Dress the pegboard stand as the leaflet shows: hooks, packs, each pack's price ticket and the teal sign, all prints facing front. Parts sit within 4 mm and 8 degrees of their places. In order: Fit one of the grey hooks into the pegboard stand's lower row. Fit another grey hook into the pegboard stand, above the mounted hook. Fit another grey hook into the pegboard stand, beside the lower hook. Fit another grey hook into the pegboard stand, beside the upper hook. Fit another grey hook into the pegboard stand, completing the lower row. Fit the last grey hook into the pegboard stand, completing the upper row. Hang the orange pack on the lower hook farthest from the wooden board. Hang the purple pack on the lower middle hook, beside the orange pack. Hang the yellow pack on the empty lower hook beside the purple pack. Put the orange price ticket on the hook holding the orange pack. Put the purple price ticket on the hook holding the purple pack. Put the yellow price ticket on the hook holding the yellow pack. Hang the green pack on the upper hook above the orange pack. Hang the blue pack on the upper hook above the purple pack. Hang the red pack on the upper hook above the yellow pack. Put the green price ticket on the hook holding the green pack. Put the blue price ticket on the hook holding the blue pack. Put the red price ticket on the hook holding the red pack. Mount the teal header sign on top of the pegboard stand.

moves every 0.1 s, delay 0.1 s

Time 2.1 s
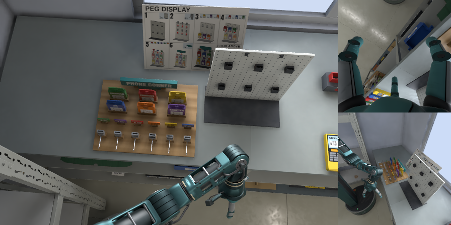C570 R547815291500600500494500600148t500416653i573542653m427542653e490758273

hold
R503498495501500497500t500506500i495497500m505497500
R508496488502499493500t500512500i490494500m510494500
R512492478504500489500t500511500i490494500m510494500
R514488471505502486500t500508500i491495500m509495500
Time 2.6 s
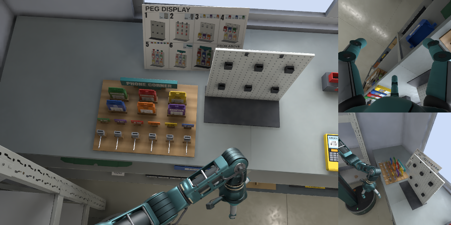C570 R550814286509600503494498600130t500427653i563537653m437537653e487763269

R514484467506504484500t500506500i491495500m509495500
R513482465506506484500t500505500i491495500m509495500
R511480466506508485500t500506500i491495500m509495500
R510479467506509485500t500507500i491495500m509495500
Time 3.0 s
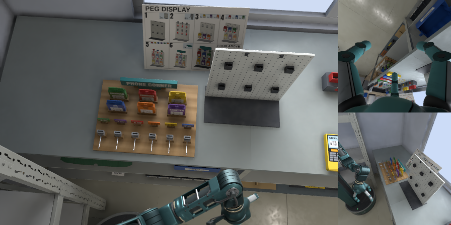C570 R556806272531594510501489599108t500434653i553530653m447530653e481771258

R509478468507509486500t500508500i490494500m510494500
R508478468508510487500t500508500i490494500m510494500
R507478468508511488500t500508500i490494500m510494500
R506477469508511488500t500508500i490494500m510494500
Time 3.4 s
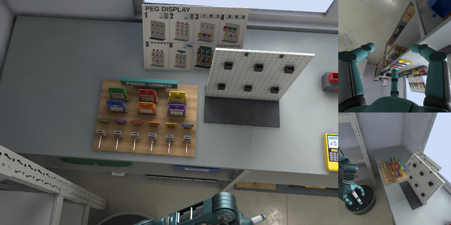C570 R559798261549586513510479597086t500443653i542524653m458524653e478774253

R505477470509510488500t500508500i489494500m511494500
R505477470509510488500t500510500i489494500m511494500
R504478470509510489500t500512500i495497500m505497500
R504477472510510489500t500512500i496498500m504498500
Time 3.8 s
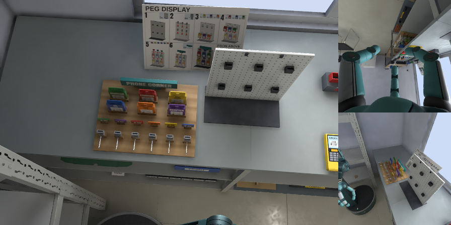C570 R562786246567573515521462590057t500457653i529517653m471517653e475777245

R504480476509509490500t500506499i498499499m502499499
R503485481507507492500t500506498i490494497m510494497
R501491488504504495500t500504500i499500500m501500500
Rt500503499i497498499m503498499
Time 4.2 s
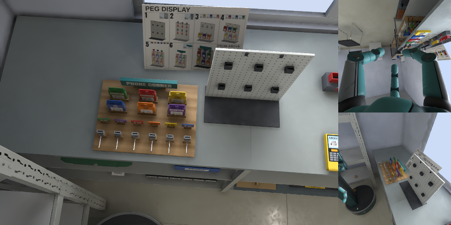C570 R564779238576563515524450583042t500466652i523513651m477513651e474777241

Rt500509498i492495497m508495497
Rt500502501i503502501m497502501
hold
B500500502
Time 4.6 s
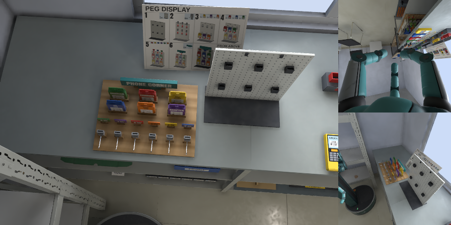C570 R564779238576563515524450583041t500470652i524514652m476514652e474777241

Rt500499500 B499500507
B498500514
B497500522
R500499500 B497500530
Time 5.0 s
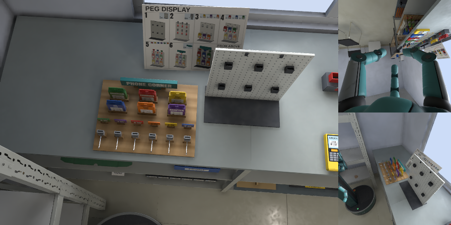C570 R563779242576563518521450584046t500469652i527516653m473516653e473777241

B496500537
R500500501 B495500543
B494500549
B493500555
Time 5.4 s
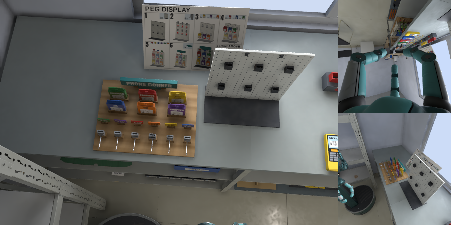C570 R560779253574563525512450586046t500469652i527516653m473516653e471777243

R499500500 B492500561
B492500566
B492499571
B491499575
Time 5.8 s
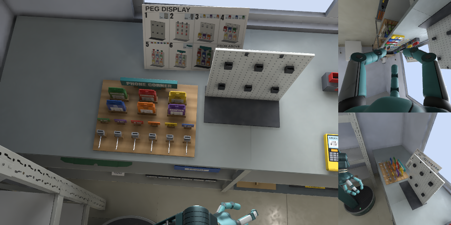C570 R551779274567563540494450587046t500469652i527516653m473516653e465777246

B490499578
B490499581
B490499584
B490499586
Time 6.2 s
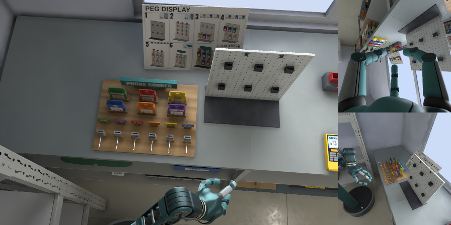C570 R536779294555563555474450583046t500469652i527516653m473516653e459777247

B489499587
B489499588
B489499587
R500500500 B490499587
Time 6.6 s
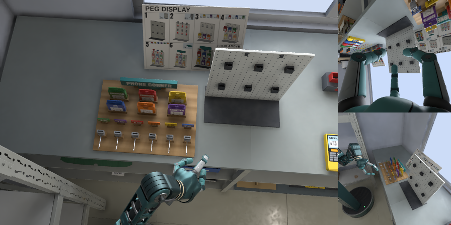C570 R517779310542563566457451575046t500469652i527516653m473516653e454777247

B490499585
B490499584
B490499580
B491499577
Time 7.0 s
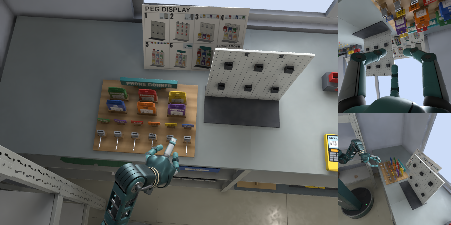C570 R493779322525563574439451562046t500469652i527516653m473516653e447777246

B491499573
B491499570
B492499565
B493499559
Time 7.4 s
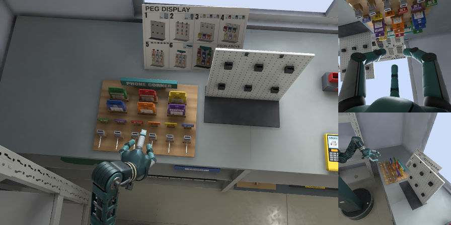C570 R468779328507563578426450546046t500469652i527516653m473516653e441777242

B494499553
B494499547
R501499500 B495499541
B496499534
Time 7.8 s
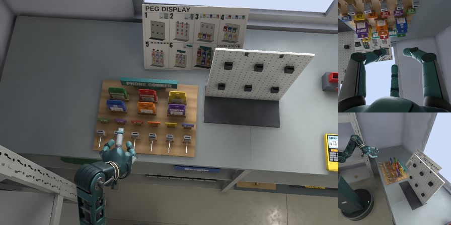C570 R453779328496563578421451535046t500469652i527516653m473516653e438777240

B497500528
B498500521
B499500513
R501500500 B499500506
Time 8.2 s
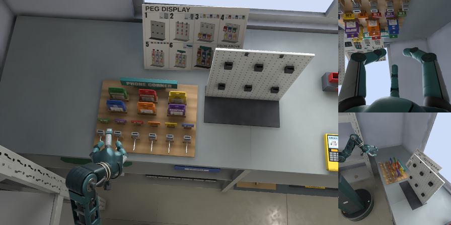C570 R446779328491563577419450530046t500469652i527516653m473516653e436777239

B495500502
B488500500
R501500500 B478500499
R503500500500500501500 B468500498
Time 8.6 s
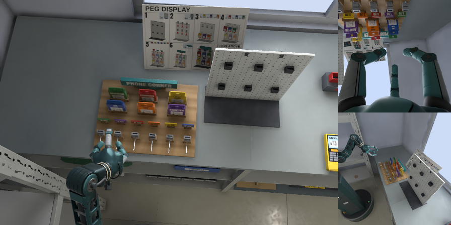C570 R448779328490563577418451530046t500469652i527516653m473516653e438777239

B459500497
B451500498
B444500498
B438500499
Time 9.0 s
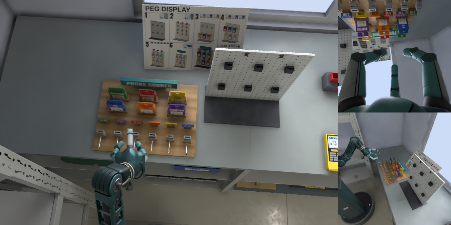C570 R466779328490563577419450530046t500469652i527516653m473516653e455777239

B434500499
B431500500
B429500500
B428500500
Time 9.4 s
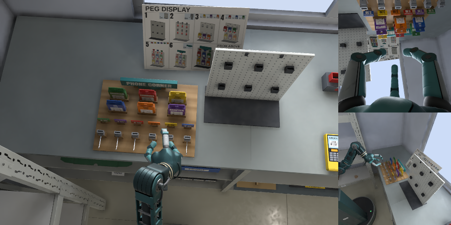C570 R498779327490563577419450530046t500469652i527516653m473516653e489777238

B429500500
B432500501
B436500501
B440500501
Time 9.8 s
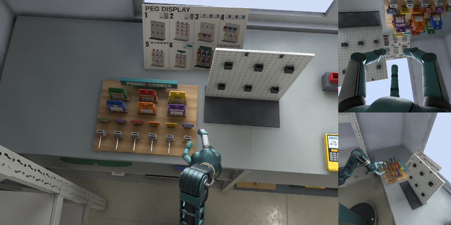C570 R527779327490563577419450530046t500469652i527516653m473516653e518777238

B447500500
B455500500
B463500500
B471500500
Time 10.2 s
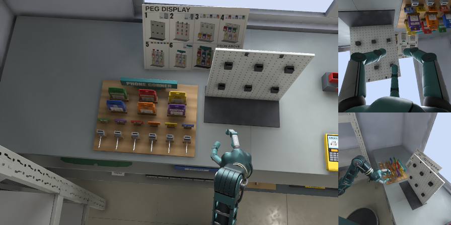C570 R548779327489563577419450530046t500469652i527516653m473516653e538777238

B481500500
B492500500
B499500497
B503500488
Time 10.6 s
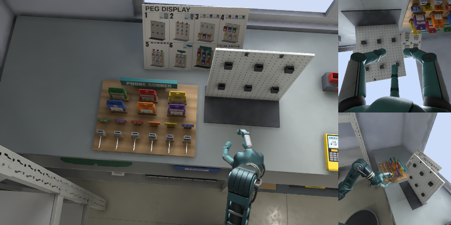C570 R553779327490563577419450530046t500469652i527516653m473516653e543777238

B505500476
B507500464
R502500500 B508500453
R502500500 B510499443
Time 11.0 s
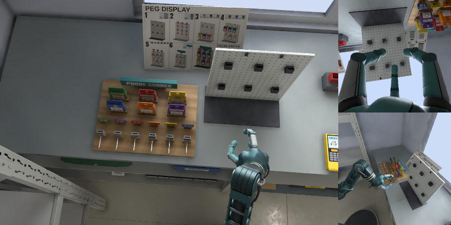C570 R562779327498563578422450538046t500469652i527516653m473516653e544777240

R501500500 B512499435
B513499429
B514499425
R500500500 B514499421
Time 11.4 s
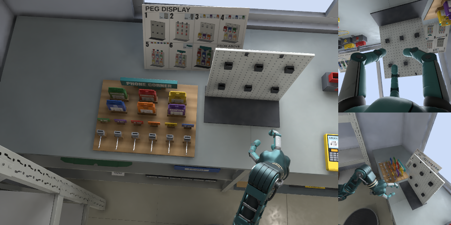C570 R583779325514563577431450553046t500469652i527516653m473516653e547777243

B514499419
B514499418
B514499421
B514499425
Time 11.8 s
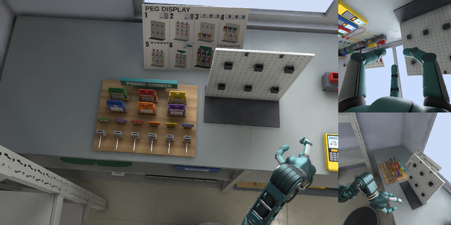C570 R606779318531563571446450568046t500469652i527516653m473516653e551777246

B513499430
B511499437
B509499446
B508499456
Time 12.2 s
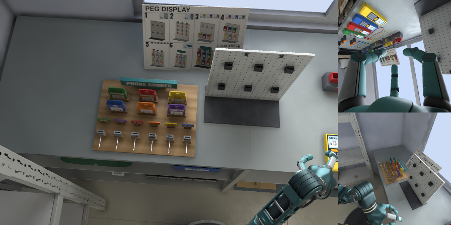C570 R622779308544563564459450576046t500469652i527516653m473516653e555777248

R500500500 B506500466
B504500478
B502500489
R499500500
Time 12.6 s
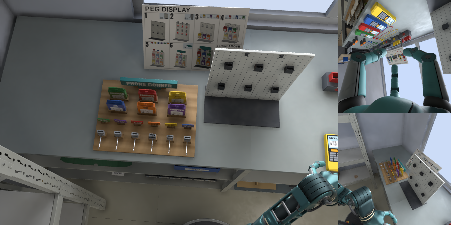C570 R627779304548563561465450579046t500469652i527516653m473516653e557777248

hold
hold
hold
R500503500
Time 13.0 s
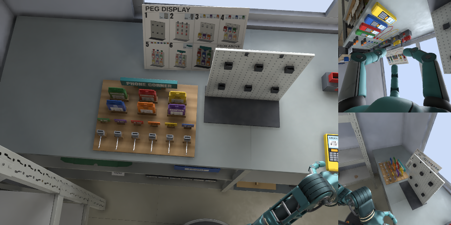C570 R627779304548563561465450579046t500469652i527516653m473516653e556777249

R500508500e500508500
R500515500e501517501
R500521500e501523501
R500526500e498524499
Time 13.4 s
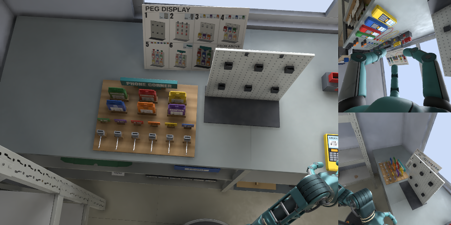C570 R627784304548563561465450579046t500469652i527516653m473516653e556781248

R500528500e497524497
R500525500e498522499
R500521500e500521500
R499520500e500521500
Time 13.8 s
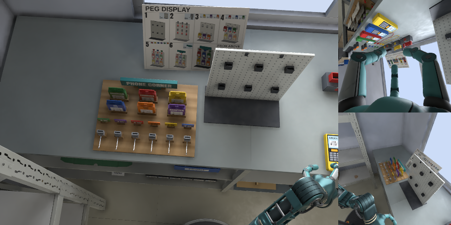C570 R627795304548563561465450579046t500469652i527516653m473516653e556791248

R500520500e500521500
R500520500e500521500
R500520500e500521500
R500521500e500521500
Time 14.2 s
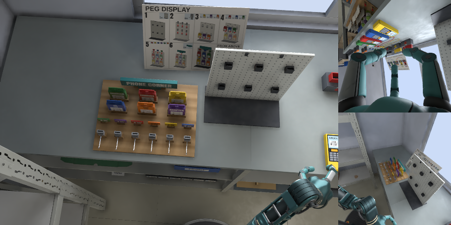C570 R627805304548563561465450579046t500469652i527516653m473516653e556802248

R500521500e500521500
R500519500e501521501
R500514500e503520503
R500507500e503512502
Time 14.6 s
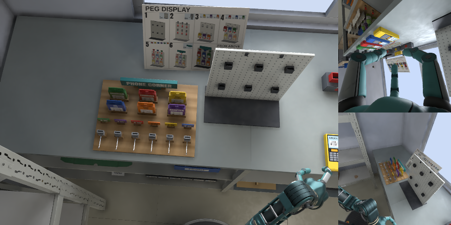C570 R627813304548563561465450579046t500469652i527516653m473516653e556810248

hold
hold
hold
hold
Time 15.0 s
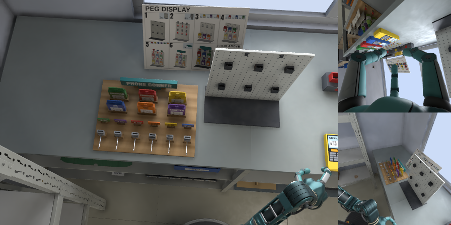C570 R627813304549563561465450579046t500469652i527516653m473516653e557811249

R488503502504500502500
R474505505509501504500
R461506507514501506500
R453506508516501508500
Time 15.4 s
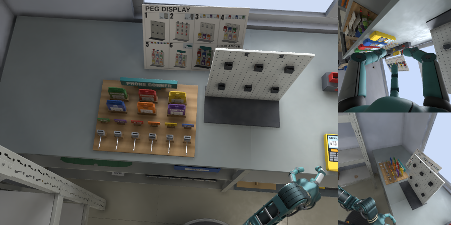C570 R620814306547559566468442575046t500469652i527516653m473516653e553813247

R448506508516501510500
R448505509516502511500
R447505509516502513500
R447504509515501514500
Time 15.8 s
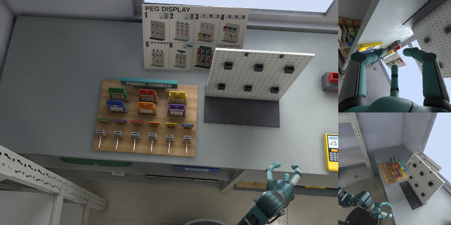C570 R599816310542548577479423560046t500469652i527516653m473516653e542817238

R447503508514501514500
R447502508513501514500
R446502508512501515500
R447502508512501516500
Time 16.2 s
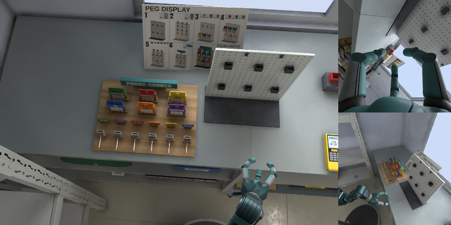C570 R573817314534539585500409541046t500469652i527516653m473516653e531819225

R448501508511501517500
R448501507511501517500
R448500507510501517500
R449500506510500517500
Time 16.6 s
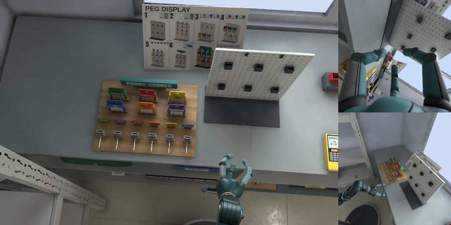C570 R554817317529533590521406528046t500469652i527516653m473516653e529819218

R450500506509500517500
R451500505509500518500
R452500505508500518500
R453500505508499518500
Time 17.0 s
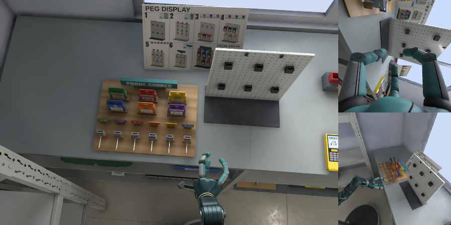C570 R533817319523528593544412515046t500469652i527516653m473516653e531818212

R455500504508499518500
R456500504507499518500
R458501504507499518500
R459502504507498519500
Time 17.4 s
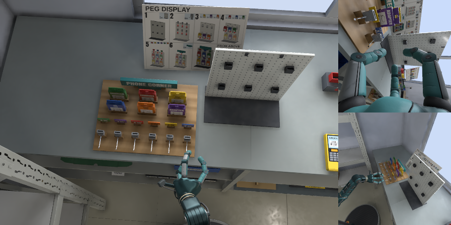C570 R512817321516522596568427506046t500469652i527516653m473516653e535818210

R462505504507498519500
R465506505507498518500
R472509507506498515500
R480511509505498511500
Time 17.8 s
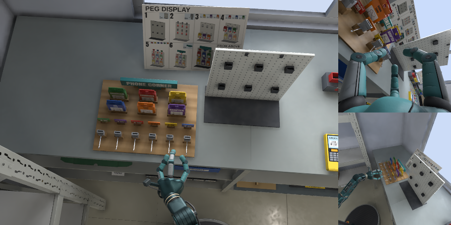C570 R497819323509517598584446501046t500469652i527516653m473516653e537818211

R490511510503498506500
R496509509
hold
hold
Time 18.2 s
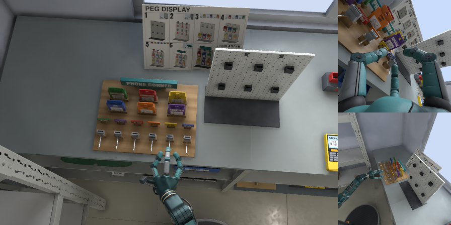C570 R494823327507514599587451501046t500469652i527516653m473516653e536818213

R501500500
hold
hold
hold
R500506509
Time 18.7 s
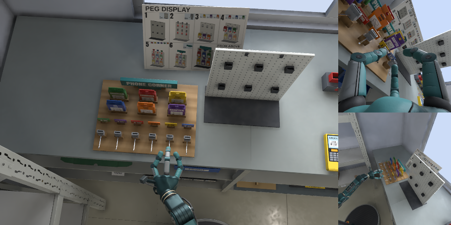C570 R495823327507514599587450501046t500469652i527516653m473516653e536818212

R501514518501500500500
R502520525
R502523528
R502522529
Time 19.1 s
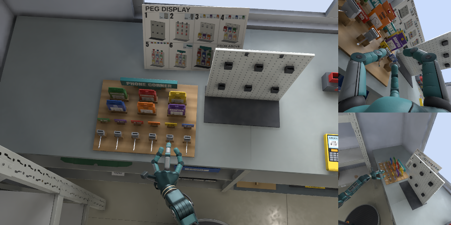C570 R495828333507513599587450501046t500469652i527516653m473516653e533819216

R502520526
R502516519
R501512513
R501507507
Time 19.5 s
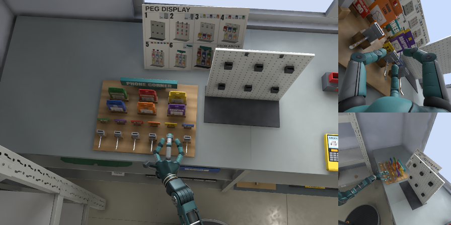C570 R496836344507513599587450501046t500469652i527516653m473516653e530819225

hold
R500500500
Rt500503500i497498500m503498500
Rt500505500i495497500m505497500
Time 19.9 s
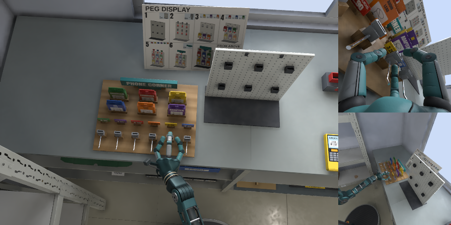C570 R496838346507513599587450501045t500470652i527515653m473515653e529819226

Rt500505500
Rt500505500i495497500m505497500
Rt500505500i495497500m505497500
Rt500505500i495497500m505497500
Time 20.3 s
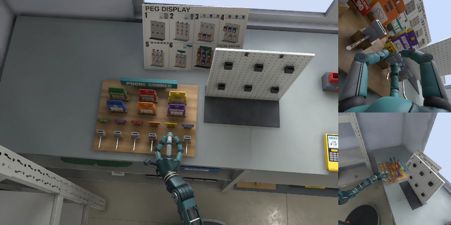C570 R496838346507513599587450501033t500476652i521512653m479512653e529819226

Rt500505500i495497500m505497500
Rt500500499i497499500m501499500
Rt500504498i494497497m506496497
Rt500508496i489494494m512493494
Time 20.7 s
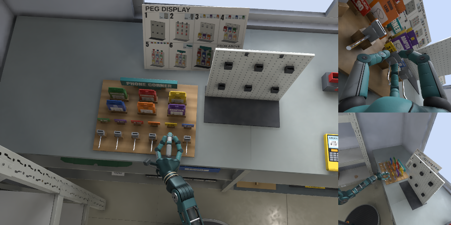C570 R496838346507513599587450501026t500478652i518510653m481511653e529819226

R500499500t500512495i486492492m515491492
R500494500
R500487500i488493494
R500483500i492495496m513492493
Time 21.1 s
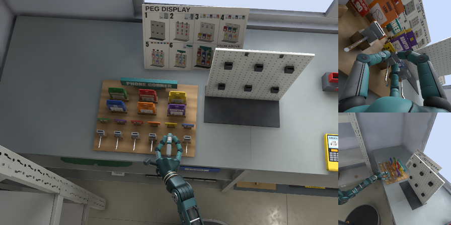C570 R496835346507514599587450501022t500479652i514508651m483510652e529819226

R500482499m513492493
R500483497m513492493
R499485495
R499490496i492495496m513491493
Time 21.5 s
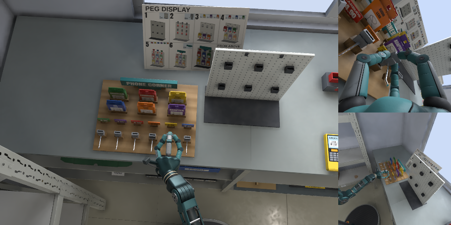C570 R496829344507514599587450501022t500479652i515508651m483510652e529819226

Ri492495496m513491493
Ri492495496m512491493
Ri492495496m512491493
R501499500i492495496m512490493
R509490501501501500500i492494496m512490493
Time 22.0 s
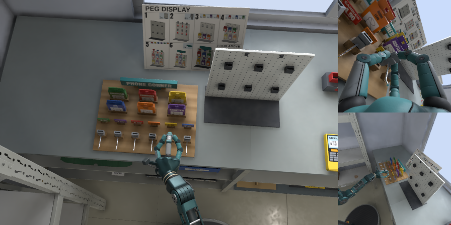C570 R496828344507514599587450501022t500479652i515508651m483510652e530819225

R518480503i492494496m512490493
R529473506502501500500i492494496m512490493
R538470509503501500500i493494496m512490493
R544471510i493494496m512489493
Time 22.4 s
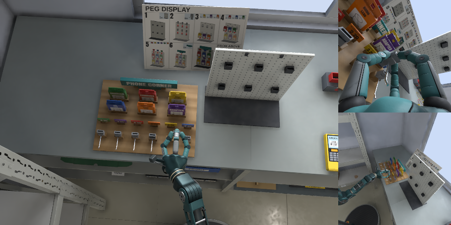C570 R505819346508511599587450499022t500479652i515508651m483510652e530819226

R546473511502501499500i493494496m512489493
R547477511502502499500i493494496m511489493
R548479512503502499500t500512495i493494496m511489493
R549482512i493494496m511489493
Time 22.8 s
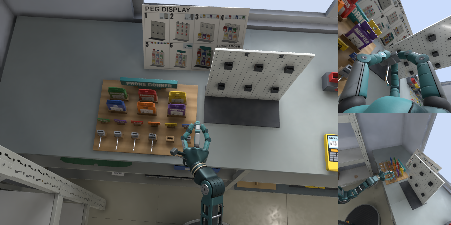C570 R525808350509508599586450496022t500479652i515508651m483510652e530819230

R550483512502501500500i493494497m511488493
R551485512502501500500i493494497m511488493
R551486512502501499500i493494496m511488492
R551486512502501499500i493494496m511488492
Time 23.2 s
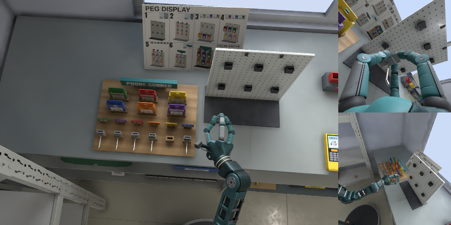C570 R548801355510505599586449494022t500479652i515508652m483510652e537817241

R551487513502501500500i494494496m511488493
R551488513502500500500i494494496m511488493
R551489513i494494496m511488493
R551490514501500500500i494494497m511488493
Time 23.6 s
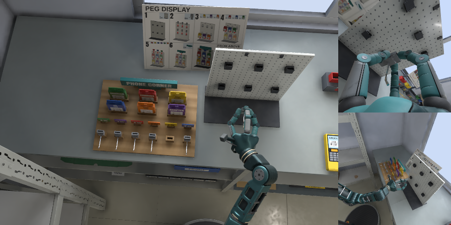C570 R570795361510502600586449493022t500479652i515508651m483510652e548813251

R551491515502501500500i494494497m511488493
R550494517i495495497m511488493
R548496519501500500500i494494497m511487493
R539500519501500500500i495494497m511487493
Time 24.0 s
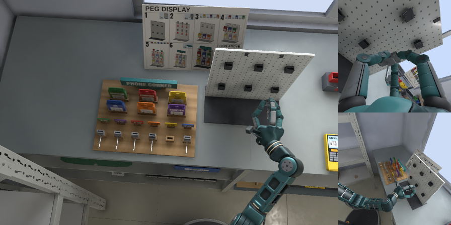C570 R589793367510500600586449492022t500479652i515509652m483510652e557807258

R527504518i495494497m511487493
R514506514i495494497m511487493
R505506510i495494497m511487493
R500504505500500500500i495495497m511487493
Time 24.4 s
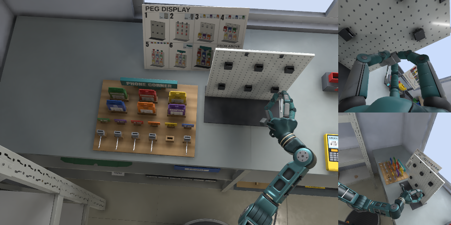C570 R599794373510499600586450491022t500479652i515509652m483510652e566799265

Ri495495497m511487493
Ri495495497m510487493
Rt499512495i496495497m510487493
Rt499512495i496495497m511487493
Rt499512495i496495497m510487493
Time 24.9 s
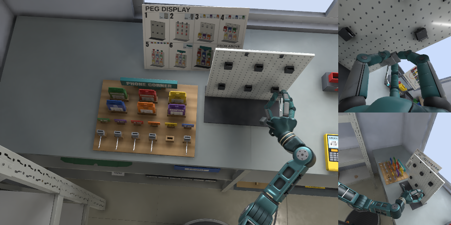C570 R599795374509499600586450491022t500479652i515509651m483510652e566799266

Ri496494498m510487493
Rt499512495i496494498m510487493
Rt499512495i496494498m510487493
Rt499512495i496494497m510487493
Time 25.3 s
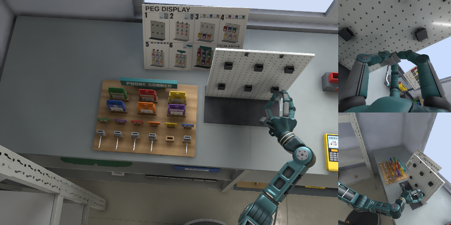C570 R599795374509499600586450491022t500479652i515509652m483510652e566799266

R500500501t499512495i496494497m510487493
R501505508t499512495i496494497m510487493
R501509516t499512495i496494498m510487493
R501512520t499512495i496494498m510487493
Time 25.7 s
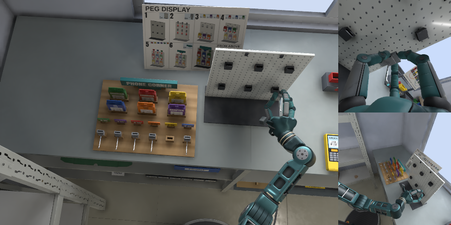C570 R599796376509499600586450491022t500479652i515509651m483510652e567797268

R501511518t499512495i496494498m510487493
R501508513t499512495i496494498m510487494
R501505508t499512495i496494497m510487493
Rt499512495i497494497m511487493
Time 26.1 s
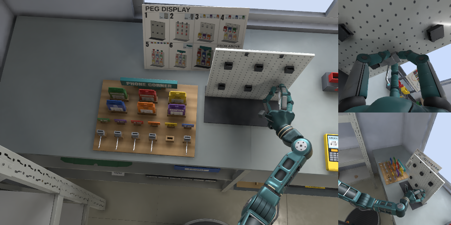C570 R600800383509499600586450491022t500479652i515509652m483510652e568793272

R500500501t499512495i497494497m511487493
Rt499512495i497494498m511487493
Rt499512495i497494498m511487493
Rt499512495i497494498m511487493
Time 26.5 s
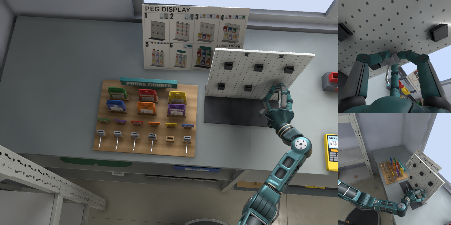C570 R600801384509499600586450491022t500479652i515509651m483510652e569792273

Rt499512495i497494498m511487493
Rt499512495i497494498m511487493
Rt499512495i497494498m511487493
R500501500t499512495i497494498m511487493
R500504504501499500500t499512495i497494498m511487493
R501507507502498500500t499512495i497494498m511487493
R501507504t499512495i497494498m511487493
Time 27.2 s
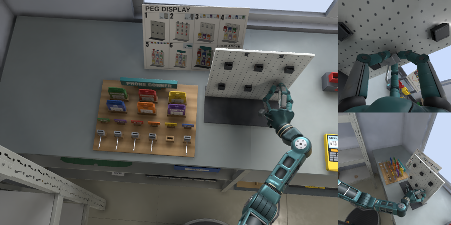C570 R600802385509498600586450492022t500479652i515509652m483510652e570790274

R500505500t499512495i497494498m511487493
R500503498499500500500t499512495i497494498m511487493
R500502499497500500500t499512495i497494498m511487493
R500502501495500500500t499512495i497494498m511487493
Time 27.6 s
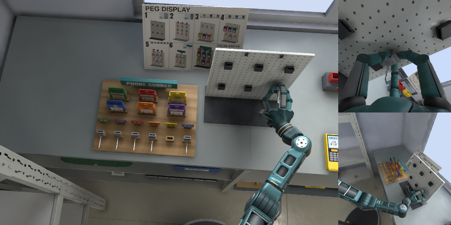C570 R600804385508498600586450492022t500479652i515509652m483510652e570790275

R500502503494500500500t499512495i497494498m511487493
Rt499512494i497494498m511487493
Rt499512495i497494498m511487493
Rt499512495i497493498m511487493
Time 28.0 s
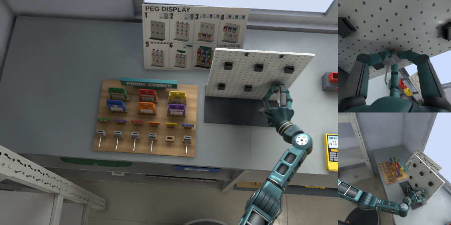C570 R600805386508504600586449495022t500479652i515509652m483510652e570789276

Rt499512495i497493498m511487493
R500500500499500500500t499512495i497493498m511487493
R500500501497500500500t499512495i497493498m511487493
R500501502495500500500t499512495i497493498m511487493
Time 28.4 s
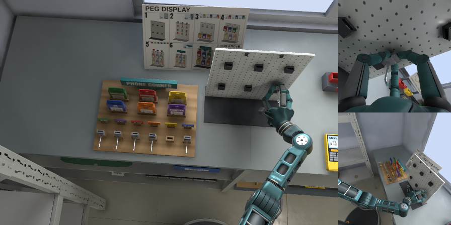C570 R600805386508505600586449496022t500479652i515509652m483510652e570788276

R500503502494500500500t499512495i498493498m511487493
R500505502494500500500t499512495i498493498m511487493
R500508501496500500500t499512495i498493498m511487493
R500509500t499509496i498495498m509491495
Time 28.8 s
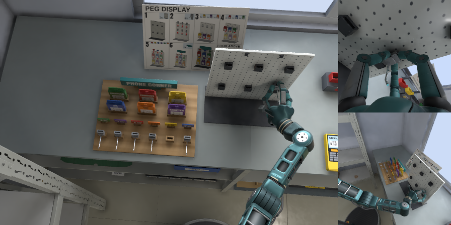C570 R600807387508513599586449500022t500479652i515509652m483510652e571786278

R500507500t500503499i499498500m503497499
Rt500499500i501500500m499500500
Rt500499500i501501500m499501500
Rt500499500i502501500m499501500
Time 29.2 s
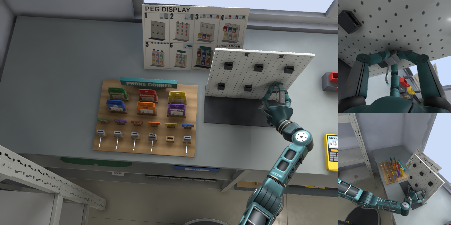C570 R600809387508513599586449500025t500478653i516509652m481511653e571786278

Rt500498500i503501500m498501500
Rt500494500i507504500m495503500
Rt500494500i509505501m495503500
Rt500497500i509505501
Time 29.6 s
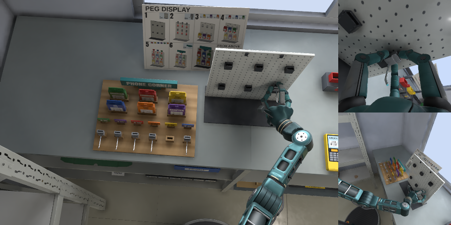C570 R600809387508513599586449500031t500475653i518511652m479512653e571786278

Ri508504501
R500499498
R499497489i505503501
R498495477t500497500i504502501m497501500
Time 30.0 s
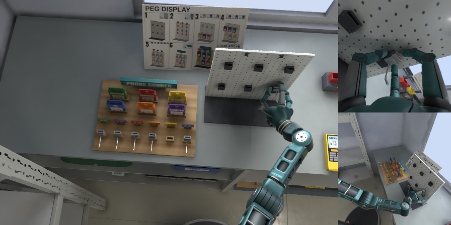C570 R600809387508513599586449500042t500471653i526515652m475514653e571786277

R496495466i501500500
R494497460500501499500i499499500
R488500454500502499500
R480503452500502499500
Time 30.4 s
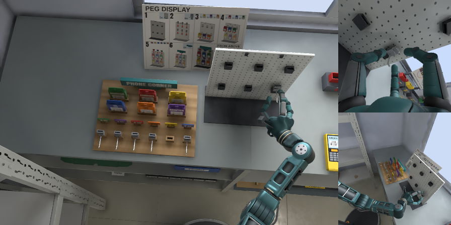C570 R598807372509514599586449499047t500469653i528516653m473516653e564802263

R470506455500502499500
R461507459
R454508465501501500500
R452509469
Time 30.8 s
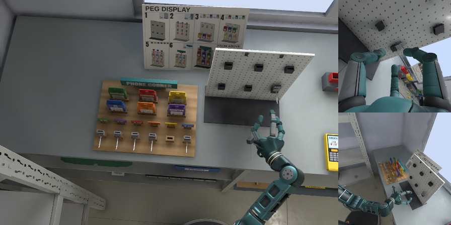C570 R585809353512514598585448497047t500469653i528516653m473516653e550814247

R450509473
R448509476500500501500
R447510479
R447510481
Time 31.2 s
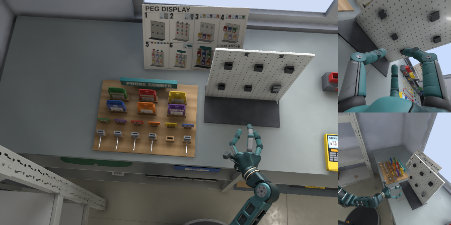C570 R563813342513514598586449496047t500469653i528516653m473516653e535819232

R446511483500499501500
R446511484
R446512485501498501500
R446514487501497502500
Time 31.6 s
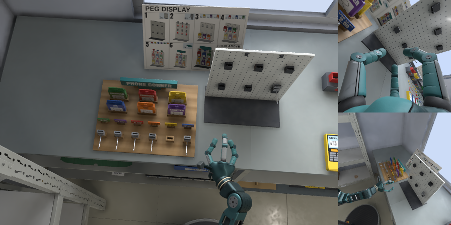C570 R541818336512515598586449497047t500468653i528516653m473516653e528819217

R446517490500497502500
R449519494500497501500
R459521500500497500500
R471522506
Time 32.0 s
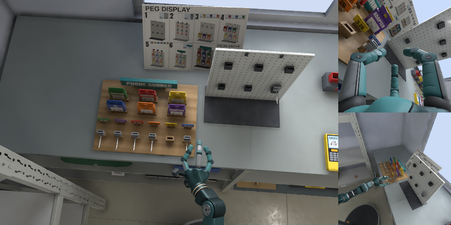C570 R521824332509514599587451499047t500468653i528516653m473516653e530818210

R485517510500498500500
R495510509
R500504506
R500501502500500500500
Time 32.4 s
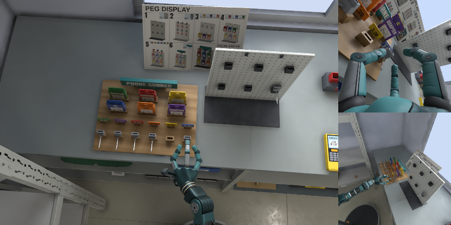C570 R513831336507514599587451501047t500468653i528516653m473516653e531818213

hold
hold
hold
R500508510
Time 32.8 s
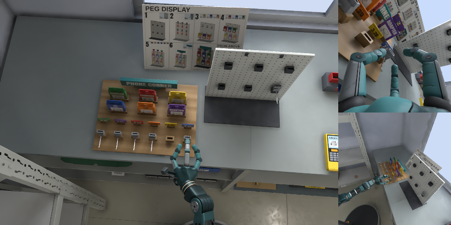C570 R513831336507514599587450501047t500468653i528516653m473516653e531819214

R500516518501500500500
R501517520
R501514516
R500508509
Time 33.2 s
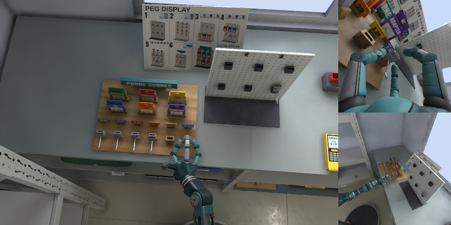C570 R513837342507513599587450500047t500468653i528516653m473516653e531819219

hold
hold
R500499500t500503500i497498500m503498500
Rt500505500i495497500m505497500
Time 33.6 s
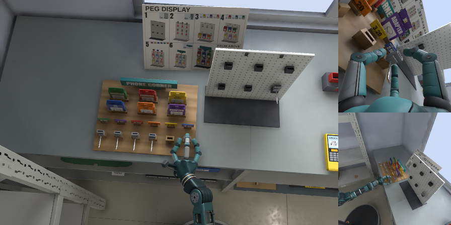C570 R513838344507513599587450500045t500469653i527516653m473515653e530819221

Rt500505500
Rt500505500i495497500m505497500
Rt500505500i495497500m505497500
Rt500505500i495497500m505497500
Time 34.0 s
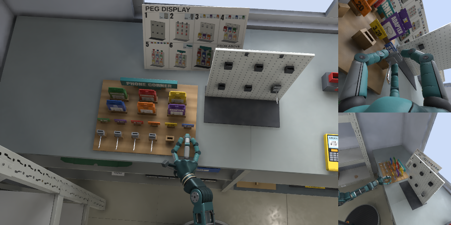C570 R513838344507513599587450500033t500475653i522513653m479512653e530819221

Rt500505500i495497500m505497500
Rt500501500i495497500m501499500
Rt500503499i497498499m504498498
Rt500507497i492496496m509495495
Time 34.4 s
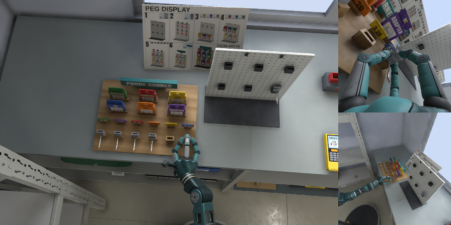C570 R513838344507513599587450500026t500478653i518510653m481511653e530819221

Rt500509496i490494494m512493494
hold
R500500500
R500494500
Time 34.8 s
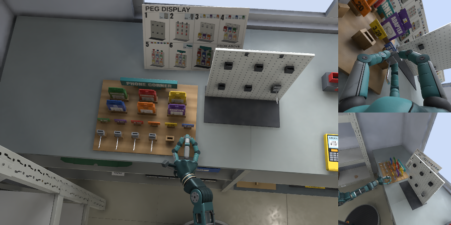C570 R513838344507513599587450500024t500479652i517510652m482510652e530819221

R500487500
R500482500
R500482499
R500483497
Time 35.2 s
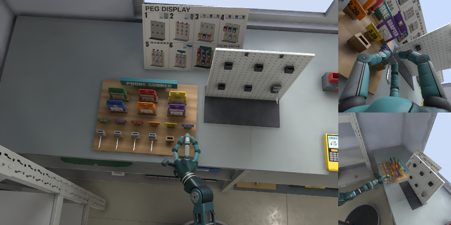C570 R513833344507513599587450500024t500479652i516509652m482510652e530819221

R500485495
R499491496
hold
hold
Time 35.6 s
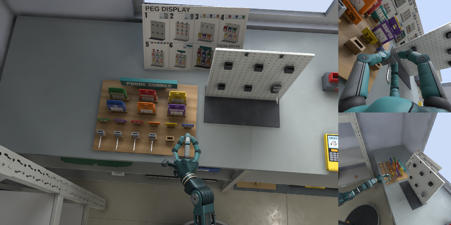C570 R513828342507513599587451500024t500479652i516509652m482510652e530819220

R500500500
R502498501
R510491504
R520481508501500500500i492495496m510493495
R530472512501501500500m510493495
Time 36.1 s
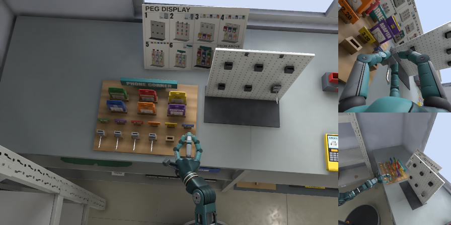C570 R516825343507513599587450500024t500479652i516509652m482510652e530819221

R537467515502501500500m510493495
R540464516502501501500m510493495
R540464516502501501500m510493495
R540463516502501500500m510492495
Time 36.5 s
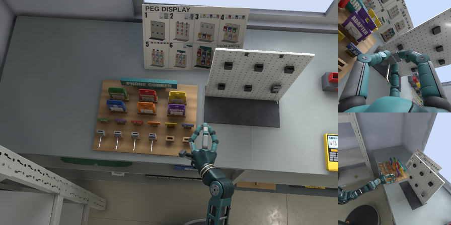C570 R533809350508510599587451498024t500479652i516509652m482510652e532819232

R540463516502501500500m510492495
R540464516502501500500m510492495
R540465516m510492495
R540464516502500500500m510492495
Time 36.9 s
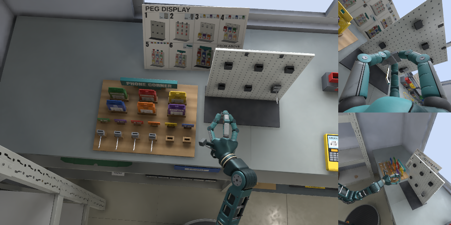C570 R550794357508508599587451496024t500479652i516509652m482510652e539816246

R540464516502500500500m510492495
R540464516502501499500m509492495
R540465516502501499500m509492495
R540465517502500500500m509492495
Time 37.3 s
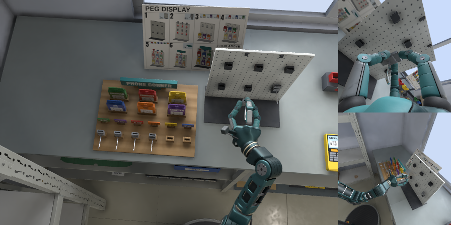C570 R565781362509505599587451495024t500479652i516509652m482510652e548810257

R541465517m509492495
R541465518501500500500t500508496m509492495
R541466519502500500500i493495496m509492495
R540468520502500500500m509492495
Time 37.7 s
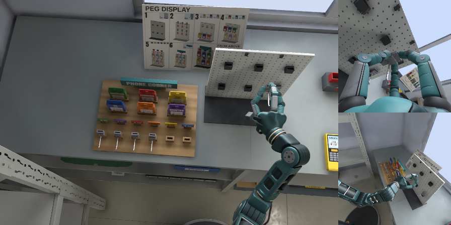C570 R584765371508503600587451494024t500479652i516510652m482510652e565796271

R539471522m509492495
R533479523501501500500t500509497m510491495
R524488522t500510496i490494495m511490494
R513498517501500500500t500511496i489493495m512490493
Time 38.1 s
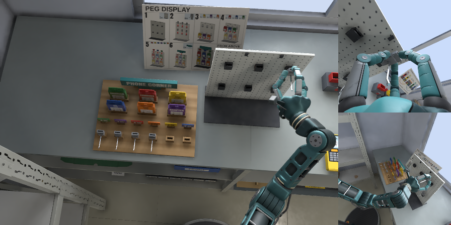C570 R597756379508501600587451494024t500479652i517510652m482510652e573785277

R505503512t500512495i488493494m513489493
Rm513489492
R499501501m513489493
Rm513489493
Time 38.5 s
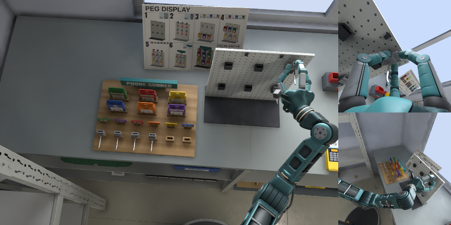C570 R600756383508500600587451493023t500479652i516509652m482510652e575780280

Rm513489493
Rm513489493
Ri489493495m513489493
R500500500m513489493
Rm513489493
Rm513489493
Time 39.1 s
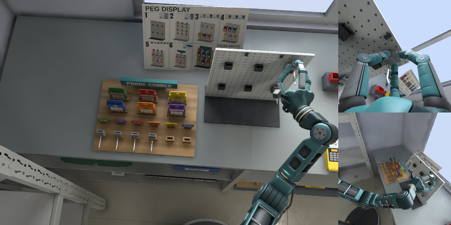C570 R600757383508500600587451493023t500480652i516509652m482510652e575781280

Rm513489493
R500500501m513489493
R500503504502500499500m513489493
R500506507504501498500m513489493
R500508505m513488493
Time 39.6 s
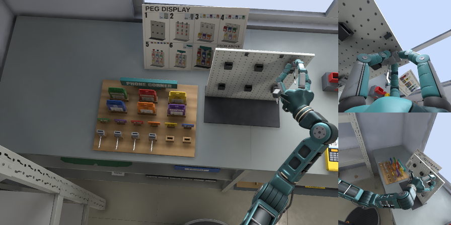C570 R600758385508498600586450492023t500480652i516509652m482510652e574781280

R499506501m513488493
R499503498m513488493
R500502499498500500500m513488493
R500502501496500500500m513488493
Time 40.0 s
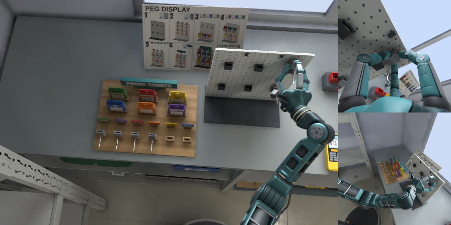C570 R600760385509498600586450491023t500479652i516509652m482510653e574782279

R500501503494500500500m513488492
Ri489493495m513488492
Ri489493495m513488492
Ri489493494m513488492
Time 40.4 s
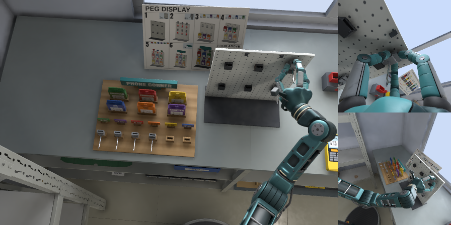C570 R600760386509503600586450494023t500479652i516509652m483510653e574780281

Ri489493494m513488492
R500500500499500500500i489493494m513488492
R500502502496500500500i490494495m513488492
R500504503494500500500m513488492
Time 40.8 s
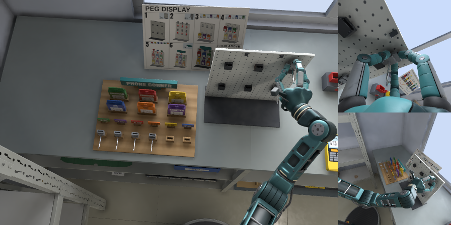C570 R600761386509505599586450495023t500479652i516509652m483510653e574779281

R500508502495500500500m513488492
R500511501497500500500t500509496i492495496m510491494
R500509500t500503499i497498499m503497499
Rt500499500i501500500m499500500
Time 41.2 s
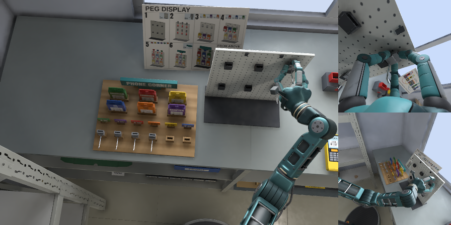C570 R600764387509510599586449498024t500479652i516510652m482510653e574778282

Rt500499500i501501500
R500500500t500498500i501501500m499501500
Rt500498500i502501500m498501500
Rt500494500i506503500m495503500
Rt500494500i506504500m494503500
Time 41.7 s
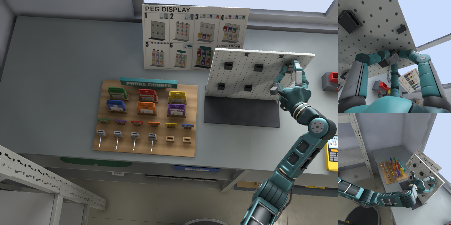C570 R600764387509510599586449498030t500476653i519511653m480512653e574778282

Rt500497500
Rt500499500
R499499498m500500499
R499497488
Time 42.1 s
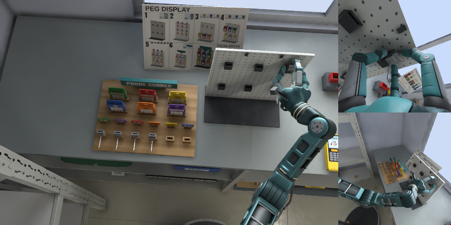C570 R600764387509510599586449498041t500471653i524514653m475515653e574778282

R499496477t500498500i502501500m498501500
R498495468500501500500i503502500
R495497463500501499500t500498500m498501500
R490502457499502498500
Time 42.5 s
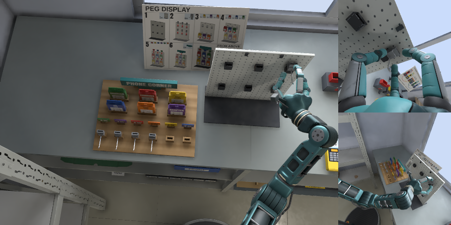C570 R599763376510510599586449497044t500469653i526515653m474515653e574786276

R484508455499503498500
R474513458500503498500
R465516463500502498500
R457518470499502498500
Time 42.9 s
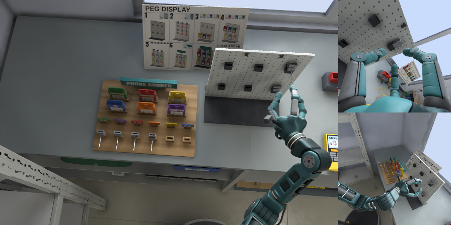C570 R593766360514511598585447494046t500469653i527516653m473516652e569796267

R454519476
R452521480500501500500
R452521482500501500500
R451520485
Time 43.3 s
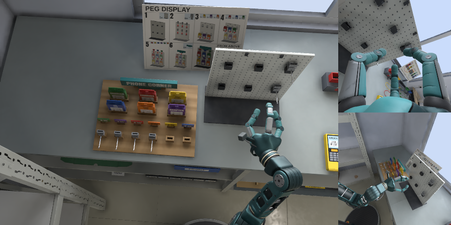C570 R572775349517512598584446492046t500469653i527516653m473516652e551810255

R451520487499500500500
R450520488
R450520488
R450521489499499501500
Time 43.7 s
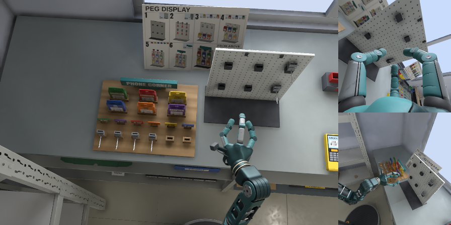C570 R554782344517513598583445492046t500469653i527516653m473516652e541815247

R450521490
R451521491499499501500
R451520491
R450521492499498501500
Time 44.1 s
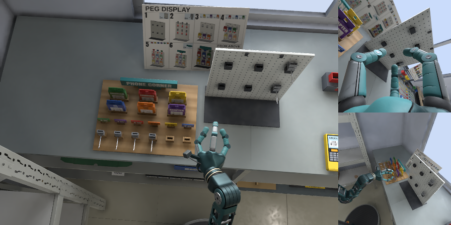C570 R533791340517514598584446493046t500469653i527516653m473516652e532818234

R450522492
R451522493500497501500
R451522493500497501500
R450522493500497501500
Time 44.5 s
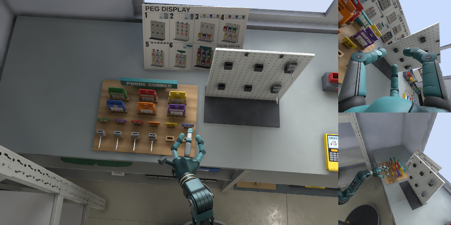C570 R512800337515515598585447495046t500469653i527516653m473516652e530819226

R450523494500498501500
R451524495500498501500
R451524495500497502500
R451524496
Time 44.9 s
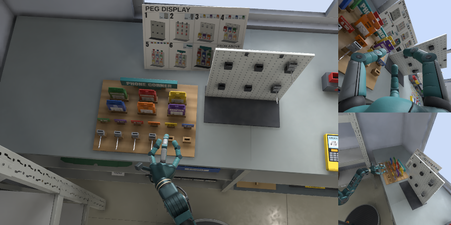C570 R488811334512515598586448497046t500469653i527516653m473516652e529819226

R452525498500497501500
R454528501500497501500
R457529503
R467527508501498501500
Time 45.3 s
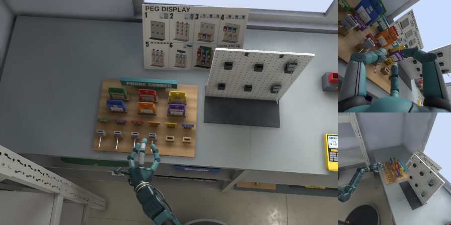C570 R468822334509514599586450500046t500469653i527516653m473516652e522818231

R478523512
R490517512
R498510509
hold
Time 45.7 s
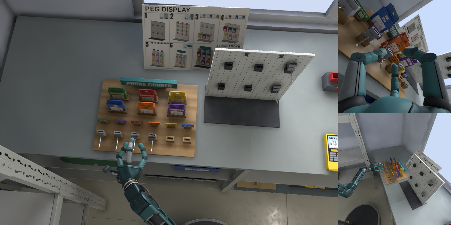C570 R460831338507513599587450500046t500469653i527516653m473516652e518817235

R501501501
hold
hold
hold
R501505507
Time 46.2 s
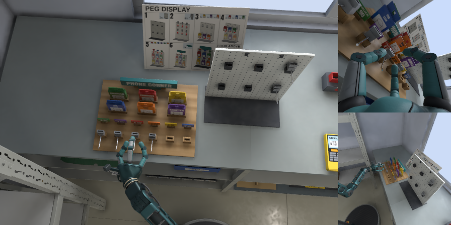C570 R460831339507513599587450501046t500469653i527516653m473516652e518817236

R501509513
R501512516
R501512516
R501511514499500500500
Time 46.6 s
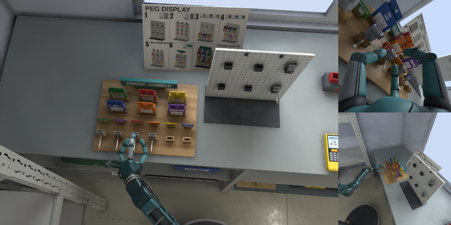C570 R461834343507513599587450500046t500469653i527516653m473516652e517817238

R501508510
R500505505
hold
hold
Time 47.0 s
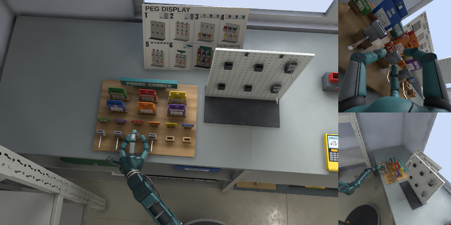C570 R461838348507514599587450501046t500469653i527516653m473516652e515816241

Rt500503500i497498500m502499500
Rt500505500i495497500m504498500
Rt500505500m504498500
Rt500505500i495497500m504498500
Rt500505500i495497500m504498500
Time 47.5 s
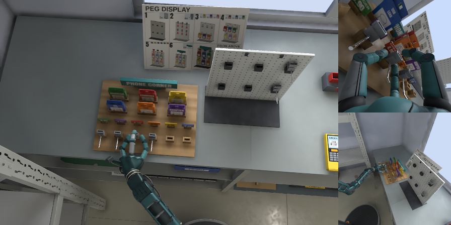C570 R461838348507514599587450501037t500474653i523513653m477514652e515816241

Rt500505500i495497500m504498500
Rt500505500i495497500m504498500
Rt500505500i495497500m504498500
Rt500503499i496498498m503498499
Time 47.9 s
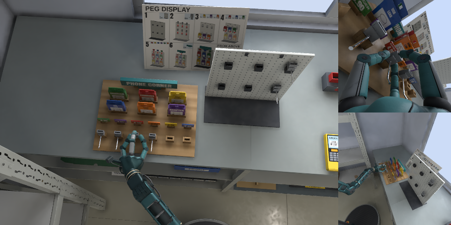C570 R461838348507514599587450501027t500479653i518511654m480512653e515816241

Rt500506497i491495495m508495496
Rt500510495i486492492m514492493
Rt500511495m514492493
R500499500
R500494500
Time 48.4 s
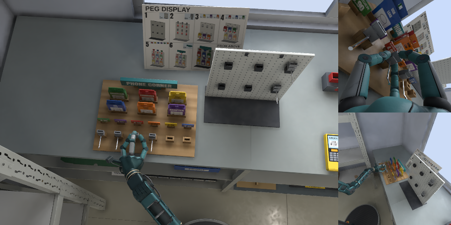C570 R461838348507514599587450501024t500481652i517510652m481511652e515816241

R500487500
R500483500
R500482500
R500483497
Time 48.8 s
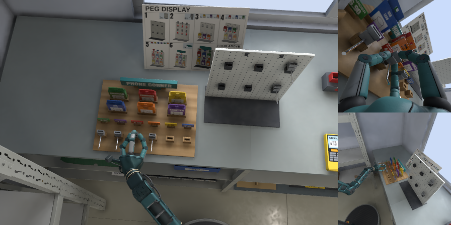C570 R461834348507514599587450501023t500481652i516509652m481511652e515816241

R500484495
R500491496
hold
hold
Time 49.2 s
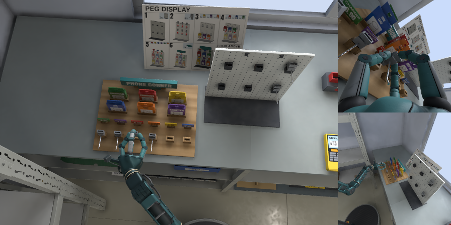C570 R461828347507514599587450501023t500481652i516509652m481511652e516816240

hold
R507489503501500500500
R516479507
R528472512502501500500
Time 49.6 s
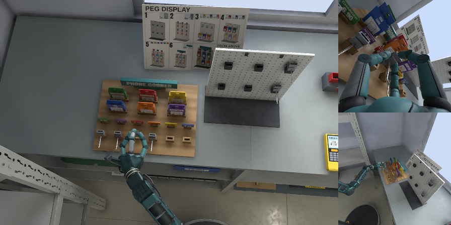C570 R464824348507514599587450501023t500481652i516509652m481511652e517816240

R536470515502501500500
R543472516502501500500
R546476515502501500500
R547481515i489494494m513491493
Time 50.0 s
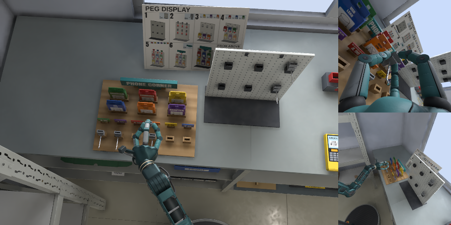C570 R479813353508511599587450499023t500481652i516509652m481511652e520817241

R548483515502501500500
R550485515
R551487514502501499500i492496497m513491493
R551488514t500507496i499500500m509493495
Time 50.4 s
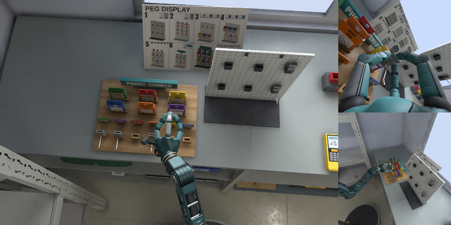C570 R499806359508509599587451497020t500481652i512507650m481511652e525817242

R551489514i499500500m509493495
R551490514501501500500m509493496
R551491515502501500500m508493496
R551493515502500499500m508492496
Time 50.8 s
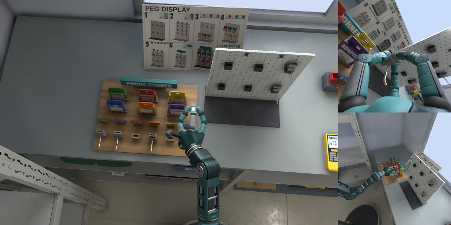C570 R523801365509507599587450496021t500480652i513508651m481511652e531816247

R552493514502500499500m508492495
R552494514m508492495
R551495515501501500500i499500500m509491495
R551496516502500500500t499508497m508491495
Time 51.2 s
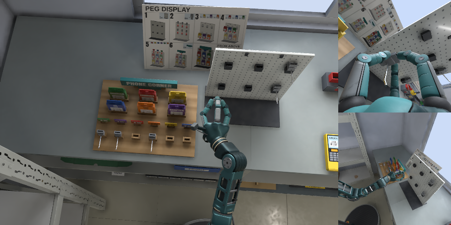C570 R542799371509505600586449495021t500480652i513508651m481511652e537814253

R551497517502500500500m508491495
R551499518502500500500m509491495
R548501519t499508497m509491495
R538505520501500500500m509491495
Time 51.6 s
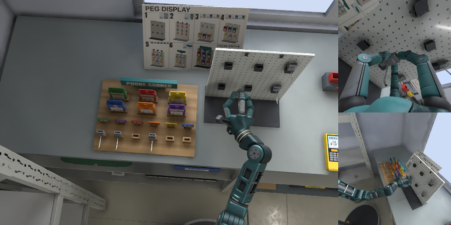C570 R564798378508502600586450494021t500480652i514508651m482511652e547809261

R525507519t499509496m509490494
R513508515t499509496m509490494
R505506510t499510495i498499499m510489493
R501504505t499509496i499500500m508490495
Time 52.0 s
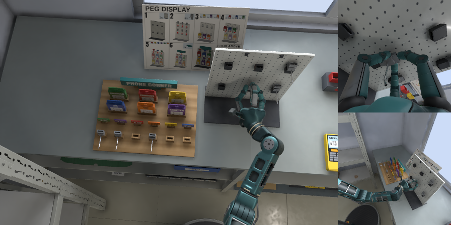C570 R574801385508501600586450494021t500480652i514508651m482511651e554803268

Rm508490495
Rm509490495
Rt499508497m509490495
Rt499508497m509490495
Rm509490495
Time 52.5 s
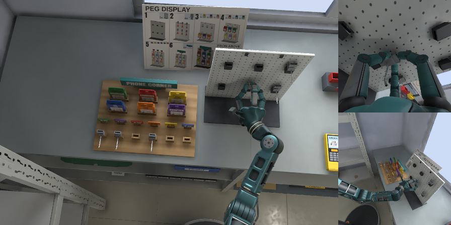C570 R574802386508501600586450494021t500480652i514508651m481511651e554802269

Rt499509496m509490495
Rt499509496m509490495
Rt499509496m509490495
Rt499509496m509490495
Rt499509496m509490495
R499502503500499500500m509490495
R499503506m509490495
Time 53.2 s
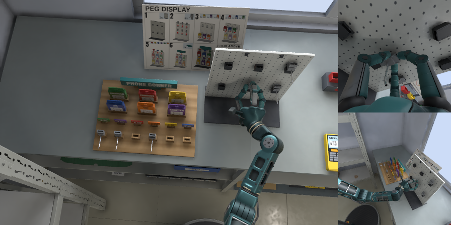C570 R574802386508501600586450494021t500480652i514508651m481511651e554802269

R500503505m509490495
R500503501499500500500m509490495
R500503499498500500500m509490495
R500502499497500500500m509490495
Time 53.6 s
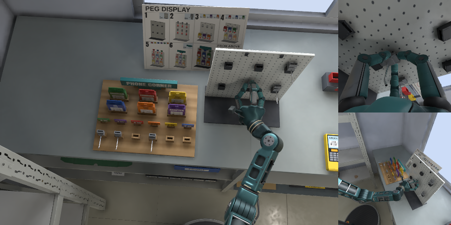C570 R574803387507502600586450495021t500480652i514508651m481511651e554801271

R500501501496500500500m509490495
R500501503495500500500m509490495
R500501503496500500500m509490495
Rm509490495
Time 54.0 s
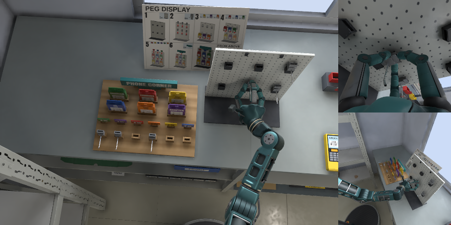C570 R574804388507508599586450498021t500481652i514508651m481511652e555800272

Rt499508496m509490495
Rm509490495
Rm509490495
Rm509490495
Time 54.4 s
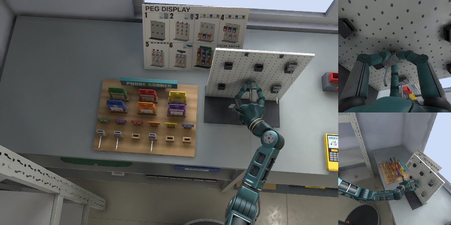C570 R574804388507509599586449498022t500480652i514508651m481511652e555800272

R500501501498500500500m509490495
R500502502495500500500m509490495
R499506503494500500500t499508497m509490495
R500511502496500500500t499508497m509490495
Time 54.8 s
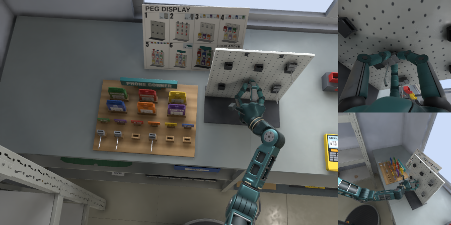C570 R574805389507514599586449501022t500480652i514508651m481511652e555798274

R500511501498500500500t500504499m504495498
Rt500500499i499500500m500500501
Rt500499500i501501500m499501500
Rt500499500i502501500m499501500
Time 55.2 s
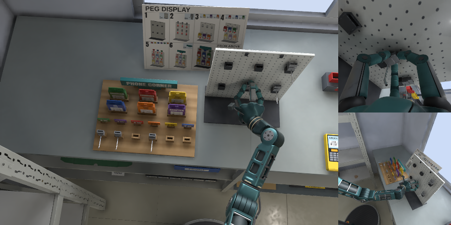C570 R574808389507515599586449502024t500479652i514508651m480511652e555798274

R500501500t500498500i503502500m498501499
Rt500497499i503502500
Rt500494500i508505501m495503500
hold
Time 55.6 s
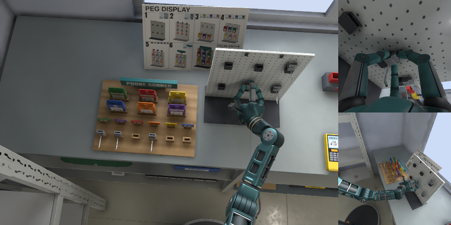C570 R574808389507516599586449502031t500475651i518511651m478513652e555798274

Ri506504501m498501501
Rt500498501i505503501
R499498494i505503501
R499496483i505503501
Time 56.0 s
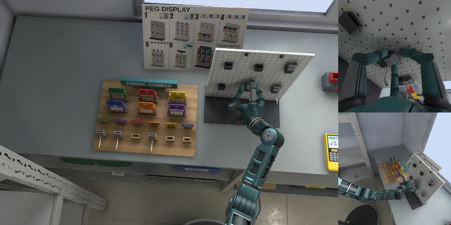C570 R574808389507515599586449502039t500472652i523513652m475514652e555798274

R498493472t500497500i504502500m497501500
R496488465500501498500i502501500
R489484461500501497500
R480484458500502496500
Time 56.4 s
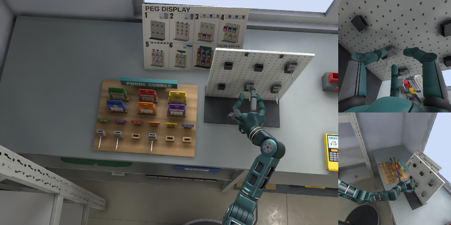C570 R571804375509516598585448501046t500469653i528516652m473516653e551807263

R470488458501502496500
R461494462501502496500
R455499467
R452503471500502499500
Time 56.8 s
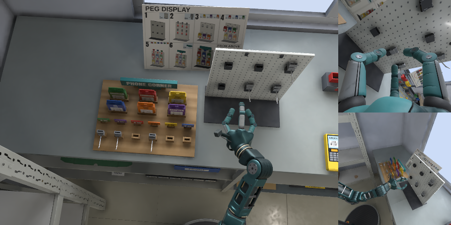C570 R559800360512515598582443499047t500468653i528516652m473516653e544813252

R450507474
R449510476
R449512478501500501500
R449513480
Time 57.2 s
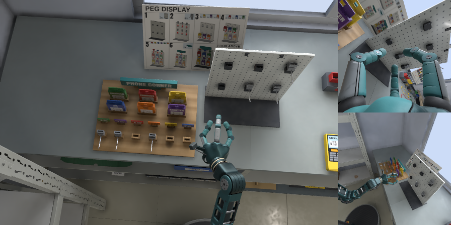C570 R535804348514515598582444497047t500468653i528516652m473516653e532818235

R449514481500499502500
R449515482500499502500
R449517483500499502500
R449518484500498502500
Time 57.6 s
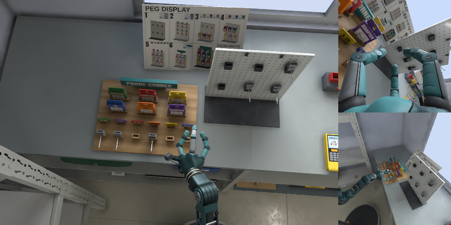C570 R514811341514515598584446497047t500468653i528516652m473516653e530819224

R449519486500497503500
R450520487501497503500
R450523489501498502500
R451525491501498502500
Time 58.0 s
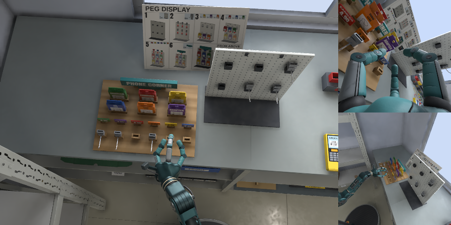C570 R492819336511514598586448498047t500468653i528516652m473516653e531819222

R457526496501497502500
R468525503500497502500
R481521508
R492514509
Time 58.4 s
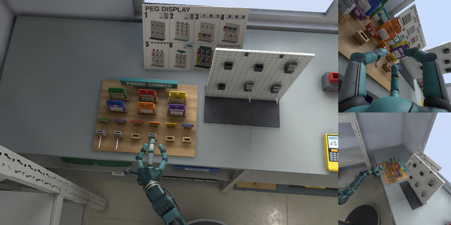C570 R478829336508514599587450500047t500468653i528516652m473516653e528819227

R499508507
hold
hold
hold
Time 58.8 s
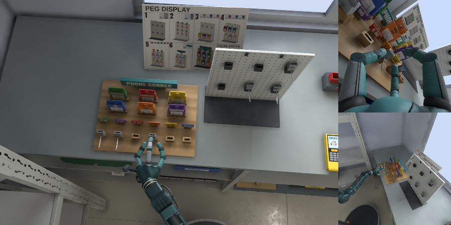C570 R478831338507514599587451501047t500468653i528516652m473516653e527819228

hold
hold
R500508510
R501515520
R501517522
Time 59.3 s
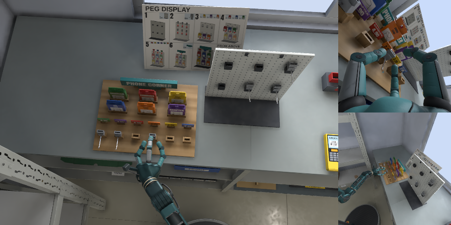C570 R478834342507514599587450501047t500468653i528516652m473516653e526819230

R501514517
R501508509500500500500
hold
R500500499
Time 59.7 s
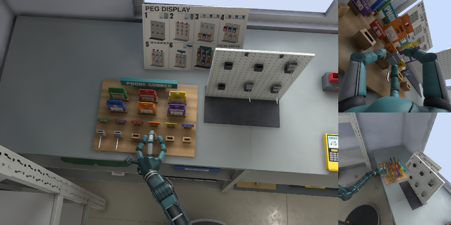C570 R479838347507514599587451500047t500468653i528516652m473516653e524818234

Rt500503500i498499500m503498500
Rt500505500i496498500m505497500
Rt500505500i496498500
Rt500505500i496497500m505497500
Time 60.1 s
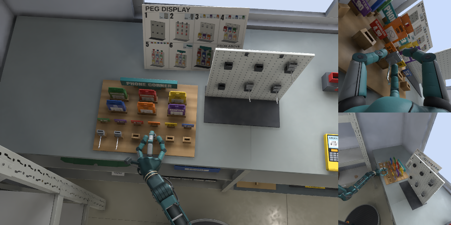C570 R479838347507514599587450501038t500473653i525514652m477513653e524818234

Rt500505500i496497500m505497500
Rt500505500i496497500m505497500
Rt500505500i496497500m505497500
Rt500501500i496497500m501500500
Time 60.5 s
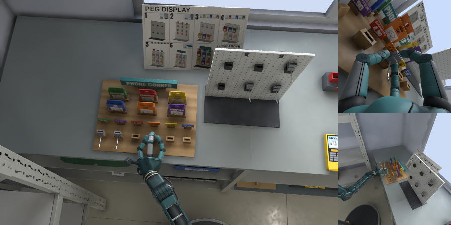C570 R479838347507514599587450501029t500478653i520512653m481511653e524818234

Ri496497500
Ri498499500
Rt500507498i495497498m508495497
Rt500510496i491495495m512493494
R500499500t500510496i491495495m512493494
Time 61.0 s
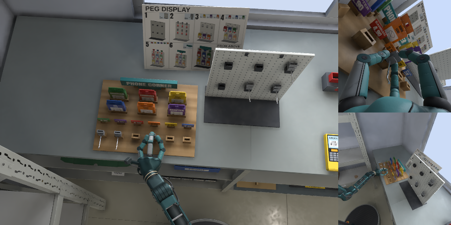C570 R479838347507514599587450501025t500479653i517510653m482511653e524818234

R500494500
R500487500m511493495
R500482500
R500482499m511493495
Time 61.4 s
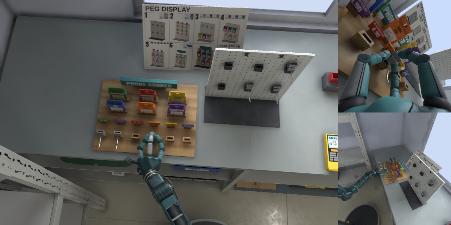C570 R479835347507514599587450501024t500479653i517510652m482510653e524818233

R500483497
R500486495
R500491496
hold
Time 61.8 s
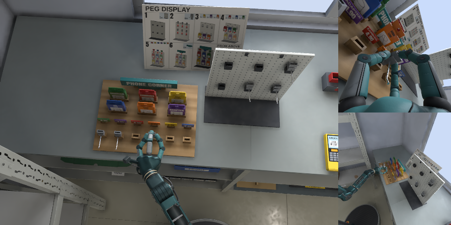C570 R479828345507514599587451501024t500479653i517510652m482510653e525818233

hold
hold
R509492504
R520482507501501500500
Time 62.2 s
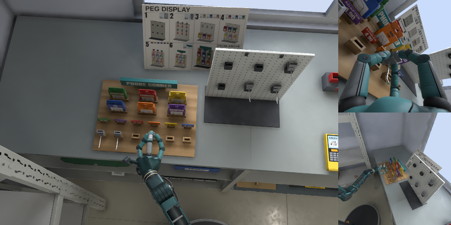C570 R480827346507514599587450501024t500479653i517510652m482510653e525818233

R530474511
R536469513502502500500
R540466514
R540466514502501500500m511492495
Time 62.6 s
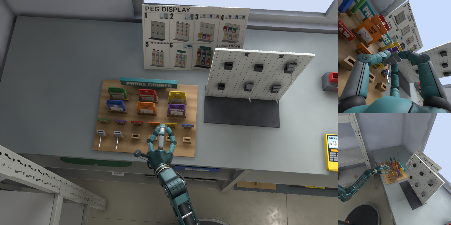C570 R492816350509512599587450498024t500479653i517510652m482510653e526818233

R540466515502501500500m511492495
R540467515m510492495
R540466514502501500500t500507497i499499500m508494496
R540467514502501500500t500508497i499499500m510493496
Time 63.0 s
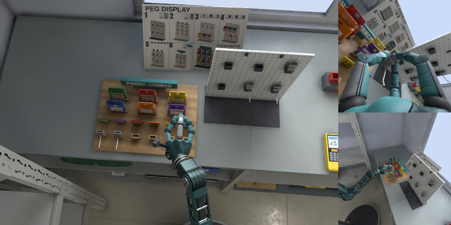C570 R509802356509510599587451497020t500479653i511506649m482510653e527818239

R540467514502501500500t500509496i498499499m510492495
R541467514502501499500m510492495
R541467514502501499500m510492495
R541467515502501500500m510492495
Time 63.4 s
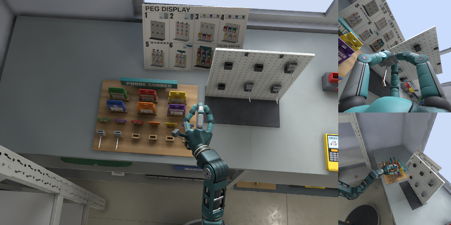C570 R528786362510507599586450494020t500480652i511507649m482510653e533814252

R540468515502500500500m510492494
R541468515502500500500m510491494
R541468515502500500500m510491495
R541469516502500499500m510491495
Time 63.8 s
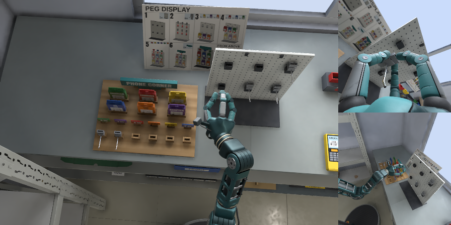C570 R545772368510504599586450493019t500480652i511507649m482510653e542808265

R541469517502500499500m510491495
R541470517502500500500m510491495
R541472519502499500500m510491494
R540475521502499500500m510491494
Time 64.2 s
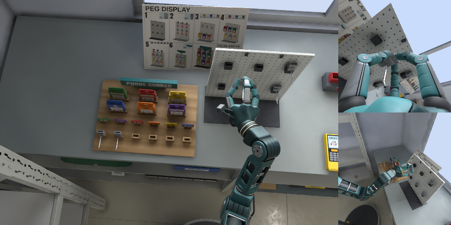C570 R560761374509501600586450492020t500480652i511507649m482510653e550801273

R533483522m510491494
R523492521501500500500m510491494
R512500516i497499499m511491494
R504504510t499510496i496498498m512490494
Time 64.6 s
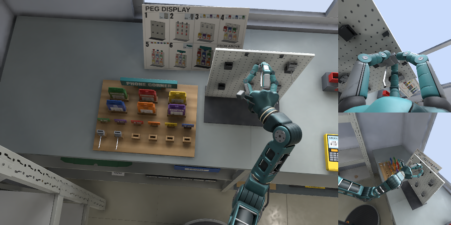C570 R573756384508499600586450493019t500480652i511507649m482510653e560790281

R500503505t500509497i498499500m510491495
Rm510491495
Ri498499499m510491494
Rm510491494
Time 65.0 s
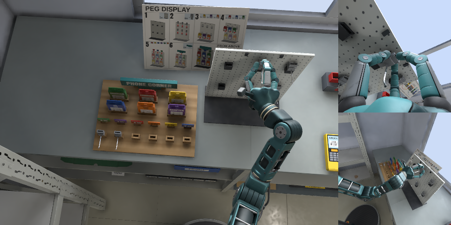C570 R573756385508499600586450492020t500480653i511507650m482510653e560790281

Rm510491494
Rm510491495
Rm510491495
Rm510491495
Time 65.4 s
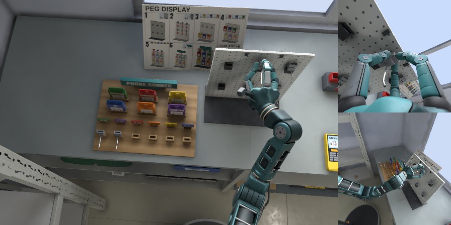C570 R573757385509499600586450492019t500480653i511506650m482510653e560790281

Rm510490494
Ri499500499m510490494
R500500501i499500499m510490494
R501500505500499500500t499509496m510490494
R501500509499498500500m510490495
R501502506t499509496m510490495
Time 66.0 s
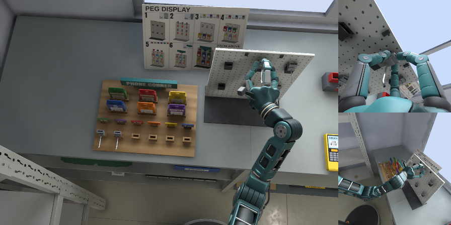C570 R574757387508499600586450493020t500480653i512507649m482510653e560789281

R500502501t499509496m510490495
R500503499499500500500t499509496m511490494
R500501499497500500500t499509496m511490494
R500501501495500500500t499509496m511490494
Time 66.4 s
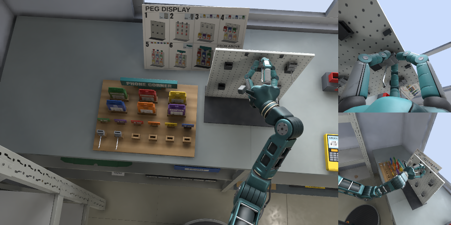C570 R574758388507502600586450495020t500480653i512507649m482510653e561788283

R500502503495500500500t499509496m511490494
R500502503496500500500t499509496i499500500m511490494
Rt499509496i499500500m511490494
Rt499509496i499500500m511490494
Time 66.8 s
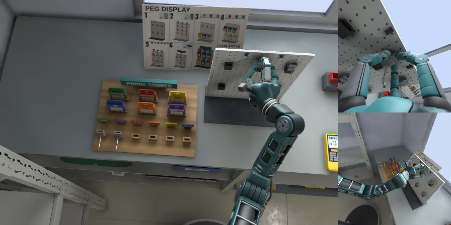C570 R574759389507507599586450498020t500480653i512507649m482510653e561786284

Rt499509496m511490494
Rt499509496m511490494
R500500501498501500500t499509496m511490494
R500502502495501500500t499509496m511490494
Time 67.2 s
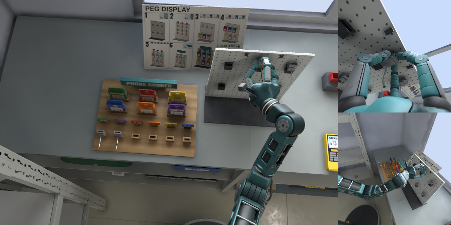C570 R574759389507508599586450498020t500480653i512507649m482510653e561785285

R500503503494501500500t499509496m511490494
R500505502494501501500t499509496m511490494
R500508501t499509496m511490494
R500510500498500500500t499507497i499500500m508492496
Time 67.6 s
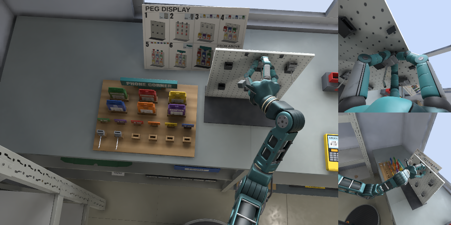C570 R574761390508516598587450501020t500480653i512507650m482510653e561783286

R500507500t500502499m503497499
Rt500499500i501500500m499500500
Rt500499500i501501500m499501500
Rt500498500i502501500m498501500
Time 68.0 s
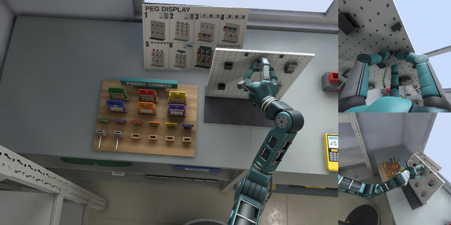C570 R574763390508516598587450501022t500478653i512507650m481511653e561784286

Rt500498500i503502500
Rt500495500i506504501m495503500
Rt500494500i509505502m495503499
Ri508505502
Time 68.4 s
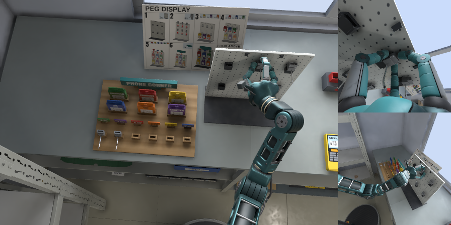C570 R574763390508517598587450501030t500474653i516509650m477513653e561784286

Ri509505503
Ri509505503
Ri509505503
R500499500i509505503
R499497490i510506503
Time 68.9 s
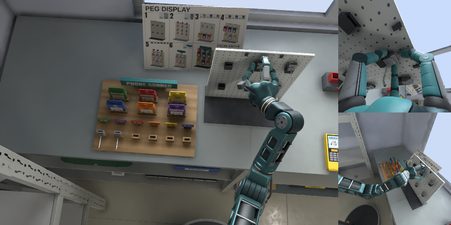C570 R574763389508517598587450501039t500471653i521512651m475515652e561784286

R498493478t500498499i511506502m498501500
R496488468500500498500t500498500i503502500
R492482463501500496500i498499499
R481480461501501493500i496498499
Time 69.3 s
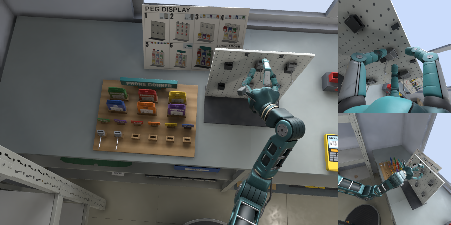C570 R573760381508516598586449501048t500469652i531518653m473515652e561787283

R469483462501502492500
R457493467501502494500
R451504473501501497500
R448512478500501498500
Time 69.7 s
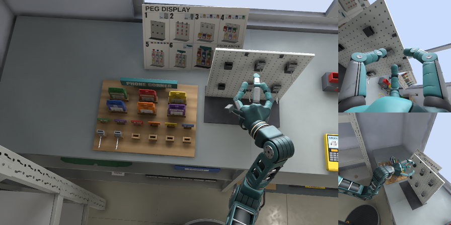C570 R559754365512513598581441498047t500469653i528516653m473516652e552795279

R448516481500501499500
R448519483
R448521484500500502500
R449522486
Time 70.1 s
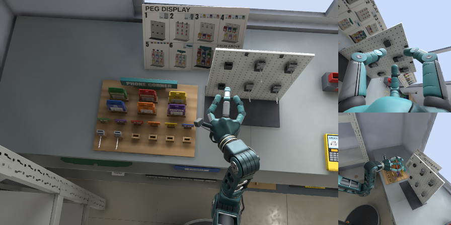C570 R540760358514513598580440497047t500469653i528516653m473516652e541802274

R449523487500500502500
R449525487500500502500
R450525488500500502500
R450525488500499502500
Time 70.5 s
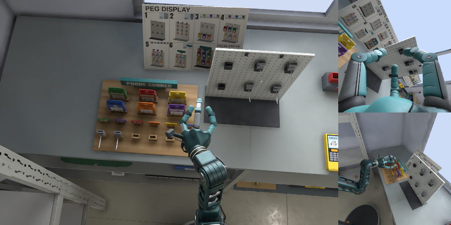C570 R518770352514514598582443497047t500469653i528516653m473516652e527809263

R450526489500499502500
R451527489500499502500
R451527489
R451528489500499502500
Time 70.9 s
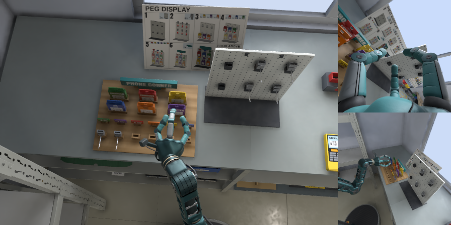C570 R497781348513514598583445497047t500469653i528516653m473516652e520814251

R451528490500499502500
R451529490500499502500
R451528490500499502500
R452529491
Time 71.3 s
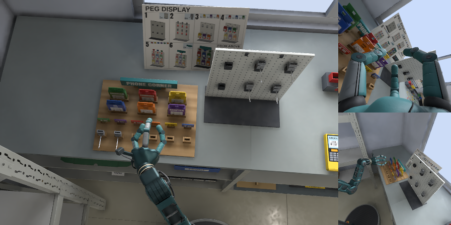C570 R477792344512514598585447497046t500469653i528516653m473516652e515815244

R452529491500498502500
R452530492
R452531492500498502500
R452531493
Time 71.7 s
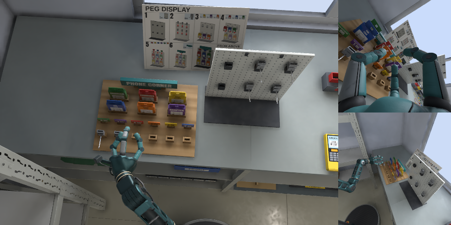C570 R456805340511514598586449498047t500469653i528516653m473516652e510815242

R453532494500499501500
R454534496500498501500
R457535499
R466532504500498501500
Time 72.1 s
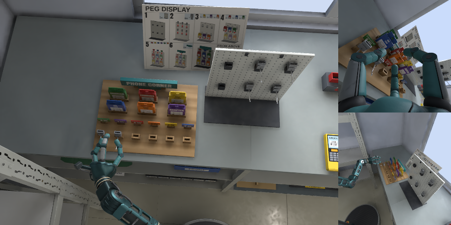C570 R436818338509514599587450499047t500469653i528516653m473516652e500811244

R476527508500498500500
R488520510
R497511510
R501505506
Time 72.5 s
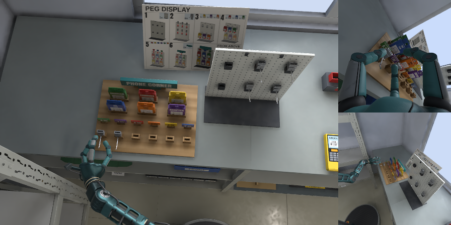C570 R425830341508513599587450500047t500469653i528516653m473516652e491806249

hold
hold
hold
hold
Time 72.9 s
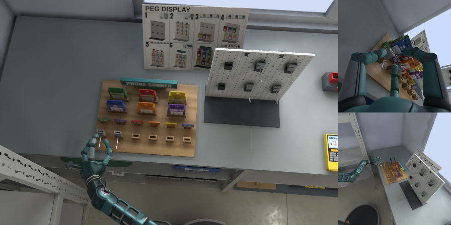C570 R425831342507514599587450501047t500469653i528516653m473516652e491806249

R501505507
R502509513
R502512517
R501512516
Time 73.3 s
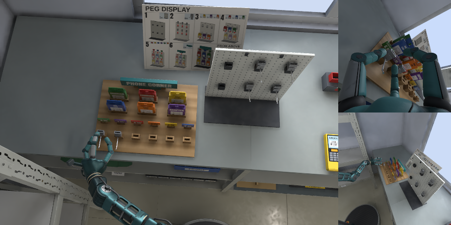C570 R426834346507514599587450500047t500469653i528516653m473516652e490804252

R501512514
R500509510
R500505505
R500502502
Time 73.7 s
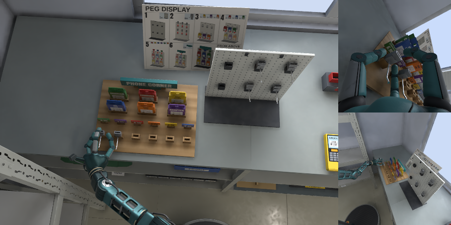C570 R426838351507513599587450500047t500469653i528516653m473516652e488801256

hold
Rt500504500i497499500m502499500
Rt500506500i496497500m504497500
Rt500506500i496497500
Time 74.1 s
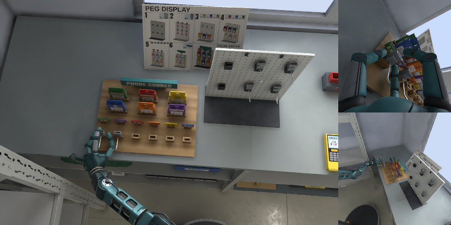C570 R426838351507514599587450501041t500472653i526515653m475515653e487800256

Rt500506500i496497500m504497500
Rt500506500i496497500m504497500
Rt500506500i496497500m504497500
Rt500506500i495497500m504497500
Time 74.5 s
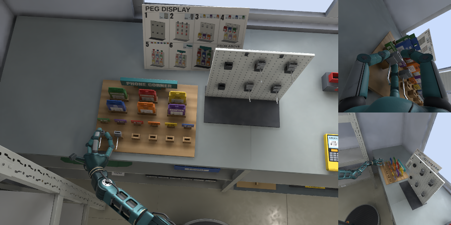C570 R426838351507514599587450501029t500479653i521512653m479512653e487800256

Rt500500499i495497500m501500500
Rt500502499i499499500m502499499
Rt500507497i495497497m507496497
R500500500t500512495i490494494m512493494
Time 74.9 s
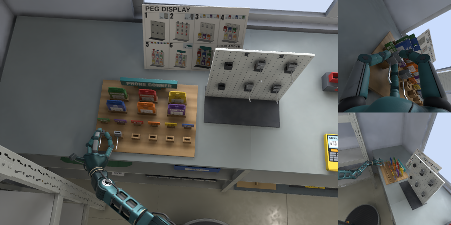C570 R426838351507514599587450501026t500481653i519511653m480512653e487800256

Rt500513494i486492492m516491492
R500499500i487493494
R500493500t500512495
R500487500
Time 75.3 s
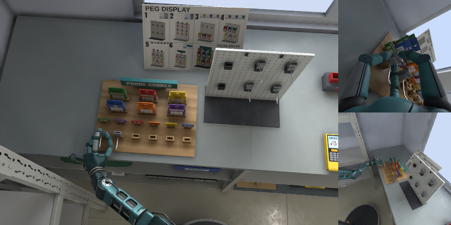C570 R426838351507514599587450501024t500482652i517510652m480511652e487800256

R500482500
R500482499
R500482497
R500485495
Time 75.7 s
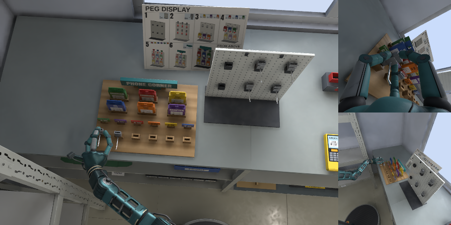C570 R426831351507514599587450501024t500482652i517510652m480511652e489802255

R500491496
hold
hold
hold
R507488504501501500500
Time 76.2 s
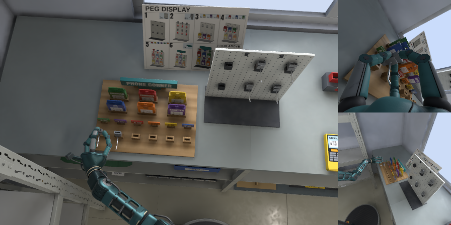C570 R426828349507514599587450501024t500482652i517510652m480511652e490803253

R517477508502501500500
R530470513502501501500
R540470515502501501500
R546472516502501501500m515490493
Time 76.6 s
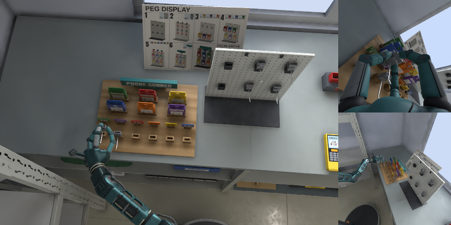C570 R433820352508512599587451499024t500482652i517510652m480511652e495806253

R549477516503501500500m514490493
R551481515m514490493
R553484515502501499500m514490493
R554486514502500499500i488494494m514490493
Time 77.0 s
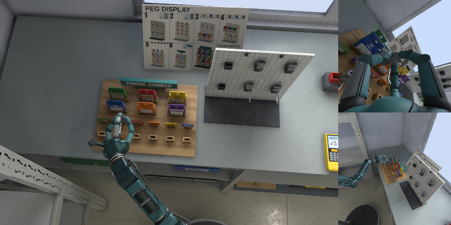C570 R456809359509509599587451497024t500482652i517510652m480511652e508811252

R554488514502500499500m514490493
R554489513m514490493
R554489514502501499500m514490493
R554491514m514490493
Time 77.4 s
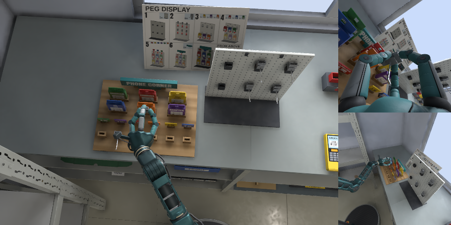C570 R476804364508507599587450496024t500482652i517510652m480511652e515813251

R554492513502500499500m514489493
R555493513502500499500m514489493
R555493513502501499500m514489493
R555494514502501499500i488494494m514489493
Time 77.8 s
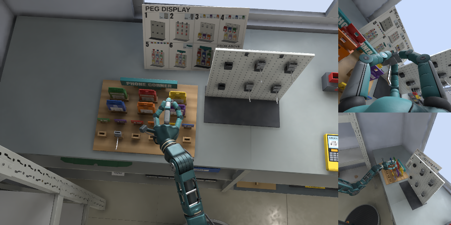C570 R499801369508504600586449495024t500482652i517510652m480511652e523814252

R555495514i488494494m514489492
R555496515502500499500i488494494m514489492
R554497516i488494494m514489492
R554499518502500500500i488494494m514489493
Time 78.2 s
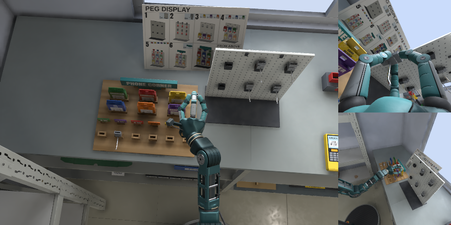C570 R522798375508502600585448494024t500482652i517510652m481511652e531813255

R552501519502500500500i488494494m514489493
R542505520t499512495i488494494m514489493
R530508520t499512495i488494494m514489492
R516508516500500500500t499512495i488494494m514489492
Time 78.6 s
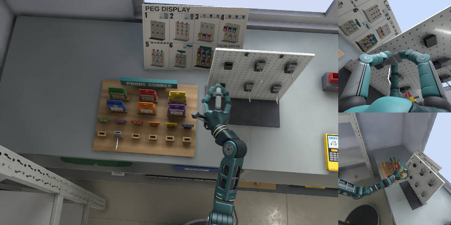C570 R544799384508499600585448493024t500482652i517510652m480511652e540808264

R506507510t499512495i488494494m514489492
R500504505t499512495m514489493
Rt499512495m514489493
Rt499512495m514489493
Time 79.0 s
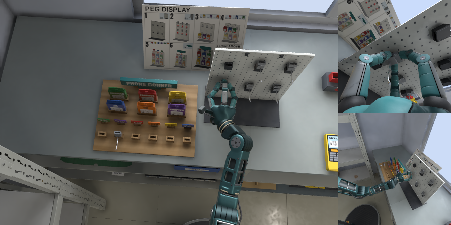C570 R547802388508499600585448493024t500482653i517510652m481511652e541807267

Ri488494494m514488492
Ri488494494m514488492
R500500500i488494494m514488492
Ri489494494m514488492
Rm514488492
Rm514488492
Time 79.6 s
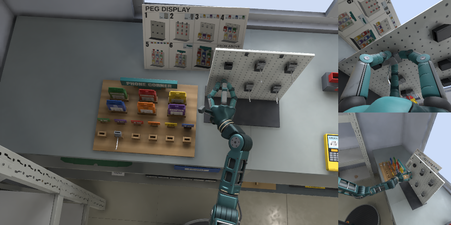C570 R547802388508499600585448493024t500482653i517510652m481511652e541807267

Rt499512495i489494495m514488492
R500500500i489494495m514488492
R500504503t499512494i489494495m514488492
R500507505499499500500t499512494i489494495m514488492
R499506503t499512495i489494495m514488493
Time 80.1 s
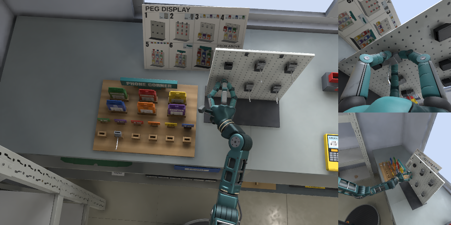C570 R547803389507500600585448494024t500482652i517510652m480511652e542806267

R500504500t499512495i489494495m513488493
R500503499498500501500t499512495i489495495m513488493
R500501500497500501500t499512495i489495495m514488492
R500501502496500500500t499512495i489495495m514488492
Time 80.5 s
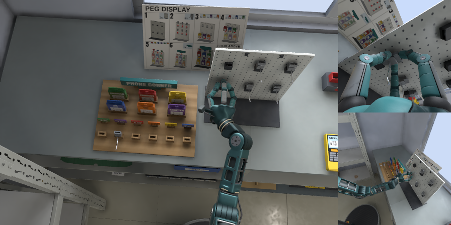C570 R547805389507502600586449495024t500482653i517510652m480511652e542806268

R500502502495500500500t499512494i489495495m514488492
R500501502496500500500t499512494i489495495m514488492
Rt499512494i489495495m514488492
Rt499512495i489495495m514488492
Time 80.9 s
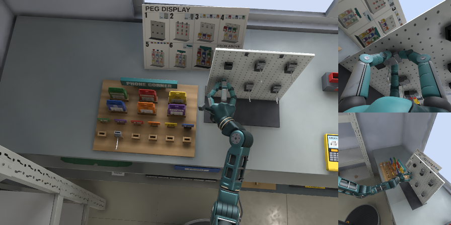C570 R547805390507507600586449498024t500482652i517510652m480511652e542805269

Rt499512495i489495495m513488492
Rt499512495i489495495m513488492
R500501501497500500500i489495495m514488492
R500502501495500500500t499512495i489495496m513488493
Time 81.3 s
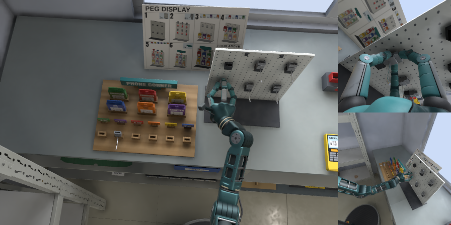C570 R547806390507509599586449498024t500482653i517510652m481511652e542805270

R500504502495500500500t499512495i490495496m513488493
R500506502495500501500t499512494i490495495m513488492
R500508501t499512494i489495495m514488492
R500509500t499509496i492496496m510491494
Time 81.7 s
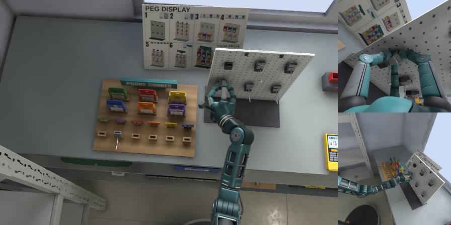C570 R547807391507515599586449502024t500482653i517510652m481511652e542804271

Rt500503499i497499499m504497498
R500502500t500499500i501500500m499500500
Rt500499500i501501500
Rt500498500i502501500m499501500
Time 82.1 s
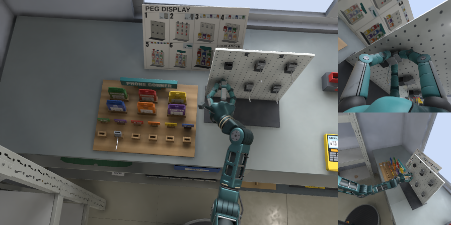C570 R547810391507515599586449502027t500480653i518511652m479512653e542804271

Rt500498500i502501500m498501500
Rt500493500i505503500m495503500
Rt500492499i505503500m494503500
Rm497502500
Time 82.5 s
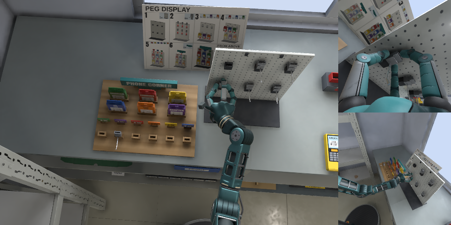C570 R547810391507515599586449502038t500473653i522513652m475515653e542804271

Rt500498500i503502501m501500500
R500499498m501499500
R499497489i503502501
R498496478t500497500i503502500m498501500
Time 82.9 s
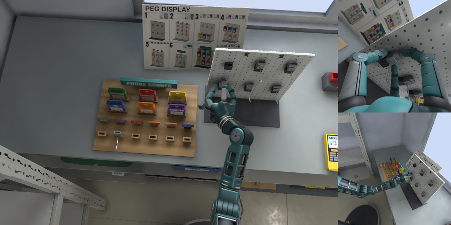C570 R547809389507515599586450502041t500471653i525515653m475515653e542805270

R497495469500500499500
R495496463500501499500t500498500
R490498459500502499500
R483500456499502499500
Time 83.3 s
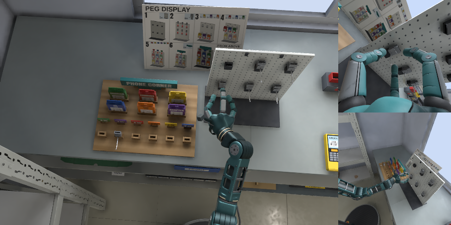C570 R545808377508515599586449501046t500469653i527516653m473516653e540810261

R472502457499502499500
R464504461500502499500
R458505466500502500500
R454505470
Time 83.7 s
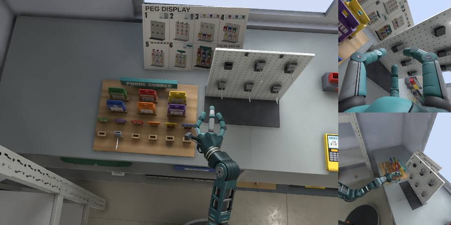C570 R533809359511516598585447499046t500469653i527516653m473516653e534816245

R452505475
R451506478500500500500
R449507480
R448507482
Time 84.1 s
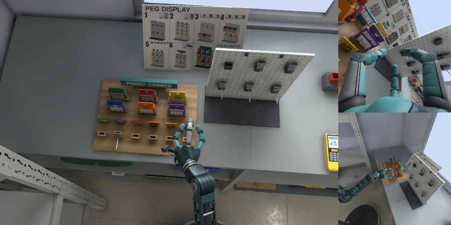C570 R513811349512517598585448498046t500469653i527516653m473516653e529819233

R448508484500498501500
R448508485
R448509486500498501500
R448509487
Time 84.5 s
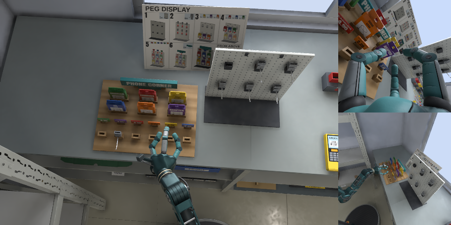C570 R488815342511517598586449500046t500469653i527516653m473516653e526819231

R448510489501499502500
R447510490501499502500
R447511491501498501500
R447513492501498501500
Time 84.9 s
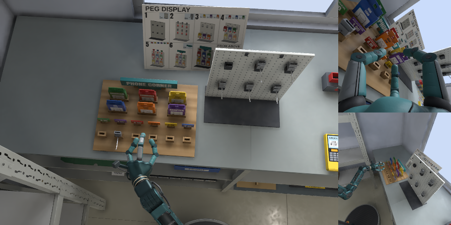C570 R469818338510516598587450499046t500469653i527516653m473516653e522818233

R448516495
R451518499501499501500
R462520504
R475520509500499500500
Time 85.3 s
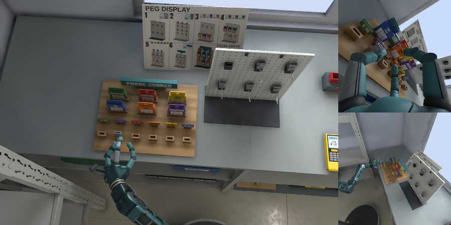C570 R446826337509514599587451499046t500469653i527516653m473516653e509815240

R489515511
R498509509
R501505505
hold
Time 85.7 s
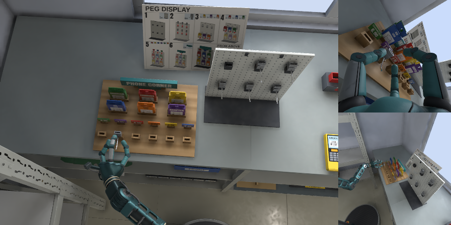C570 R443831341508514599587451500046t500469653i527516653m473516653e506813243

hold
hold
hold
R501507510
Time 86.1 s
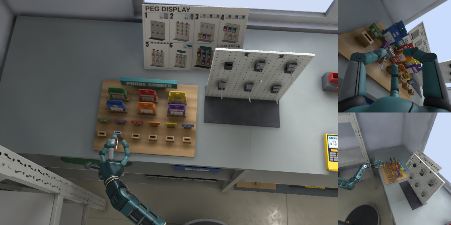C570 R443831341508514599587451500046t500469653i527516653m473516653e506813243

R501515519500500499500
R501517521
R500514517
R501509509
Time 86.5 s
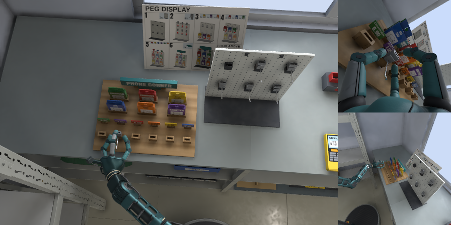C570 R444836348508514599587450500046t500469653i527516653m473516653e504812247

R500503503
hold
Rt500503500i497498500m503498500
Rt500506500i495497500m505497500
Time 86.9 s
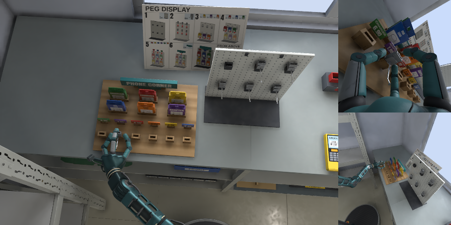C570 R444838349508514599587450500046t500469653i527516653m473516653e503811249

hold
Rt500506500i495497500m505497500
Rt500506500i495497500m505497500
Rt500506500i495497500m505497500
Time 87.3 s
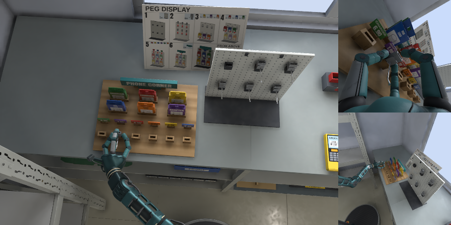C570 R444838350508514599587450500032t500476653i522512653m479512653e503811249

Rt500506500i495497500m505497500
Rt500500499i495497500m501500500
Rt500504498i497498498m505497497
Rt500508496i492495495m510494494
Rt500512496i488493494m514492493
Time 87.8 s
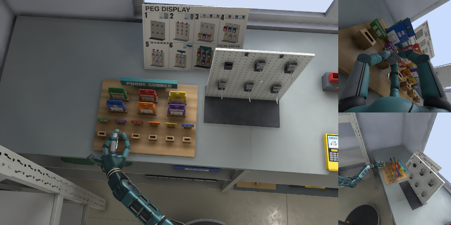C570 R444838349508514599587450500026t500479653i518510653m481511653e503811249

Rt500509497i491495496m511493495
R500499500
R500493500
R500487500
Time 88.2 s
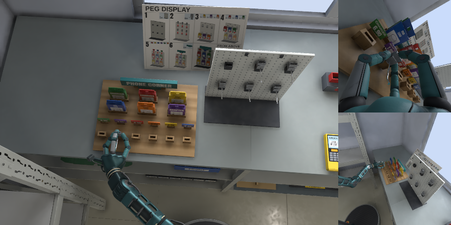C570 R444838349508514599587450500024t500480653i517510652m481511652e503811249

R500483500
R500482499
R500482497t500509496i494497497m511493495
R500485495
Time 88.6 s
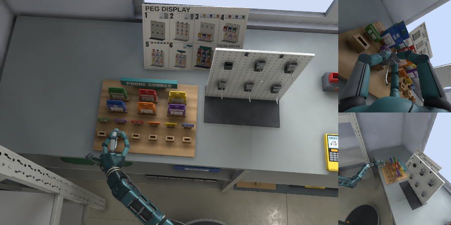C570 R444832349508514599587450500022t500480653i515508651m481511652e503811248

R500491496
Rm512492494
Rt500510496i494497497m512492494
Rm512491494
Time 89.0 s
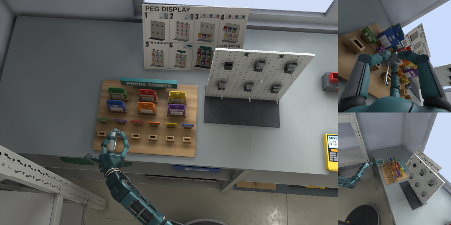C570 R444828348508514599587450500022t500480653i515508651m481511652e504812247

R501498501m512491494
R510491503i493496497m512490494
R522483507501501500500t500511495m513490493
R533474511m513490493
R540468513501501501500m513490493
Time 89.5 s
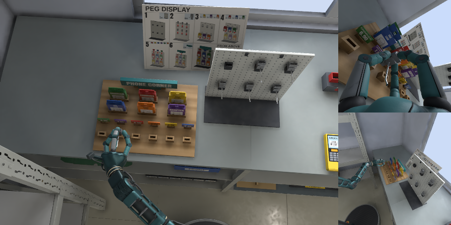C570 R450823350508513599587450499022t500480653i514508651m482511652e508813247

R543466514501501501500i493496496m513489493
R543466514502502500500t499512495i492496496m513489493
R543466514m513489493
R543467514m514488492
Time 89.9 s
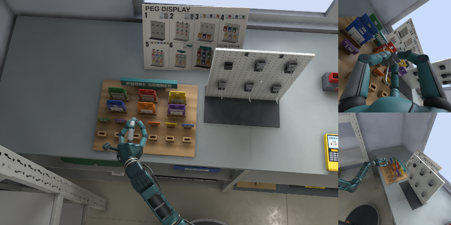C570 R467809355510512599587451497022t500481653i514508651m482511652e514814247

R544466514502501500500t499512494m514488492
R544466514t499512494m514488492
R544467514502501500500m513488492
R544467514t499512495m513488493
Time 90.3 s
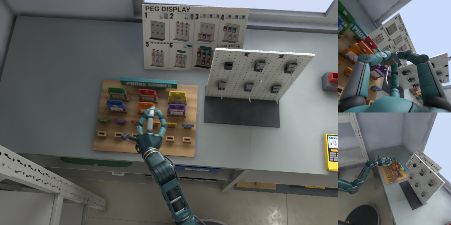C570 R484796360510510599587451496021t500481652i514508651m482511652e518814250

R544467514502500500500t499512495m513488493
R544466514t499512495i493496497m513488493
R544467515502500500500t499512495m513488493
R544468515t499512495m513487493
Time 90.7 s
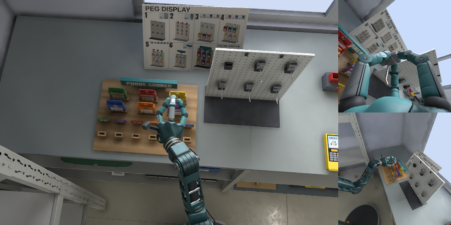C570 R504780367510508599587451495022t500481652i514508651m482511652e524810261

R544469515502500500500t499512495m513487493
R544469515t499512494m513487492
R545469516502500499500t499512494m513487492
R545470517t499512495i494497497m513487492
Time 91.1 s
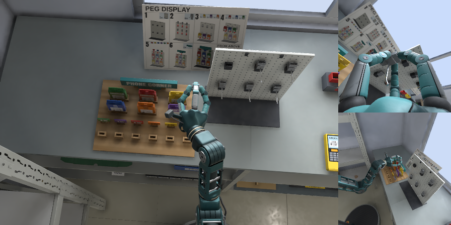C570 R521769372509505599587451495022t500481652i514508651m482511653e530806269

R545472519502499500500t499512495m513487492
R544474521502499500500t499512495m513487492
R537482522t499512494i494497497m513487492
R527491522501500499500t499512494i494497497m513487492
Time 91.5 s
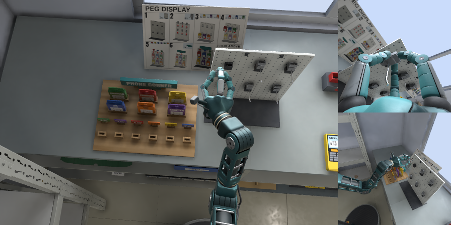C570 R542756381508502600587451494022t500481652i514508651m482511653e544795282

R514500518t499512494i494497497m513487492
R505504512t499512495i494497497m513487492
R500504505t499512495i495497498m513487492
Rt499512495m513486492
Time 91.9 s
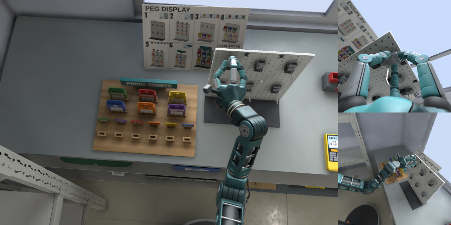C570 R547756388508502600586450494022t500481652i515508651m482511653e546792284

Rt499512495m512486492
Rt499512495m512486492
Rt499512495m512486492
Rt499512495m512486492
Rt499512495i495498498m512486492
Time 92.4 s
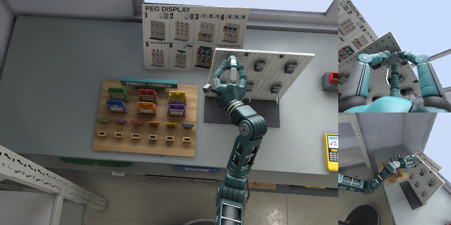C570 R547756388508502600586450494022t500481652i515508652m482511652e546793284

Rt499512495m512486492
Rt499512495m512486492
Rt499512495m512486492
R500500501t499512495m512486492
R500504504501500500500t499512495m512486492
R500507506503501500500t499512495m512486492
R500507504t499512495m512486492
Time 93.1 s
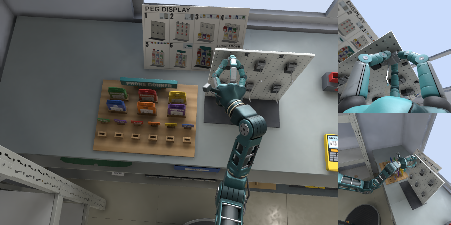C570 R547757389509500600586450492022t500481652i515509652m482511652e545793283

R500505500t499512495m512486492
R500503499499500500500t499512495m512486492
R500502499498500500500t499512494m512486492
R500501501496500500500t499512494i495498498m512486492
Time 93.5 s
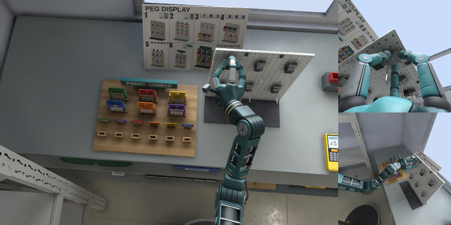C570 R547759389509500600586450492022t500481652i515509652m482511652e545794283

R500502503494500500500t499512495i495498498m512486492
Rt499512495i495498498m512486492
Rt499512495i495498498m512486492
Rt499512495i495498498m512486492
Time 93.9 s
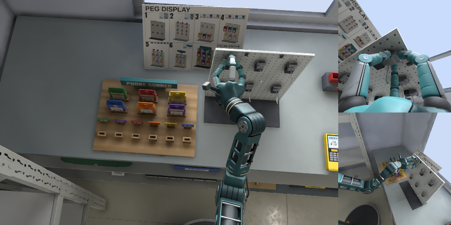C570 R547760390509506599586450495022t500481652i515509652m482511652e545792284

Rt499512495i495498498m512486492
R500500500499500500500t499512495i495498498m512486492
R500501502496499500500t499512494i495498498m512486492
R500504503494499500500t499512494i495498498m512486492
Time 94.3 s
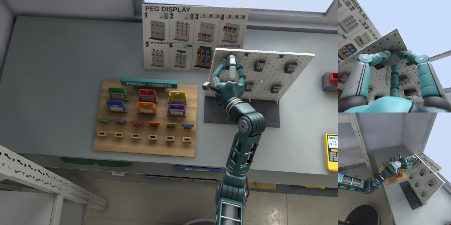C570 R547760390508508599586450497022t500481652i515509652m482511652e546791285

R501508502495499500500t499512495i495498498m512486492
R500511501t499509496i496498498m510490494
R500509500499500500500t500503499i499499500m503496499
Rt500499500i501500500m499500500
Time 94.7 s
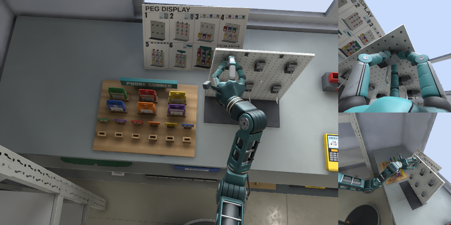C570 R548764391508513599586450500022t500480652i515509652m482511653e546790286

Rt500499500i501501500
Rt500499500i502501500m499501500
Rt500498500i502501500m498501500
Rt500494499i506503500m495503499
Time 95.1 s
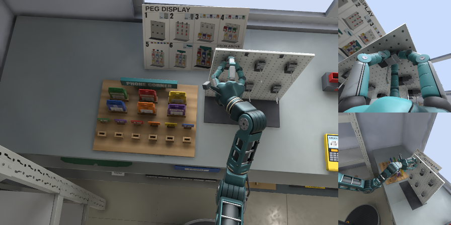C570 R548764391508513599586450500026t500478653i517510652m480512653e546791285

Rt500493499i507504500m494503499
Rt500495500i506504501m497502500
hold
R500499498i502501500
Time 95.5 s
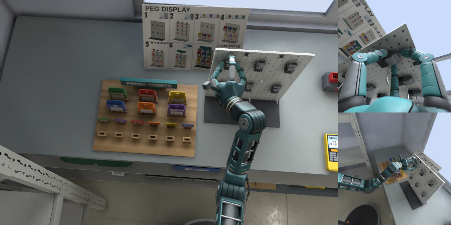C570 R548764391508513599586450500040t500471652i523513652m475515652e546791285

R499497489
R498496479t500498500i503502500m498501500
R493501472500500501500t500492500i508504500m493504500
R487509471t500487500i512507500m489507500
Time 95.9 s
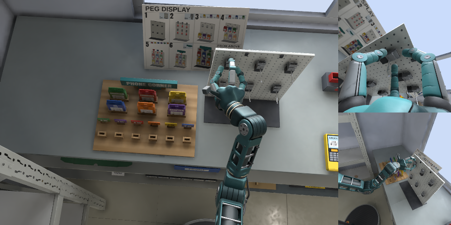C570 R546763383508513599587450500047t500468652i527516652m473516653e545794282

R475520477499500502500t500484500i515508500m486508500
R464528484499501502500t500483500i515509500m485509500
R457529490499501502500t500488500i511507500m488507500
R454527493
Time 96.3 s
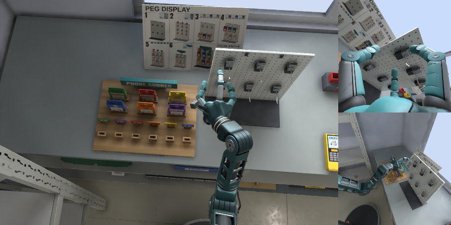C570 R535772376508514599588452499082t500450653i542525653m458524653e540801275

R453525495499500500500
R452524496
R452523498499499500500
R451523499
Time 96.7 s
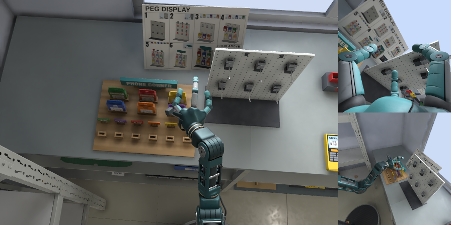C570 R515782375509515598588452500091t500446653i547527652m453527653e529807268

R451523499
R451523499499500500500
R452523499499499499500
R452523500
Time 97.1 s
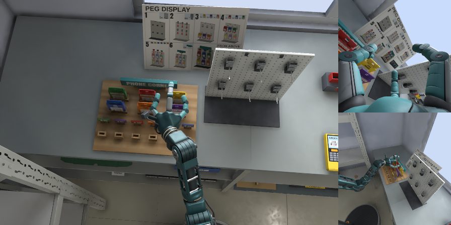C570 R492793375508517598588452501092t500446653i547527652m453527653e519809263

R453526501
R456527502499499499500
R467527502
R478524502
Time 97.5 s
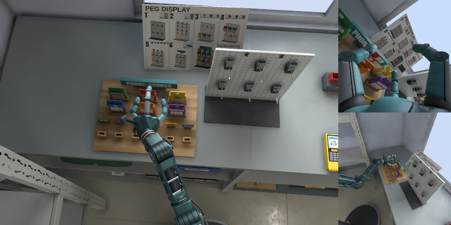C570 R475804375508517598587451502092t500446653i547527652m453527653e512808263

R490519501
R497512501
R500506500
R500502500
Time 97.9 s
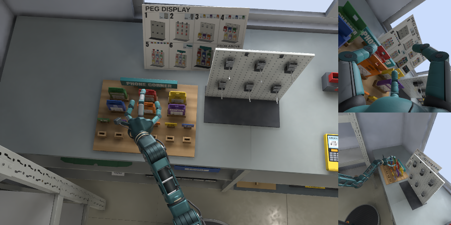C570 R472810376507517598587451502092t500446653i547527652m453527653e511808262

hold
hold
hold
R501510503
R501521505
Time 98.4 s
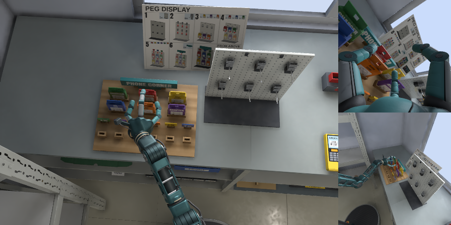C570 R472811376507517598587451502092t500446653i547527652m453527653e511808262

R500527505
R500527503
R500525501
R500521500
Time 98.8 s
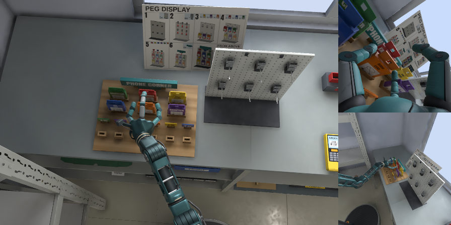C570 R472822378507517598587451502092t500446653i547527652m453527653e512808262

R500512500
hold
hold
Rt500503500i498499500m502499500
Rt500508500i493496500m507496500
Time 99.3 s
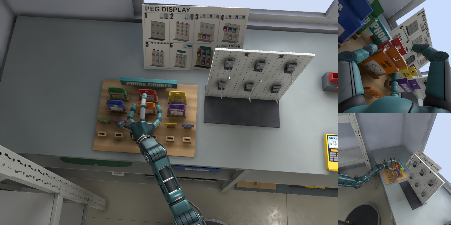C570 R472826378507517598587451502091t500447653i546527652m453527653e512808262

Rt500511500i490494500m510494500
Rt500502500i498499500m502499500
Rt500504499i495497499m506497499
Rt500508498i491495498m512493497
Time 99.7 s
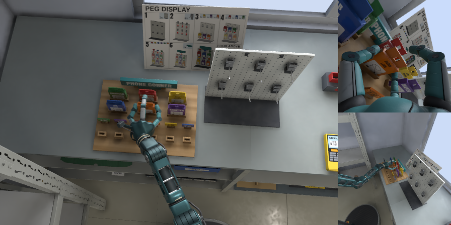C570 R472826378507517598587451502078t500452653i540523652m457525653e512808262

R500498500t500511498i488493497m514492497
R500490500
R500481500t500514498i492496499m516491497
R500474500
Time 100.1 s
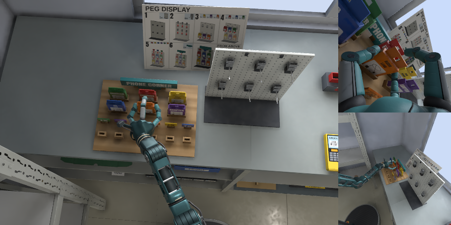C570 R472822378507517598587451502067t500454652i528516650m459524652e512808262

R500471500
R500469500t500512498i501500500m515491497
R500472500t500510499i503502501m513492498
R500483500t500509499i504503501m512493499
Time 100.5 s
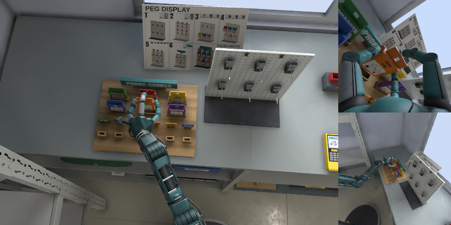C570 R472811378507517598587451502065t500455652i525515650m459524652e511807263

Rt500508499i504502501m511494499
R500499500
hold
R501500498t500510499i499500500m513493498
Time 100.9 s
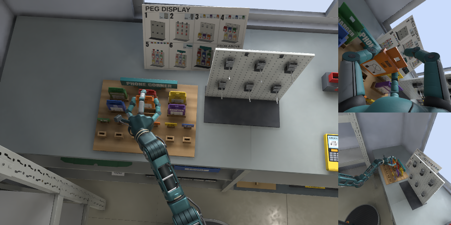C570 R472808378507517598587451502068t500454653i529517651m458524653e511807264

R510499490498500503500t500510498m514492497
R521499482496500505500i498499499
R535498476495500506500m513493498
R545497475496500506500
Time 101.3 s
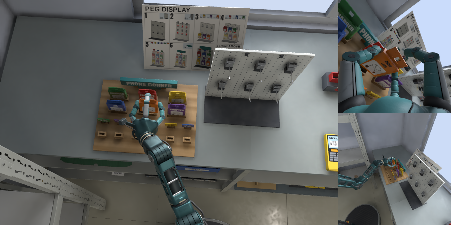C570 R478808373506521597589455504067t500454652i528516650m459524652e514809261

R551497479497500504500i501500500
R553499484497500501500
R555500489
R556501491
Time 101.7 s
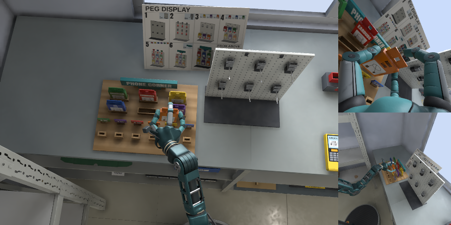C570 R499807364504526596591460507067t500455652i528516650m459524653e523814252

R556501493500500499500
R556501494500500498500
R556501495t500510498i499499500m514493497
R556502496501501498500
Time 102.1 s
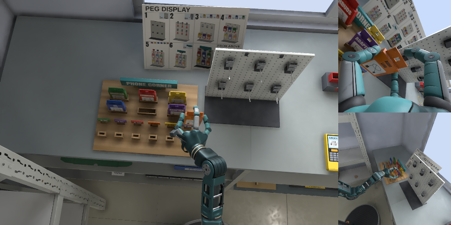C570 R522808361504526596590458508067t500455652i528516650m459524653e531816248

R556503497501501498500
R555503497501501498500
R556502498501501498500
R556502499501500498500
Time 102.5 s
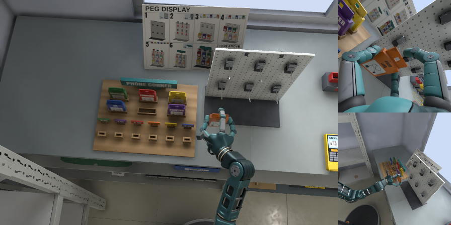C570 R549809359506525597589455506066t500454652i527516650m459524652e540815248

R556503500501500498500i501501501m513493498
R555503501502501498500
R555503502502501498500
R555503504
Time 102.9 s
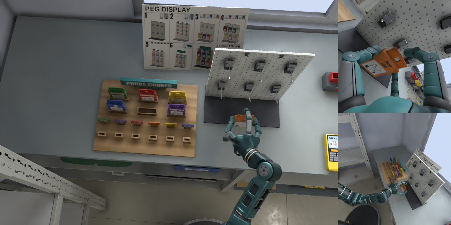C570 R569810359506522597588453505067t500455652i528516651m459524652e547813251

R555503506502500499500
R553502509502500499500
R544502513
R532501516501501499500
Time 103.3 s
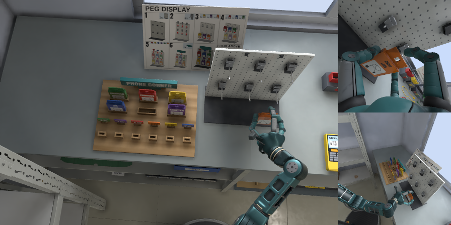C570 R592811362506519598588452504067t500455652i528516651m459524652e559807257

R517501515
R506500512
Rt500509499m513494498
R499500502
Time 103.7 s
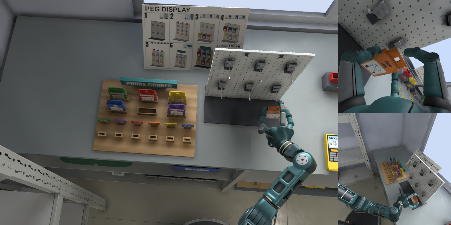C570 R598811368506518598587451503067t500455652i528516651m459524652e566800263

hold
hold
hold
R500500508
R500502516500501499500
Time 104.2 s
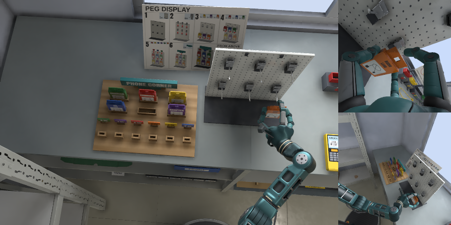C570 R598812368507519598587451503068t500454653i528516651m459524652e566801263

R501504519
R501507516500501500500
R501505516
R500503517
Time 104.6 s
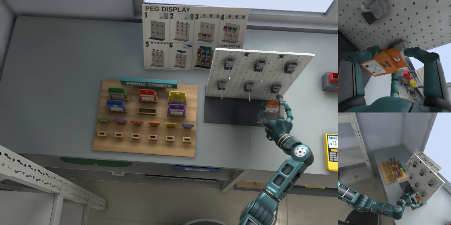C570 R599814375508518598587451502068t500454653i528516651m459524652e568796269

R501502514
R501504509
R500503504
hold
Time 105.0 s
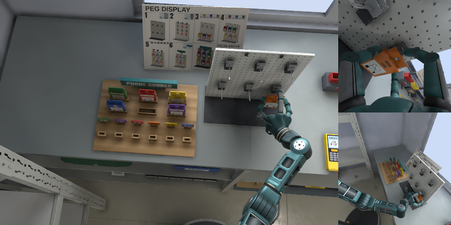C570 R599815381508518598587451502068t500454653i528516651m459524652e569792273

R500500500
hold
hold
Rm512494498
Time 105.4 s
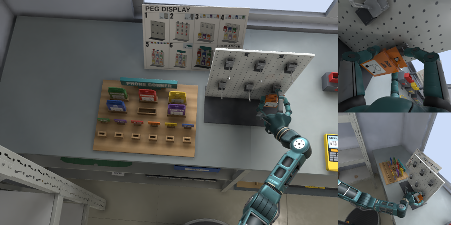C570 R599815381508518598587451502068t500454653i528516651m459524652e569792273

Rt500507499m509496499
Rt500502500m503498500
Rt500499500m499500500
Rt500499500i501501500
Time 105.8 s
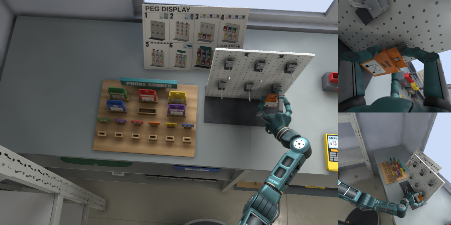C570 R599815381508518598587451502068t500454653i528516651m458524653e569792273

Rt500498500i502501500m499501500
Rt500498500i503502500m498501500
Rt500495500i507504501m495503500
Rt500492500i516509501m492504500
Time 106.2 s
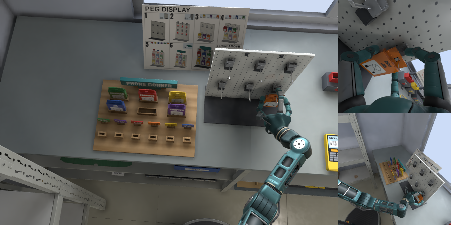C570 R599815381508518598587451502074t500451653i531518651m456526653e569792273

Rt500494500m495503500
Rt500498500i510506501m499501500
R500500498m502499500
R499500488i502501500
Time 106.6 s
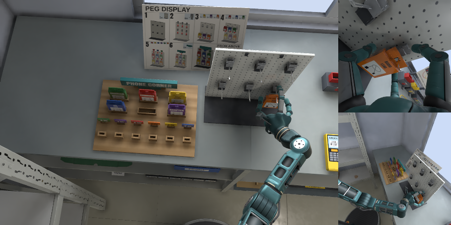C570 R599815381508518598587451502094t500444653i546526652m451529653e569792273

R495500477t500501500
R482498472t500503500i497498500m503498500
R467496474t500501500i501500500m501499500
R453495480500499500500
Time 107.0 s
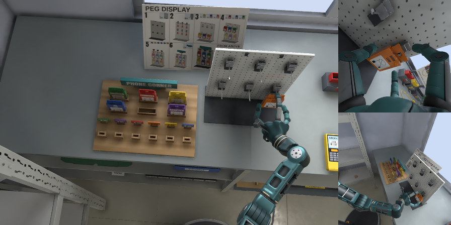C570 R594815372508519598587451502090t500446653i545526652m453527653e565799266

R447495486
R445494491
R445493494500500500500
R445492496
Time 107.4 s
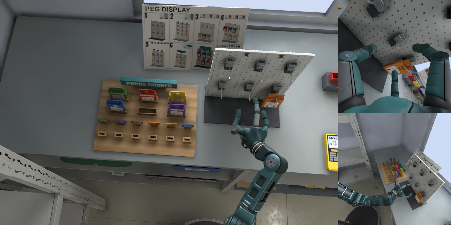C570 R569812366508520598587451503092t500446653i547527652m453527653e548811255

R445492498
R444492500
R444491501
R445491503
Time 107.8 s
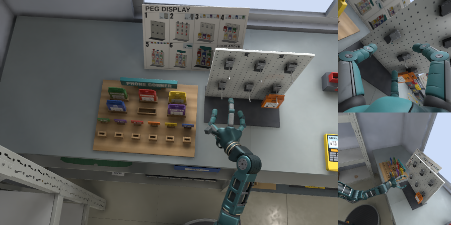C570 R546809366508520598587451503092t500446653i547527652m453527653e539814252

R445492504
R445493506501499501500
R445493507
R445496509501499500500
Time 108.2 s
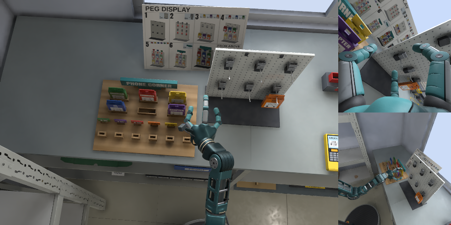C570 R526806368508519598587451502092t500446653i547527652m453527653e533814252

R447499510
R457506509501499500500
R469511508
R484513505
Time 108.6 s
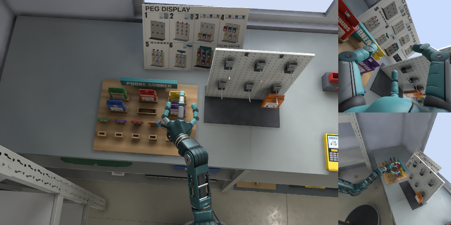C570 R506807372508518598587451502092t500446653i547527652m453527653e526813255

R494511503
R500507501
hold
hold
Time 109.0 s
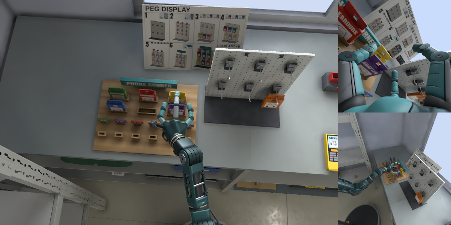C570 R503810374507517598587451502092t500446653i547527652m453527653e525813256

hold
hold
R500510502
R500521504
R500527504
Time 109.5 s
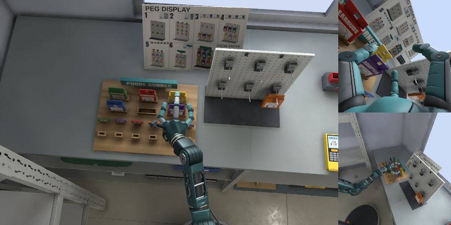C570 R503813374507518598587451503092t500446653i547527652m453527653e525813256

R500527503
R500525502
R500520500
R500511500
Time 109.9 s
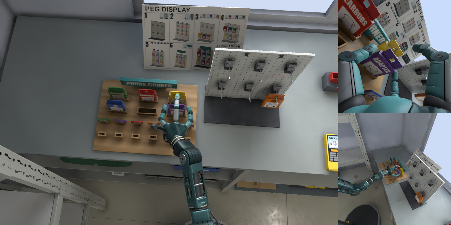C570 R503824375507517598587451502092t500446653i547527652m453527653e525813255

R500504500
hold
Rt500502500i498499500m502499500
Rt500508500i493496500m507496500
Rt500504500i498499500m502499500
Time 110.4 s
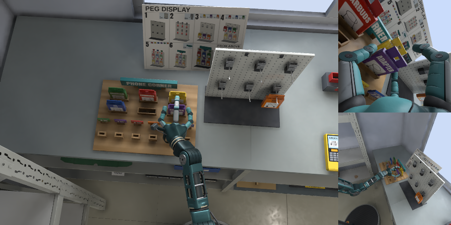C570 R503826375507518598587451503089t500447653i546527652m454526653e525813254

Rt500504499i494497499m506497499
Rt500508498i489494498m511494498
Rt500512498i485491497m516491497
R500498500
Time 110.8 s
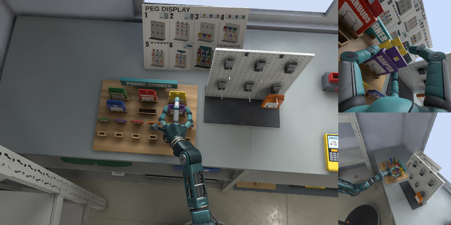C570 R503826375507518598587451503072t500453652i534519651m459523652e525813254

R500490500t500514498i491495499m516491497
R500481500
R500473500
R500470500
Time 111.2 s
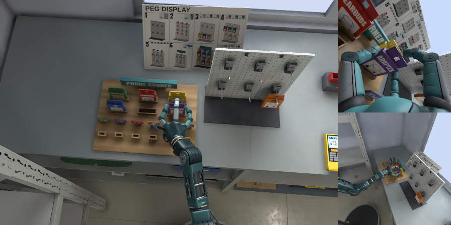C570 R503821375507518598587451503065t500454652i526515650m460523652e525813255

R500470500t500511498i502501500m514492497
R500473500t500510499i503502501m513492498
R500483500i504502501m512493498
hold
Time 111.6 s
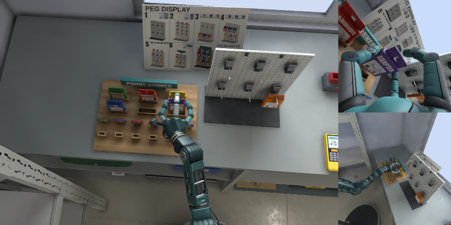C570 R503808375507518598587451503067t500454652i528516650m460523652e525812258

Ri501500500m513492498
Ri499500500
R502500499t500511498
R512501496m514492497
R526501492
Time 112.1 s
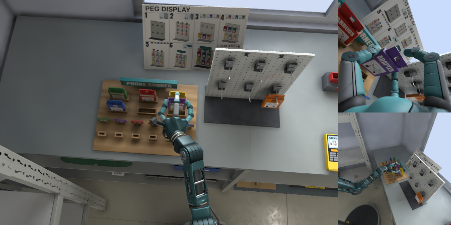C570 R504809375507518598587451503067t500454652i528516650m459523652e525812258

R540502489
R548503487499501501500
R552504487
R553503488
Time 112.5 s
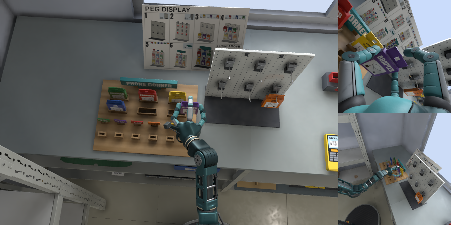C570 R521810370507519598588452503067t500454652i528516650m459523652e532814252

R553502489500500500500m513492498
R554503490
R554502492
R554502495
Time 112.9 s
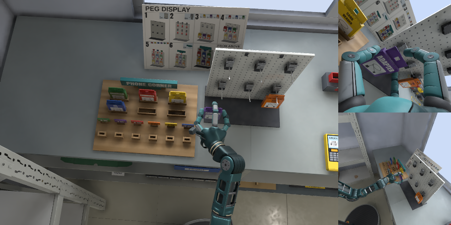C570 R544811365507519598588452503067t500454652i528516650m459524652e539815250

R554501498499500500500
R552501501
R543501506
R532501511
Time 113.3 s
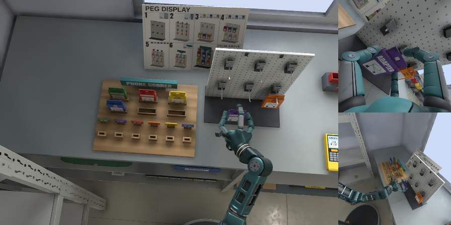C570 R563811364506519598588452504067t500454652i528516650m459524652e546812253

R518500513
R506500511
R500499506
hold
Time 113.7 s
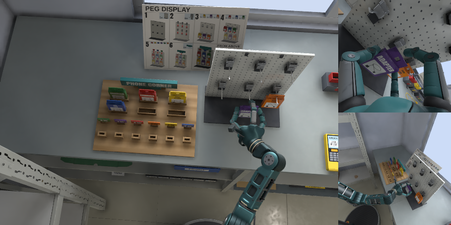C570 R572812369507519598588452504067t500454652i528516650m459524652e551809259

hold
hold
hold
R500501508501500499500
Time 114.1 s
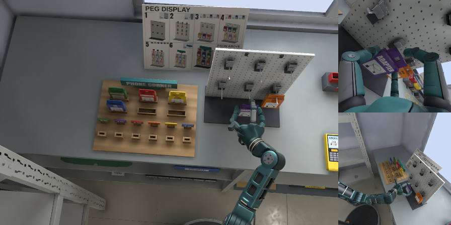C570 R572811369507519598588452503067t500454652i528516650m459524652e551809259

R501501516
R501504519
R501506517
R501506517
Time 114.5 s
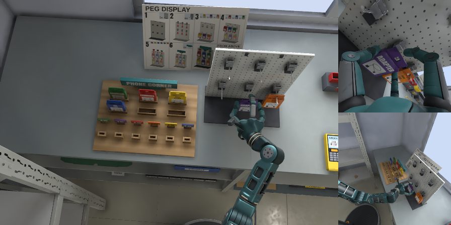C570 R573813376507518598587451503067t500454652i528516650m459524652e552806264

R501503517
R501503513
R500503509
R500503505
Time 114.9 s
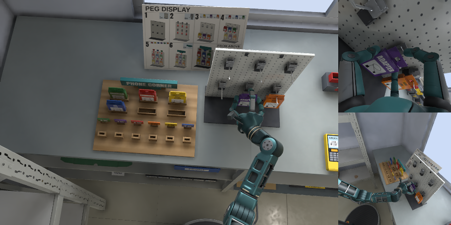C570 R573814382507518598587451503067t500454652i528516650m459524652e554803268

hold
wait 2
Rt500505499m507496499
Rt500499500m500500501
Ri501501500m499500500
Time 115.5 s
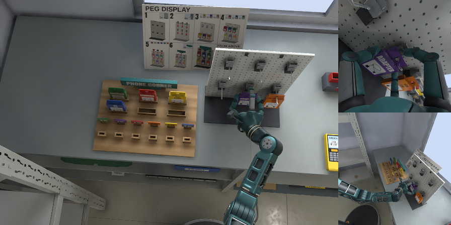C570 R573815383507519598587451503068t500453652i528516650m459524653e554803269

Rt500499500i502501500m499501500
Rt500499500i503502500m499501499
Rt500498500i503502500m498501500
Rt500491500i512507501m493504500
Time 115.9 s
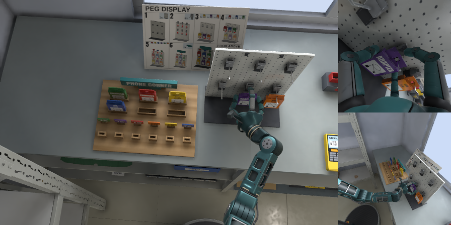C570 R573815383507519598587451503073t500451652i530517650m457525653e554803269

Ri516509502
Rt500496500m496502500
Rt500501500i508504501m501500500
R499500494
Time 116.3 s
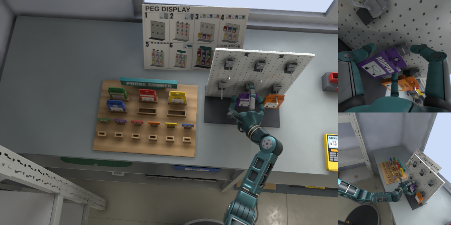C570 R573815383507519598587451503094t500444652i545526652m451528653e554803269

R498500483
R489500476t500501500m501499500
R474499477500501502500
R459499484500501504500
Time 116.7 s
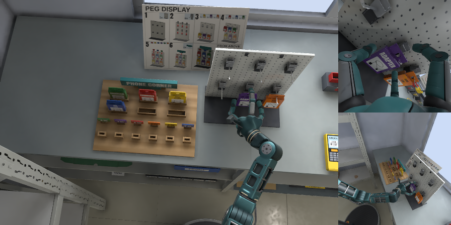C570 R571815377507519598587451503093t500445652i547527653m452528653e552806263

R450499491500501505500
R447498498500500505500
R446497503500500505500
R447495506500500504500
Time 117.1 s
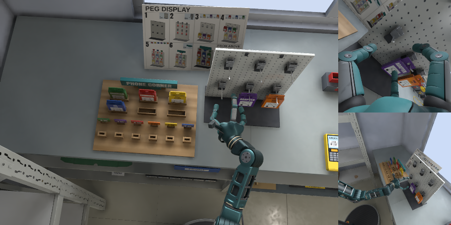C570 R549814373507520598591458502092t500445652i547527653m452527653e540812256

R447494508
R447491511501499501500
R448489513501499499500
R450487516501499497500
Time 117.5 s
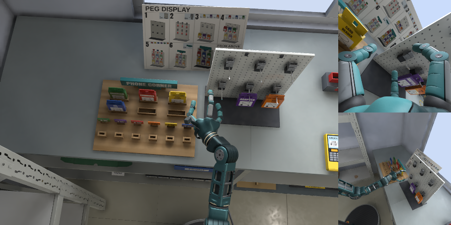C570 R530812376507520598592461502092t500445652i547527653m452527653e534812257

R452487518501499495500
R457491518501499494500
R466500516500499494500
R479506512500500495500
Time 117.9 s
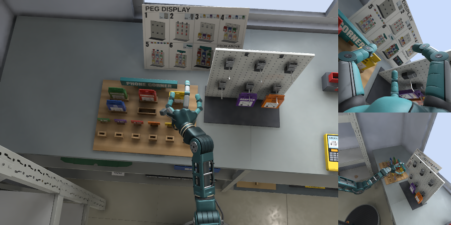C570 R510807384507518598589455502092t500445652i547527653m452527653e527809265

R491509506
R498508502
R501505500
hold
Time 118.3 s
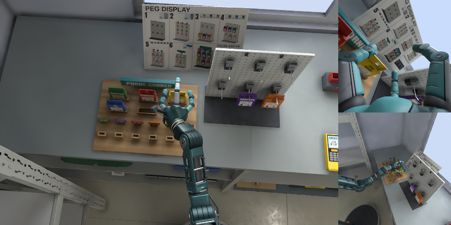C570 R504810387508517598587451502092t500445652i547527653m452527653e524807267

hold
hold
hold
R500510503
R500521505
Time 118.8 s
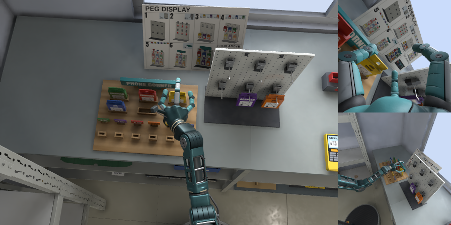C570 R504811387508517598587451502092t500445652i547527653m452527653e524807267

R500527505
R500527503
R500525502
R500520500
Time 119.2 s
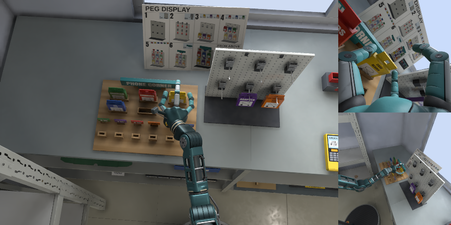C570 R504820389508517598587451502092t500445652i547527653m452527653e524807267

R500511500
hold
R500501500
Rt500503500i498499500m502499500
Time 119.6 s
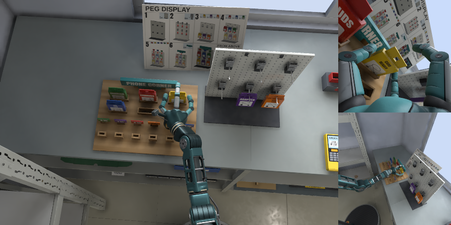C570 R504826389508517598587451502092t500446652i547527653m453527653e524807267

Rt500508500i493496500m507496500
Rt500512500i490494500m510494500
Rt500502500i498499500m502499500
Rt500504499i494497499m507496499
Rt500509498i490494497m513493497
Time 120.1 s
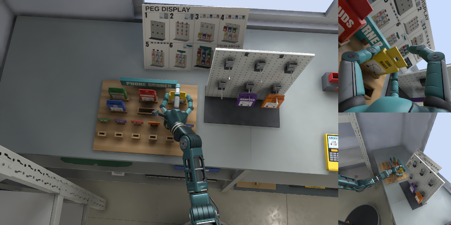C570 R504826389508517598587451502078t500453653i540523653m457525653e524807267

R500498500t500512498i487493497m515491497
R500491500
R500483500t500514498i493496499m516491497
R500478500
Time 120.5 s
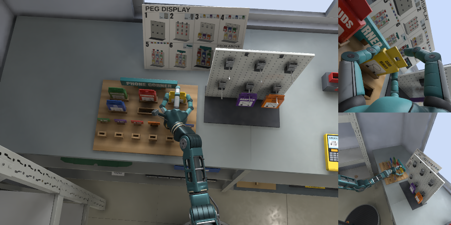C570 R504824389508517598587451502067t500454652i528516650m459523652e524807267

R500475500i498499500
R500467500
R500459500t500511499i503502501m513492498
R500454500t500509499i504502501m512493498
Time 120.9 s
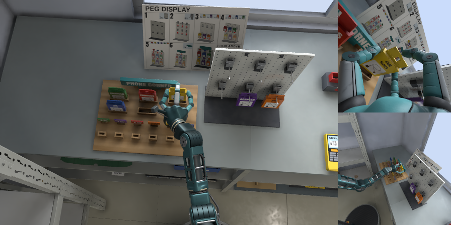C570 R504812389508517598587451502065t500454652i525515650m459524652e524806269

R500454501i504503501m511494498
R500462501t500508499i503502501
R500472500
R500486500t500510498i499500500m512493498
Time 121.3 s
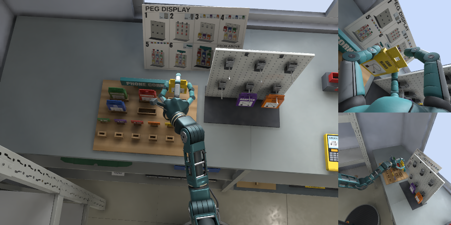C570 R504796389508517598587451502068t500454653i529517651m459524652e523803273

Ri498499499m513492498
Rt500511498
hold
R501501498t500510498
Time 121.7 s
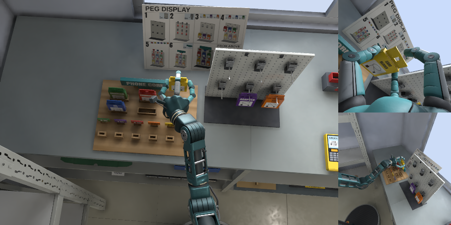C570 R504792389508517598587451502067t500454652i528516650m459524652e523802274

R507504492
R516508484
R525513476499500501500
R532517471
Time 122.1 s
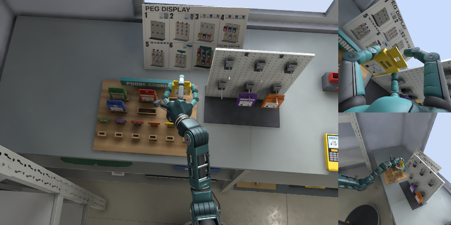C570 R510795383508518598587451502067t500455652i528516650m459524652e526806268

R536518470500500501500
R538518472500500501500
R539519475
R540519478
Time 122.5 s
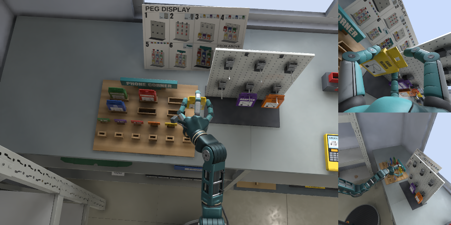C570 R526803371507519598588452503067t500455652i528516650m459524652e533813256

R542518485
R542517492500500499500
R535514502
R525509510500500499500
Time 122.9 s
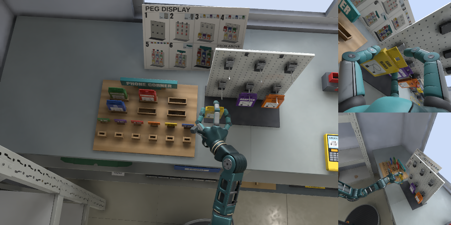C570 R541810367507519598588452503067t500455652i528516650m459524652e537814251

R513504513
R505502510
R500500505
hold
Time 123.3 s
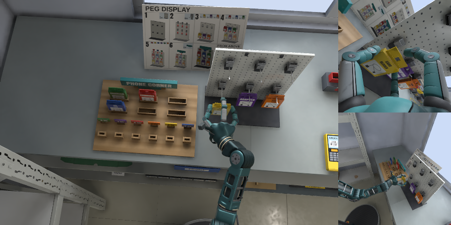C570 R546812371507518598587451503067t500455652i528516650m459524652e539813255

R500499500
hold
hold
hold
R500501509501500499500
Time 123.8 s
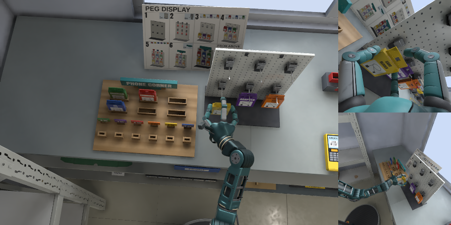C570 R546811371507519598587451503067t500455652i528516650m459524652e540813255

R500503517503500499500
R500506520
R501508517
R502505517
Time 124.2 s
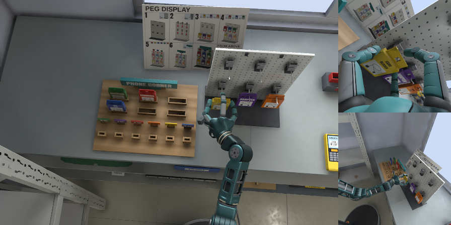C570 R546813378507516598587451502067t500455652i528516650m459524652e540811259

R501503517
R501502514m514494498
R501503510
R500503505m514494498
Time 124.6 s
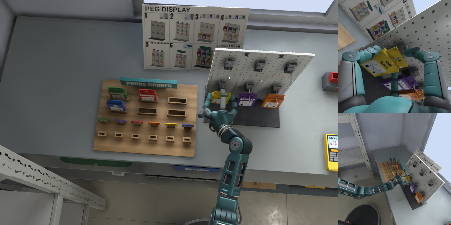C570 R547815385507516598587451502067t500455652i528516650m459524652e541808265

Rm514494498
Rm514494498
Rm514494498
Rm514494498
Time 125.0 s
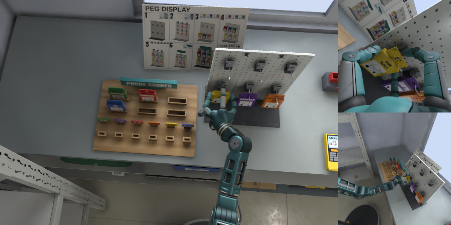C570 R547815385507516598587451502067t500455652i528516650m459524652e541807266

Rm514494498
Rt500507499m510495499
Rt500502500m504498500
Rt500499500i501500500m499500500
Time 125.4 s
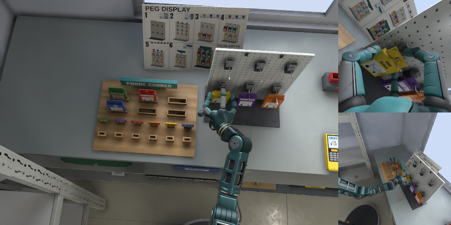C570 R547815385507516598587451502068t500454652i528516650m458524653e541807266

Rt500499500i501501500
Rt500499500i502501500m499501500
Rt500498500i503502500m498501500
Rt500494500i507504501m495503500
Rt500490500i516509502m492505500
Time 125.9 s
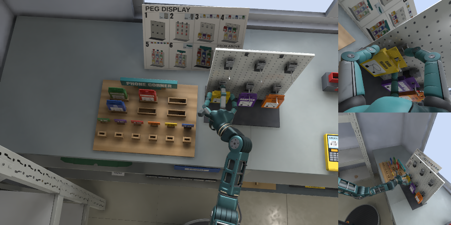C570 R547815385507516598587451502074t500451653i531518650m456526653e541807266

Rt500494500m495503500
Rt500499500i510506501m499501500
R500500498i505503500m503499500
R499500488
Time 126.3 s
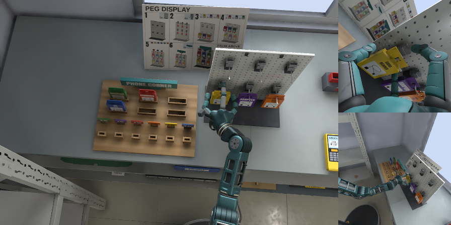C570 R547815385507516598587451502094t500445653i546526652m450529653e541808265

R496500477t500503500i497498500m501499500
R484501470499500500500t500508500i492495500m505497500
R471501468498500500500t500512500i489494500m510494500
R459504470497500499500t500510500i496498500m510494500
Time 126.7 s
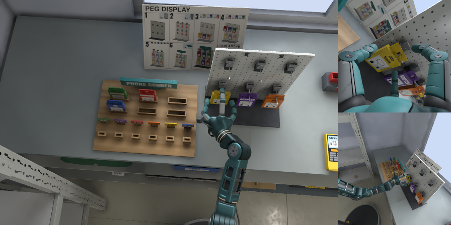C570 R544816377507517598587451502088t500448653i543525652m453527653e539811258

R453506473496501499500t500505500i496498500m504498500
R450507475496501500500t500502500m504498500
R450508476496500501500t500504499i495497499m505497499
R450509478495499501500t500501500i499499500m502499500
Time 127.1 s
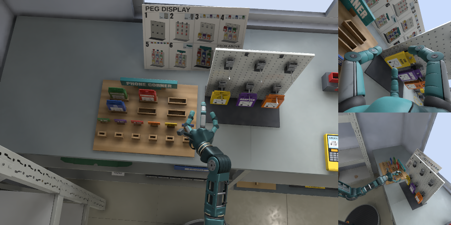C570 R525818365508522597587450504070t500458653i537521652m461522653e532816247

R449510479495499500500m501499500
R449510481496500500500
R448512482496500501500
R448512484495500501500
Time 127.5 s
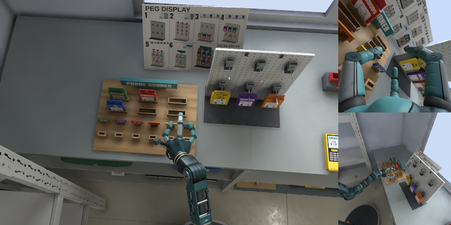C570 R501823356508529595587451507066t500459653i536521652m464521653e526817241

R449514487495499501500
R457514495496499501500
R468515502497500501500
R483512507
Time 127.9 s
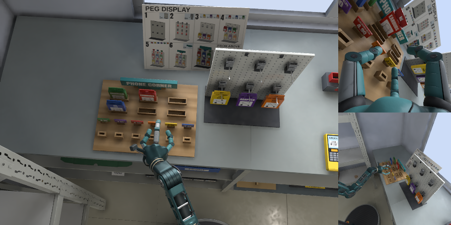C570 R482829352508535593588453510066t500459653i536521652m464521653e520816243

R495508508
R501503505
hold
hold
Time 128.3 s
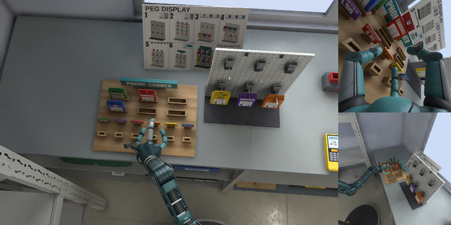C570 R479832354508536593588453511066t500459653i536521652m464521653e519816245

R500500500
hold
hold
hold
R501501511
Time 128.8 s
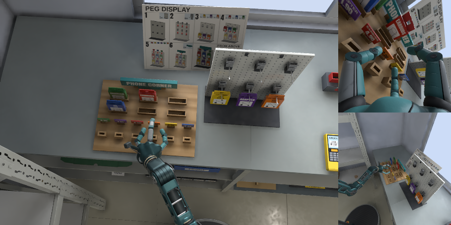C570 R479832354508536593588453511066t500459653i536521652m464521653e520816245

R501503521
R501507524500499500500
R501510520
R501511511
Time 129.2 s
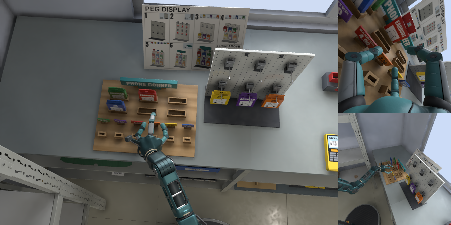C570 R480834363507536593588453512066t500459653i536521652m464521653e518814251

R501510504
R500506500
hold
hold
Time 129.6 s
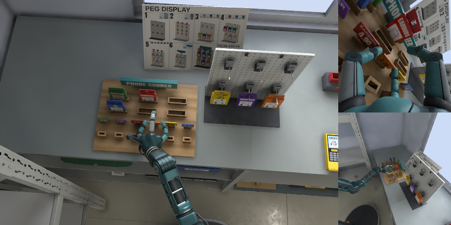C570 R480837364507536593588453512066t500459653i536521652m464521653e518813252

Rt500503500i498499500m503498500
R500500500t500505500i496498500m505497500
Rt500505500i496498500
Rt500505500i496498500m504497500
Rt500502500i499499500m502499500
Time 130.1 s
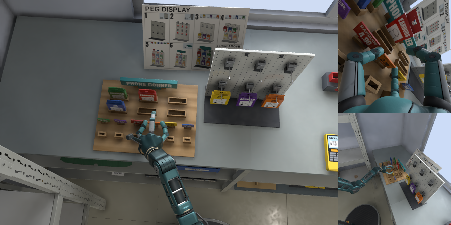C570 R480837364507536593588453512058t500463653i533519652m468519653e518813252

Rt500504499i496497499m506496498
Rt500508497i492495497m511494496
Rt500509497i490494497m513493496
R500499500i493496498
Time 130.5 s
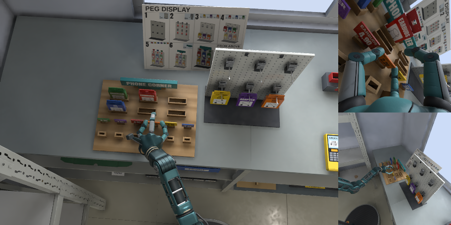C570 R480837364507536593588453512053t500464653i528516651m469518652e518813252

R500493500i497498499
R500487500
R500485498m511494497
R500486496i501501501
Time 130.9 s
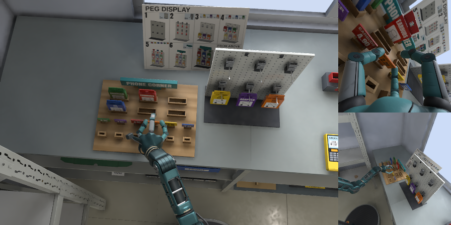C570 R480834364507536593588453512047t500465652i521512649m469518652e518813252

R500492497
R500497499
Rt500507498m510494497
hold
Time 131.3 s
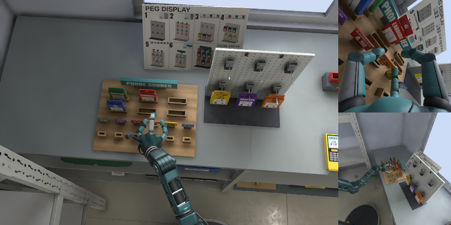C570 R480831363507536593588453512048t500464652i522513650m469518652e518813252

R501498500i501501500m509495497
R508488500501500501500
R517477501502500502500
R529469501502500503500t500508498i499500499m510494497
R540467501502500503500i498499499m511494497
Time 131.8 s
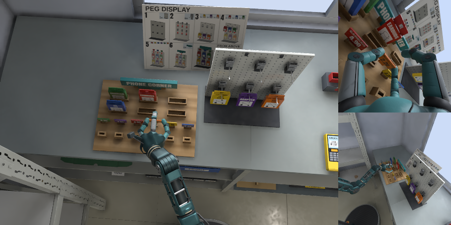C570 R483826363506534594588454511049t500464652i523513650m469518652e519814252

R546469501502500502500t500509498
R549471502503500501500
R550473502503500501500
R551475502503500501500
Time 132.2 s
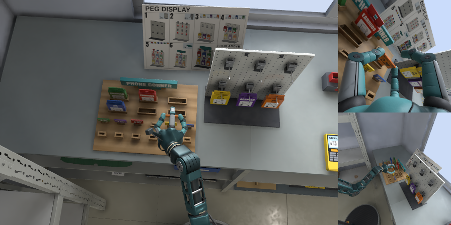C570 R504811364504531595590457510047t500465652i522512649m469518652e527814252

R552477502503500500500
R553479503503501500500t500508498i501501500m510494497
R553480503504501500500
R553481504504500500500t500507498i501501501
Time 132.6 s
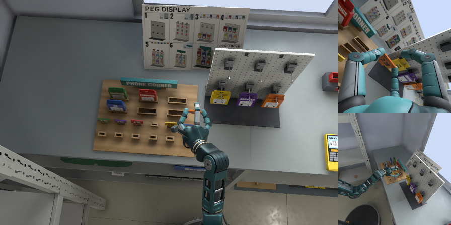C570 R523803364504528596590457509047t500465652i522512649m469518652e532814254

R553483505504500499500
R554485505504500499500t500508498i499500500m511494497
R554486506504500499500
R555487508504501499500
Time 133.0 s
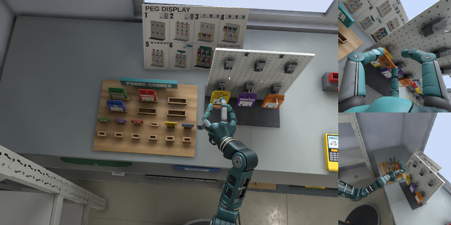C570 R548794366503521598590456506048t500465652i522513650m469518652e544810260

R555490510504501499500
R555493511504501499500
R555495512504501498500
R555497514505501498500
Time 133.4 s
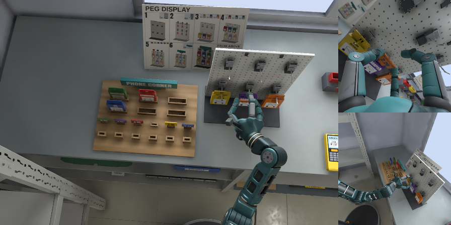C570 R572790370504515599589455503048t500465652i522513650m469518652e556804265

R553499517505500498500i501500500m510495497
R550500519504501498500
R542501521503501499500
R531503520502501499500
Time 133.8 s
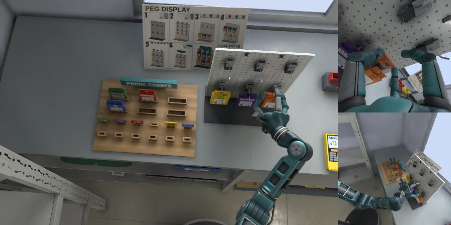C570 R591790376505509599588452500048t500465652i522513650m469518652e565797269

R516504517
R505504512
R500502506i499499500m511494497
hold
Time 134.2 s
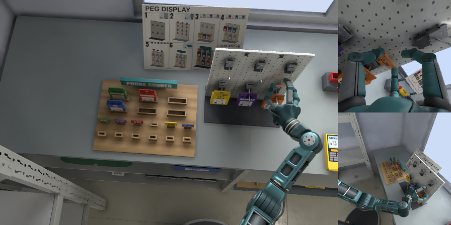C570 R600791384505507600587451499048t500465652i523513650m469518652e571788275

R500500500
hold
hold
R501502501500499503500i501501500m510495497
R502504502501498506500t500507498
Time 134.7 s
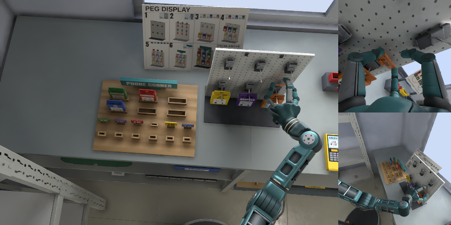C570 R600791384506507600587451499048t500465652i522512650m469518652e571788275

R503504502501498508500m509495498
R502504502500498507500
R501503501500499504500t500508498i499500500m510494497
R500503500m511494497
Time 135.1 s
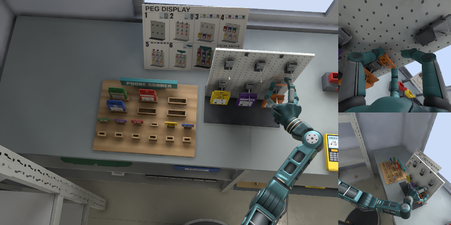C570 R601793385502507600592460501049t500465652i523513650m469518652e574785276

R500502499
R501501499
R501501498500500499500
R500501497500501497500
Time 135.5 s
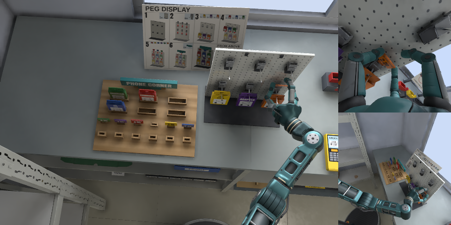C570 R601794385502507600592461501048t500465652i522513650m469518652e574785276

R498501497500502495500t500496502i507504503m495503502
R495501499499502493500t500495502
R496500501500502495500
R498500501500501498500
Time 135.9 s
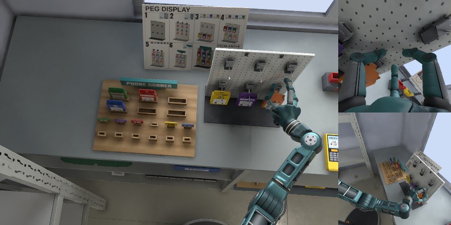C570 R601794384504507600589455499046t500468652i527515652m474515652e572788275

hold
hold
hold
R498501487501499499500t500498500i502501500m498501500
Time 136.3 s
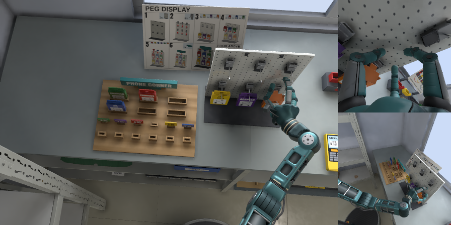C570 R600794384505507600588453498050t500467653i529517652m471517652e571788275

R497503473503498499500t500492500i507504500m493504500
R496508463504497498500t500491500i508504500m492504500
R495510463505497498500
R496518475506497498500
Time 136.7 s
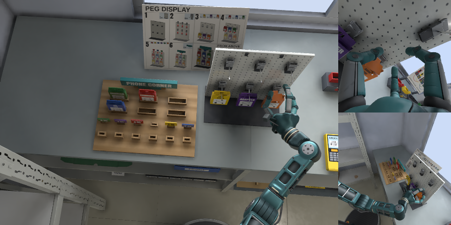C570 R599796373503503600587452499065t500459653i535520653m465520652e568798265

R497524490506496498500
R498522500504497498500
R499515502502498499500
R500507501501499499500
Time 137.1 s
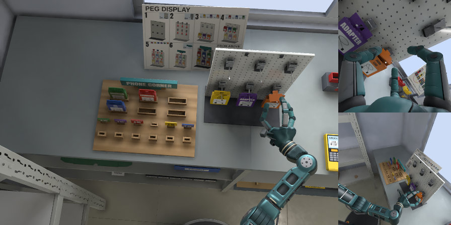C570 R597805368498496600586449499068t500458653i537521653m463521652e568800263

hold
hold
hold
hold
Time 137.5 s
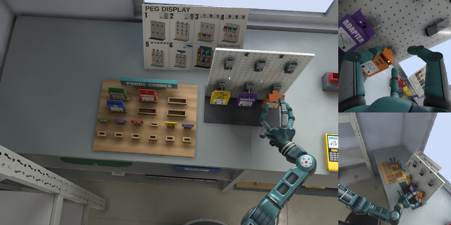C570 R597806368498495600586449500068t500458653i537521653m463521652e568799263

R500502509501499498500
R501503517502497497500
R501502517
R501500511501499499500
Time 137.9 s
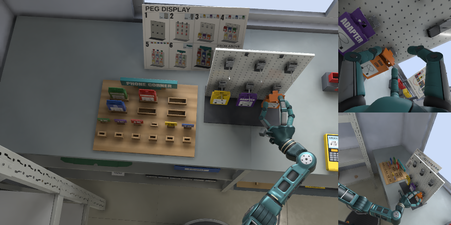C570 R597806372496494600585447500068t500458653i537521653m463521652e570796266

R500500505
hold
hold
Rt500503500i497499500m502499500
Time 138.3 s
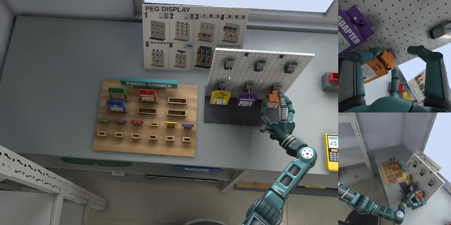C570 R598806375495493600584446501068t500458653i537521653m463521652e571793269

Rt500505500i496497500m504498500
Rt500505500m504498500
Rt500505500i495497500m504497500
Rt500505500i495497500m504497500
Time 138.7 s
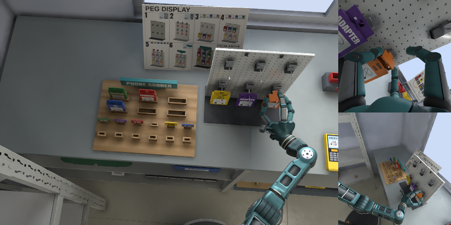C570 R598806375495493600584446501059t500462653i533519653m467519652e571793269

Rt500501500i499499500m501499500
Rt500504499i496498499m505497499
Rt500507498i493496497m510494497
R500499500t500509497i491495496m512493496
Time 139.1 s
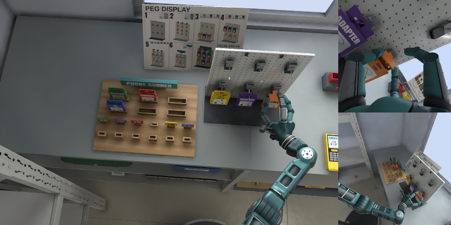C570 R598806375495493600584446501055t500464653i529517652m467519653e571793269

R500494499
R500489497t500511497i495497499m512493496
R499487489
R498487480
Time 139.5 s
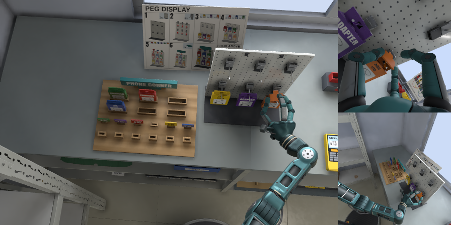C570 R598804374495493600584446501047t500465652i521512649m469518652e571794268

R498488474
R498490475
R499494484t500509498i501501501m511494497
hold
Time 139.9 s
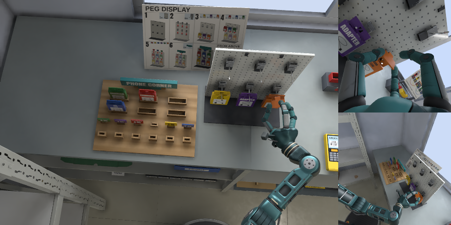C570 R597799365495493600584446501045t500465652i519511649m469518652e568800261

Rt500508498
Ri502501500m510495497
Rt500507498m509495498
Ri502501500
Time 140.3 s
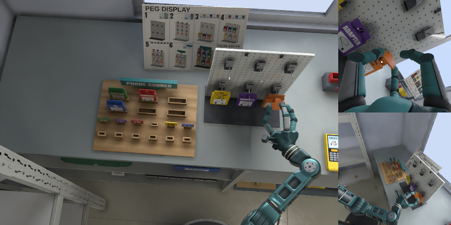C570 R597799364495493600584446501046t500465652i520512650m469518652e568801261

R498500499499500500500
R488501495495500500500t500508498i499500500m510494497
R475504491491500500500m511494497
R462507488487500500500
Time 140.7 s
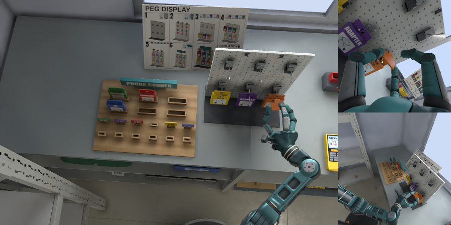C570 R594799362495498600584446503047t500465652i521512650m468518652e564804259

R454509486484500501500
R450511485482500502500
R450512485482500502500
R450513485482501502500i501500500m510495497
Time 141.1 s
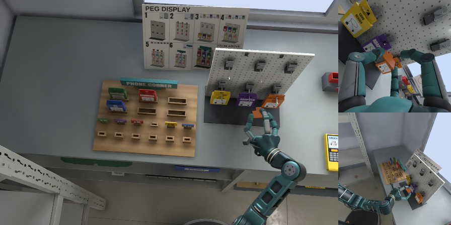C570 R575804357495521598585450515047t500465652i521512650m469518652e554810255

R450513486483501503500
R450513486483501503500
R450513486483502503500
R450514486483502503500
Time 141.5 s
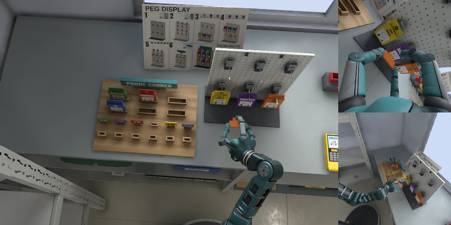C570 R554810350496545589587458525047t500465652i521512650m468518652e544813254

R450514487483502503500
R451514487483503502500
R451515487483503502500
R450516487483503502500
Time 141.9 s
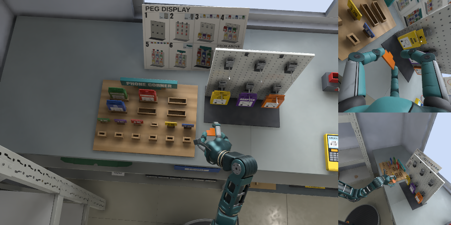C570 R535816345498563578590467529047t500465652i521512650m468518652e538813254

R450516488484503502500
R451516489483503501500
R452518491483502500500
R453519494483500498500
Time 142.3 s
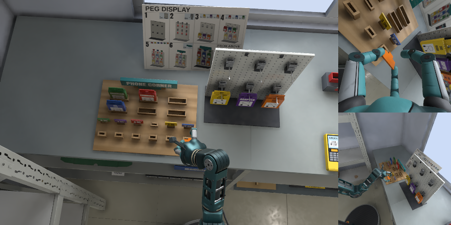C570 R514823340500580561592476532047t500465652i521512650m468518652e530812257

R457521498483498497500
R470520505486497497500
R483519510491497498500
R493515510
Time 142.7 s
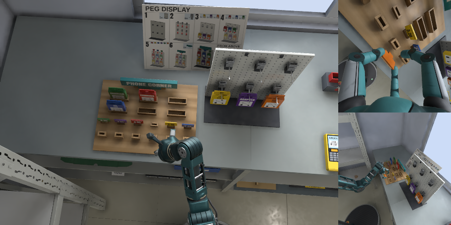C570 R497833339503592539590481539047t500465652i521512650m468518652e522807267

R499509508
R501504504
hold
hold
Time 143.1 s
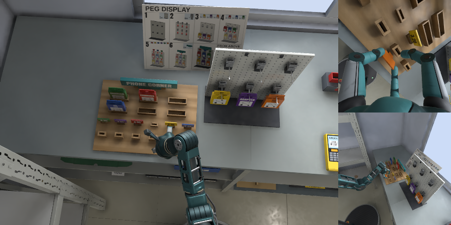C570 R496837342503593537590481540047t500465652i521512650m468518652e521806268

hold
hold
R500499503
R500499505
R500499506501500500500
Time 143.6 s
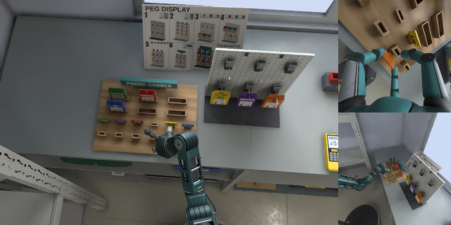C570 R496837343503593538590481540047t500465652i521512650m468518652e521806269

R500499504503500500500
R500499501507500499500
R500499499511500499500
R500498498514500499500
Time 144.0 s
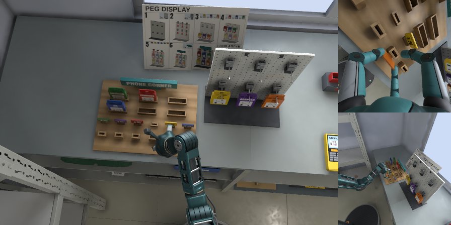C570 R496836344503590544590478538047t500465652i521512650m468518652e522807267

R500498499516500499500
R499498499517500499500
R499499499517500499500
R500499499517500499500
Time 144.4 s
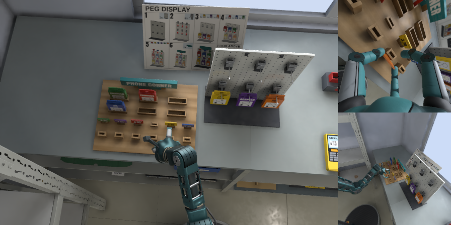C570 R496835344505577563589468532047t500465652i521512650m468518652e522812257

R500499499517500499500
R500500498516500499500
R500500498516500499500
R500500499517500499500
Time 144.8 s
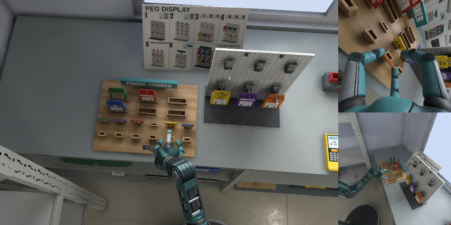C570 R496834344506558581589459523047t500465652i521512650m468518652e525817242

R500500499517500499500
R500501499515500499500
R500501499513500499500
R500501499511500499500
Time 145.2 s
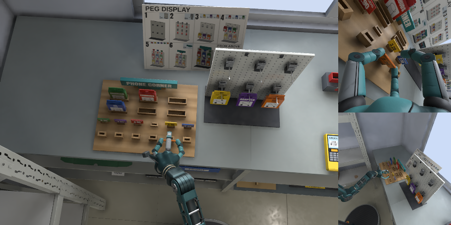C570 R496834344507541591588454514047t500465652i521512650m468518652e527818234

R500501500508500499500m511495497
hold
R500499500
R500498498
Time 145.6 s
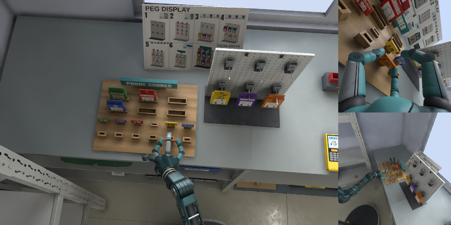C570 R496834344507532594587452510047t500465652i521512650m469518652e528819230

R500496495
R500494494m511495497
R499492495m511495497
Rm511495497
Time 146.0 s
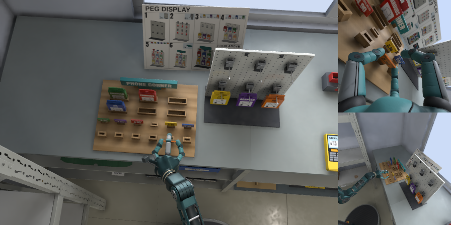C570 R496831342507532594587452510047t500465652i521512650m469518652e528819229

Rm511495497
R500500500m511495497
Rm511495497
Rm511495497
Rm511495497
R500501500m511495497
R500505500m511495497
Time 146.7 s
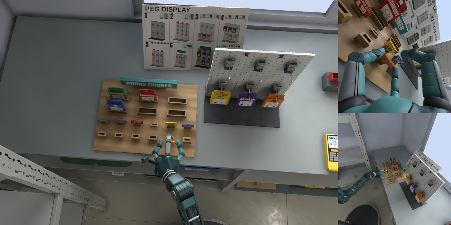C570 R496831342507533594587452510047t500465652i521512650m469518652e528819229

R501510500501500500500m511495497
R501508502505500500500m511495497
R500503503509500500500m511495497
R500500503511500499500m511495497
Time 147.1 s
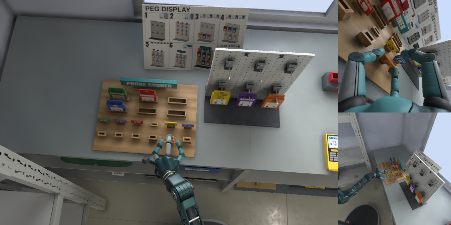C570 R496834342507530595587452508047t500465652i521512650m469518652e529819228

R500500502512499499500m511496497
R500501502511499499500m511496497
R500501501508500500500m511496497
Rm511496497
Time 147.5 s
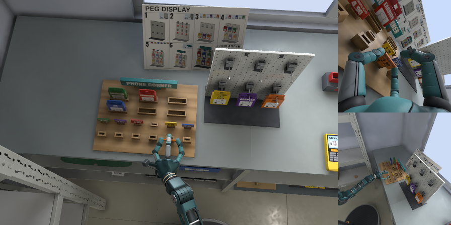C570 R496834344507513599587450500047t500465652i521512650m469518652e530819225

R500500499m511496497
R500498497501500500500m511496497
R500496494500500500500m511496497
R499491493496500500500m511496497
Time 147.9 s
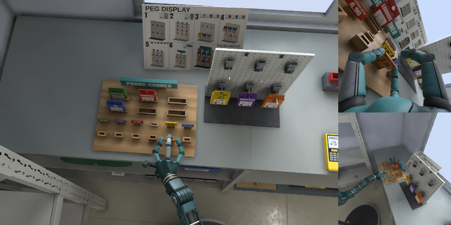C570 R496833343507511599587450499047t500465652i521512650m468518652e530819224

R499487494493500500500m511496497
R500490497m511496497
R500496499498500500500m511496497
Rm511496497
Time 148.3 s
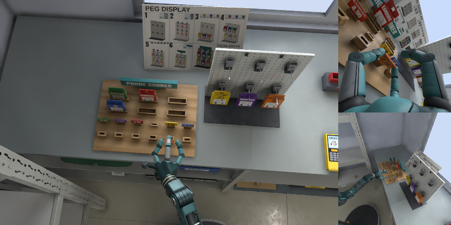C570 R496829340507517598587450502047t500465652i521512650m469518652e530819223

Rm511496497
Rm511496497
Rm511496497
R502499501m511496497
R513495503m511496497
R525489506500501500500m511496497
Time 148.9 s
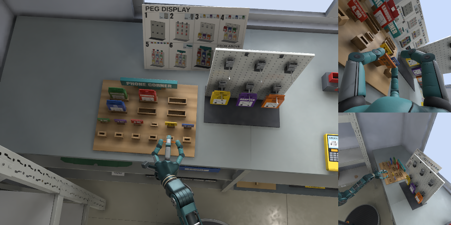C570 R496829341507517598587450502047t500465652i521512650m469518652e530819223

R538483509499502499500m511496497
R546480512499502498500m511496497
R550479513m511496497
R551479513501501499500m511496497
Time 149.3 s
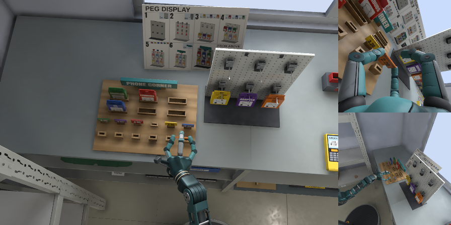C570 R510823344509518598586449501047t500465652i521512650m469518652e530819224

R551479514501502499500m511496497
R550480514501502498500m511496497
R550480514m511496497
R551480514501501499500m511496497
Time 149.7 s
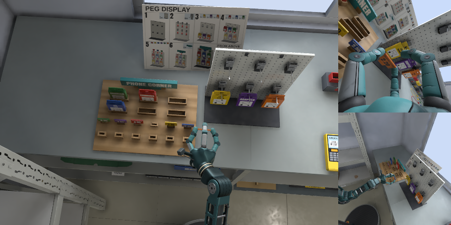C570 R531814349510517598585448500047t500465652i521512650m469518652e531819232

R551480515501501499500m511496497
R550481516501500499500m511496497
R550481516502500499500m511496497
R550481517502500499500m511496497
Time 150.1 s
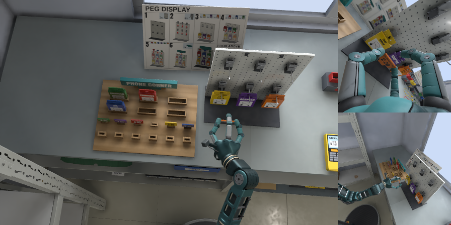C570 R555805356510515598585447499047t500465652i521512650m469518652e541815247

R550481518502500499500m511496497
R550482520502500500500m511496497
R549483522502500500500m511496497
R547484525502500501500m511496497
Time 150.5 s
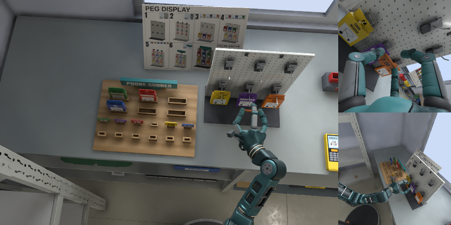C570 R577797364510511599584446498047t500465652i521512650m469518652e554808258

R545485528502499501500m511496497
R542488531502499502500m511496497
R533492531502500502500m511496497
R523496528m511496497
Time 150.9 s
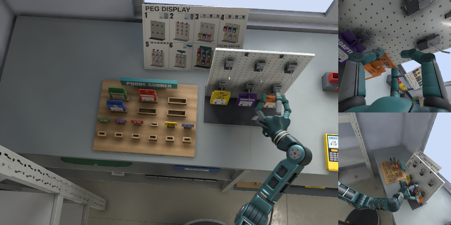C570 R593792374508509599585447498047t500465652i521512650m469518652e565799267

R512500520501500500500m511496497
R503503513m511496497
R499503506m511496497
Rm511496497
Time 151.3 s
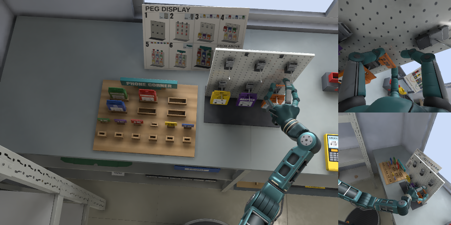C570 R600791383508507599586448497047t500465652i521512650m469518652e570790274

R500501500m511496497
Rm511496497
Rm511496497
Rm511496497
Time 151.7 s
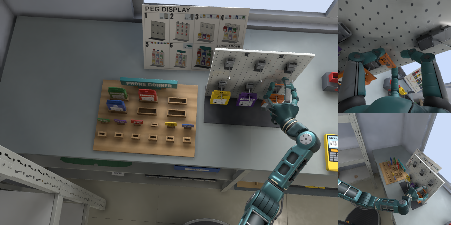C570 R600792384508507599586448497047t500465652i521512650m469518652e570790275

Rm511496497
Rm511496497
R500500500500500501500m511496497
R501502501500499504500m511496497
R502503502500498506500m511496497
R503504502501498507500m511496497
R503504502501498506500m511496497
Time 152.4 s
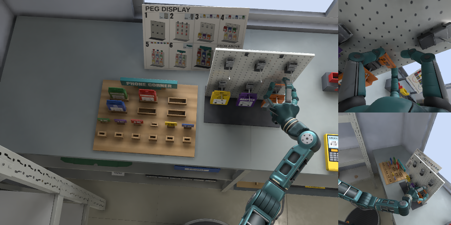C570 R600793385506507600589454498047t500465652i521512650m469518652e572787276

R502504501500499504500m511496497
R501502500m511496497
R500502499m511496497
R501501499m511496497
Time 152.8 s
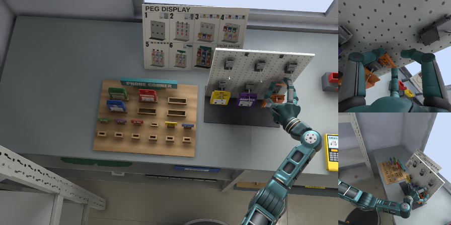C570 R601794385504507600591458499047t500465652i521512650m469518652e573786276

R501501498500500499500m511496497
R501501497500501497500m511496497
R498501498500502495500m512496497
R495500500500502493500m512496497
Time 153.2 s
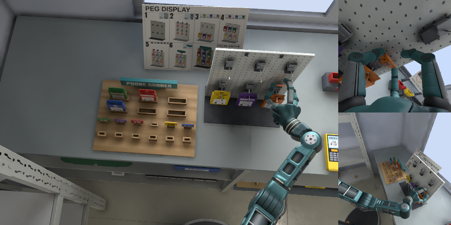C570 R601795384505507600590456499047t500465652i521512650m469518652e572787275

R495501501500502494500m512496497
R497501501499501496500m512496497
R499501501m512496497
R500500501500500499500m512496497
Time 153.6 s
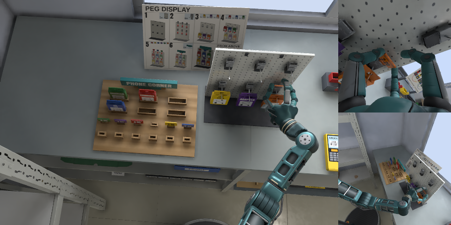C570 R600795384508507599586449497047t500465652i521512650m469518652e570790275

Rm512497497
Rm512497497
Rm512497497
Rm512497497
Rm512497497
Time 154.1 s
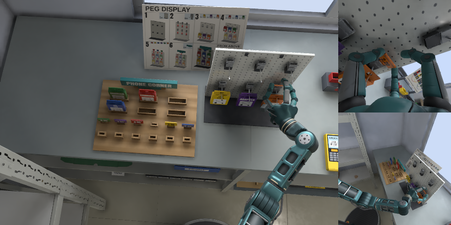C570 R600795385508507599586448497047t500465652i521512650m469518652e570790275

R500500502501500500500m512497497
R500501504502500501500m512497497
R500501505503500501500m512497497
R500501504503500501500m512497497
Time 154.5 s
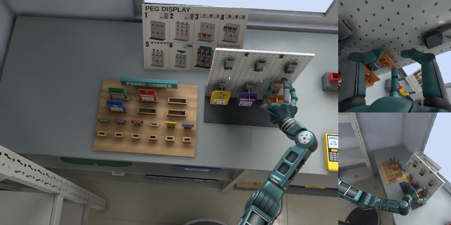C570 R600795386508505600586449496047t500465652i521512650m469518652e570789276

R500503503503500500500m512497497
R500505502t500506499m509497498
R500504501501500500500t500502499m503499499
Rt500499500m499500500
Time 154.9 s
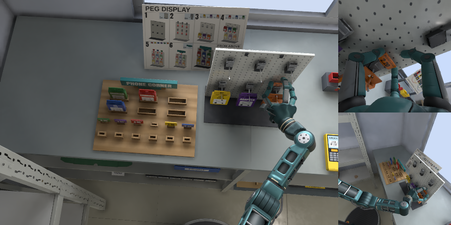C570 R600797387508502600586450494048t500465653i521512650m469518652e570788276

Rt500499500i501501500m499501500
Rt500498500i502501500m499501500
Rt500498500i503502500m498501500
Rt500496500i507504501m496502500
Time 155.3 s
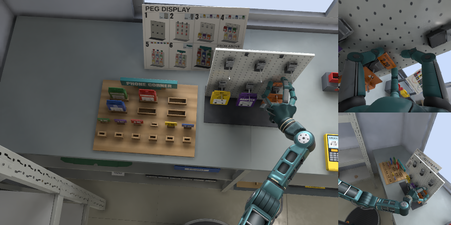C570 R600797387508502600586450494052t500462653i523513650m467519652e570788276

Ri509505502m497502500
R500500500t500499500i509505502m499500500
hold
R500499499i504502501
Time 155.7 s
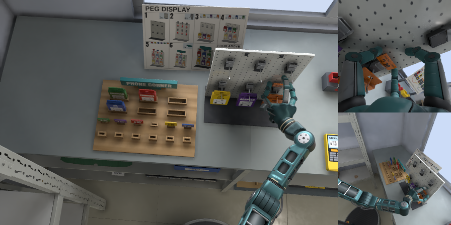C570 R600797387508502600586450494063t500459653i532518652m464521652e570788276

R498499493
R494498488
R486499489
R480499494
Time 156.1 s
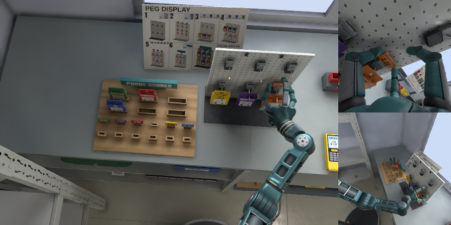C570 R597796383508502600586450494064t500460653i534520652m464521652e568793273

R483500502
R490500508
R496500508
hold
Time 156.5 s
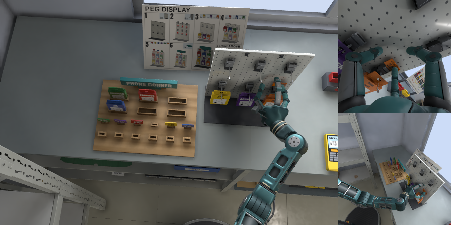C570 R592796385508502600586450494064t500460653i534520652m464521652e565795273

R500500499
R499499495t500499500i501501500
R496497486
R492495478
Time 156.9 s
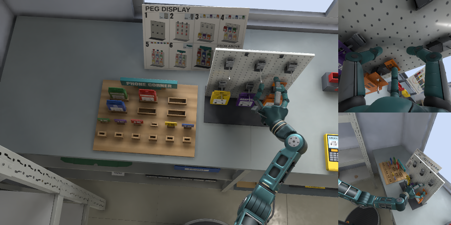C570 R592796383508502600586450494065t500459653i535520652m465520652e564796271

R478495473499499500500
R464496473498499500500
R453500477497499500500
R449503481497500500500
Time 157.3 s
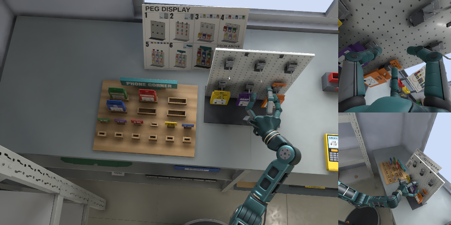C570 R581794373507504600586450496065t500459653i535520652m465520652e559803265

R447505485497500500500
R447507486496500499500
R447508488496499499500
R447508489496499500500
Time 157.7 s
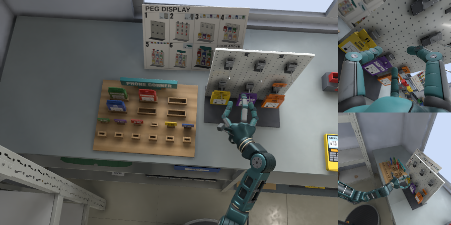C570 R559797367508510599586449498065t500459653i535520652m465520652e546811257

R447509489496499500500
R446510489496499500500
R447511490496500500500
R447511491496500500500
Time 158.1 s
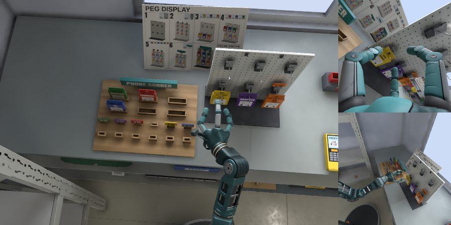C570 R537801363507516599586449502065t500459653i535520652m465520652e537815250

R447512491496499500500
R447512490496499501500
R447512491497499501500
R447513491497499501500
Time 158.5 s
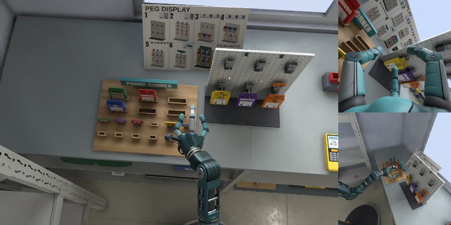C570 R514806359507521597586450505065t500459653i535520652m465520652e530816246

R447514491496499500500
R447514491496499500500
R447513492496500501500
R448514492496500501500
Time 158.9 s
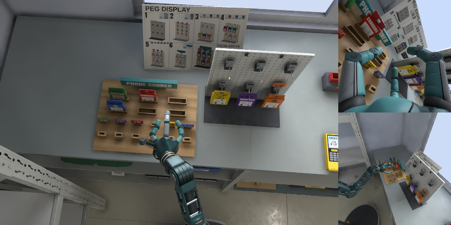C570 R489813355507527596587451508065t500459653i535520652m465520652e522816245

R448515492497500501500
R448515493497499501500
R447516494497499501500
R447516495497500501500
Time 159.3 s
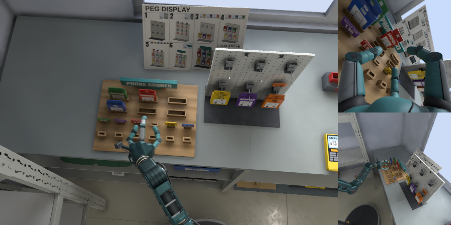C570 R470818353506531595587452510065t500459653i535520652m465520652e516815247

R448519497497500501500
R451520501497500501500
R462519507497500500500
R474517512
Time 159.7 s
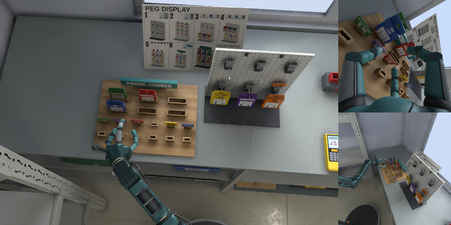C570 R449827352507534594588453511065t500459653i535520652m465520652e505811251

R488513512
R497508510
R501503506
hold
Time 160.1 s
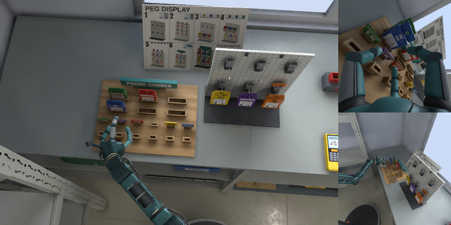C570 R444831357507535593587453511065t500459653i535520652m465520652e500807256

hold
hold
hold
R502501511
R502503521
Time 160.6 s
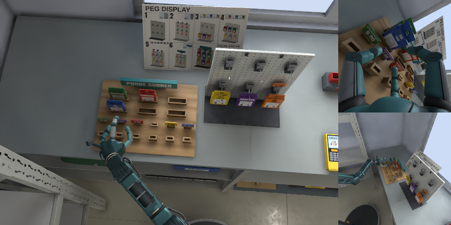C570 R444832359507536593587453512065t500459653i535520652m465520652e500806258

R502506524
R501509519
R501511511
R500510504
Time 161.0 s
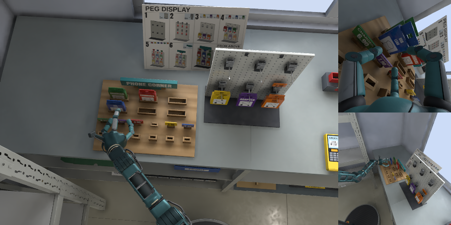C570 R445834367507536593587453511065t500459653i535520652m465520652e498803263

R500507500
hold
hold
Rt500503500i498499500m502499500
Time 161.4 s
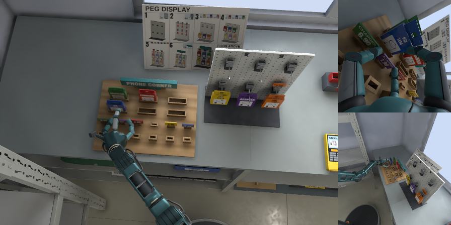C570 R445837367507535593587453511065t500459653i535520652m465520652e498802264

Rt500506500i496498500m504497500
hold
Rt500505500i496498500m504497500
Rt500502500i499499500m502499500
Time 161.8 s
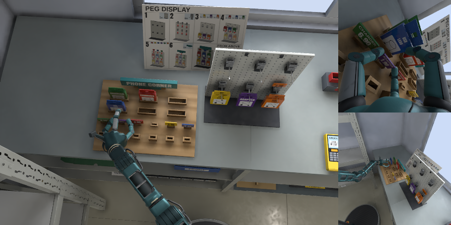C570 R445837367507536593587453512058t500464653i532519652m467519653e498802264

Rt500505498i495497498m506496498
Rt500508497i492495497m511494496
Rt500509497i491495497m512493496
R500499500t500510497i493496498m512493496
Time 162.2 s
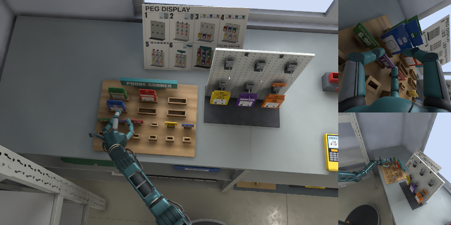C570 R445837367507536593587453512050t500465652i524514650m469518652e498802264

R500493500m512493497
R500487499i498499500
R500484498
R500486496
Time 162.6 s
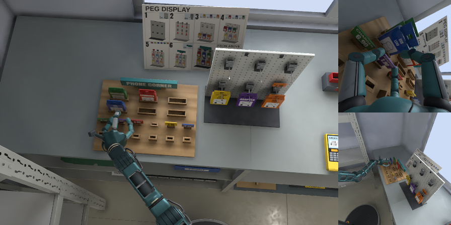C570 R445832366507536593587453512047t500465652i521512649m468518652e498802263

R500492497
Rt500508498i501501500m511494497
Ri502501501m510494497
Rt500507498
R501497500m510495497
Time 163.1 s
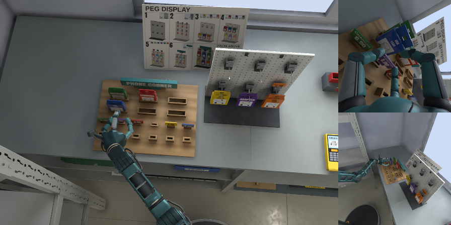C570 R445831366507536593587453512047t500465652i522512650m468518652e498803263

R507488500501500501500
R516478501
R528471503502500501500
R539468504503500501500
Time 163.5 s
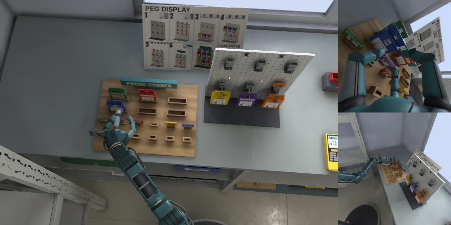C570 R451822366506534594588454511048t500465652i522513650m468518652e502805262

R545470505504500501500
R548473505504500501500
R549476505503500500500
R550477505503500500500
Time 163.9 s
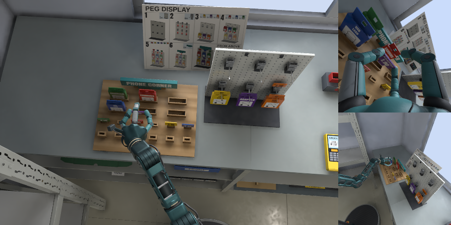C570 R468812368505530595589455510048t500465652i522513650m468518652e509808260

R551479505503500500500
R552481505503500500500
R552482505504500499500
R552483505504500499500
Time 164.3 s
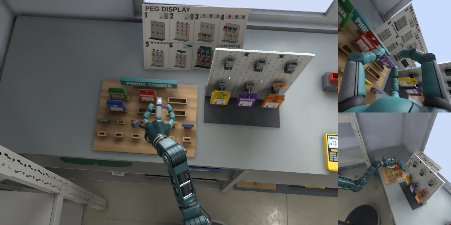C570 R493802370504525597588454508048t500465652i522513650m468518652e521811259

R552484505504500499500
R552484505504501500500
R553485505503501500500
R553486506503500499500
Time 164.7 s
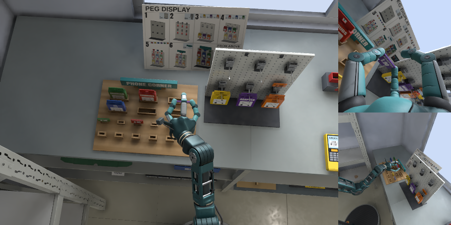C570 R515795371504520598588453506048t500465652i522513650m468518652e529811260

R553488506504500499500
R554490506504501499500
R554491506504501499500
R554492507504501499500
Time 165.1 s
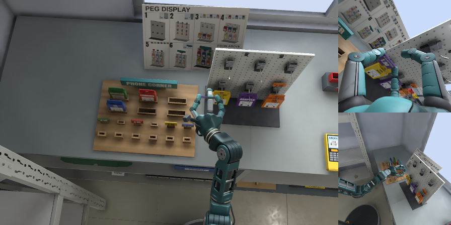C570 R537791374505515599587451503048t500465652i522513650m468518652e538809263

R554496508503501500500
R554497509503500500500
R553500511503500499500
R551502514503501499500
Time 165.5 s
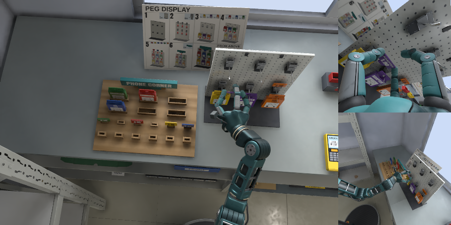C570 R560789377505510599587451501048t500465652i522513650m468518652e549805267

R541503517503501500500
R529503518
R515504515
R506504511
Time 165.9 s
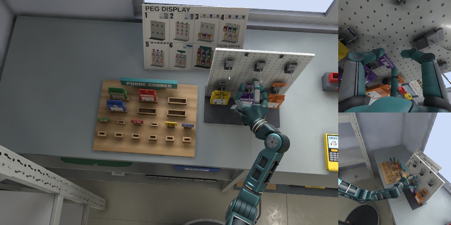C570 R573791384505507600587451499048t500465652i522513650m468518652e556800272

R501502506
hold
hold
hold
hold
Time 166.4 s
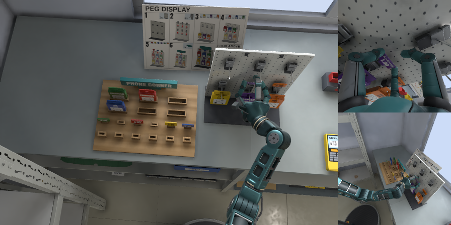C570 R574791386506507600587451499048t500465652i522513650m468518652e556799273

R501502500500499503500
R502503501501499506500
R503504502501499507500
R503504502501499507500
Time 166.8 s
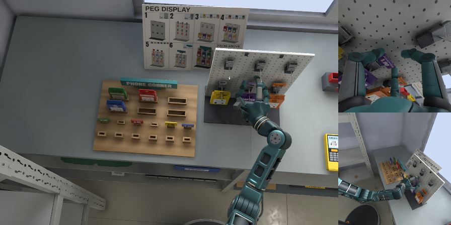C570 R574792386504507600590456499048t500465652i522513650m468518652e557799273

R502503501
R500503500
R500502499
R500502498
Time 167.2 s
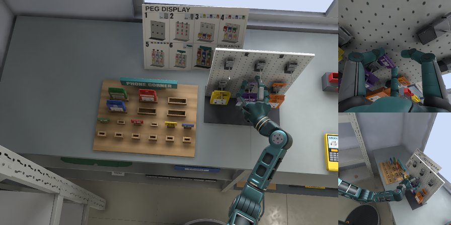C570 R575794386503506600592460500048t500465652i522513650m468518652e558798273

R501500498499500499500
R500500498499501497500
R498500498500502495500
R495502499500502493500
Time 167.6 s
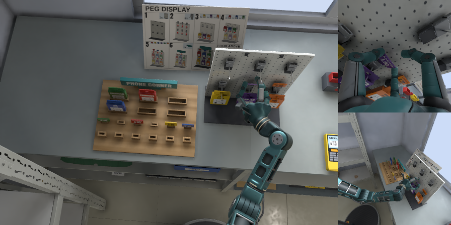C570 R575794386505507600590456499048t500465652i522513650m468518652e557799272

R495502501499502494500
R497501502499502496500
R499500501500501498500
hold
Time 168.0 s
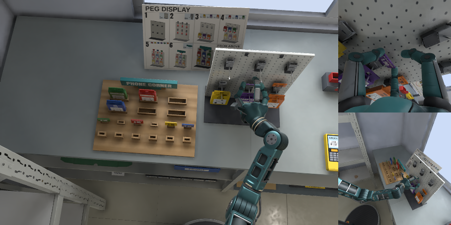C570 R573794386507507599587451497048t500465652i522513650m468518652e555800272

R500500500t500507499m511495497
hold
hold
Ri501501500m510496497
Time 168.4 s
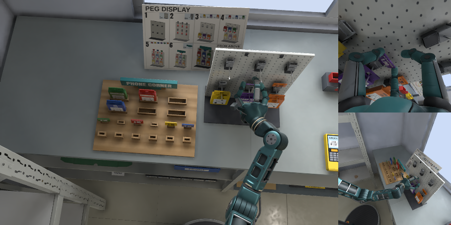C570 R573794386507507599587451497048t500465653i522513650m469518652e555800272

Rt500506499i503501501m508497498
R500500502501500500500i503502501m508497498
R500501504502500500500t500505498m507497498
R500501506503500499500m507497498
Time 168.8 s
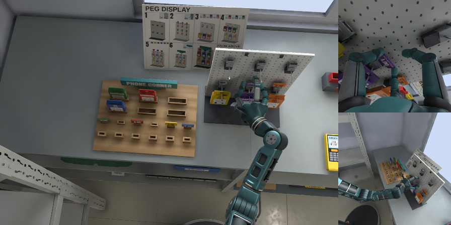C570 R574795387507506600587451497050t500465653i525514651m469518652e555800272

R500502506503500499500i501501500m507497498
R500504504502500500500t500508498i498499499m510496497
R500505502502500500500t500507499i497498499m508496498
Rt500502500i499499500m503499500
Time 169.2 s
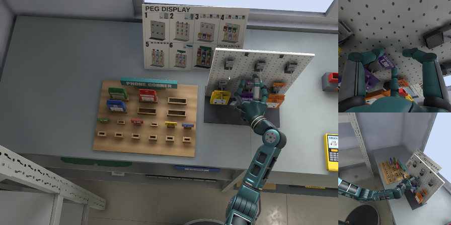C570 R574796389507502600586450494049t500465652i524514650m469518652e555799273

R500502500t500499500i502501501m499500500
Rt500498500i503502501m499501500
Rt500498500i504502501m498501500
Rt500498500i503502500m498501500
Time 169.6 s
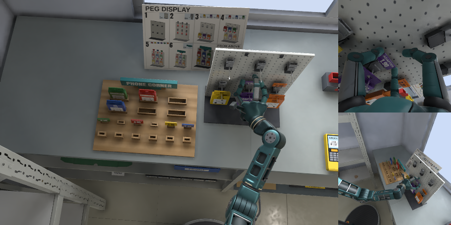C570 R574796389507501600586450494054t500462653i526515651m467519652e555799273

Rt500497500i504502500m497502500
Rt500498500i506503500m498501500
Ri506503501m499500500
hold
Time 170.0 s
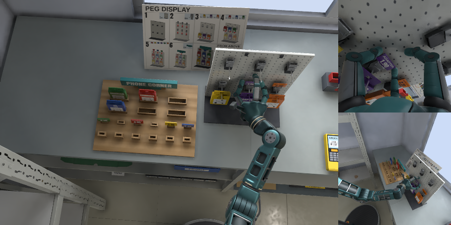C570 R574796389507501600586450494062t500460653i532518652m465520652e555799273

R499500499i503502501
R498500493
R494500488
R487499489
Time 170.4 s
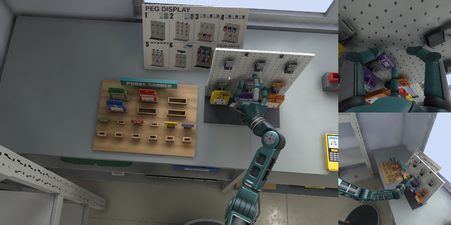C570 R573796387508502600586450494064t500460653i534520652m465520652e555800272

R481499494
R483500502
R490500508
R496500508
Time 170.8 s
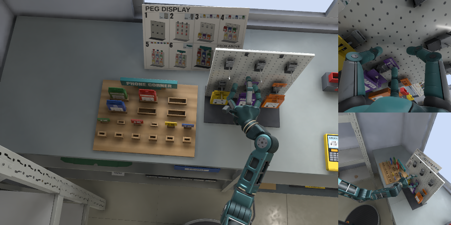C570 R567796386508502600586450494064t500460653i535520652m465520652e551803269

hold
R500500499
R499499495t500499500i501501500
R496497487
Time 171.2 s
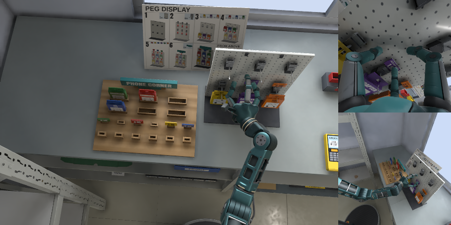C570 R566796387507502600586450494064t500460653i535520652m465520652e551803270

R492495478499500500500
R480496471498500501500
R468500467496500501500
R459506468495500501500
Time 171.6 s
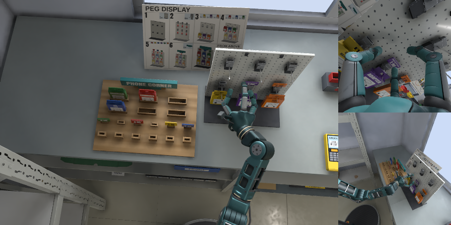C570 R558795375508505600587451496065t500459653i535520652m465520652e546809261

R456511472494500501500
R455516475494500500500
R456519477494500500500
R456521478494500501500
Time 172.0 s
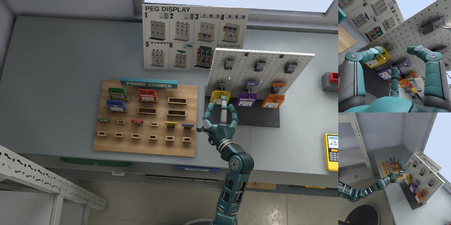C570 R542801366508513599587451499065t500459653i535520652m465520652e539814253

R455522479494500501500
R455524479493500500500
R456525481493499500500
R456526483493499500500
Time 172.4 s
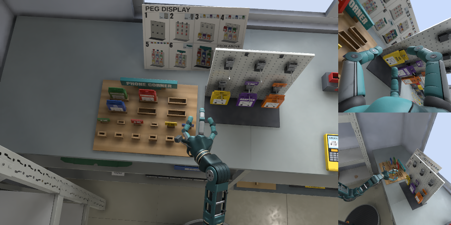C570 R523810357508522597587452504065t500459653i535520652m465520652e532817243

R456527484493499500500
R457529486493499500500
R459529490494499501500
R467527497495500501500
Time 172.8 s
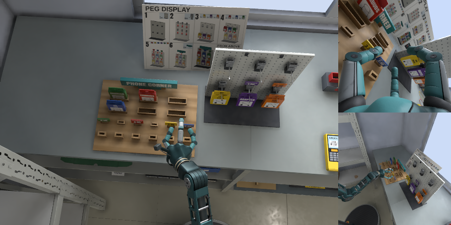C570 R505822351507532595588452509065t500459653i535520652m465520652e528818237

R477523504496500500500
R489515509498499500500
R497509509
R500503506
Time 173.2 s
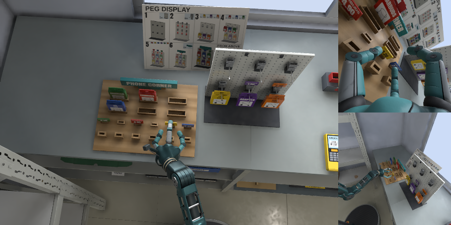C570 R497831353507536593588453511065t500459653i535520652m465520652e526818239

hold
R500500500
hold
hold
R501501511
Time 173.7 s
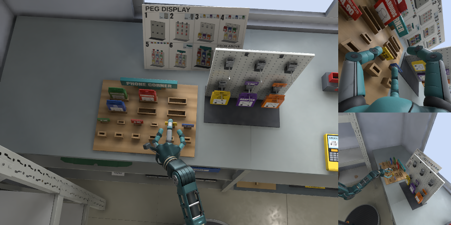C570 R497831354507536593588453511065t500459653i535520652m465520652e526817240

R501503522
R501506525
R500510520
R500511511
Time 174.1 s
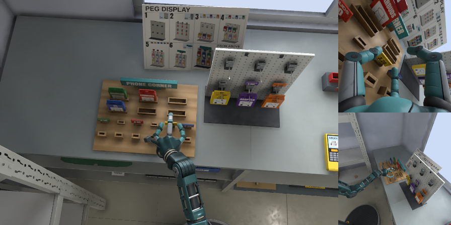C570 R497834362507536593588453511065t500459653i535520652m465520652e524816247

R500510504
R501507500
hold
hold
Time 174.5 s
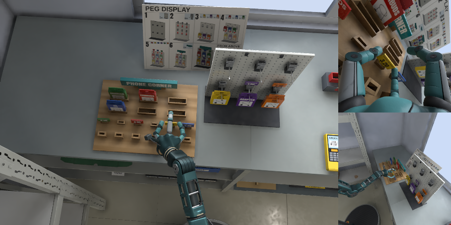C570 R497837363507536593588453511065t500459653i535520652m465520652e524815248

Rt500504500i498499500m502499500
Rt500506500i496498500m504497500
Rt500506500i496498500
Rt500504500i496498500m504497500
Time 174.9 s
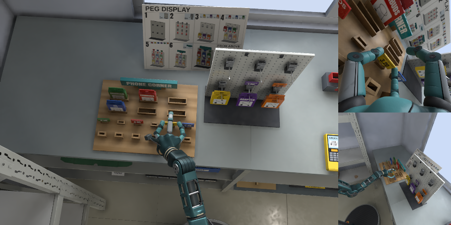C570 R497837363507536593588453512058t500464653i533519652m467519653e524815248

Rt500503499m502499499
Rt500506498i495497498m507496498
Rt500509497i491495497m511494496
Rt500509497i491495497m512493496
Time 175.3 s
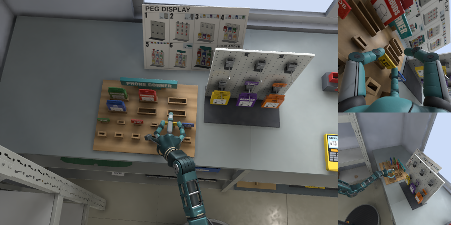C570 R497837363507536593588453512052t500465652i527515651m468519652e524815248

R500499500t500510497i493496498m513493496
R499493500m513493497
R499486500t500509498i499499500
R500484498m512494497
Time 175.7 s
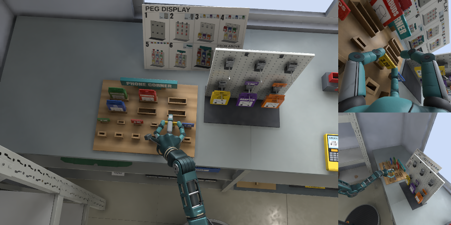C570 R497835363507536593588453512046t500466652i520512649m468518652e524815248

R500486496t500508498i502501501m511494497
R500492497t500507498i503502501m510495498
R500497499t500506498m508496498
Rt500506499i503502501m508496498
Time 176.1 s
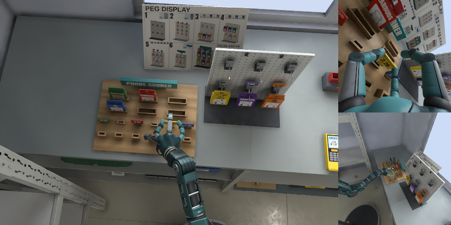C570 R497830362507536593588453512048t500466652i522513650m468518653e524815248

Rm508496498
R501498501t500507498i501500500m509495497
R507489503502500501500
R515478505504499501500m509496498
R525469508505499501500m509496498
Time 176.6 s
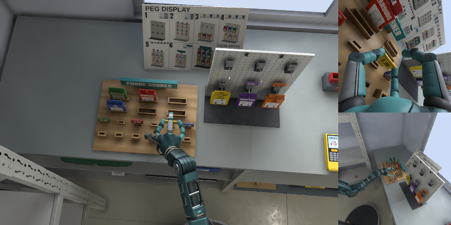C570 R499827363506534594588454511050t500465652i524514650m468518652e525815249

R532464511506499501500i499499500m510495498
R537463513506500500500t500507498
R539464513506500500500m511495497
R540465513507500500500m510495497
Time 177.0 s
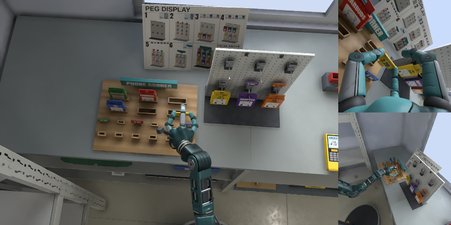C570 R513813368505526596588454508049t500466652i523513650m468519653e529814253

R541467514507500500500m510496497
R541469516507500500500i501500500m509496497
R542471518507500500500t500506499m509496498
R542474522507500500500m509496498
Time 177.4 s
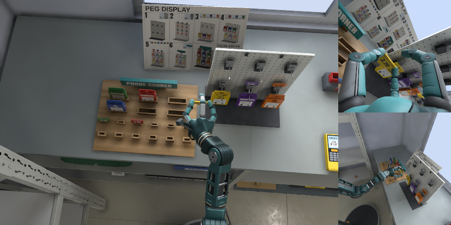C570 R528800373504518598588453505049t500466652i523513650m468518652e534812259

R540478525507500499500m509496498
R533486526505500499500t500507498m509496498
R523494524504500500500m509496498
R512500518t500506498i501501500m509497498
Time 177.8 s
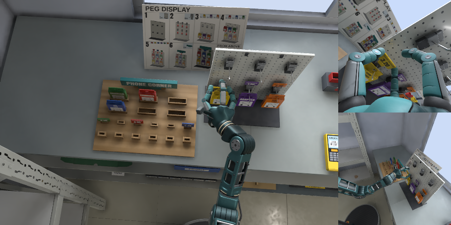C570 R544791383504509600588452501049t500465653i524514650m468518652e542806268

R505502512m509497498
Rm509497498
Rt500507498i499499500m510496497
Rt500508498i498499500m512495497
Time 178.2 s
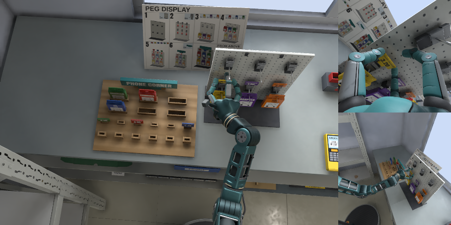C570 R548791388504507600588453500050t500465652i525514650m468519652e544803272

R500501500i497498499m512495497
Rm511495497
Ri499500500m511496497
Rt500507498i501501500m510496497
Ri502501501m510496498
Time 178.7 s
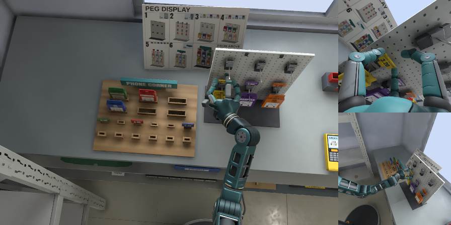C570 R548791388504507600588453500048t500465652i522513650m468518652e544803272

Rm509497498
R501501501500500502500m509497498
R502503502501500505500m510497498
R502505503501501506500m510497498
R501505502501501505500t500506499m510497498
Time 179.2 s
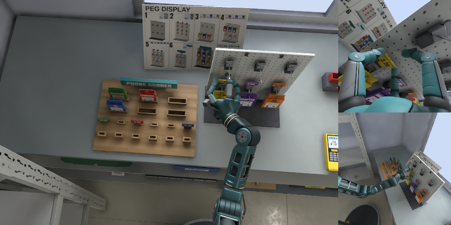C570 R548792389504506600590457499049t500466652i524514651m468519652e544803272

R500504501501500503500m510497498
R500503500m510497498
R501502499i501501500m509497498
R501501498t500506498i502501500m508498498
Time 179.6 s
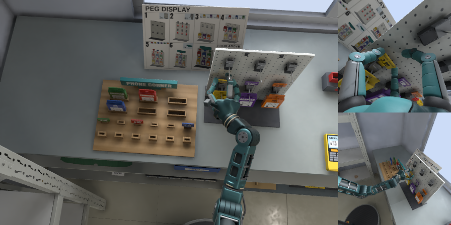C570 R548794389504505600592460498049t500465653i524514651m468518653e544803271

R501500498500500499500t500505498m508498498
R500501497500501497500m508498498
R498501498499501494500t500507499i499500500m510497498
R496501499499501493500t500509498i496498499m512495497
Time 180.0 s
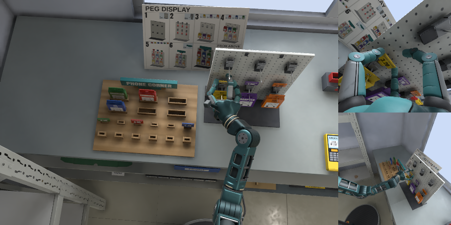C570 R548794388505506600590456498051t500465652i525515651m468518652e544804270

R496501501500501494500t500510497i495497498m513495496
R497501502500501496500t500509497i497498499m512495496
R499500502500501498500t500507498i501500500m511496497
Ri502501501m510497497
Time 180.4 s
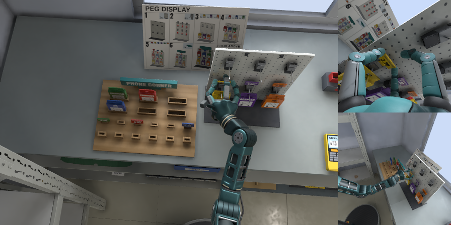C570 R547794389507506600587450497047t500466652i521512649m468518652e543804271

Rt500506499i503502501m510497498
Rm510497498
Rm510497498
Rt500507498m510497498
Rm509497498
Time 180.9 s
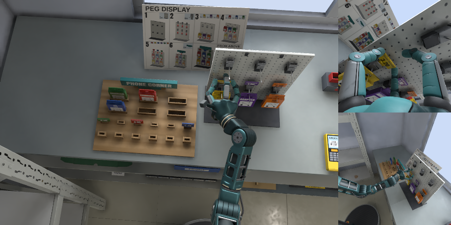C570 R547794389507506600587450497050t500465653i524514650m468518652e543804271

R500501501m509498498
R500502503502500500500m509497498
R500502504m510497497
R500503503502500500500m510497497
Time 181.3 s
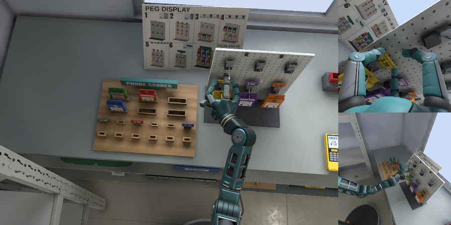C570 R547795390507504600587450496050t500465653i524514650m468518652e543804271

R500503502m510497497
R500505501501500500500t500505498m507498498
R500503501t500502500m503499500
R500502500t500499500m499500500
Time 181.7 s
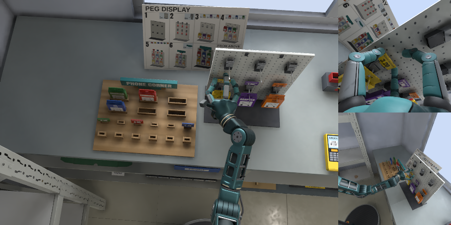C570 R547796391507502600587451495050t500465652i524514650m468518652e542804271

Rt500499500i501501500
Rt500498500i502501500m499501500
Rt500498500i503502500m498501500
Rt500496500i504502500m496502500
hold
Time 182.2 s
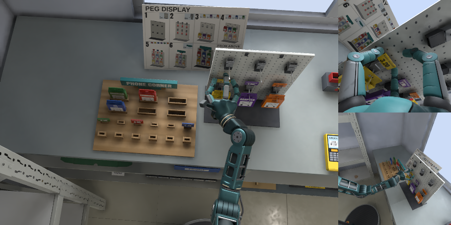C570 R547797391507502600587450495056t500462653i527515650m466520652e542804271

Ri505503501m499501500
Ri505503502m501499500
R499500499i505503502
R498499494
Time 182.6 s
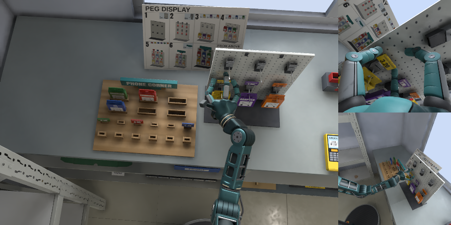C570 R547797391507502600587450495063t500459653i531518651m464521652e542804271

R495499489
R487499489i501501500
R481500494t500501500
R483500502
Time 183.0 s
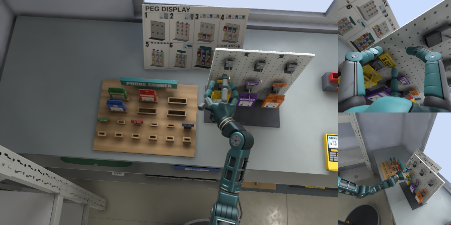C570 R544796387507502600587450495064t500459653i534520652m465520652e540807267

R489500508
R496500508
hold
R500499499
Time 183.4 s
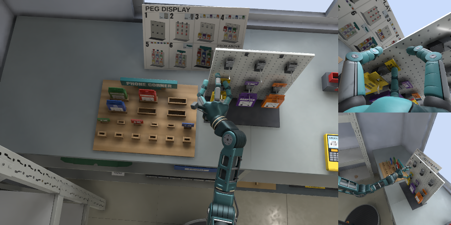C570 R540797389507502600587450495064t500460653i535520652m465520652e539806269

R499499495t500497500i502501500m498501500
R497497487t500492500i507504500m493504500
R493495480t500487500i512507500m489506500
R480491476499501499500t500489500m490506500
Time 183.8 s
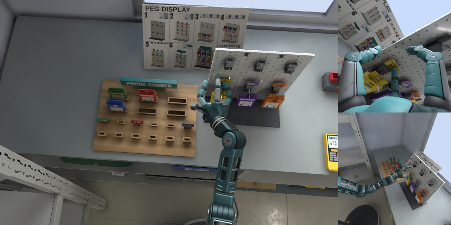C570 R539796386507502600587450495074t500454653i539522652m461523652e538808265

R467489477498502499500
R457490484496502500500
R453494491496502500500
R459496496497502500500
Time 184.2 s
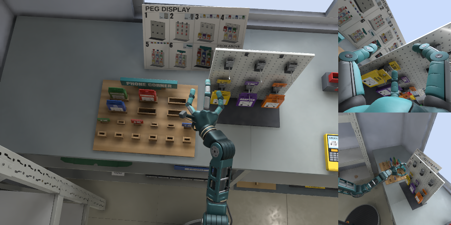C570 R525792378509506599586450495092t500446653i547527652m453527652e531810262

R470498499497501501500
R485498500
R495499500
R500500500500500500500
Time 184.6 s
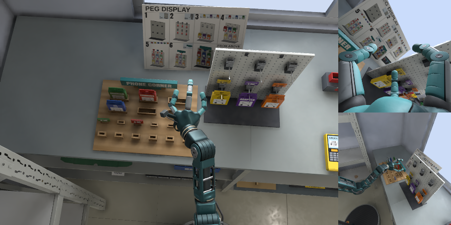C570 R514791377511510599587450495092t500446653i547527652m453527652e527810262

R500500500
hold
hold
B509500506
B523500517
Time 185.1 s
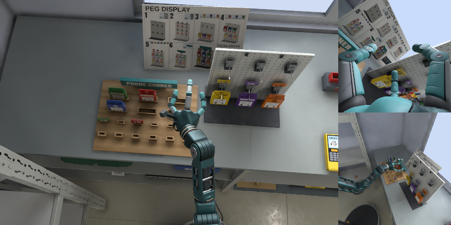C570 R514791377511510599587450495092t500446653i547527652m453527652e527810262

B538501528
R494503504 B550502535
B557502539
B558502539
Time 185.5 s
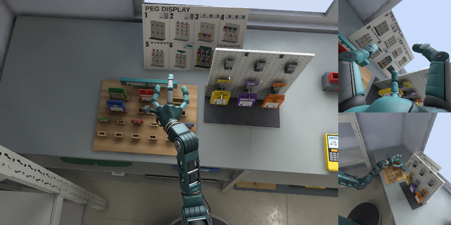C570 R492791384504510599587450502092t500446653i547527652m453527652e513810271

B553502537
B542501531
B528501520
B513500509
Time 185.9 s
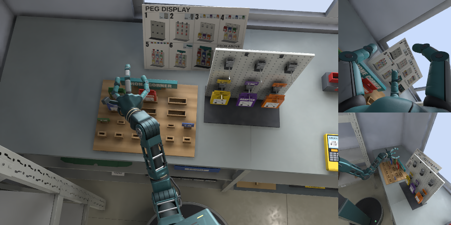C570 R457791393493510599586450511092t500446653i547527652m453527652e491810282

R505498498
hold
hold
hold
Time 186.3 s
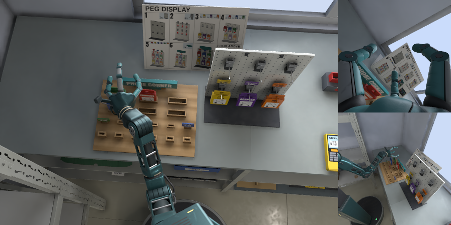C570 R453791394492509599586450512092t500446653i547527652m453527652e488810284

hold
hold
hold
hold
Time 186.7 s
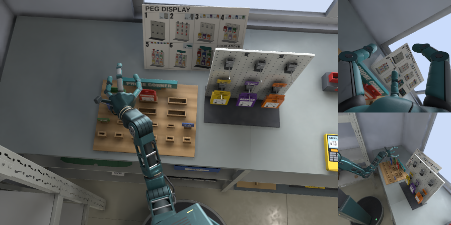C570 R452791394492510599586450512092t500446653i547527652m453527652e488810284

R492507497498503500500
R482517495496507500500
R474527493495510500500
R474533493496510500500
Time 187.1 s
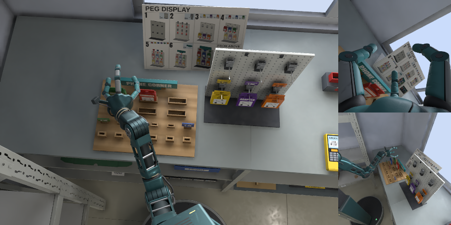C570 R448796393498513599587451508092t500446653i547527652m453527652e484810282

R482532496497507500500
R491528499498504500500
R497520501
R499513501
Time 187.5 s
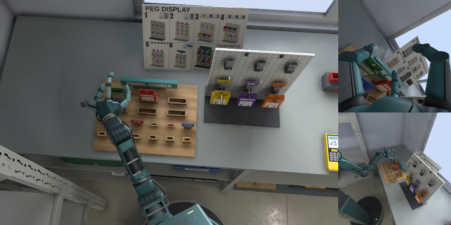C570 R442807391507517598587451502092t500446653i547527652m453527652e481811280

hold
hold
hold
hold
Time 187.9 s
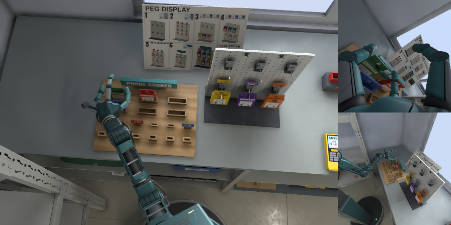C570 R442810392507517598587451502092t500446653i547527652m453527652e481811279

hold
R501510503
R501521505
R501527504
R501526503
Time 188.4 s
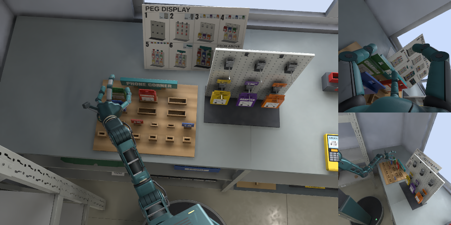C570 R442816393507517598587451502092t500446653i547527652m453527652e482811279

R501524502
R501520501
R500512500
hold
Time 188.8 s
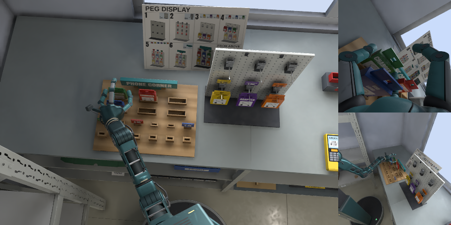C570 R442825394507517598587451502092t500446653i547527652m453527652e482811278

hold
Rt500502500i497499500m503499500
Rt500508500i493496500m507496500
Rt500511500i490494500m510494500
Rt500503499i496498500m504498500
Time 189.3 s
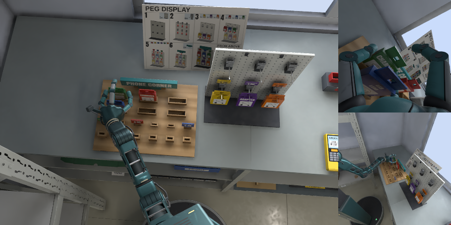C570 R442826394507517598587451502082t500451653i543525652m457525652e482811278

Rt500505499i493496499m508495499
Rt500510498i489494498m514492498
R500498499t500511498i488493497m514492497
R500491500t500515498i489494498m516491497
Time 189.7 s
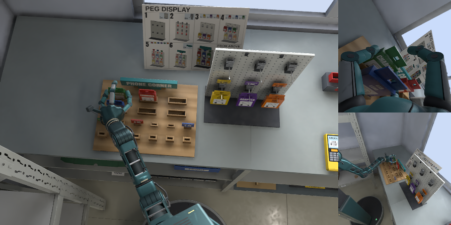C570 R442826394507517598587451502073t500452652i534520652m460523652e482811278

R500484500
R500478500
R500475500t500512498i501500500m515491497
R500467500t500510499i503502501m513492498
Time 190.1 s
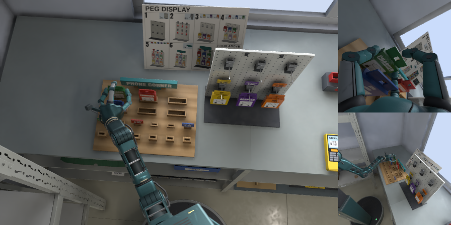C570 R442819394507517598587451502064t500454652i524514650m460523653e482811279

R500459500t500508499i505503501m511493498
R500454500i505503501m510494498
R500454500t500508499
R500462500t500509498i501500500m512493498
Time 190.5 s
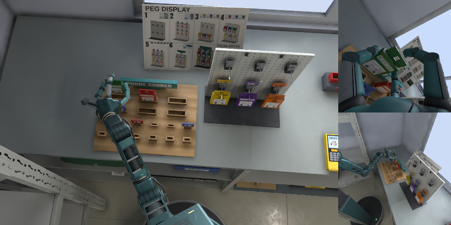C570 R442802394507517598587451502068t500454653i529517651m459524653e480809284

R500473500t500511498i497498499m514492497
R500486500t500512498i496498499m515491497
Ri496498499m516491497
Ri498499500m515491497
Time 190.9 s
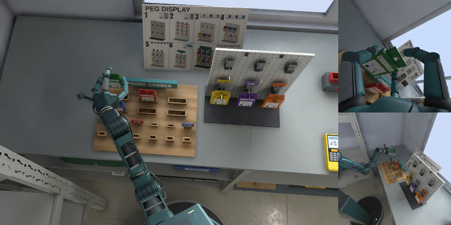C570 R442792394507517598587451502066t500454652i527515650m459523653e479807286

Rt500511498i500500501
R500499500t500510499i502501501m513492498
R500495500t500509499i503502501m512493498e500495500
R501487500e500487500
R501479500t500508499i502501500m511493498e500480500
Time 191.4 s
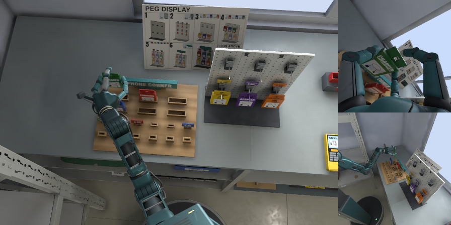C570 R442790394507517598587451502067t500454653i528516651m459523653e478804286

R500474500t500509499e499477501
R500473500m512493498e499477502
R500477499t500510498i499499499m513492497e499478501
R500484500t500511498i498499499e501480498
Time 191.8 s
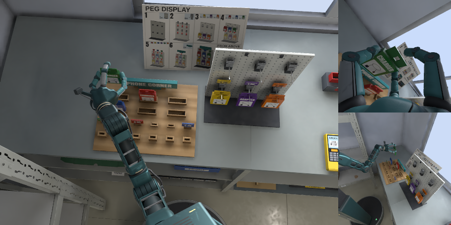C570 R442780394507517598587451502068t500453653i529517651m459523653e478795287

Rm514492497e501488497
R500499500
hold
hold
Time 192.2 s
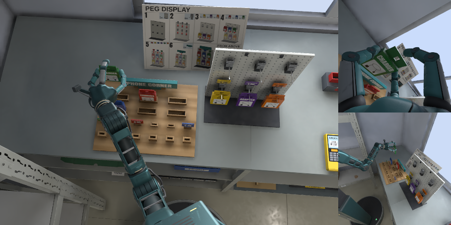C570 R442777394507517598587451502067t500454653i527516650m460523652e479792286

hold
R514498496
R529497492
R544496488500499500500
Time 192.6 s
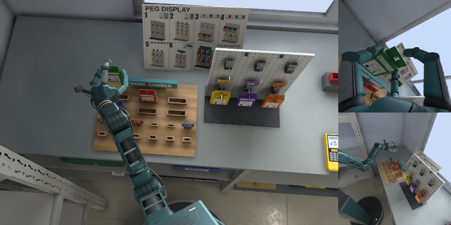C570 R448777392507517598587451502067t500454653i527516650m460523652e481793285

R552495486500499500500
R556495485
R556495485500499499500
R556495485
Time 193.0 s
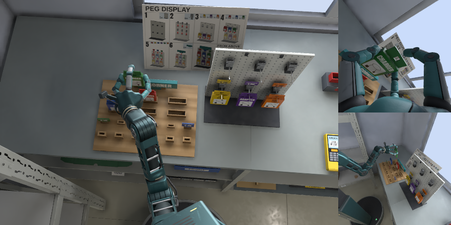C570 R470775386505517598587451504067t500454653i527516650m460523652e492797279

R556495485
R556496485
R556495486500501499500
R556496486t500510499i500500501m513492498
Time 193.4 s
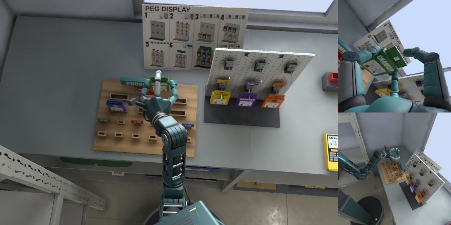C570 R491773380505517598587450504067t500454653i527516650m460523652e499799276

R556496486
R556496486
R556495486500501499500
R556496486i501501500m512493498
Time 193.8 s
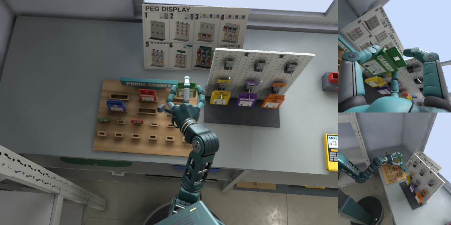C570 R517771373505517598586449504067t500454653i527516651m460523653e510799274

R556496487500502499500t500509499m511493498
R556496488i502501500
R556497488
R556497489500501500500m512493498
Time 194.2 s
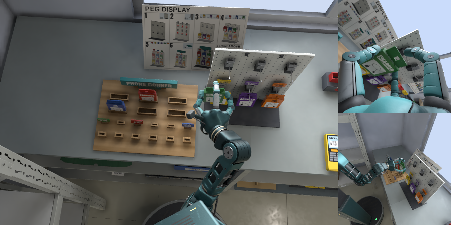C570 R541769367507517598586448503068t500453653i529517651m459523653e521796274

R556497489t500510498i499499499m512492497
R556497490500502500500m513492497
R557497491i498499500m513492497
R557497493t500511498m514492497
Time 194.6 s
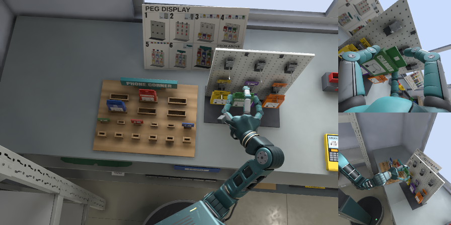C570 R564768363508517598586449502067t500453653i528516650m460523652e534791275

R557497494499501501500i498499500m514491497
R557497497499502501500m514491497
R556498501499502501500i500500499m513492498
R547498508t500510498i501501500m512492497
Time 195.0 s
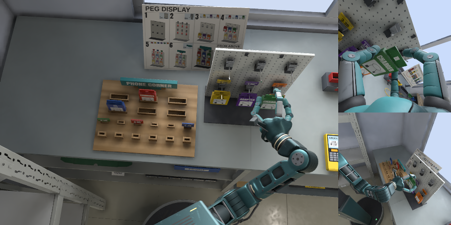C570 R585767361509517598586450501066t500454653i527515650m460523652e545784275

R534498514t500509499m512492498
R519499515499502500500
R506500513t500510498m513492497
R500500508500501500500
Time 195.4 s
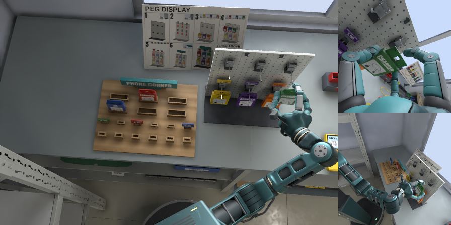C570 R598767367510518598587450501067t500453653i528516650m460523652e555773280

hold
hold
Ri499500500m513491497
Rt500511499
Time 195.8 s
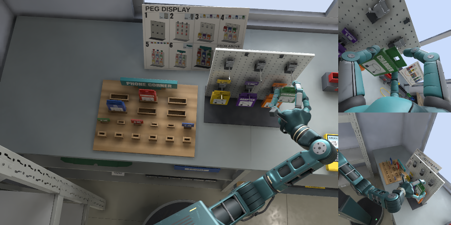C570 R598767367510518598587450500067t500453652i528516650m460523652e555773280

hold
Rm513491497
hold
R500499501t500510498m512492497
R501498508500499501500
R502498515499498502500i501501501m512492498
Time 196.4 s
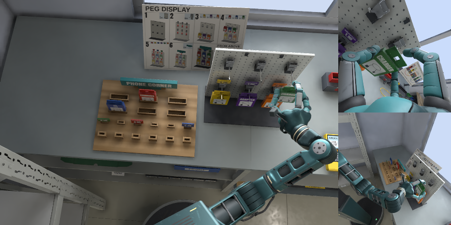C570 R598767368510518598587450500066t500453653i527516650m460523652e555773280

R502502518m512492498
R502506517m512492498
R501505517m512492498
R501503517
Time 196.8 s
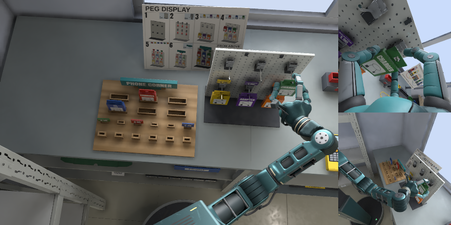C570 R599768376508519598588452502067t500454652i528516651m460523652e557767285

R500503514
R500504509
R500503504
hold
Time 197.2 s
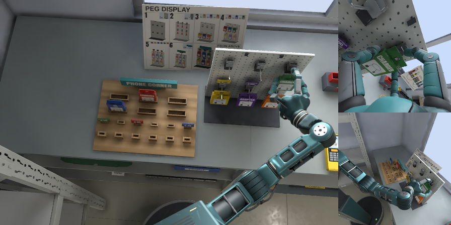C570 R599770380508519598588452502067t500454652i528516651m459523652e557765287

hold
hold
R500500500
Rt500507499m509494498
Rt500502500m503498500
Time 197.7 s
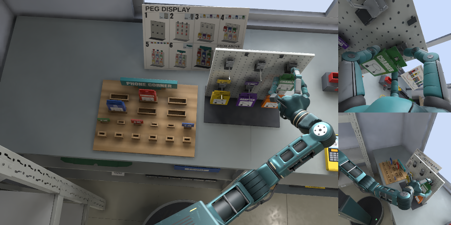C570 R599770380508519598588452502067t500454652i528516651m459523652e557765288

Rt500499500m499500500
Rt500499500i501501500
Rt500499500i502501500m499501500
Rt500498500i503502500m498501500
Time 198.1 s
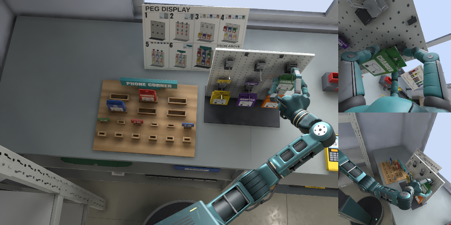C570 R599770380508519598588452502070t500451653i529517651m458524652e557765288

Rt500495500i507504501m495503500
Rt500491500i516509501m492504500
Rt500494500i515509501m495503500
Rt500499500m499501500
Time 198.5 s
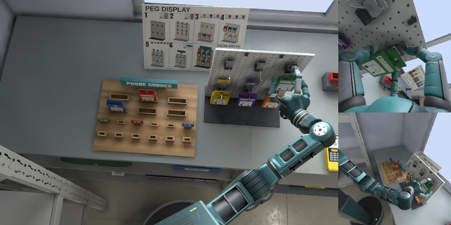C570 R599770380508519598588452502084t500446653i536521652m453527653e557765288

R500500498i505503500m501499500
R499500488
R495499477t500501500m502499500
R483499472500499499500
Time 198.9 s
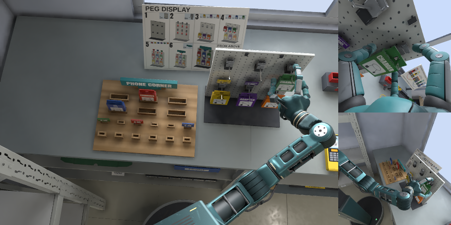C570 R599770379508519598588452502094t500445653i547527652m452528652e557766287

R470498472500498499500
R457499478500497499500
R449500485500497498500
R444502491500497498500
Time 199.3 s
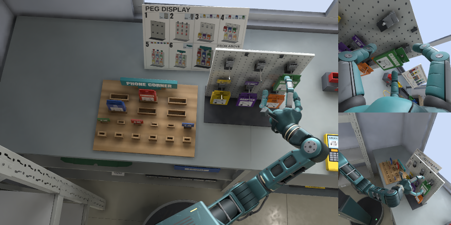C570 R588769368507519598587451504092t500445653i547527652m453527652e550778280

R444503493500497499500
R444503495
R444504497500498499500
R444505499
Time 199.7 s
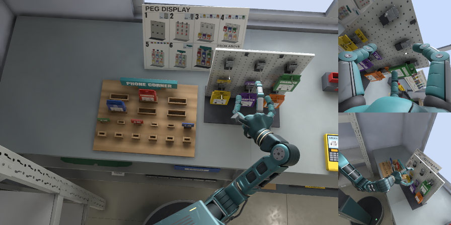C570 R565770365504520598586449507092t500445653i547527652m453527652e536789276

R444507500500498499500
R445508501
R445508502499499500500
R445509503
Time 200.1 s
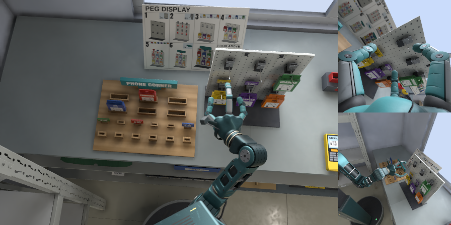C570 R539773365503520598585448508092t500445653i547527652m453527652e519798272

R445510504
R446511505
R446511505
R446512505500500501500
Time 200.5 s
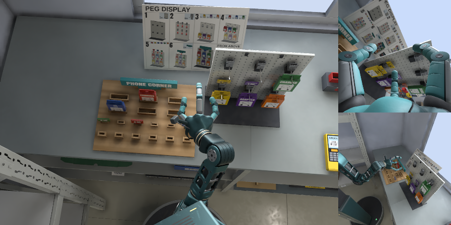C570 R518777367503521598585448509092t500445653i547527652m453527652e510801269

R446513506
R446514506
R446514506501500501500
R447515506
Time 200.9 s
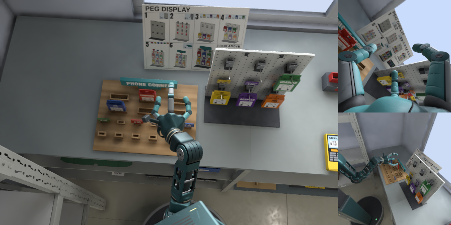C570 R496782369503521598585448508092t500445653i547527652m453527652e501802264

R447516506501501501500
R447517507
R447518507
R448519507501501501500
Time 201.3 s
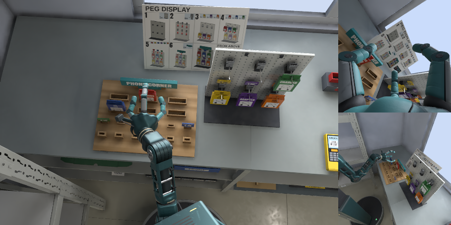C570 R471790373505520598586449506092t500445653i547527652m453527652e494803262

R449521507
R450524507501501501500
R454526507501501501500
R465528507
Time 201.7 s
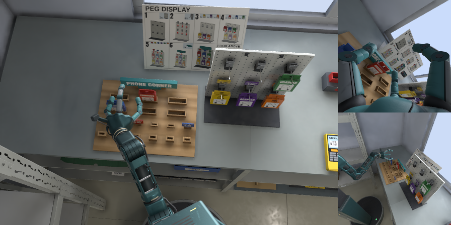C570 R449799376507518598587450503092t500445653i547527652m453527652e488802265

R477527506500500501500
R489521504
R497514502
R501507501
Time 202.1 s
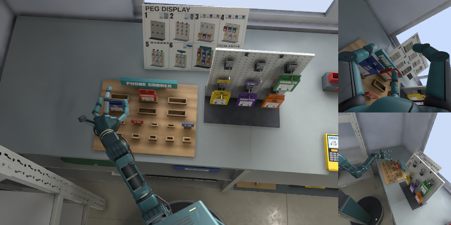C570 R441808378508517598587451502092t500445653i547527652m453527652e486801266

hold
hold
hold
hold
R500510503
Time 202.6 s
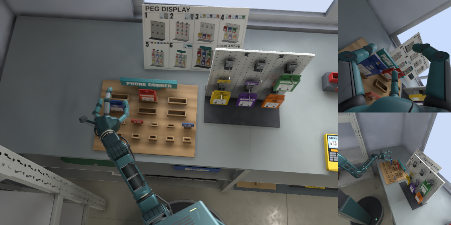C570 R441810378507518598587451502092t500445653i547527652m453527652e486801266

R501521506
R501528506
R500528504
R500525502
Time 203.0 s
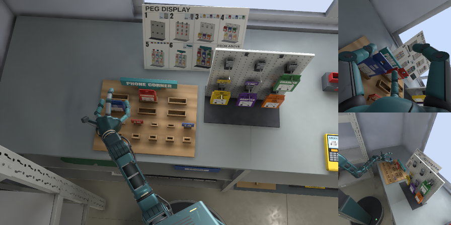C570 R441819380507518598587451502092t500445653i547527652m453527652e486801267

R500520501
R500512500
hold
hold
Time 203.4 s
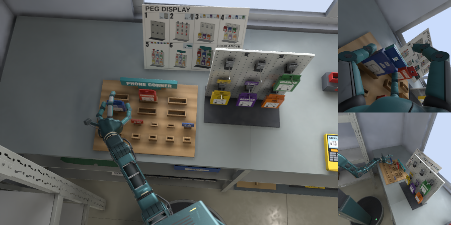C570 R441826380507518598587451502092t500445653i547527652m453527652e486801267

Rt500502500i497499500m502499500
Rt500508500i493496500m507496500
Rt500512500i490494500m510494500
Rt500502500i497498500m503498500
Rt500504499i493496499m507496499
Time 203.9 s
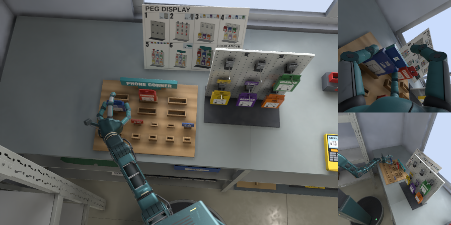C570 R441826380507518598587451503078t500452653i540523652m458524653e486801267

Rt500509498i490494498m513493497
R500499500t500512498i488493497m515492497
R500491500t500514498i489494498m516491497
R500481500t500514498m516491497
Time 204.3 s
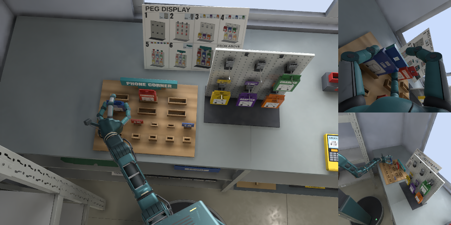C570 R441825380507518598587451503068t500453652i529517650m460523652e486801267

R500473499
R500470499i499500500
R500470500t500511498i502501500m514492497
R500472501t500510499i503502501m513493498
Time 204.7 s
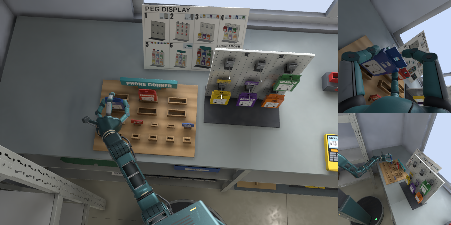C570 R441816380507518598587451503064t500454652i525514649m460523652e486801267

R500482501i504502501m512493498
Rt500509499
Rt500510498i501500500
R500500500501500500500i499500500m513492498
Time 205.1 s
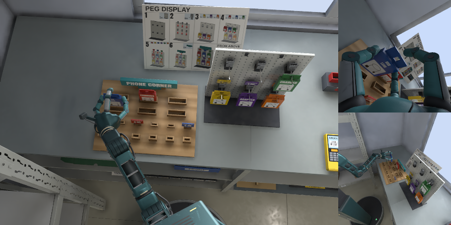C570 R441808380507518598587451503067t500453653i528516650m460523652e485801268

Rt500511498
Ri498499500m514492498
R502499499
R512496497
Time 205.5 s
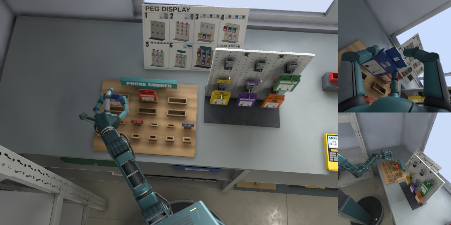C570 R441808380507517598587451502067t500454652i527516650m459523652e485801268

R525492495499500500500i501500500m513492498
R539487493
R548484492t500509499i502501500m512493498
R552483491
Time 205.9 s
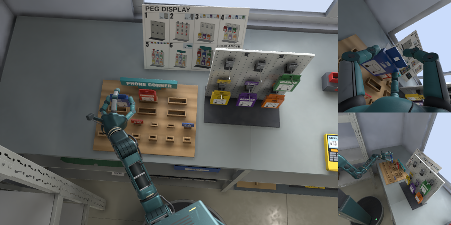C570 R451805378507518598587451503066t500454652i527516650m459523653e490802264

R551483491
R551483491499501500500t500510498i499500500m513492497
R551483491t500511498m514492497
R551483492
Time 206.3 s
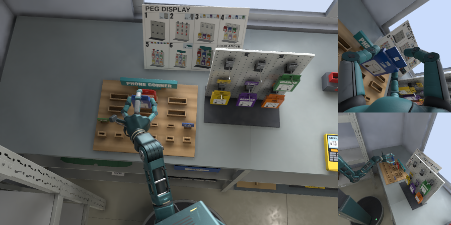C570 R472798374507519598587451503067t500453652i528516650m459523653e496803258

R552483492
R552483491
R552483491
R551483492500502499500
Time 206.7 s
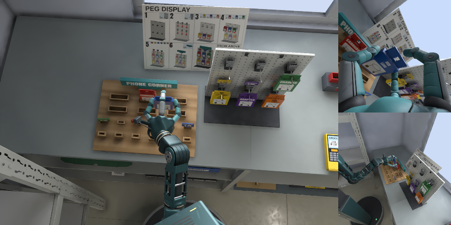C570 R496790369507519598587451504067t500454652i527516650m460523652e500804257

R552483493
R552484493
R552484493
R552484494
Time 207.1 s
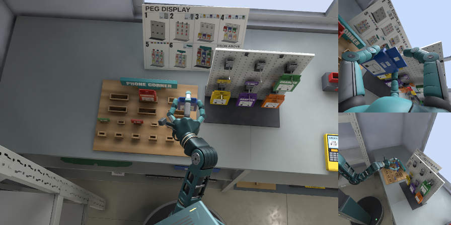C570 R515784366508519598587451503067t500454652i527516650m460523652e504803261

R552483494501501500500
R552483495t500510499i501500500m513493498
R552483495
R552484497
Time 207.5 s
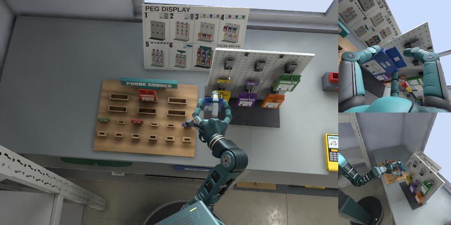C570 R540776363508518598587451502067t500453653i528516650m460523652e519799269

R552484499
R552483502499500500500
R550484505
R540487511
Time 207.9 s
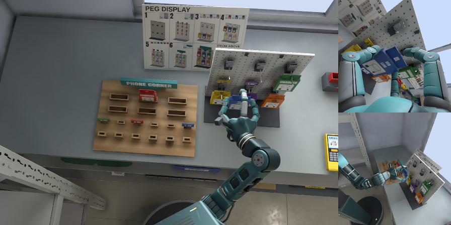C570 R561769363508519598587451503067t500454653i528516650m460523653e535790275

R528491516
R515495515
R505498512500500500500
R500500506
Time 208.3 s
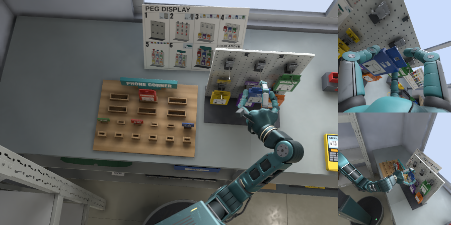C570 R572766368507519598587451503067t500454653i528516650m460523653e541785280

hold
R500500500
hold
hold
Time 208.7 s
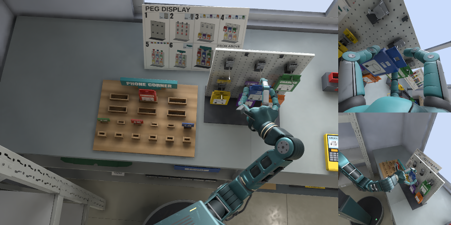C570 R572766369507519598587451503067t500454653i528516650m460523653e541785280

hold
R500500508
R502501516
R502504519
R502506517499501500500
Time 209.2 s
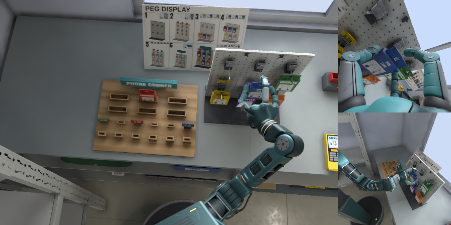C570 R572766373507519598587451503067t500454653i528516650m460523653e541784282

R501505517
R501503517
R500504514
R500504510
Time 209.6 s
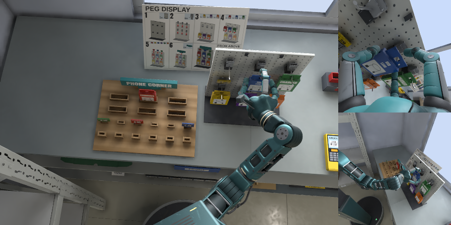C570 R573769381508520598587451503067t500454653i528516650m460523653e541781286

hold
R500501501
hold
hold
R500500500t500505499m506496499
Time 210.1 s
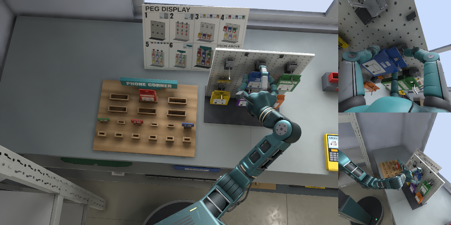C570 R573770383508520598587451503067t500454653i528516650m460523653e541781287

Rt500499500m500500501
Ri501501500m499500500
Rt500499500i502501500m499501500
Rt500498500i503502500m499501499
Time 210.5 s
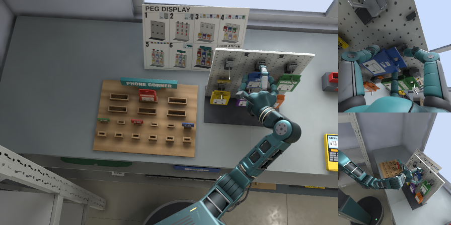C570 R573770383508520598587451503070t500452653i529516650m458524653e541780287

Rt500498500m498501500
Rt500492500i512507501m493504500
Ri516509502
Rt500496500m496502500
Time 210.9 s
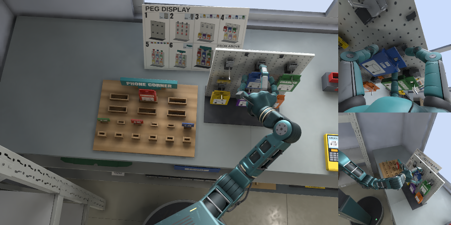C570 R573770383508520598587451503083t500446653i536521651m453527653e541780287

Rt500501500i508504501m500500499
R499500493m501499500
R498500481
R489499473501500500500m501499500
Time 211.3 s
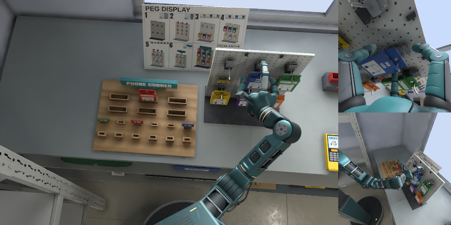C570 R573770382508520598587451503093t500445653i547527653m452528652e541781287

R474497471502499500500
R459497477502499500500
R448499485502500499500
R443502493503500499500
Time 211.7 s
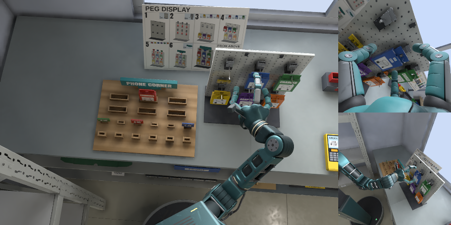C570 R564769371508518598587451502092t500445653i547527653m453527652e535789279

R442505499
R443509503
R445512506501499501500
R446515508
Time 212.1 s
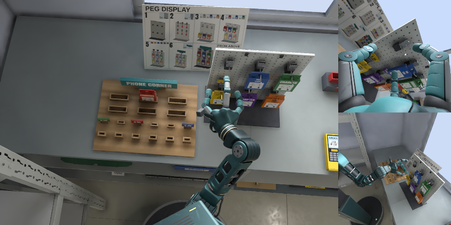C570 R540771370509516598587450500092t500445653i547527653m453527652e520797274

R446518510
R447520512500499500500
R448522513
R449523513
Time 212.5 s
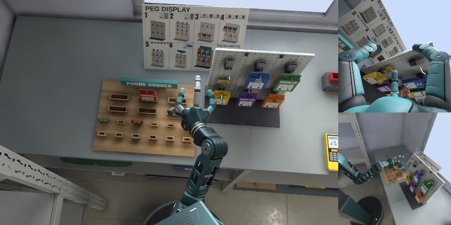C570 R517778375508515599587451501092t500445653i547527653m453527652e508801269

R450525514499499501500
R451526514
R452528515499499500500
R454530515
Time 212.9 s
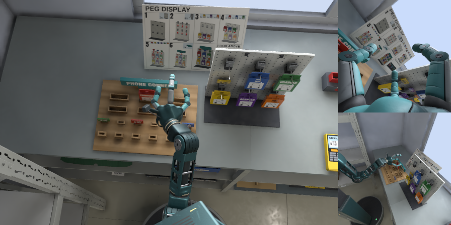C570 R496788381507516598587451501092t500445653i547527653m453527652e500802266

R455532516499500500500
R461533514499500500500
R472532512
R484526508
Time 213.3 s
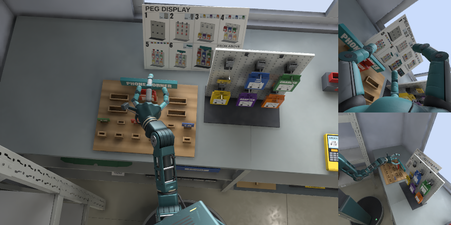C570 R478802387508517598587451502092t500445653i547527653m453527652e496802268

R493519505
R499511502
hold
hold
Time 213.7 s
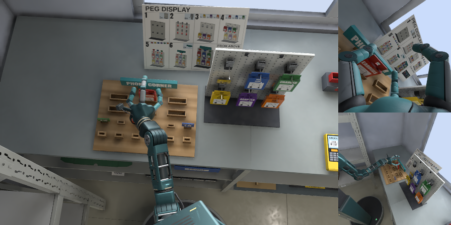C570 R473810390507517598587451502092t500445653i547527653m453527652e495801269

hold
R500500500
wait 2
R500510502
R499521505
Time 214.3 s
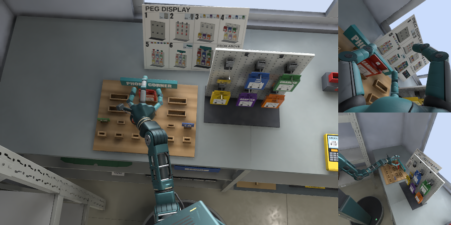C570 R473812390507517598587451502092t500445653i547527653m453527652e495801269

R500527505
R500527504499500500500
R500525502
R500520500
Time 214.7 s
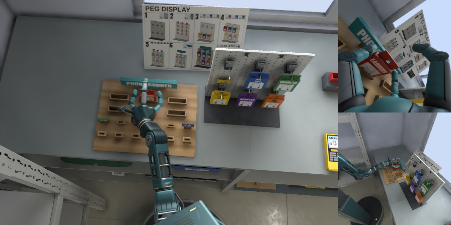C570 R473823392507518598587451502092t500445653i547527653m453527652e494801270

R500512499
hold
hold
Rt500502500i498499500m502499500
Rt500508500i493496500m507496500
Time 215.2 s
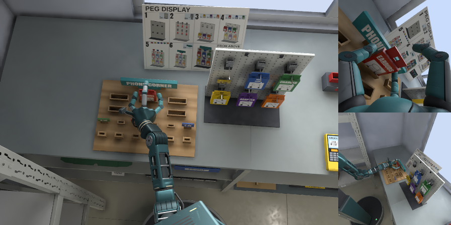C570 R473826391507518598587451503092t500446653i547527653m453527652e494801270

Rt500512500i490494500m510494500
Rt500502500i497498500m503498500
Rt500504499i494496499m508496499
Rt500509498i490494498m513492498
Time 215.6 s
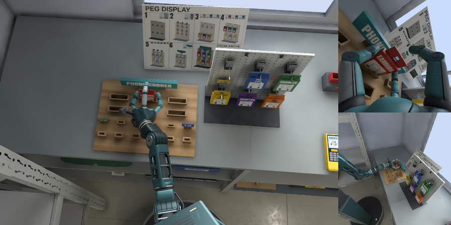C570 R473826391507518598587451503079t500451653i540523653m458524653e494801270

R500498500t500512498i488493497m515492497
R500491500t500515497i489494497m516491496
R500484500i493496498m516490496
R500479500t500514498
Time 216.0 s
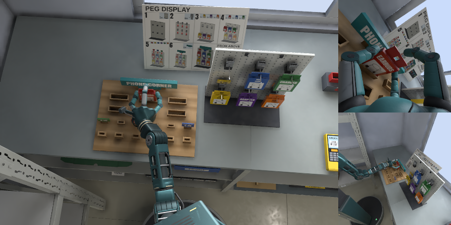C570 R473824391507518598587451503066t500453652i527515650m460523652e494801270

R500475500t500513498i499499500m516491497
R500466500t500512498i501501501m515491497
R499458500t500511498i502501501m514492497
R499454500i503502501m513492498
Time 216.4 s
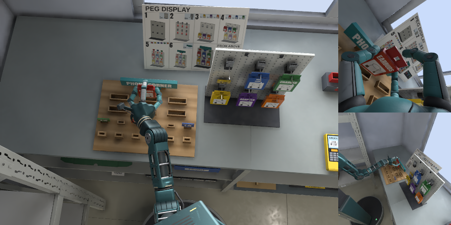C570 R473811391507518598587451503065t500453652i525515650m460523652e494801270

R500455500t500510499m512493498
R500463500
R500473501m513492498
R500485501t500511498i499500500
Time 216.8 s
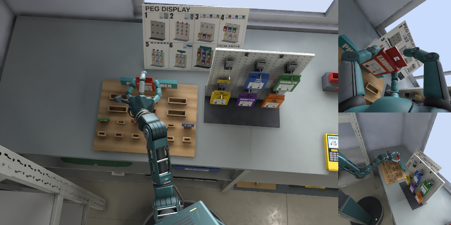C570 R473794391507518598587451503067t500453652i528516650m460523652e494799275

R500494500m514492497
hold
hold
R511496495
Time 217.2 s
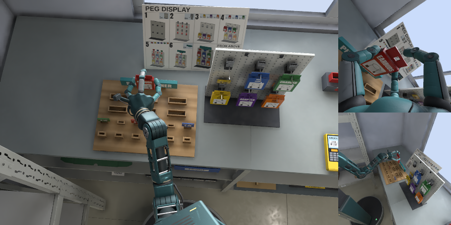C570 R473792391507518598587451503066t500454652i527516650m460523652e494799275

R524492490
R537487485i501501500m513492497
R545484482
R548483481500501501500
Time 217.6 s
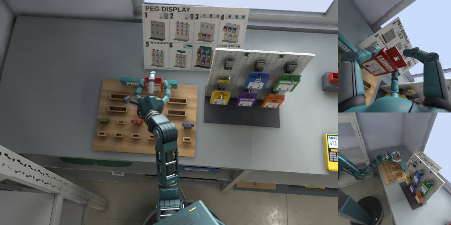C570 R484788387507518598587451503067t500454652i528516650m460523652e497800273

R548483481
R548483482
R548483482
R548482482i499499500m514491498
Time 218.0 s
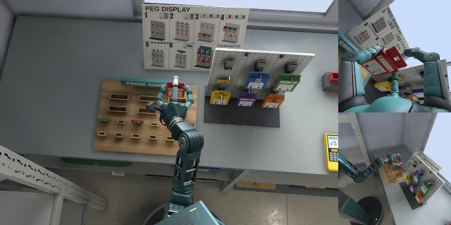C570 R507780377507518598588452502067t500454652i528516650m460523652e504801270

R549483483
R550483484499501500500
R550482485
R549482487
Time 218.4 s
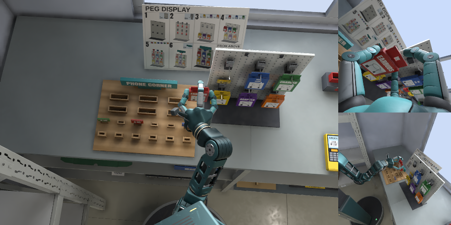C570 R527773370508519598588452502066t500454652i527516650m460523653e514799273

R548483491t500510499i501500500m513492497
R541486499
R531489506i501501500m512492497
R517494509m512492497
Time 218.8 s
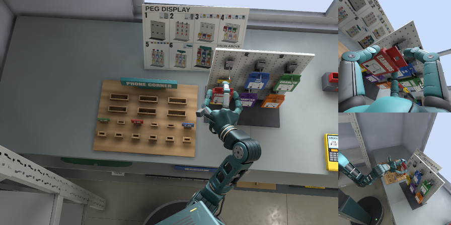C570 R543767368508519598588452502067t500453653i528516650m460523653e523795276

R507498509500501499500m513492497
R500499506m513492497
Rt500511498i499500500m513491497
Rm513491497
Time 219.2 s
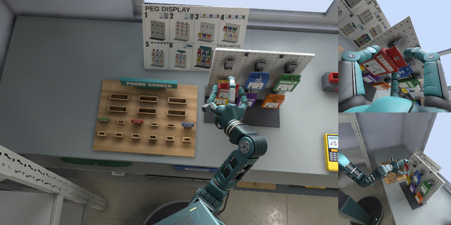C570 R546766371509519598587451502067t500453653i528516650m460523652e526793279

R500500500m513491497
Rm513491497
hold
R500500500
hold
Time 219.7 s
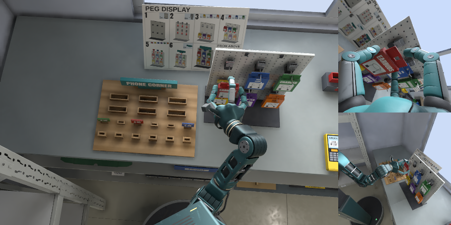C570 R546766371509519598587451502067t500453653i528516650m460523652e526793279

R501500501
R502499508499498501500
R502500516498497501500
R502503519498498501500m513491497
R502507518m513491497
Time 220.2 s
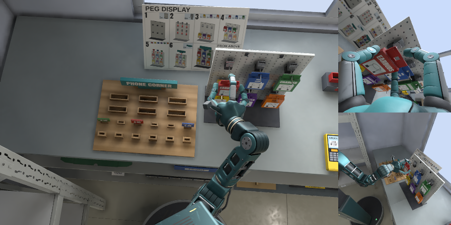C570 R547767376506521598588452505067t500453653i528516650m460523652e528790283

R500506517m513491497
R500503517m513491497
R500503514m513491497
R500505510m512491497
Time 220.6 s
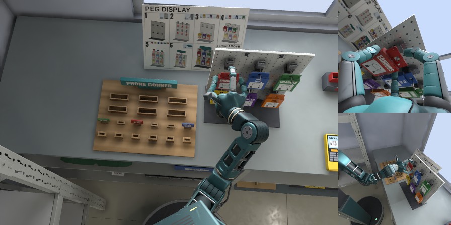C570 R547769382506521598588453505067t500453653i528516650m460523652e528789286

R501504505m512491497
Rm513491497
Rm513491497
Rm513491497
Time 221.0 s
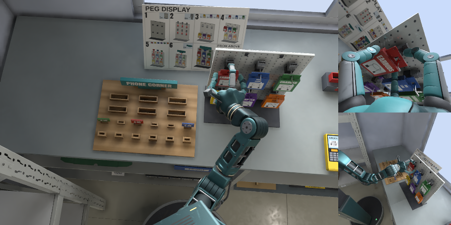C570 R547770385506521598588453505067t500453652i528516650m460523652e528788287

Rm513491497
Rm513491497
Rt500508499m510493498
Rt500503500m503498500
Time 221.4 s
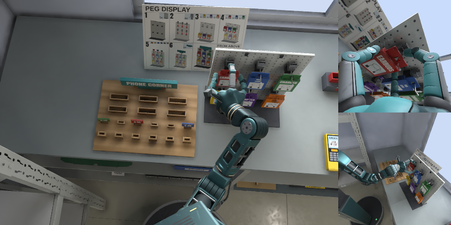C570 R548770385506521598588453505067t500453652i528516650m460523652e528788287

Rt500499500m499500500
Rt500499500i501501500
Rt500498500i502501500m499501500
Rt500498500i503502500m499501500
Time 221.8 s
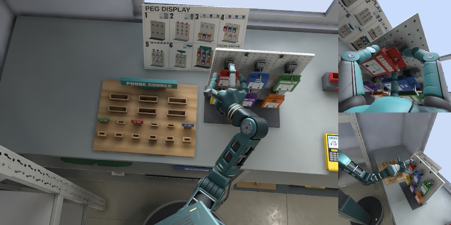C570 R548770385506521598588453505069t500452653i528516650m458524652e528788287

Rt500495500i507504501m496503500
Rt500491500i516509502m492504500
Rt500494500i515509502m495503500
Rt500499500i511506501m498501500
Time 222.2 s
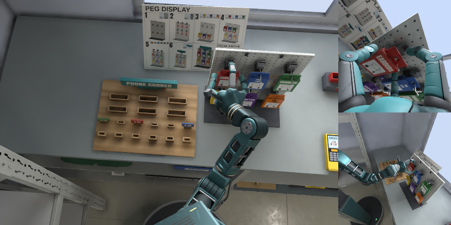C570 R548770385506521598588453505083t500446653i536521652m454527653e528788287

R499500498i505503500m501499500
R499500489
R496500478t500502500i497498500m502499500
R485501471500500499500t500508500i492495500m506496500
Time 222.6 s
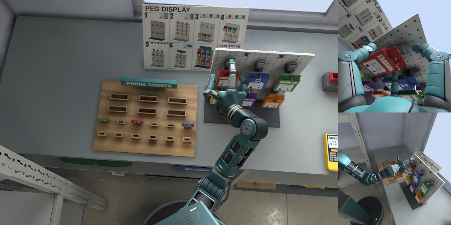C570 R547770382506521598588452505093t500445653i546527652m452528653e527790284

R472503471t500512500i490494500m510494500
R460508475499500498500t500511500i496497500m510494500
R453512480t500505500i496498500m504497500
R451516483498501499500
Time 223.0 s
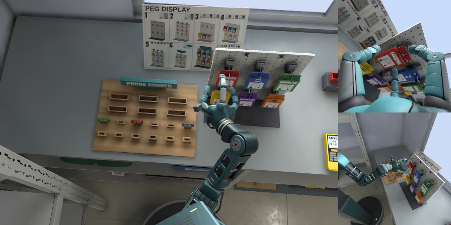C570 R535772371507522597587451505071t500457653i538522652m462522653e517797275

R451518485498501499500t500505499i493496499m506497499
R452520487498500500500t500502500i499499500m502499500
R452521488498500500500
R452521488497500500500
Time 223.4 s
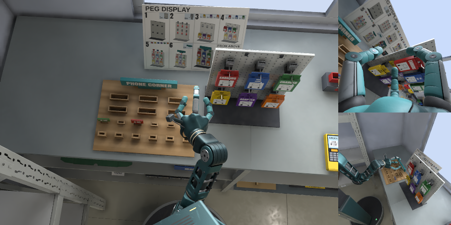C570 R516779366508524597587450505063t500460652i534519652m465520652e507801267

R451522489497500500500t500499500
R452523490498500500500
R452523490498500500500
R452523490498499501500
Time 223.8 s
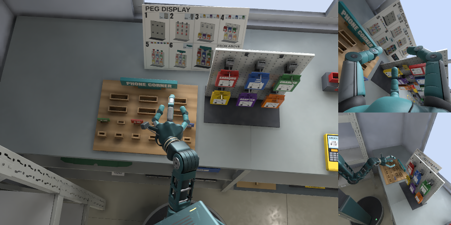C570 R496789361509528596586450506066t500459653i535520652m464521653e499804255

R452524490498499501500
R453525491497499501500
R453525491
R452525492498499501500
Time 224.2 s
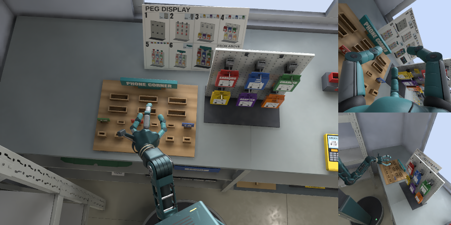C570 R476799357509531595587451508066t500459653i535520652m464521653e498804248

R452526492
R453526493498499501500
R454526493
R454527494498499501500
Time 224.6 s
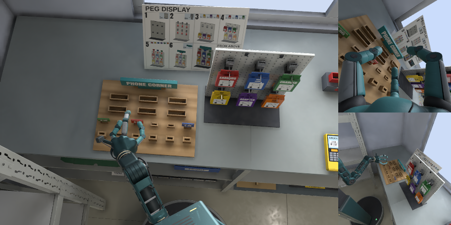C570 R454811354508534594587452510066t500459653i535520652m464521653e497804249

R454528496
R455529499
R457529502499499501500
R467526507
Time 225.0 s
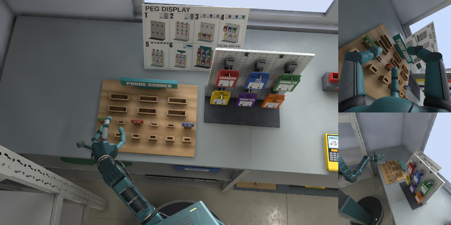C570 R435823353508535594587453510066t500459653i535520652m464521653e490803255

R479522512
R491515513
R498508510
R500503505499500500500
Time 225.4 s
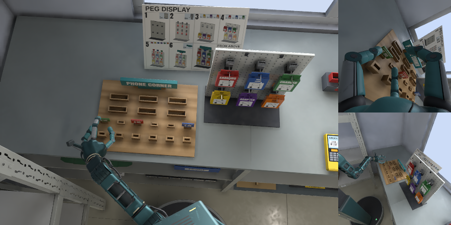C570 R427831358507535593588453511066t500459653i535520652m464521653e485802260

hold
R500500500
hold
hold
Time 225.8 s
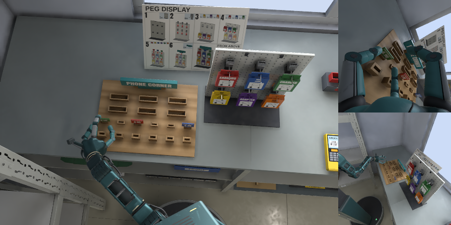C570 R427832358507536593588453511066t500459653i535520652m464521653e485802260

R501501511
R502503521
R502506524
R501509519
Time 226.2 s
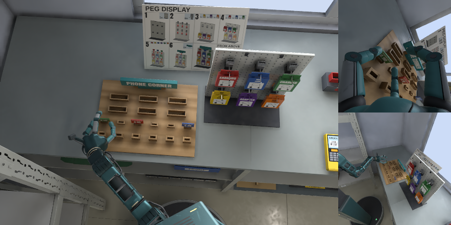C570 R427832364507536593588453511066t500459653i535520652m464521653e483801263

R500511511
R500511504
R500507500
hold
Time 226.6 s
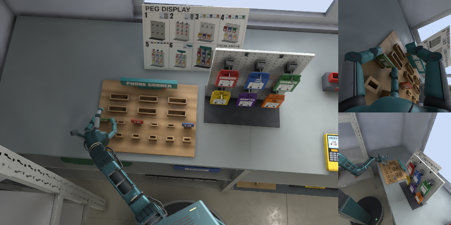C570 R428837368508536593588453511066t500459653i535520652m464521653e481800266

R500500500
Rt500503500i498499500m503498500
Rt500505500i496497500m505497500
Rt500506500
Rt500505500i496497500m504497500
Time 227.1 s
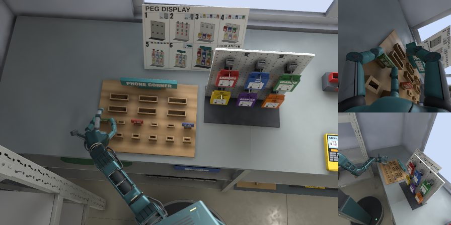C570 R428837368507536593588453511058t500463653i532519652m468519653e481800266

Rt500502499i498499499m503498499
Rt500505498i495497498m508496497
Rt500508497i491495497m512493496
Rt500509498
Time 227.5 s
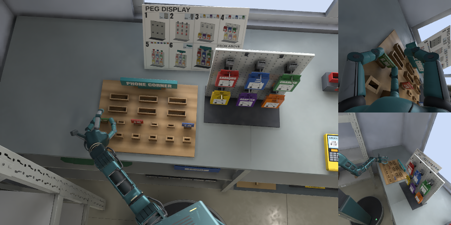C570 R428837368507536593588453511052t500464652i526515651m469518652e481800266

R500499500t500510498i494496499m512493497
R500493500
R500487500
R500485498m511494497
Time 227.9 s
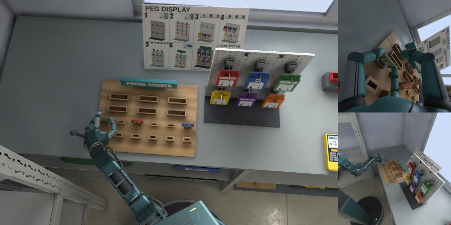C570 R427835368507536593588453511047t500464652i521512650m469518652e481800266

R500486496t500508498i502501500m510494497
R500491497t500507498m509495497
Rt500506498i503502501m508496498
hold
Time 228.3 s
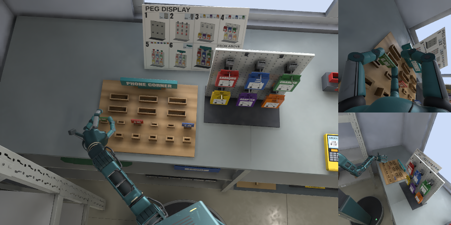C570 R427830367507536593588453511049t500464652i523513650m469518652e482801265

Rt500507498i501500500m509495497
Rt500509498i498499499m511494497
Ri497498499
R507497499501499500500t500510497m512493496
R519492497501498500500
R533487495501497499500t500509498i501500500m511494497
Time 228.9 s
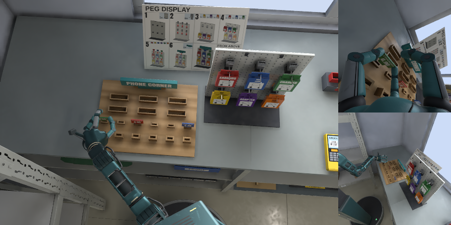C570 R429830367507535593588453512047t500464652i521512649m469518652e484801263

R544481494501496499500t500508498m510494497
R550479493502495500500
R552478492502495500500t500508498i501501500
R551478492502496499500
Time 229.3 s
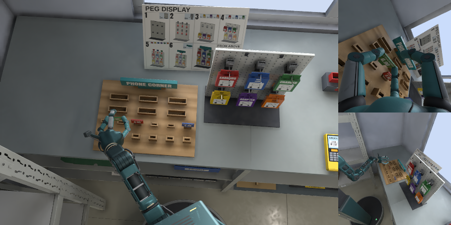C570 R448822364500534594586453517047t500464652i521512649m469518652e495804254

R551477492503497498500
R551477492503498498500
R551477492503498498500t500509498i499499500m511494497
R551477492503498498500
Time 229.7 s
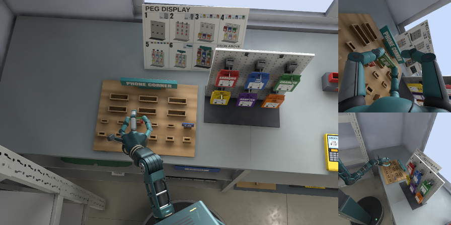C570 R466813360496531595585451519048t500464652i522513649m469518652e498804247

R551477493504498498500
R550477494504498497500
R550476495505498497500
R550474497505498497500t500507498i502501500m509495497
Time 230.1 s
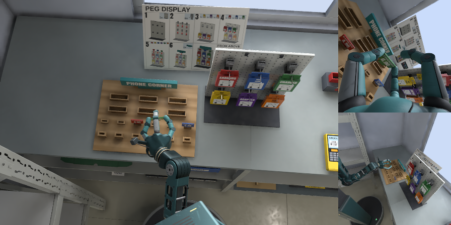C570 R487803357493526596582447521047t500464652i521512649m469518652e498804244

R550473499506499496500i502501501
R549472501506499496500i502501501m508495498
R549470502506499496500m509495497
R548469504506499496500t500508498i499500500m510495497
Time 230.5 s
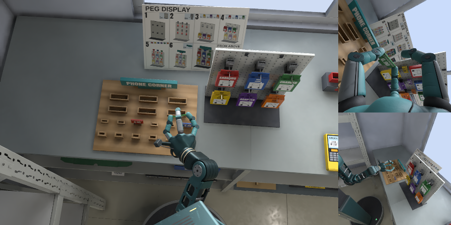C570 R507792355490518598579441519049t500464652i523513650m469518652e501804251

R547469506506499496500
R546469508506500497500
R546468510506501498500
R544467511505502498500
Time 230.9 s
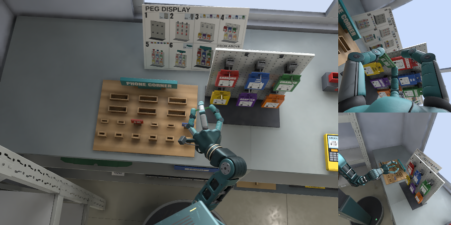C570 R527778357489510599575436515048t500464652i522513650m469518652e512801263

R543466512505502497500
R541465515505502498500t500507498i501501500m509495498
R540465517504503498500
R538465519504504499500
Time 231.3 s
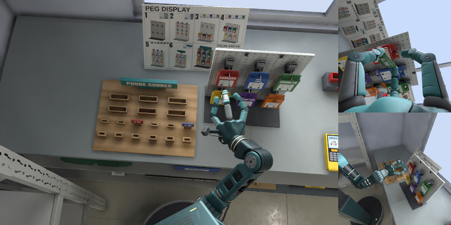C570 R547762363491502600573432508048t500464652i523513650m469518652e531792276

R538465522504504500500
R539468523503504501500i499500500m510495497
R541473524502504503500
R545479523500504506500
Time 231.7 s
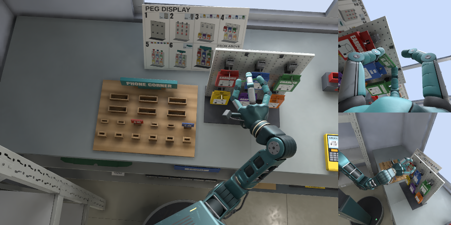C570 R564748372496498600574432501049t500464652i523513650m469518652e543781284

R548484520499505508500
R551490515497506510500
R553498509495506511500
R549504505495506511500
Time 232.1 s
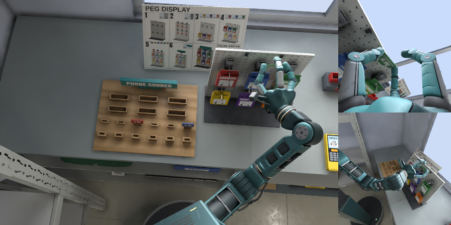C570 R582742379502499600580440498048t500464652i523513650m469518652e552771288

R540509505495505510500
R526509507496504507500
R512507509
R503505508
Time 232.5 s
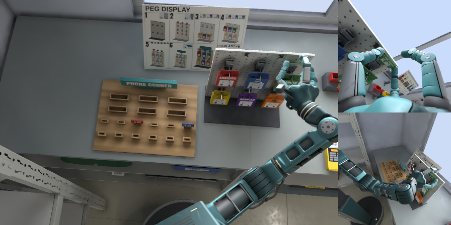C570 R600746382508506599588452496048t500464652i523513650m469518652e560759290

hold
R499500501
hold
hold
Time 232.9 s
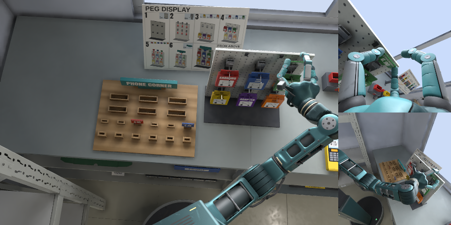C570 R600747384509507599588452496048t500464652i523513650m469518652e560759290

hold
hold
R502502501500499503500
R503503501500497506500
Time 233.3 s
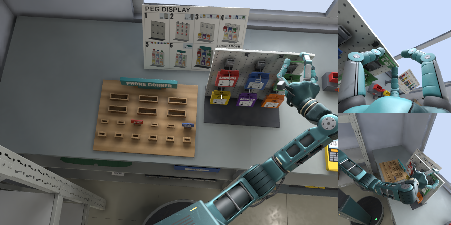C570 R600747384509507599588452496048t500464652i523513650m469518652e560759290

R504504501500497508500
R503504501500497507500
R502504501
R500503501
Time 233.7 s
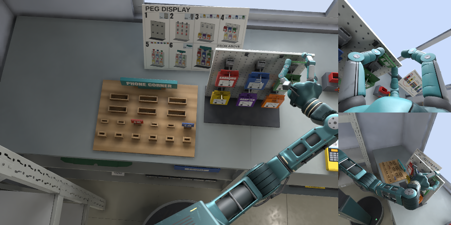C570 R601749385504507600592462499048t500464652i523513650m469518652e563754291

R500502499
R500501498
R501501497500501499500
R500501498500501498500
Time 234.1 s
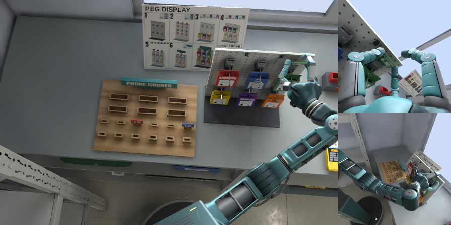C570 R601749384504507600592461499048t500464652i523513650m469518652e563754291

R498501498500502495500
R496500499500502493500
R496501501500502494500
R497501502500501496500
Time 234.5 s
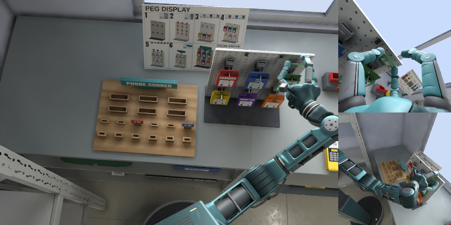C570 R600750384507507600589454497048t500464652i523513650m469518652e560758290

hold
hold
R500500500
hold
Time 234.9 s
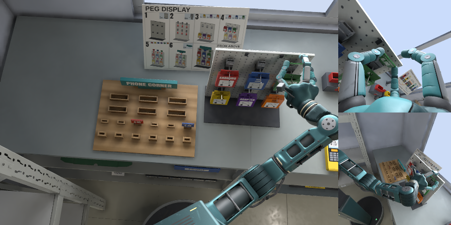C570 R600750384508507599588452497048t500464652i523513650m469518652e560759290

hold
R500500502501500499500
R500501504502500498500
R500501505503500498500
R500502505
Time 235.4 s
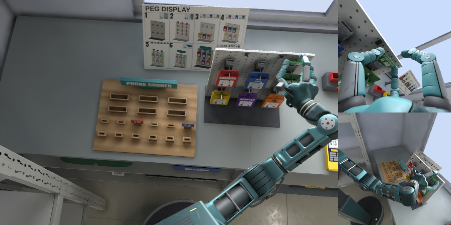C570 R600750385508504600587451495048t500464652i523513650m469518652e560759291

R500504504502500499500
R500505502t500506499m507496498
R500504501501500500500t500502500m503499500
Rt500499500m499500500
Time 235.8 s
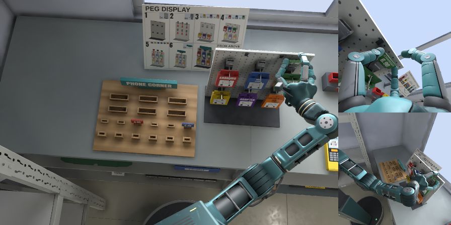C570 R600751387508502600586450494049t500464653i523513650m469518652e559759291

Rt500499500i501501500m499501500
Rt500498499i502501500m498501499
Rt500498500i503502500m498501500
Rt500496500i504502500m497502500
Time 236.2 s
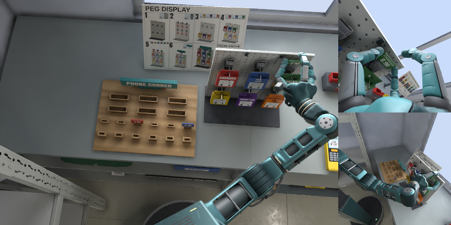C570 R600752387508502600587450494053t500462652i524514650m467519652e559759291

Rt500498500i506503501m498501500
Ri508504502
Ri507504502
R499500499i505503501
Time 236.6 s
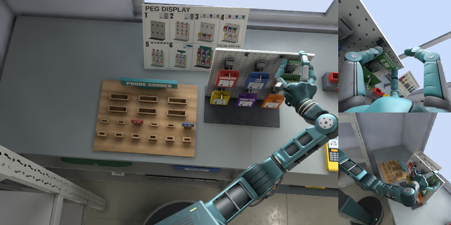C570 R600752387508502600587450494062t500459652i532518652m465520652e559759291

R497499493
R494498488
R487498489
R480499494
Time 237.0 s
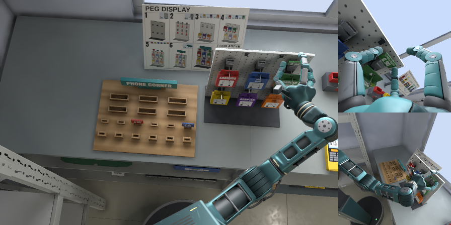C570 R598751383508502600587450494064t500459652i534520652m465520652e558764289

R482500502
R489500508
R496500508
hold
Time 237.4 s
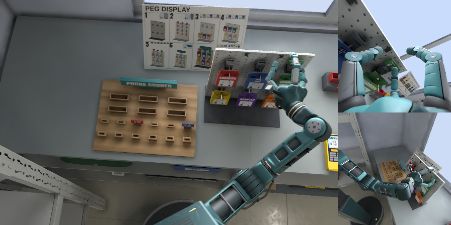C570 R592751385508502600587450494064t500459652i534520652m465520652e555767289

R501500499
R499499495t500499500i501501500m499500500
R496497486
R491495477
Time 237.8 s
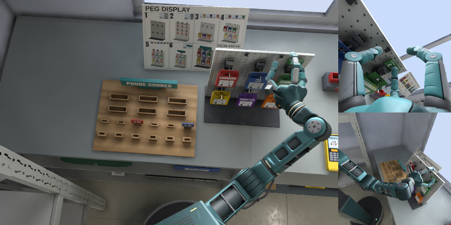C570 R592751384508502600587450494065t500459652i535520652m465520652e555767289

R481497469499499501500
R470501465498499502500
R463510465497499503500
R459518469496499503500
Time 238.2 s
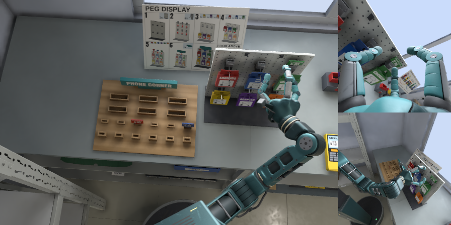C570 R583751371507504600587452496066t500458652i535520652m464521652e551776283

R458526475496498502500
R460531479496498501500
R461535481496499501500
R462537483496500501500
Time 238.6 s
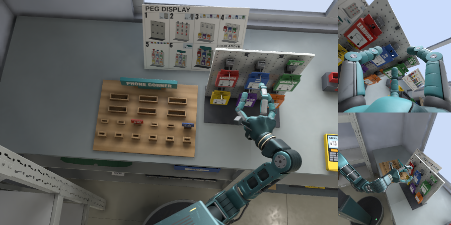C570 R566762360506510599589454499066t500458652i535520652m464521652e538789275

R463538484495500500500
R464539486495500500500
R465540487495500500500
R465541488495500500500
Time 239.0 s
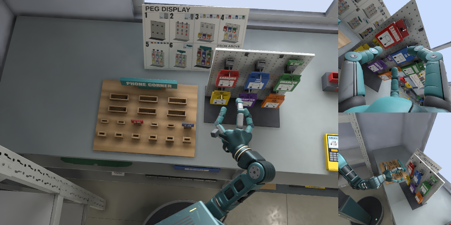C570 R551779354507517598589455502066t500458652i535520652m464521652e523798266

R466541489495499500500
R466542490495499500500
R466543490495500499500
R467543491495500499500
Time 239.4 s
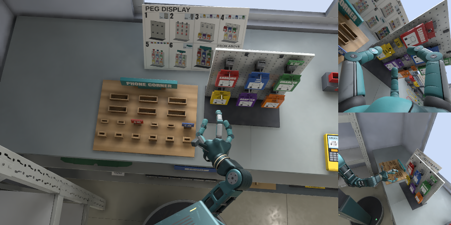C570 R534799349507525597589454506066t500458652i535520652m464521652e504804252

R468543493495500499500
R468544495495500500500
R469546497494500499500
R472545500495500499500
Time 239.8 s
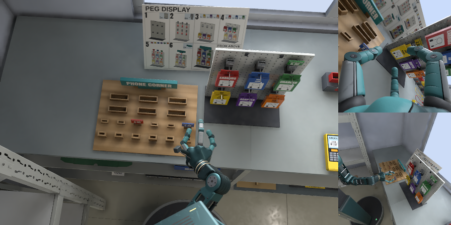C570 R521818347507532595588454509066t500458652i535520652m464521652e495804242

R478538505496499499500
R485529510497499500500
R493518512
R499510510
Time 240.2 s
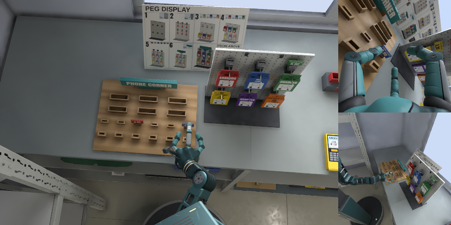C570 R514831351507535593588453511066t500458652i535520652m464521652e495804240

R501504506
hold
hold
hold
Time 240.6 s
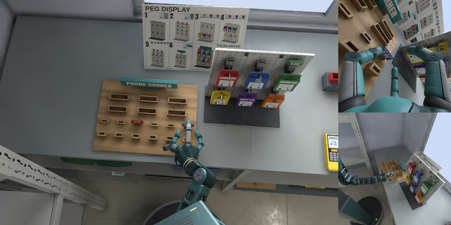C570 R514832352507536593588453511066t500458652i535520652m464521652e496804242

hold
R500501511
R500503522
R500506525
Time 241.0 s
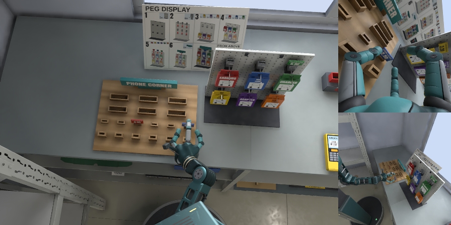C570 R514832356507535593588453511066t500458652i535520652m464521652e497804245

R500509520
R500511511
R500511504
R500507499
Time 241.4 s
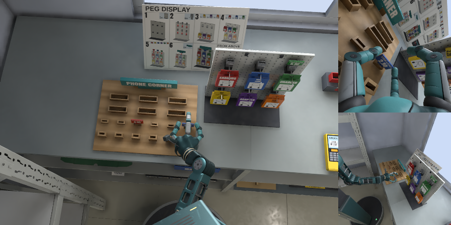C570 R515836362507536593588453511066t500458652i535520652m464521652e500804250

hold
R500500500
Rt500503500i498499500m502499500
Rt500505500i496498500m504498500
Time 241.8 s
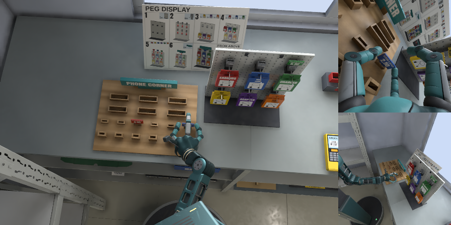C570 R514837362507536593588453511066t500459652i535520652m464521652e500804250

Rt500505500
Rt500505500i496498500m504498500
Rt500501500i499500500m501500500
Rt500503499i497498499m505497499
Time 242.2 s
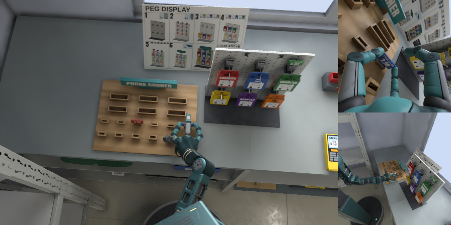C570 R514837362507536593588453511057t500464653i531518652m467519653e500804250

Rt500506498i493496498m509495497
Rt500509497i490494497m512493496
R500499500t500508498m511494497
R500493500t500509498i495497499m512493497
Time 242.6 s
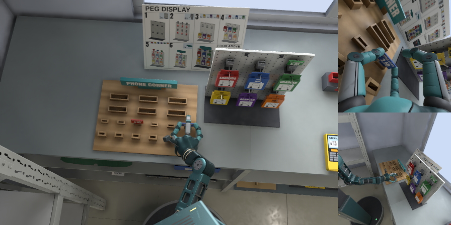C570 R514837362507536593588453511049t500465652i523513650m469518652e500804250

R500487499
R500485498
R500486496
Rm511494497
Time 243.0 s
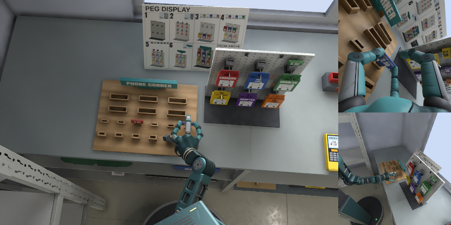C570 R514831361507536593588454511046t500465652i520512649m469518652e499804249

R500497499i501501500m510494497
Rt500508498
Rm509495497
R501498500
R506489499501500501500
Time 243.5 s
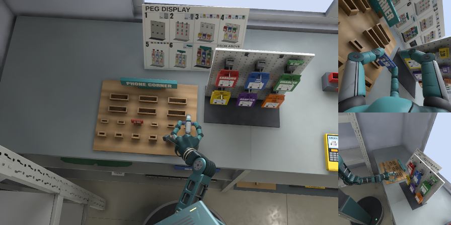C570 R514830361507536593588453511047t500465652i521512649m469518652e499804249

R512477499503500501500m510494497
R518464499504499501500
R522456499504499501500
R525453500504500501500
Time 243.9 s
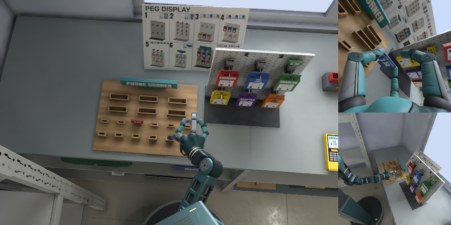C570 R520819360506532595588454510047t500465652i521512649m469518652e500804250

R525453500504500501500
R525453501504500501500
R525453501505500500500
R525454502505500500500
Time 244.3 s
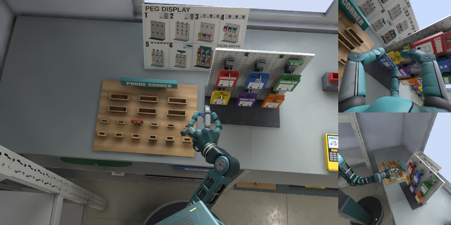C570 R531799360505527596589455508047t500465652i521512649m469518652e506803257

R526454502504500500500
R526453503504500500500
R526454504505500500500
R527455506505500500500
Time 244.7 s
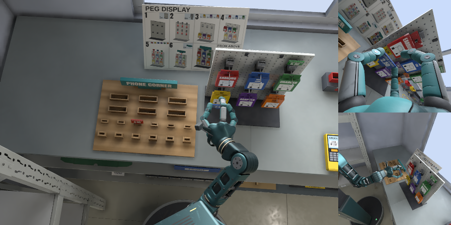C570 R543777361505520598589454505047t500465652i521512649m469518652e520798269

R528456508505500500500
R529456511505500500500
R529458514505501500500
R531461518505501499500
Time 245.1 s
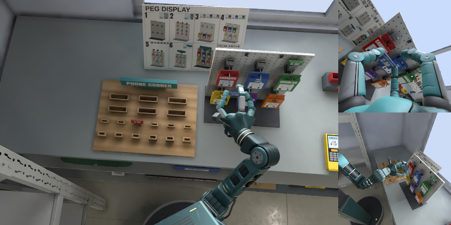C570 R555759366505513599589454502047t500465652i521512649m469518652e533790278

R531465523505501499500
R532472528505502499500
R532479532505503499500
R525489531
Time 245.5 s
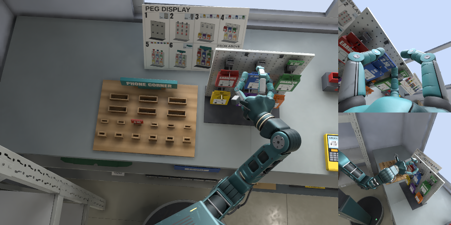C570 R567747375507507600588453497047t500465652i521512649m469518652e542782285

R517497528502502499500
R509503520
R503504512
R500503505
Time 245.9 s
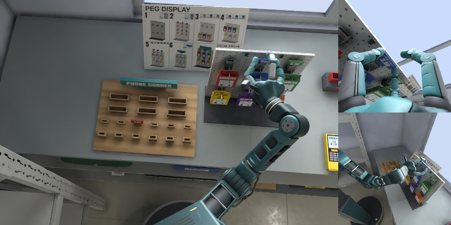C570 R574746386509504600588452494047t500465652i521512649m469518652e546774291

hold
hold
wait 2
R501501501500498504500
R502503501499496508500
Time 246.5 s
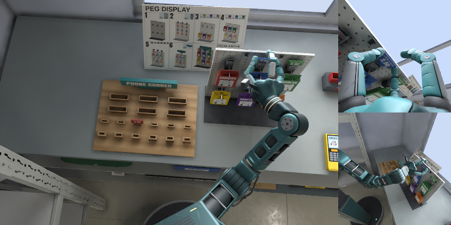C570 R574746386509504600588453494047t500465652i521512649m469518652e546774291

R504504502499495509500
R504504502499495508500
R502504501
R500503499500499502500
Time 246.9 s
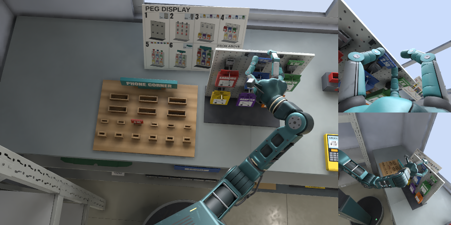C570 R575748387502506600593463500047t500465652i521512649m469518652e548772292

hold
R501501498
R501500498500500498500
R501501497500501497500
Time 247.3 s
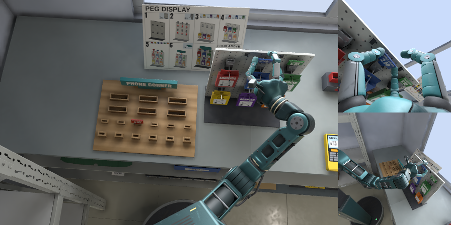C570 R575749387501506600593464501047t500465652i521512649m469518652e548772291

R498501498499501495500
R496501499499502493500
R495501501500501493500
R497501502500501496500
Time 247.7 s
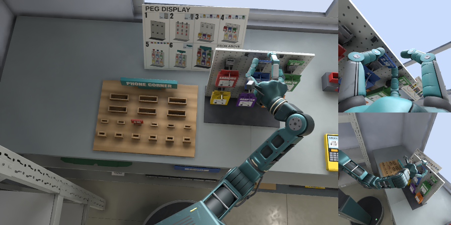C570 R574749386504507600590457500047t500465652i521512649m469518652e547773291

R499501502
hold
R500500500500500499500
hold
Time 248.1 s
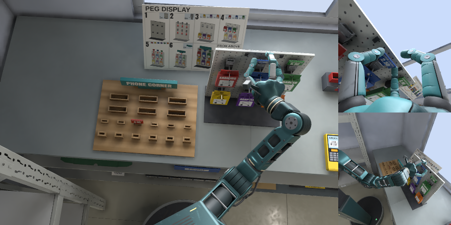C570 R574750387504507600589455499047t500465652i521512649m469518652e546773291

hold
hold
R500500501
R500501502501501499500
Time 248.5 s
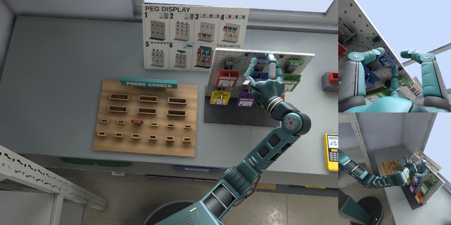C570 R574750387504507600589454499047t500465652i521512649m469518652e546773291

R499501502502502498500
R499501502502502498500
R499500502502501498500
R499502502502501498500
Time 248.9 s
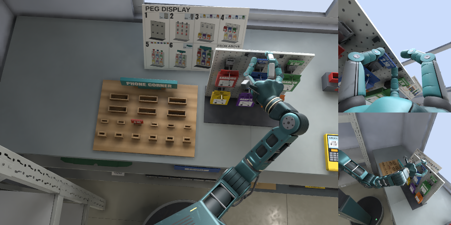C570 R574750388506505600588452496047t500465652i521512649m469518652e545774291

R500504502
R500505502501501499500t500507498m508495498
R500504501t500502500m503498500
Rt500499500m499500500
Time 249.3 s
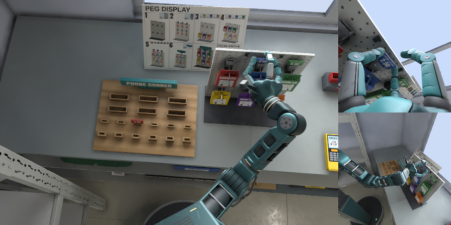C570 R574751388508502600587450494047t500465652i521512649m469518652e544775291

Rt500499500i501501500
Rt500498499i502501500m499501499
Rt500498500i503502500m498501500
Rt500496500i504502500m497502500
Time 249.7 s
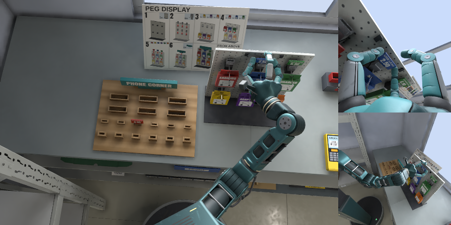C570 R574752389508502600587450494051t500462652i522513649m467519652e544776291

Rt500497500
Rt500499500i508505502m499500500
Ri508505502
R499499499i507504502
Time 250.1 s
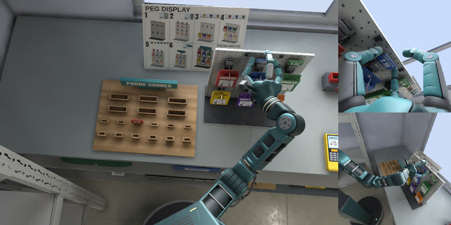C570 R574752389508502600587450494059t500459652i527516650m465520652e544776291

R497499494i504502501
R494499489
R487499490
R481499494
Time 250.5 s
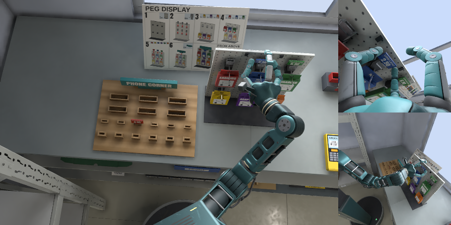C570 R572751386508502600587450494063t500460652i534519652m465520652e542778289

R483500502
R490500508
R496500508
R499500504
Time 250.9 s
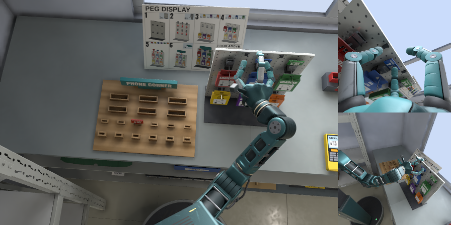C570 R566751387508502600586450494063t500460652i534520652m465520652e540780290

R500500499
R499499495t500499500i502501500m499500500
R496497486
R490495476
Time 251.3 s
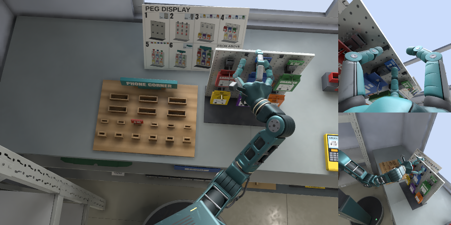C570 R566751386508502600587450494064t500459652i535520652m465520652e539781289

R477497469500500501500
R464501468499500502500
R456509471498501503500
R452516474497501503500
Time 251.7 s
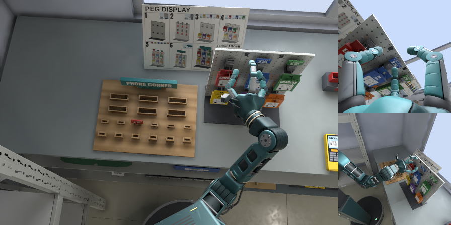C570 R557750375508503600587451494066t500459652i536521652m464521652e535787284

R451523478497501502500
R452527481497501502500
R454529483496500502500
R455530485496500501500
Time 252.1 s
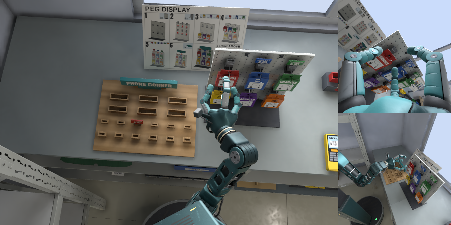C570 R535761365511508599589455494066t500459652i536521652m464521652e516799271

R455533486495500500500
R455534487495500500500
R456534487495500500500
R457535488495500500500
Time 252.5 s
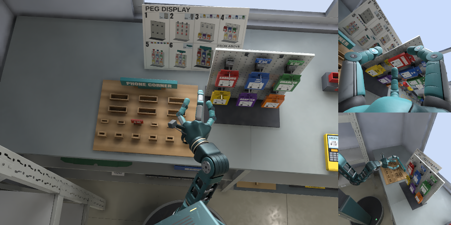C570 R516775359511515598589455497066t500459652i536521652m464521652e503803257

R458536489495499500500
R458537489495498500500
R458537490495498500500
R458538491495499500500
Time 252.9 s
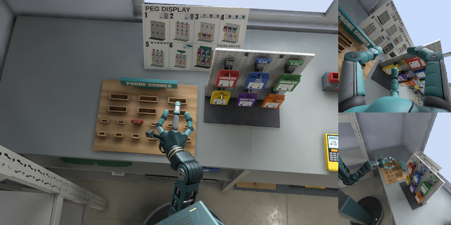C570 R500788355511521597589454500066t500459652i536521652m464521652e498804246

R459538491495499500500
R460539492495498499500
R460540493495497499500
R460541494495497499500
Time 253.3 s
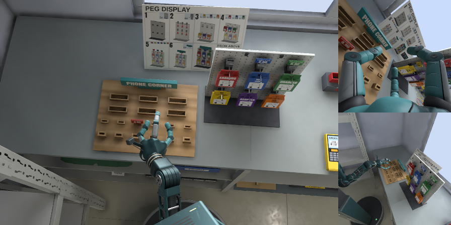C570 R483804352510528595589454504066t500459652i536521652m464521652e499804236

R461542497496498500500
R464541501496498500500
R471536506497498500500
R480530511498498500500
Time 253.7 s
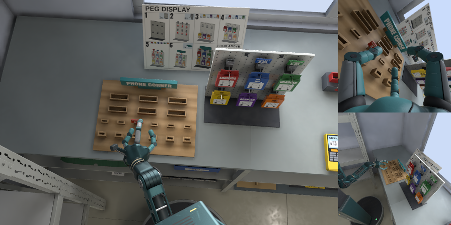C570 R467822350508534594588453509066t500459652i536521652m464521652e502804237

R490520512498499500500
R497510510
R501503506
R501501502
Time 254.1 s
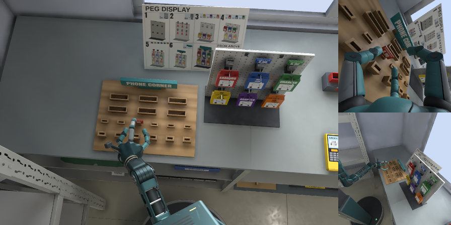C570 R461831355507536593588453512066t500459652i536521652m464521652e500804243

hold
hold
hold
R501501512
R501503523
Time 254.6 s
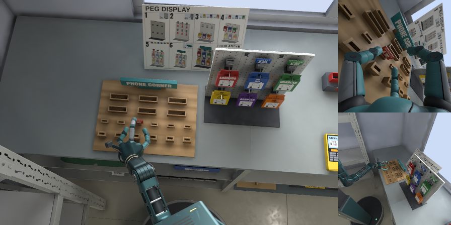C570 R462832356507536593588453512066t500459652i536521652m464521652e499804245

R501506526
R501509522
R502511513
R501511505501500500500
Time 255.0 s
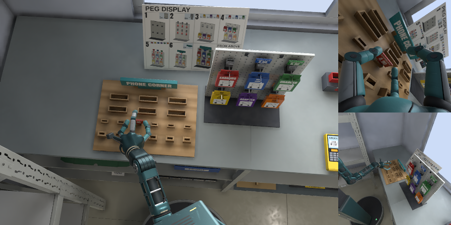C570 R462835366507536593588453512066t500459652i536521652m464521652e496804252

R500507500
R500502499500500500500
hold
Rt500502500i499499500m502499500
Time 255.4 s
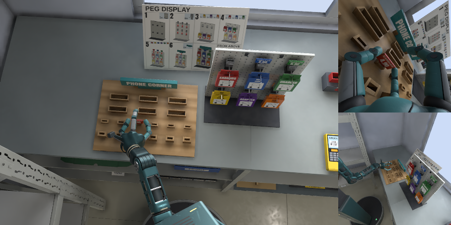C570 R462837366507535593588453511066t500459652i536521652m464521652e496804252

Rt500504500i497498500m504498500
R500500500t500504500
Rt500504500i497498500m504498500
Rt500504500i497498500m504498500
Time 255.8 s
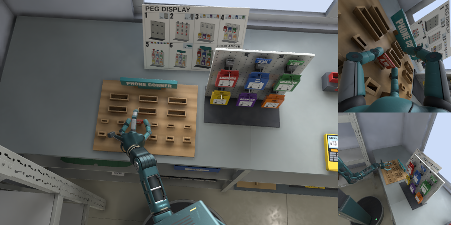C570 R463837366507536593588453512059t500463652i533519652m467519652e496804252

Rt500499500i497498500m499500500
Rt500501500i500500501m502499500
Rt500505499i496498499m506496498
Rt500509498i492495498m511494497
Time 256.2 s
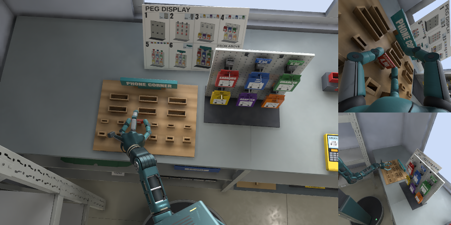C570 R463837366507536593588453512057t500463652i531518652m468519653e496804252

Rt500509498i491495497m512493497
R500499500t500510498i492496498m512493497
R500493500
R500487500t500510497
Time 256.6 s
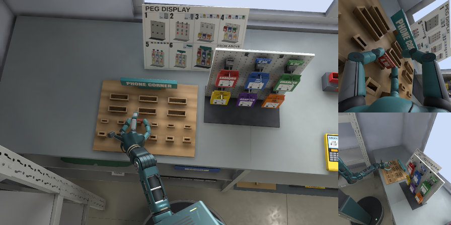C570 R462837366507536593588453512047t500465653i521512649m469518652e496804252

R500485498t500509497i501500500m511494497
R500486496t500507498i503502501m509495498
Rt500506499i504502502m508495498
R500497499i503502501
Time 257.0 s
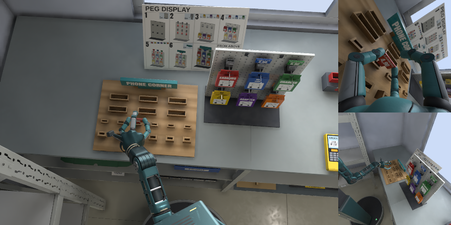C570 R462831365507536593588453512047t500465652i521512649m469518653e496804252

hold
Rt500506498m508496498
R501498500i501501500m507496498
R507490500501500500500
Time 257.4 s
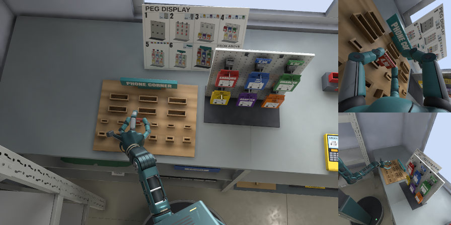C570 R463830365507536593588453512050t500465652i524514651m469518653e496804251

R516479501502500500500i499500500m509495498
R525468502504501500500t500508498i497498499m511494497
R531462502504501500500t500509498
R534459502504501500500
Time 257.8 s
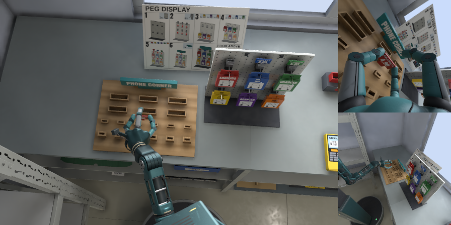C570 R472818366507532595588453509048t500465652i522513650m469518653e497804249

R534458503505501499500t500508498
R534458503505501499500t500507498i501500500m510494497
R534459503505501500500m509495497
R534459503505501500500t500506499i502501501m508495498
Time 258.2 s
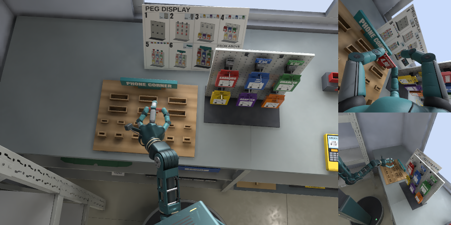C570 R486801366508525596588452506048t500465652i522513650m469518653e498804251

R534459504505501500500
R535460504504501499500t500507498
R536460505505501499500t500507498
R536460505505501500500t500506498i501501500
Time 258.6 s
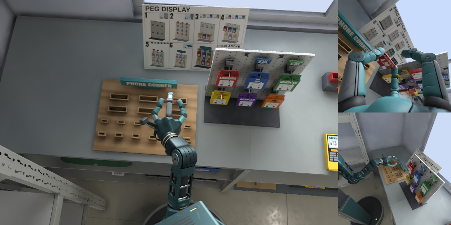C570 R499786368508520598587451502049t500465653i524514651m469518653e500804257

R535460505505501500500m508496498
R536461506505501499500
R537462507505501499500t500507498i499500499m509495497
R537463508505501499500t500508498i498499499m511494497
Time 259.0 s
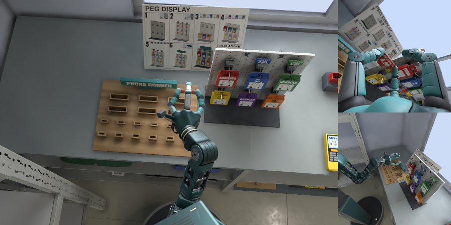C570 R516767370509512599587451498050t500465652i524514650m469518653e509800272

R538464510505501499500i497498499
R539465512505501499500t500509498
R540467515505501499500
R540472520505501499500t500508498
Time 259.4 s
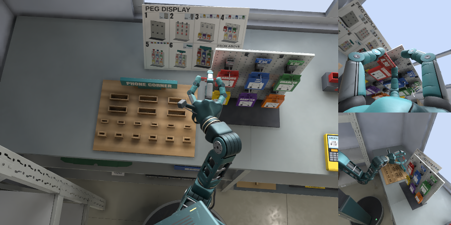C570 R533752375510504599586450493047t500465652i522512650m469518653e521793283

R538478524505501498500t500507498i501501500m510495497
R531487525504501498500i502501501m509495497
R522495524503501499500t500506498i503501501
R511501518m508496498
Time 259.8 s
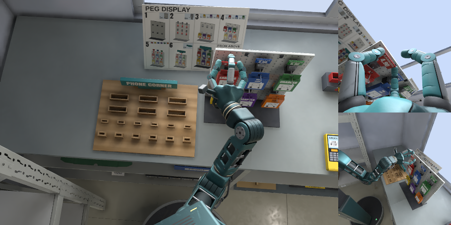C570 R545746384511499599585448490048t500465652i523513650m469518653e528787289

R504502512t500507498i501500500
R500502505t500509498i498499499m510494497
Ri497498499m512493497
Rm512493496
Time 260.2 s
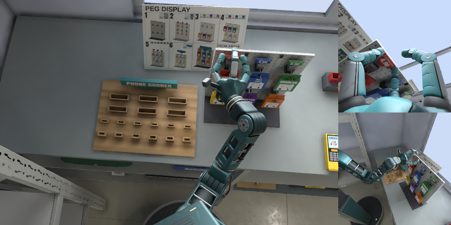C570 R547746388511498599585449489048t500465652i523513650m469518652e529785291

hold
R500500500i501500500m510494497
Rt500508498i502501501m509495498
Rt500507498m508495498
Ri502501501
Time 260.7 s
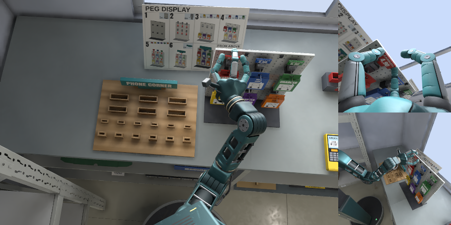C570 R547746388512498599585449489048t500465653i522513650m469518652e529785291

R500500500
R501502501500498503500t500506498
R503503501499497507500m508496498
R504504501499496508500
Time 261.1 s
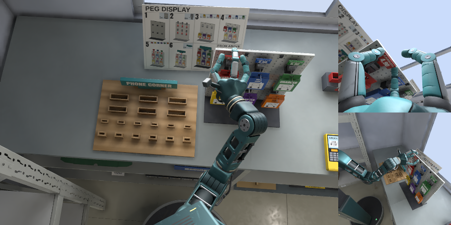C570 R547747389510499599587451491049t500464652i523514651m469518653e529785291

R503504502499496508500t500508498i499500499m509495497
R502504501t500509498i498499499m511494497
R501503500
R500503499
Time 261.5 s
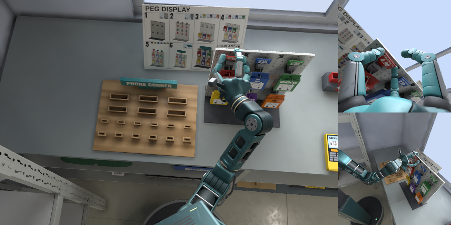C570 R549749389506500600591459495048t500465652i522513650m469518653e531784291

R500502498
R501501497500501499500
R501500497500501497500t500507498i501500500m510494497
R498500498500501495500m509495497
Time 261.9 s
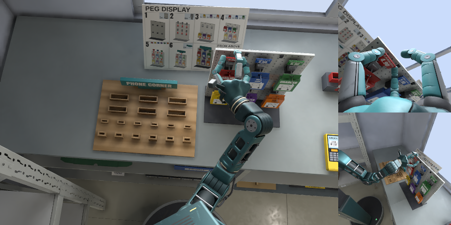C570 R549749388507500600590457494048t500465652i522513650m469518653e531785290

R496500499500501493500
R496501501500501494500
R497501502500501495500t500508498m510494497
R498501502i499500500
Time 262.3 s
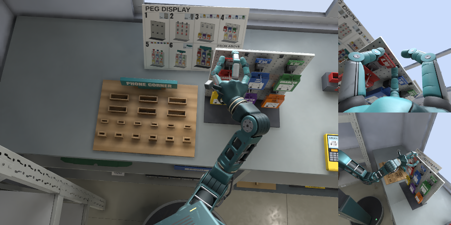C570 R548750388508500600587450493048t500465652i522513650m469518652e530785290

Rm511494497
hold
hold
R500501503499500501500
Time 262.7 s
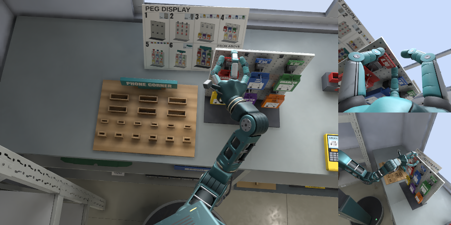C570 R547750389508500600586449493048t500465652i522513650m469518652e529785290

R501502506498499501500
R501503505i501500500m510494497
R501505503t500506499m507496498
Rt500502499m502499499
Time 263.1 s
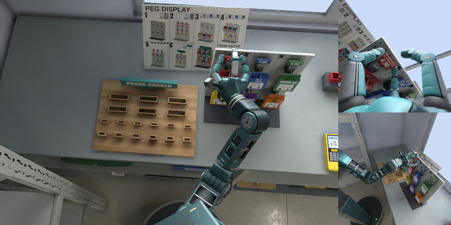C570 R548751391508502600586450494048t500465652i522513650m469518652e530784291

Rt500499500m499500500
Rt500499500i501501500
Rt500498500i502501500m499501500
Rt500498500i502501500m498501500
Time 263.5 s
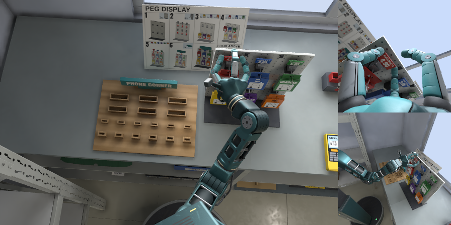C570 R548751391508502600586450494052t500463653i523513650m467519653e530785291

Rt500496500i503502500m496502500
Rt500497500i504502501m497501500
Rt500499500i508504502m499500500
Ri508504502
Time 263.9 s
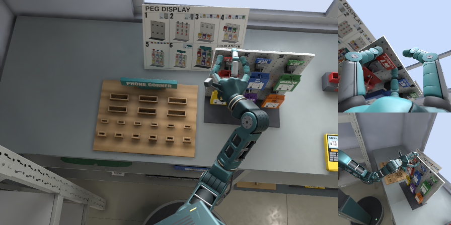C570 R548752391508502600586450494059t500459653i527515650m464521653e530785291

R499500499
R497500494i504502501
R494499489
R487499490
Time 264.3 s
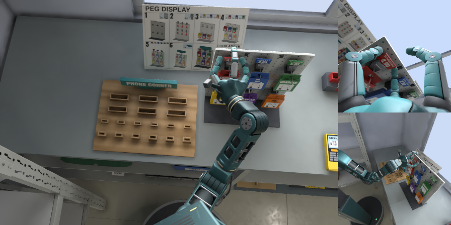C570 R547752389508502600586450494064t500460653i534520652m465520653e529785291

R480500494
R482500502
R489500508
R496500508
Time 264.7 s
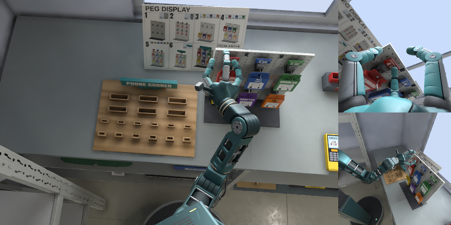C570 R540751388508502600586450494064t500460653i534520652m465520653e526787289

hold
R501499499
R499499495t500503500i498499500m503499500
R496498486500499499500t500509500i496498500m507496500
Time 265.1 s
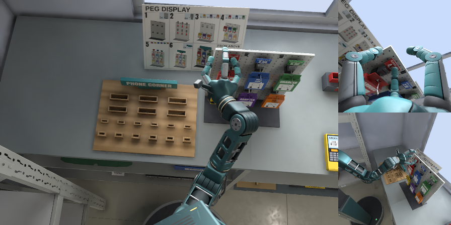C570 R540751389508502600586450494063t500460653i534520652m465520653e525787290

R493497479500499497500t500505500i496498500m504497500
R491498480500497491500t500505500i496498500m504497500
R490501485500495485500t500504500i496498500m504497500
R490504491499493482500i496498500
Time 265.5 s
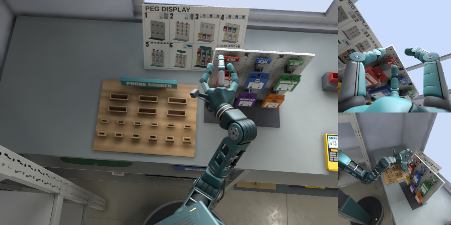C570 R537750382505501600582442497051t500467653i530517652m471517653e525789287

R490506496499493482500t500504499i495497499m505497499
R490507498500493482500t500501500i499499500m501499500
R490508499500493482500t500499500i499500500
R489508499500493482500
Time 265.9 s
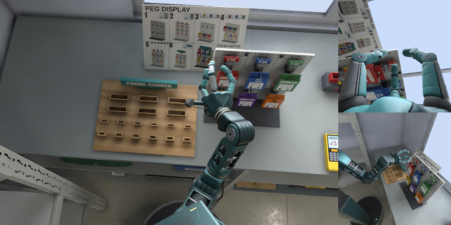C570 R532753380495502600563423505043t500471652i526515652m475515652e524789287

R489508500500493482500t500499500
R489509501500493482500
R490509502500493482500
R490509503500493482500
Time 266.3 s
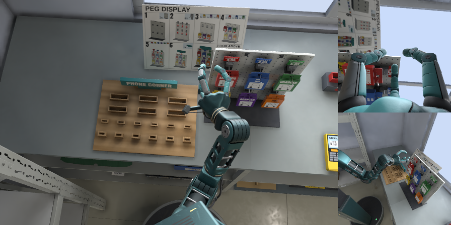C570 R527757380484505599537408510044t500470652i526515652m474515652e522789289

R490509503500493482500
R489509503500493482500
R489510503500493482500
R490510503500493482500
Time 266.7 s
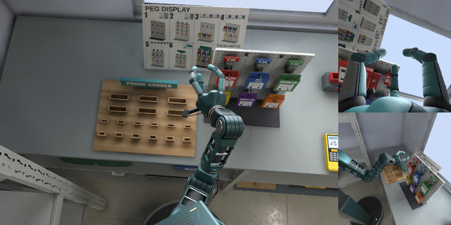C570 R522762381476510596510401513044t500470652i526515652m474515652e520789290

R490510503500493482500
R490510504500493482500
R489510504500492482500
R489510504500492482500
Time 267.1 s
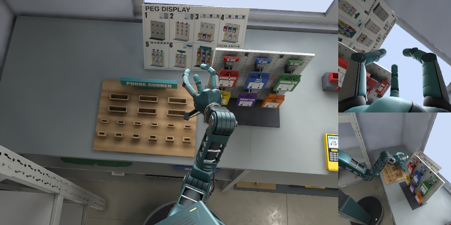C570 R518766383469517593483402512044t500470652i526515652m474515652e517789292

R489510504500492482500
R489510505500492482500
R489510505500492483500
R489510504500492483500
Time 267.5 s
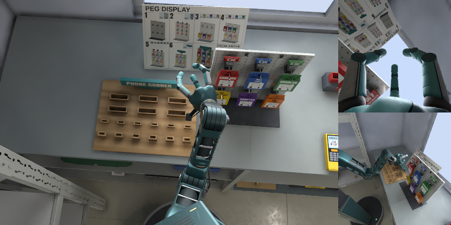C570 R513771385463527589457410509044t500470652i526515652m474515652e513789293

R490510504500493484500
R494507502499495489500
R498502501
R500499500
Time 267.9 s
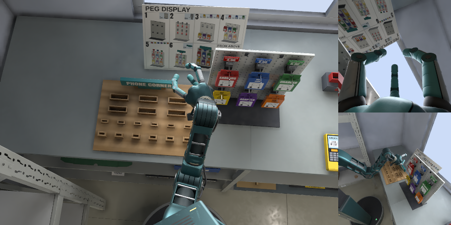C570 R510774386461533586442418506044t500470652i526515652m474515652e511789294

hold
hold
hold
R495504502500497493500
R491509504500493486500
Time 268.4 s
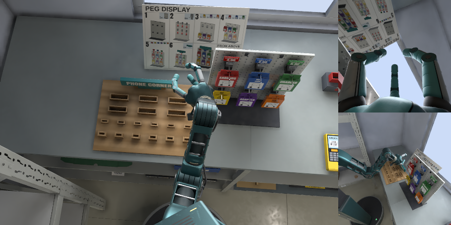C570 R510774386461534586442419506044t500470652i526515652m474515652e510789294

R489511505500491483500
R489511504500491483500
R488510504500491483500
R489510504500490483500
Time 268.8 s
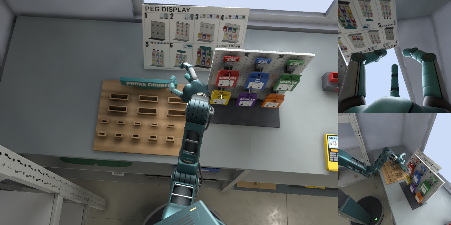C570 R506778387460542581426433498044t500470652i526515652m474515652e508789295

R489510505500490483500
R489511505500490483500
R488511505500490484500
R488511505500490484500
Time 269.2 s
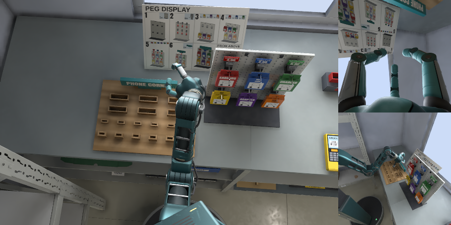C570 R501783390460554574412456485044t500470652i526515652m474515652e503789296

R489510504500490484500
R489510504500489484500
R489511504500489484500
R488511505500489484500
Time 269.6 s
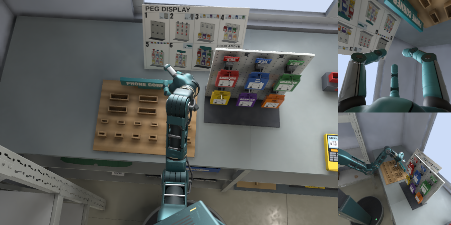C570 R497788391463563568407477470044t500470652i526515652m474515652e499789296

R488511505499489484500
R488511505499489485500
R489511505500488485500
R489511504500488485500
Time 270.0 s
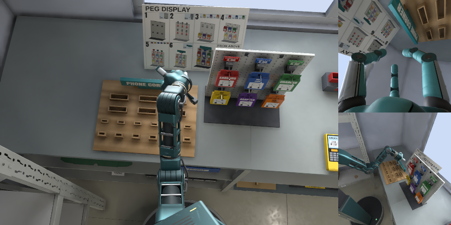C570 R492792393467571562410495457044t500470652i526515652m474515652e497788296

R489511504499488485500
R489511505499487486500
R489511505499487486500
R489511505498487486500
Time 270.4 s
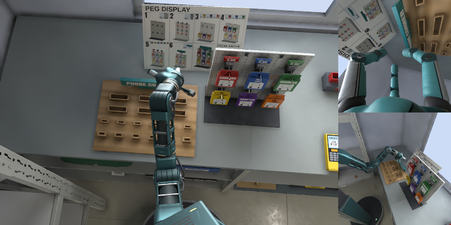C570 R488797395472579555420513441044t500470652i526515652m474515652e494788297

R489511505498487486500
R489512504498487486500
R489513504498487486500
R489512505498487487500
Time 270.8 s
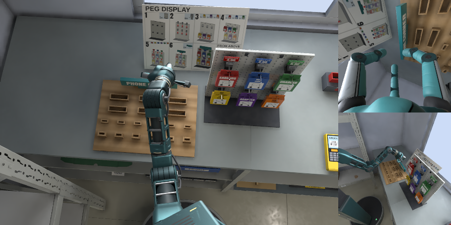C570 R483803397481586547439527425044t500470652i526515652m474515652e491787298

R489512505498486487500
R490513505497486487500
R490514505496486487500
R490514505496486487500
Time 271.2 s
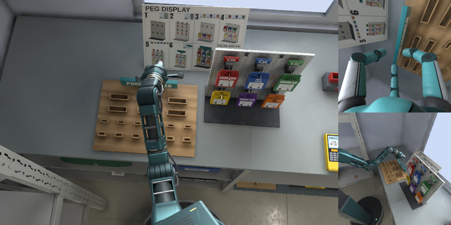C570 R479808399488591541459533415044t500470652i526515652m474515652e489785300

R490516505497486487500
R490518505496487488500
R492520505497489490500
R494520505497491493500
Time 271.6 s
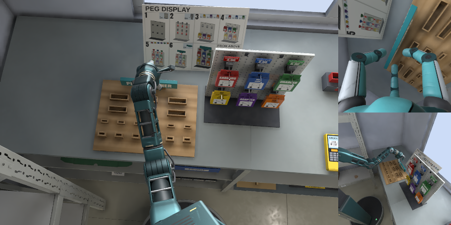C570 R475815401498594533483533407044t500470652i526515652m474515652e486782302

R497518504498495496500
R499512503500498498500
R500507501
hold
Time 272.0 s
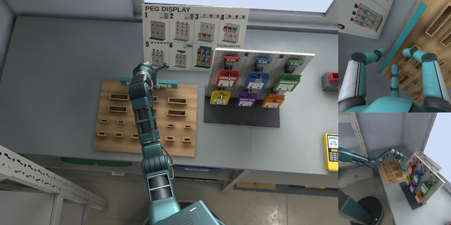C570 R474823403503595531493531405044t500470652i526515652m474515652e485781304

hold
hold
hold
R501508503
R502516507500501500500
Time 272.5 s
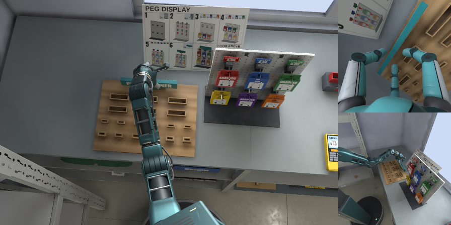C570 R474823403503595531493531405044t500470652i526515652m474515652e485781304

R502520506
R501519504
R501518502
R500516501500500500500
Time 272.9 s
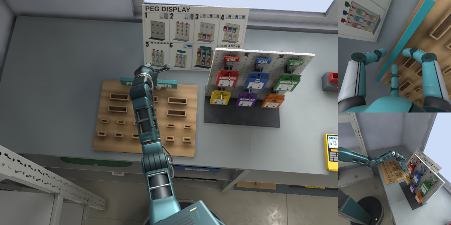C570 R475831405503595531493531405044t500470652i526515652m474515652e485779306

R500510500
hold
hold
R500500499t500502500i498499500m502499500
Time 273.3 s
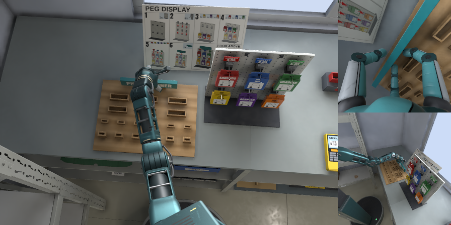C570 R475835405503595531493531405044t500470652i526515652m474515652e485778307

Rt500508500i493496500m507496500
Rt500507500i495497500m505497500
Rt500504499i495497498m506497498
Rt500501500i499499500m502499500
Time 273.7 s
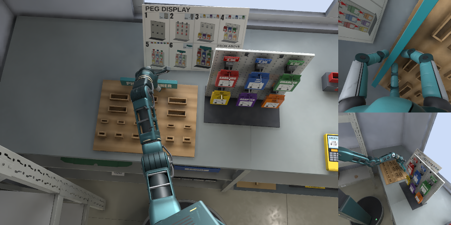C570 R475835405503595531492531405032t500476652i521512652m479512652e485779306

Rt500504500i497498500m504498500
Ri498499501
Rt500504500i497498500
Rt500503499i497498499m504498498
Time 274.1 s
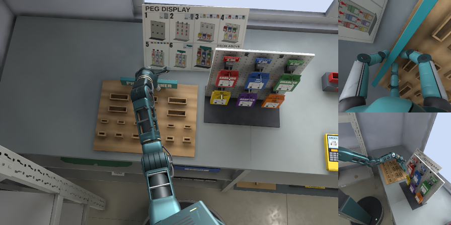C570 R475835405503595531493531405027t500479653i519511652m481511653e485779306

Rt500508497i491495496m510494495
R500499500t500512494i486492492m516491491
R500493501m514492492
R500486502t500513494m513492493
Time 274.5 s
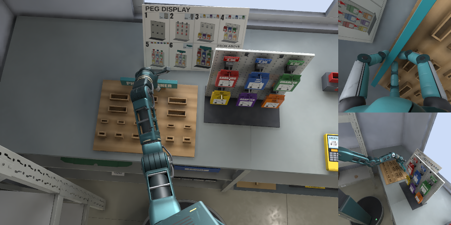C570 R475834404503595530492530405019t500478653i513508649m487508650e485779306

R500480502
R500479501t500515493i490494495m511493494
R500481498
R500485495
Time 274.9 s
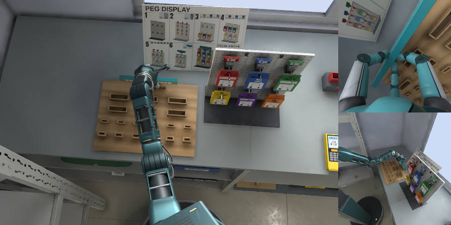C570 R475827405503595530492531405014t500478652i510506648m489506649e485779306

R499491495t500514494i494496497m508495496
R499496497
Rt500513494i495497497m507496496
R500500500t500512495m506497497
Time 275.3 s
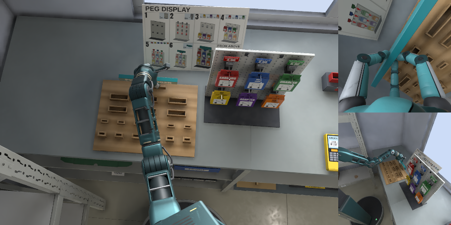C570 R475824403503595531492531405014t500478653i510506649m490506649e485781304

Ri496498498m505497497
Ri497498498
R501497500501502502500t500511496i497498499m504498498
R504494501503505504500i498499499
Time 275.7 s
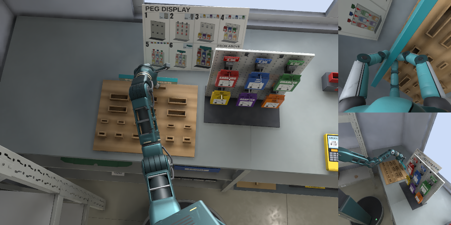C570 R475824403502595531491531405014t500478653i510506649m490506649e486781304

R507490501505509507500
R508487501506512509500t500510496m503498498
R509484502507514510500t500509496i499499499m502499499
R510484502507515511500
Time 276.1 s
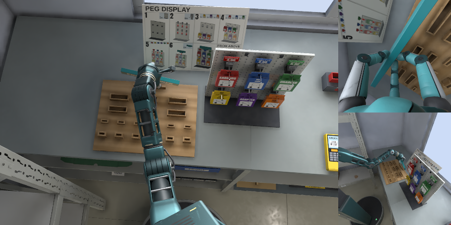C570 R477820404497593538476536410014t500478653i511506649m490506649e487782303

R510483502507515511500t500509497i499500500
R510483503507514511500
R510483503507514512500
R511483502506514512500
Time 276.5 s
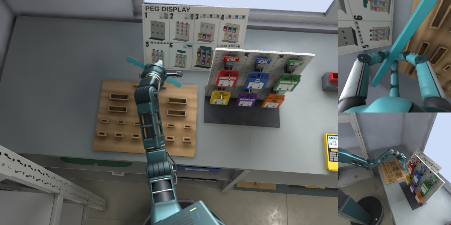C570 R481813405492587548451539422015t500478653i511506649m489506649e488784300

R511481502506514512500t500508497i500500499m501500500
R510481502506514512500t500507497i501500500
R510482502506514512500m499500500
R511482502506514512500i501501501
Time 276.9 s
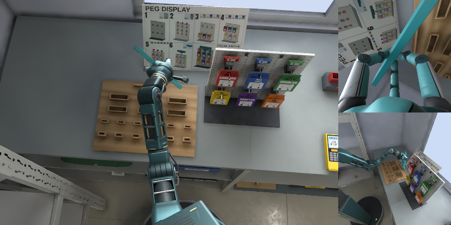C570 R485805406487580558430535438015t500478653i511507649m489506650e490785300

R511481502506513512500m501500499
R511481502506513512500
R511480502505513513500t500507497i499500500
R510480502505513513500t500508497i499499499m502499499
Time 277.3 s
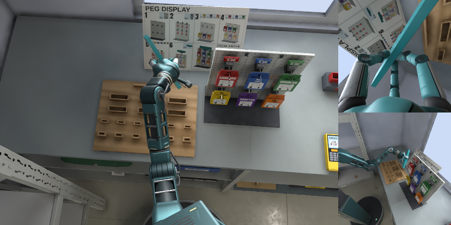C570 R491796408486571569412523458016t500478653i512507650m489507650e491785300

R510480502505513513500
R511481502505513513500
R511481502506513513500
R511481502506513514500i498499499
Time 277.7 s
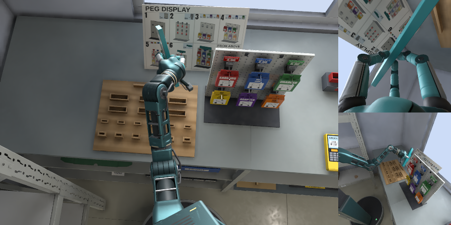C570 R495787409487563577403508477016t500478653i512507649m489507649e492783302

R511480502505513514500m503499499
R511480502505512514500
R510480502505512514500
R510480502505512514500
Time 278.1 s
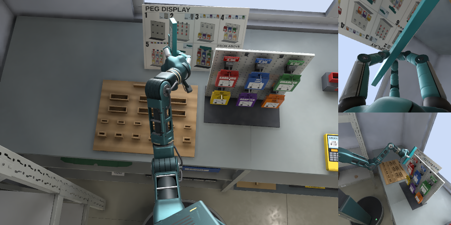C570 R499780410489555583401491493015t500478653i512507649m489506650e493782304

R511480502506512514500
R511481502506511515500
R511480502505511515500i499499500m502499499
R511479501505511515500
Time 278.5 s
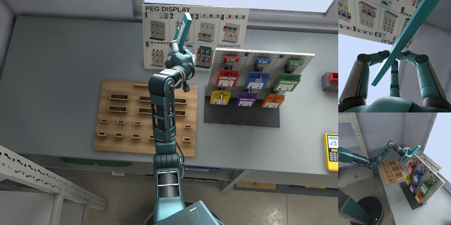C570 R505770411494544589406468509015t500478653i512507649m489506650e495778308

R511480501506511515500
R510481501506511515500
R510481501505511515500
R510480501506511515500t500507497i500499500m501500500
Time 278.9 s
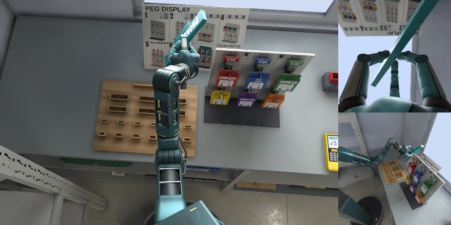C570 R509763411499537593416449519015t500478653i512507649m489506650e496776310

R511481501506511515500
R511482501506510515500
R511481501506510515500
R510481500506510515500
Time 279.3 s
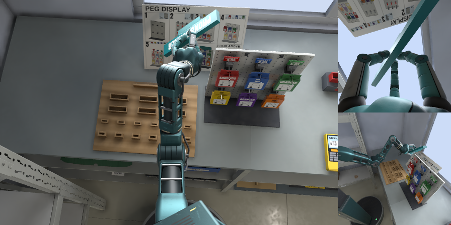C570 R513755412507529595433430526016t500478653i512507650m489507650e498772313

R510481500506510515500
R511482500507510515500
R511483500507510515500
R510484499506510515500
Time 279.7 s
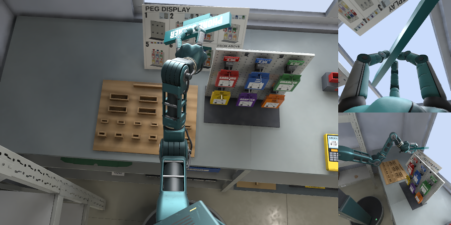C570 R518747412515522596454415527016t500478653i512507650m489507650e500768316

R510483499506510515500
R511483499507510515500
R511484499507510516500
R511484499507510516500
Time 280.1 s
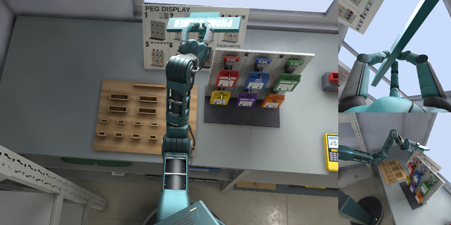C570 R523740412526517595478405523016t500478653i512507650m489507650e502765319

R510485499507509515500
R511485498507509515500
R509488498505507512500
R504494499502504506500
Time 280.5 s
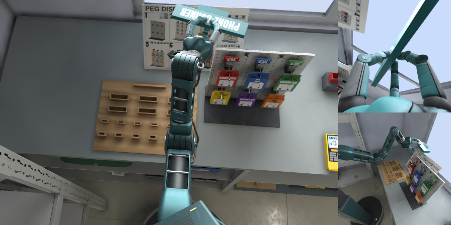C570 R528733411536514592504401514016t500478653i512507650m489507650e505761321

hold
hold
hold
R504494498503504506500
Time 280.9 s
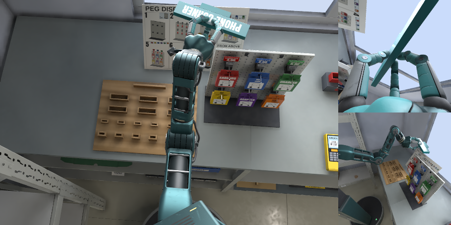C570 R528733411537515592505401514016t500478653i512507650m489507650e505760321

R509488497506508512500
R512485497507510515500
R512486496507510516500
R511486496507510516500
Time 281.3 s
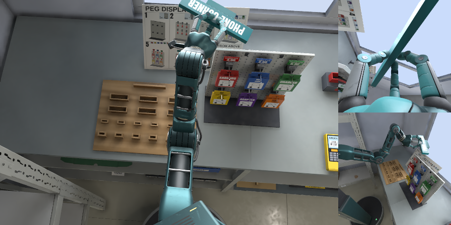C570 R533728410546514588526403503016t500478653i512507650m489507650e507757323

R510487496506510515500
R510487495506509515500
R511487494506509516500
R512488494506510516500
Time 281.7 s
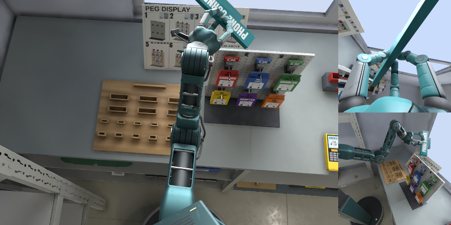C570 R537723408554518582546412489016t500478653i512507650m489507650e510753324

R512488494506510516500
R511489494505510516500
R511489493505510516500
R511489492504510516500
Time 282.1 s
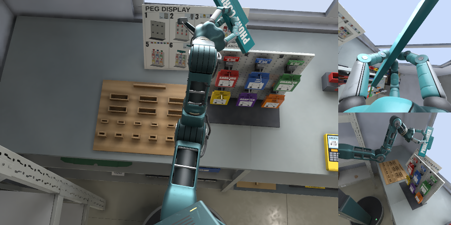C570 R543718405561525575563426474016t500478653i512507650m489507650e513748326

R511490492504510516500
R511491492504510516500
R511492491504510516500
R511492491504509516500
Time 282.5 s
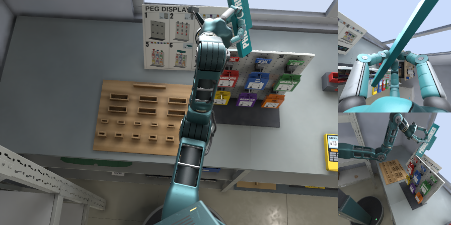C570 R547715401564536568573445460016t500478653i512507650m489507650e516743326

R511494491503509516500
R511495491503510517500
R511496491503510517500
R511497491503510516500
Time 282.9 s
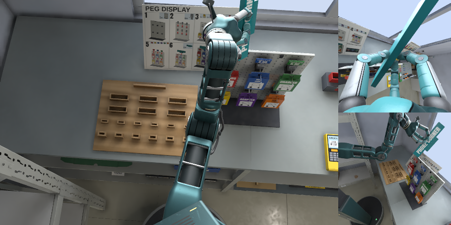C570 R552713397563549561578465447016t500478653i512507650m489507650e521739326

R511498491503509516500
R511498491503510516500
R511499491502510516500
R511501492502510516500t500506498
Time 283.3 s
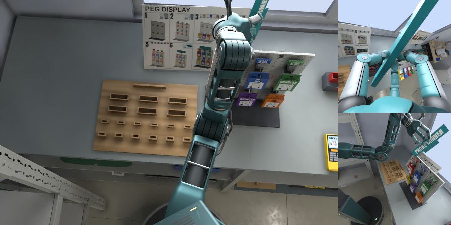C570 R556713393558561554575486435016t500478653i512507650m489507650e527736326

R510501492502510516500
R510502492502511516500
R510502492502511516500m501500499
R511503493502511516500
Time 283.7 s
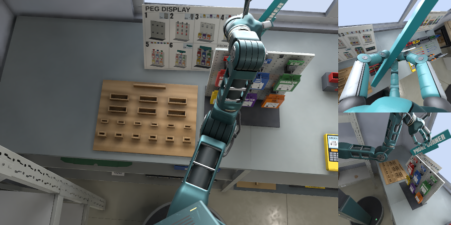C570 R560714390552571548566502425016t500478653i512507650m489507650e530734324

R511504493502511516500t500506498m501500500
R510505492501511516500m501500500
R510505493501511516500
R510505493501512515500
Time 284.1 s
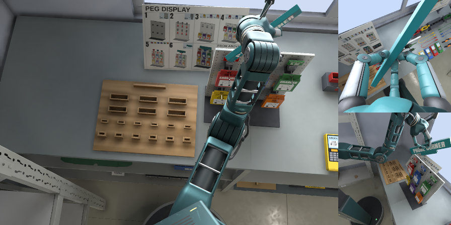C570 R564716387541581542551518416016t500478653i512507650m489507650e536732322

R510506493500512515500i501500500m501500500
R510507494500512515500t500505498m500501500
R509507494500512515500
R509509495499512515500
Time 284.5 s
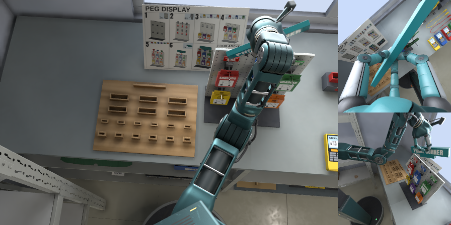C570 R568720384527589536527528408017t500478653i512507650m488507650e541731320

R509509495499512515500i500499500m501500500
R510511496498512515500i499499499m502500499
R509512497498512514500t500506497m502500499
R508514499498510512500m502500499
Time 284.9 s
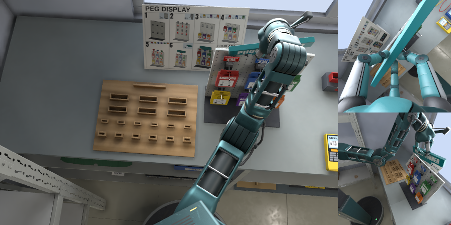C570 R572725382512595530504530405016t500478653i512507649m489507650e545730317

R506515500499508509500m502500499
R503513502499505505500t500508497i497498498m504499498
R501510503500502502500t500509496i495497497m505498497
R499506502t500510496i495496497m506498497
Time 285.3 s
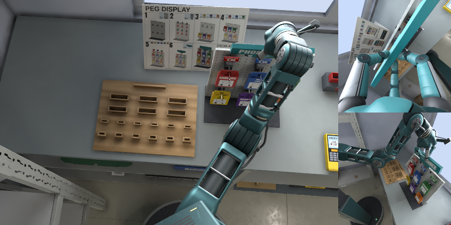C570 R574730383506596528494528404016t500478653i512507649m489506649e546731316

R499503501500500500500m506497497
Rt500511496i494496497m507497497
Rm507497497
Rm506497497
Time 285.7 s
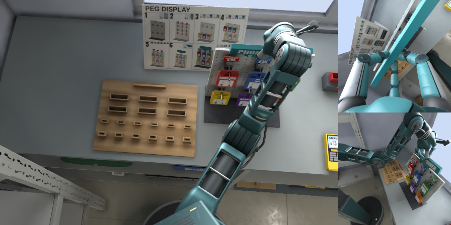C570 R573731383506596528494528404015t500478653i511507649m489506649e546732316

Rt500510496i495497498m505498497
Rt500509496i497497498m504498498
Ri497498498m504499498
R500500501500500501500t500508497i498498499m503499499
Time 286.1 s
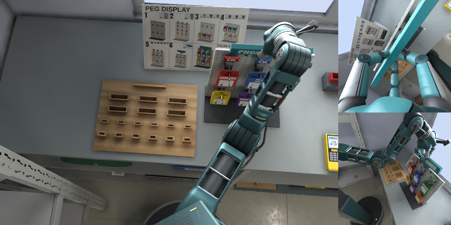C570 R573731383506596528494528404015t500478653i511506649m489506649e546732316

R502505509500499504500i498498499m503499499
R504510517501497507500i498498499m503499499
R504510514501498506500i498498499m503499499
R502507506i499498499m503499499
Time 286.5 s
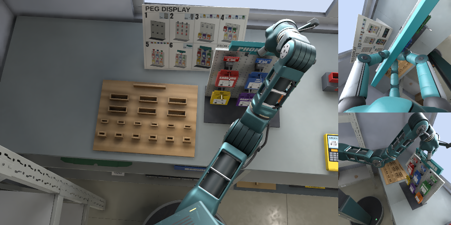C570 R574734388498596528494528404015t500478653i512507649m489506650e547730316

R501503504499500500500i499498499m503499498
R500501507497500500500t500507497i499498499m502499498
R500501509492500500500i499498499
R500503508488500501500
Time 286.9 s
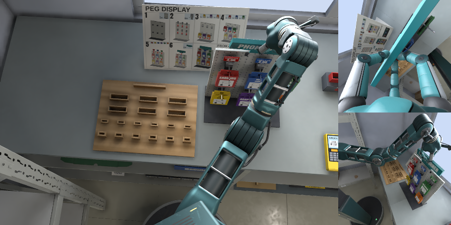C570 R575735391497597523494523403016t500478653i512507649m489506649e546724317

R503502505490500501500t500509497i497497499m504499499
R505501502495500499500t500510496i496497498m505498498
R501502499498500496500i496497498m505498498
R495503500499501493500t500509496i497497498m504498498
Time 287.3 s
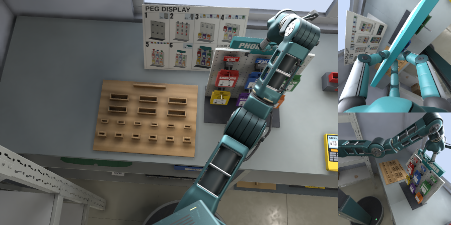C570 R576737392498599513494512401015t500478653i511507649m489506649e544714319

R495503500499501494500t500508497i498498499m503499499
R497502501i498498499m503499499
Ri499498499m502499499
Rt500507497i499498499
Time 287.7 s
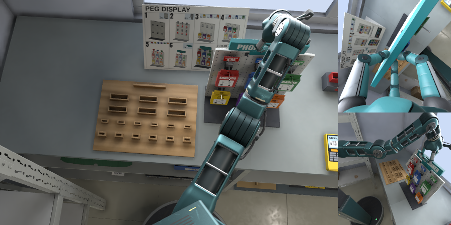C570 R574738392504599511494512401015t500478653i512507649m489506650e542718320

Ri499498499m502500499
Ri500498499
Ri500498499
Ri499498499
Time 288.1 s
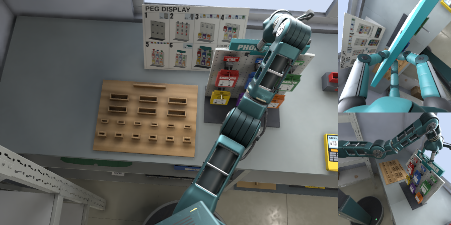C570 R575738392504599512494512401016t500478653i512507649m489506650e542717320

R499501500t500508497i498497499m503499499
R499504500498500500500i498497499m503499499
R499506501497500500500i498497499m504499499
R499506501497500500500i498497499
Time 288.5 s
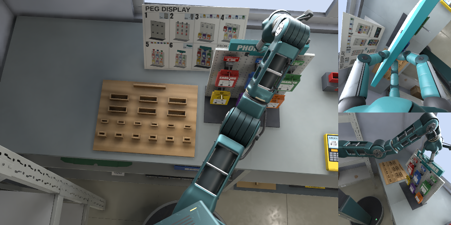C570 R574739392504599510494510401015t500478653i512507649m489506650e542717320

R499504501t500504498i499499499m502499499
R499502501499499500500t500501500i500500499m500500499
R500500500t500499500i501501500m499501500
Rt500499500i502501500m498501500
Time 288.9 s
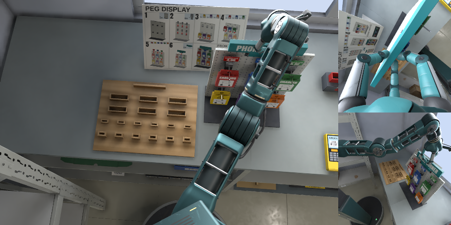C570 R574740392504600507495507400016t500477653i512507649m489506649e542715320

Rt500498499i502501500m497502500
Rt500498499i503502500m497502500
Rt500493500i509505502m490506502
Rt500494500i511506503m489506502
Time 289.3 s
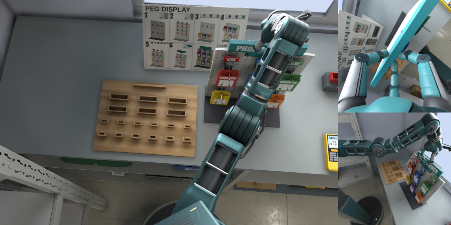C570 R574740392504600507495507400026t500473653i516509649m484509650e542715320

Rm491505502
Ri505503501m495503501
Ri503502501m497502501
Rt500501500
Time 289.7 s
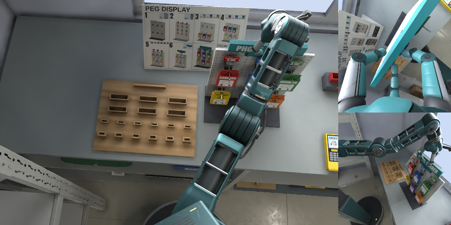C570 R574740392504600507495507400043t500469653i525514652m475514652e542715320

R500494499
R500485498
R499476493
R499473487
R498474477
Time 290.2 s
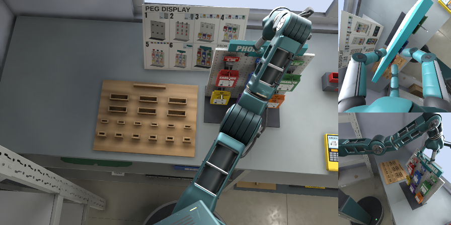C570 R574735391504600507495507400043t500470653i526515652m474515652e542711320

R498478465
R498485462
R498490468
R498494479
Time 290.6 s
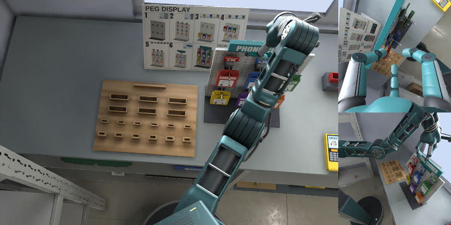C570 R573726379504600508495508400043t500470653i526515652m474515652e545717318

R499498490
hold
hold
R488500505500498500500t500497500i502501500m498501500
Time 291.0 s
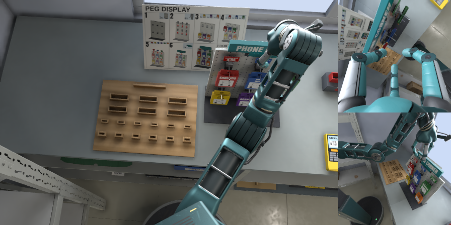C570 R573724374504600508495508400043t500470653i526515652m474515652e546719317

R474501510500495500500t500492500i507504500m493504500
R460503514501492500500t500487500i512507500m488507500
R453504517501490500500t500484500i515508500m485508500
R450504519501490499500t500483500i515509500m485509500
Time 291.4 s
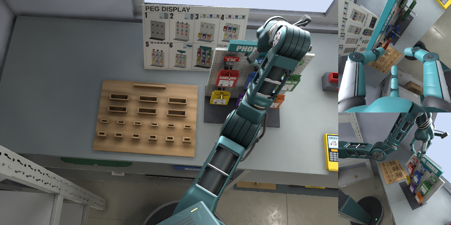C570 R564725377503600508501508400058t500462653i532519652m468519653e542721320

R450504519501490499500t500485500i514508500m486508500
R450504518501489500500
R450504517501489500500
R449504514501489500500
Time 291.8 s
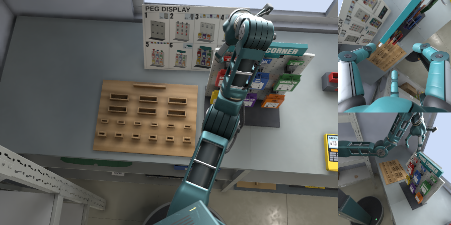C570 R543727385503599510517510402097t500443653i549528653m451528653e530724326

R448504511501489500500
R447503507501490500500
R447503504501490500500
R447504502501489500500
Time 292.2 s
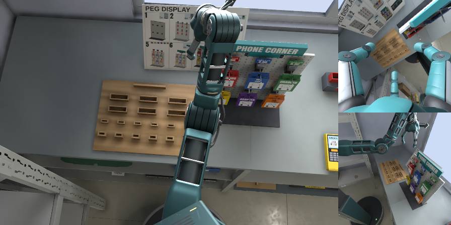C570 R518728391502599512533511406100t500442653i550529652m450529653e514727330

R447504502501489500500
R447504502501490500500
R449504502501490500500
R458503502501492501500
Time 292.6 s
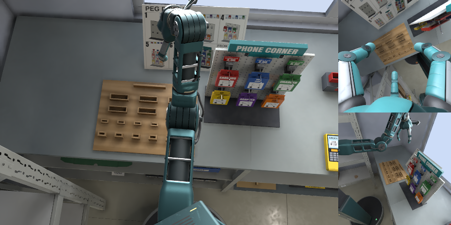C570 R496730392500599514547512413100t500442653i550529652m450529653e501730332

R470502501501494501500
R485501500
R495500500
R500499500500500500500
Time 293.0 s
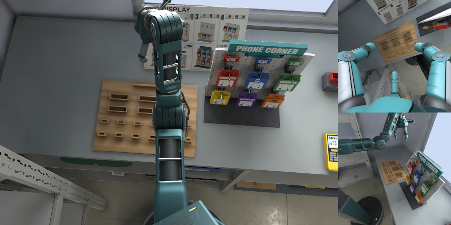C570 R485731393499599515554513417100t500442653i550529652m450529653e496730331

hold
hold
R500500500
hold
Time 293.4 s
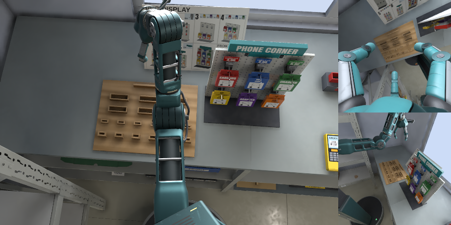C570 R485731393499599515554513417100t500442653i550529652m450529653e496730331

hold
hold
hold
hold
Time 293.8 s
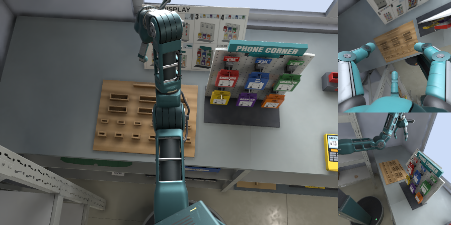C570 R485731393499599515554513417100t500442653i550529652m450529653e496730331

hold
hold
hold
hold
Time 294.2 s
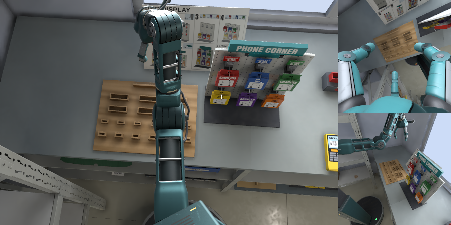C570 R485731393499599515554513417100t500442653i550529652m450529653e496730331

hold
hold
hold
hold
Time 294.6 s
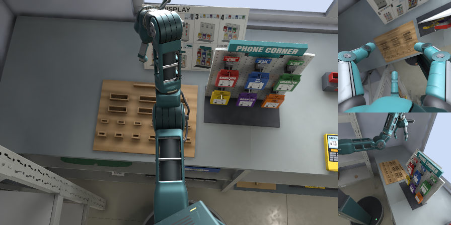C570 R485731393499599515554513417100t500442653i550529652m450529653e496730331

done
